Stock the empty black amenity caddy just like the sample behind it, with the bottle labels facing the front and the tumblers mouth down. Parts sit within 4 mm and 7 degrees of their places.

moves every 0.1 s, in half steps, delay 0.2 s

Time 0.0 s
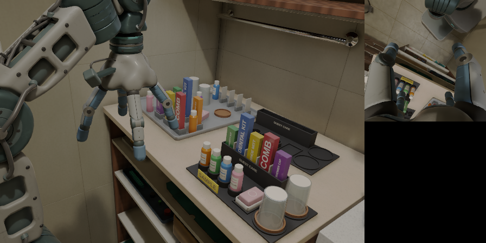C527 R474575385500600500468500595160t500407658i593500658m500593658r407500658e433548339

hold
R500496500
R500486500e500486500
R500474500e500472498
R500460500e500460500
R500450500e501458504
R500448500e501456504
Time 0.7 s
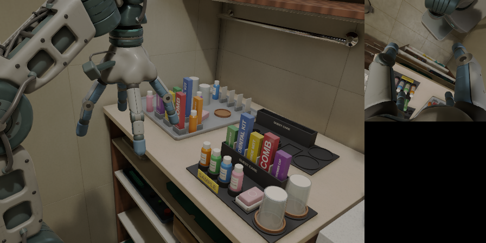C527 R474571385500600500468500595160t500407658i593500658m500593658r407500658e434545339

R500450500e500456500
R500452500e498454498
R500454500e498454500
R500452500e498454500
R500454500e500454498
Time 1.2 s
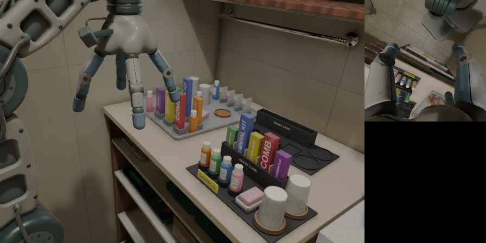C527 R474557385500600500468500595160t500407658i593500658m500593658r407500658e434534339

R500452500e500454498
R500454500e500454500
R500452500e498454500
R500452500e498454500
R500454500e500454498
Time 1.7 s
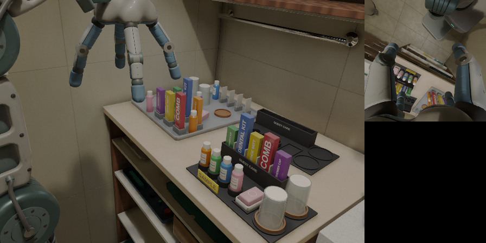C527 R474545385500600500468500595160t500407658i593500658m500593658r407500658e434521339

R500464500e499456494
R500478500e497466494
R500490500
hold
hold
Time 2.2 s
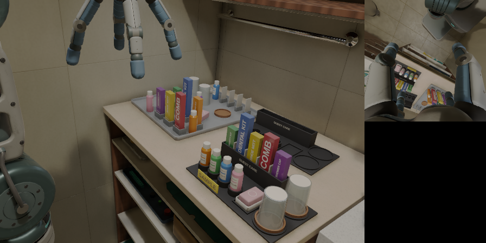C527 R474536385500600500468500595160t500407658i593500658m500593658r407500658e433510339

hold
R501500496t500501500
R508510483502508498500
R518518468502514496500t500504500i496500500m500496500r504500500
R519520462502514496500t500506502i489500503m500489503r511500503
R516518470502512496500t500504500i496500500m500496500r504500500
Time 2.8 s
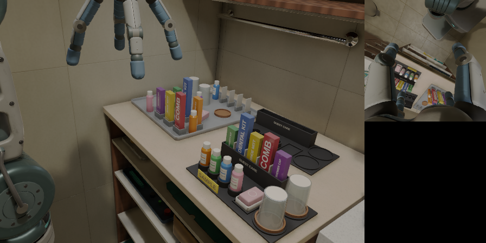C527 R474537384501600501469500595160t500408658i593500658m500593658r407500658e433510337

R513514477502510496500t500504499i497500499m500497499r503500499
R513512477502510496500t500501500i498500500m500498500r502500500
R513512477502510496500t500512503i481500504m500481504r519500504
R511510477502510496500t500504499i497500499m500497499r503500499
R511510477500508498500t500501498i500500498m500500498r500500498
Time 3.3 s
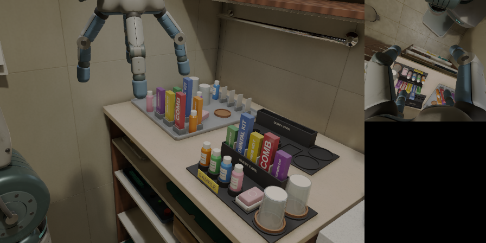C527 R479542376504600503480498598153t500414658i586500658m500586658r414500658e429510330

R513510477500508498500t500498498i505500497m500505497r495500497
R513510477500510498500t500504500i499500499m500499499r501500499
R513510477502510498500i496500499m500496499r504500499
R511510477500510498500t500505500i496500500m500496500r504500500
R513510477501510496500t500504500i496500500m500496500r504500500
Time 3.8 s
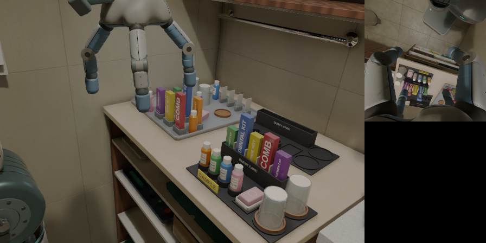C527 R482544370506600504488497599143t500419658i581500658m500581658r419500658e427510327

R513510479501510496500t500504500i495500500m500495500r505500500
R511510477502510498500t500504500i490500500m500490500r510500500
R511510477502508498500t500504500i495500500m500495500r505500500
R513510477502508498500t500509500i495500500m500495500r505500500
R513512477500510498500t500504500i495500500m500495500r505500500
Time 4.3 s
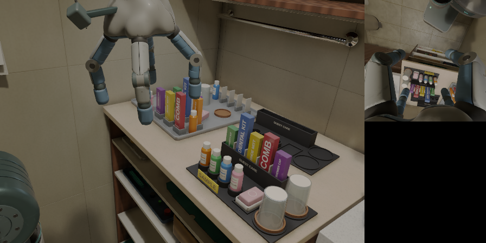C527 R485547364509600504497496600128t500427658i573500658m500573658r427500658e424510324

R513512477500510498500t500504500
R513510477502510496500t500504500i495500500m500495500r505500500
R511510477502510496500t500509500i495500500m500495500r505500500
R511510477502510498500t500504500i495500500m500495500r505500500
R513510477500508498500t500504500i490500500m500490500r510500500
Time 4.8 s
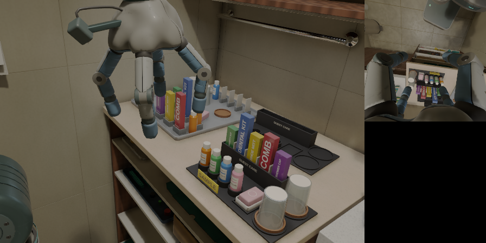C527 R489550359511599505505494600113t500434658i566500658m500566658r434500658e422511322

R513510477500508498500t500505500i495500500m500495500r505500500
R513510477502510498500i495500500m500495500r505500500
R511510477502510498500t500505500i495500500m500495500r505500500
R513510473500510498500t500505500
R516512468500514498500t500505500i495500500m500495500r505500500
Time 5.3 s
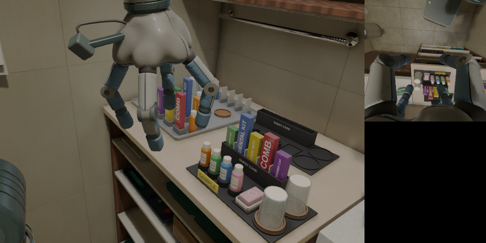C527 R492553353513599505514493599096t500443658i558500658m500558658r442500658e421511320

R521512458500518502500t500505500i495500500m500495500r505500500
R529504443498524512500t500506499i490500499m500490499r510500499
R532496438495526520500t500513497i479500496m500479496r521500496
R526502451495520520500t500500499i499500500m500499500r501500500
R514510472496512516500t500497501
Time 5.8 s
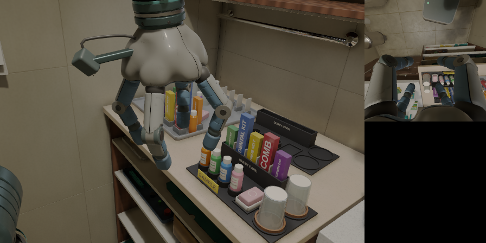C527 R497556343511599504528493596081t500450658i550500658m500550658r450500658e423510319

R504510486497506508500
hold
R500500500t500499500
hold
Ri501500500m500501500r499500500
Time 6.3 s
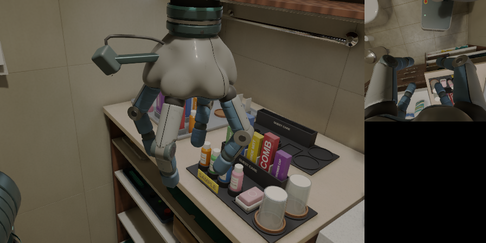C527 R500557335500600500539500592078t500451658i548500657m500548657r452500657e432510321

B500500502
B500500507
B500500515
B500500524
R500500502 B500500532
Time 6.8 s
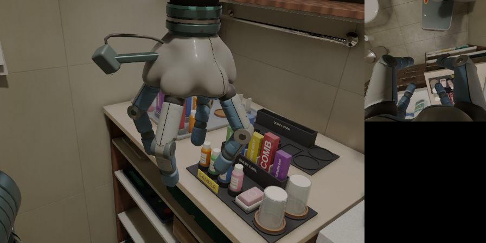C527 R500557336500600500538500593080t500450657i549500657m500549657r451500657e432510321

B500500539
R500500502 B501500545
R500500502 B501500551
B500500557
B500500563
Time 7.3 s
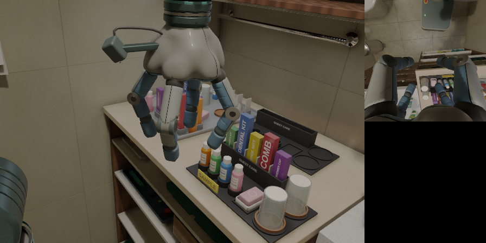C527 R499557352500600500526500597080t500450657i549500657m500549657r451500657e433510328

B500500568
B501500572
R500500502 B501500576
B501500579
B500500582
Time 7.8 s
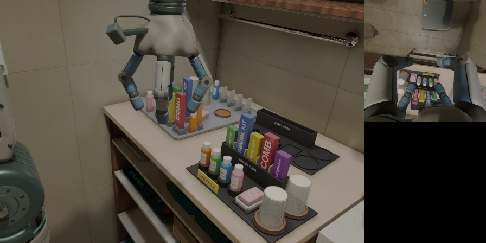C527 R490557381500600500502500600080t500450657i549500657m500549657r451500657e432510341

B500500583
B500500584
B501500583
B501500583
B501500581
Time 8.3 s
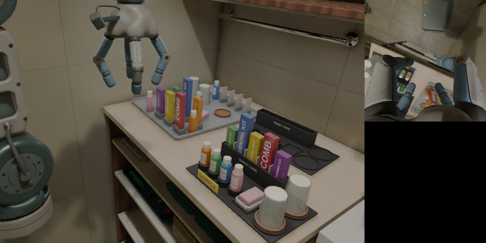C527 R470557413500600500472500596080t500450657i549500657m500549657r451500657e426510358

B500500579
B500500576
B501500572
B501500568
B500500562
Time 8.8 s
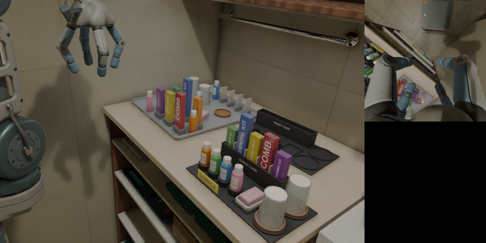C527 R442557437500600500444500583080t500450657i549500657m500549657r451500657e417510371

B500500557
B500500550
R502500500 B501500544
B501500537
B500500530
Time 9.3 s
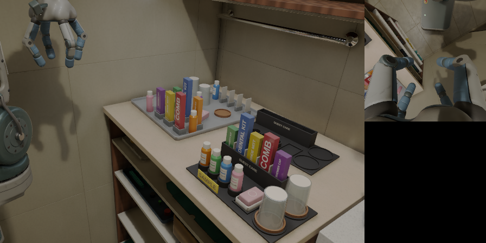C527 R416557449500600500427500568080t500450657i549500657m500549657r451500657e407510379

B500500522
R502500498 B500500514
hold
B502500497
B508500488
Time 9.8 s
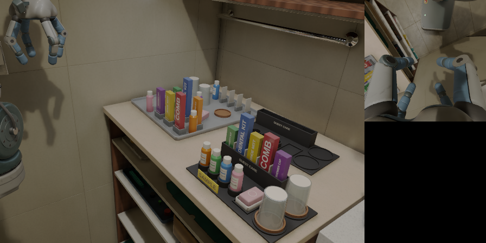C527 R404557452500600500420500560080t500450657i549500657m500549657r451500657e402510382

B515500478
R502502502 B522499468
B528499459
R504500501 B534498452
R502500502 B539498445
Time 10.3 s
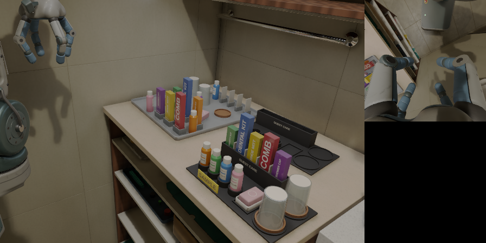C527 R410557456500600500424500564080t500450657i549500657m500549657r451500657e404510386

B543497438
B547497433
B551497428
B554496425
R502500500 B556496421
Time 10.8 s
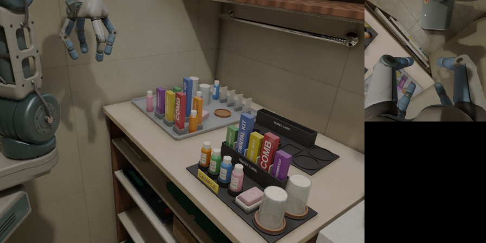C527 R438557467500600500440500580080t500450657i549500657m500549657r451500657e416510401

B556496421
B556496421
B556496421
B555496423
B552496427
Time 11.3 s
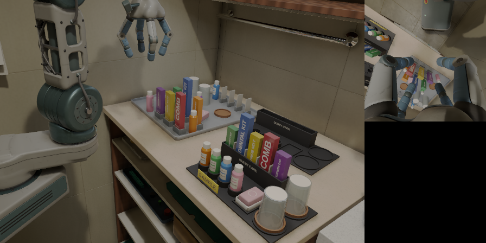C527 R477557474500600500466500594080t500450657i549500657m500549657r451500657e437510417

B549496431
B545497437
B541497444
R498500500 B536498451
B530498459
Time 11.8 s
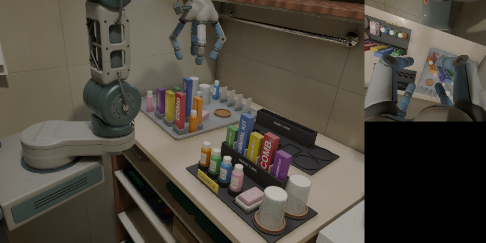C527 R514557470500600500493500600080t500450657i549500657m500549657r451500657e459510426

B523498467
R498498500 B517499476
B511499486
R498500504
R498500502
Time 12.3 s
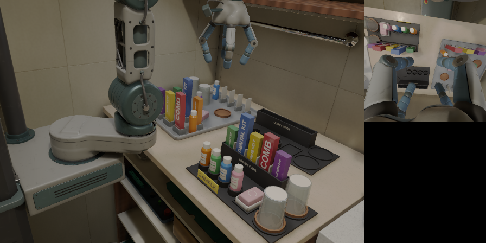C527 R533557463500600500508500600080t500450657i549500657m500549657r451500657e472510428

hold
hold
hold
hold
hold
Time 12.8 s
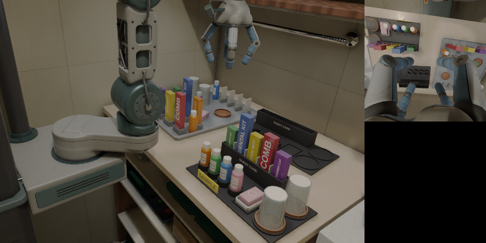C527 R534557463500600500508500600080t500450657i549500657m500549657r451500657e473510428

hold
hold
hold
R518516502500500498500 B500500500
R533532506502500498500
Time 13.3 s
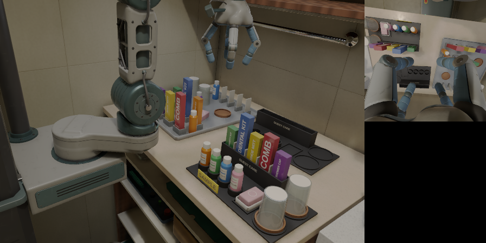C527 R534557463500600500509500600080t500450657i549500657m500549657r451500657e473510428

R535536507502502498500
R528526504e523502491
R522520501502500496500e535508478
R520520501e539516479
R516522502502500496500e533524492
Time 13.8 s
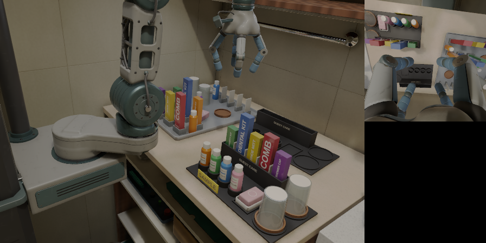C527 R541563464501600501509499600080t500450657i549500657m500549657r451500657e478510428

R515522506e526526499
R519522507502502498500
R537538507502502496500
R557560509505500495500
R569574511507502493500
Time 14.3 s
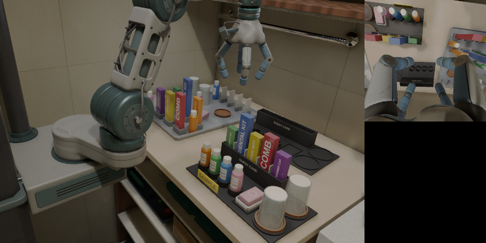C527 R547569465504600503510496599080t500450657i549500657m500549657r451500657e486515426

R573578511507502493500
R573578511507502491500
R575576512507502491500
R575574512507502493500
R579572514507502495500
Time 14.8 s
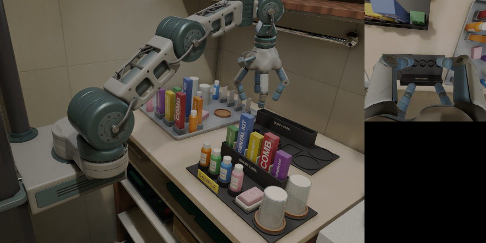C527 R564589468510599508511491599080t500450657i549500657m500549657r451500657e498538432

R584568519
R588560521500502498500
R588546525496502503500
R581534528493502507500
R556530523493502505500
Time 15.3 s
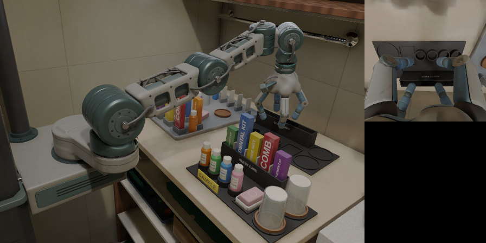C527 R585606472511599510512489599080t500450657i549500657m500549657r451500657e515561438

R528530514
R508518503
hold
R502500502
hold
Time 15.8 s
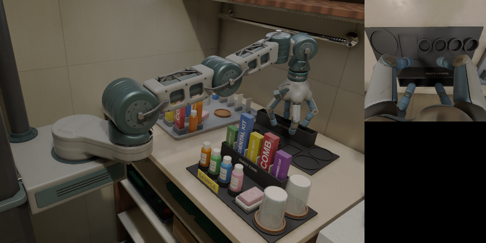C527 R595613476508599506513493599080t500450657i549500657m500549657r451500657e526565447

hold
R500514502
R499530504500498502500
R499534504
R500528502
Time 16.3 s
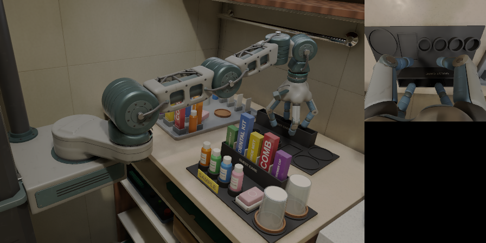C527 R595615476508599506513493599080t500450657i549500657m500549657r451500657e526566447

R498514500
R497506496
R491500493
R483500490
R477498487
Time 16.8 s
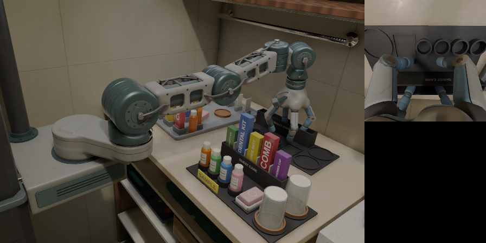C527 R594620476508600506513493599080t500450657i549500657m500549657r451500657e527572447

R474500483
R472500480r505500499
R472500480m500498500r506500499
R472500482m500497500r507500499
R472500482r507500499
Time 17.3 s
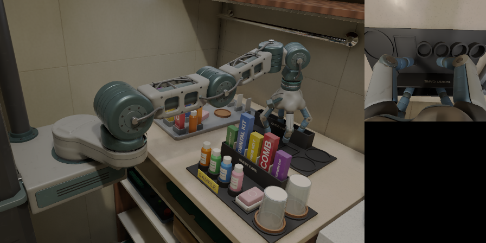C527 R590620473508599506512493599082t500450657i549500657m500552658r447500658e522572443

R479500487m500496499r508500499
hold
Rm500495499r508500499
hold
hold
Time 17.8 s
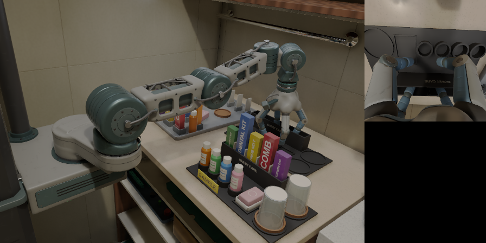C527 R586620470508599506513493599081t500450657i549500657m500551657r450500657e518571440

Rm500496500
Rr506500499
hold
hold
Rr504500500
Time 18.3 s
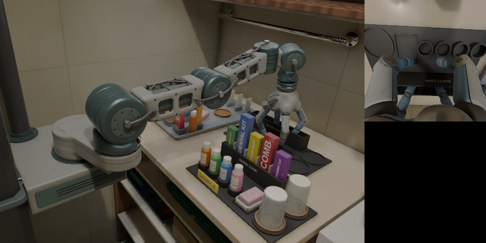C527 R585620470508600506513493599079t500450657i549500657m500549657r452500657e518571439

Rr503500500
R500492500m500499500
R502474502r502500500
R501460504m500501500r501500500e503458510
R497456510500502500500m500502500
R483462520498508500500r497500500
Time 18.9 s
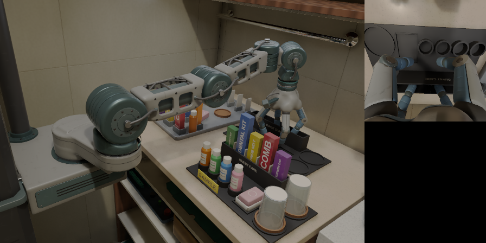C527 R586618470507600506513493599078t500450657i549500657m500547657r454500657e519569439

R460470543498514502500
R441478565498520502500r497500500
R429488580498524504500r498500500
R425496581498526504500
R425500583499528504500
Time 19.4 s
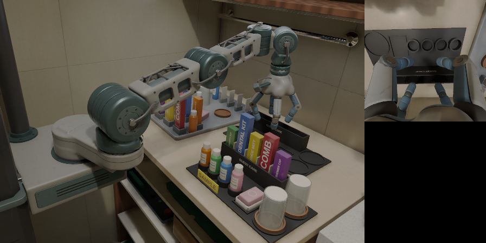C527 R578609478507600505522494597079t500450657i549500657m500549657r452500657e514558445

R427504583499526504500
R429508586498526504500
R433516586498524504500
R436526589497522506500
R446534588499520506500
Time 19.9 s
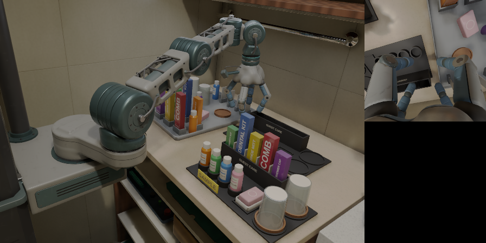C527 R559609500505600502545496589080t500450657i549500657m500549657r451500657e505555458

R461538584499518506500
R475540573499516504500
R489534553499512504500
R496524532502508502500
R500510512502504500500
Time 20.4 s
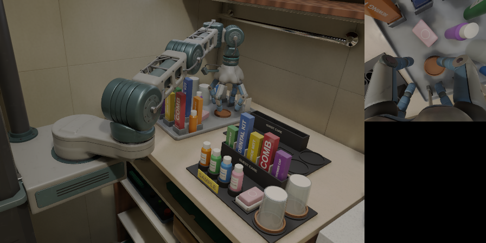C527 R546618521501600500560500580080t500450657i549500657m500549657r451500657e502561475

R500502502
hold
hold
R501516504500502500500
R501532510t500501500i499500500m500499500r501500500
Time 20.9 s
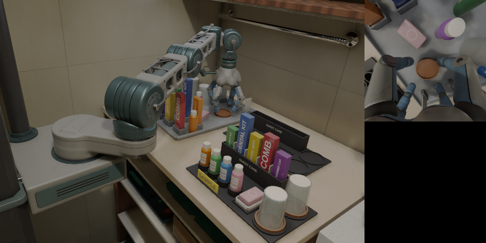C527 R546621526500600500563500578080t500450657i549500657m500549657r451500657e502564479

R501540510t500504499i494500499m500494499r506500499
R499534504t500501500i499500500m500499500r501500500
R500518498
R500506498
R500504500
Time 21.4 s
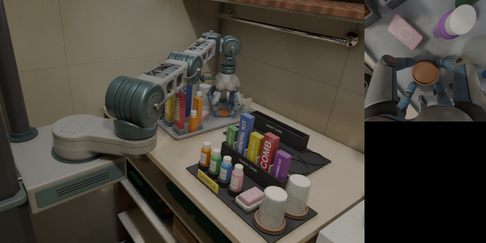C527 R546628527500600500564500577074t500453657i546500657m500546657r454500657e502571480

Rt500504500i496500500m500495500r504500500
hold
hold
Rt500505500i495500500m500495500r504500500
Rr504500500
Rt500505500i499500500m500495500r504500500
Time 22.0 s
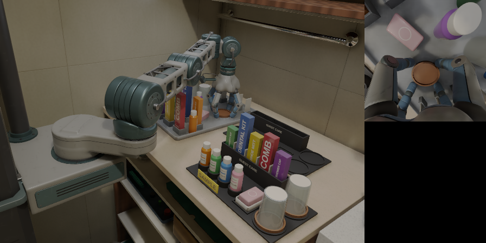C527 R546628527500600500564500577071t500454657i544500657m500544657r457500657e503572480

Rt500505500i501500500m500499500r499500500
Rt500505500
Rt500505500
Rt500506500m500499500
Rt500503499i495500499m500494499r505500499
Rt500506498i490500498m500489497r510500498
Rt500509497i486500497m500485496r514500497
Ri488500497r512500497
hold
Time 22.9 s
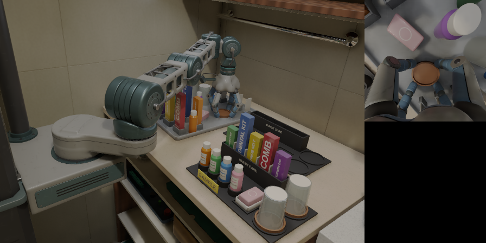C527 R546628527500600500564500577066t500458657i542500657m500543658r458500657e503571480

Ri488500497
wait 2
R500498500
R500490500
R500478498e499476506
R501466492
R501456478
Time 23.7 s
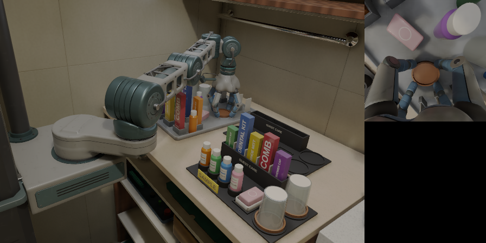C527 R546627527500600500564500577064t500459657i542500657m500542657r458500657e502571480

R503448460500498500500
R505450444500496500500
R506456436500496502500
R504466438498496502500
R503476448498496500500
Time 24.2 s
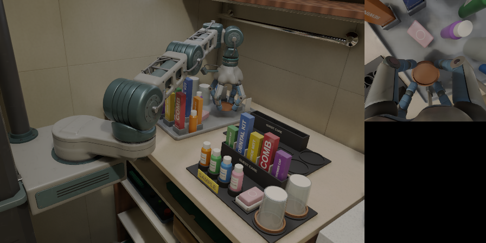C527 R547616520501600501563499578064t500459657i542500657m500542657r458500657e502560474

R502488470
hold
R500500500500500502500
hold
hold
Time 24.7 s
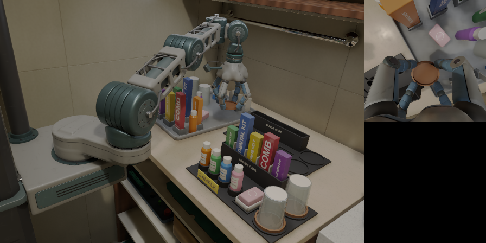C527 R548611509501600500561500580064t500459657i542500657m500542657r458500657e501555466

R508500485498498498500
R518500466
R532500440499496496500
R542500421497494494500
R546500409495494493500
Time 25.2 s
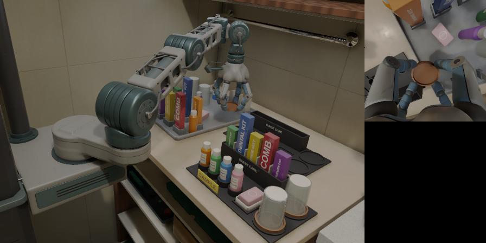C527 R549611506501600499560500580064t500459657i542500657m500542657r458500657e502554464

R548498407495494493500
R545500415497496494500
R538500426497496496500
R527500447497496496500
R518500466
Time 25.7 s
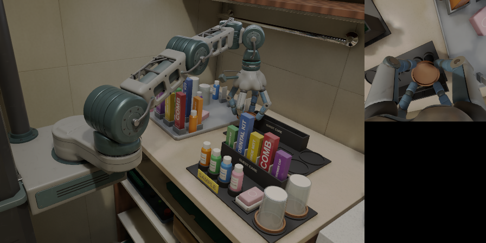C527 R561611484506600496556499583064t500459657i542500657m500542657r458500657e504553450

R508500485
hold
hold
hold
hold
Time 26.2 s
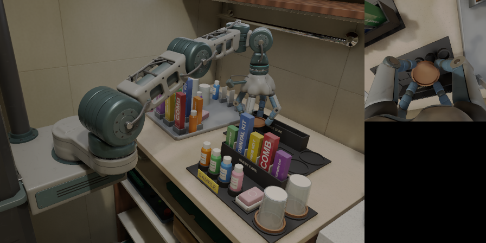C527 R565611476508600495554499584064t500459657i542500657m500542657r458500657e504553446

Re492488483
Re485476474
R498498498
Re491472475
Re493466473
Re491462473
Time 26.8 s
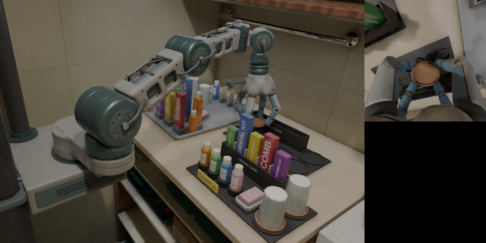C527 R565611476509600495554500584064t500459657i542500657m500542657r458500657e503551443

Re490456470
Re492452469
Re494382455
Re499342460
Rt500507499i488501497r512501497e497358475
Re494406497
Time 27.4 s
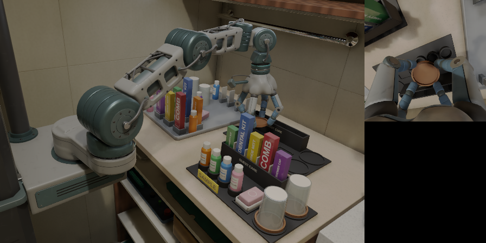C527 R568610475510599492554501584064t500459657i542500657m500542657r458500657e503546442

Re496446512
Re500466518
Re497470522
Re495474526
hold
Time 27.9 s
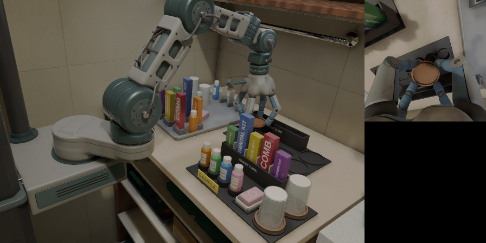C527 R565611476508600495554499584064t500459657i542500657m500542657r459500657e503524441

R500500500
hold
hold
hold
R518498484
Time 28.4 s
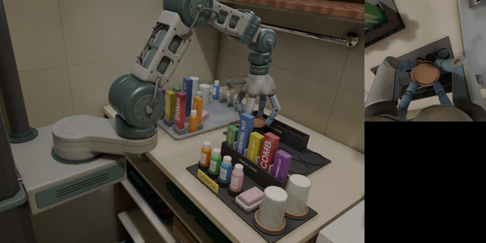C527 R565611476508600495554499584064t500459657i542500657m500542657r459500657e502521444

R541494465502498500500
R563490448504498501500
R575486437506498501500
R581488432506500501500
R584490430506500501500t500507498i488501497r512501497
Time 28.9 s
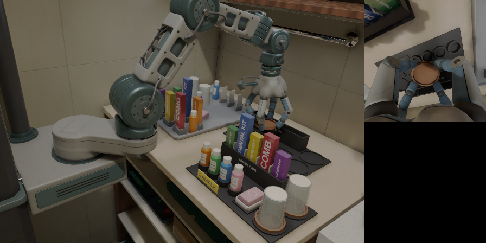C527 R575609468508600497553498584064t500459657i542500657m500542657r459500657e506522442

R585494434506500501500i488501497r512501497
R585500436506500501500i488501497r512501497
R582514442504498501500i488501497r512501497
R577530449504496501500i488501497r512501497
R559546477502494498500i488501497r512501497
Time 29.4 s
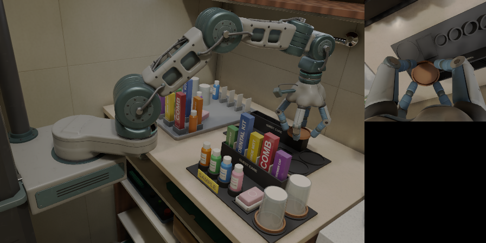C527 R596608451506600502553495585064t500459657i542500657m500542657r459500657e521533435

R540556499502494498500i488501497r512501497
R521550513i488501497r512501497
R509538509i488501497r512501497
R503520504i488501496r512501496
Ri488501496r512501496
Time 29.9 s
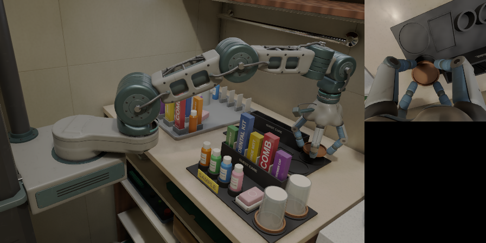C527 R608620448505600504550494587064t500459657i542500657m500542657r459500657e533550434

R500500500i488501497r512501497
Ri488501497r512501497
Ri488502497r512502497
R500504500498500502500i488502497r512502497
R500516502498500504500i488502497r512502497
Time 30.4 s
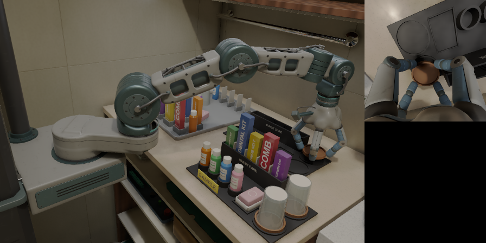C527 R608622448506600504550493586064t500459657i542500657m500542657r459500657e533550434

R500522502498500504500i488502497r512502497
R500522500i488502497r512502497
R498514500498500502500i488502497r512502497
R500508500i488502497r512502497
Ri488502497r512502497
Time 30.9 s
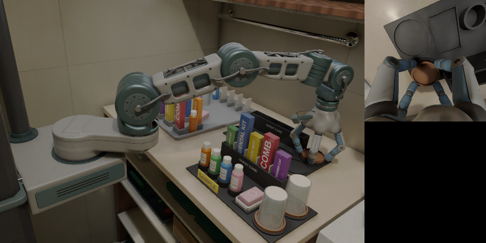C527 R608626448504600503550496587064t500459657i542500657m500542657r459500657e534554435

R500502500i488502497r512502497
Ri488502497r512502497
Ri488502497r512502497
Rt500505499i491501498m500491498r509501498
R500500500t500502499i497500499m500497499r503500499
Rt500499500i501500500m500501500r499500500
R500498500t500497500i503500500m500503500r497500500
Rt500495500i505500500m500505500r495500500
Rt500493500i506500500m500505500r494500500
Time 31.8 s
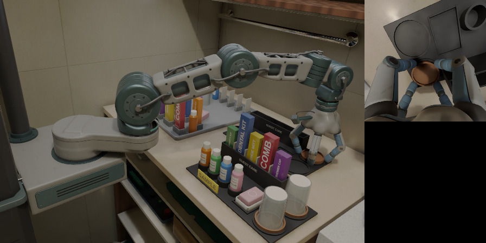C527 R607626448503600502550497587067t500458657i543500657m500544657r457500657e534554436

R502500500t500495500i504500500m500503500r496500500
hold
hold
hold
R498480500502500498500
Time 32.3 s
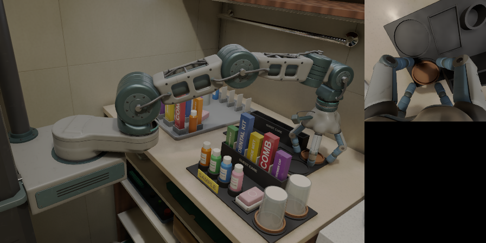C527 R608626448503600502550497587078t500451657i548500657m500548657r452500657e534555436

R496458501505500495500
R489440507507500493500t500503500i495500500m500495500r505500500
R484436514507500493500t500504500i496500500r504500500
R480444528507498495500t500504500i496500500r504500500
R474456543504496497500t500501500
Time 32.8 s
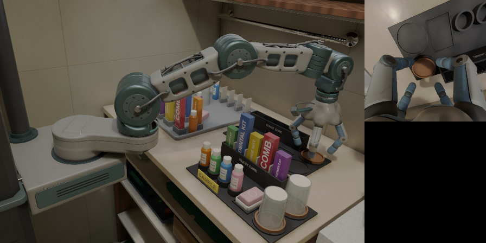C527 R606617449507600505550492586075t500453657i547500657m500546657r454500657e532548434

R471468555504494497500t500504499i493500499m500493498r507500499
R468476564503492494500t500504500i496500500m500495500r504500500e470464514
R467482568503492494500i496500501r504500501e469468518
R465488570503490494500t500508501i497500501m500497501r503500501e471472524
R466492574503490494500t500504501i496500501m500496501r504500501e472476529
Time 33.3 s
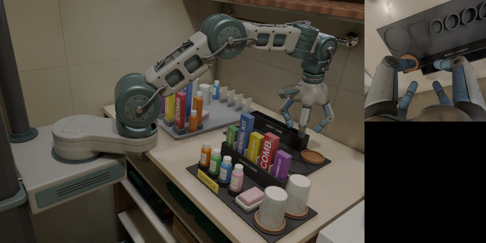C527 R599608462512599509545486588062t500458657i540500657m500539657r460500657e524536436

R466494576501490494500t500505500i495500500m500496500r505500500e472480529
R467494572501492494500t500505500i495500500m500495500r505500500
R466496574501492494500t500506500i494500500m500495500r506500500
R466496576503492494500t500505500i495500500m500495500r505500500
R468498577503492492500t500505500i495500500m500495500r505500500
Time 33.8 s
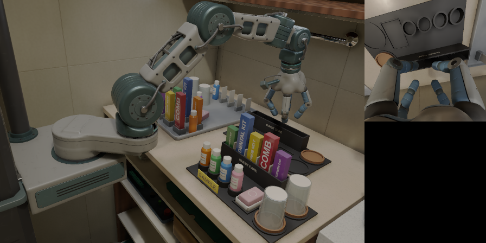C527 R591606481516598512537483591049t500466658i535500658m500534657r466500658e516530443

R466498574501492492500t500505500i495500500m500495500r505500500
R466498576501492492500t500505500i495500500m500495500r505500500
R461498588501490490500t500505500i495500500m500495500r505500500
R458498595503488490500t500502499i497500499m500498499r503500499
R457500599504488488500t500505498i493500497m500493497r507500497
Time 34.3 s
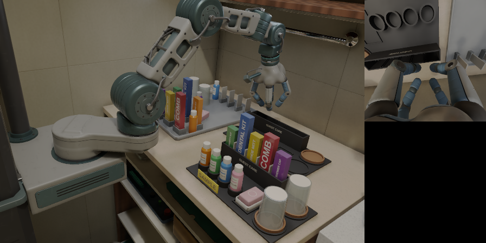C527 R582605501522596515529479593034t500474658i527500658m500527657r473500658e510527451

R460502592502490488500t500502499i497500499m500497499r503500499
R469506571501492490500t500504499i494500498m500494498r506500498
R478506548t500505498i491500497m500492497r509500497
R491504521500498498500t500506497i491500496m500491496r509500496
R497502508t500496502i504500503m500504503r496500503
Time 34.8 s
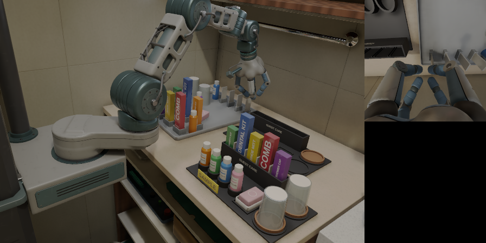C527 R572606523529594519518475595023t500479656i521500656m500521655r479500656e503526462

Rt500494503i508500504r492500504
Rm500508504
hold
R499506504
R496520514500498498500
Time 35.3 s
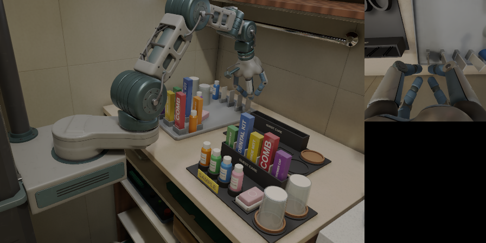C527 R572606525529594519518475595027t500477657i523500657m500522657r478500657e503526464

R494532515t500502499i497500499m500497499r503500499
R495538509500498498500t500505498i492500497m500492497r508500497
R498530502t500505500i495500500m500495500r505500500
R500516500t500503501i497500501m500497501r503500501
Rt500502501i498500501m500498501r502500501
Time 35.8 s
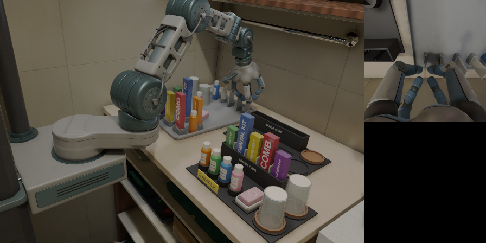C527 R571613527530593519516475595021t500479656i519500656m500519656r481500656e503528466

Rt500504501i496500501m500496501r504500501
Rt500505500i495500500m500495500r505500500
Rt500505500i495500500m500495500r505500500
Rt500506500i494500500m500497500r501500500
R500498500t500503498i495500497m500495497r505500497
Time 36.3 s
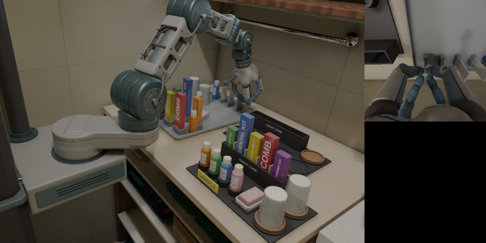C527 R571614528530593520516475595011t500485658i515500658m500515658r485500658e504528466

R500480500t500506496i490500494m500489494r511500494
R502460498t500509494i485500491m500484491r517500491
R505454493r515500492
R508462485502500498500i486500492m500486492
R520468468505500495500
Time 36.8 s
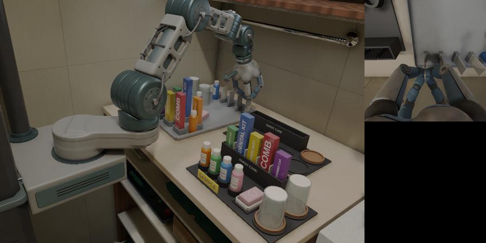C527 R571609527530593520516475595007t500487657i513500657m500513657r487500657e503527466

R533468448505498493500e502490450
R547466429507498491500
R555468416509498491500
R556468406509500489500
R551470402507498489500
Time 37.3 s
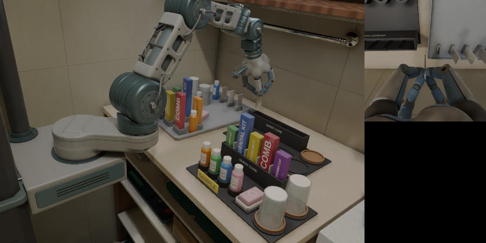C527 R579600515535590524514469594007t500487657i513500657m500513657r487500657e502524456

R543470399505498493500
R536474396502498496500
R532484393498498504500
R532492395493498509500
R530504405490500513500
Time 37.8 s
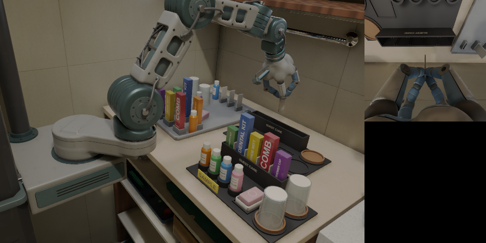C527 R591593489541587529510464593007t500487657i513500657m500513657r487500657e503520438

R527512419490500515500
R519516446490500513500
R512516471493500509500
R503510492495500505500
hold
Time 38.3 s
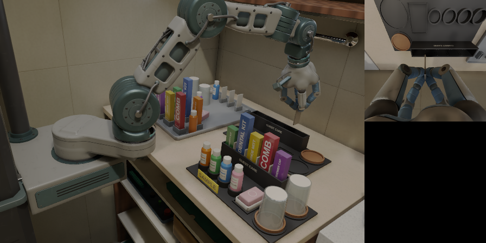C527 R597595469531593522513473595007t500487657i513500657m500513657r487500657e510523431

hold
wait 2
R500502500
R500508500
R498512500
R498512500
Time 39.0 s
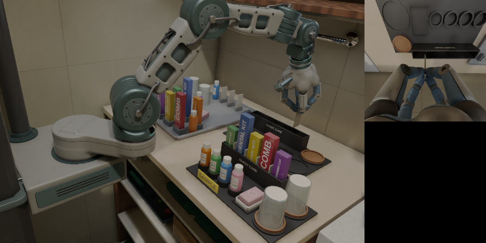C527 R598596468529593521513474596007t500487657i513500657m500513657r487500657e511524431

R498510500500500498500
R500512502
R500512502
R500512502
R500510500
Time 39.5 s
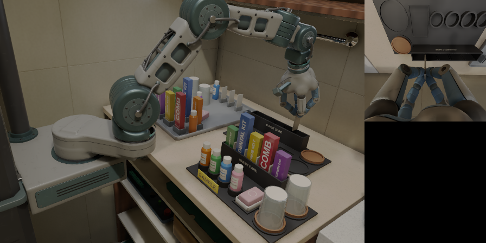C527 R597599468530593521513474596007t500487657i513500657m500513657r487500657e511524431

R500510500
R500512500
R500510500
hold
hold
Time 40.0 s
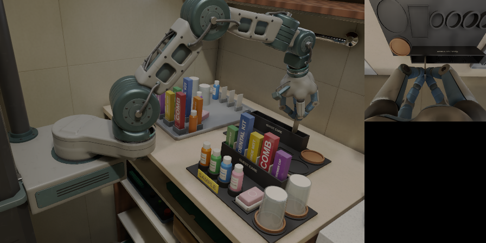C527 R597602469530593521513474596007t500487657i513500657m500513657r487500657e512525431

hold
R500524500
R500546500
R500552500
R500540500
R498526500
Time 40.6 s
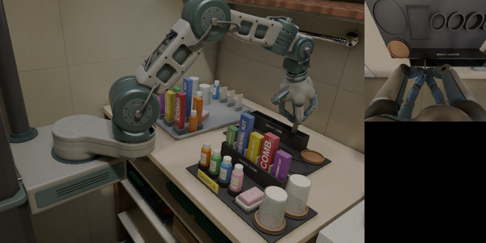C527 R597607469530593521513474596007t500487657i512500657m500513657r487500657e513526432

R498516500
Re501506494
hold
hold
hold
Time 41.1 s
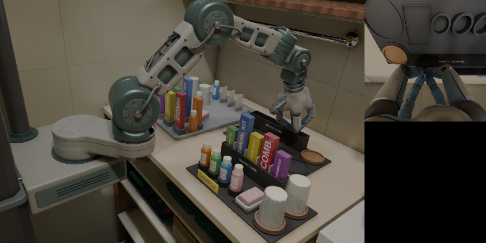C527 R597613469530593521513474596007t500487657i512500657m500513657r487500657e514528432

Rt500504498i493500496m500493496r507500496
R500498500t500501500i501500500m500501500r499500500
Rt500498500i502500500m500502500r498500500
Rt500496500i504500500m500504500r496500500
Rt500495500i504500500m500504500r496500500
Rt500496500
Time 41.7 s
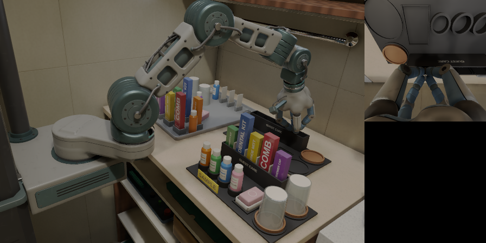C527 R597613469530593521513474596009t500486657i514500657m500514657r486500657e514528431

Rt500497500i503500500m500502500
Ri503500500
R500500498t500498500
R500498498
R500496500t500498501
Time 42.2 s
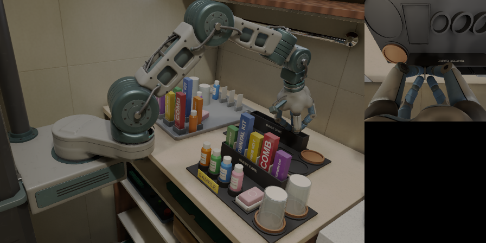C527 R597613469530593521513474596017t500482656i517500657m500518657r482500657e514528431

hold
Rt500500501r499500500
Rm500501500
Rt500501500
R500496500r499500500
R500482500t500499500
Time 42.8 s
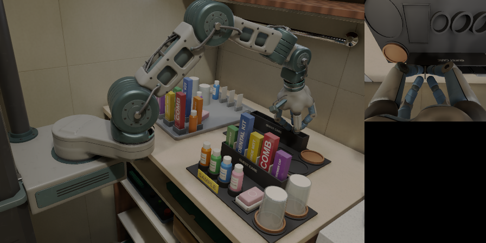C527 R597612469530593521513474596019t500480657i519500657m500519657r481500657e514528431

R500466502i501500501m500501500
R494462513
R486470528500500502500m500501500r499500500
R475480555498502504500i501500500
R462488578498502504500t500499500i501500500m500502500r498500500
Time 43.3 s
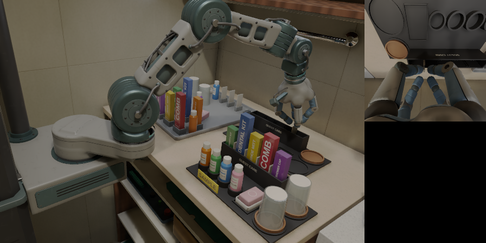C527 R597606470530593521513474596021t500480657i520500658m500520657r480500657e512526431

R454496595498500504500
R451500599t500498500i502500500r498500500
R453500601498502502500
R453502603m500502500
R451502603t500499500i501500500r499500500
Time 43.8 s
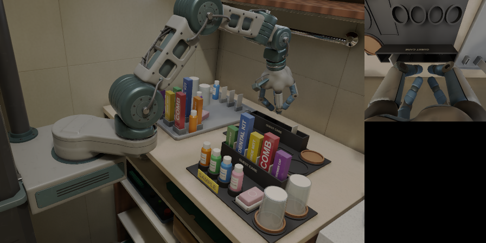C527 R586604492528594519515476596024t500478657i522500658m500522657r478500657e508524442

R451502601500502500500t500499500i501500500r499500500
R451502601
R451502603502500498500e483512554
R455504597502500496500
R461504586502502496500
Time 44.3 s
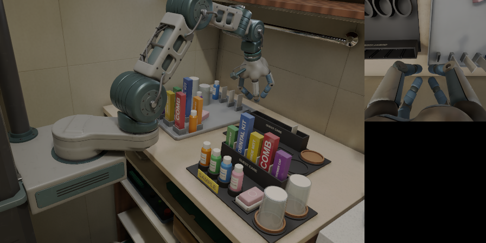C527 R573605518528594518516477596028t500477657i523500658m500523657r477500657e504524458

R469506569
R480508546
R492504519
R497502506
hold
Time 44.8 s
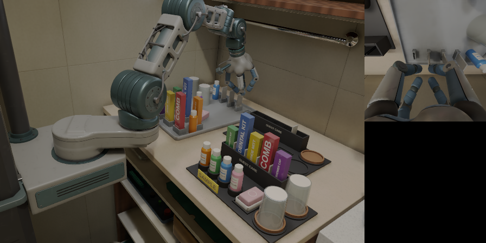C527 R565606536530594519517475595028t500477657i523500658m500523657r477500657e500527470

hold
hold
R497512508500500498500
R494528515t500503500i497500500m500497500r503500500
R494538513t500503499i495500498m500496499r505500498
R499536504t500504500i495500500m500496500r504500500
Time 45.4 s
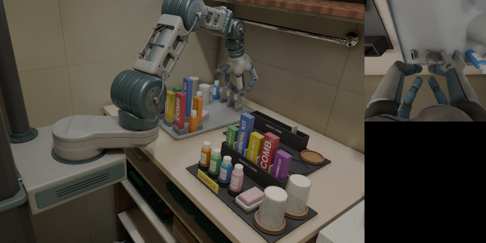C527 R564608537530593519516475595028t500477657i523500658m500523657r477500657e500528471

R500522498t500505500i495500500m500496500r504500500
R500510500m500497501r503500501
Rt500505500i496500500m500496500r504500500
Rt500505500i495500500m500496500r504500500
Rt500505500i495500500m500495500r505500500
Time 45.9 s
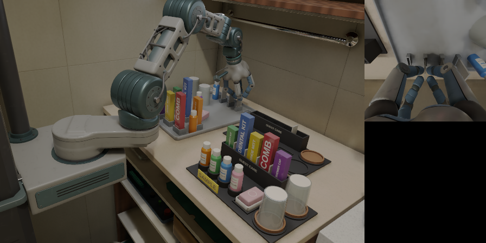C527 R564614538530593519516475595016t500483657i517500657m500518657r483500657e501530473

Rt500499500i501500500m500496500r504500500
Rt500501499i498500499m500499499r501500499
R500490498t500506497i492500496m500494496r506500496
R500468498t500510496i486500493m500489494r511500494
R501454496t500511494i484500491m500486492r514500492
R501456490502500500500t500510495
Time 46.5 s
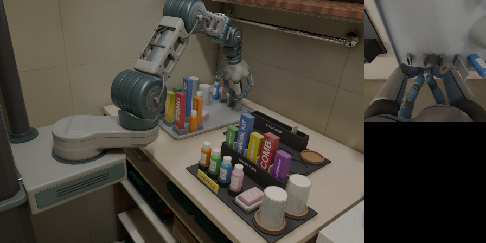C527 R564614538530593519516475595010t500486657i514500658m500515657r486500657e501530473

R506462470502500498500i485500492
R513462445505500495500
R518460422507500493500
R520458406509500493500
R527458399507500493500
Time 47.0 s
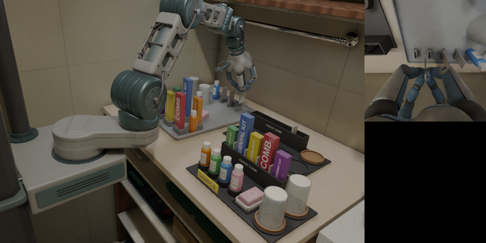C527 R565603532532592521516473595006t500488657i513500657m500513656r487500656e498524466

R531458397505500495500
R539466398
R547478399500498500500
R553490400498496502500e519504444
R557500400496496503500e530512453
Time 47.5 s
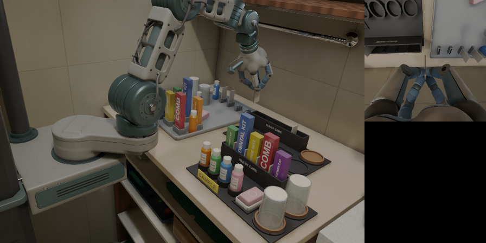C527 R573592507537589526514467593006t500488657i513500657m500513656r488500656e495517445

R557508404493498505500e537516466
R555514418493498507500
R544518439493498509500
R527520463493500507500
R512516487495500505500
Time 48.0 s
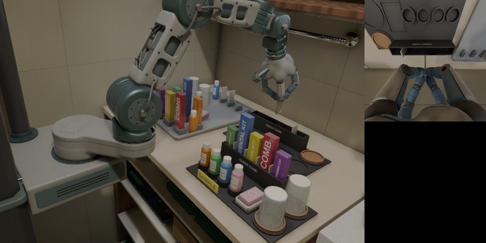C527 R587592483533591524513471595006t500488657i513500657m500513656r488500656e503520434

R502506498
hold
hold
hold
hold
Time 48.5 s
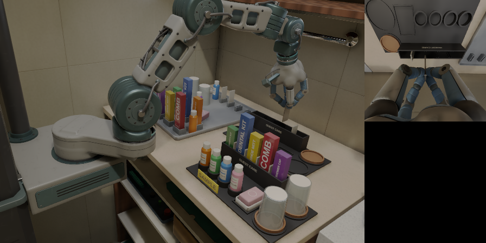C527 R591595477529593521513475596006t500488657i513500657m500513656r488500656e507523434

hold
R500502500i485499492m501488494r512499494
R500508500
R500512500
R500512500
R500512500500500502500
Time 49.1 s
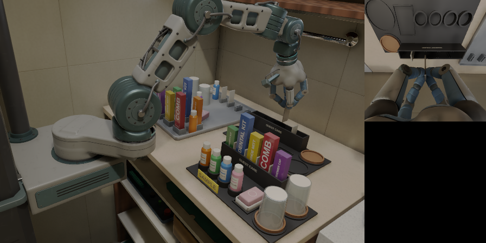C527 R591596478529593521513474596006t500488657i513500657m500513656r487500656e507523434

R498512500
R500512500i485499492m501488494r512499494
R500512500i485499492m501488494r512499494
R500512500i485499492m501488493r512499493
R498510500i485499492m501488493r512499493
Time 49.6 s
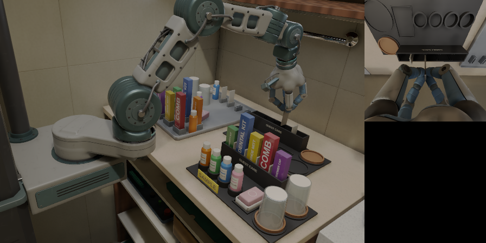C527 R591599478529594521514475596006t500488657i513500657m500513656r487500656e508523435

R498510500i485499492m501488493r512499493
R500510500i485499492m501488494r512499494
Ri485499492m501488494r512499494
Ri485499492m502488494r512499494
Ri485499492m502488494r512499494
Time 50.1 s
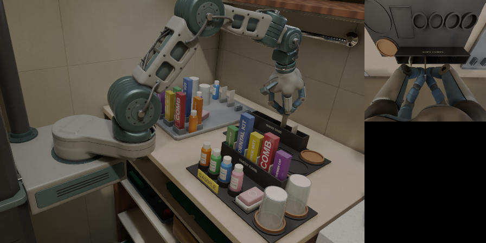C527 R591602477529594521514475596006t500488657i513500657m500513656r488500656e509524435

R500500500i485499491m502488493r512499493
Ri485499491m502488493r512499493
R500512500i485499491m502488493r512499493
R500534500i485499492m502488494r512499494
R500548500i485499492m502488494r512499494
R500548500i485499492m502488494r512499494
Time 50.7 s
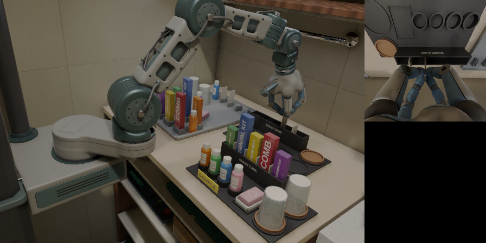C527 R591604477529594521514475596006t500488657i513500657m500513656r488500656e509524435

R500534500i485499492m502488494r512499494
R500520502i485499492m502488494r512499493
R500510502i485499492m502488494r512499493
Ri485499492m502488494r512499494
R500502500i485499492m502488494r512498494
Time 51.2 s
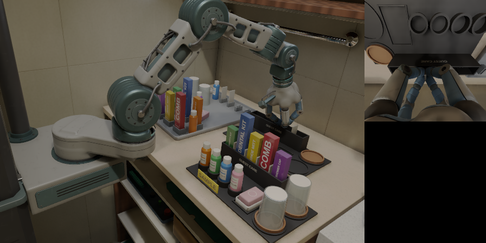C527 R591613477528594521514475596006t500488657i513500657m500513656r488500656e511526436

Ri485498492m502488494r512498494
Ri485498491m502488493r512498493
Rt500507496i488499494m501491495r509499495
R500500500t500502499i496500498m501497499r503500499
R500498500t500499500i501500500m500501500r499500500
Rt500497500i503500500m500503500r497500500
R500496500t500495500i505500500m500505500r495500500
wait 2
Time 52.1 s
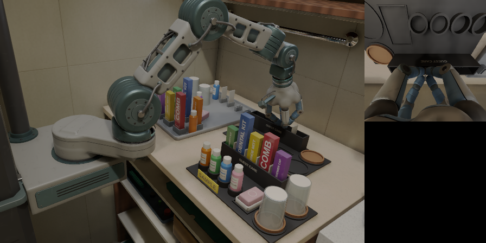C527 R591613477529594521514475596011t500485657i515500657m500515657r485500657e511526436

Rt500498500m500501500
hold
Rm500499500
R500498500
R500496500
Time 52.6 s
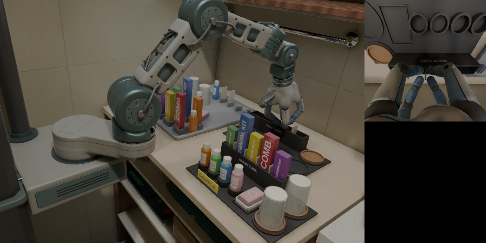C527 R591613478529594521514475596018t500482657i518500657m500519657r482500657e511526436

hold
Ri501500500m500501500r499500500
R500498500t500499500
Rm500502500
hold
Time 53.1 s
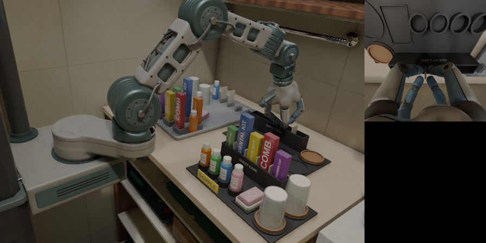C527 R591612477529594521514475596018t500481657i519500657m500518657r481500657e511526436

R500498500i501500500
R500482502r499500500
R499466504
R492462515
R484470532t500499500i501500500m500501500r499500500
R472482561498502502500
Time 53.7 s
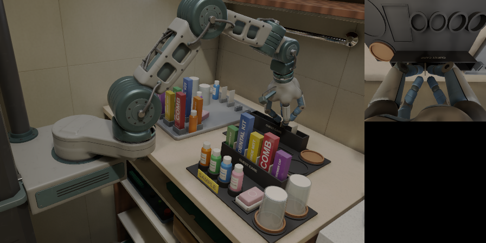C527 R591609478529594521514475596021t500480657i520500657m500520657r480500657e510525436

R461490586498502504500t500498500i501500500m500502500r498500500
R453496601
R453498601498500502500i502500500
R453500601e487506557
R453502603500502500500t500499500m500501500r499500500e487510557
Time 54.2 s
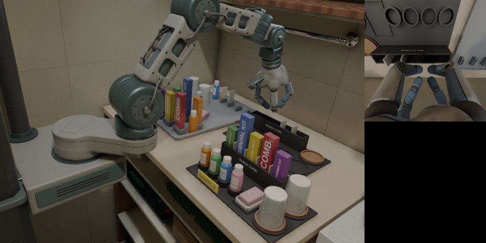C527 R583604495527594520515476596024t500478657i521500657m500521657r479500657e506523444

R453504603e484508559
R451502603500502498500t500498500i501500500m500502500r498500500e484510562
R451502603
R453502601502502498500
R456504595502502496500
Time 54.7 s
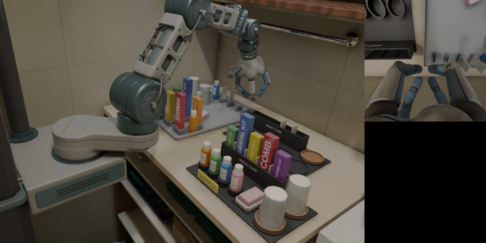C527 R570604521528594519516476596027t500477657i523500657m500523657r477500657e502525460

R461506588
R469508567
R482506544502500498500
R491504521
hold
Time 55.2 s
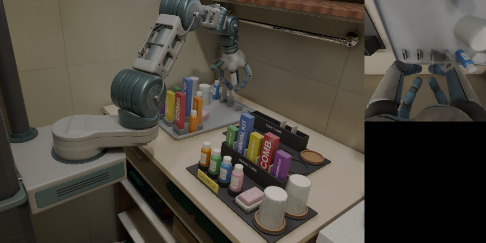C527 R559606544529594519516475596029t500476657i523500657m500524657r476500657e498529475

hold
hold
R497514508
R494528515t500504500i497500500m500496500r504500500
R494538513t500502500i496500499m500497499r503500499
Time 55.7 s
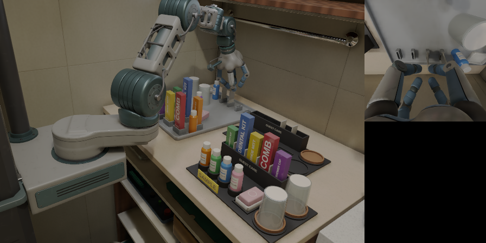C527 R558606547530593520516474595029t500476657i523500657m500524657r476500657e497529477

R498536504t500503500i496500500m500497500r503500500
R500522500t500504501i496500501m500496501r504500501
R500510500i497500501m500497501r503500501
R500504500t500505500i496500500m500496500r504500500
Rt500506500i494500500m500495500r505500500
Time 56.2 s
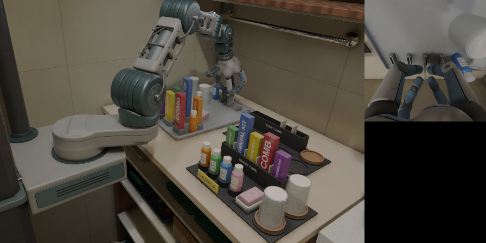C527 R557614549530593520517474595022t500480657i519500657m500520657r480500657e498532480

Rt500506500m500495500r505500500
Rt500505500i495500500m500495500r505500500
Rt500500499i500500499m500495500r505500500
R500488500t500504498i494500497m500495498r504500498
R500468500t500508495i488500493m500490494r509500494
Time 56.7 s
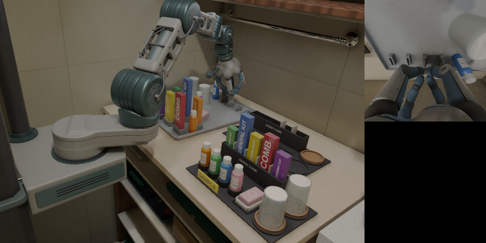C527 R557614549530593520516474595010t500486659i514500658m500515658r485500658e498532480

R501454496t500512494i483500491m500486491r514500491
R502456488m500486491r515500491
R508464467500500498500r514500493
R516468441502500496500r513500493
R521470416504500497500m500487493
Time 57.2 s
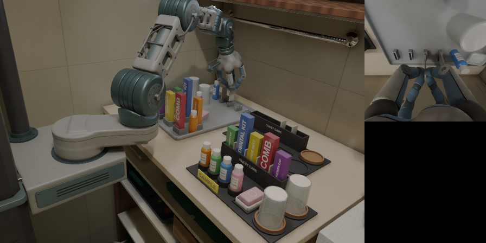C527 R557607548530593520516474595006t500488657i513500657m500513657r487500657e497529478

R525470398504500497500
R530470393505498495500
R532466391505498495500
R536466392
R542466394e500488421
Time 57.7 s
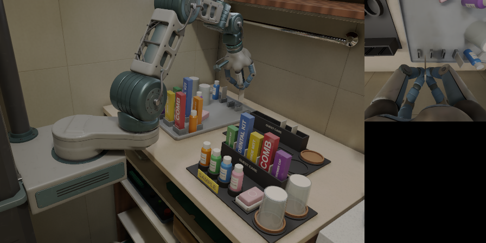C527 R563599527534591523515470594006t500488657i513500657m500513657r487500657e495521459

R549474397500498500500
R557486398498498502500
R560500407496498503500
R559510421493498507500
R546516441493498507500
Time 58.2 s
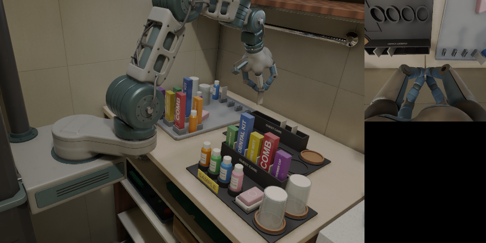C527 R575591499535590525513469594006t500488657i513500657m500513657r487500657e496517440

R524522469495500505500
R507518491498500504500
R502508500
hold
hold
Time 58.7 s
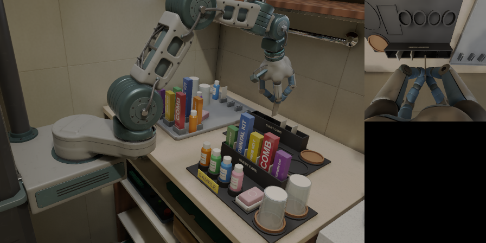C527 R584595487530593521513474596006t500488657i513500657m500513657r487500657e503521438

hold
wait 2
R498502500
R498506500
R500510500
R500512500
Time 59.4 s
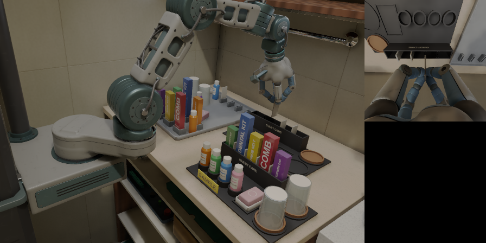C527 R584596487530593521513474596006t500488657i513500657m500513657r487500657e504521438

R500512500
R500512498500502500500
R500512498i484499492m501487493r513499493
R498512500i484499492m501487493r513499493
R500512500i485499492m501487493r513499493
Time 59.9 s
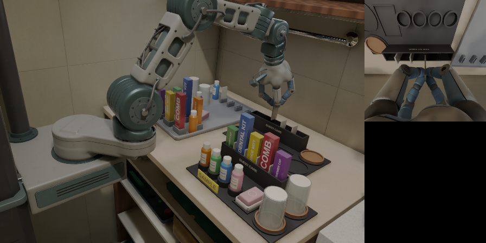C527 R584599487530593521514474596006t500488657i513500657m500513657r487500657e504521438

R500512500i485499492m501487493r513499493
R500512500i485499491m501487492r513499492
R500510500i485499491m501487492r513499492
Ri485499492m501487493r513499493
Ri485499492m502487493r513499493
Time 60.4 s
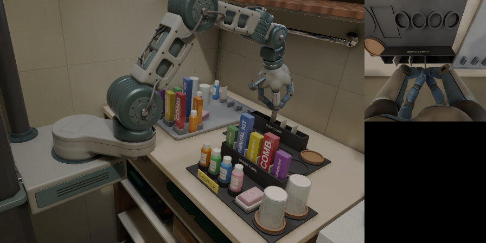C527 R584602487530593521514474596006t500488657i513500657m500513657r487500657e505522438

Ri485499492m502487493r513499493
Ri485499492m502487493r513499493
R500502500i485499492m502487493r513499493
R500518500i485499492m502487493r513499493
R500540500i485499492m502487493r513499493
R500550500i485499492m502487493r513499493
R500544500i485499491m502487493r513499493
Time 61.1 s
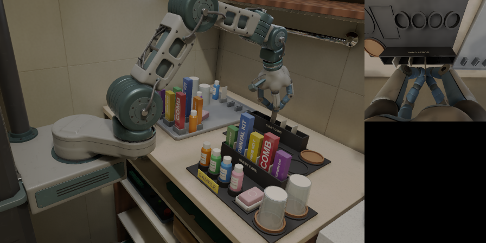C527 R584604487530593521514474596006t500488657i513500657m500513656r487500657e505522438

R500530500i485499491m502487493r513499493
R500516500i485499491m502487493r513499493
Ri485499492m502487493r513499493
R500502502i485499492m502487493r513499493
Ri485499492m502487493r513499493
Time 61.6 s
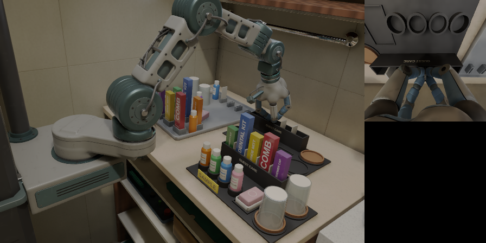C527 R584613487530593521514474596006t500488657i513500657m500513656r487500656e507524440

Ri485499492m502487493r513498493
Ri484498492m502487493r513498493
Rt500506497i490499495m501492496r508499496
Rt500501499i498500499m500499499r501500499
R502498500t500498500i502500500m500502500r498500500
R502496500t500496500i504500500m500504500r496500500
R500496500t500494500i506500500m500506500r494500500
Rt500494500i506500500m500506500r494500500
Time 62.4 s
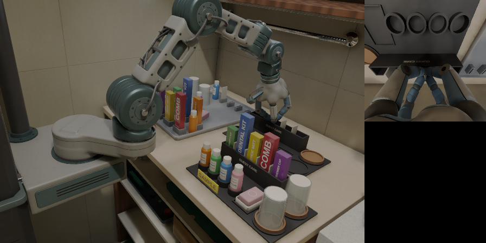C527 R584613487530593521514474596009t500486657i514500657m500514657r486500657e507524440

Rt500496500i504500500m500503501r497500501
Ri502500500
hold
Rt500498501
R500498500i502500501
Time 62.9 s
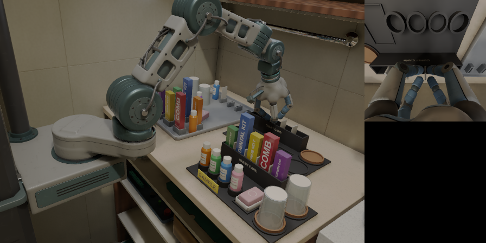C527 R584613487530593521514474596020t500481657i519500657m500520657r480500657e507524440

R500496500
R500496500i501500501
hold
R500498500t500501500i499500500
hold
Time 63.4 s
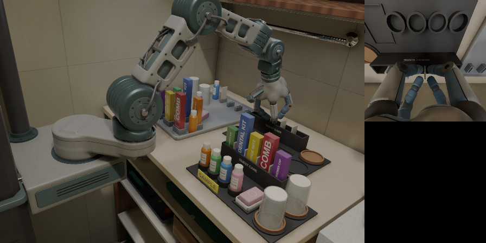C527 R584612487530593521514474596022t500479658i521500658m500520658r480500658e507524440

hold
R500482500
R499464504
R492460517
R483468536498500502500t500499500i501500500m500501500r499500500
R472480565498500504500
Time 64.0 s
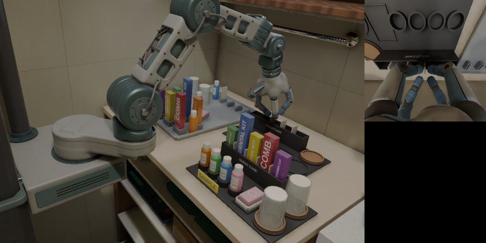C527 R584607487530593521514474596021t500480658i520500658m500520658r480500658e506523439

R461490588498500504500t500498500i502500500m500502500r498500500
R455496601t500499500e489508555
R452500605498502502500t500499500r498500500e488512559
R452502605m500501500
R452502605t500499500i501500500m500501500
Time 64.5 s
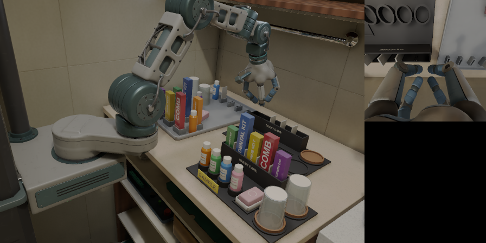C527 R575604507528594519515476596024t500478658i522500658m500522658r479500658e503522449

R452502605t500499500
R451502603t500498500i502500500m500501500r499500500
R451504603500502498500t500499500m500501500
R453504603502502496500
R457504599
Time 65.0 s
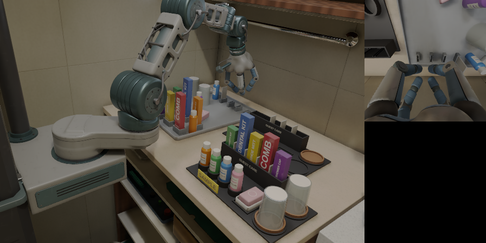C527 R562604534527594519516477596027t500477658i523500658m500523658r477500658e500526466

R461504588
R469506569500500498500
R478508546
R491506521502500498500
hold
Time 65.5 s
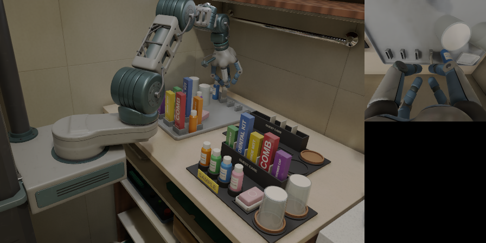C527 R552606556529594519516476596028t500477658i524500658m500523658r477500658e495530483

R500500500
hold
hold
R497512508
R494526513t500501500i498500500m500499500r501500500
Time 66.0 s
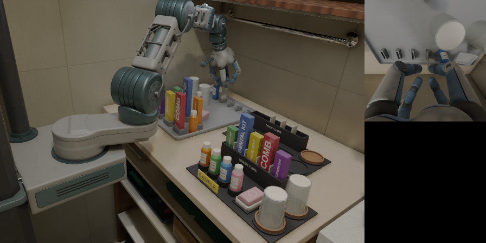C527 R551606557530593520516475595028t500477658i524500658m500523658r477500658e494531485

R494538513500500498500t500504499i494500498m500494498r506500498
R499536506t500505500i494500500m500495500r505500500
R500524498t500505500i495500500m500495500r505500500
R500510498t500504500i496500500m500496500r504500500
Rt500505500i495500500m500495500r505500500
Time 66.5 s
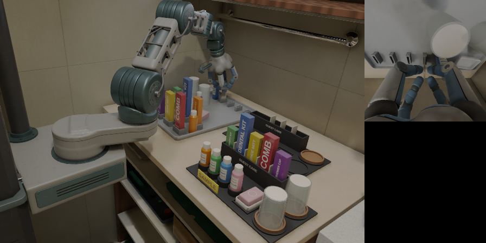C527 R551613559531593520516475595020t500480657i519500657m500519657r481500657e494534488

Rt500505500i495500500m500495500r505500500
Rt500505500i495500500m500496500r504500500
Rt500501499i498500499m500499499r501500499
Rt500504497i493500496m500493496r507500496
R502490500t500507495i488500493m500487493r512500493
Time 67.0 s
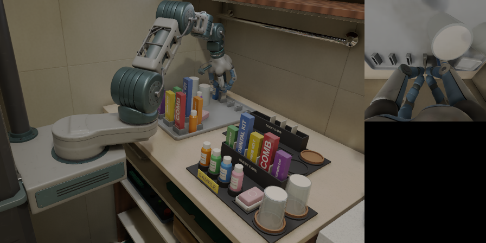C527 R551614559531593520516474595010t500486658i514500658m500515658r485500658e494534487

R500470500t500510495i485500492m500485492r515500492
R500456498
R501458490t500508496m500487493r513500493
R509468477e501490476
R515476458e505486460
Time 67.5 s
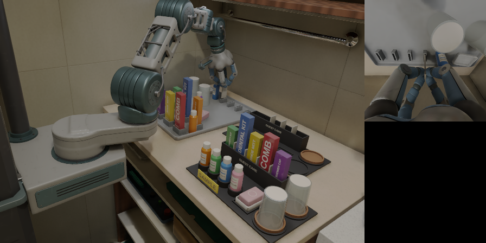C527 R551608559531593520516474595007t500487656i513500657m500513657r487500656e494532487

R522478436502500498500e505476442
R527478415504500497500
R531478403504498497500
R533478397504498497500
R535478400502498496500
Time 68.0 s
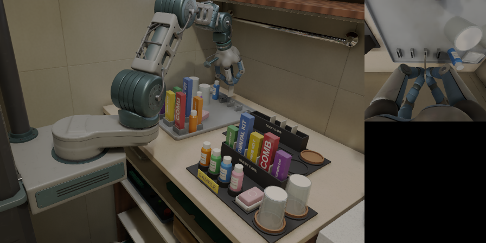C527 R556601544532592522515472595007t500487656i513500657m500513657r487500656e494527475

R535476400502500496500
R537474400502500498500
R541472402
R544474405
R550478408498498502500
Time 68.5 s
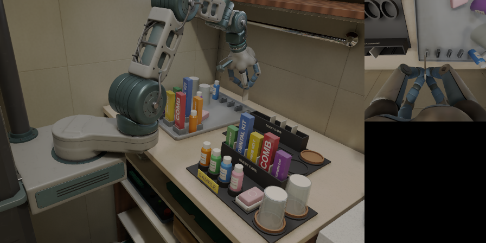C527 R565595518535590525513469594007t500487656i513500657m500513657r487500656e494519453

R549488418493498505500
R543500433491498509500
R530514457493498509500
R515522480
R503522494
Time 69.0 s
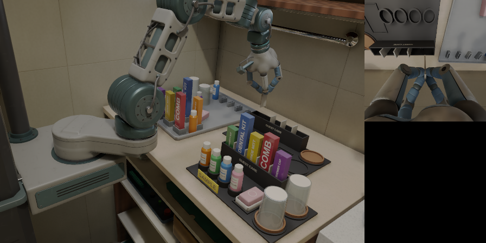C527 R577592497531593522513473595007t500487656i513500657m500513657r487500656e498518442

hold
hold
hold
hold
R500506502
R498510500
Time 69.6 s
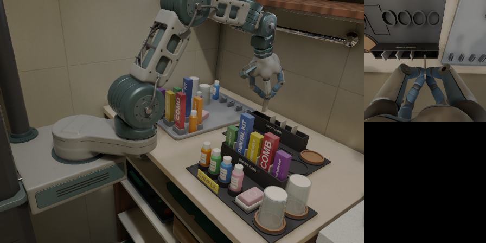C527 R578595496530593521513474596007t500487656i513500657m500513657r487500656e500519442

R498512500
R498510500502502500500e505506493
R498512500502502502500
R500512498
R500512500
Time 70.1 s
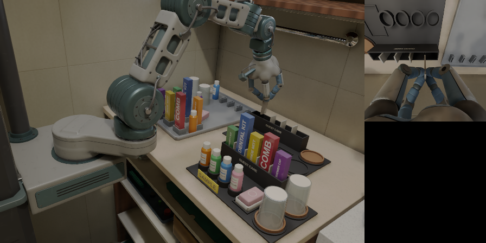C527 R577598496529593521514474595007t500487656i513500657m500513657r487500656e501520442

R500512502
R500510500
R500510500
R500512500
R500510500
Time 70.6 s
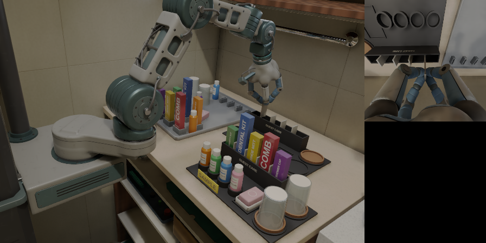C527 R578601496529593522514473595007t500487656i513500657m500513657r487500656e502521442

hold
hold
hold
R498522500
R498546500
R500552500
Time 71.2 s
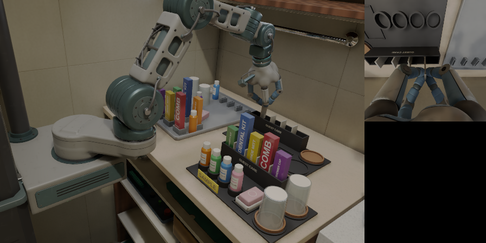C527 R578603496529593522514473595007t500487656i513500657m500513657r487500656e502521442

R500542500
R500526498
R500514500
hold
R500502500
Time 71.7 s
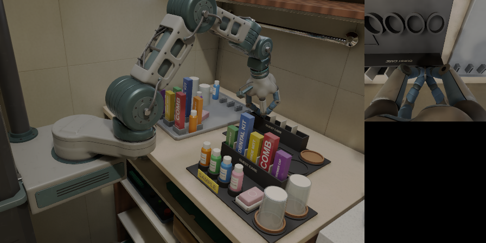C527 R577613496529593522514474595007t500487656i513500657m500513657r487500656e505524443

R500502500
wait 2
R500500500t500504498i493500496m500493496r507500496
R500498500t500499500i500500501m500501500r499500500
R500496500t500498500i502500500m500502500r498500500
Rt500496500i504500500m500504500r496500500
Ri504500499
R500498500m500503500r497500500
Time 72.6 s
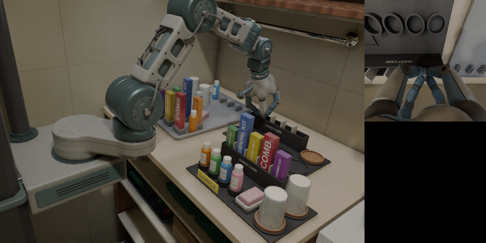C527 R577613496529593522514473595010t500486657i514500658m500514657r486500657e505524443

Rt500498500
Rt500499500i501500500
Rt500499500i501500500m500501500r499500500
R500490500
R500474500
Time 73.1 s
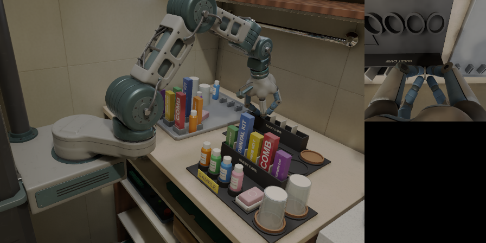C527 R577613496529593522514473595017t500482656i518500657m500518657r482500657e504523443

R497464506i501500500m500501500
R494468513t500499501i501500501r499500501
R486476532t500497501i502500501m500502501r498500501
R473482553498500502500i502500501
R462486574496500501500t500496500i504500500m500504500r496500500
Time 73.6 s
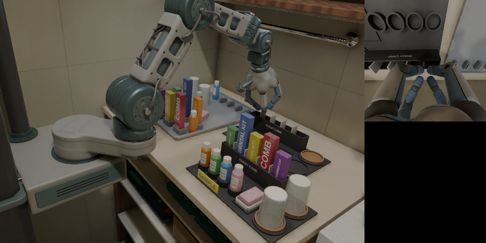C527 R577607497529593522514473595018t500482657i519500657m500519657r481500657e503522443

R456490589496500501500i503500500m500503500
R453494597496500501500t500497500i504500500m500504500r496500500
R453496599t500498500
R453498599498502500500t500497500i504500500m500504500r496500500
R451498597498500500500
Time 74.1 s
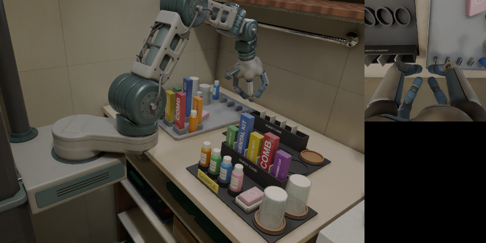C527 R567603516528594519515476596027t500477657i523500657m500523657r477500657e500522455

R451498597498500500500t500496500i504500500m500504500r496500500
R451498597498500500500e485524571
R454500595498500498500t500496500i503500500m500504500r497500500
R456502589498500498500t500498500
R464502574498500500500t500498500i502500500r498500500
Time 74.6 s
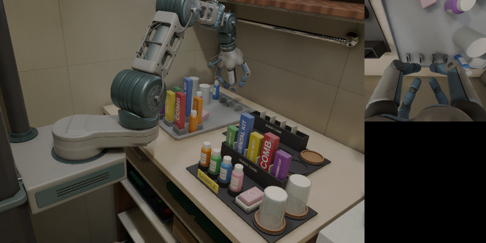C527 R555603541528595517515478596036t500472657i528500658m500528657r472500658e496526473

R475504553
R486502530498500500500
hold
hold
hold
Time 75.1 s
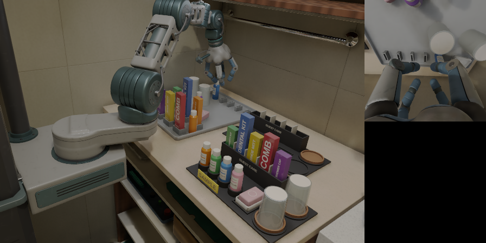C527 R547604558528595515515480597042t500469657i530500658m500530657r470500658e492531487

hold
hold
R491506525498498504500
R484514546495496507500
R480526558490492513500
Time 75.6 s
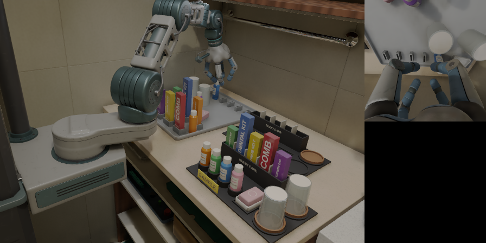C527 R546603558528595515515480597042t500469657i530500658m500530657r470500658e492531488

R488534549486492516500
R498538530485494520500
R502540514487496521500t500501500i499500500r501500500
R504538502492498513500t500503499i494500498m500495498r506500498
R502536498t500504500i495500500m500495500r505500500
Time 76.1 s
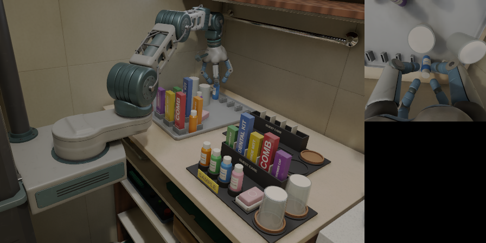C527 R543610569515599507512491599042t500469657i530500658m500530657r470500658e493544505

R500524500t500504500i495500500r505500500
Rt500504501i497500501m500497501r503500501
R500502500t500504500i496500500m500496500r504500500
Rt500505500i495500500m500495500r505500500
Rt500505500i495500500m500495500r505500500
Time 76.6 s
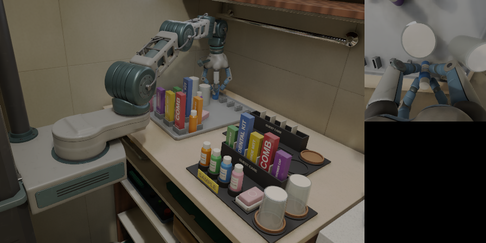C527 R543617569509599504511495599033t500474657i525500657m500526657r475500657e496551508

Rt500501500i500500499m500495500r500500499
Rt500502499i495500498m500496499r505500498
R500500500t500506496i490500495m500492495r510500495
R500498500t500510495i485500493m500487493r515500493
R500486500
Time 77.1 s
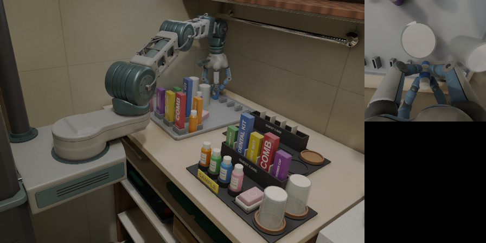C527 R543618569510599504511495599026t500477658i522500657m500522658r477500658e496551508

R502470498
R506460485503502494500
R515456464504504484500
R521458434505502480500e492426424
R521468416504500482500
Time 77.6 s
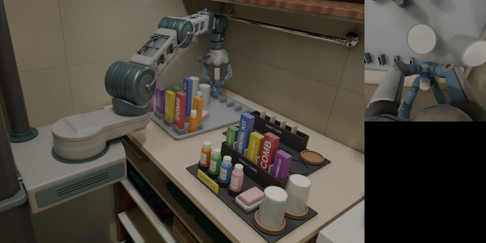C527 R544612568512599505512494599024t500478657i521500657m500521657r479500657e495548507

R519478400504498486500
R516484389501494492500
R513490385498492500500
R517494383497492506500
R521494384497492508500
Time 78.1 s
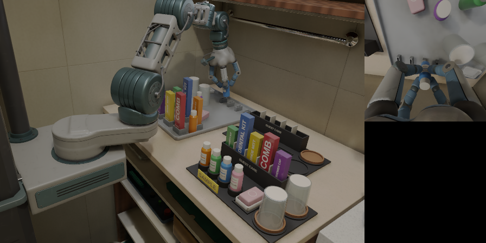C527 R549605544525596509508489599024t500478657i521500657m500521657r479500657e494529483

R521494384495492509500
R521496386495490509500
R523496386497490510500
R525496384497492510500
R527496384497492510500
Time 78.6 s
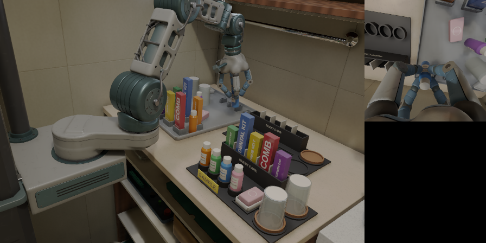C527 R555604514518598507501492600024t500478657i521500657m500521657r479500657e496521460

R529498387497490508500
R533500387497490506500e512500435
R534504389497492506500
R534508395497492506500
R525518418497494506500
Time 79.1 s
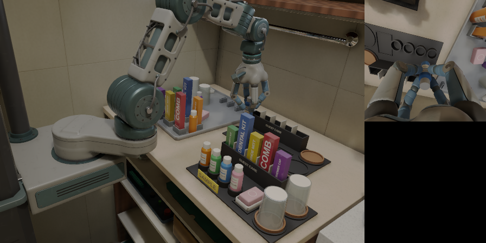C527 R562603484511599506493494600024t500478657i521500657m500521657r479500657e498518442

R514528451
R507526481500498500500
hold
R500502500
hold
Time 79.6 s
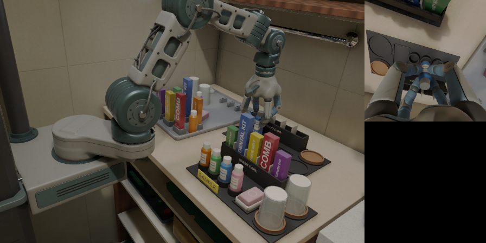C527 R567608469508599506489495599024t500478657i521500657m500521657r479500657e501519433

hold
R498500502500510500500
R498502502500518500500
R498502502500522500500
R498502500500522500500
R498508500
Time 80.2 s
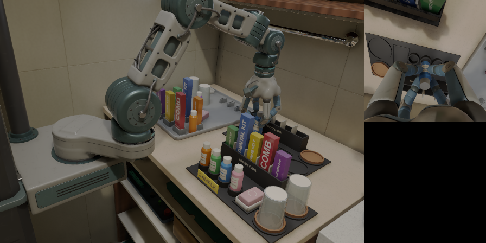C527 R566609469509599505495495600024t500478657i521500657m500521657r479500657e501519434

R500518500
R500532500
R500538500
R500530500
R500516500
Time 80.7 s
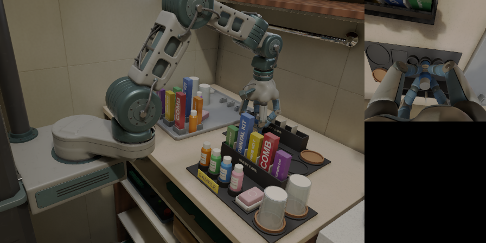C527 R566613469509599505505495600024t500478657i521500657m500521657r479500657e502520435

hold
hold
R500500500t500506498i490499496m500490496r510499496
R500498500t500502500i497500499m500497499r503500499
Rt500499500i501500500m500501500r499500500
R500500500500502500500t500497500i503500500m500503500r497500500
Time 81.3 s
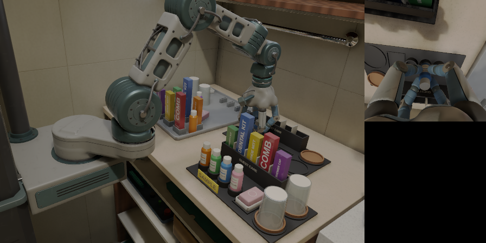C527 R566617469509599505505495600024t500478657i522500657m500521657r478500657e503521435

Rt500497500i503500500m500504500r497500500
R500500500t500497500
Ri502500500r498500500
Rt500505500i495500500m500495500r505500500
Rt500505500i495500500m500495500r505500500
Rt500505500
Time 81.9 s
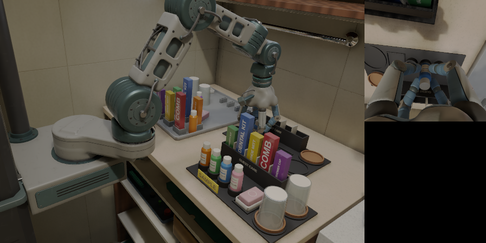C527 R566617469509599504506495600033t500474657i525500657m500526657r475500657e503521435

Rt500501500i499500500m500499500r501500500
Rt500504498i494500497m500494497r507500497
Rt500507496i488500494m500489494r512500494
Rt500509495i485500493m500486493r515500493
hold
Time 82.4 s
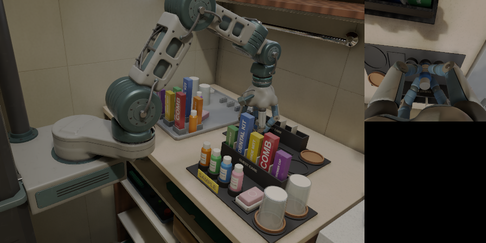C527 R566617469509599504506495600025t500478658i522500658m500522657r478500658e503521435

Ri487500494r513500494
Rt500508497
hold
hold
R500498500500492500500
R500498500500484500500
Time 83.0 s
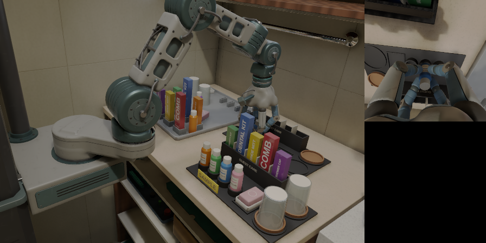C527 R566617469509599504506495600024t500478657i521500657m500521657r479500657e503521435

R500500498500484500500
R500502500500486500500
hold
R500500500
hold
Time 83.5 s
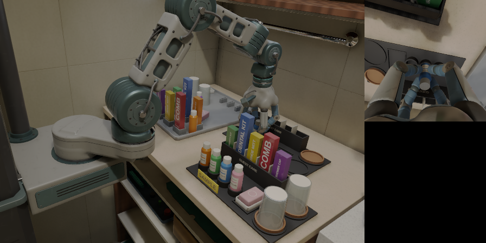C527 R566617469509599505496495600024t500478657i521500657m500521657r479500657e503521435

hold
R500498500t500504498i493500497m500494497r507500497
R500496500t500499500i501500500m500501500r500500501
Rt500498500i502500500m500502500r498500500
Rt500496500i504500500m500504500r496500500
hold
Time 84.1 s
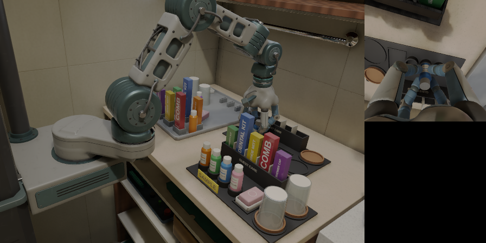C527 R566616469509599505495495600025t500478657i522500657m500522657r478500658e503521435

hold
Ri502500500r498500500
R500490500t500499500m500501500
R500472500m500501500
R500454500i501500500r499500500
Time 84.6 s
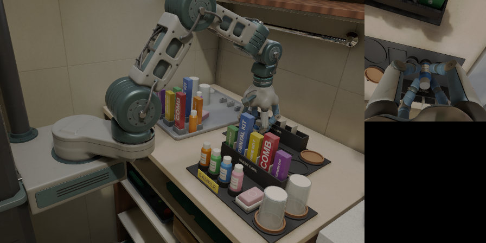C527 R566616469508599505495495600033t500474657i526500657m500526657r474500658e503521435

R500442502
R494442515m500501500
R481452536500502500500
R468468564500504500500t500497500i503500500m500503500r497500500
R457482587502506498500
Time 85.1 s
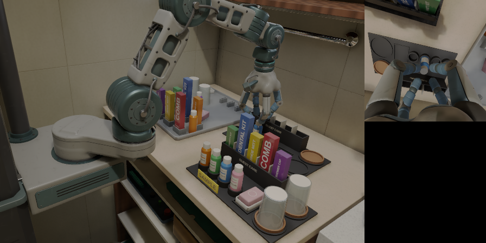C527 R566604471509599506495495600035t500473657i527500657m500527657r473500658e500518434

R451492599502506498500t500495500i504500500m500504500r496500500
R449496600504506499500i503500500r497500500e485500538
R449500600504506499500t500496500i504500500m500505500r496500500e487502541
R451500599504506497500e488504545
R451498603502506496500t500496501i504500500m500504501r496500500
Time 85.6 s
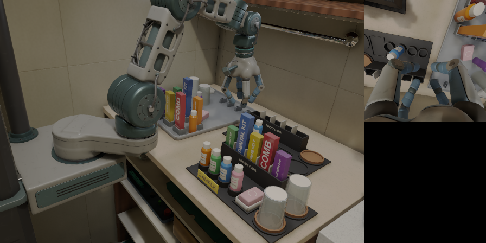C527 R554600494510599507500493600044t500468657i531500658m500531657r469500658e495517443

R451498603504506497500t500497500m500503500
R451500601504506499500t500496500i504500500m500504500r496500500
R451502601504504499500
R451506601502504498500t500496500i504500500m500504500r495500500
R451508601502506496500
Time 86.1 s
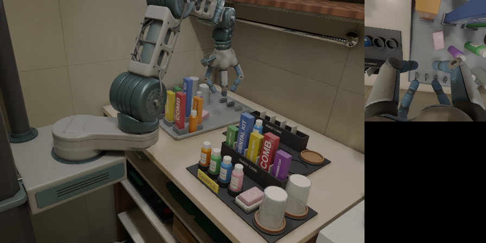C527 R541600520513599510505490599055t500463657i536500658m500537657r464500658e491518456

R451508601504506499500t500496500i504500500m500504500r496500500
R451510601504506499500
R453510601502506500500t500497500i504500500m500503500r497500500
R455508603502504502500m500502500
R461506600501504504500t500499500
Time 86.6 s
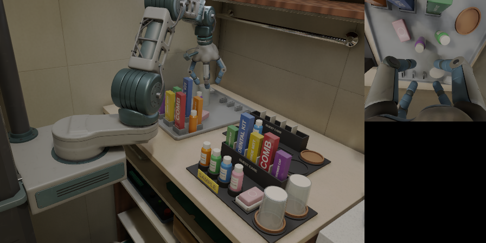C527 R528602547515598511510487599065t500458657i541500658m500541657r459500658e487522474

R466506594499504506500
R474508577497504506500
R483510556497504506500
R492506531497502506500
R498502512
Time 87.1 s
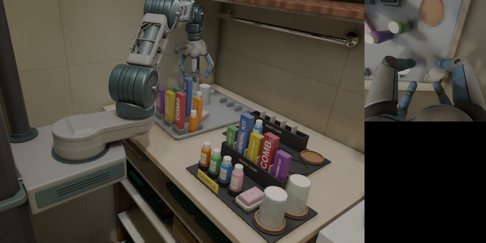C527 R519604570511599509515490598067t500457657i544500658m500543657r457500658e484531496

hold
hold
R498506512498502504500
R497512526493502507500
R496522532491502511500
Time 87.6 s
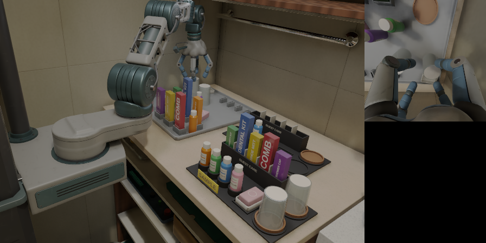C527 R518605573509599508516491598067t500457657i544500658m500543657r457500658e484535501

R497528524491502511500
R500534512493502507500
R501538506497500506500t500504500i496500500m500497500r504500500
R499536504t500503500i494500499m500495499r506500499
R502530498t500504500i495500500m500496500r505500500
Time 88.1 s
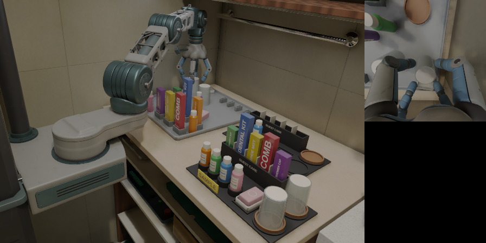C527 R517611578501600500518500598067t500457657i544500658m500543657r457500658e486546512

R500518500t500505500i495500500m500495500r506500500
Ri495500500r505500500
Rt500505500i495500500m500496500r505500500
Rt500505500i495500500m500496500r506500500
R500500500t500500501i499500500m500496500r501500500
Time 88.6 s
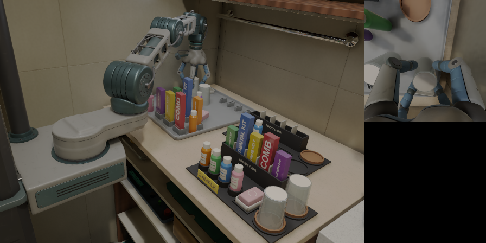C527 R517617579500600500517500598054t500464657i536500657m500537657r464500658e488549512

Rt500499500m500496501
Rt500504499i495500499m500497499r506500498
Rt500509497i489500496m500492497r512500496
R500498500t500512496i483500494m500487494r518500494
R500488500t500511496i483500494m500486495r518500494
R502470498500500498500m500486495
R512456498503500492500
R529452496508500481500
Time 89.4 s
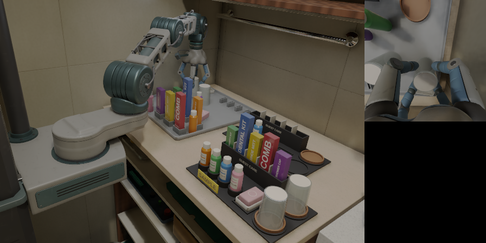C527 R517616579500600500518500598048t500466657i534500657m500533657r467500658e488549512

R550456486511500473500
R572460471510500467500
R587468453510502467500
R587478434511502473500
R577488415510504485500
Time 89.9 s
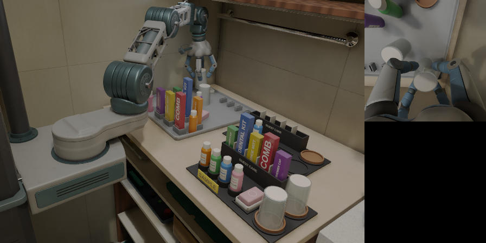C527 R527605576516598508517490598048t500466657i533500657m500533657r467500658e483540509

R563494401506504497500
R545502397501502504500
R528508391496500512500
R516514387494498517500
R508520386489498521500
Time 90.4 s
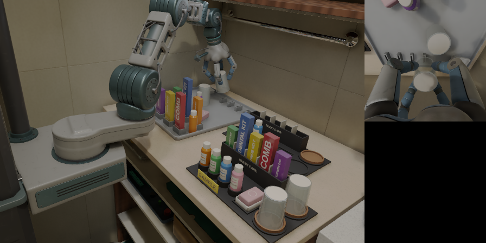C527 R546603555527595514518481597048t500466657i534500657m500533657r467500658e490527487

R511520395487496525500
R519518412484496528500
R524520437485498526500
R518526466490498519500
R510526487
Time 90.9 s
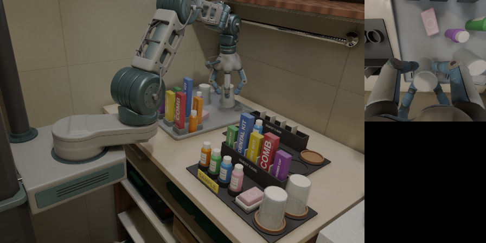C527 R550607527509599505518494598048t500466657i534500657m500533657r467500658e498524472

R502514496498500504500
Ri484499494r517499493
Ri484499494r517499493
Ri484499494r517499493
R500500500i484499495r517499494
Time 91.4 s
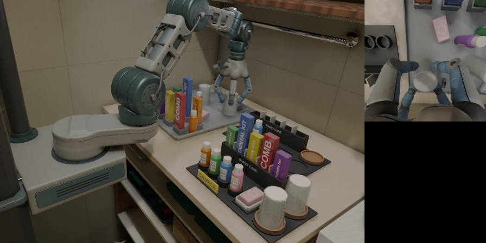C527 R552612522500600500517500598048t500466657i534500657m500533657r467500658e503528473

R500512500i484499495r517499494
R500526500i484499494r517499494
R500526500i484499494r517499494
R500518500i484499494r517499494
Ri484498494r517498494
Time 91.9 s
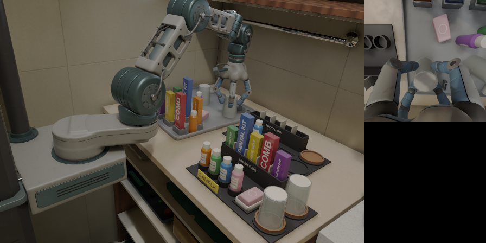C527 R552615523500600500517500598048t500466657i534500658m500533657r467500658e504528474

Ri484498494r517498494
Ri484498494r517498493
Ri484498494r517498493
Ri484498494r517498494
Rt500506498i491499497m500492497r509499497
Rt500501500i499500500m500499500r501500500
R500498500t500498500i502500500m500502500r498500500
Rt500496500i504500500m500504500r496500500
Rt500496500i504500500m500505500r496500500
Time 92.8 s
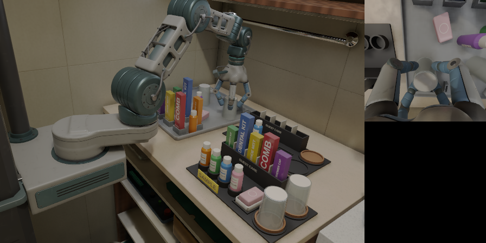C527 R552617523500600500517500598049t500466657i534500658m500533657r466500658e504529474

hold
Ri503500500r497500500
R500498500t500499500
R500484500502500496500m500501500
R498466500505500495500
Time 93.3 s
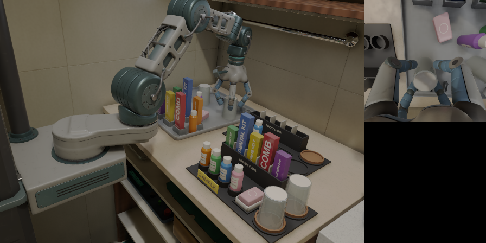C527 R552616523500600500517500598059t500461658i539500658m500539657r461500658e504529474

R498454498505500493500
R498452500505500493500
R495460511505500491500
R491468525506500487500t500503500i496500500m500497500r503500500
R488482545506500483500t500504499i494500498m500495499r506500498
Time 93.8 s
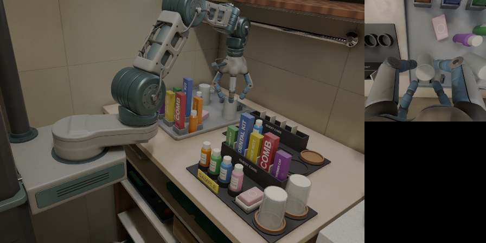C527 R552607523505600504517495598060t500460658i540500658m500540657r460500658e500525470

R486494563507502481500t500504500i496500500m500497500r505500500
R488496575507504481500t500501500i499500500m500499500r502500500
R490494581508504483500t500503499i495500499m500496499r505500499
R493496586508506485500t500503500i497500500m500497500r503500500
R493502586507506489500t500504500i496500500m500496500r505500500
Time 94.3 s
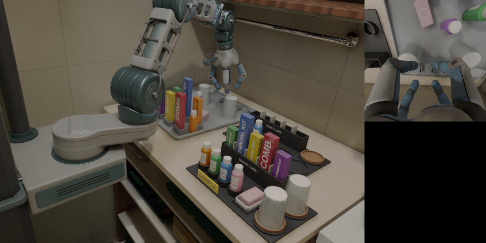C527 R549603537521597509518487598053t500464657i536500657m500536657r465500658e493523475

R491508588509504491500t500503501i497500501m500497501
R489512587509504491500t500504500i496500500m500492500r504500500
R487516587507504493500t500505500i496500500m500496500r505500500
R483520589505504495500t500505500i495500500m500495500
R480526592505502495500t500505500i496500500m500496500r504500500
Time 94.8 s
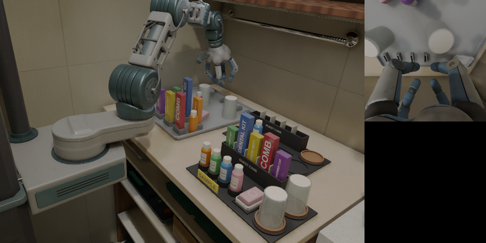C527 R547605560529594515520478595041t500470657i530500657m500529657r471500657e490528489

R478528594505502495500t500505500i496500500m500496500r504500500
R476534594505502495500t500501500i499500500m500499500r501500500
R474538589507502493500t500503499i494500498m500495498r506500498
R479534568t500501500i497500500m500498500r502500500
R488526543505500495500t500503499i496500499m500496499r504500499
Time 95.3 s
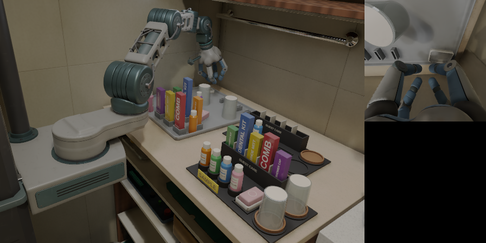C527 R541612584533593518522474594030t500476657i525500657m500525657r476500657e486542509

R495514522t500506498i492500497m500492497r508500497
Rt500500501i500500501m500500501r499500501
Rt500501499i498500499m500498499r502500499
Rt500497501i504500502m500504502r495500502
hold
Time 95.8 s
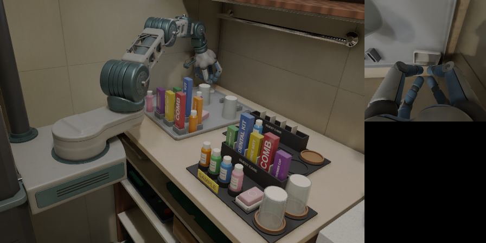C527 R539617592536591520521471593020t500480657i519500656m500519656r481500656e482550517

R500508502t500498501
R499522506t500499501
R499534508
R499538504e506520501
R500528500e506514497
R500514498
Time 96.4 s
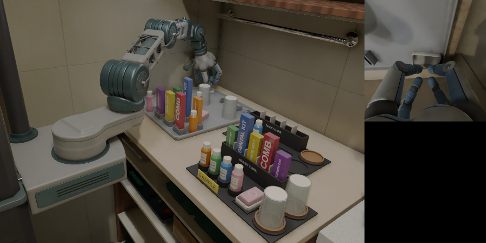C527 R539621593536591520521471593026t500477657i522500657m500522657r478500657e482552518

R493504495
R484500486
R479498475
R478498471
R473500474500500500500
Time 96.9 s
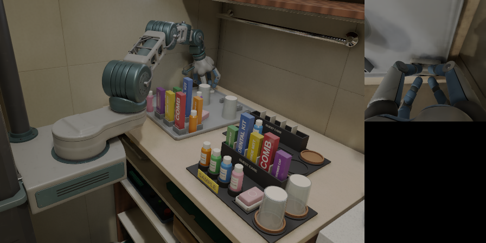C527 R537625592536591520521471593026t500477658i522500657m500522657r478500657e483552517

R473502474
R473502472i501500501
R476502471
R473502472i502500501
R473502472t500499500
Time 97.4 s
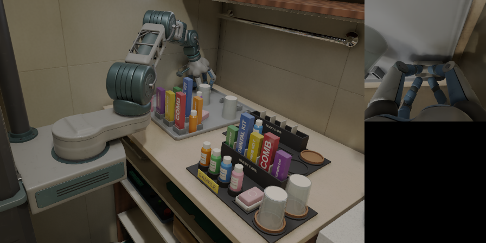C527 R531624585537591521521470593025t500478657i522500657m500522657r478500657e481543509

R473502472
R473502472t500498500
R478498479i503500501
R489490489t500498501
R500480500i503500501
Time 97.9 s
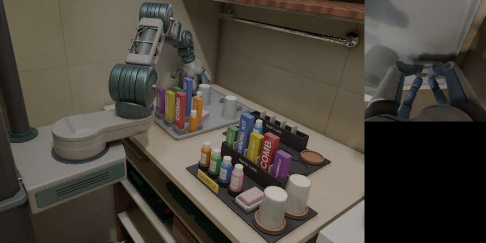C527 R524624578537591521521470593025t500478657i521500657m500522657r477500657e479537503

R506472503t500500501i501500500
R504476502t500501500i499500500
R502486502
hold
hold
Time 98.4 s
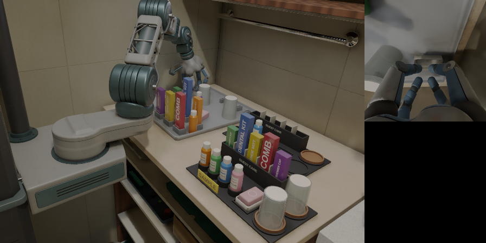C527 R523620577536591520521471593027t500477658i524500658m500522657r477500657e478534502

hold
R499488510494488503500t500499499i501500499m500501500r499500500
R500474518485476506500t500496499i504500499m500505500r496500500
R504470519483472508500t500496500
R506472513485474506500t500494500i506500500m500506500r494500500
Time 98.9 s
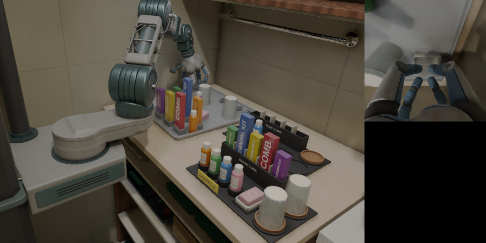C527 R523618579534592519516474595027t500477657i523500658m500523657r477500657e478534502

R511476507487474506500m500505500
R513478506487472504500t500494500i506500500m500506500r493500500
R516484502487470504500r495500500
R516486498487470504500t500494500i506500500m500506500r494500500
R517492496489468505500
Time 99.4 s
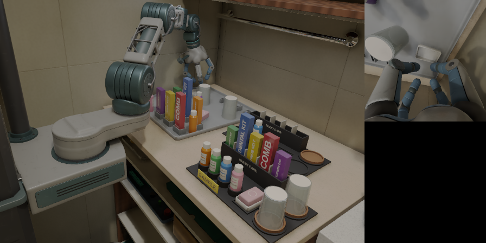C527 R525611581525596514493487599043t500469657i530500657m500531657r469500657e480537507

R515496496489466505500t500494500i506500500m500506500r494500500
R513498494491466505500i505500500
R509502493492466503500t500495500i507500500m500506500r494500500
R507504493492466503500i505500500
R501506494491466505500t500495500i506500500m500506500r494500500
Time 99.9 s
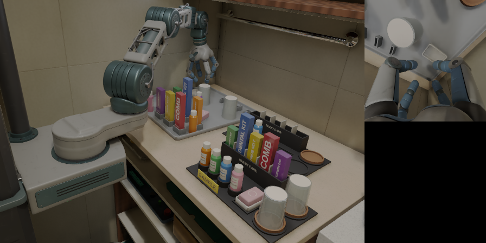C527 R529610580517598511464496593058t500461657i538500657m500538657r462500657e484541509

R501508494493468505500t500496500m500505500r495500500
R499508492494468503500t500494500i505500500m500506500r494500500
R497508492494468503500i504500500m500505500r495500500
R493510495494468503500t500494500i506500500m500506500r494500500
R490514497496468503500i505500500m500505500r495500500
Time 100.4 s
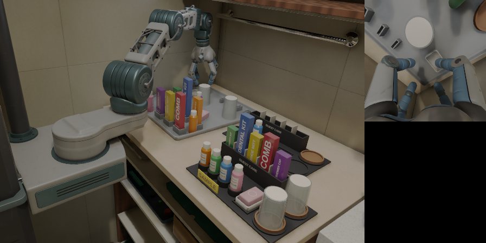C527 R529612578511599508438500578073t500454657i545500657m500546657r454500657e487543510

R486516496493464505500i504500500
R478520499491452507500
R473524503489442509500t500499500
R477526503491448507500
R488522502493462505500
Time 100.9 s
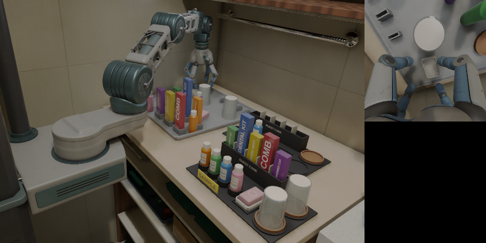C527 R525616577504600504414501551083t500449657i551500657m500551657r449500657e488545510

R494512501498480502500
hold
R500500500500500500500
hold
hold
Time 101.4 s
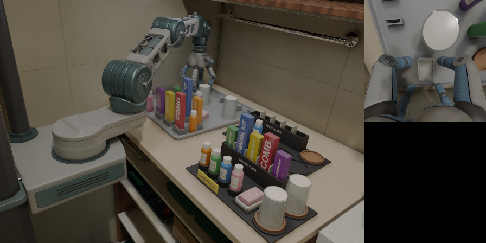C527 R522620578501600501404500529083t500449657i551500657m500551657r449500657e489549513

hold
R500516498500498500500
R500534498498496502500i499500500m500499500r501500500
R498538498t500504499i494500499m500494499r506500499
R498530500t500505500i495500500m500496500r505500500
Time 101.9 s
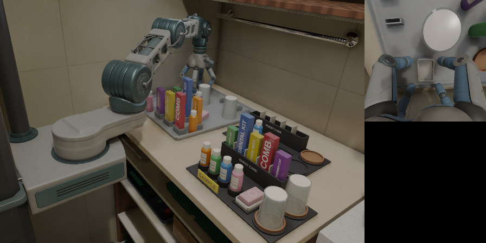C527 R522622578500600500404500528083t500449657i551500657m500551657r449500657e489550513

R500518498i495500500m500495500r505500500
R502508500t500504501i496500501m500496501r504500501
R500504500t500504500i496500500m500496500r504500500
Rt500505500i495500500m500496500r505500500
Rt500501500i499500500m500499500r501500500
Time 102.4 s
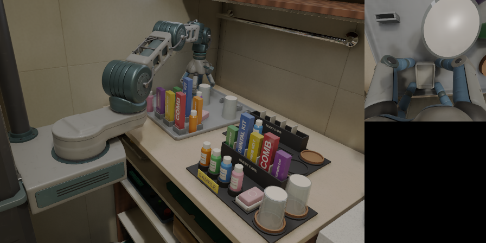C527 R522627577500600500404500528072t500454657i545500657m500545657r455500657e489552514

R500500500t500503499i494500499m500494499r506500499
Rt500506498i490500497m500489497r511500497
Rt500508498i487500497m500487497r514500497
R498486498500500498500r513500497
R496462498501502496500i488500497
R491434489503508492500e483454476
R485414474504518486500
R485412456504524482500
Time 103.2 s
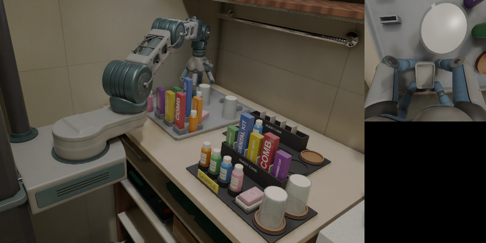C527 R521623577502600500404502529067t500457657i542500657m500543657r458500657e488550513

R489424446504524484500
R500444434506526487500
R514458419505528489500
R524468404507528493500
R533478399506528497500
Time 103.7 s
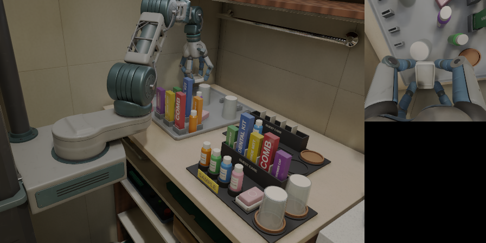C527 R520604564515599504413511549067t500457657i542500657m500543657r458500657e481531499

R542484394506530499500
R546488395506530501500
R547490397505530505500
R553492398503530506500
R555494398503530506500e523490428
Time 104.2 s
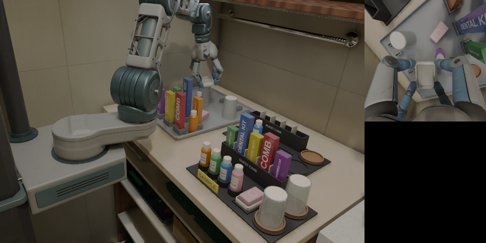C527 R530599538519598506429510570067t500457657i542500657m500543657r458500657e483519475

R555496400503528506500
R555496398503530508500
R557498398503530508500
R557498400503530506500
R555498398503530506500
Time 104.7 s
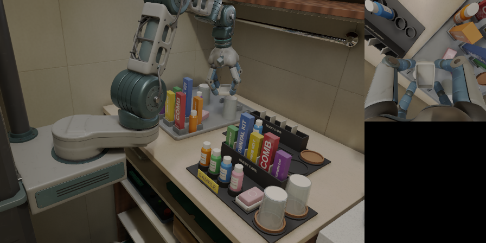C527 R544598512514599505450503587067t500457657i542500657m500543657r458500657e489515457

R555500400503528506500
R557502400503528506500
R559504401501530506500
R559506401501530508500
R558514407501530508500
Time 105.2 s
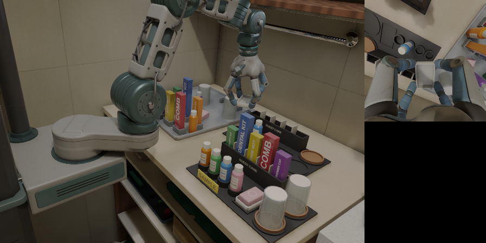C527 R559598485510599504475498597067t500457657i542500657m500543657r458500657e494515445

R558522413499530506500
R553534420499528506500
R547542429497526506500
R542554437497524506500
R539564445497524506500
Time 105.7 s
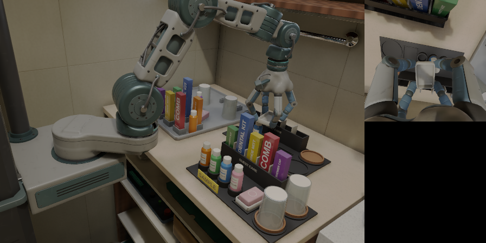C527 R573604463504600503501497600067t500457657i542500657m500543657r458500657e504519437

R532564458498520504500
R519554474498512502500
R507534491
R500514498
hold
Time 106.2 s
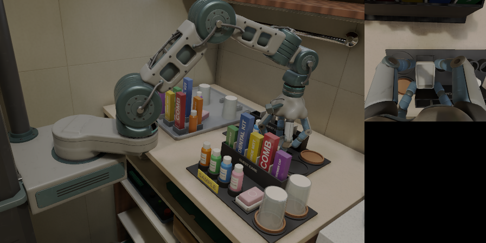C527 R581619451499600500517500598067t500457657i542500657m500543657r458500657e516527435

hold
hold
hold
R498518500
R498534500
R498536500
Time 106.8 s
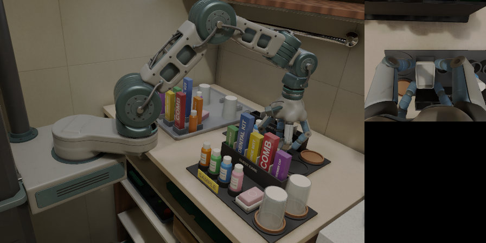C527 R581620451500600500517500599067t500457657i542500657m500543657r458500657e516528435

R498524500
R500510500
R500506500
hold
hold
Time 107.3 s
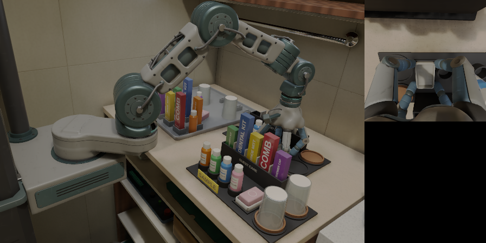C527 R581626451500600500517500599067t500457657i542500657m500543657r458500657e518529436

Rt500504499i493500498m500493498r508500498
R500504500t500501500i498500500m500498500r502500500
Rt500498500i502500500m500502500r498500500
Rt500497500i504500500m500504500r497500500
Rt500497500i504500500r497500500
hold
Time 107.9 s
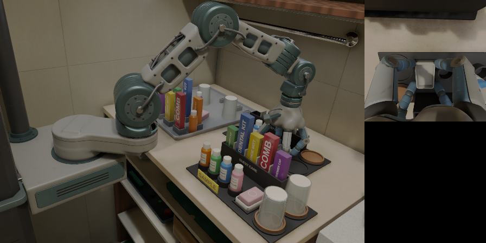C527 R581626451500600500517500599070t500455657i543500657m500544657r456500658e518529436

R498502500t500498500
Rt500496500i504500501m500503500r496500500
Rt500495501
Rt500495501
Rt500496501i502500500
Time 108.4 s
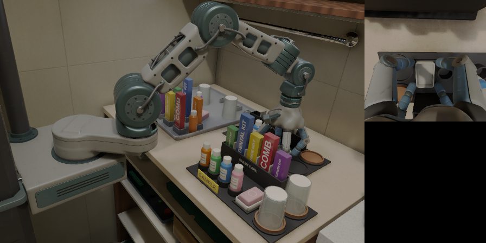C527 R581626451500600500517500599077t500452657i547500657m500548657r452500658e518529436

hold
Rt500497500
hold
hold
hold
Rt500496500i503500500m500504500r497500500
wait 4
R500482500t500499501
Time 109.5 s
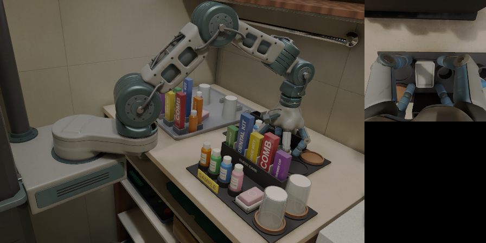C527 R581626451500600500517500599088t500445657i552500657m500552657r448500658e518529436

R498462504
R481448522t500502500
R464446544500498500500t500500499i499500500
R450452562t500504499i494500499m500495500r505500499e456470517
R443460571500498500500t500501500i499500500m500500501r501500500e455472520
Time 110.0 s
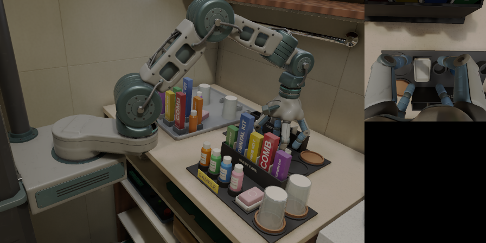C527 R578618454500600500517500599089t500445658i552500657m500553657r448500658e515526436

R440466579500498500500t500504500i496500500m500495500r505500500e456474527
R437468587500496500500t500501500i501500500m500500501r499500500e457478533
R436472591t500501500i502500500m500501500r498500500e461482535
R436476591498498500500e465486536
R438480593
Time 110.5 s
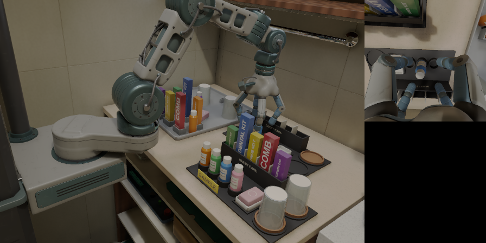C527 R563608474501600500515500599083t500448657i549500657m500550658r451500657e503519442

R438484593t500501500r500500501
R438486593500500500500r501500500
R437488595m500499500r501500500
R435492595498498500500
R436492593498496500500t500501500i499500500r502500500
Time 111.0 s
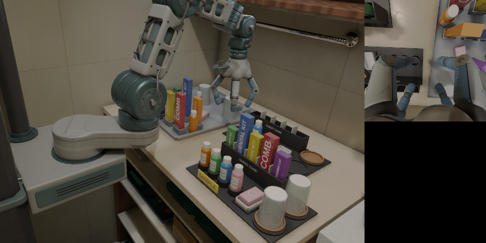C527 R547604498502600499514501599084t500449657i551500657m500552657r449500658e495516452

R436494593498494500500t500504499i494500499m500494499r507500499
R434494590498494500500t500501500i499500500m500499500r501500500
R430498590498494502500r499500500
R428500588498492502500t500499501i501500501
R427502585498492502500m500501500r499500500
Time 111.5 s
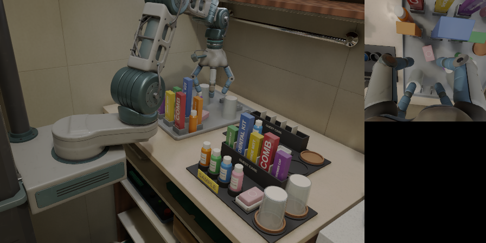C527 R530602522502600497511503599079t500451657i549500657m500549657r453500657e488517466

R425504583498494502500
R423510581498496502500
R422516577498496500500
R419528566500496500500
R417540554504496502500
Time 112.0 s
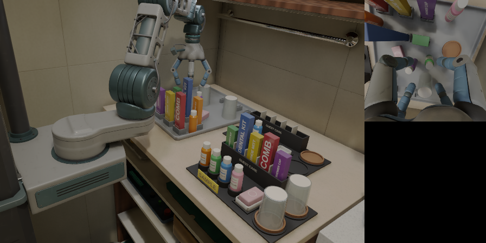C527 R510603543501600494505506600081t500450658i550500658m500550657r451500657e482520482

R424554529506496503500
R437564506508496501500
R455556492508496501500
R475540491506496503500
R491520493504498502500
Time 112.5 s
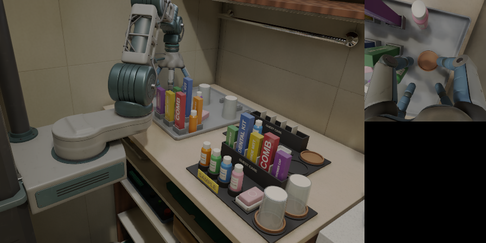C527 R490616552501600497502503600081t500450658i549500658m500550657r451500657e475522490

R499508496
hold
hold
hold
R498518500
R494534499t500501500i499500500m500499500r501500500e505514507
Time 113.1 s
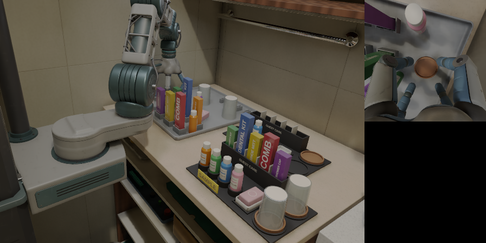C527 R488620551500600500500500600081t500450658i549500658m500550657r451500657e475521489

R494540499t500504499i494500499m500494499r506500499
R498532500t500501500i499500500m500499500r501500500
R500520500502500500500t500504499i494500499m500495499r505500499
Rt500499500i502500500m500501500r498500500
hold
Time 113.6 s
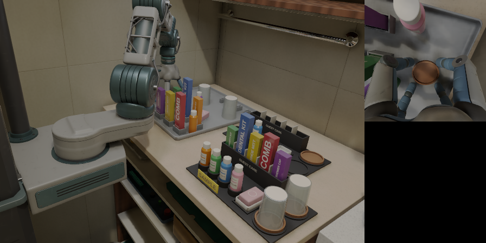C527 R488627551500600499500501600075t500453657i546500657m500547657r454500657e475524491

Rt500504501i496500501m500496501r503500501
Ri496500501m500496501
hold
Rt500506500i495500500m500495500r505500500
Ri494500500m500494500r505500500
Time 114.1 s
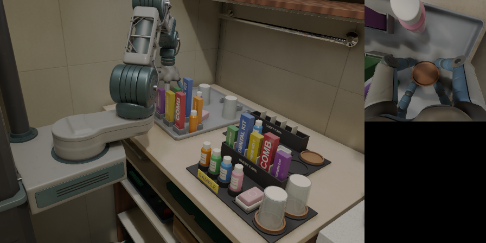C527 R488628551500600500500500600072t500454658i544500658m500545658r456500657e476524491

Rt500507500i499500500r501500500
Rt500507499m500500499
Rt500503499i494500499m500495499r505500499
Rt500506498i489500497m500490497r511500497
Rt500509497i484500495m500484496r516500496
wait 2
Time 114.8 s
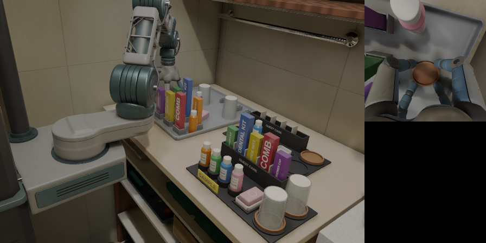C527 R488628551500600500500500600064t500459657i542500658m500542657r459500657e476524491

R504480502m500486496r514500496
R510454503498500500500
R524424505496502498500
R538410505495502495500
R551414498495504495500
R559426483497504496500
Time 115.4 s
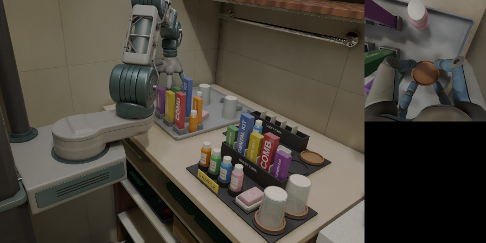C527 R491617552501600499501501600064t500459657i541500657m500542657r459500657e475522489

R567442464499504496500
R573454449499504496500
R579466435501506496500
R578476425
R577486417502506498500
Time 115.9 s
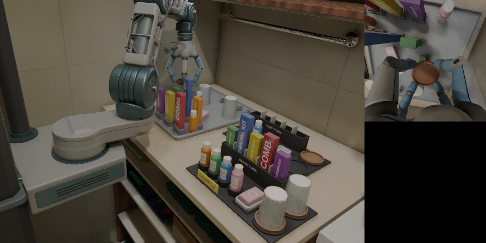C527 R508601544505600497505503600064t500459657i541500657m500542657r459500657e478519482

R577490415502506498500i486501496m500485496r514501496
R574494413502506498500
R572496410502506498500i486501496r514501496
R568500408502506498500i486501496r514501496
R568500408502506498500i486501496r514501496
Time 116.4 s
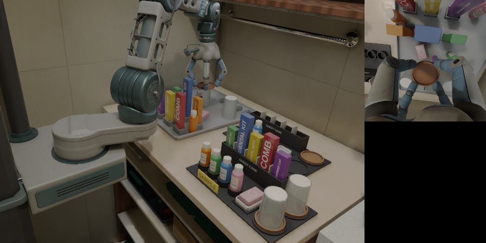C527 R528598522506600499510501600064t500459657i541500657m500542657r459500657e484515467

R566500408502506500500i486502496r514502496
R566498408i486502496r514502496
R565500405502504502500i486502496r514502496
R565502405i486502496r514502496
R565504405502502502500i486502496r514502496e530508451
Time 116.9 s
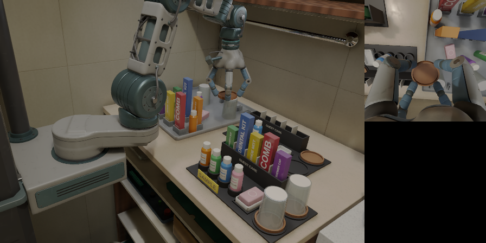C527 R545597499506600501514499599064t500459657i541500657m500542657r459500657e489514453

R565504405i486502496r514502496
R565508405502502502500i486502496r514502496
R562512407i486502496r514502496
R562520409500502502500i486502496r514502496
R562524409500502502500i486502496r514502496
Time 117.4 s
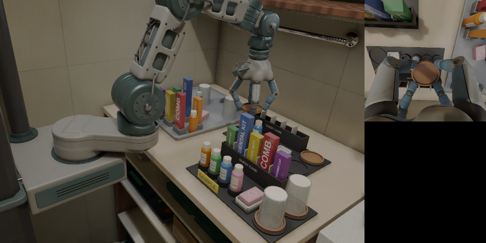C527 R562599474504600502516497599064t500459657i541500657m500542657r459500657e497516441

R560528413i486502496r514502496
R559534417498502502500i486502496r514502496
R557542417i486502496r514502496
R557550421i486502496r514502496
R552556424498500500500i486502496r514502496
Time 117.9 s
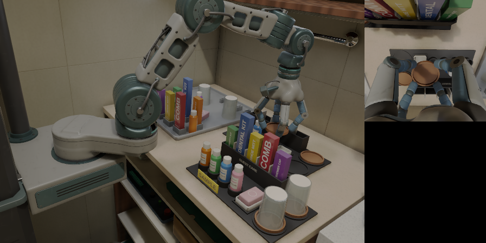C527 R578606451501600501517498599064t500459657i541500657m500542657r459500657e508521433

R545558435498500502500i486502496r515502496
R529552459i486502496r515502496
R515540480t500507498i486502496r515502496
R505522495i486502496r514502496
Ri486502496r514502496
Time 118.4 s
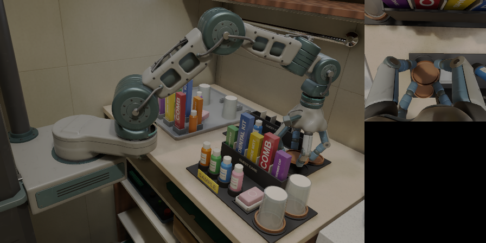C527 R589620436499600501517500599064t500459657i541500657m500542657r459500657e521532427

Ri486502496r514502496
Ri486502496r515502496
Ri486503496r515502496
Ri486503496r514503496
R500502500i486503496r514503496
R498510500i486503497r514503496
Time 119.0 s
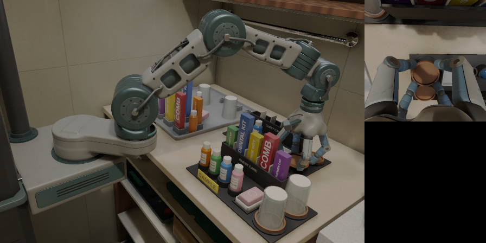C527 R589622435500600500517500599064t500459657i541500657m500542657r459500657e522533427

R498520500i486503497r515503496
R498522500i486503497r515503496
R500520500i486503496r515503496
Ri486503496r514503496
Ri486503496r514503496
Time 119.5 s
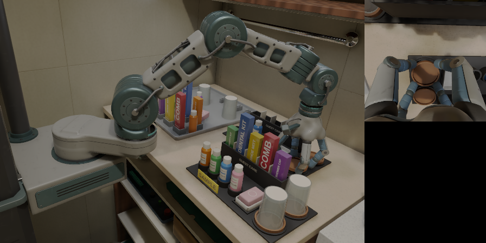C527 R589626435500600500517500599064t500459657i542500658m500542657r459500657e522534427

Ri486503496r514503496
Ri486503496r514503496
Ri486503496r514503496
Rt500504499i493501498m500492498r507501498
Rt500501500i501500500m500501500r501500500
R498500500t500498500i502500500m500502500r498500500
Rt500496500i504500500m500504500r496500500
Rt500495500i504500500r496500500
Rt500497500
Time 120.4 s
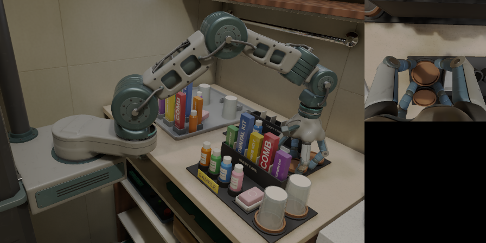C527 R589626435500600500517500599068t500458657i544500658m500544658r457500658e523534427

hold
R500496500
R500480502t500499500r499500500
R495460507
R480444530
R465440552502500500500t500501500i499500500r501500500
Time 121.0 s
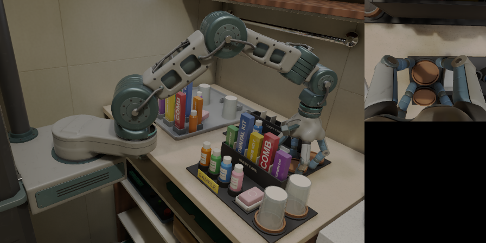C527 R589625435500600500517500599074t500454657i547500658m500547658r454500658e522533427

R455440571502500498500t500501500
R448444578502500498500t500500501i498500500m500499500
R445448584502500498500t500501500i499500500
R447454586502500498500i498500500r501500500e455472522
R448462592504500499500i499500500m500499500
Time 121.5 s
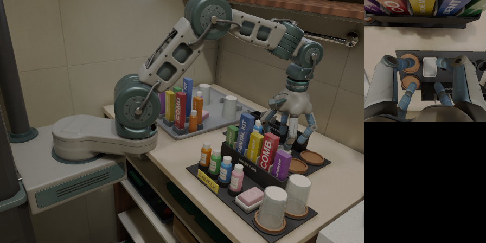C527 R580610449502600502517498598074t500454657i546500658m500547658r454500658e512524432

R450470592504502499500i498500500m500499500
R451482599504502497500t500504500i494500499m500494499r506500499
R453492603t500501500i498500500m500499500r501500500
R457500603502500496500t500503500i494500499m500494499r506500499
R463506604504500497500t500499500i502500500m500501500r499500500
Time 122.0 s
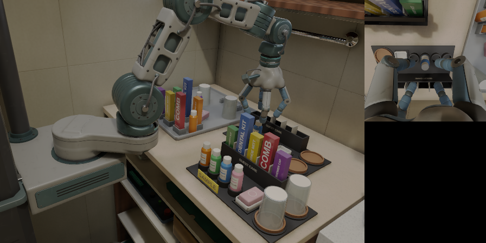C527 R567601473505600504518495598070t500456657i544500658m500545657r456500657e500517440

R464510606504500497500i502500500
R466512605505500495500t500499500
R469510601
R474506593502498498500
R483506572
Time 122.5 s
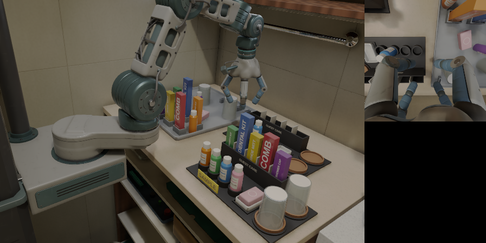C527 R556603500508599507518491598068t500456657i543500657m500543657r457500657e496517452

R490506547500500502500
R495504522
hold
hold
hold
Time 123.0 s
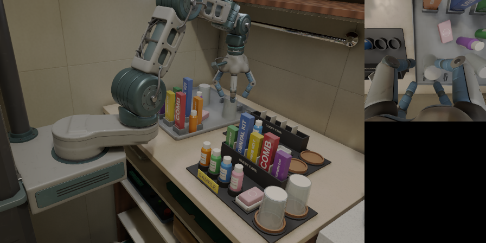C527 R552604516508599507518491598068t500456657i543500657m500543657r457500657e497520463

R500506514498498504500
R498512528493498507500
R500522532491500509500
R503526527491500509500
R504534515493500507500
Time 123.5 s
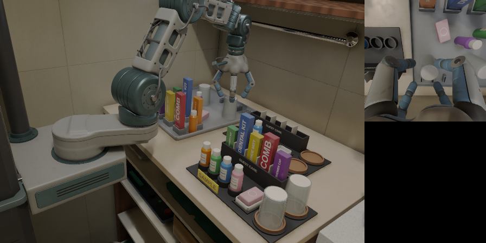C527 R552606520505600505517495598068t500456657i543500657m500543657r457500657e498522466

R503540508495500505500t500504500i497500500m500496500r503500500
R500536502t500503499i495500499m500496499r504500499
R500528500t500504500i496500500m500496500r504500500
R500518500t500504500i496500500m500496500r504500500
R500508500t500503501i496500501r503500501
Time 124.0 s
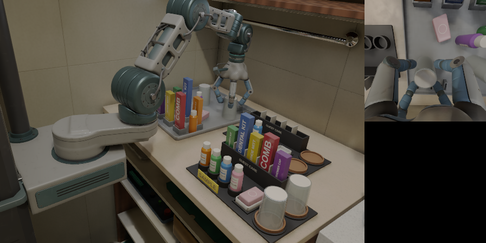C527 R552615522500600500518500598062t500459657i540500657m500541657r459500657e503528474

Rt500504501i496500501m500496501r503500501
Rt500504500i496500500m500496500r504500500
R500500500t500505500i495500500m500496500r505500500
Rt500506500i494500500m500495500r505500500
Rt500501500i499500500r500500501
Rt500503498i494500497m500495498r505500498
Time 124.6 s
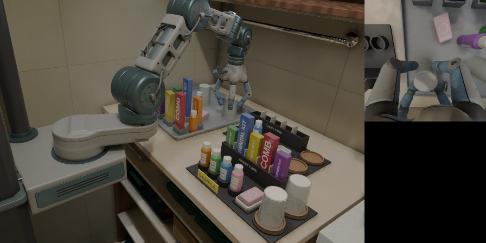C527 R552616522500600500518500598051t500465658i535500658m500535657r465500658e503528474

R500498500t500507497i488500495m500489496r512500496
R500490498t500511496i483500494m500485494r517500494
R500474498i484500494
R498462484502500496500r515500494
R497458461505500493500
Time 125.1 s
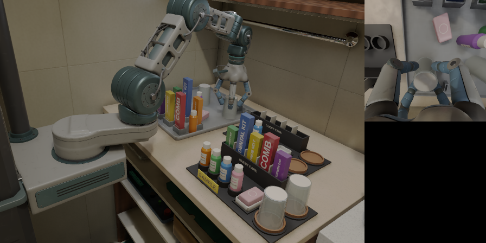C527 R552615522500600500518500598048t500467657i533500657m500533657r467500657e503528474

R496458433505500491500
R499456415507500491500
R504454406507500491500
R510450403505500493500
R518446406502500496500
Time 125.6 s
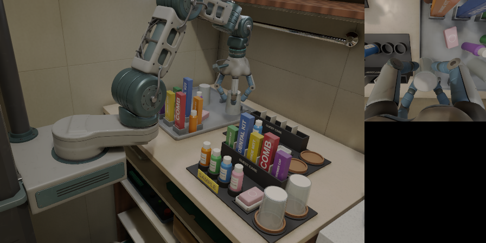C527 R552604508507600505518494598048t500467657i533500657m500533657r467500657e497519461

R524444410e488488434
R530446411
R536450408499500504500
R542462409
R548474407498500504500
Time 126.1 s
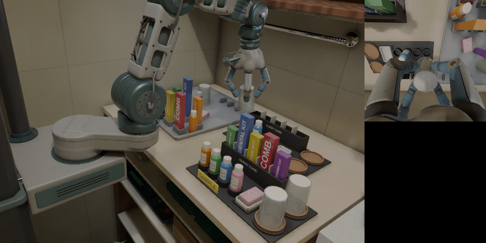C527 R558591484510599507517491598048t500467657i533500657m500533657r467500657e491514442

R550492406
R552508406498500502500
R552526408498500502500
R553538414498500502500
R555548420498500504500
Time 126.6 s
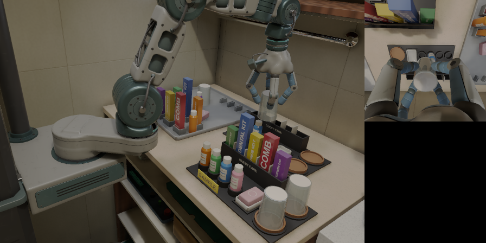C527 R571588460507600506517493598048t500467657i533500657m500533657r467500657e497515433

R556554424495502505500
R555558432493502505500
R552558442493500505500
R540552457493500505500
R523544477
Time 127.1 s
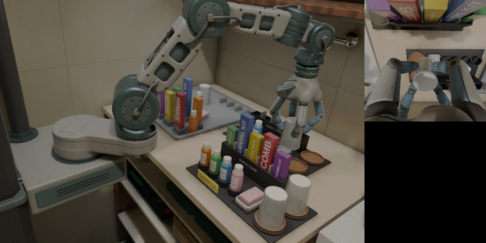C527 R585601440502600502518497598048t500467657i533500657m500533657r467500657e511523428

R509530495498500500500
R502512500
hold
hold
hold
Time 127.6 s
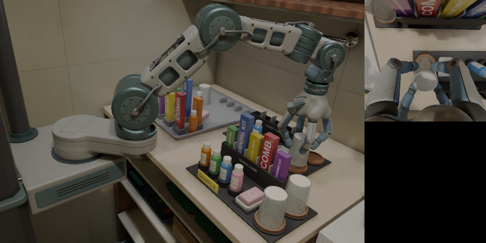C527 R589609435500600500518500598048t500467657i533500657m500533657r467500657e519530427

hold
R500510500
R500518500
R500520500
R500516502
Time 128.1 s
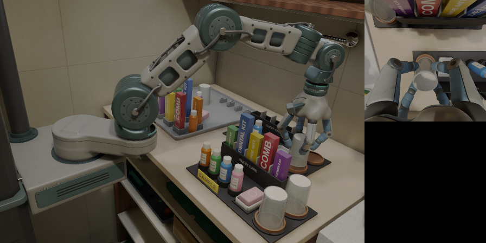C527 R589611435500600500518500598048t500467657i533500657m500533657r467500657e519530427

R498512502
R500508500
R500504500
hold
hold
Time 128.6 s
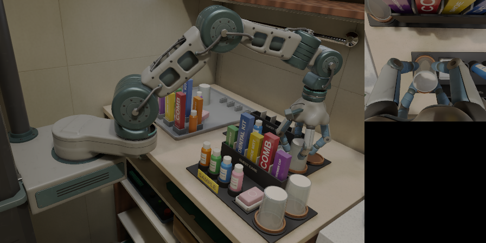C527 R589614435500600500518500598048t500467657i533500657m500533657r467500657e520531427

R500500500t500505499i492500498m500493498r508500498
R500498500t500500501i501500500m500500501r500500501
Rt500498500i502500500m500502500r498500500
Rt500496500i504500500m500504500r496500500
Rt500496499i504500499m500504499r496500499
Ri503500500
Rt500498500i502500500m500502500r498500500
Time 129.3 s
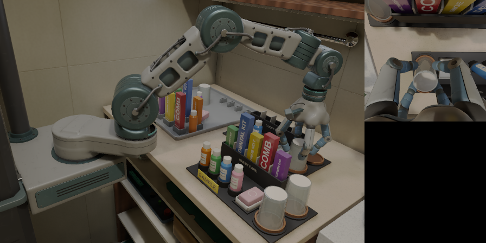C527 R589614435500600500518500598054t500463658i536500658m500536657r464500658e520531427

R500490500
R500470500i501500500r499500500
R498454500t500499500m500501500
R498448500i501500500
R487450508500498498500
R463454523502494496500
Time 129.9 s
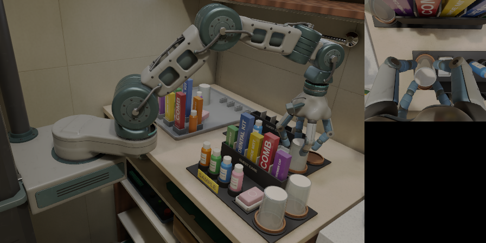C527 R589609435500600500518500598059t500461657i539500657m500539657r461500657e519529427

R434462540503490492500t500503499i496500499m500496499r504500499
R415468554503486490500t500506499i491500498m500491498r509500498e410444495
R408474561503484490500t500501500i497500500m500498500r502500500
R405474564503484492500t500504499i493500498m500494498r506500498
R405474566503484492500t500499501i503500501m500503501r497500501
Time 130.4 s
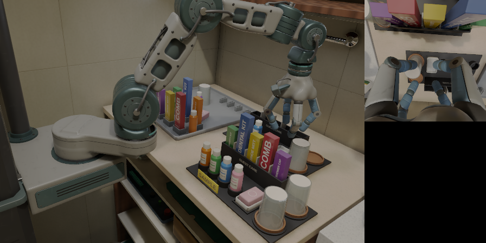C527 R577598443506600502511498599055t500463657i536500657m500537657r464500657e504519427

R405474568503484492500m500502501
R407476567503484492500t500500501i500500501m500500501r500500501
R407476567503484492500t500504499i493500499m500494499r507500499
R405478566501484492500t500502500i499500500m500499500r501500500
R405478566501486490500t500505498i494500498m500494498r506500498
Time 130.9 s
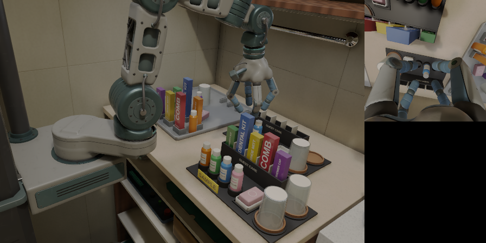C527 R553591460514599506497495600053t500463658i535500657m500536657r464500657e480510426

R405478566501486490500t500500501i503500501m500502501r498500501
R405478566501484490500i502500501
R405480566501484490500t500500501i500500501m500500501r500500501
R405484566499484490500t500501500i501500501m500501501r499500501
R405490566499486490500e522514485
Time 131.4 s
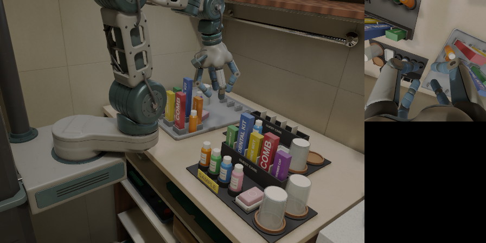C527 R528586477523597510483494598047t500467657i532500657m500532657r468500657e464511419

R405496566500486488500
R408508561500486486500
R412524555500484486500t500499500
R430532541500486488500
R454532526499490490500e532490532
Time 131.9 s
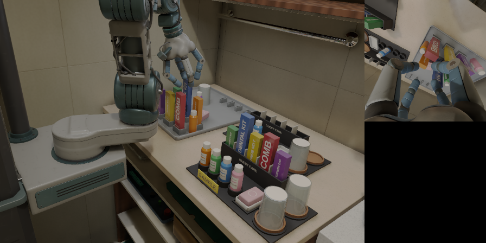C527 R504584493533594514469497595047t500467657i533500658m500533658r467500658e470515417

R476522513501494494500
R492510503500498498500
hold
hold
hold
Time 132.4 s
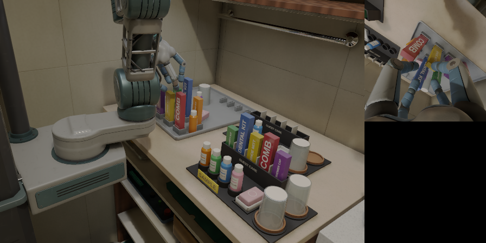C527 R493590500539591517462500592048t500467657i533500658m500533658r467500658e478514425

R494512503500498498500t500501500i498500500m500498500r502500500
R487526506i499500500m500499500r501500500e502492512
R489534507500496498500e496488512
R496534501t500501500e493486509
R498532500e493492507
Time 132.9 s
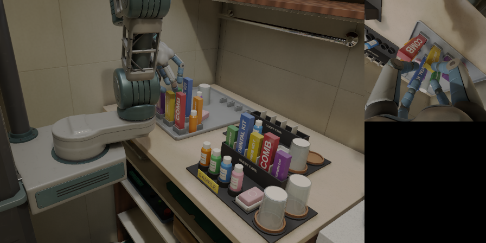C527 R492593501540590517461500592046t500467657i532500658m500532658r468500658e478514426

R498526500t500505500i494500500m500495500r505500500e493494507
R500516500t500505500e494494503
Rt500505500m500495500r505500500
Rt500505500i494500500m500495500r505500500
Rt500505500i494500500m500495500r505500500
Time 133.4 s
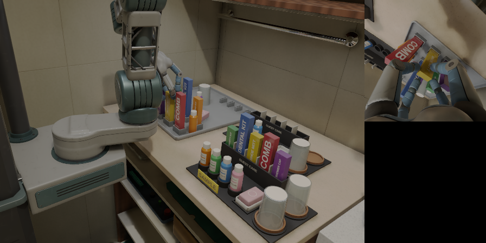C527 R491600501540590517460500592039t500471657i528500658m500529658r471500658e476511429

R500500500t500503500m500498500r505500500
Rt500499500i494500500m500500499r505500500
Ri494500500m500500499r505500500
Ri494500500r505500500
Rt500504499i497500499m500496499r503500499
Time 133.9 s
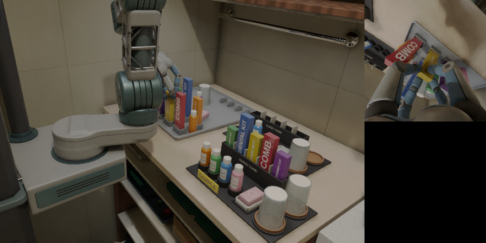C527 R491600501540590518460500592033t500475658i521500658m500527658r478500658e476511428

Rt500507498i493500496m500491497r508500496
Rt500510496i489500493m500487495r512500493
Ri487500493m500487495r513500493
Rt500506498i492500496m500491497r508500496
R500500500t500505498
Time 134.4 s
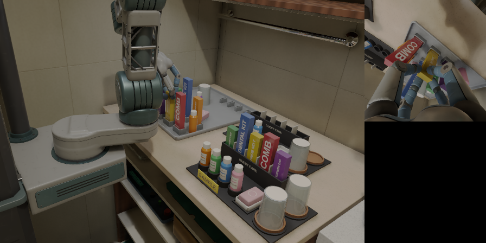C527 R491600501539590518460500592031t500476657i518500658m500526657r480500658e476511428

R500496500
R500478500m500491496
R500460500e501496490
R497456494
R494462483498500504500
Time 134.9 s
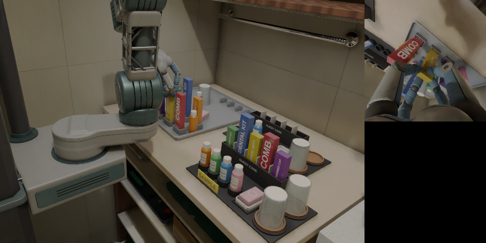C527 R491597501539590518460500591030t500476657i518500657m500525657r479500657e476511428

R490464465493498509500
R493466443488496513500t500507497i492500496m500489495r510500496
R510468421486492514500t500506498i493500497m500490496r508500497
R532472409484490514500t500507497i492500496m500489495r509500496
R557476415485490510500t500508497i491500495m500487495r510500495
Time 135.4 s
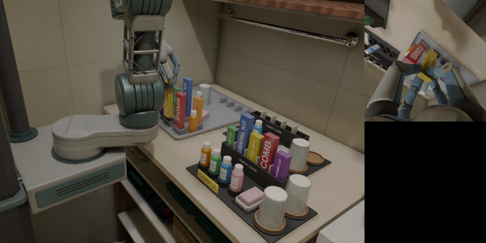C527 R489587492533593514457502590030t500476657i517500657m500525657r480500657e479512420

R580480430489490505500i490500495r511500494
R596482456494492501500m500487494r511500495
R606480477500496498500
R611480496505500495500
R614482505507502493500
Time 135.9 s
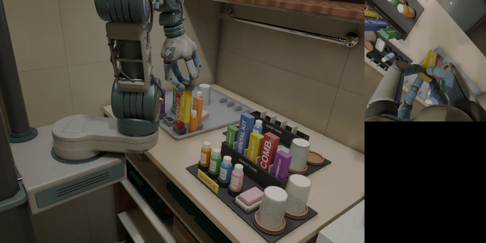C527 R508581475526596507450507586030t500476657i517500657m500525657r480500657e470514404

R616482511509502493500
R615482513511504493500
R613484514511504491500
R613484514511502491500
R613486514511502491500t500508496i491501496r510501496
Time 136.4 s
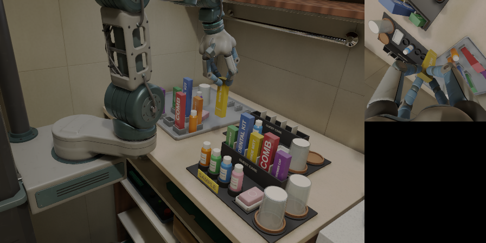C527 R537576476530595513451503587030t500476657i517500657m500525657r480500657e467510415

R615488513509502491500
R615490513509502489500
R614492510507502489500
R608498506507500489500
R596508504505498491500
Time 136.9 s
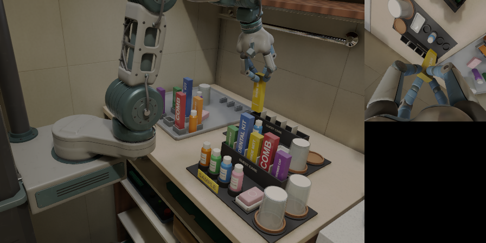C527 R567573479536591520453500588030t500476657i517500657m500525657r480500657e481511426

R566520504
R533528506502500496500e526514503
R509520505
Rt500506498i495501498m500490496r506501498
R500500502500500498500i495501498r506501498
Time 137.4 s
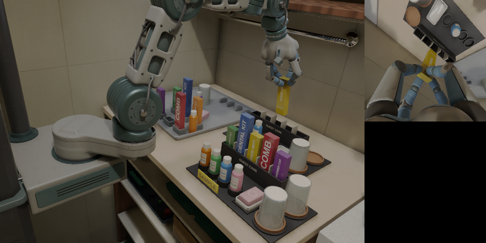C527 R585577480540589523452499588030t500476657i517500657m500525657r480500657e494515431

Ri495501498r506501497
Ri495501498r507501497
R496500498
R493502493501496504500
R493506493503494504500
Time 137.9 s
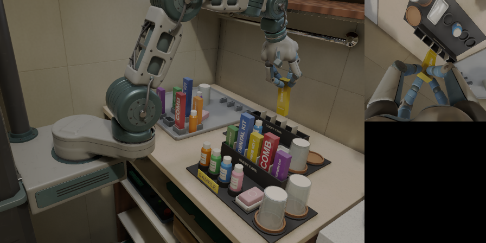C527 R585577480541588523452500588030t500476657i518500657m500525657r480500657e494515431

R497514494i495501498r506501498
R500526500
R500536502
R500542500
R500544500i495501498r506501497
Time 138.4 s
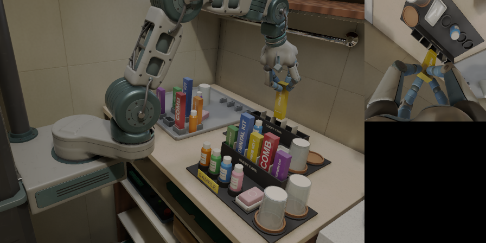C527 R584581479539589525450497586030t500476657i518500657m500525657r480500658e495515429

R502540502500500502500
R505532505498500504500
R507528505495500505500
R509524505495500505500
R509524505495500507500
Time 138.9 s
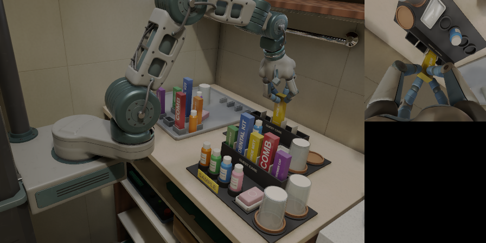C527 R584591479537590524450497586030t500476657i518500657m500525657r480500657e497517430

R507524505495500507500
R507524507495500507500
R507520505495502507500
R506514503i495501498r506501498
R502508502498500502500i495501498r506501498
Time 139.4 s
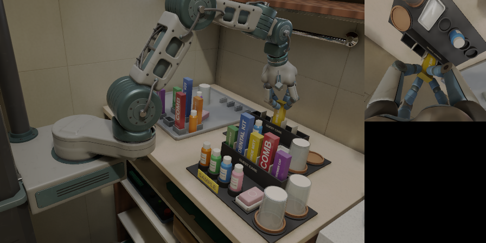C527 R586597481531593520450498587030t500476657i518500657m500525657r480500657e503520435

R500500500i495501498r506501498
Rr506501497
Rr506501497
R500500500t500505498i496501498m500492497r504501498
Rt500502499i499500499m500497499r501500499
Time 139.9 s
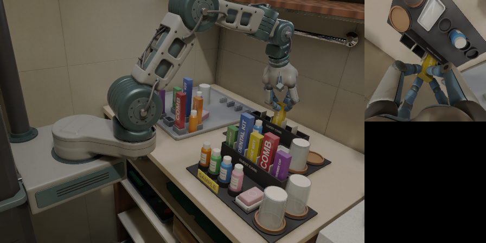C527 R587599481530594519450498587030t500476657i518500657m500525657r480500657e505521437

Rt500499500i501500500m500501500r499500500
Rt500497500i503500500m500503500r497500500
Rt500495500i505500500m500505500r495500500
Rt500491500i513500500m500509500r489500500
Rt500495500m500505500
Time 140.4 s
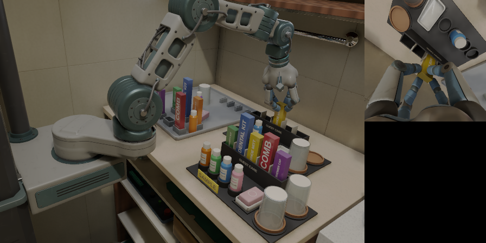C527 R587599481530594519450498587035t500474657i519500657m500528657r478500657e505521437

Rm500501500
hold
Rr499500500
hold
hold
hold
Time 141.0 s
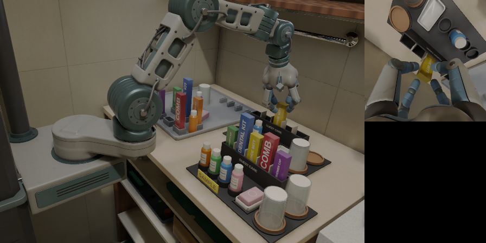C527 R587599481530594519450498587045t500468657i532500657m500532657r468500657e505521437

hold
R504500502498488500500t500502499i497500499m500497499r503500499
R507498505498478498500t500505498i493500497m500492497r508500497
R508500503498482498500t500504500i496500500m500495500r505500500
Ri498500501
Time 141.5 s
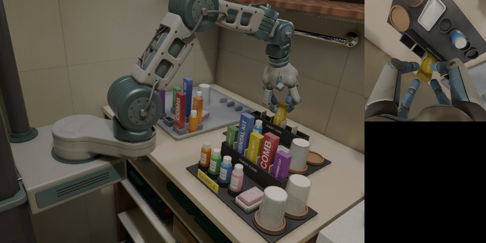C527 R587599481529594519448499585044t500468657i532500657m500531657r468500657e505522437

Rt500502502i499500502m500499502r501500502
Rt500503501i497500501m500498501r503500501
Rt500501499i498500499m500497499r503500499
Rt500505498i492500497m500491497r509500497
Rt500508496i489500495m500487494r512500494
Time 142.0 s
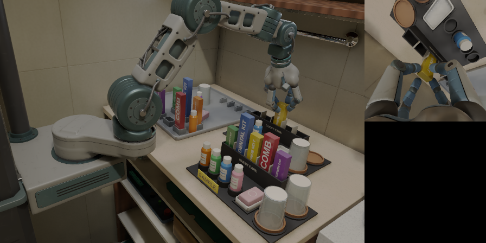C527 R588599482529594521441500581034t500473658i527500657m500526658r474500658e506522436

Rt500508497i490500496m500488495
Rr506500497
hold
Ri496500499
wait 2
R500498500
R498496500
R496496498500500502500
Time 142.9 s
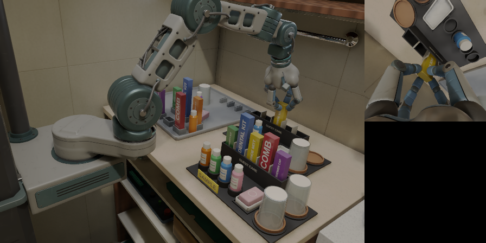C527 R588599482528594521441500581030t500475656i519500655m500524657r481500655e506522436

R492498497498500502500
R496502498
R498504500
R500504500
hold
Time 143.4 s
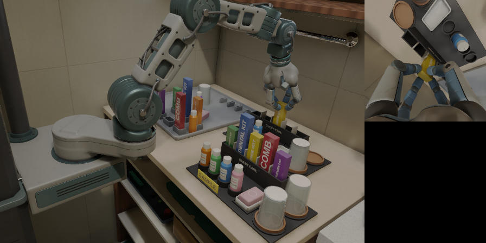C527 R587598481528594520441500581030t500475656i519500655m500524657r481500655e506522436

Ri495499498
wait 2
R500498500497500506500r505499499
R500496500495500509500
R502496502495500507500i495499497r504499498
Ri495499497r505499498
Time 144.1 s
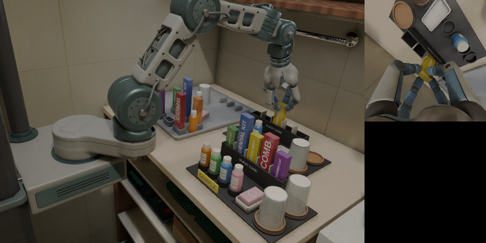C527 R587599481527594519441500581030t500475656i518500655m500524657r481500655e507522437

hold
Ri495499497r505499498
R500500500i495499498r505499498
Ri495499498r505499498
R498502500502500498500i495499498r505499498
R498504500502500496500i495499498r505499498
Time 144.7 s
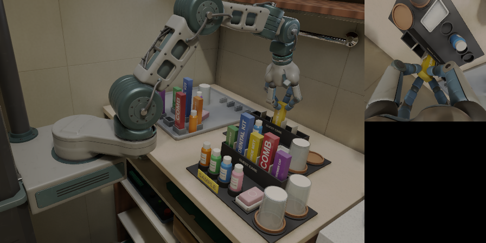C527 R587598481523596517441500581030t500475656i518500654m500524657r481500655e508523438

R498506498i495499497r505498497
Rt500506498i495498497r505498497
Ri495498497r505498498
R500502500i495498498m500490496r505498498
Ri495498498r505498498
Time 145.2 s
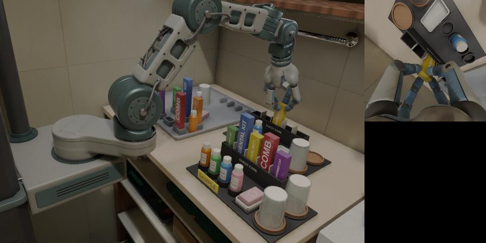C527 R587599481525595518441500581030t500475657i518500654m500523657r481500655e507523437

Ri495498498r505498498
Rt500505498i496499498m500492497r504499498
Rt500502499i499500499m500497499r501500499
Rt500499500i501500500m500501500r499500500
Rt500497500i503500500m500503500r497500500
Rt500495500i505500500m500505500r495500500
Rt500490500i513500502m500511500r487500501
Rt500493501i513500503m500509501r487500502
Ri511500503
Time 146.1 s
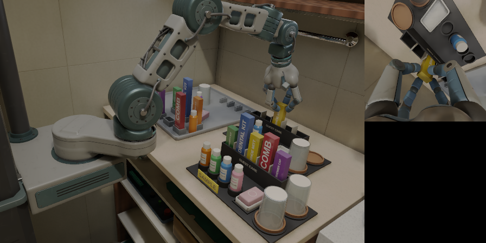C527 R587599481525595518441500581038t500471657i522500654m500528657r477500655e507523437

Rm500502500
hold
Ri502500500r498500501
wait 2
R498482500505500495500
R494464501507500491500
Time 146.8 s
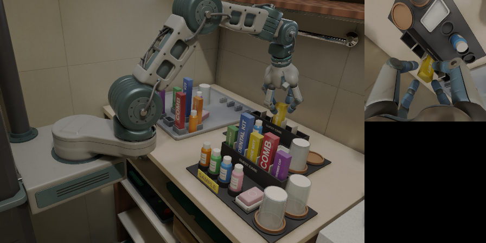C527 R587599481525595518441500581052t500465658i535500657m500535657r465500658e507523437

R477458507507504491500
R455466518504510497500
R433476534504516502500
R418484546503520506500
R412488557503522510500
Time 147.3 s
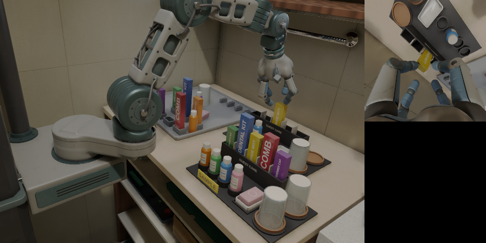C527 R581592484531593521445499584052t500465658i535500657m500535657r464500658e500518435

R411488565500524514500e469492524
R415488568498524516500
R415490568496524518500
R414490572496524516500
R414492572496526516500
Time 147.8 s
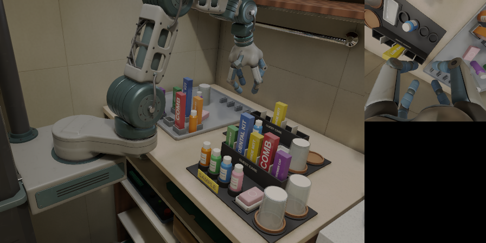C527 R558588499525595516464493593052t500465658i535500657m500535657r464500658e490514439

R415492568496526514500
R415492568494524513500t500501500i499500500m500499500r502500500
R414492570495524511500r501500500
R414494570495526511500
R411496565495526511500
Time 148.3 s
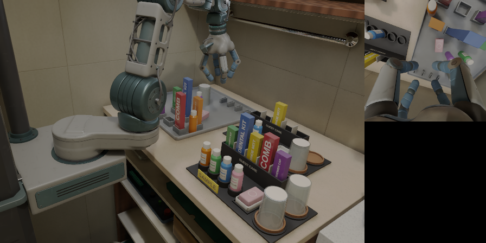C527 R535586516516598508487494599051t500465658i535500657m500535657r465500658e485514451

R408500557495528511500
R403510546496528512500
R405522530497526510500
R418540508497520510500
R435552490499514510500e500502482
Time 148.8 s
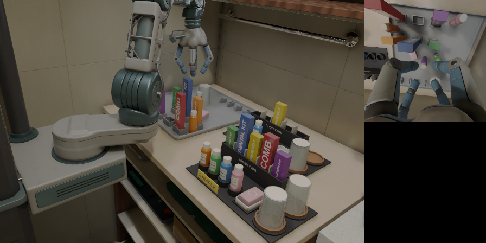C527 R511587531507600501513499599050t500466658i534500657m500534657r465500658e479514464

R460550479501508508500
R482538480503504506500
R493522489
hold
hold
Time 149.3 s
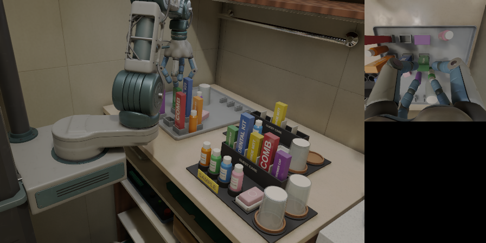C527 R499598528502600499522500597050t500466658i534500657m500534657r465500658e478515461

hold
hold
R501522492500500502500t500501500i499500500r501500500
R498544486
R500552488
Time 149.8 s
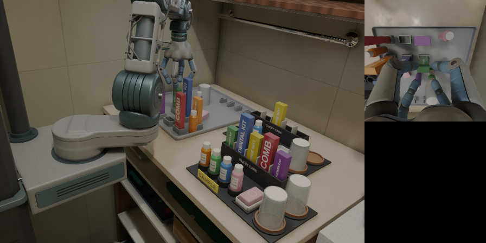C527 R498598528501600500522500598050t500466658i534500657m500534657r465500658e479515461

R499544496t500505500i496500500m500496500r506500500
R498528500t500505500i496500500
R500512500t500505500i496500500m500496500r506500500
Rt500505500i496500500m500496500r506500500
Rt500505500i496500500m500496500r506500500
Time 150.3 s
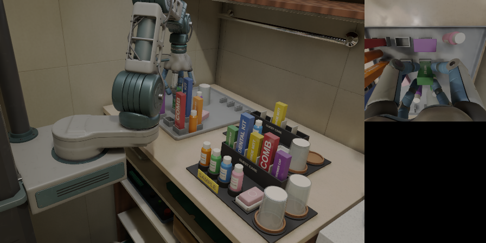C527 R498609526500600500522500598042t500471658i531500657m500531657r471500658e480516462

Rt500505500i496500500m500496500r506500500
Rt500501500i496500501m500496501r501500500
Ri496500500m500496500
Rt500502499i499500500m500499500r503500499
Rt500506498i496500498m500496498r509500497
Rt500508497i491500496m500491496r513500495
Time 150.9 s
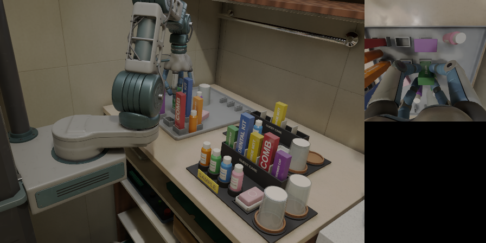C527 R498609526500600500522500598033t500474658i526500658m500526658r475500658e480516462

Rt500510496i488500494m500488494r515500493
Rr514500494
hold
Rt500508497i490500496m500490496
R500496500
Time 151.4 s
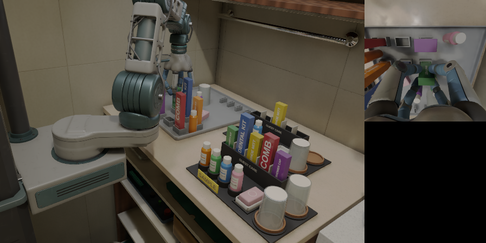C527 R498609526500600500522500598029t500477657i524500657m500524656r477500658e480516462

R500476500
R500456502
R501442504
R507438509500504498500
R523426513501508496500
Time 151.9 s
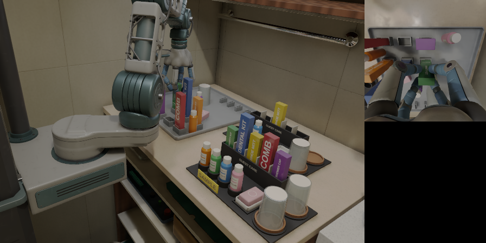C527 R498603526500600500522500598029t500477657i524500657m500524657r477500658e479515461

R543414512503510494500
R567422494503506492500
R588440475505502491500
R598464456507498489500
R602482444508496487500
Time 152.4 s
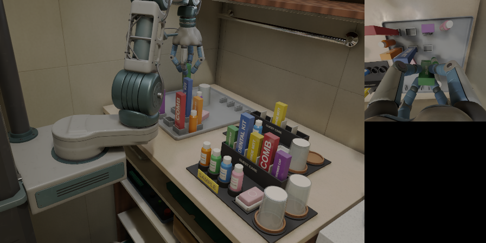C527 R509584527505600502527497596029t500477657i524500657m500524657r477500658e479513459

R603496439508494487500
R603502439508494485500
R603506439508496485500
R601506438508496485500
R600508440510496485500
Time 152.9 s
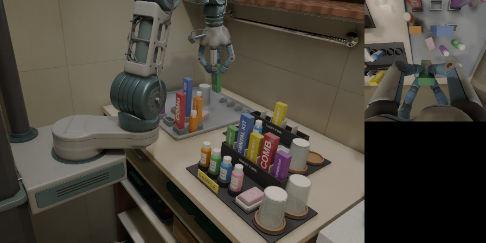C527 R536581513516598510522487597029t500477657i524500657m500524657r477500658e483513450

R600510440510496485500
R598510446507496489500e536512470
R590512457505496491500
R562524472i490499496m499490496r513499494
R532530488502498496500i490499496m499490496r513499494
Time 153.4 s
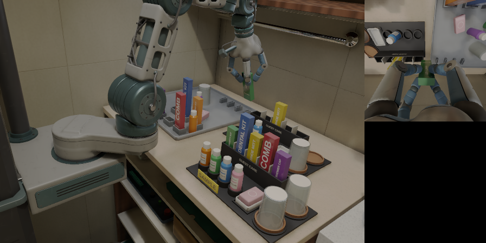C527 R562583499526595517516478596029t500477657i524500657m500524657r477500658e489514441

R510520497i490499496m499490496r513499494
Ri490499496m499490496r513499494
R498500500i490499496m499490496r513498494
Ri490498496m499490496r513498494
Ri490498496m499490496r513498494
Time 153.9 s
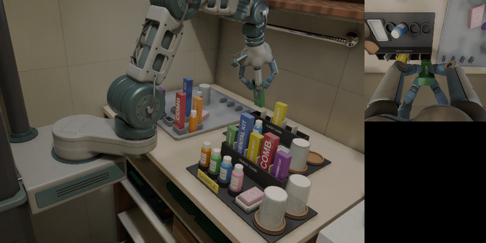C527 R569587496527594519515476596029t500477657i524500657m500524657r477500658e494516440

R502500500i490498496m499490496r513498494
R502502498498500500500i490498496m499491496r513498494
R502506498i490498495m499491496r513498494
R500510498498500500500i490498495m499491496r513498494
R500518500i490498496m499491496r513498494
R500532500i490498496m499491496r513498494
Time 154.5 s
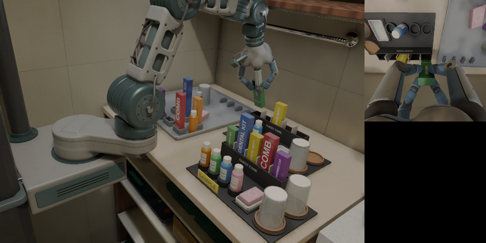C527 R569588496528594518515477596029t500477657i524500657m500524657r477500658e494516440

R504542502498500502500i490498496m499491496r513498494
R509544505495500507500i490498496m499491496r513498494
R515538512490500515500i490498496m499491496r513498494
R520530515485500522500i490498496m499491496r513498494
R522524515485500522500i490498496m499491496r513498494
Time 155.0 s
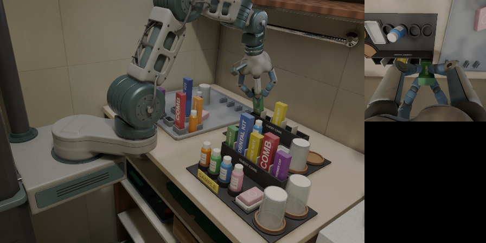C527 R570596496526595516515479597029t500477657i524500656m500524656r477500658e497518443

R517524510488500517500i490498496m499491496r513498494
R511524507490500513500i490498496m499491496r513498494
R509524505493500511500i490498496m499491496r513498494
R509524507493500511500i490498496m499491496r513498494
R507522505493500509500i490498496m499491496r513498494
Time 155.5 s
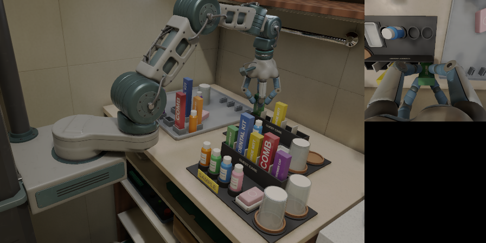C527 R574603499509599505517493598029t500477657i524500656m500524656r477500658e509527455

R505516505495500507500i490498496m499491496r513498494
Ri490498496m499491496r513498494
Ri490498496m499491496r513498494
Ri490498496m499491496r514498494
Ri491498496m499491496r514498494
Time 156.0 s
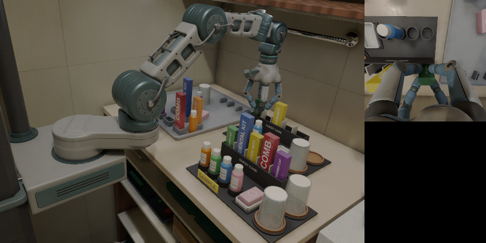C527 R575608500501600500517500598029t500477657i524500656m500524656r477500658e514533460

Rt500506497i493498497m499493497r510498495
Rt500502499i498499499m500498499r503499499
Rt500499500i501500500m500501500r499500500
Rt500497500i503500500m500503500r497500500
Rt500495500i505500500m500505500r495500500
Rt500490500i510500500m500510500r490500499
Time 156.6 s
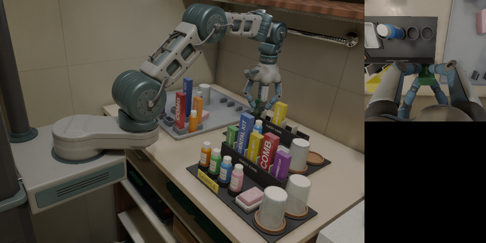C527 R575608500502600500517499598031t500476657i525500657m500525657r476500658e514533460

Rt500493500r492500499
Ri504500501m500504501r495500500
hold
hold
R498496500505500493500m500499500
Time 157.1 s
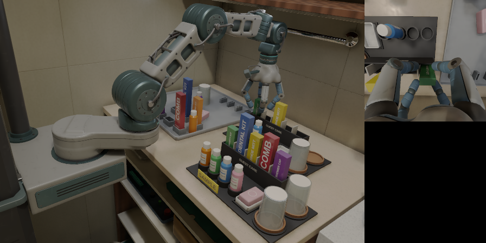C527 R575608500502600500517499598049t500466657i535500657m500535657r467500657e514533460

R496488498512500483500
R495478495515500478500
R497474496515500478500
R498472500512500481500
R496468498512500483500
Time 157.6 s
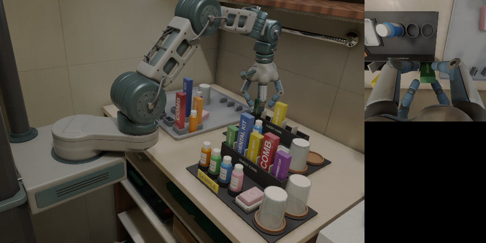C527 R575605499513599508517490598049t500466657i534500658m500534658r466500658e509527455

R494468497510500485500
R490470499508498487500
R472474500505492489500
R447478501501486490500
R421474504497478490500
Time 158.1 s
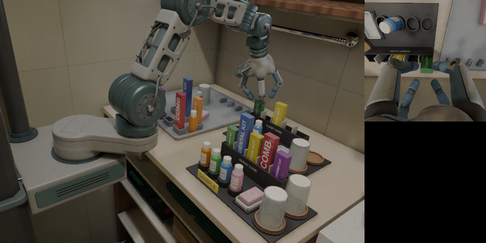C527 R574598499527595517514479597049t500466657i534500658m500534658r466500658e501520446

R404470508493472491500
R396464511491470491500
R394462511491470491500
R394462513491470491500
R394464513491470489500i498500500m500498500r502500500
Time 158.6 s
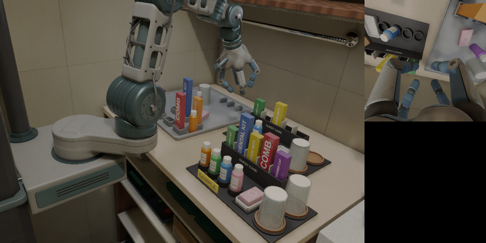C527 R551590501532593521490482598049t500466657i534500658m500534658r466500658e485512438

R391466514492470487500i499500500m500499500r501500500
R393468515492470487500
R399474517492472487500
R409482521492476487500
R431494519496482487500
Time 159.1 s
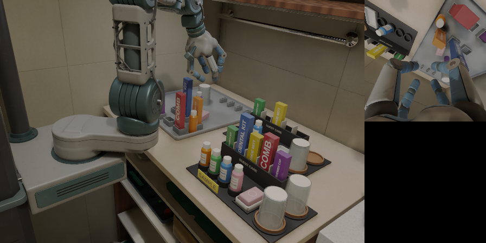C527 R524581504537590524463491592047t500466657i533500658m500533657r467500658e472509426

R454502516497488492500
R479504509499494496500
hold
hold
hold
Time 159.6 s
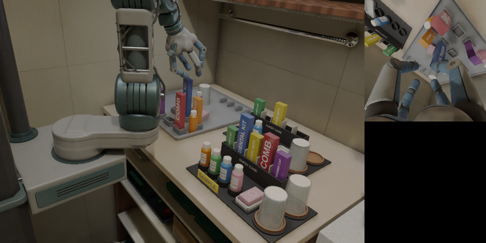C527 R511579508542587526451497587047t500466657i533500658m500533657r467500658e472510423

R487508508499496496500
R476518515499494494500i499500500m500499500r501500500
R478532517499494494500t500503499i494500498m500494498r506500498
R486542512501496496500t500499500i499500500m500499500r501500500
R493540505t500503499i495500498m500495498r505500498
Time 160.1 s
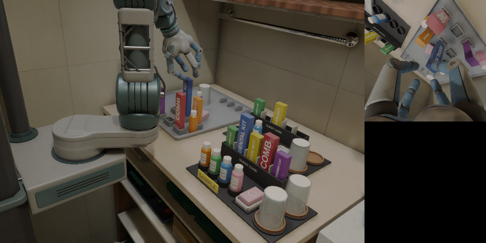C527 R508582510543586527449499586047t500466657i532500658m500532657r468500658e473510425

R498532502t500503501i497500501m500497501r503500501
R500518500
R500508498t500503501i497500501m500498501r503500501
Rt500505500i496500500m500496500r504500500
R500500500t500506500i495500500m500495500r505500500
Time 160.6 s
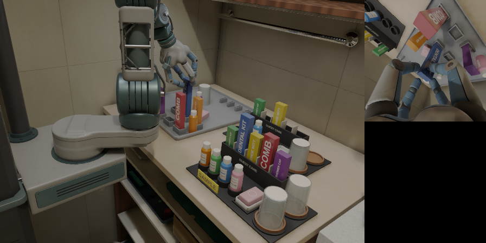C527 R507590511544585527448500585038t500470658i527500657m500527657r473500657e473510428

Rt500506500i495500500m500495500r505500500
Rt500500499i495500500m500501500r505500500
Rt500499499i495500500m500500499r505500500
Ri495500500r501500500
Rt500504499i497500498m500494498r503500498
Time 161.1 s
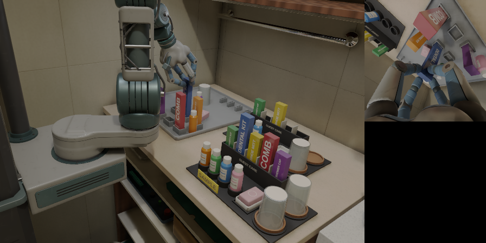C527 R507590511544585528448500585033t500474658i521500658m500526658r479500658e473510428

Rt500507498i493500496m500490497r508500496
R500500500500500498500t500510497i489500494m500486495r513500494
Ri488500494m500486494r513500494
R500500500i490500495
hold
R500496500
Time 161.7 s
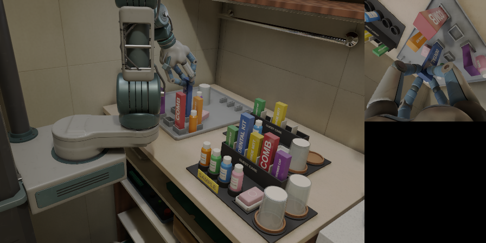C527 R507590511545585528448500585030t500476657i518500657m500524657r479500657e473510428

R500478500
R502460500
R506454499
R516460498
R537466497500500502500
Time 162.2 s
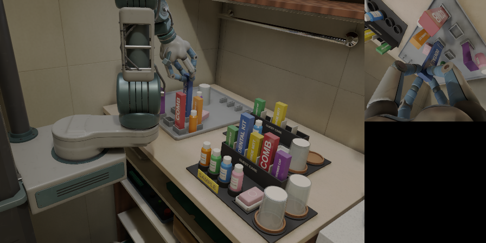C527 R507585511545585528448500585030t500476657i518500656m500524657r479500657e473510427

R562470492i492500496
R583472480500498502500
R597474470498496502500
R602474459496496501500
R603474455494496499500e510498497
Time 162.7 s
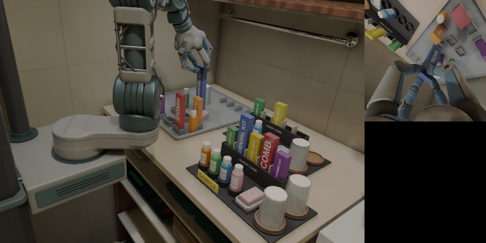C527 R521576508543586527447500585030t500476657i518500656m500524657r480500657e471510425

R601474454494494497500t500509496i493500497m500486494
R599476452496494498500
R599478454497494496500
R601478454
R602478457501496494500
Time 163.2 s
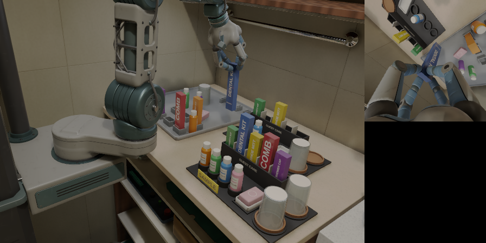C527 R548570496542587525443504582029t500476657i518500656m500524657r480500657e474510425

R602478463503498492500
R592482477509502495500
R575486494514506498500
R548504500
R524518503506502499500
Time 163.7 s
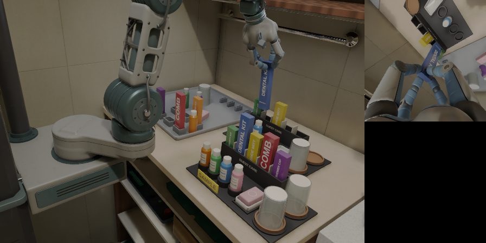C527 R573565488544585528442504581029t500476657i518500656m500524657r480500657e484512428

R508516503504502499500
Ri494501498
hold
hold
hold
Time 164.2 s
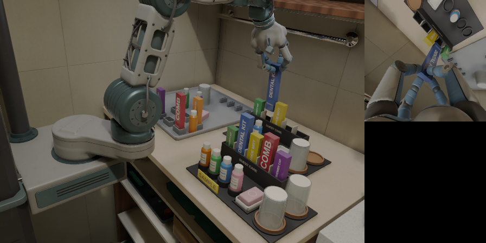C527 R578567488545584531444500583029t500476657i518500656m500524657r480500657e488513429

R498502498500500502500
R496504498499498504500
R498510498
R500520498i494501497m500485493r511501495
R500540500
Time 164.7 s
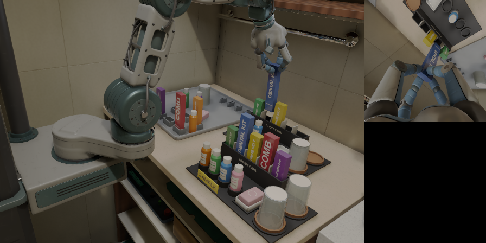C527 R577568488544584531443499582029t500476657i518500657m500524657r480500657e488513429

R500554502
R511558507495500507500
R520556515490500513500
R517558512493500511500
R505554505
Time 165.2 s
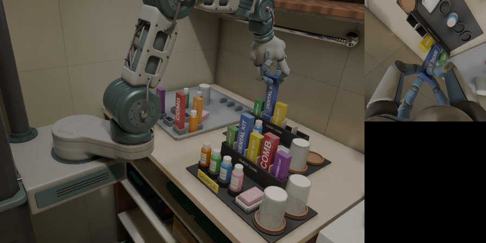C527 R579579489541586529443499582029t500476657i518500656m500524657r480500657e491514430

R498534498
R500518500
hold
hold
hold
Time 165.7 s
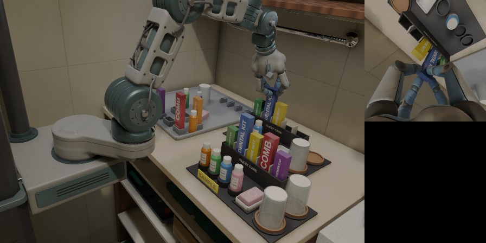C527 R580589490538588527443499582029t500476657i518500656m500524657r480500657e496517434

hold
R500502500
Rt500507497i495501498m500488495r508501497
Rt500502499i498500499m500496498r503500499
R500504500t500499500i501500500m500501500r499500500
Rt500497500i503500500m500503500r497500500
Rt500495500i506500500m500505500r495500500
Rt500491500i514500501m500508500r489500500
Rt500495500i512500501m500505500r491500500
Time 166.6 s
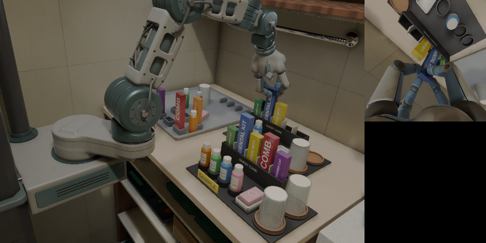C527 R580589490538588527443499582034t500474657i520500656m500527658r477500658e496517434

Ri508500501
R500498500
hold
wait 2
R498482500
R496466501
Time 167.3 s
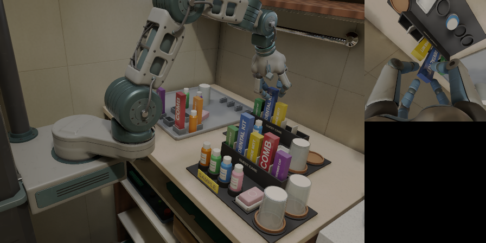C527 R580589490538588527443499582046t500468657i532500658m500532658r468500658e496517434

R483462506499504504500
R468472512499508508500t500498500i503500500m500502500r498500500
R449488524498514512500
R431502536498518516500t500496500i504500500m500504500r496500500
R421518548497522520500i503500500
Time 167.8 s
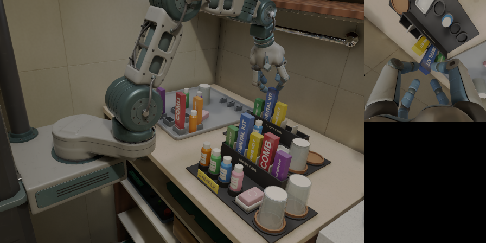C527 R577583491536589526445498584046t500467657i532500658m500533658r467500658e493515434

R418528560499522524500t500496500i504500500m500504500r496500500
R417536564499524524500m500503500e497506536
R419538562497524522500t500496500i505500500m500504500r496500500
R420538560497524520500
R419538564497522520500t500496500i505500500m500505500r495500500
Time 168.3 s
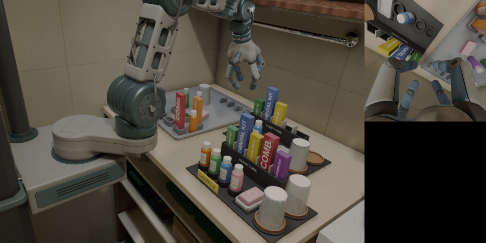C527 R557588504524595519463491593056t500462657i537500658m500537658r463500658e490514441

R419540564497524520500i503500500
R421540563497524520500
R424546561498524518500
R428550559498524516500
R437556548496522514500
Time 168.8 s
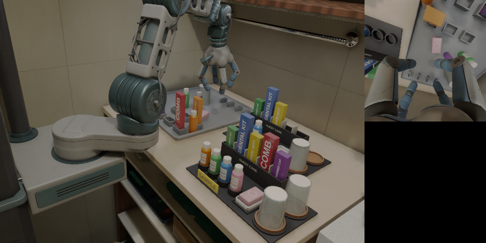C527 R535598519511599513487489598066t500457657i543500658m500543658r457500658e489516453

R449560534496520512500
R467552518499516508500
R481538510499510506500
R492520503
hold
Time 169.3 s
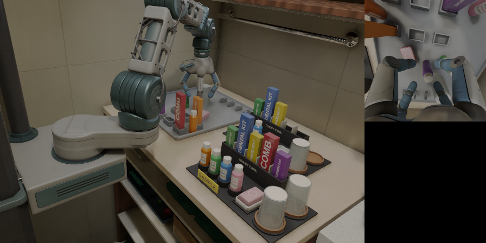C527 R520612530502600508507492599067t500457657i543500658m500543658r457500658e488520465

hold
hold
R499520504
R499538508500502502500
R499542506
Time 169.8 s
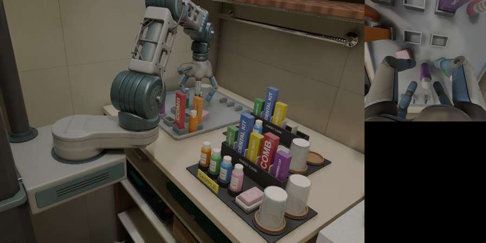C527 R519615531501600508508492599067t500457657i543500658m500543658r457500658e489520466

R502532502
R502518498
R502508496
R509502493
R513500490
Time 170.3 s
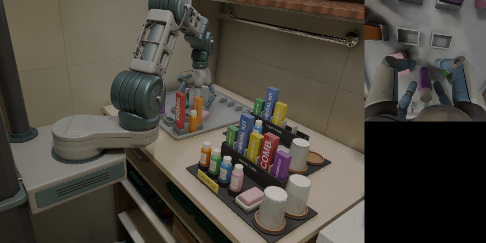C527 R519623532500600508509492599067t500457657i543500658m500543658r457500658e491523470

R518498488
R520498486
R520500486
R518498486
R511488491
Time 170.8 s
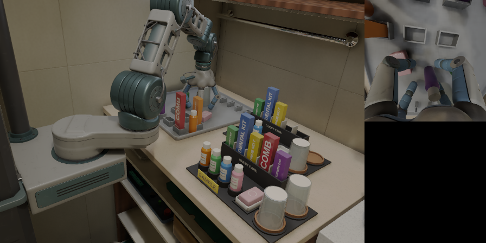C527 R523623529500600508509492599067t500457657i543500658m500543658r457500658e492523468

R505478495e500500486
R509478489498498500500
R519482476
R529482461496494499500
R531480447494488499500
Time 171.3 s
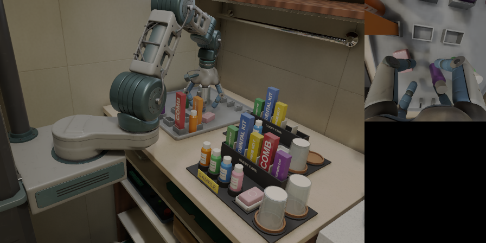C527 R526620526500600508509492599067t500457657i543500658m500543658r457500658e493523465

R517480446492476499500
R498486449490466499500
R488498468492468499500
R488510484494480501500
R495510495
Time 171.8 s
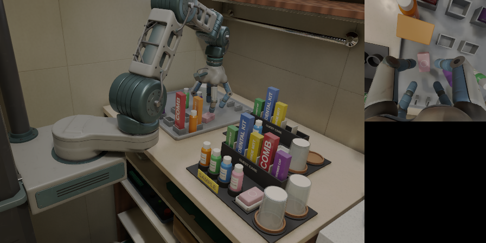C527 R531615514501600503493497600067t500457657i543500658m500543658r457500658e493520458

hold
R498500500500500500500
R500500500
hold
R500506500500502500500
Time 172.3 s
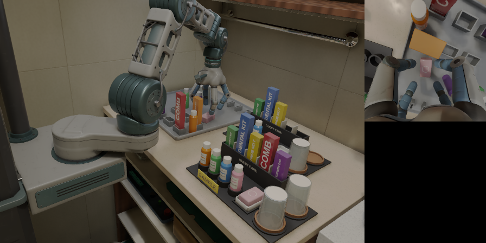C527 R529617512500600500484500599067t500457657i543500658m500543658r457500658e493520458

R498514500500510500500
R498522500500512500500t500502500i496500499m500496499r504500499
R498528500t500505499i491500498m500491498r509500498
R498528500t500502500i497500499m500497499r504500499
R500526500t500499500i502500500m500501500r499500500
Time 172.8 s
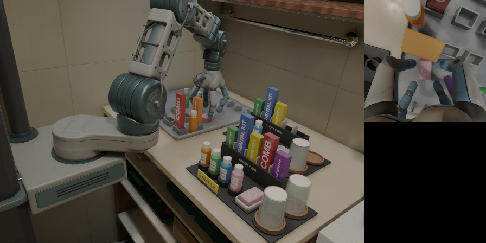C527 R529620512500600500489500599065t500458657i541500657m500542657r458500657e493521459

R500520500t500504501i497500501m500497501r503500501
R500512500t500504500i497500501m500497501r503500501
Rt500505500
Rt500501500i499500500m500499500r501500500
Rt500503499i495500498m500495498r505500498
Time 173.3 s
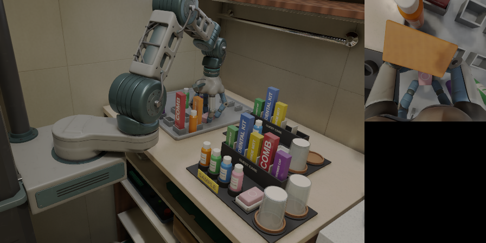C527 R529625512500600500489500599055t500463658i537500658m500537658r463500658e494522461

Rt500506498i490500497m500490497r510500497
Rt500509497i488500496m500487496r513500496
R500498500
R504482499t500507498
R511462495500504500500
R532448486498514500500
R552446474498522500500
R564448456498522500500
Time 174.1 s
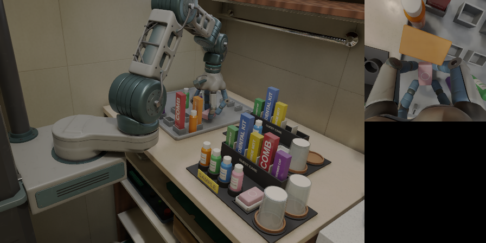C527 R530620511500600500491500600051t500465657i535500657m500535657r465500657e494521459

R567452436500518500500
R562454423502512498500
R557456417502508498500
R555458414502506498500
R554460412502506496500
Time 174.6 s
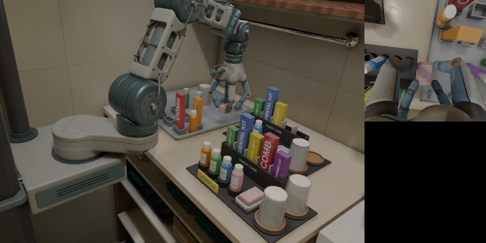C527 R546607497501600500507500600051t500465657i535500657m500535657r465500657e496519451

R554464412502506496500
R554468410502506498500e510500451
R560480411502506498500e520508454
R562494411500506498500
R565510418500506500500
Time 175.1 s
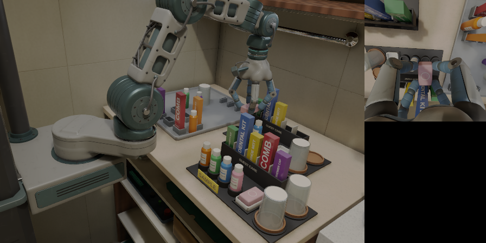C527 R561598474503600503512497599051t500465657i535500657m500535657r465500657e498517437

R568524424498506502500
R567538434496506503500
R559544449496504503500
R540544471
R520536486498502500500
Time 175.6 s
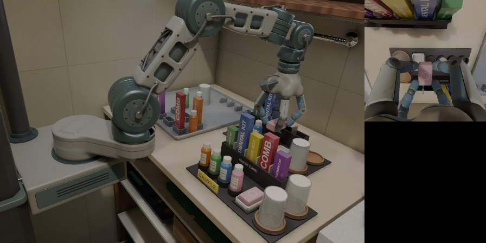C527 R578603454501600501518499598051t500465657i535500657m500535657r465500657e508523431

R504520497
hold
hold
R500500500
hold
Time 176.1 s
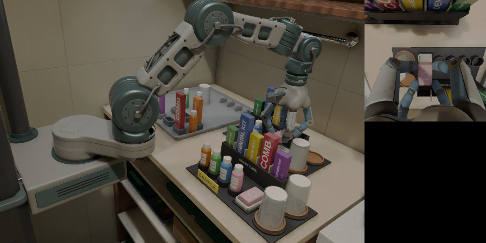C527 R582609451500600500519500598051t500465657i535500657m500535657r465500657e514528431

R500520502
R498554502
R498570502
R500556500
R500532500
R498518502
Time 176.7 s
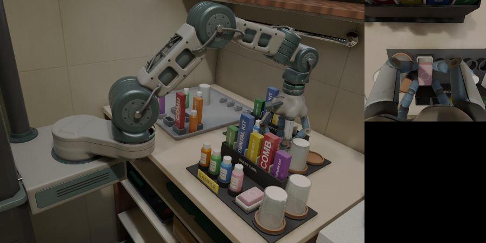C527 R581618452500600500519500598051t500465657i535500657m500535657r465500657e516530432

R500508502
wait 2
Rt500503499i495500498m500494498r506500498
R500500500t500501500i499500500m500501500r499500500
Rt500498500i502500500m500502500r498500500
Rt500496500i503500500m500503500r496500500
Ri503500500r497500500
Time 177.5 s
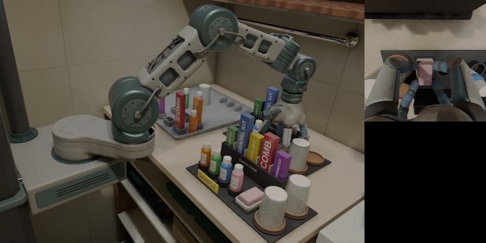C527 R581623452500600500519500598053t500464657i536500657m500536657r464500657e517531432

hold
Rm500501500r498500500
R498488500i501500500m500502500
R498470502i501500500
R491452509t500499500
R477440519502498500500i501500500
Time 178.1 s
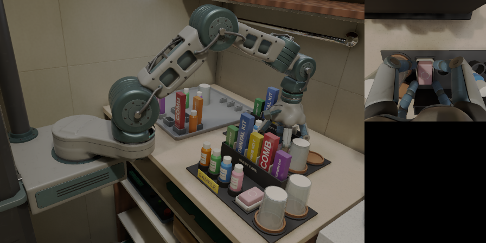C527 R581622452500600500519500598059t500461657i539500657m500539657r460500657e517531432

R461434535504496499500i502500500m500501500r499500500
R449436552504496499500e452466498
R441448569504498499500t500499500
R440460579504498499500
R438472589506498497500
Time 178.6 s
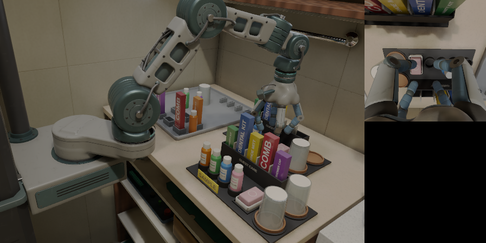C527 R574607459502600502517497599062t500460657i541500657m500541657r459500657e508523432

R439480595
R443488596504500497500t500499500i501500500m500501500r499500500
R445494600504498497500
R445498600504498497500
R447500600504496497500
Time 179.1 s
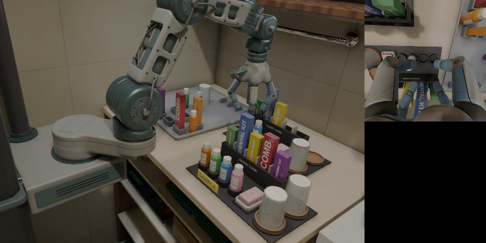C527 R559600481505600506516493599063t500459657i541500657m500541657r459500657e498517438

R451502603504496497500t500499500i501500500m500501500r499500500
R453502603504496497500
R453504603504496497500
R452504605504494497500
R454504605502494496500i501500500m500501500r499500500
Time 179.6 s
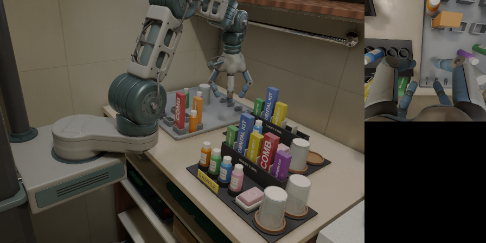C527 R545600508508599510513489599066t500457657i542500657m500542657r458500657e493517450

R456504605502494496500e494520564
R459506602502494498500
R464510596500494500500
R472512581498494500500
R480514560498494500500
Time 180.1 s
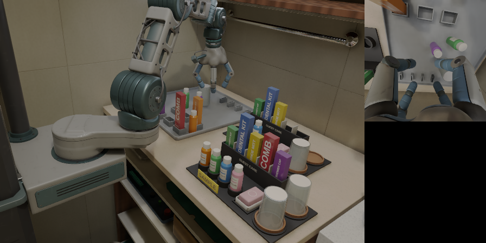C527 R533601535510599512507487599067t500457657i543500657m500543657r457500657e491521466

R490508533498496500500
hold
R499500504
hold
hold
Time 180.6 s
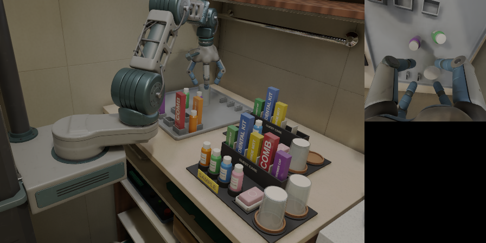C527 R528604548509599511503489599067t500457657i543500657m500543657r457500657e490525478

R498510514498498502500
R496518528496496501500
R498526532496496501500
R499528524496496501500
R500532514496498501500
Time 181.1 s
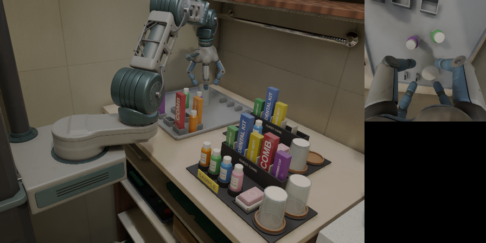C527 R528606551508599509502490600067t500457657i543500657m500543657r457500657e491527482

R501534508t500503500i496500500m500497500r503500500
R501534504t500502500i495500499m500495499r505500499
R500526500t500503500i496500500m500496500r504500500
R500518500t500504500i496500500m500496500r505500500
Ri497500501m500496501
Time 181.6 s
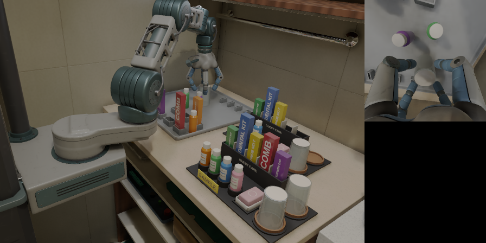C527 R528614555507600507501493600063t500459657i541500657m500541657r459500657e492532488

R500502498t500504500i496500500m500496500r504500500
Rt500504500i496500500m500496500r504500500
R500500500t500504500i495500500m500495500r504500500
Rt500504500m500495500r504500500
Rt500501500i498500499m500497499r502500499
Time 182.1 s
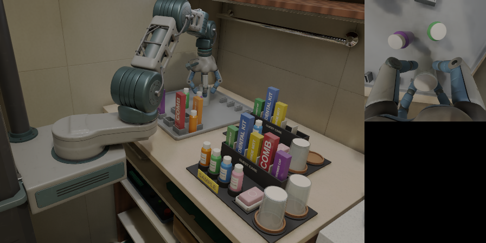C527 R528617555507600507501493600053t500464657i536500657m500536657r465500657e492532488

R500498500t500504498i492500497m500492497r508500497
Rt500508497i486500495m500486495r514500495
R500486498t500509496i485500494m500485494r515500494
R502472496t500508497r515500495
R511460479502502498500
R522456452502506496500i486500495
R536456424503508494500
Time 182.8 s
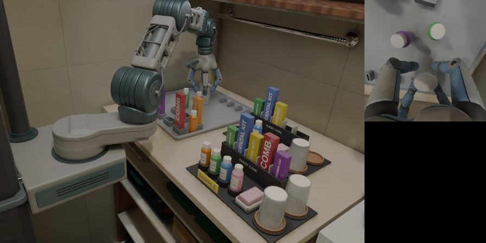C527 R528614554507599507501493600048t500467656i533500657m500533657r467500657e492531487

R544462407503508492500
R545468399505508495500
R546470395505508495500
R544468395503508494500
R543468397501508496500e498482419
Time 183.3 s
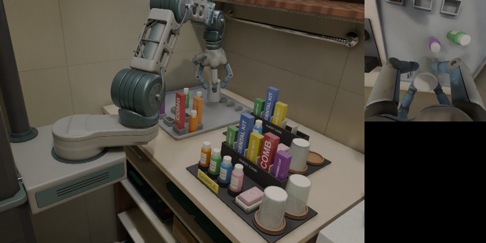C527 R537604536513599510506489599048t500467656i533500657m500533657r467500657e492522470

R545468397501508496500
R550468395501508496500
R549466399500508498500
R549466401500508500500
R553468400500508500500
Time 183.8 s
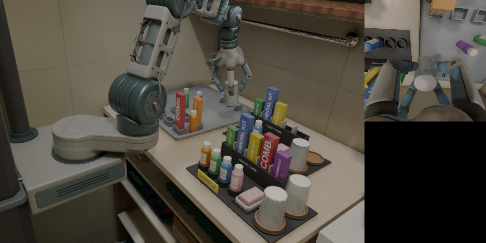C527 R550596509518598511513487598048t500467656i533500657m500533657r467500657e491516449

R557472400500506498500
R559478403500506498500
R565482405501508496500
R570490408501508494500
R572500410503508494500
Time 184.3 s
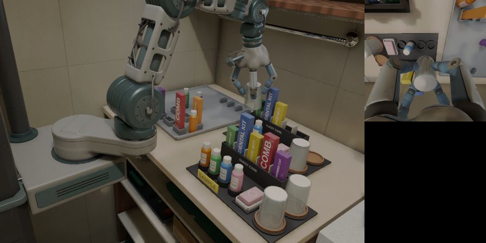C527 R564588483520597511519486597048t500467656i533500657m500533657r467500657e492515436

R575510415503508494500
R581518418505508493500
R584528424505508493500
R586536430503508494500e558538473
R580542442500506500500e569548485
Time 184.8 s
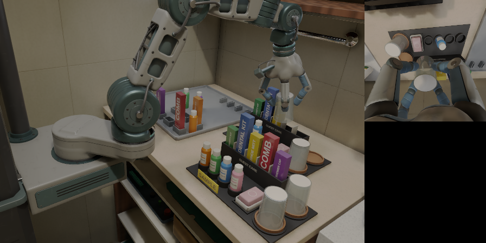C527 R583589460525596511525482595048t500467656i533500657m500533657r467500657e500517428

R570544459499506508500
R557548479496506516500
R545550494491506521500
R529550498492506519500
R516544502494504513500
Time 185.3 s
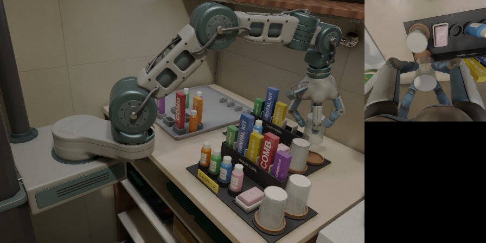C527 R603600447521597510531484594048t500467656i533500657m500533657r467500657e518531426

R506530501
hold
R500502500
hold
hold
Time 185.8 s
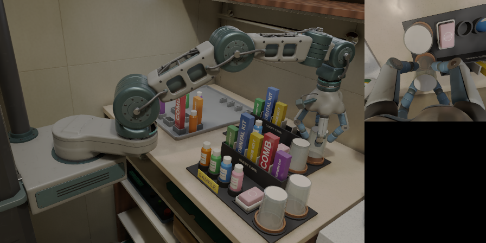C527 R606610447511599505535491593048t500467656i533500657m500533657r467500657e528542431

R500508502500500502500
R502518500
R502520500498500502500
R502516500
R500512502
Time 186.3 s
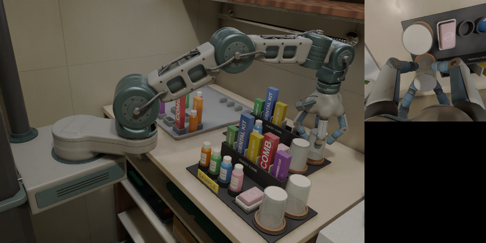C527 R607612447510599505535492593048t500467656i533500657m500533657r467500657e529543431

R500508502500500502500
R500504500
hold
hold
Rt500504499i493500498m500493498r507500498
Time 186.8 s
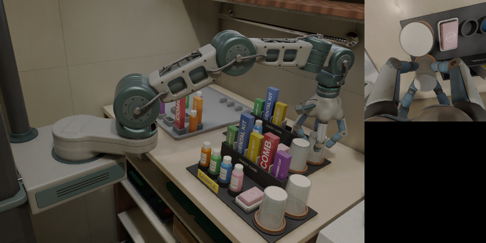C527 R607614447509600504535493593048t500467656i533500657m500533657r467500657e530545432

R500498500t500499500i501500500m500501500r500500501
Rt500498500i502500500m500502500r498500500
Rt500496500i504500500m500504500r496500500
Rr496500499
hold
Rt500498500i503500500m500503500r497500500
R500490500
R498470500500500498500t500498501
R498454500502500496500r498500500
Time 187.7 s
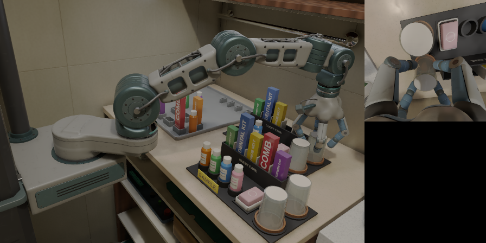C527 R607614447509600504535493593058t500461657i539500657m500539657r461500657e530545432

R498450500502500496500m500501500
R489456505503496494500
R470468514503492492500
R445478523503490490500r501500500
R430488529501486490500e424430482
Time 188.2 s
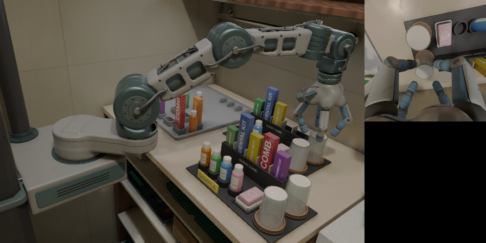C527 R606604448513599506533490594062t500460658i540500657m500540657r459500657e527540431

R419492538501484490500t500502500i498500500m500497500r502500500
R410490543501482490500t500505498i493500498m500492498r507500498
R405484550499482494500t500502500i498500500m500498500r501500500
R402478554499480496500t500505499i493500499m500493499r507500499
R402478558498480498500t500499501i500500501m500500501r500500501
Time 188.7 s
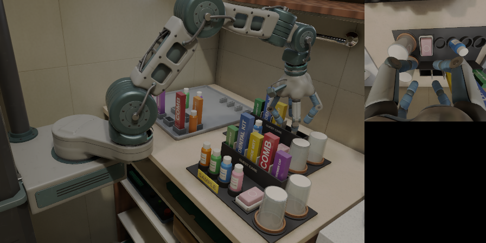C527 R586600457522597510519486597055t500463657i537500656m500536657r463500656e508523427

R400478558498482498500t500504499i494500499m500494499r506500499
R401480562498482498500t500499501i502500501m500502501r498500501
R403482562498482498500
R404484560496482498500t500499501i502500501m500503501r498500501
R401486562497482496500
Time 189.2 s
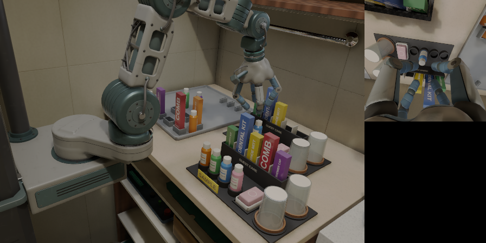C527 R560594472524596512502487599050t500465657i534500657m500533657r466500657e488513426

R401486564499482496500t500502499i497500499m500496499r502500499
R401486562499482496500t500506498i492500498m500491497r508500498
R401488562499482496500t500502500i498500500m500498500r502500500
R401490562497480494500t500504499i495500498m500495498r506500498
R400490560497480494500t500499501i501500501m500501501r499500501
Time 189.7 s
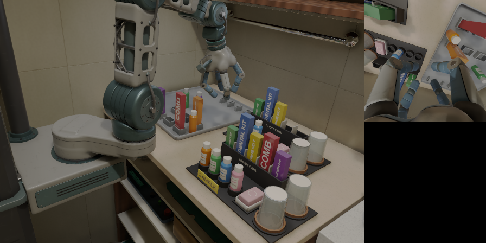C527 R535591488527595515485489598044t500467656i531500656m500530656r468500656e475510424

R398494558497480494500i502500501m500503501r499500501
R396498553497480492500
R397502551497480492500
R399508548497478490500
R403514546497480490500
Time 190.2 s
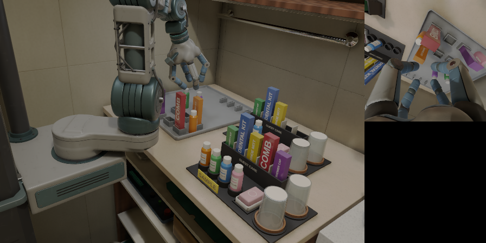C527 R508589503531593517467493594046t500467657i532500657m500532657r468500657e472509425

R419516538499482492500
R442514529499488494500
R468510516499492496500
R487504506
hold
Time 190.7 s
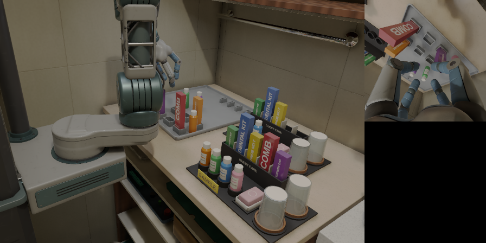C527 R488592512536591521453498588047t500467657i532500657m500533657r468500657e473509433

hold
R500500500
R498502502
R485508508500496498500
R472518513499492496500
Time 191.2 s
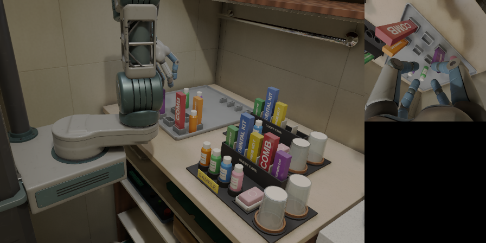C527 R487592513536591521452498588047t500467657i532500657m500533657r467500657e473509434

R472530513499492496500t500503499i495500499m500495499r505500499
R481538510499494496500t500499500i501500500m500501500r499500500
R489536505t500503499i496500499m500496499r504500499e486504516
R496530501t500503501i496500501m500497501r503500501
R500518498i496500501
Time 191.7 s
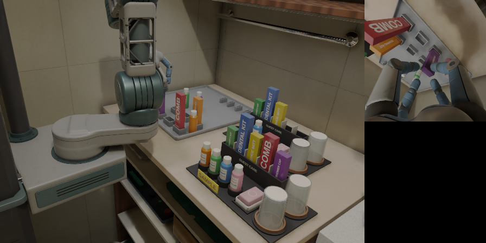C527 R482599515537590522448501585045t500468657i531500657m500532657r469500657e471509440

R500508500t500503501i497500501m500497501r503500501
Rt500505500i495500500m500495500r505500500
R500500498t500506500i494500500m500494500r505500500
Rt500506500i494500500m500494500r505500500
Rt500500499i495500500m500499500r505500500
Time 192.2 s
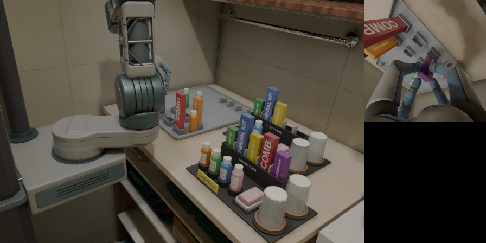C527 R482602515537590522448500585034t500474658i525500658m500526658r474500658e470510441

Ri494500500m500500499r505500500
Ri494500500r506500500
Ri494500500r500500499
Rt500503499i496500498m500493498r505500497
Rt500506498i492500495m500488496r510500495
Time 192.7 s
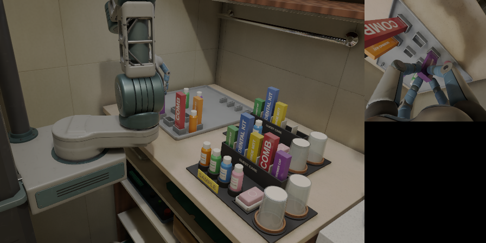C527 R482602515537590522448500585034t500474657i518500658m500526658r479500659e470510441

Rm500489496r512500495
hold
hold
R502478500r510500496
R502456500
R508452499502500500500
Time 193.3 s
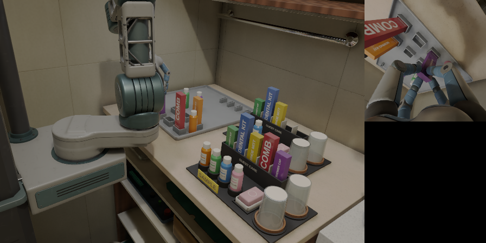C527 R482602515537590522448501585030t500475657i517500657m500524658r479500658e470510441

R518462498t500506498i492500496m499489496r512500495
R543468493502500500500m499488495r512500494
R566470488504500501500t500507498i491500496m499488495
R591470483506502501500t500507497m499488495r512500494
R603472481506502501500i490500495m499487495r513500494
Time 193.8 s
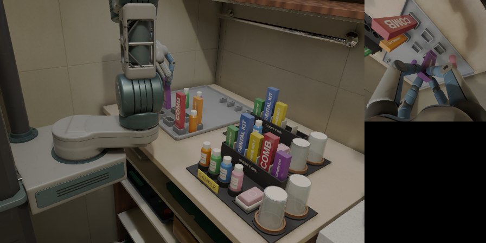C527 R488592515537590524448499585030t500475657i517500657m500524658r480500658e472510436

R610474478504500501500m499487495
R610476472504500501500m499487495
R609478464m499487495
R607478455502498498500m499487495
R603480449i491500495m499487494
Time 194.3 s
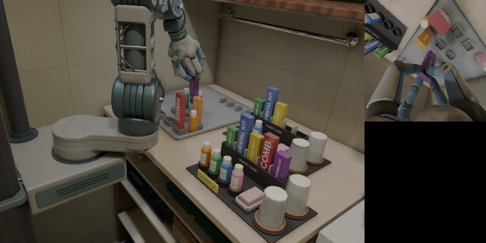C527 R515585509536589527448495586030t500476657i516500657m500524658r480500657e472510426

R600482444498498500500m499487494
R598482442498496500500m498487494
R598482440498496498500m498488495
R599482438498498498500i491499496m498488494
R597484438496498498500m498488494
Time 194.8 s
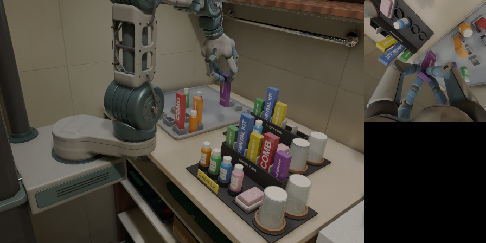C527 R541580495535590527446496584030t500475657i516500656m500524658r480500657e473510423

R597486438496498498500i492499496m498487494
R595486436496496498500m498488495r513499494
R595488432i492499496m498488495r513499494
R593492431498498498500i492499496m498488495r513499494
R597496436i492499496m498488495r513499493
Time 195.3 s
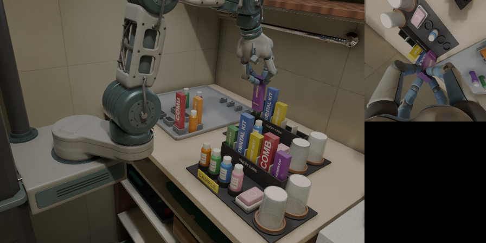C527 R567576479535590525443499582030t500476657i516500656m500524657r480500657e482511424

R598498442499500496500i492499496m498488495r513499493e571528493
R597506452501500496500i492499496m498488494r513499493
R588512461502502496500i492499496m498488495r513499494
R561522478i492499496m498488495r513499494
R533528492502502498500t500507497i492499496m498488495r513499494
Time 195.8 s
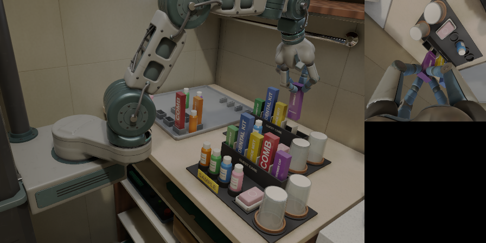C527 R592576463536590525443501582030t500476657i516500656m500524657r480500657e499517423

R510518499i492499496m498488495r513499494
R502506498i492499496m498488495r513499494
Ri492499496m498488495r513499494
Ri492499496m498488495r513499494
Ri492499496m498488495r513499494
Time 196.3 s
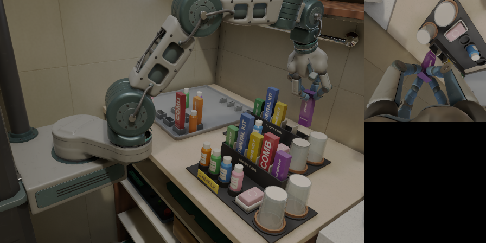C527 R598580462537589526444500583030t500476657i516500656m500524657r480500657e506521423

R496500498i492499497m498488495r513499494
R489502493498498502500i493499497m498488495r513499494
R489506491498498504500i493499497m497488495r513499494
R493510495i492499496m497488495r513499494
R498522500i492499496m497488495r513499494
R500534500i492499496m497488495r513499494
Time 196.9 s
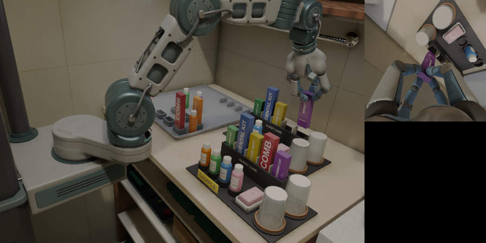C527 R597581460536590525443500582030t500476657i516500657m500524657r480500657e505521422

R500542500i493499496m497488495r513499494
R502544500i493499496m497488495r513499494
R502540502i493499497m497488495r513499494
R503532504498500502500i493499497m497488495r513499494
R505528505495500505500i493499497m497488495r513499494
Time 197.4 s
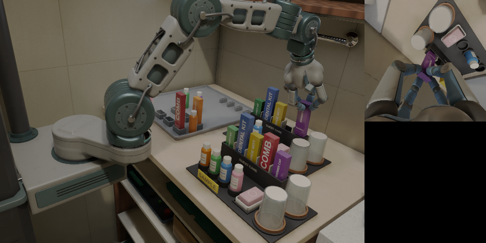C527 R597590460536590525443500582030t500476657i516500656m500524657r480500657e506522422

R507526505495500507500t500508497i493499497m497488495r513499494
R509526507495500507500i493499497m497488495r513499494
R509522505495500507500i493499497m497488495r513499494
R507522507495500507500i493499497m497488495r513499494
R505522505495500507500i493499497m497488495r513499494
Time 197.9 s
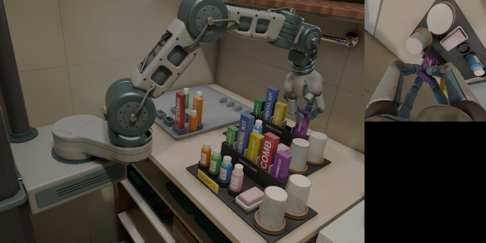C527 R598597461532592522443500582030t500476657i517500657m500524657r480500657e510525425

R506514503i493499497m497488495r513499494
R502506500498500502500i493499497m497488495r513499494
Ri493499497m497488495r513499494
R500502500i493499497m497488495r513499494
Ri493499497m497488495r513499494
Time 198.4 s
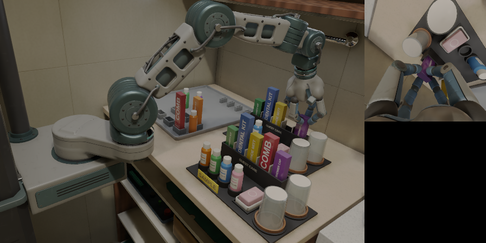C527 R599601462527594519443500582030t500476657i517500657m500524657r480500657e514528428

Rt500506498i495499498m498491497r510499496
Rt500502499i498500499m499497499r503500499
Rt500499500i501500500m500501500r499500500
Rt500497500i503500500m500503500r497500500
Rt500495500i505500500m500505500r495500500
Rt500490500i517500500m500509499r488500499
Rt500493501i514500501m500506500r490500500
Rt500497501
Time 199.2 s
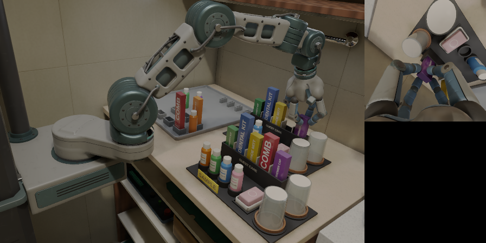C527 R599602462527595519443500582036t500473657i519500657m500527658r477500657e514528428

hold
hold
hold
R498480500
R494464501500498500500
R477462505498492498500
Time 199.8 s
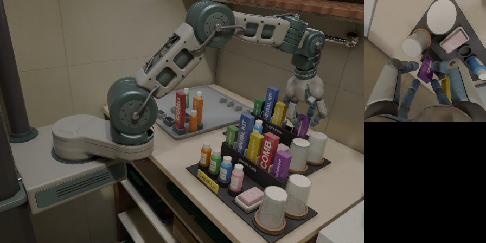C527 R599602462527594519443500582048t500467658i533500658m500533658r467500657e514528428

R456472513497482496500
R431478519493472493500
R414480525491466495500t500501500m500499500
R403484536488462496500
R400490544486460498500
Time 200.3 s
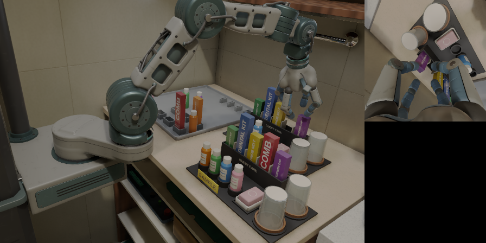C527 R591594464528594519434504575048t500467658i533500658m500533658r467500657e506522427

R401492550484458500500
R403494552484458502500i499500500r501500500
R404496554484460502500
R404498556486460502500
R404496558486458502500e471494508
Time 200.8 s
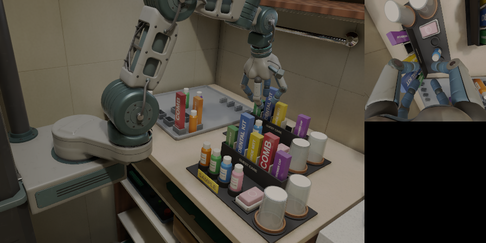C527 R566591475524596517412514545046t500468658i533500658m500532658r467500657e490514427

R404496556485458504500t500501500m500499500
R404498554487458504500
R404500556489458505500
R404502556490458503500
R404504556490458503500t500501500i499500500m500499500r501500500
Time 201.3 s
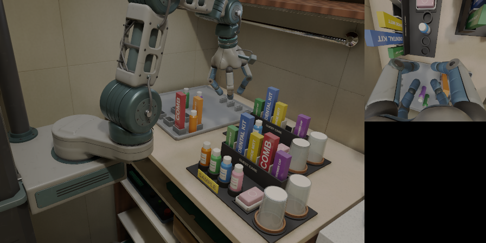C527 R540590489517598512402516508045t500468658i532500658m500532658r468500657e482512429

R404508556490456503500
R406508559489456505500
R404510556491456505500
R404512556491458505500
R404512554493458505500
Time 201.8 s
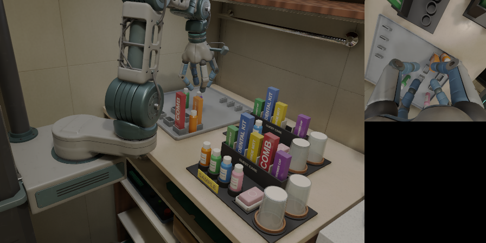C527 R515592504511599508406513469043t500469658i531500658m500531658r469500657e477511435

R406514555495458505500
R406518555495458505500
R409522553495458505500
R417530550496458503500
R430536541496460503500
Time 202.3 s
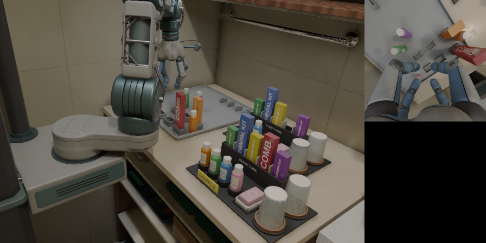C527 R490596518505600505424506435043t500469658i531500658m500531658r469500657e475512446

R452532528496468503500
R471526519498478502500
R489514509500488502500
hold
hold
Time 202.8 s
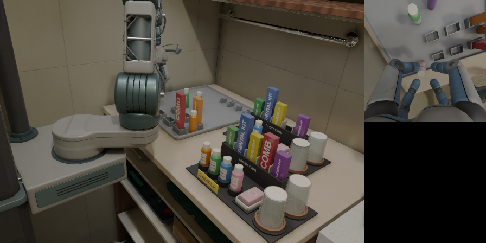C527 R474603527501600501448502415043t500469658i531500658m500531658r469500657e472514458

R500500498
hold
R496508503
R489522509
R487538510498498502500
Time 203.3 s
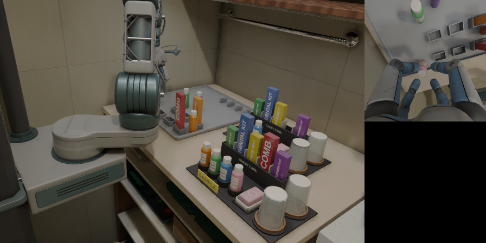C527 R473604527501600501449501414043t500469658i531500658m500531658r469500657e472514459

R489550507498496502500e499516524
R496550503t500502499i497500499m500497499r502500499e501520522
R498540502t500505498i492500497m500493497r507500498
R498526500t500505500i495500500m500495500r504500500
R500514500
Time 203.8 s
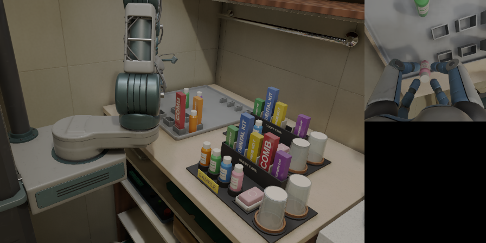C527 R471614529500600500451500413042t500470658i531500657m500531657r469500657e472517464

Rt500503501i498500501m500498501r502500501
R500500500t500505500i497500501m500497501r503500501
Rt500505500i496500500m500496500r504500500
Rt500505500i496500500m500496500r504500500
Rt500499500i495500500m500500499r505500500
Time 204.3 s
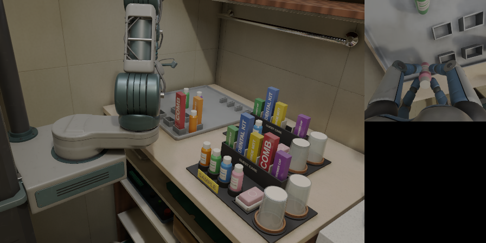C527 R471617529500600500451500413030t500476658i524500657m500525657r475500657e472518465

Rt500502499i498500499m500498499r501500499
R500498500t500505497i493500497m500492497r506500497
R502494498t500509496i489500494m500487495r510500495
R502482498t500510496i486500493m500485494r513500494
R508468497500504500500r513500494
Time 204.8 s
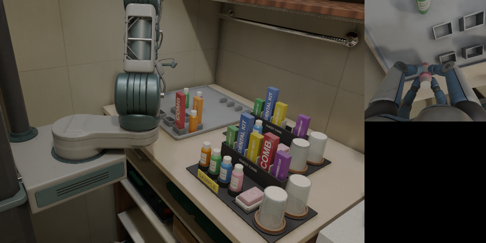C527 R471617529500600500451500413025t500479657i522500658m500523657r477500657e472518465

R525458491500516498500
R549456482501530496500
R568458474502542496500
R578460470502550496500
R589462467502556496500
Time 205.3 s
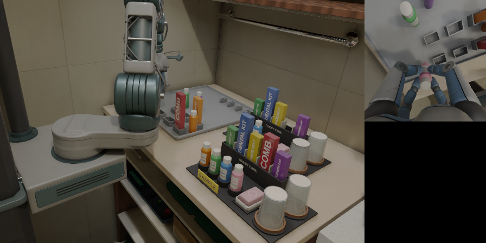C527 R478608527501600501439501421024t500480657i521500657m500522657r478500657e473516460

R595462464502560496500
R600466460505562495500
R600468458507562495500
R598474456507562495500
R599478454507562495500
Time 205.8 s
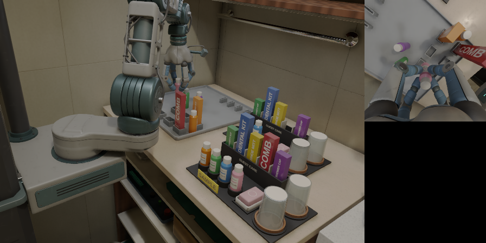C527 R502599518506600503407506463024t500480657i521500657m500522657r478500657e478513450

R597482450506562497500
R595486448508562497500
R594490443510562497500
R594492441511564495500
R594494439512566498500
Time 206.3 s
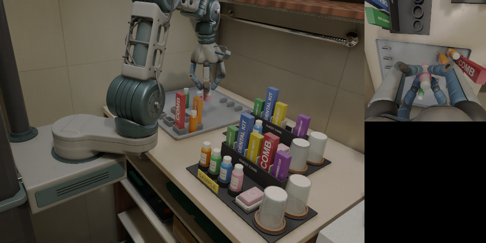C527 R528594505511599505402509518024t500480657i521500657m500522657r478500657e482513443

R594496439512566498500e525512477
R593498437512566498500
R591502435512564500500
R591506435514562500500
R589510433512562502500
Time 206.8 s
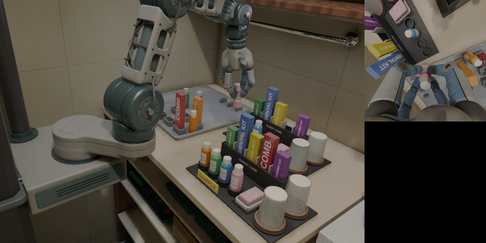C527 R552593489516598508430506571024t500480657i521500657m500522657r478500657e489515437

R580514430510562503500
R567520432507560507500
R549526436504560513500
R528532437500560518500
R505538446495554522500
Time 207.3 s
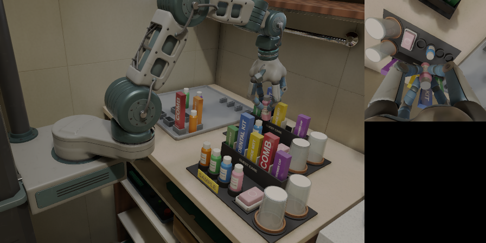C527 R573597472516598507478496597024t500480657i521500657m500522657r478500657e499518434

R489542456493544521500
R487540472496528516500
R492534485497514510500
R497520496
hold
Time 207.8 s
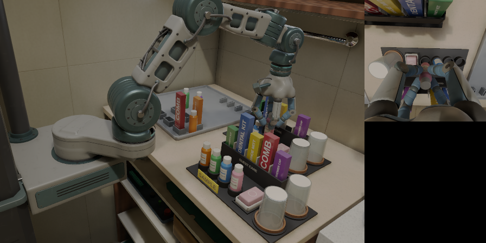C527 R573607460501600501517499599024t500480657i521500657m500522657r478500657e507523433

hold
hold
R500500500
R500506500
R500516500500496500500
R500528502
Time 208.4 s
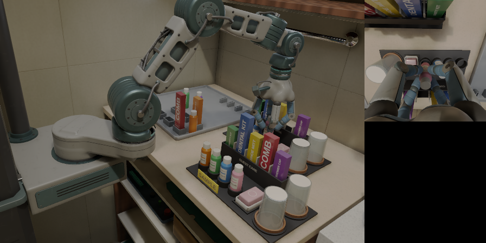C527 R573608460500600500518500598024t500480657i521500657m500522657r478500657e508523434

R500538500
R500536500
R500524500
hold
R500502500
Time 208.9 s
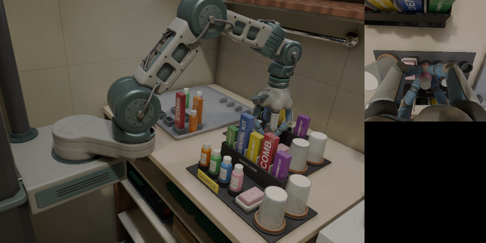C527 R573616460500600500516500599024t500480657i521500657m500522657r478500657e510525435

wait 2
Rt500504498i494500497m500493497r506500497
R500500500t500499500i499500500m500499500r500500501
Rt500498500i502500500m500502500r498500500
R500500500t500496500i504500500m500504500r496500500
Rt500496500i504500500m500504500r496500500
Rt500497500r497500500
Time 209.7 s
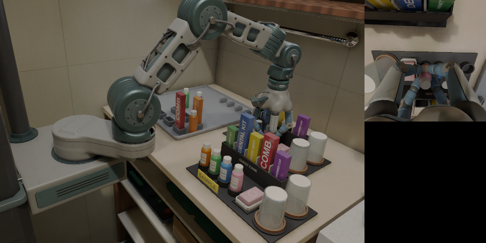C527 R573617460500600500516500599028t500478657i523500657m500524658r476500657e510525435

Rt500498500i502500500r499500500
R500490500t500498500
R500472500i501500500
R500454500i501500500r499500500
R500446500e489492491
R490442503500496500500
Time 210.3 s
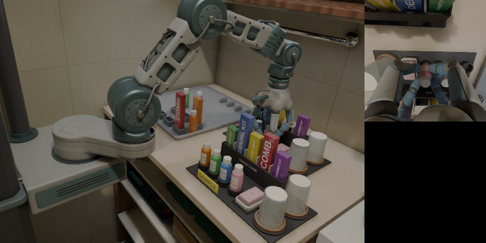C527 R573614460500600500516500599036t500473657i526500657m500527658r473500657e510525434

R473442507502492496500
R447448517505486493500t500499500i502500500m500501500r499500500
R420458524505478491500
R404466528505474489500t500498500i503500500m500502500r498500500
R399470531506472487500
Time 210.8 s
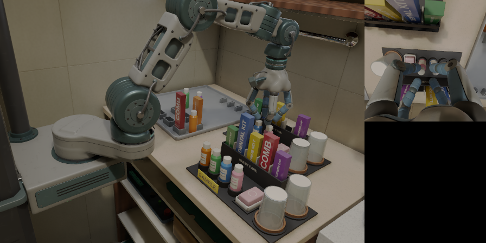C527 R568600462503600502511498599036t500472657i527500657m500528658r472500657e501519431

R399472533506472487500t500497500i502500500m500503500r497500500
R397474531504470486500t500498500r498500500
R397474531504472486500t500498500i502500500m500503500r498500500
R397474533504472486500
R399474533504472484500t500498500i502500500r498500500
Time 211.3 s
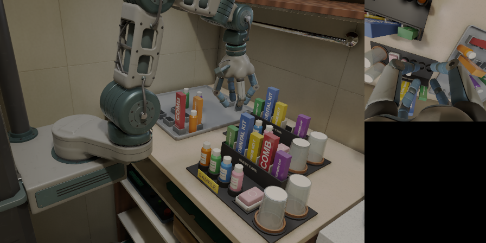C527 R542592470515599509485494599042t500469657i531500657m500531658r469500657e477510421

R399476533502472482500
R403480534502474482500
R411488533500476484500
R430494527502482486500
R451500522501488490500
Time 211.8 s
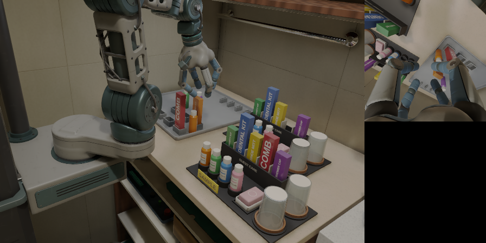C527 R516586478528595517461495592047t500467657i533500657m500532658r467500657e465511405

R472502515501492494500
hold
R498500502
hold
hold
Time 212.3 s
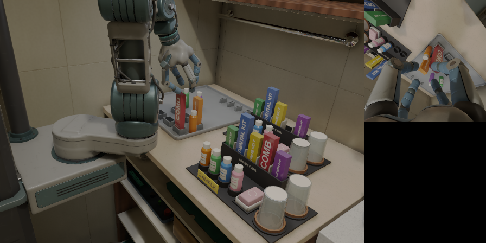C527 R505585483534592521451498587047t500467657i533500657m500532658r467500657e472513402

R487506506501498496500e505496505
R476516513501494492500t500501500i498500500m500498500r501500500
R476530513i499500500m500499500
R485538510501496496500
R493538505e496492514
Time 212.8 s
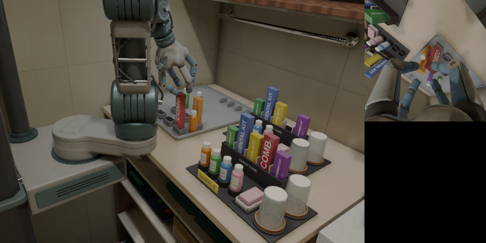C527 R502587485536591522449499586046t500467657i532500657m500532658r467500657e473513403

R496528501t500505500i495500500m500494500r505500500e491492511
R500516500e489494507
R500508500t500505500i495500500m500494500r505500500e494498501
Rt500505500i495500500m500494500r505500500e496498499
Rt500505500i495500500m500494500r505500500
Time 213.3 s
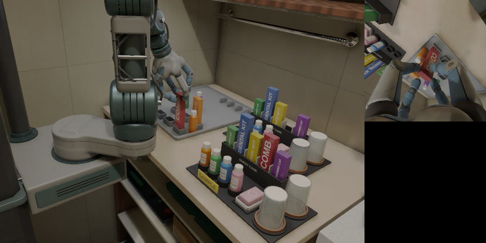C527 R500595486537590523448500585036t500472657i528500657m500527658r472500657e473511406

Rt500500499i495500500m500499499r505500500
Rt500499500i495500500r505500500
Ri495500500r505500500
Ri495500500r505500500
Ri495500500r501500500
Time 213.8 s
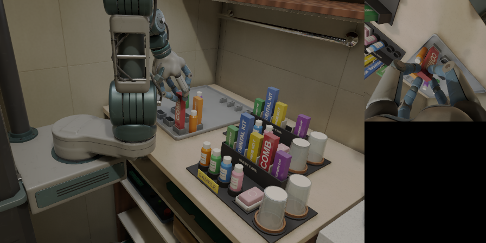C527 R500595486537590523448500585033t500473658i521500658m500525658r478500657e472511406

Rt500503499i497500499m500496499r503500499
Rt500506498i492500496m500492497r508500496
Rt500508496i490500494m500489495r512500494
Rt500506497i492500495m500492496r509500495
Rt500505498m500492497
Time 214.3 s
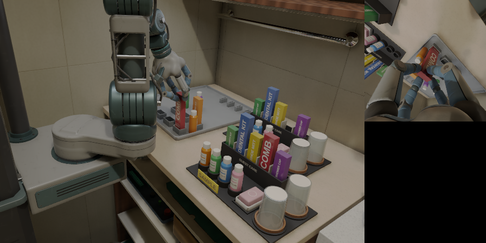C527 R500595486537590523448500585031t500474658i518500658m500524657r480500658e472511406

R500496500r508500496
R500478500
R500460498
R503454494498500500500t500506498m500491496r509500496
R509456489496498501500i491500496m500490496r510500496
R523454475491496505500t500507497i491500496m500489495r511500495
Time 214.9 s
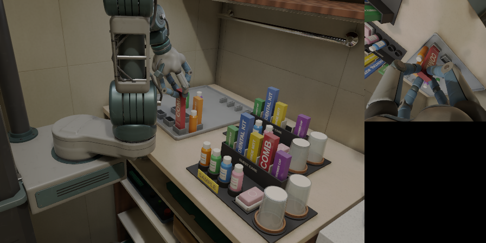C527 R500590486537590523448500585030t500474657i518500657m500524657r480500657e472511404

R541452461489494507500i490500496m500488495
R562454456489492507500r511500495
R580458460490494503500t500507497
R595464468494496501500
R602468477498496498500
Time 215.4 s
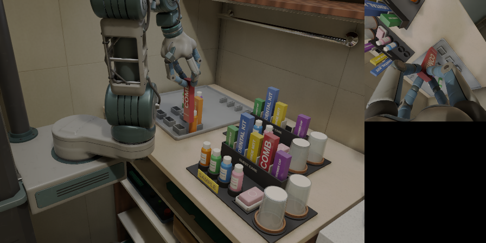C527 R508578478532593518444503583030t500475657i517500657m500524657r481500657e468512400

R605470479
R605472483501498494500
R607472485503498492500
R606472487505500493500
R606476487505500493500
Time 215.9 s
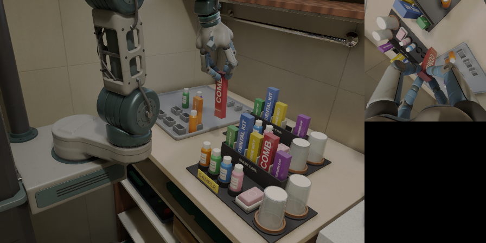C527 R534570472532593516441506581030t500475657i517500657m500524657r481500657e465510409

R606480487505500493500
R606490487505498491500
R606498487505498491500
R608506492507500491500
R605512499511502491500
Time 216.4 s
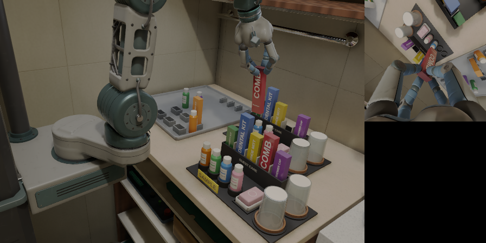C527 R562564468536591520441506580030t500475657i517500657m500524657r481500657e477510417

R590518507513504494500
R573522513514506498500e558528507
R545528514e538522503
R523530509506504499500
R505518505i492500496m500487494
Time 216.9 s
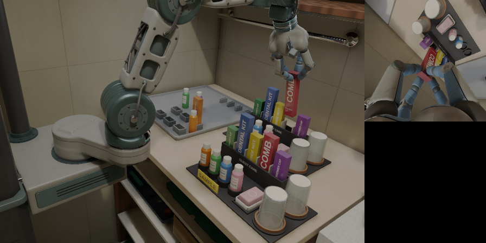C527 R587568468541587527442502582030t500475657i517500657m500524657r481500657e495516422

R499508504502500498500
hold
hold
hold
hold
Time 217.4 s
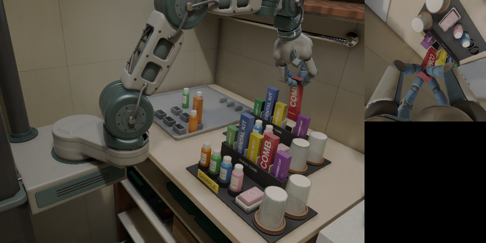C527 R590572469542586529443500582030t500475657i517500657m500523657r481500657e497518421

R496500498498500504500
R492502497495500507500
R494512499
R498524500498500504500
R500534498
R500542500
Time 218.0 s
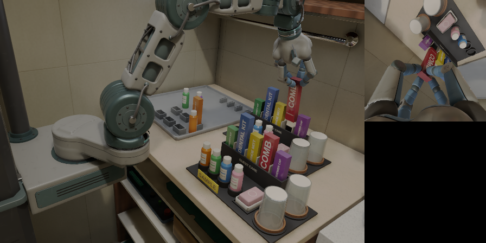C527 R589573469539588527443500582030t500475657i517500657m500523657r481500657e498518422

R500544502
R502542502
R507536505498498504500
R511528507495500507500
R513526510495500509500
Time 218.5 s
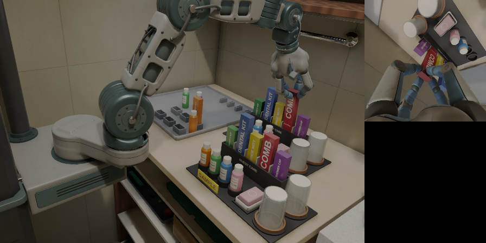C527 R589583469538589526443500582030t500475657i517500657m500523657r481500657e499519423

R511524507495500507500
R509524505495500507500
R509522505495500507500
R509522507495500507500
R507518507495500505500
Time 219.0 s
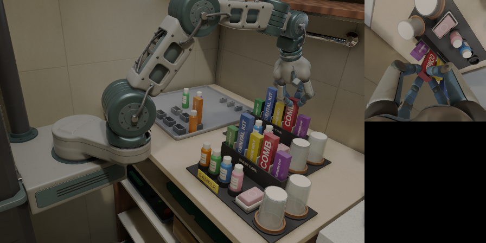C527 R592590471531592523443499582030t500475657i517500657m500523657r481500657e505523427

R503512504
hold
R500502498
hold
Ri493501497m500486493
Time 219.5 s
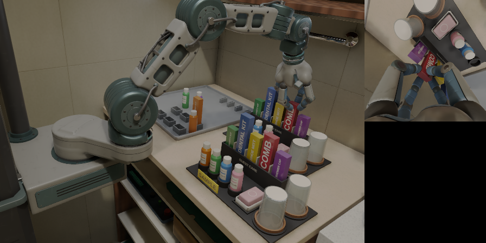C527 R593594472528594520443500582030t500475657i517500657m500523657r481500657e509525430

R500502500500500502500t500504499i496500499m500493497r505500498
Rt500501500i499500500m500501500r501500500
Rt500498500i502500500m500502500r498500500
R500502500t500496500i504500500m500504500r496500500
Rt500490500i516500500m500509500r486500500
Rt500490500i517500500m500510500r486500500
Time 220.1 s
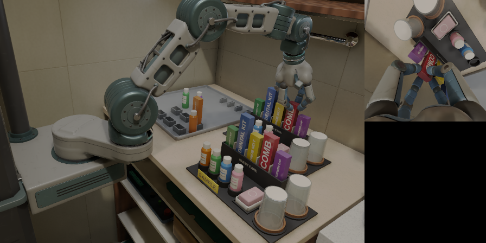C527 R593594472527594520443499582032t500474657i518500657m500525657r480500657e510525430

Rt500496500i512500500r490500500
Rm500505501
Rm500501500
hold
Rm500499500
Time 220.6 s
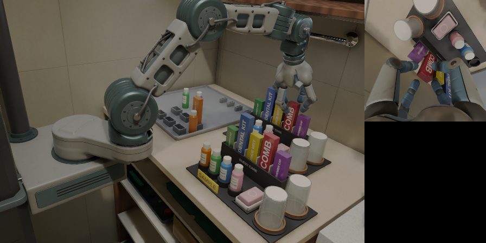C527 R593594472527594520443499582051t500465657i534500657m500535657r466500657e510525430

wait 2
R500490500505500493500
R496478498510502487500
R487468494511510491500
R476466495510522501500
R460476497513538512500
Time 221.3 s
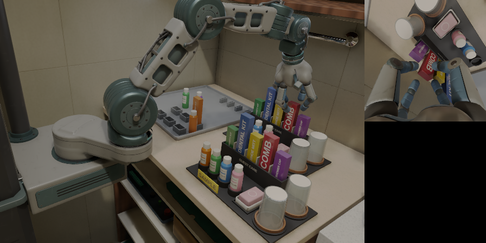C527 R593592472531592523443499582050t500466657i534500657m500535657r466500657e507524428

R442486495516554520500
R434494496517566522500t500503500i495500499m500495499r505500499
R433502502517570524500t500499500i501500500m500501500r500500501e461484489
R433508508517570526500t500502499i496500499m500496499r505500499
R433510508515570526500t500499500i501500500m500501500r499500500
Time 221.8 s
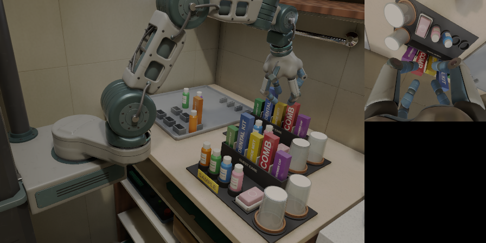C527 R582587470531592522479484596049t500466657i534500657m500534657r466500657e497517425

R434512510513570524500t500503499i496500499m500496499r504500498
R434512514511570524500t500501501i500500501m500500501r499500501
R436512510511572524500t500501500i497500500m500497500r504500500
R434514512511572522500t500498501i502500501m500502501r498500501
R434516512510572519500t500500501i501500500m500501500
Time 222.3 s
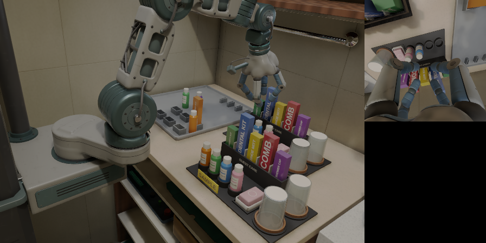C527 R564589472523596517544474586044t500468657i531500656m500531656r470500656e488514424

R434514512508574519500t500499500i501500500m500501500r499500500
R436514512508574519500t500503499i495500499m500495499r505500499
R436516512508574519500t500501500i501500500m500501500r501500500
R436516512506574517500t500504499i497500499m500497499r504500499
R436516512504574517500t500499501i502500501m500501501r499500501
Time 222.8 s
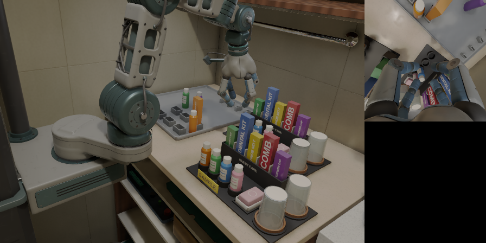C527 R547593475516598512591480538044t500468657i531500657m500531657r470500657e481511424

R434514514504574517500t500502499i496500499m500496499r504500499
R434514514502576514500t500499501i501500501m500501501r498500501
R433514516502576514500
R435516516500576514500
R443520517500574512500e498502504
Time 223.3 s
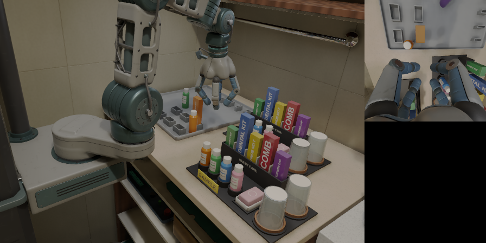C527 R530597478509599508596493472040t500470657i529500657m500529657r473500657e476510424

R453524518499570510500r499500500
R468524516499556508500
R480518514497538506500
R491510507499520504500
R498504502
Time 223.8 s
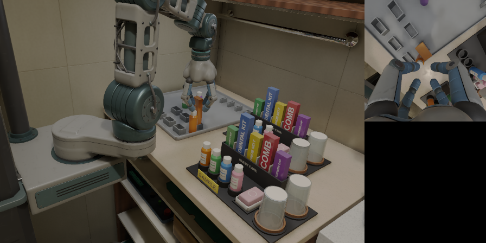C527 R516603482503600504562501421043t500469658i531500657m500531657r470500658e475510426

R500500500500500500500
R500500500
R500500500
R498500498500506500500
R494500499500520502500
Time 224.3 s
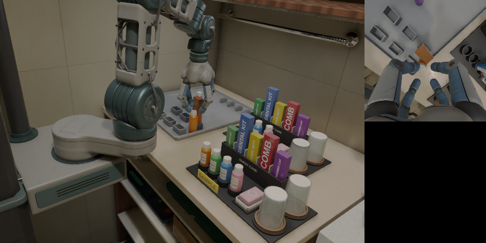C527 R515604483502600503555501416043t500469658i531500657m500531657r470500658e476510427

R490500501500526502500
R490500503500524502500
R494500501500516500500
R498500502500508500500
hold
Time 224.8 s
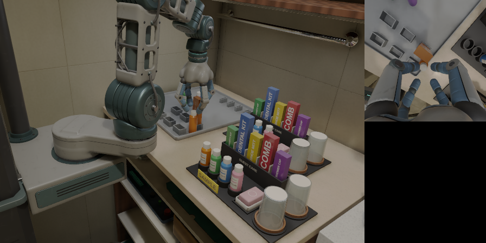C527 R513604483501600502541501409043t500469658i531500657m500531657r470500658e475510427

R500500500
hold
R500502500
R499510504500506500500
R499522510500510502500
R500538514498506502500
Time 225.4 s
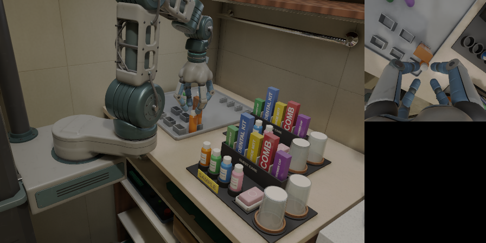C527 R513604484501600502538501407043t500469658i531500657m500531657r470500658e475510427

R504550515496500501500t500501500i499500500m500499500r501500500
R503550510t500504498i495500498m500495498r506500498
R501542504t500506500i495500500m500495500r505500500
R500526498t500505500r505500500
Rt500504501i497500501m500497501r503500501
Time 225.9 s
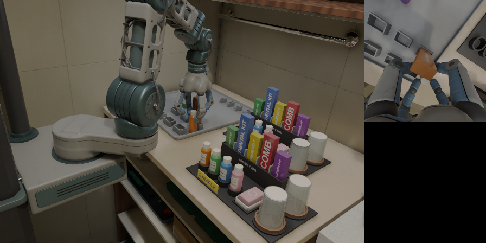C527 R513615486500600500535500406038t500471657i528500657m500528657r472500657e479511435

R500502500t500505500i496500500m500496500r504500500
Rt500505500i495500500m500495500r505500500
Rt500506500i495500500m500495500r505500500
Rt500501500i498500500m500501500r501500500
Rt500504498i495500498m500495498r505500498
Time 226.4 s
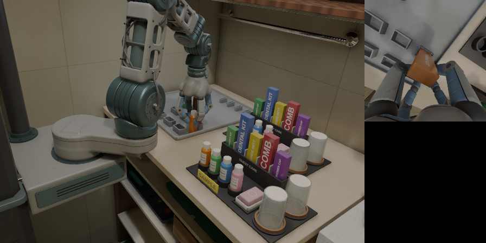C527 R513617486500600500535500406026t500478658i523500657m500523658r478500658e480511436

R500490500t500507496i490500495m500489495r510500495
R500472498500498500500t500510495i487500493m500485493r514500493
R501462494502490500500
R504462486502480502500
R510468481502462502500t500508496
R519472476502444500500
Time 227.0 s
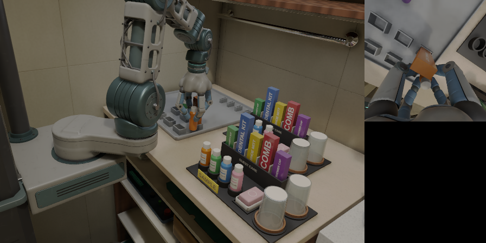C527 R513613486500600501537500407024t500480657i522500657m500522657r479500657e479511434

R525478479502430500500
R532486486502426500500
R537494497500424500500
R538496503500424498500
R536496505500424498500
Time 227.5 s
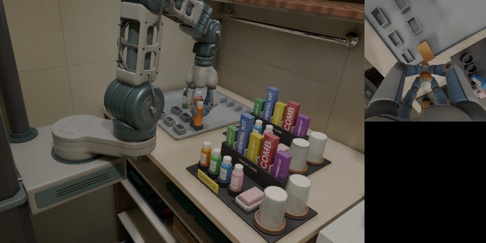C527 R518606481499600502577502437024t500480657i522500657m500522657r479500657e478510429

R536496505500424498500
R538496505500424498500
R538496505500424498500e523512507
R536496505500424498500
R534496504500424498500
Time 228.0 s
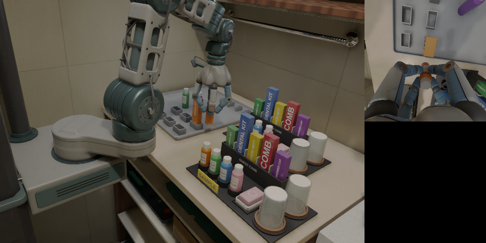C527 R528605482499600502600501500024t500480657i522500657m500522657r479500657e483512432

R535496507501424496500
R535496509501424496500
R535496507500424498500
R535496507498424500500
R537496507498424498500
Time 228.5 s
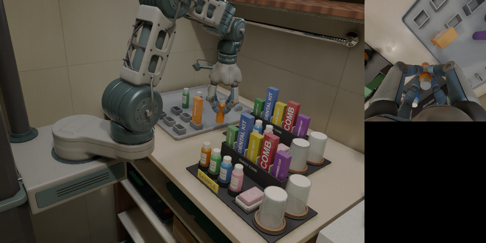C527 R537604483500600501577499563024t500480657i522500657m500522657r479500657e489515435

R535496507500424498500
R535498507500424498500
R535500507500424498500
R535502509498426498500
R535506507498426498500
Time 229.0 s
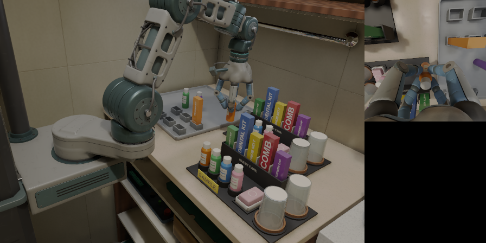C527 R547603485500600501520499598024t500480657i522500657m500522657r479500657e495518439

R528516506500440500500
R516526502500464500500
R506524501500484498500
R502514500e504510499
hold
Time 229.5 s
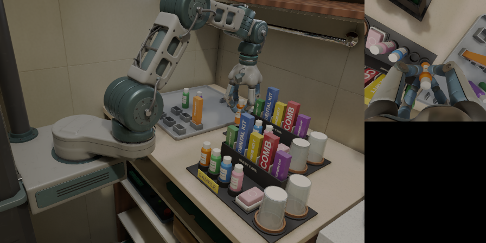C527 R554607487500600500466500594024t500480657i521500657m500522657r479500657e500522443

hold
hold
hold
hold
R500510500500496500500
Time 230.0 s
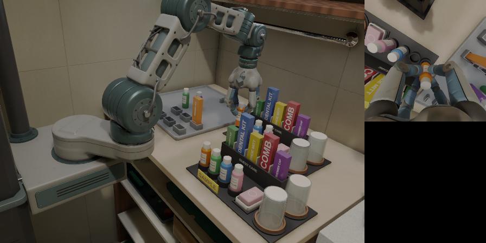C527 R555609487500600500464500593024t500480657i522500657m500522657r479500657e501523442

R500522502500494502500
R500534502
R502538500
R500530500
R500516500
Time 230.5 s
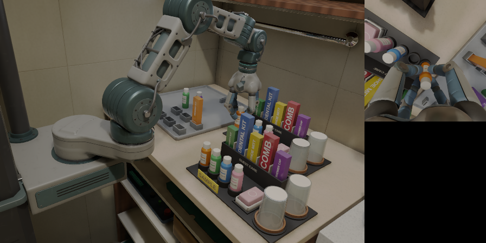C527 R555614487500600500461500592024t500480657i522500657m500522657r479500657e502524443

hold
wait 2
Rt500504499i494500498m500493497r507500497
R500498500t500500501i500500501m500501500r499500500
Rt500498500i502500500m500502500r498500500
Rt500496499i504500499m500504500r496500500
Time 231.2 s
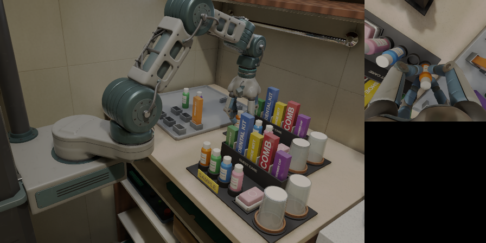C527 R555617487500600500461500592024t500480657i522500657m500522657r479500657e503525444

Rt500496499i504500499m500504500r496500500
Rm500503500r497500500
Rt500497500i501500500m500501500r498500500
R500490500i501500501
R500472500r499500500
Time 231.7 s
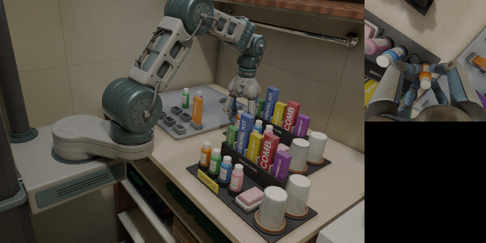C527 R555616487500600500461500592033t500475657i526500657m500527657r474500657e503525444

R500452500
R500440500
R489442509500502500500
R472452527500506498500
R451466550500512498500t500499501i501500500m500501500r499500500
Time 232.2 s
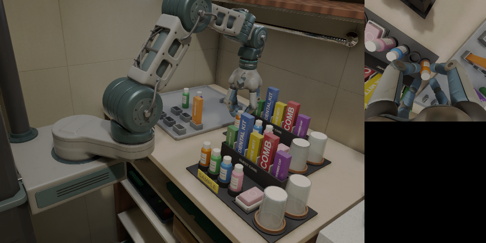C527 R555608487500600500461500592036t500473657i527500658m500527657r473500657e501523443

R434480572500516498500
R427492583500518500500t500498500i502500500m500502500r498500500
R424498589502520500500t500499500
R426500589502522502500t500499500
R426500587500520502500t500499500i501500500m500501500r499500500e484508548
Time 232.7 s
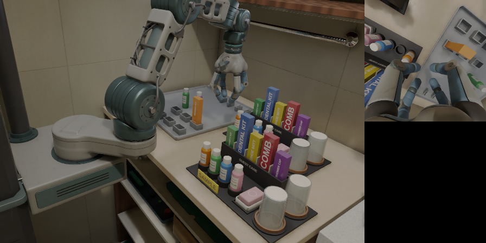C527 R542600501502600501472500596038t500472658i528500658m500528657r472500658e494519447

R428502588500520502500t500499500i501500500m500501500r499500500e485512551
R426502589500520502500t500499500i501500500m500501500r499500500
R428506588502520500500
R433512582500520500500
R445516566500516502500
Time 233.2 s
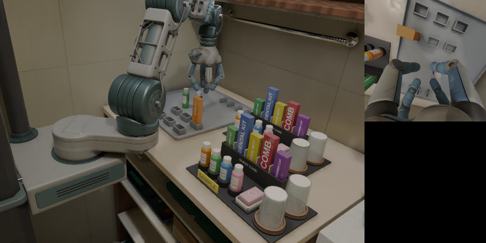C527 R522600523501600500490500600041t500470658i530500658m500530657r470500658e489521460

R464518546500512502500
R481516524502508500500
R493506509
hold
R500500500
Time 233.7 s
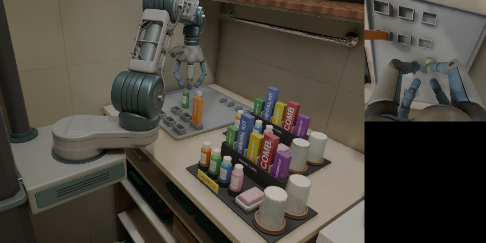C527 R510604538500600500504500600041t500470658i530500658m500530658r470500658e486523472

hold
R498502500
R493516507500502500500
R488532515498504500500
R488546515498504500500
R493552507t500501500i499500500m500499500r501500500
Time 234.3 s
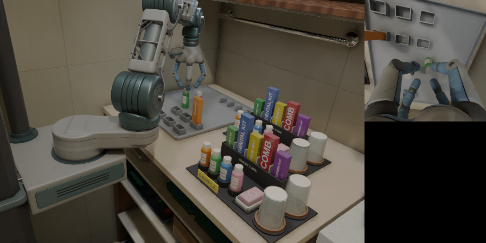C527 R509605539500600501504499600041t500470658i530500658m500530658r470500658e486523472

R498546502t500504499i494500498m500494498r506500498
R500532500t500505500i495500500m500495500r505500500
R500518500t500505500i495500500r505500500
Rt500504501i497500501m500497501r503500501
R500502498t500505500i496500500m500496500r504500500
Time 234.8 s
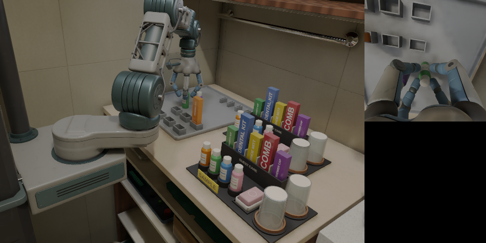C527 R508617541500600500506500600035t500473657i526500657m500526657r474500657e486527477

Rt500505500i495500500m500495500r505500500
Rt500506500i495500500m500495500r505500500
Rt500502499i497500499m500497499r503500499
Rt500505497i492500496m500492496r508500496
R500490500t500509495i487500493m500487493r513500493
R500470498t500510495i486500493m500486493r514500493
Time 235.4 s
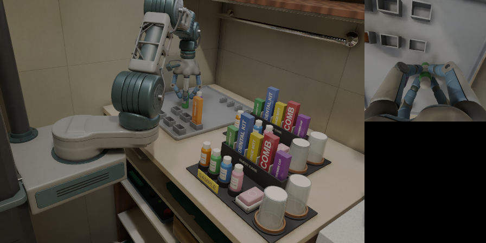C527 R508617541500600500506500600026t500478659i522500658m500523658r477500658e486527477

R498448484500502502500i487500494
R497432459498502504500t500509496
R509432433496502503500
R529442415496502503500
R552460408496502503500e515486431
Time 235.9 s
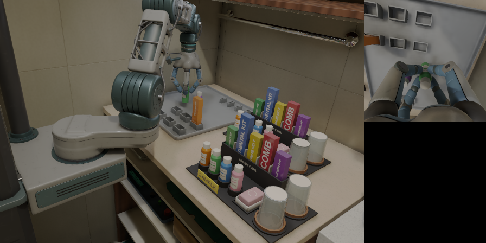C527 R507608537499600499507501600024t500479657i521500657m500522657r478500657e485523472

R568472408496504503500
R574482411496506503500
R576486411496506501500
R572492408496504499500
R567496404498504500500
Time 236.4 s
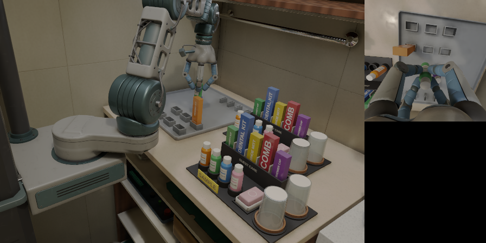C527 R520598515497600496510504599024t500479657i521500657m500522657r478500657e488518455

R563502401498506500500
R561508401498506500500
R566512406498506498500
R574514413501504496500
R581522436502504496500
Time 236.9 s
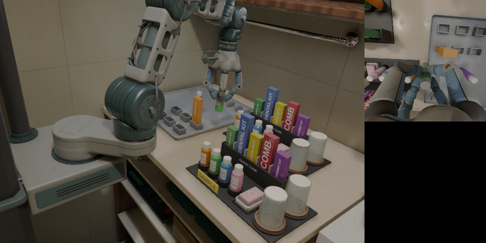C527 R538598490496600495515506599024t500479657i521500657m500522657r478500657e492517442

R586532471507504495500e547528492
R573538499509502495500
R543540508
R517530506502502496500
hold
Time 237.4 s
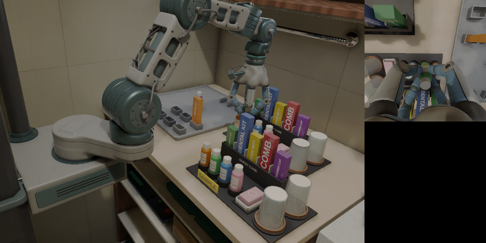C527 R558604477499600499518502598024t500479657i521500657m500522657r478500657e501522438

R500502502
hold
hold
hold
R498510500500498500500
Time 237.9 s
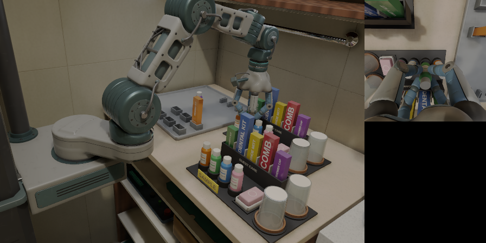C527 R561608478500600500519500598024t500479657i521500657m500522657r478500657e503523439

R500522500
R500534500
R500538500
R498530500
R500516500
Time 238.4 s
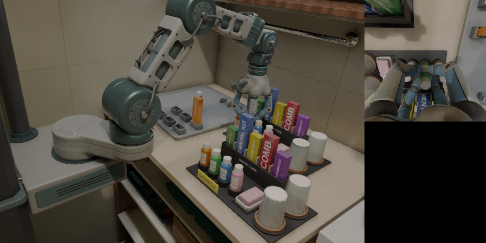C527 R561612478500600500518500598024t500479657i521500657m500522657r478500657e504524439

hold
R500502500
hold
hold
R500500502t500506497i490500495m500490495r510500495
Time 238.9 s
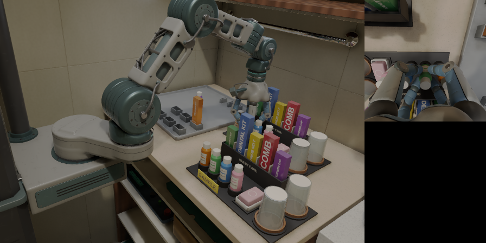C527 R561617478500600500518500598024t500479657i521500657m500522657r478500657e505525440

R500498502t500502499i497500498m500497498r503500498
Rt500499500i501500500m500501500r499500500
Rt500497500i503500500m500503500r497500500
Rt500495500i505500500m500504500r496500500
Ri504500500
hold
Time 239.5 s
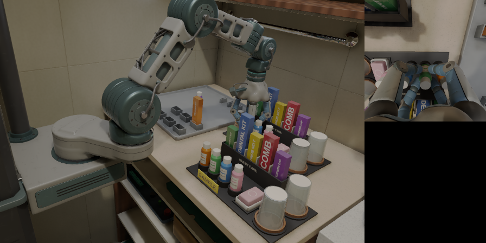C527 R560617478500600500518500598028t500477657i523500657m500524657r476500657e505525440

R500488500
R500470500t500499500r499500500
R500452500
R500444498
R501448496
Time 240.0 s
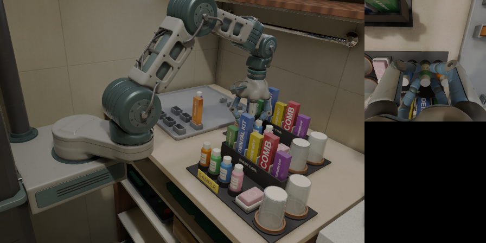C527 R560614478500600500518500598035t500473657i527500657m500527657r473500657e504524440

R501462496
R503478494500500500500t500494500i506500500m500506500r494500500
R505490491502500498500
R505496489t500491500i510500500m500510500r490500500
R503500490r493500500
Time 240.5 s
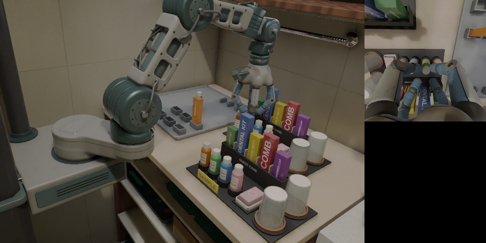C527 R561603477500600500518500598038t500471657i528500657m500528657r472500657e502522438

R505502493500500498500t500492500i509500500m500509500r492500500
R505502493i506500500m500506500
R503500492500500498500t500493500i507500500m500507500r493500500
R503502492t500496500
R503502494502500498500t500494500i506500500m500506500r493500500
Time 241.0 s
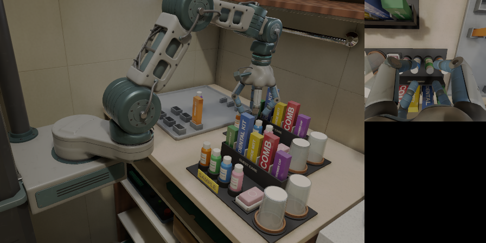C527 R562602475502600501518499598061t500460657i540500658m500540657r460500657e502521436

R503502494
R503500494t500494500i506500500m500506500r494500500
R503502494
R503502494500498498500t500494500i506500500m500506500r494500500
R503502494t500496500
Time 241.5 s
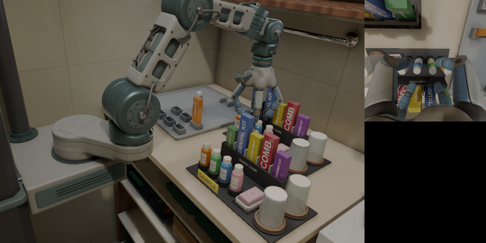C527 R563603473503600502518497598076t500452658i547500658m500547657r452500657e501521435

R503502494500500498500t500494500i506500500m500506500r494500500
R505502495t500496500
R505502493502500498500t500494500i507500500m500507500r494500500
R503502492t500496500i505500500m500505500
R503502492t500494500i507500500m500507500r493500500
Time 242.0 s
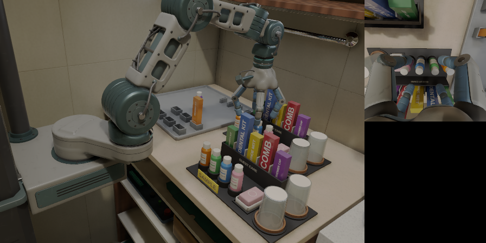C527 R564603472504600502517497598092t500444658i555500658m500555657r445500657e501521434

R502502496500500498500t500496500r495500500
R505504495t500494500i506500500m500506500r493500500
R503504494t500496500
R503502494t500494500i506500500m500506500r494500500
R503502494502500498500
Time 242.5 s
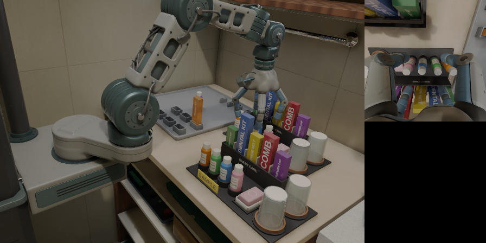C527 R565604470506600503517496598107t500437658i563500658m500563657r438500657e501521433

R505502495t500494500i507500500m500507500r494500500
R505502493i505500500m500505500
R505504495500500498500t500494500i507500500m500507500r493500500
R505504495
R503502494t500494500i507500500m500507500r493500500
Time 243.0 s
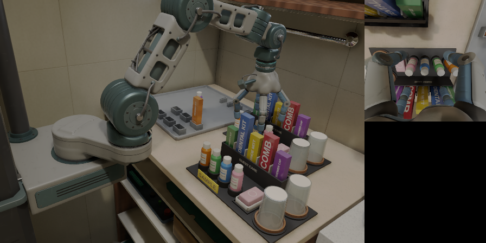C527 R566605469506600504517495598122t500429658i570500658m500570658r430500658e501521431

R505502493502500498500
R505504493t500492500i508500500m500508500r492500500
R505504493t500494500
R505504493500500498500t500494500i506500500m500506500r494500500
R507504491502500496500
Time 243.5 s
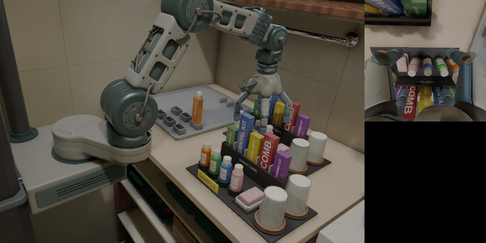C527 R567606467508600506517493598139t500421658i579500658m500579658r422500658e501521430

R514510486502502496500t500499500
R524518483505502495500
R524534485505502495500
R513552492
R504560499
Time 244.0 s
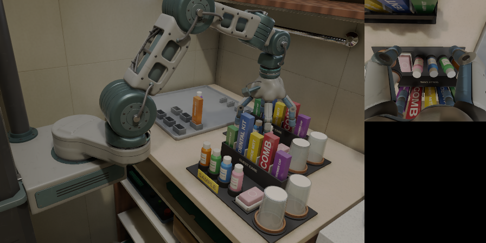C527 R570608464511599507518491598150t500415658i585500658m500585658r416500658e502521428

R502552500e514520502
R500534500
hold
hold
R500500500
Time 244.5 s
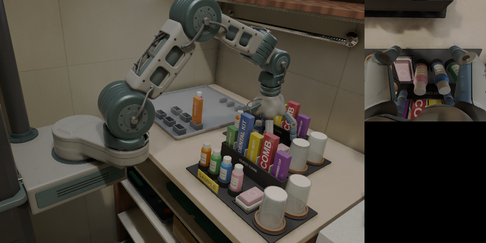C527 R572621463512599509518489598150t500416658i585500658m500585658r416500658e506526428

hold
hold
R502500502
R506500503
R507500505
R505500505
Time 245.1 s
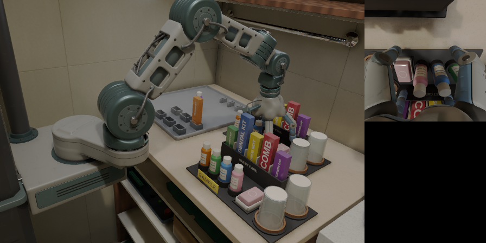C527 R572621463512599509518489598150t500416658i585500658m500585658r416500658e506526429

R507500505
R509500507500498500500
R513500510m500502499r498500499
R515500512500498498500m500503499
R519500512500498498500r495500499
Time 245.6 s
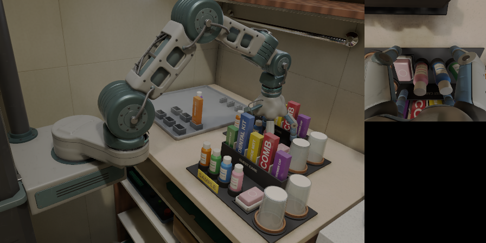C527 R574621464512599508517490598148t500416658i585500658m500582658r418500658e507526429

R519500512500496498500m500505499r493500499
R519500512m500506498r491500498
R519500512500496500500m500507498r490500497
R518500514m500507498r488500497
R517500512500496500500m500507498r488500496
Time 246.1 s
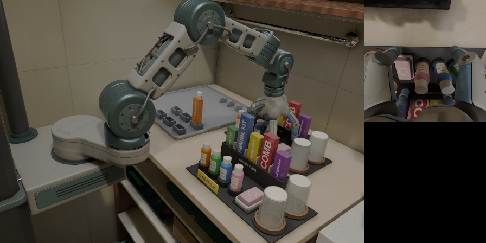C527 R576621465512599508516490598147t500416658i585500658m500581658r422500659e509528431

R515498510502496498500m500507498r488500496
R515498510502496498500r487500496
R517498512m500506498r486500496
R518498514500496498500
R517498512r485500496
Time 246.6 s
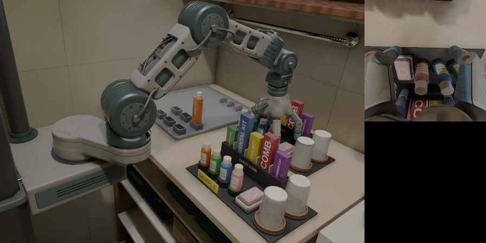C527 R579621466511599509514490598150t500416658i585500658m500584657r420500658e511529432

R513498510r486500496
R511498507r487500495
R513498508m500503500
R513498508m500502500
hold
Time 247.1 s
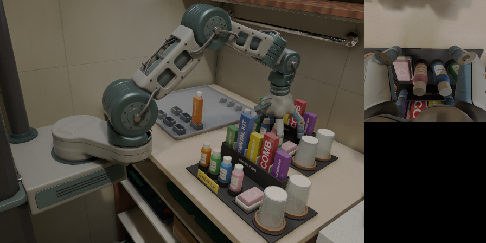C527 R581621468511599508513490599152t500416658i585500658m500587657r416500658e513531434

R507498507m500501500r488500496
hold
Rm500500499
Rm500499500
Rm500498501r491500497
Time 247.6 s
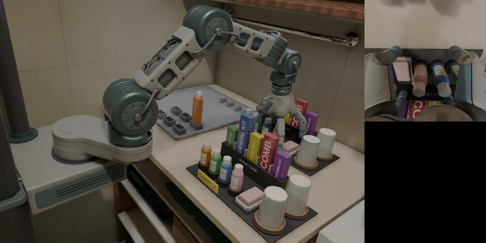C527 R582621469511599509513490599153t500416658i585500658m500587657r414500657e514532434

Rm500498501
hold
Rr493500498
Rm500499500r494500498
Rr495500498
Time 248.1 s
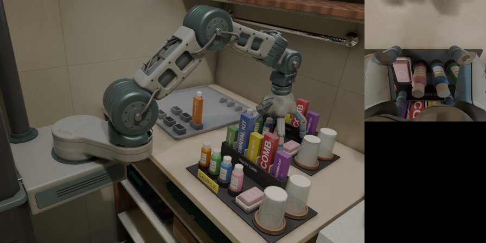C527 R583621469511599509513490599151t500416658i585500658m500585658r412500657e514532435

Rr496500498
Rr497500499
Rr498500499
Rr499500500
hold
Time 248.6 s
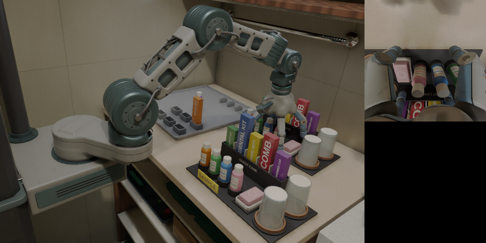C527 R583621469512599509513490599150t500416658i585500658m500584658r411500656e514531435

Rr501500500
R496494498
R493488495r502500500
R491470493r503500501
R495446495
R490426499
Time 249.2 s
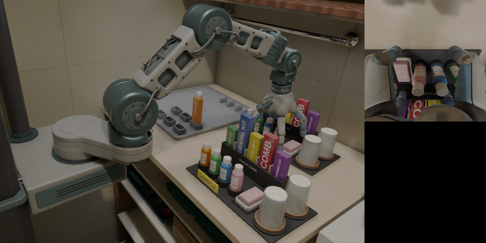C527 R582620469512599509512490599150t500416658i585500658m500584658r413500656e513531434

R482412502502500498500
R469406508505500495500
R456408517507500491500
R446414525510500487500
R444416529512500485500
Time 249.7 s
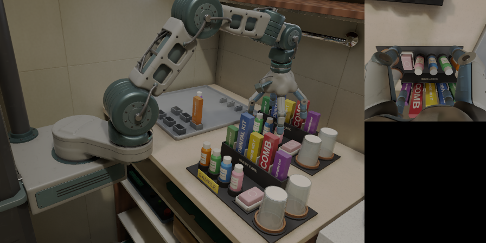C527 R578601469514598511512488598150t500416658i585500658m500584658r415500657e505523431

R448422526512500485500
R455432522512500485500
R465460518510500487500
R476492511507500491500
R489510507
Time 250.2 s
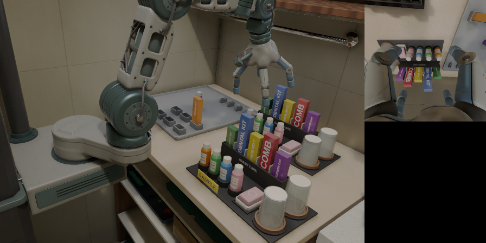C527 R565580475527594520510476597150t500416658i585500658m500584658r415500657e487513424

hold
hold
hold
R518512500494486499500i499500500m500499500r502500500e522510503
R538526505488470496500t500504501i494500502m500493502r508500502
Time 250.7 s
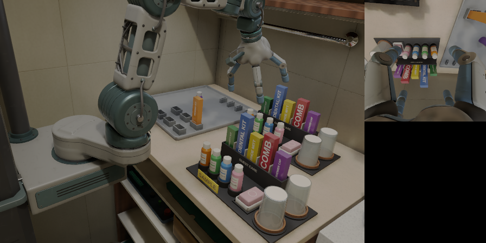C527 R562579477531592523509473596150t500416658i585500658m500584658r415500657e483512422

R560544506481452493500t500503500i497500500m500497500r503500500
R573554509477438491500i496500501m500496501r504500501
R579562510477432487500t500502499i499500499m500499499r501500499
R576566506482436486500t500501500i499500500m500498500r503500500
R560558506483448492500t500505501i492500501m500492501r509500501
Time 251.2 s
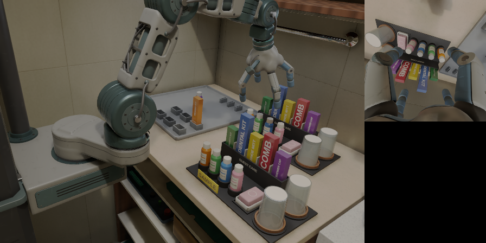C527 R573587478527594521477485596143t500419658i581500658m500580658r420500658e494517427

R543548508484462498500t500501500i499500500m500499500r501500500
R523542509490480501500t500505501i494500501m500495501r506500501
R508538503t500498499i503500499m500504499r495500499
R500522498
Rr495500499
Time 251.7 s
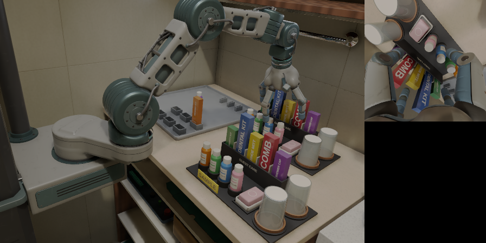C527 R587602480523596518440499580135t500422658i577500659m500576659r425500658e509527435

R500500500500500500500t500499500i502500499m500502499
hold
hold
R496500498
R495500495
R493500495
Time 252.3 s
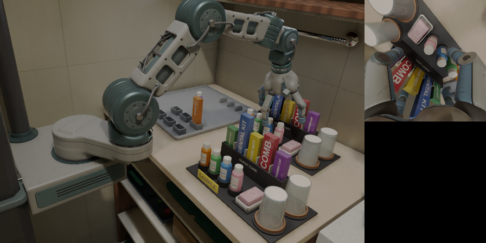C527 R587604480523595518440500580140t500420658i579500658m500579657r421500658e509527435

R495500495
R494500497
R496498498
R496498498
R496498498
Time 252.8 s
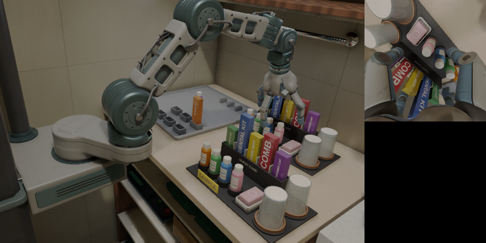C527 R585605479524595518440500580140t500420658i579500658m500579657r421500658e508526434

hold
R498498500
R498500500
R498500498
hold
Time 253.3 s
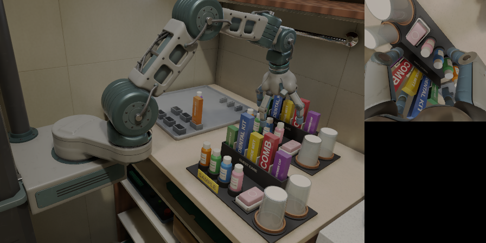C527 R585604479524595518440500580140t500420658i579500658m500579657r421500658e507526433

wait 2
R498500500
hold
R498498498
hold
R502500500
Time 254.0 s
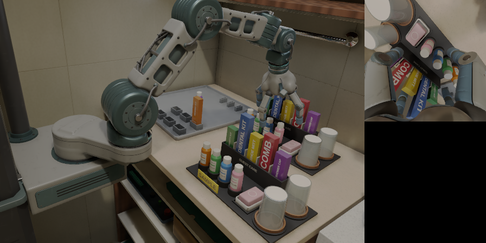C527 R584604478524595518440500580140t500420658i579500658m500579657r421500658e507525433

R503502504
R505502505
R505500505
R505500505
hold
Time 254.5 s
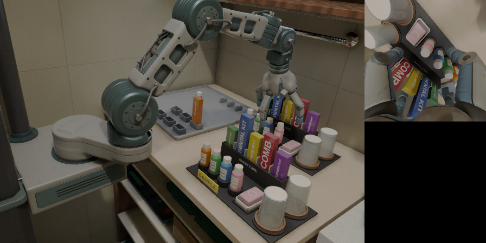C527 R585604479523596518440500580140t500420658i579500658m500579657r421500658e508526433

R502500502
R502500502
R504500502
R504500502
R504500501
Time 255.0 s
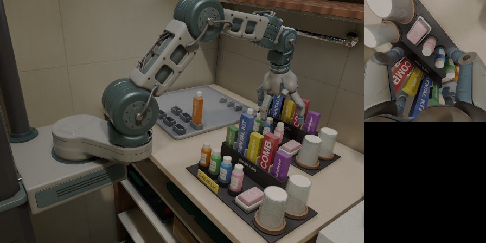C527 R586604479523595518440500580140t500420658i579500658m500579657r421500658e508526434

R504500502
R503500504
R505500505
hold
hold
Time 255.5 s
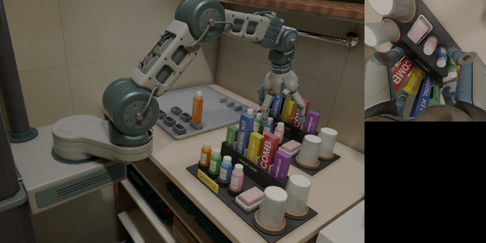C527 R587604480523595518440500580140t500420658i579500658m500579657r421500658e509527435

hold
R500478500
R498460500500502500500
R484454496508514497500
R467456494515528494500
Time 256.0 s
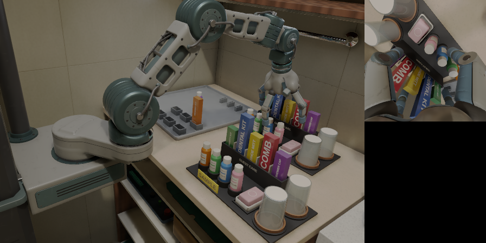C527 R587603480523596518440500580140t500420658i579500658m500579657r421500658e509527435

R449446489518542500500
R438434492517552510500
R432432495518558514500
R428436493518558514500
R435444492519552510500
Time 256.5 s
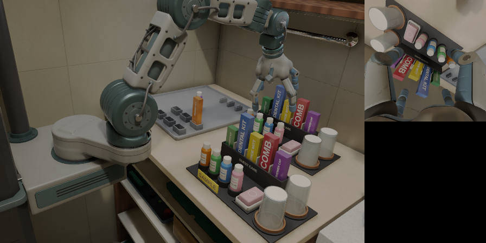C527 R578589479529593522464490593140t500420658i579500658m500579657r421500658e497518429

R444460493517544508500e452484468
R464488497511530505500
R480508497508516503500
R494514501
hold
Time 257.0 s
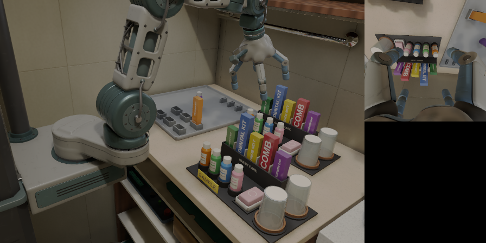C527 R563578477531592523507474596140t500420658i579500658m500579657r421500658e484512421

hold
hold
hold
hold
hold
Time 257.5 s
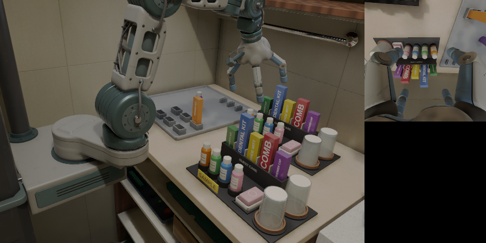C527 R562579477531592524509472596140t500420658i579500658m500579657r421500658e483512421

hold
hold
hold
hold
hold
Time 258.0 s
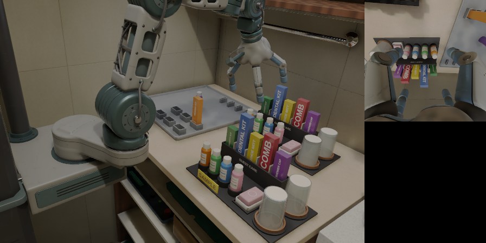C527 R562579477531592524509472596140t500420658i579500658m500579657r421500658e483512421

done
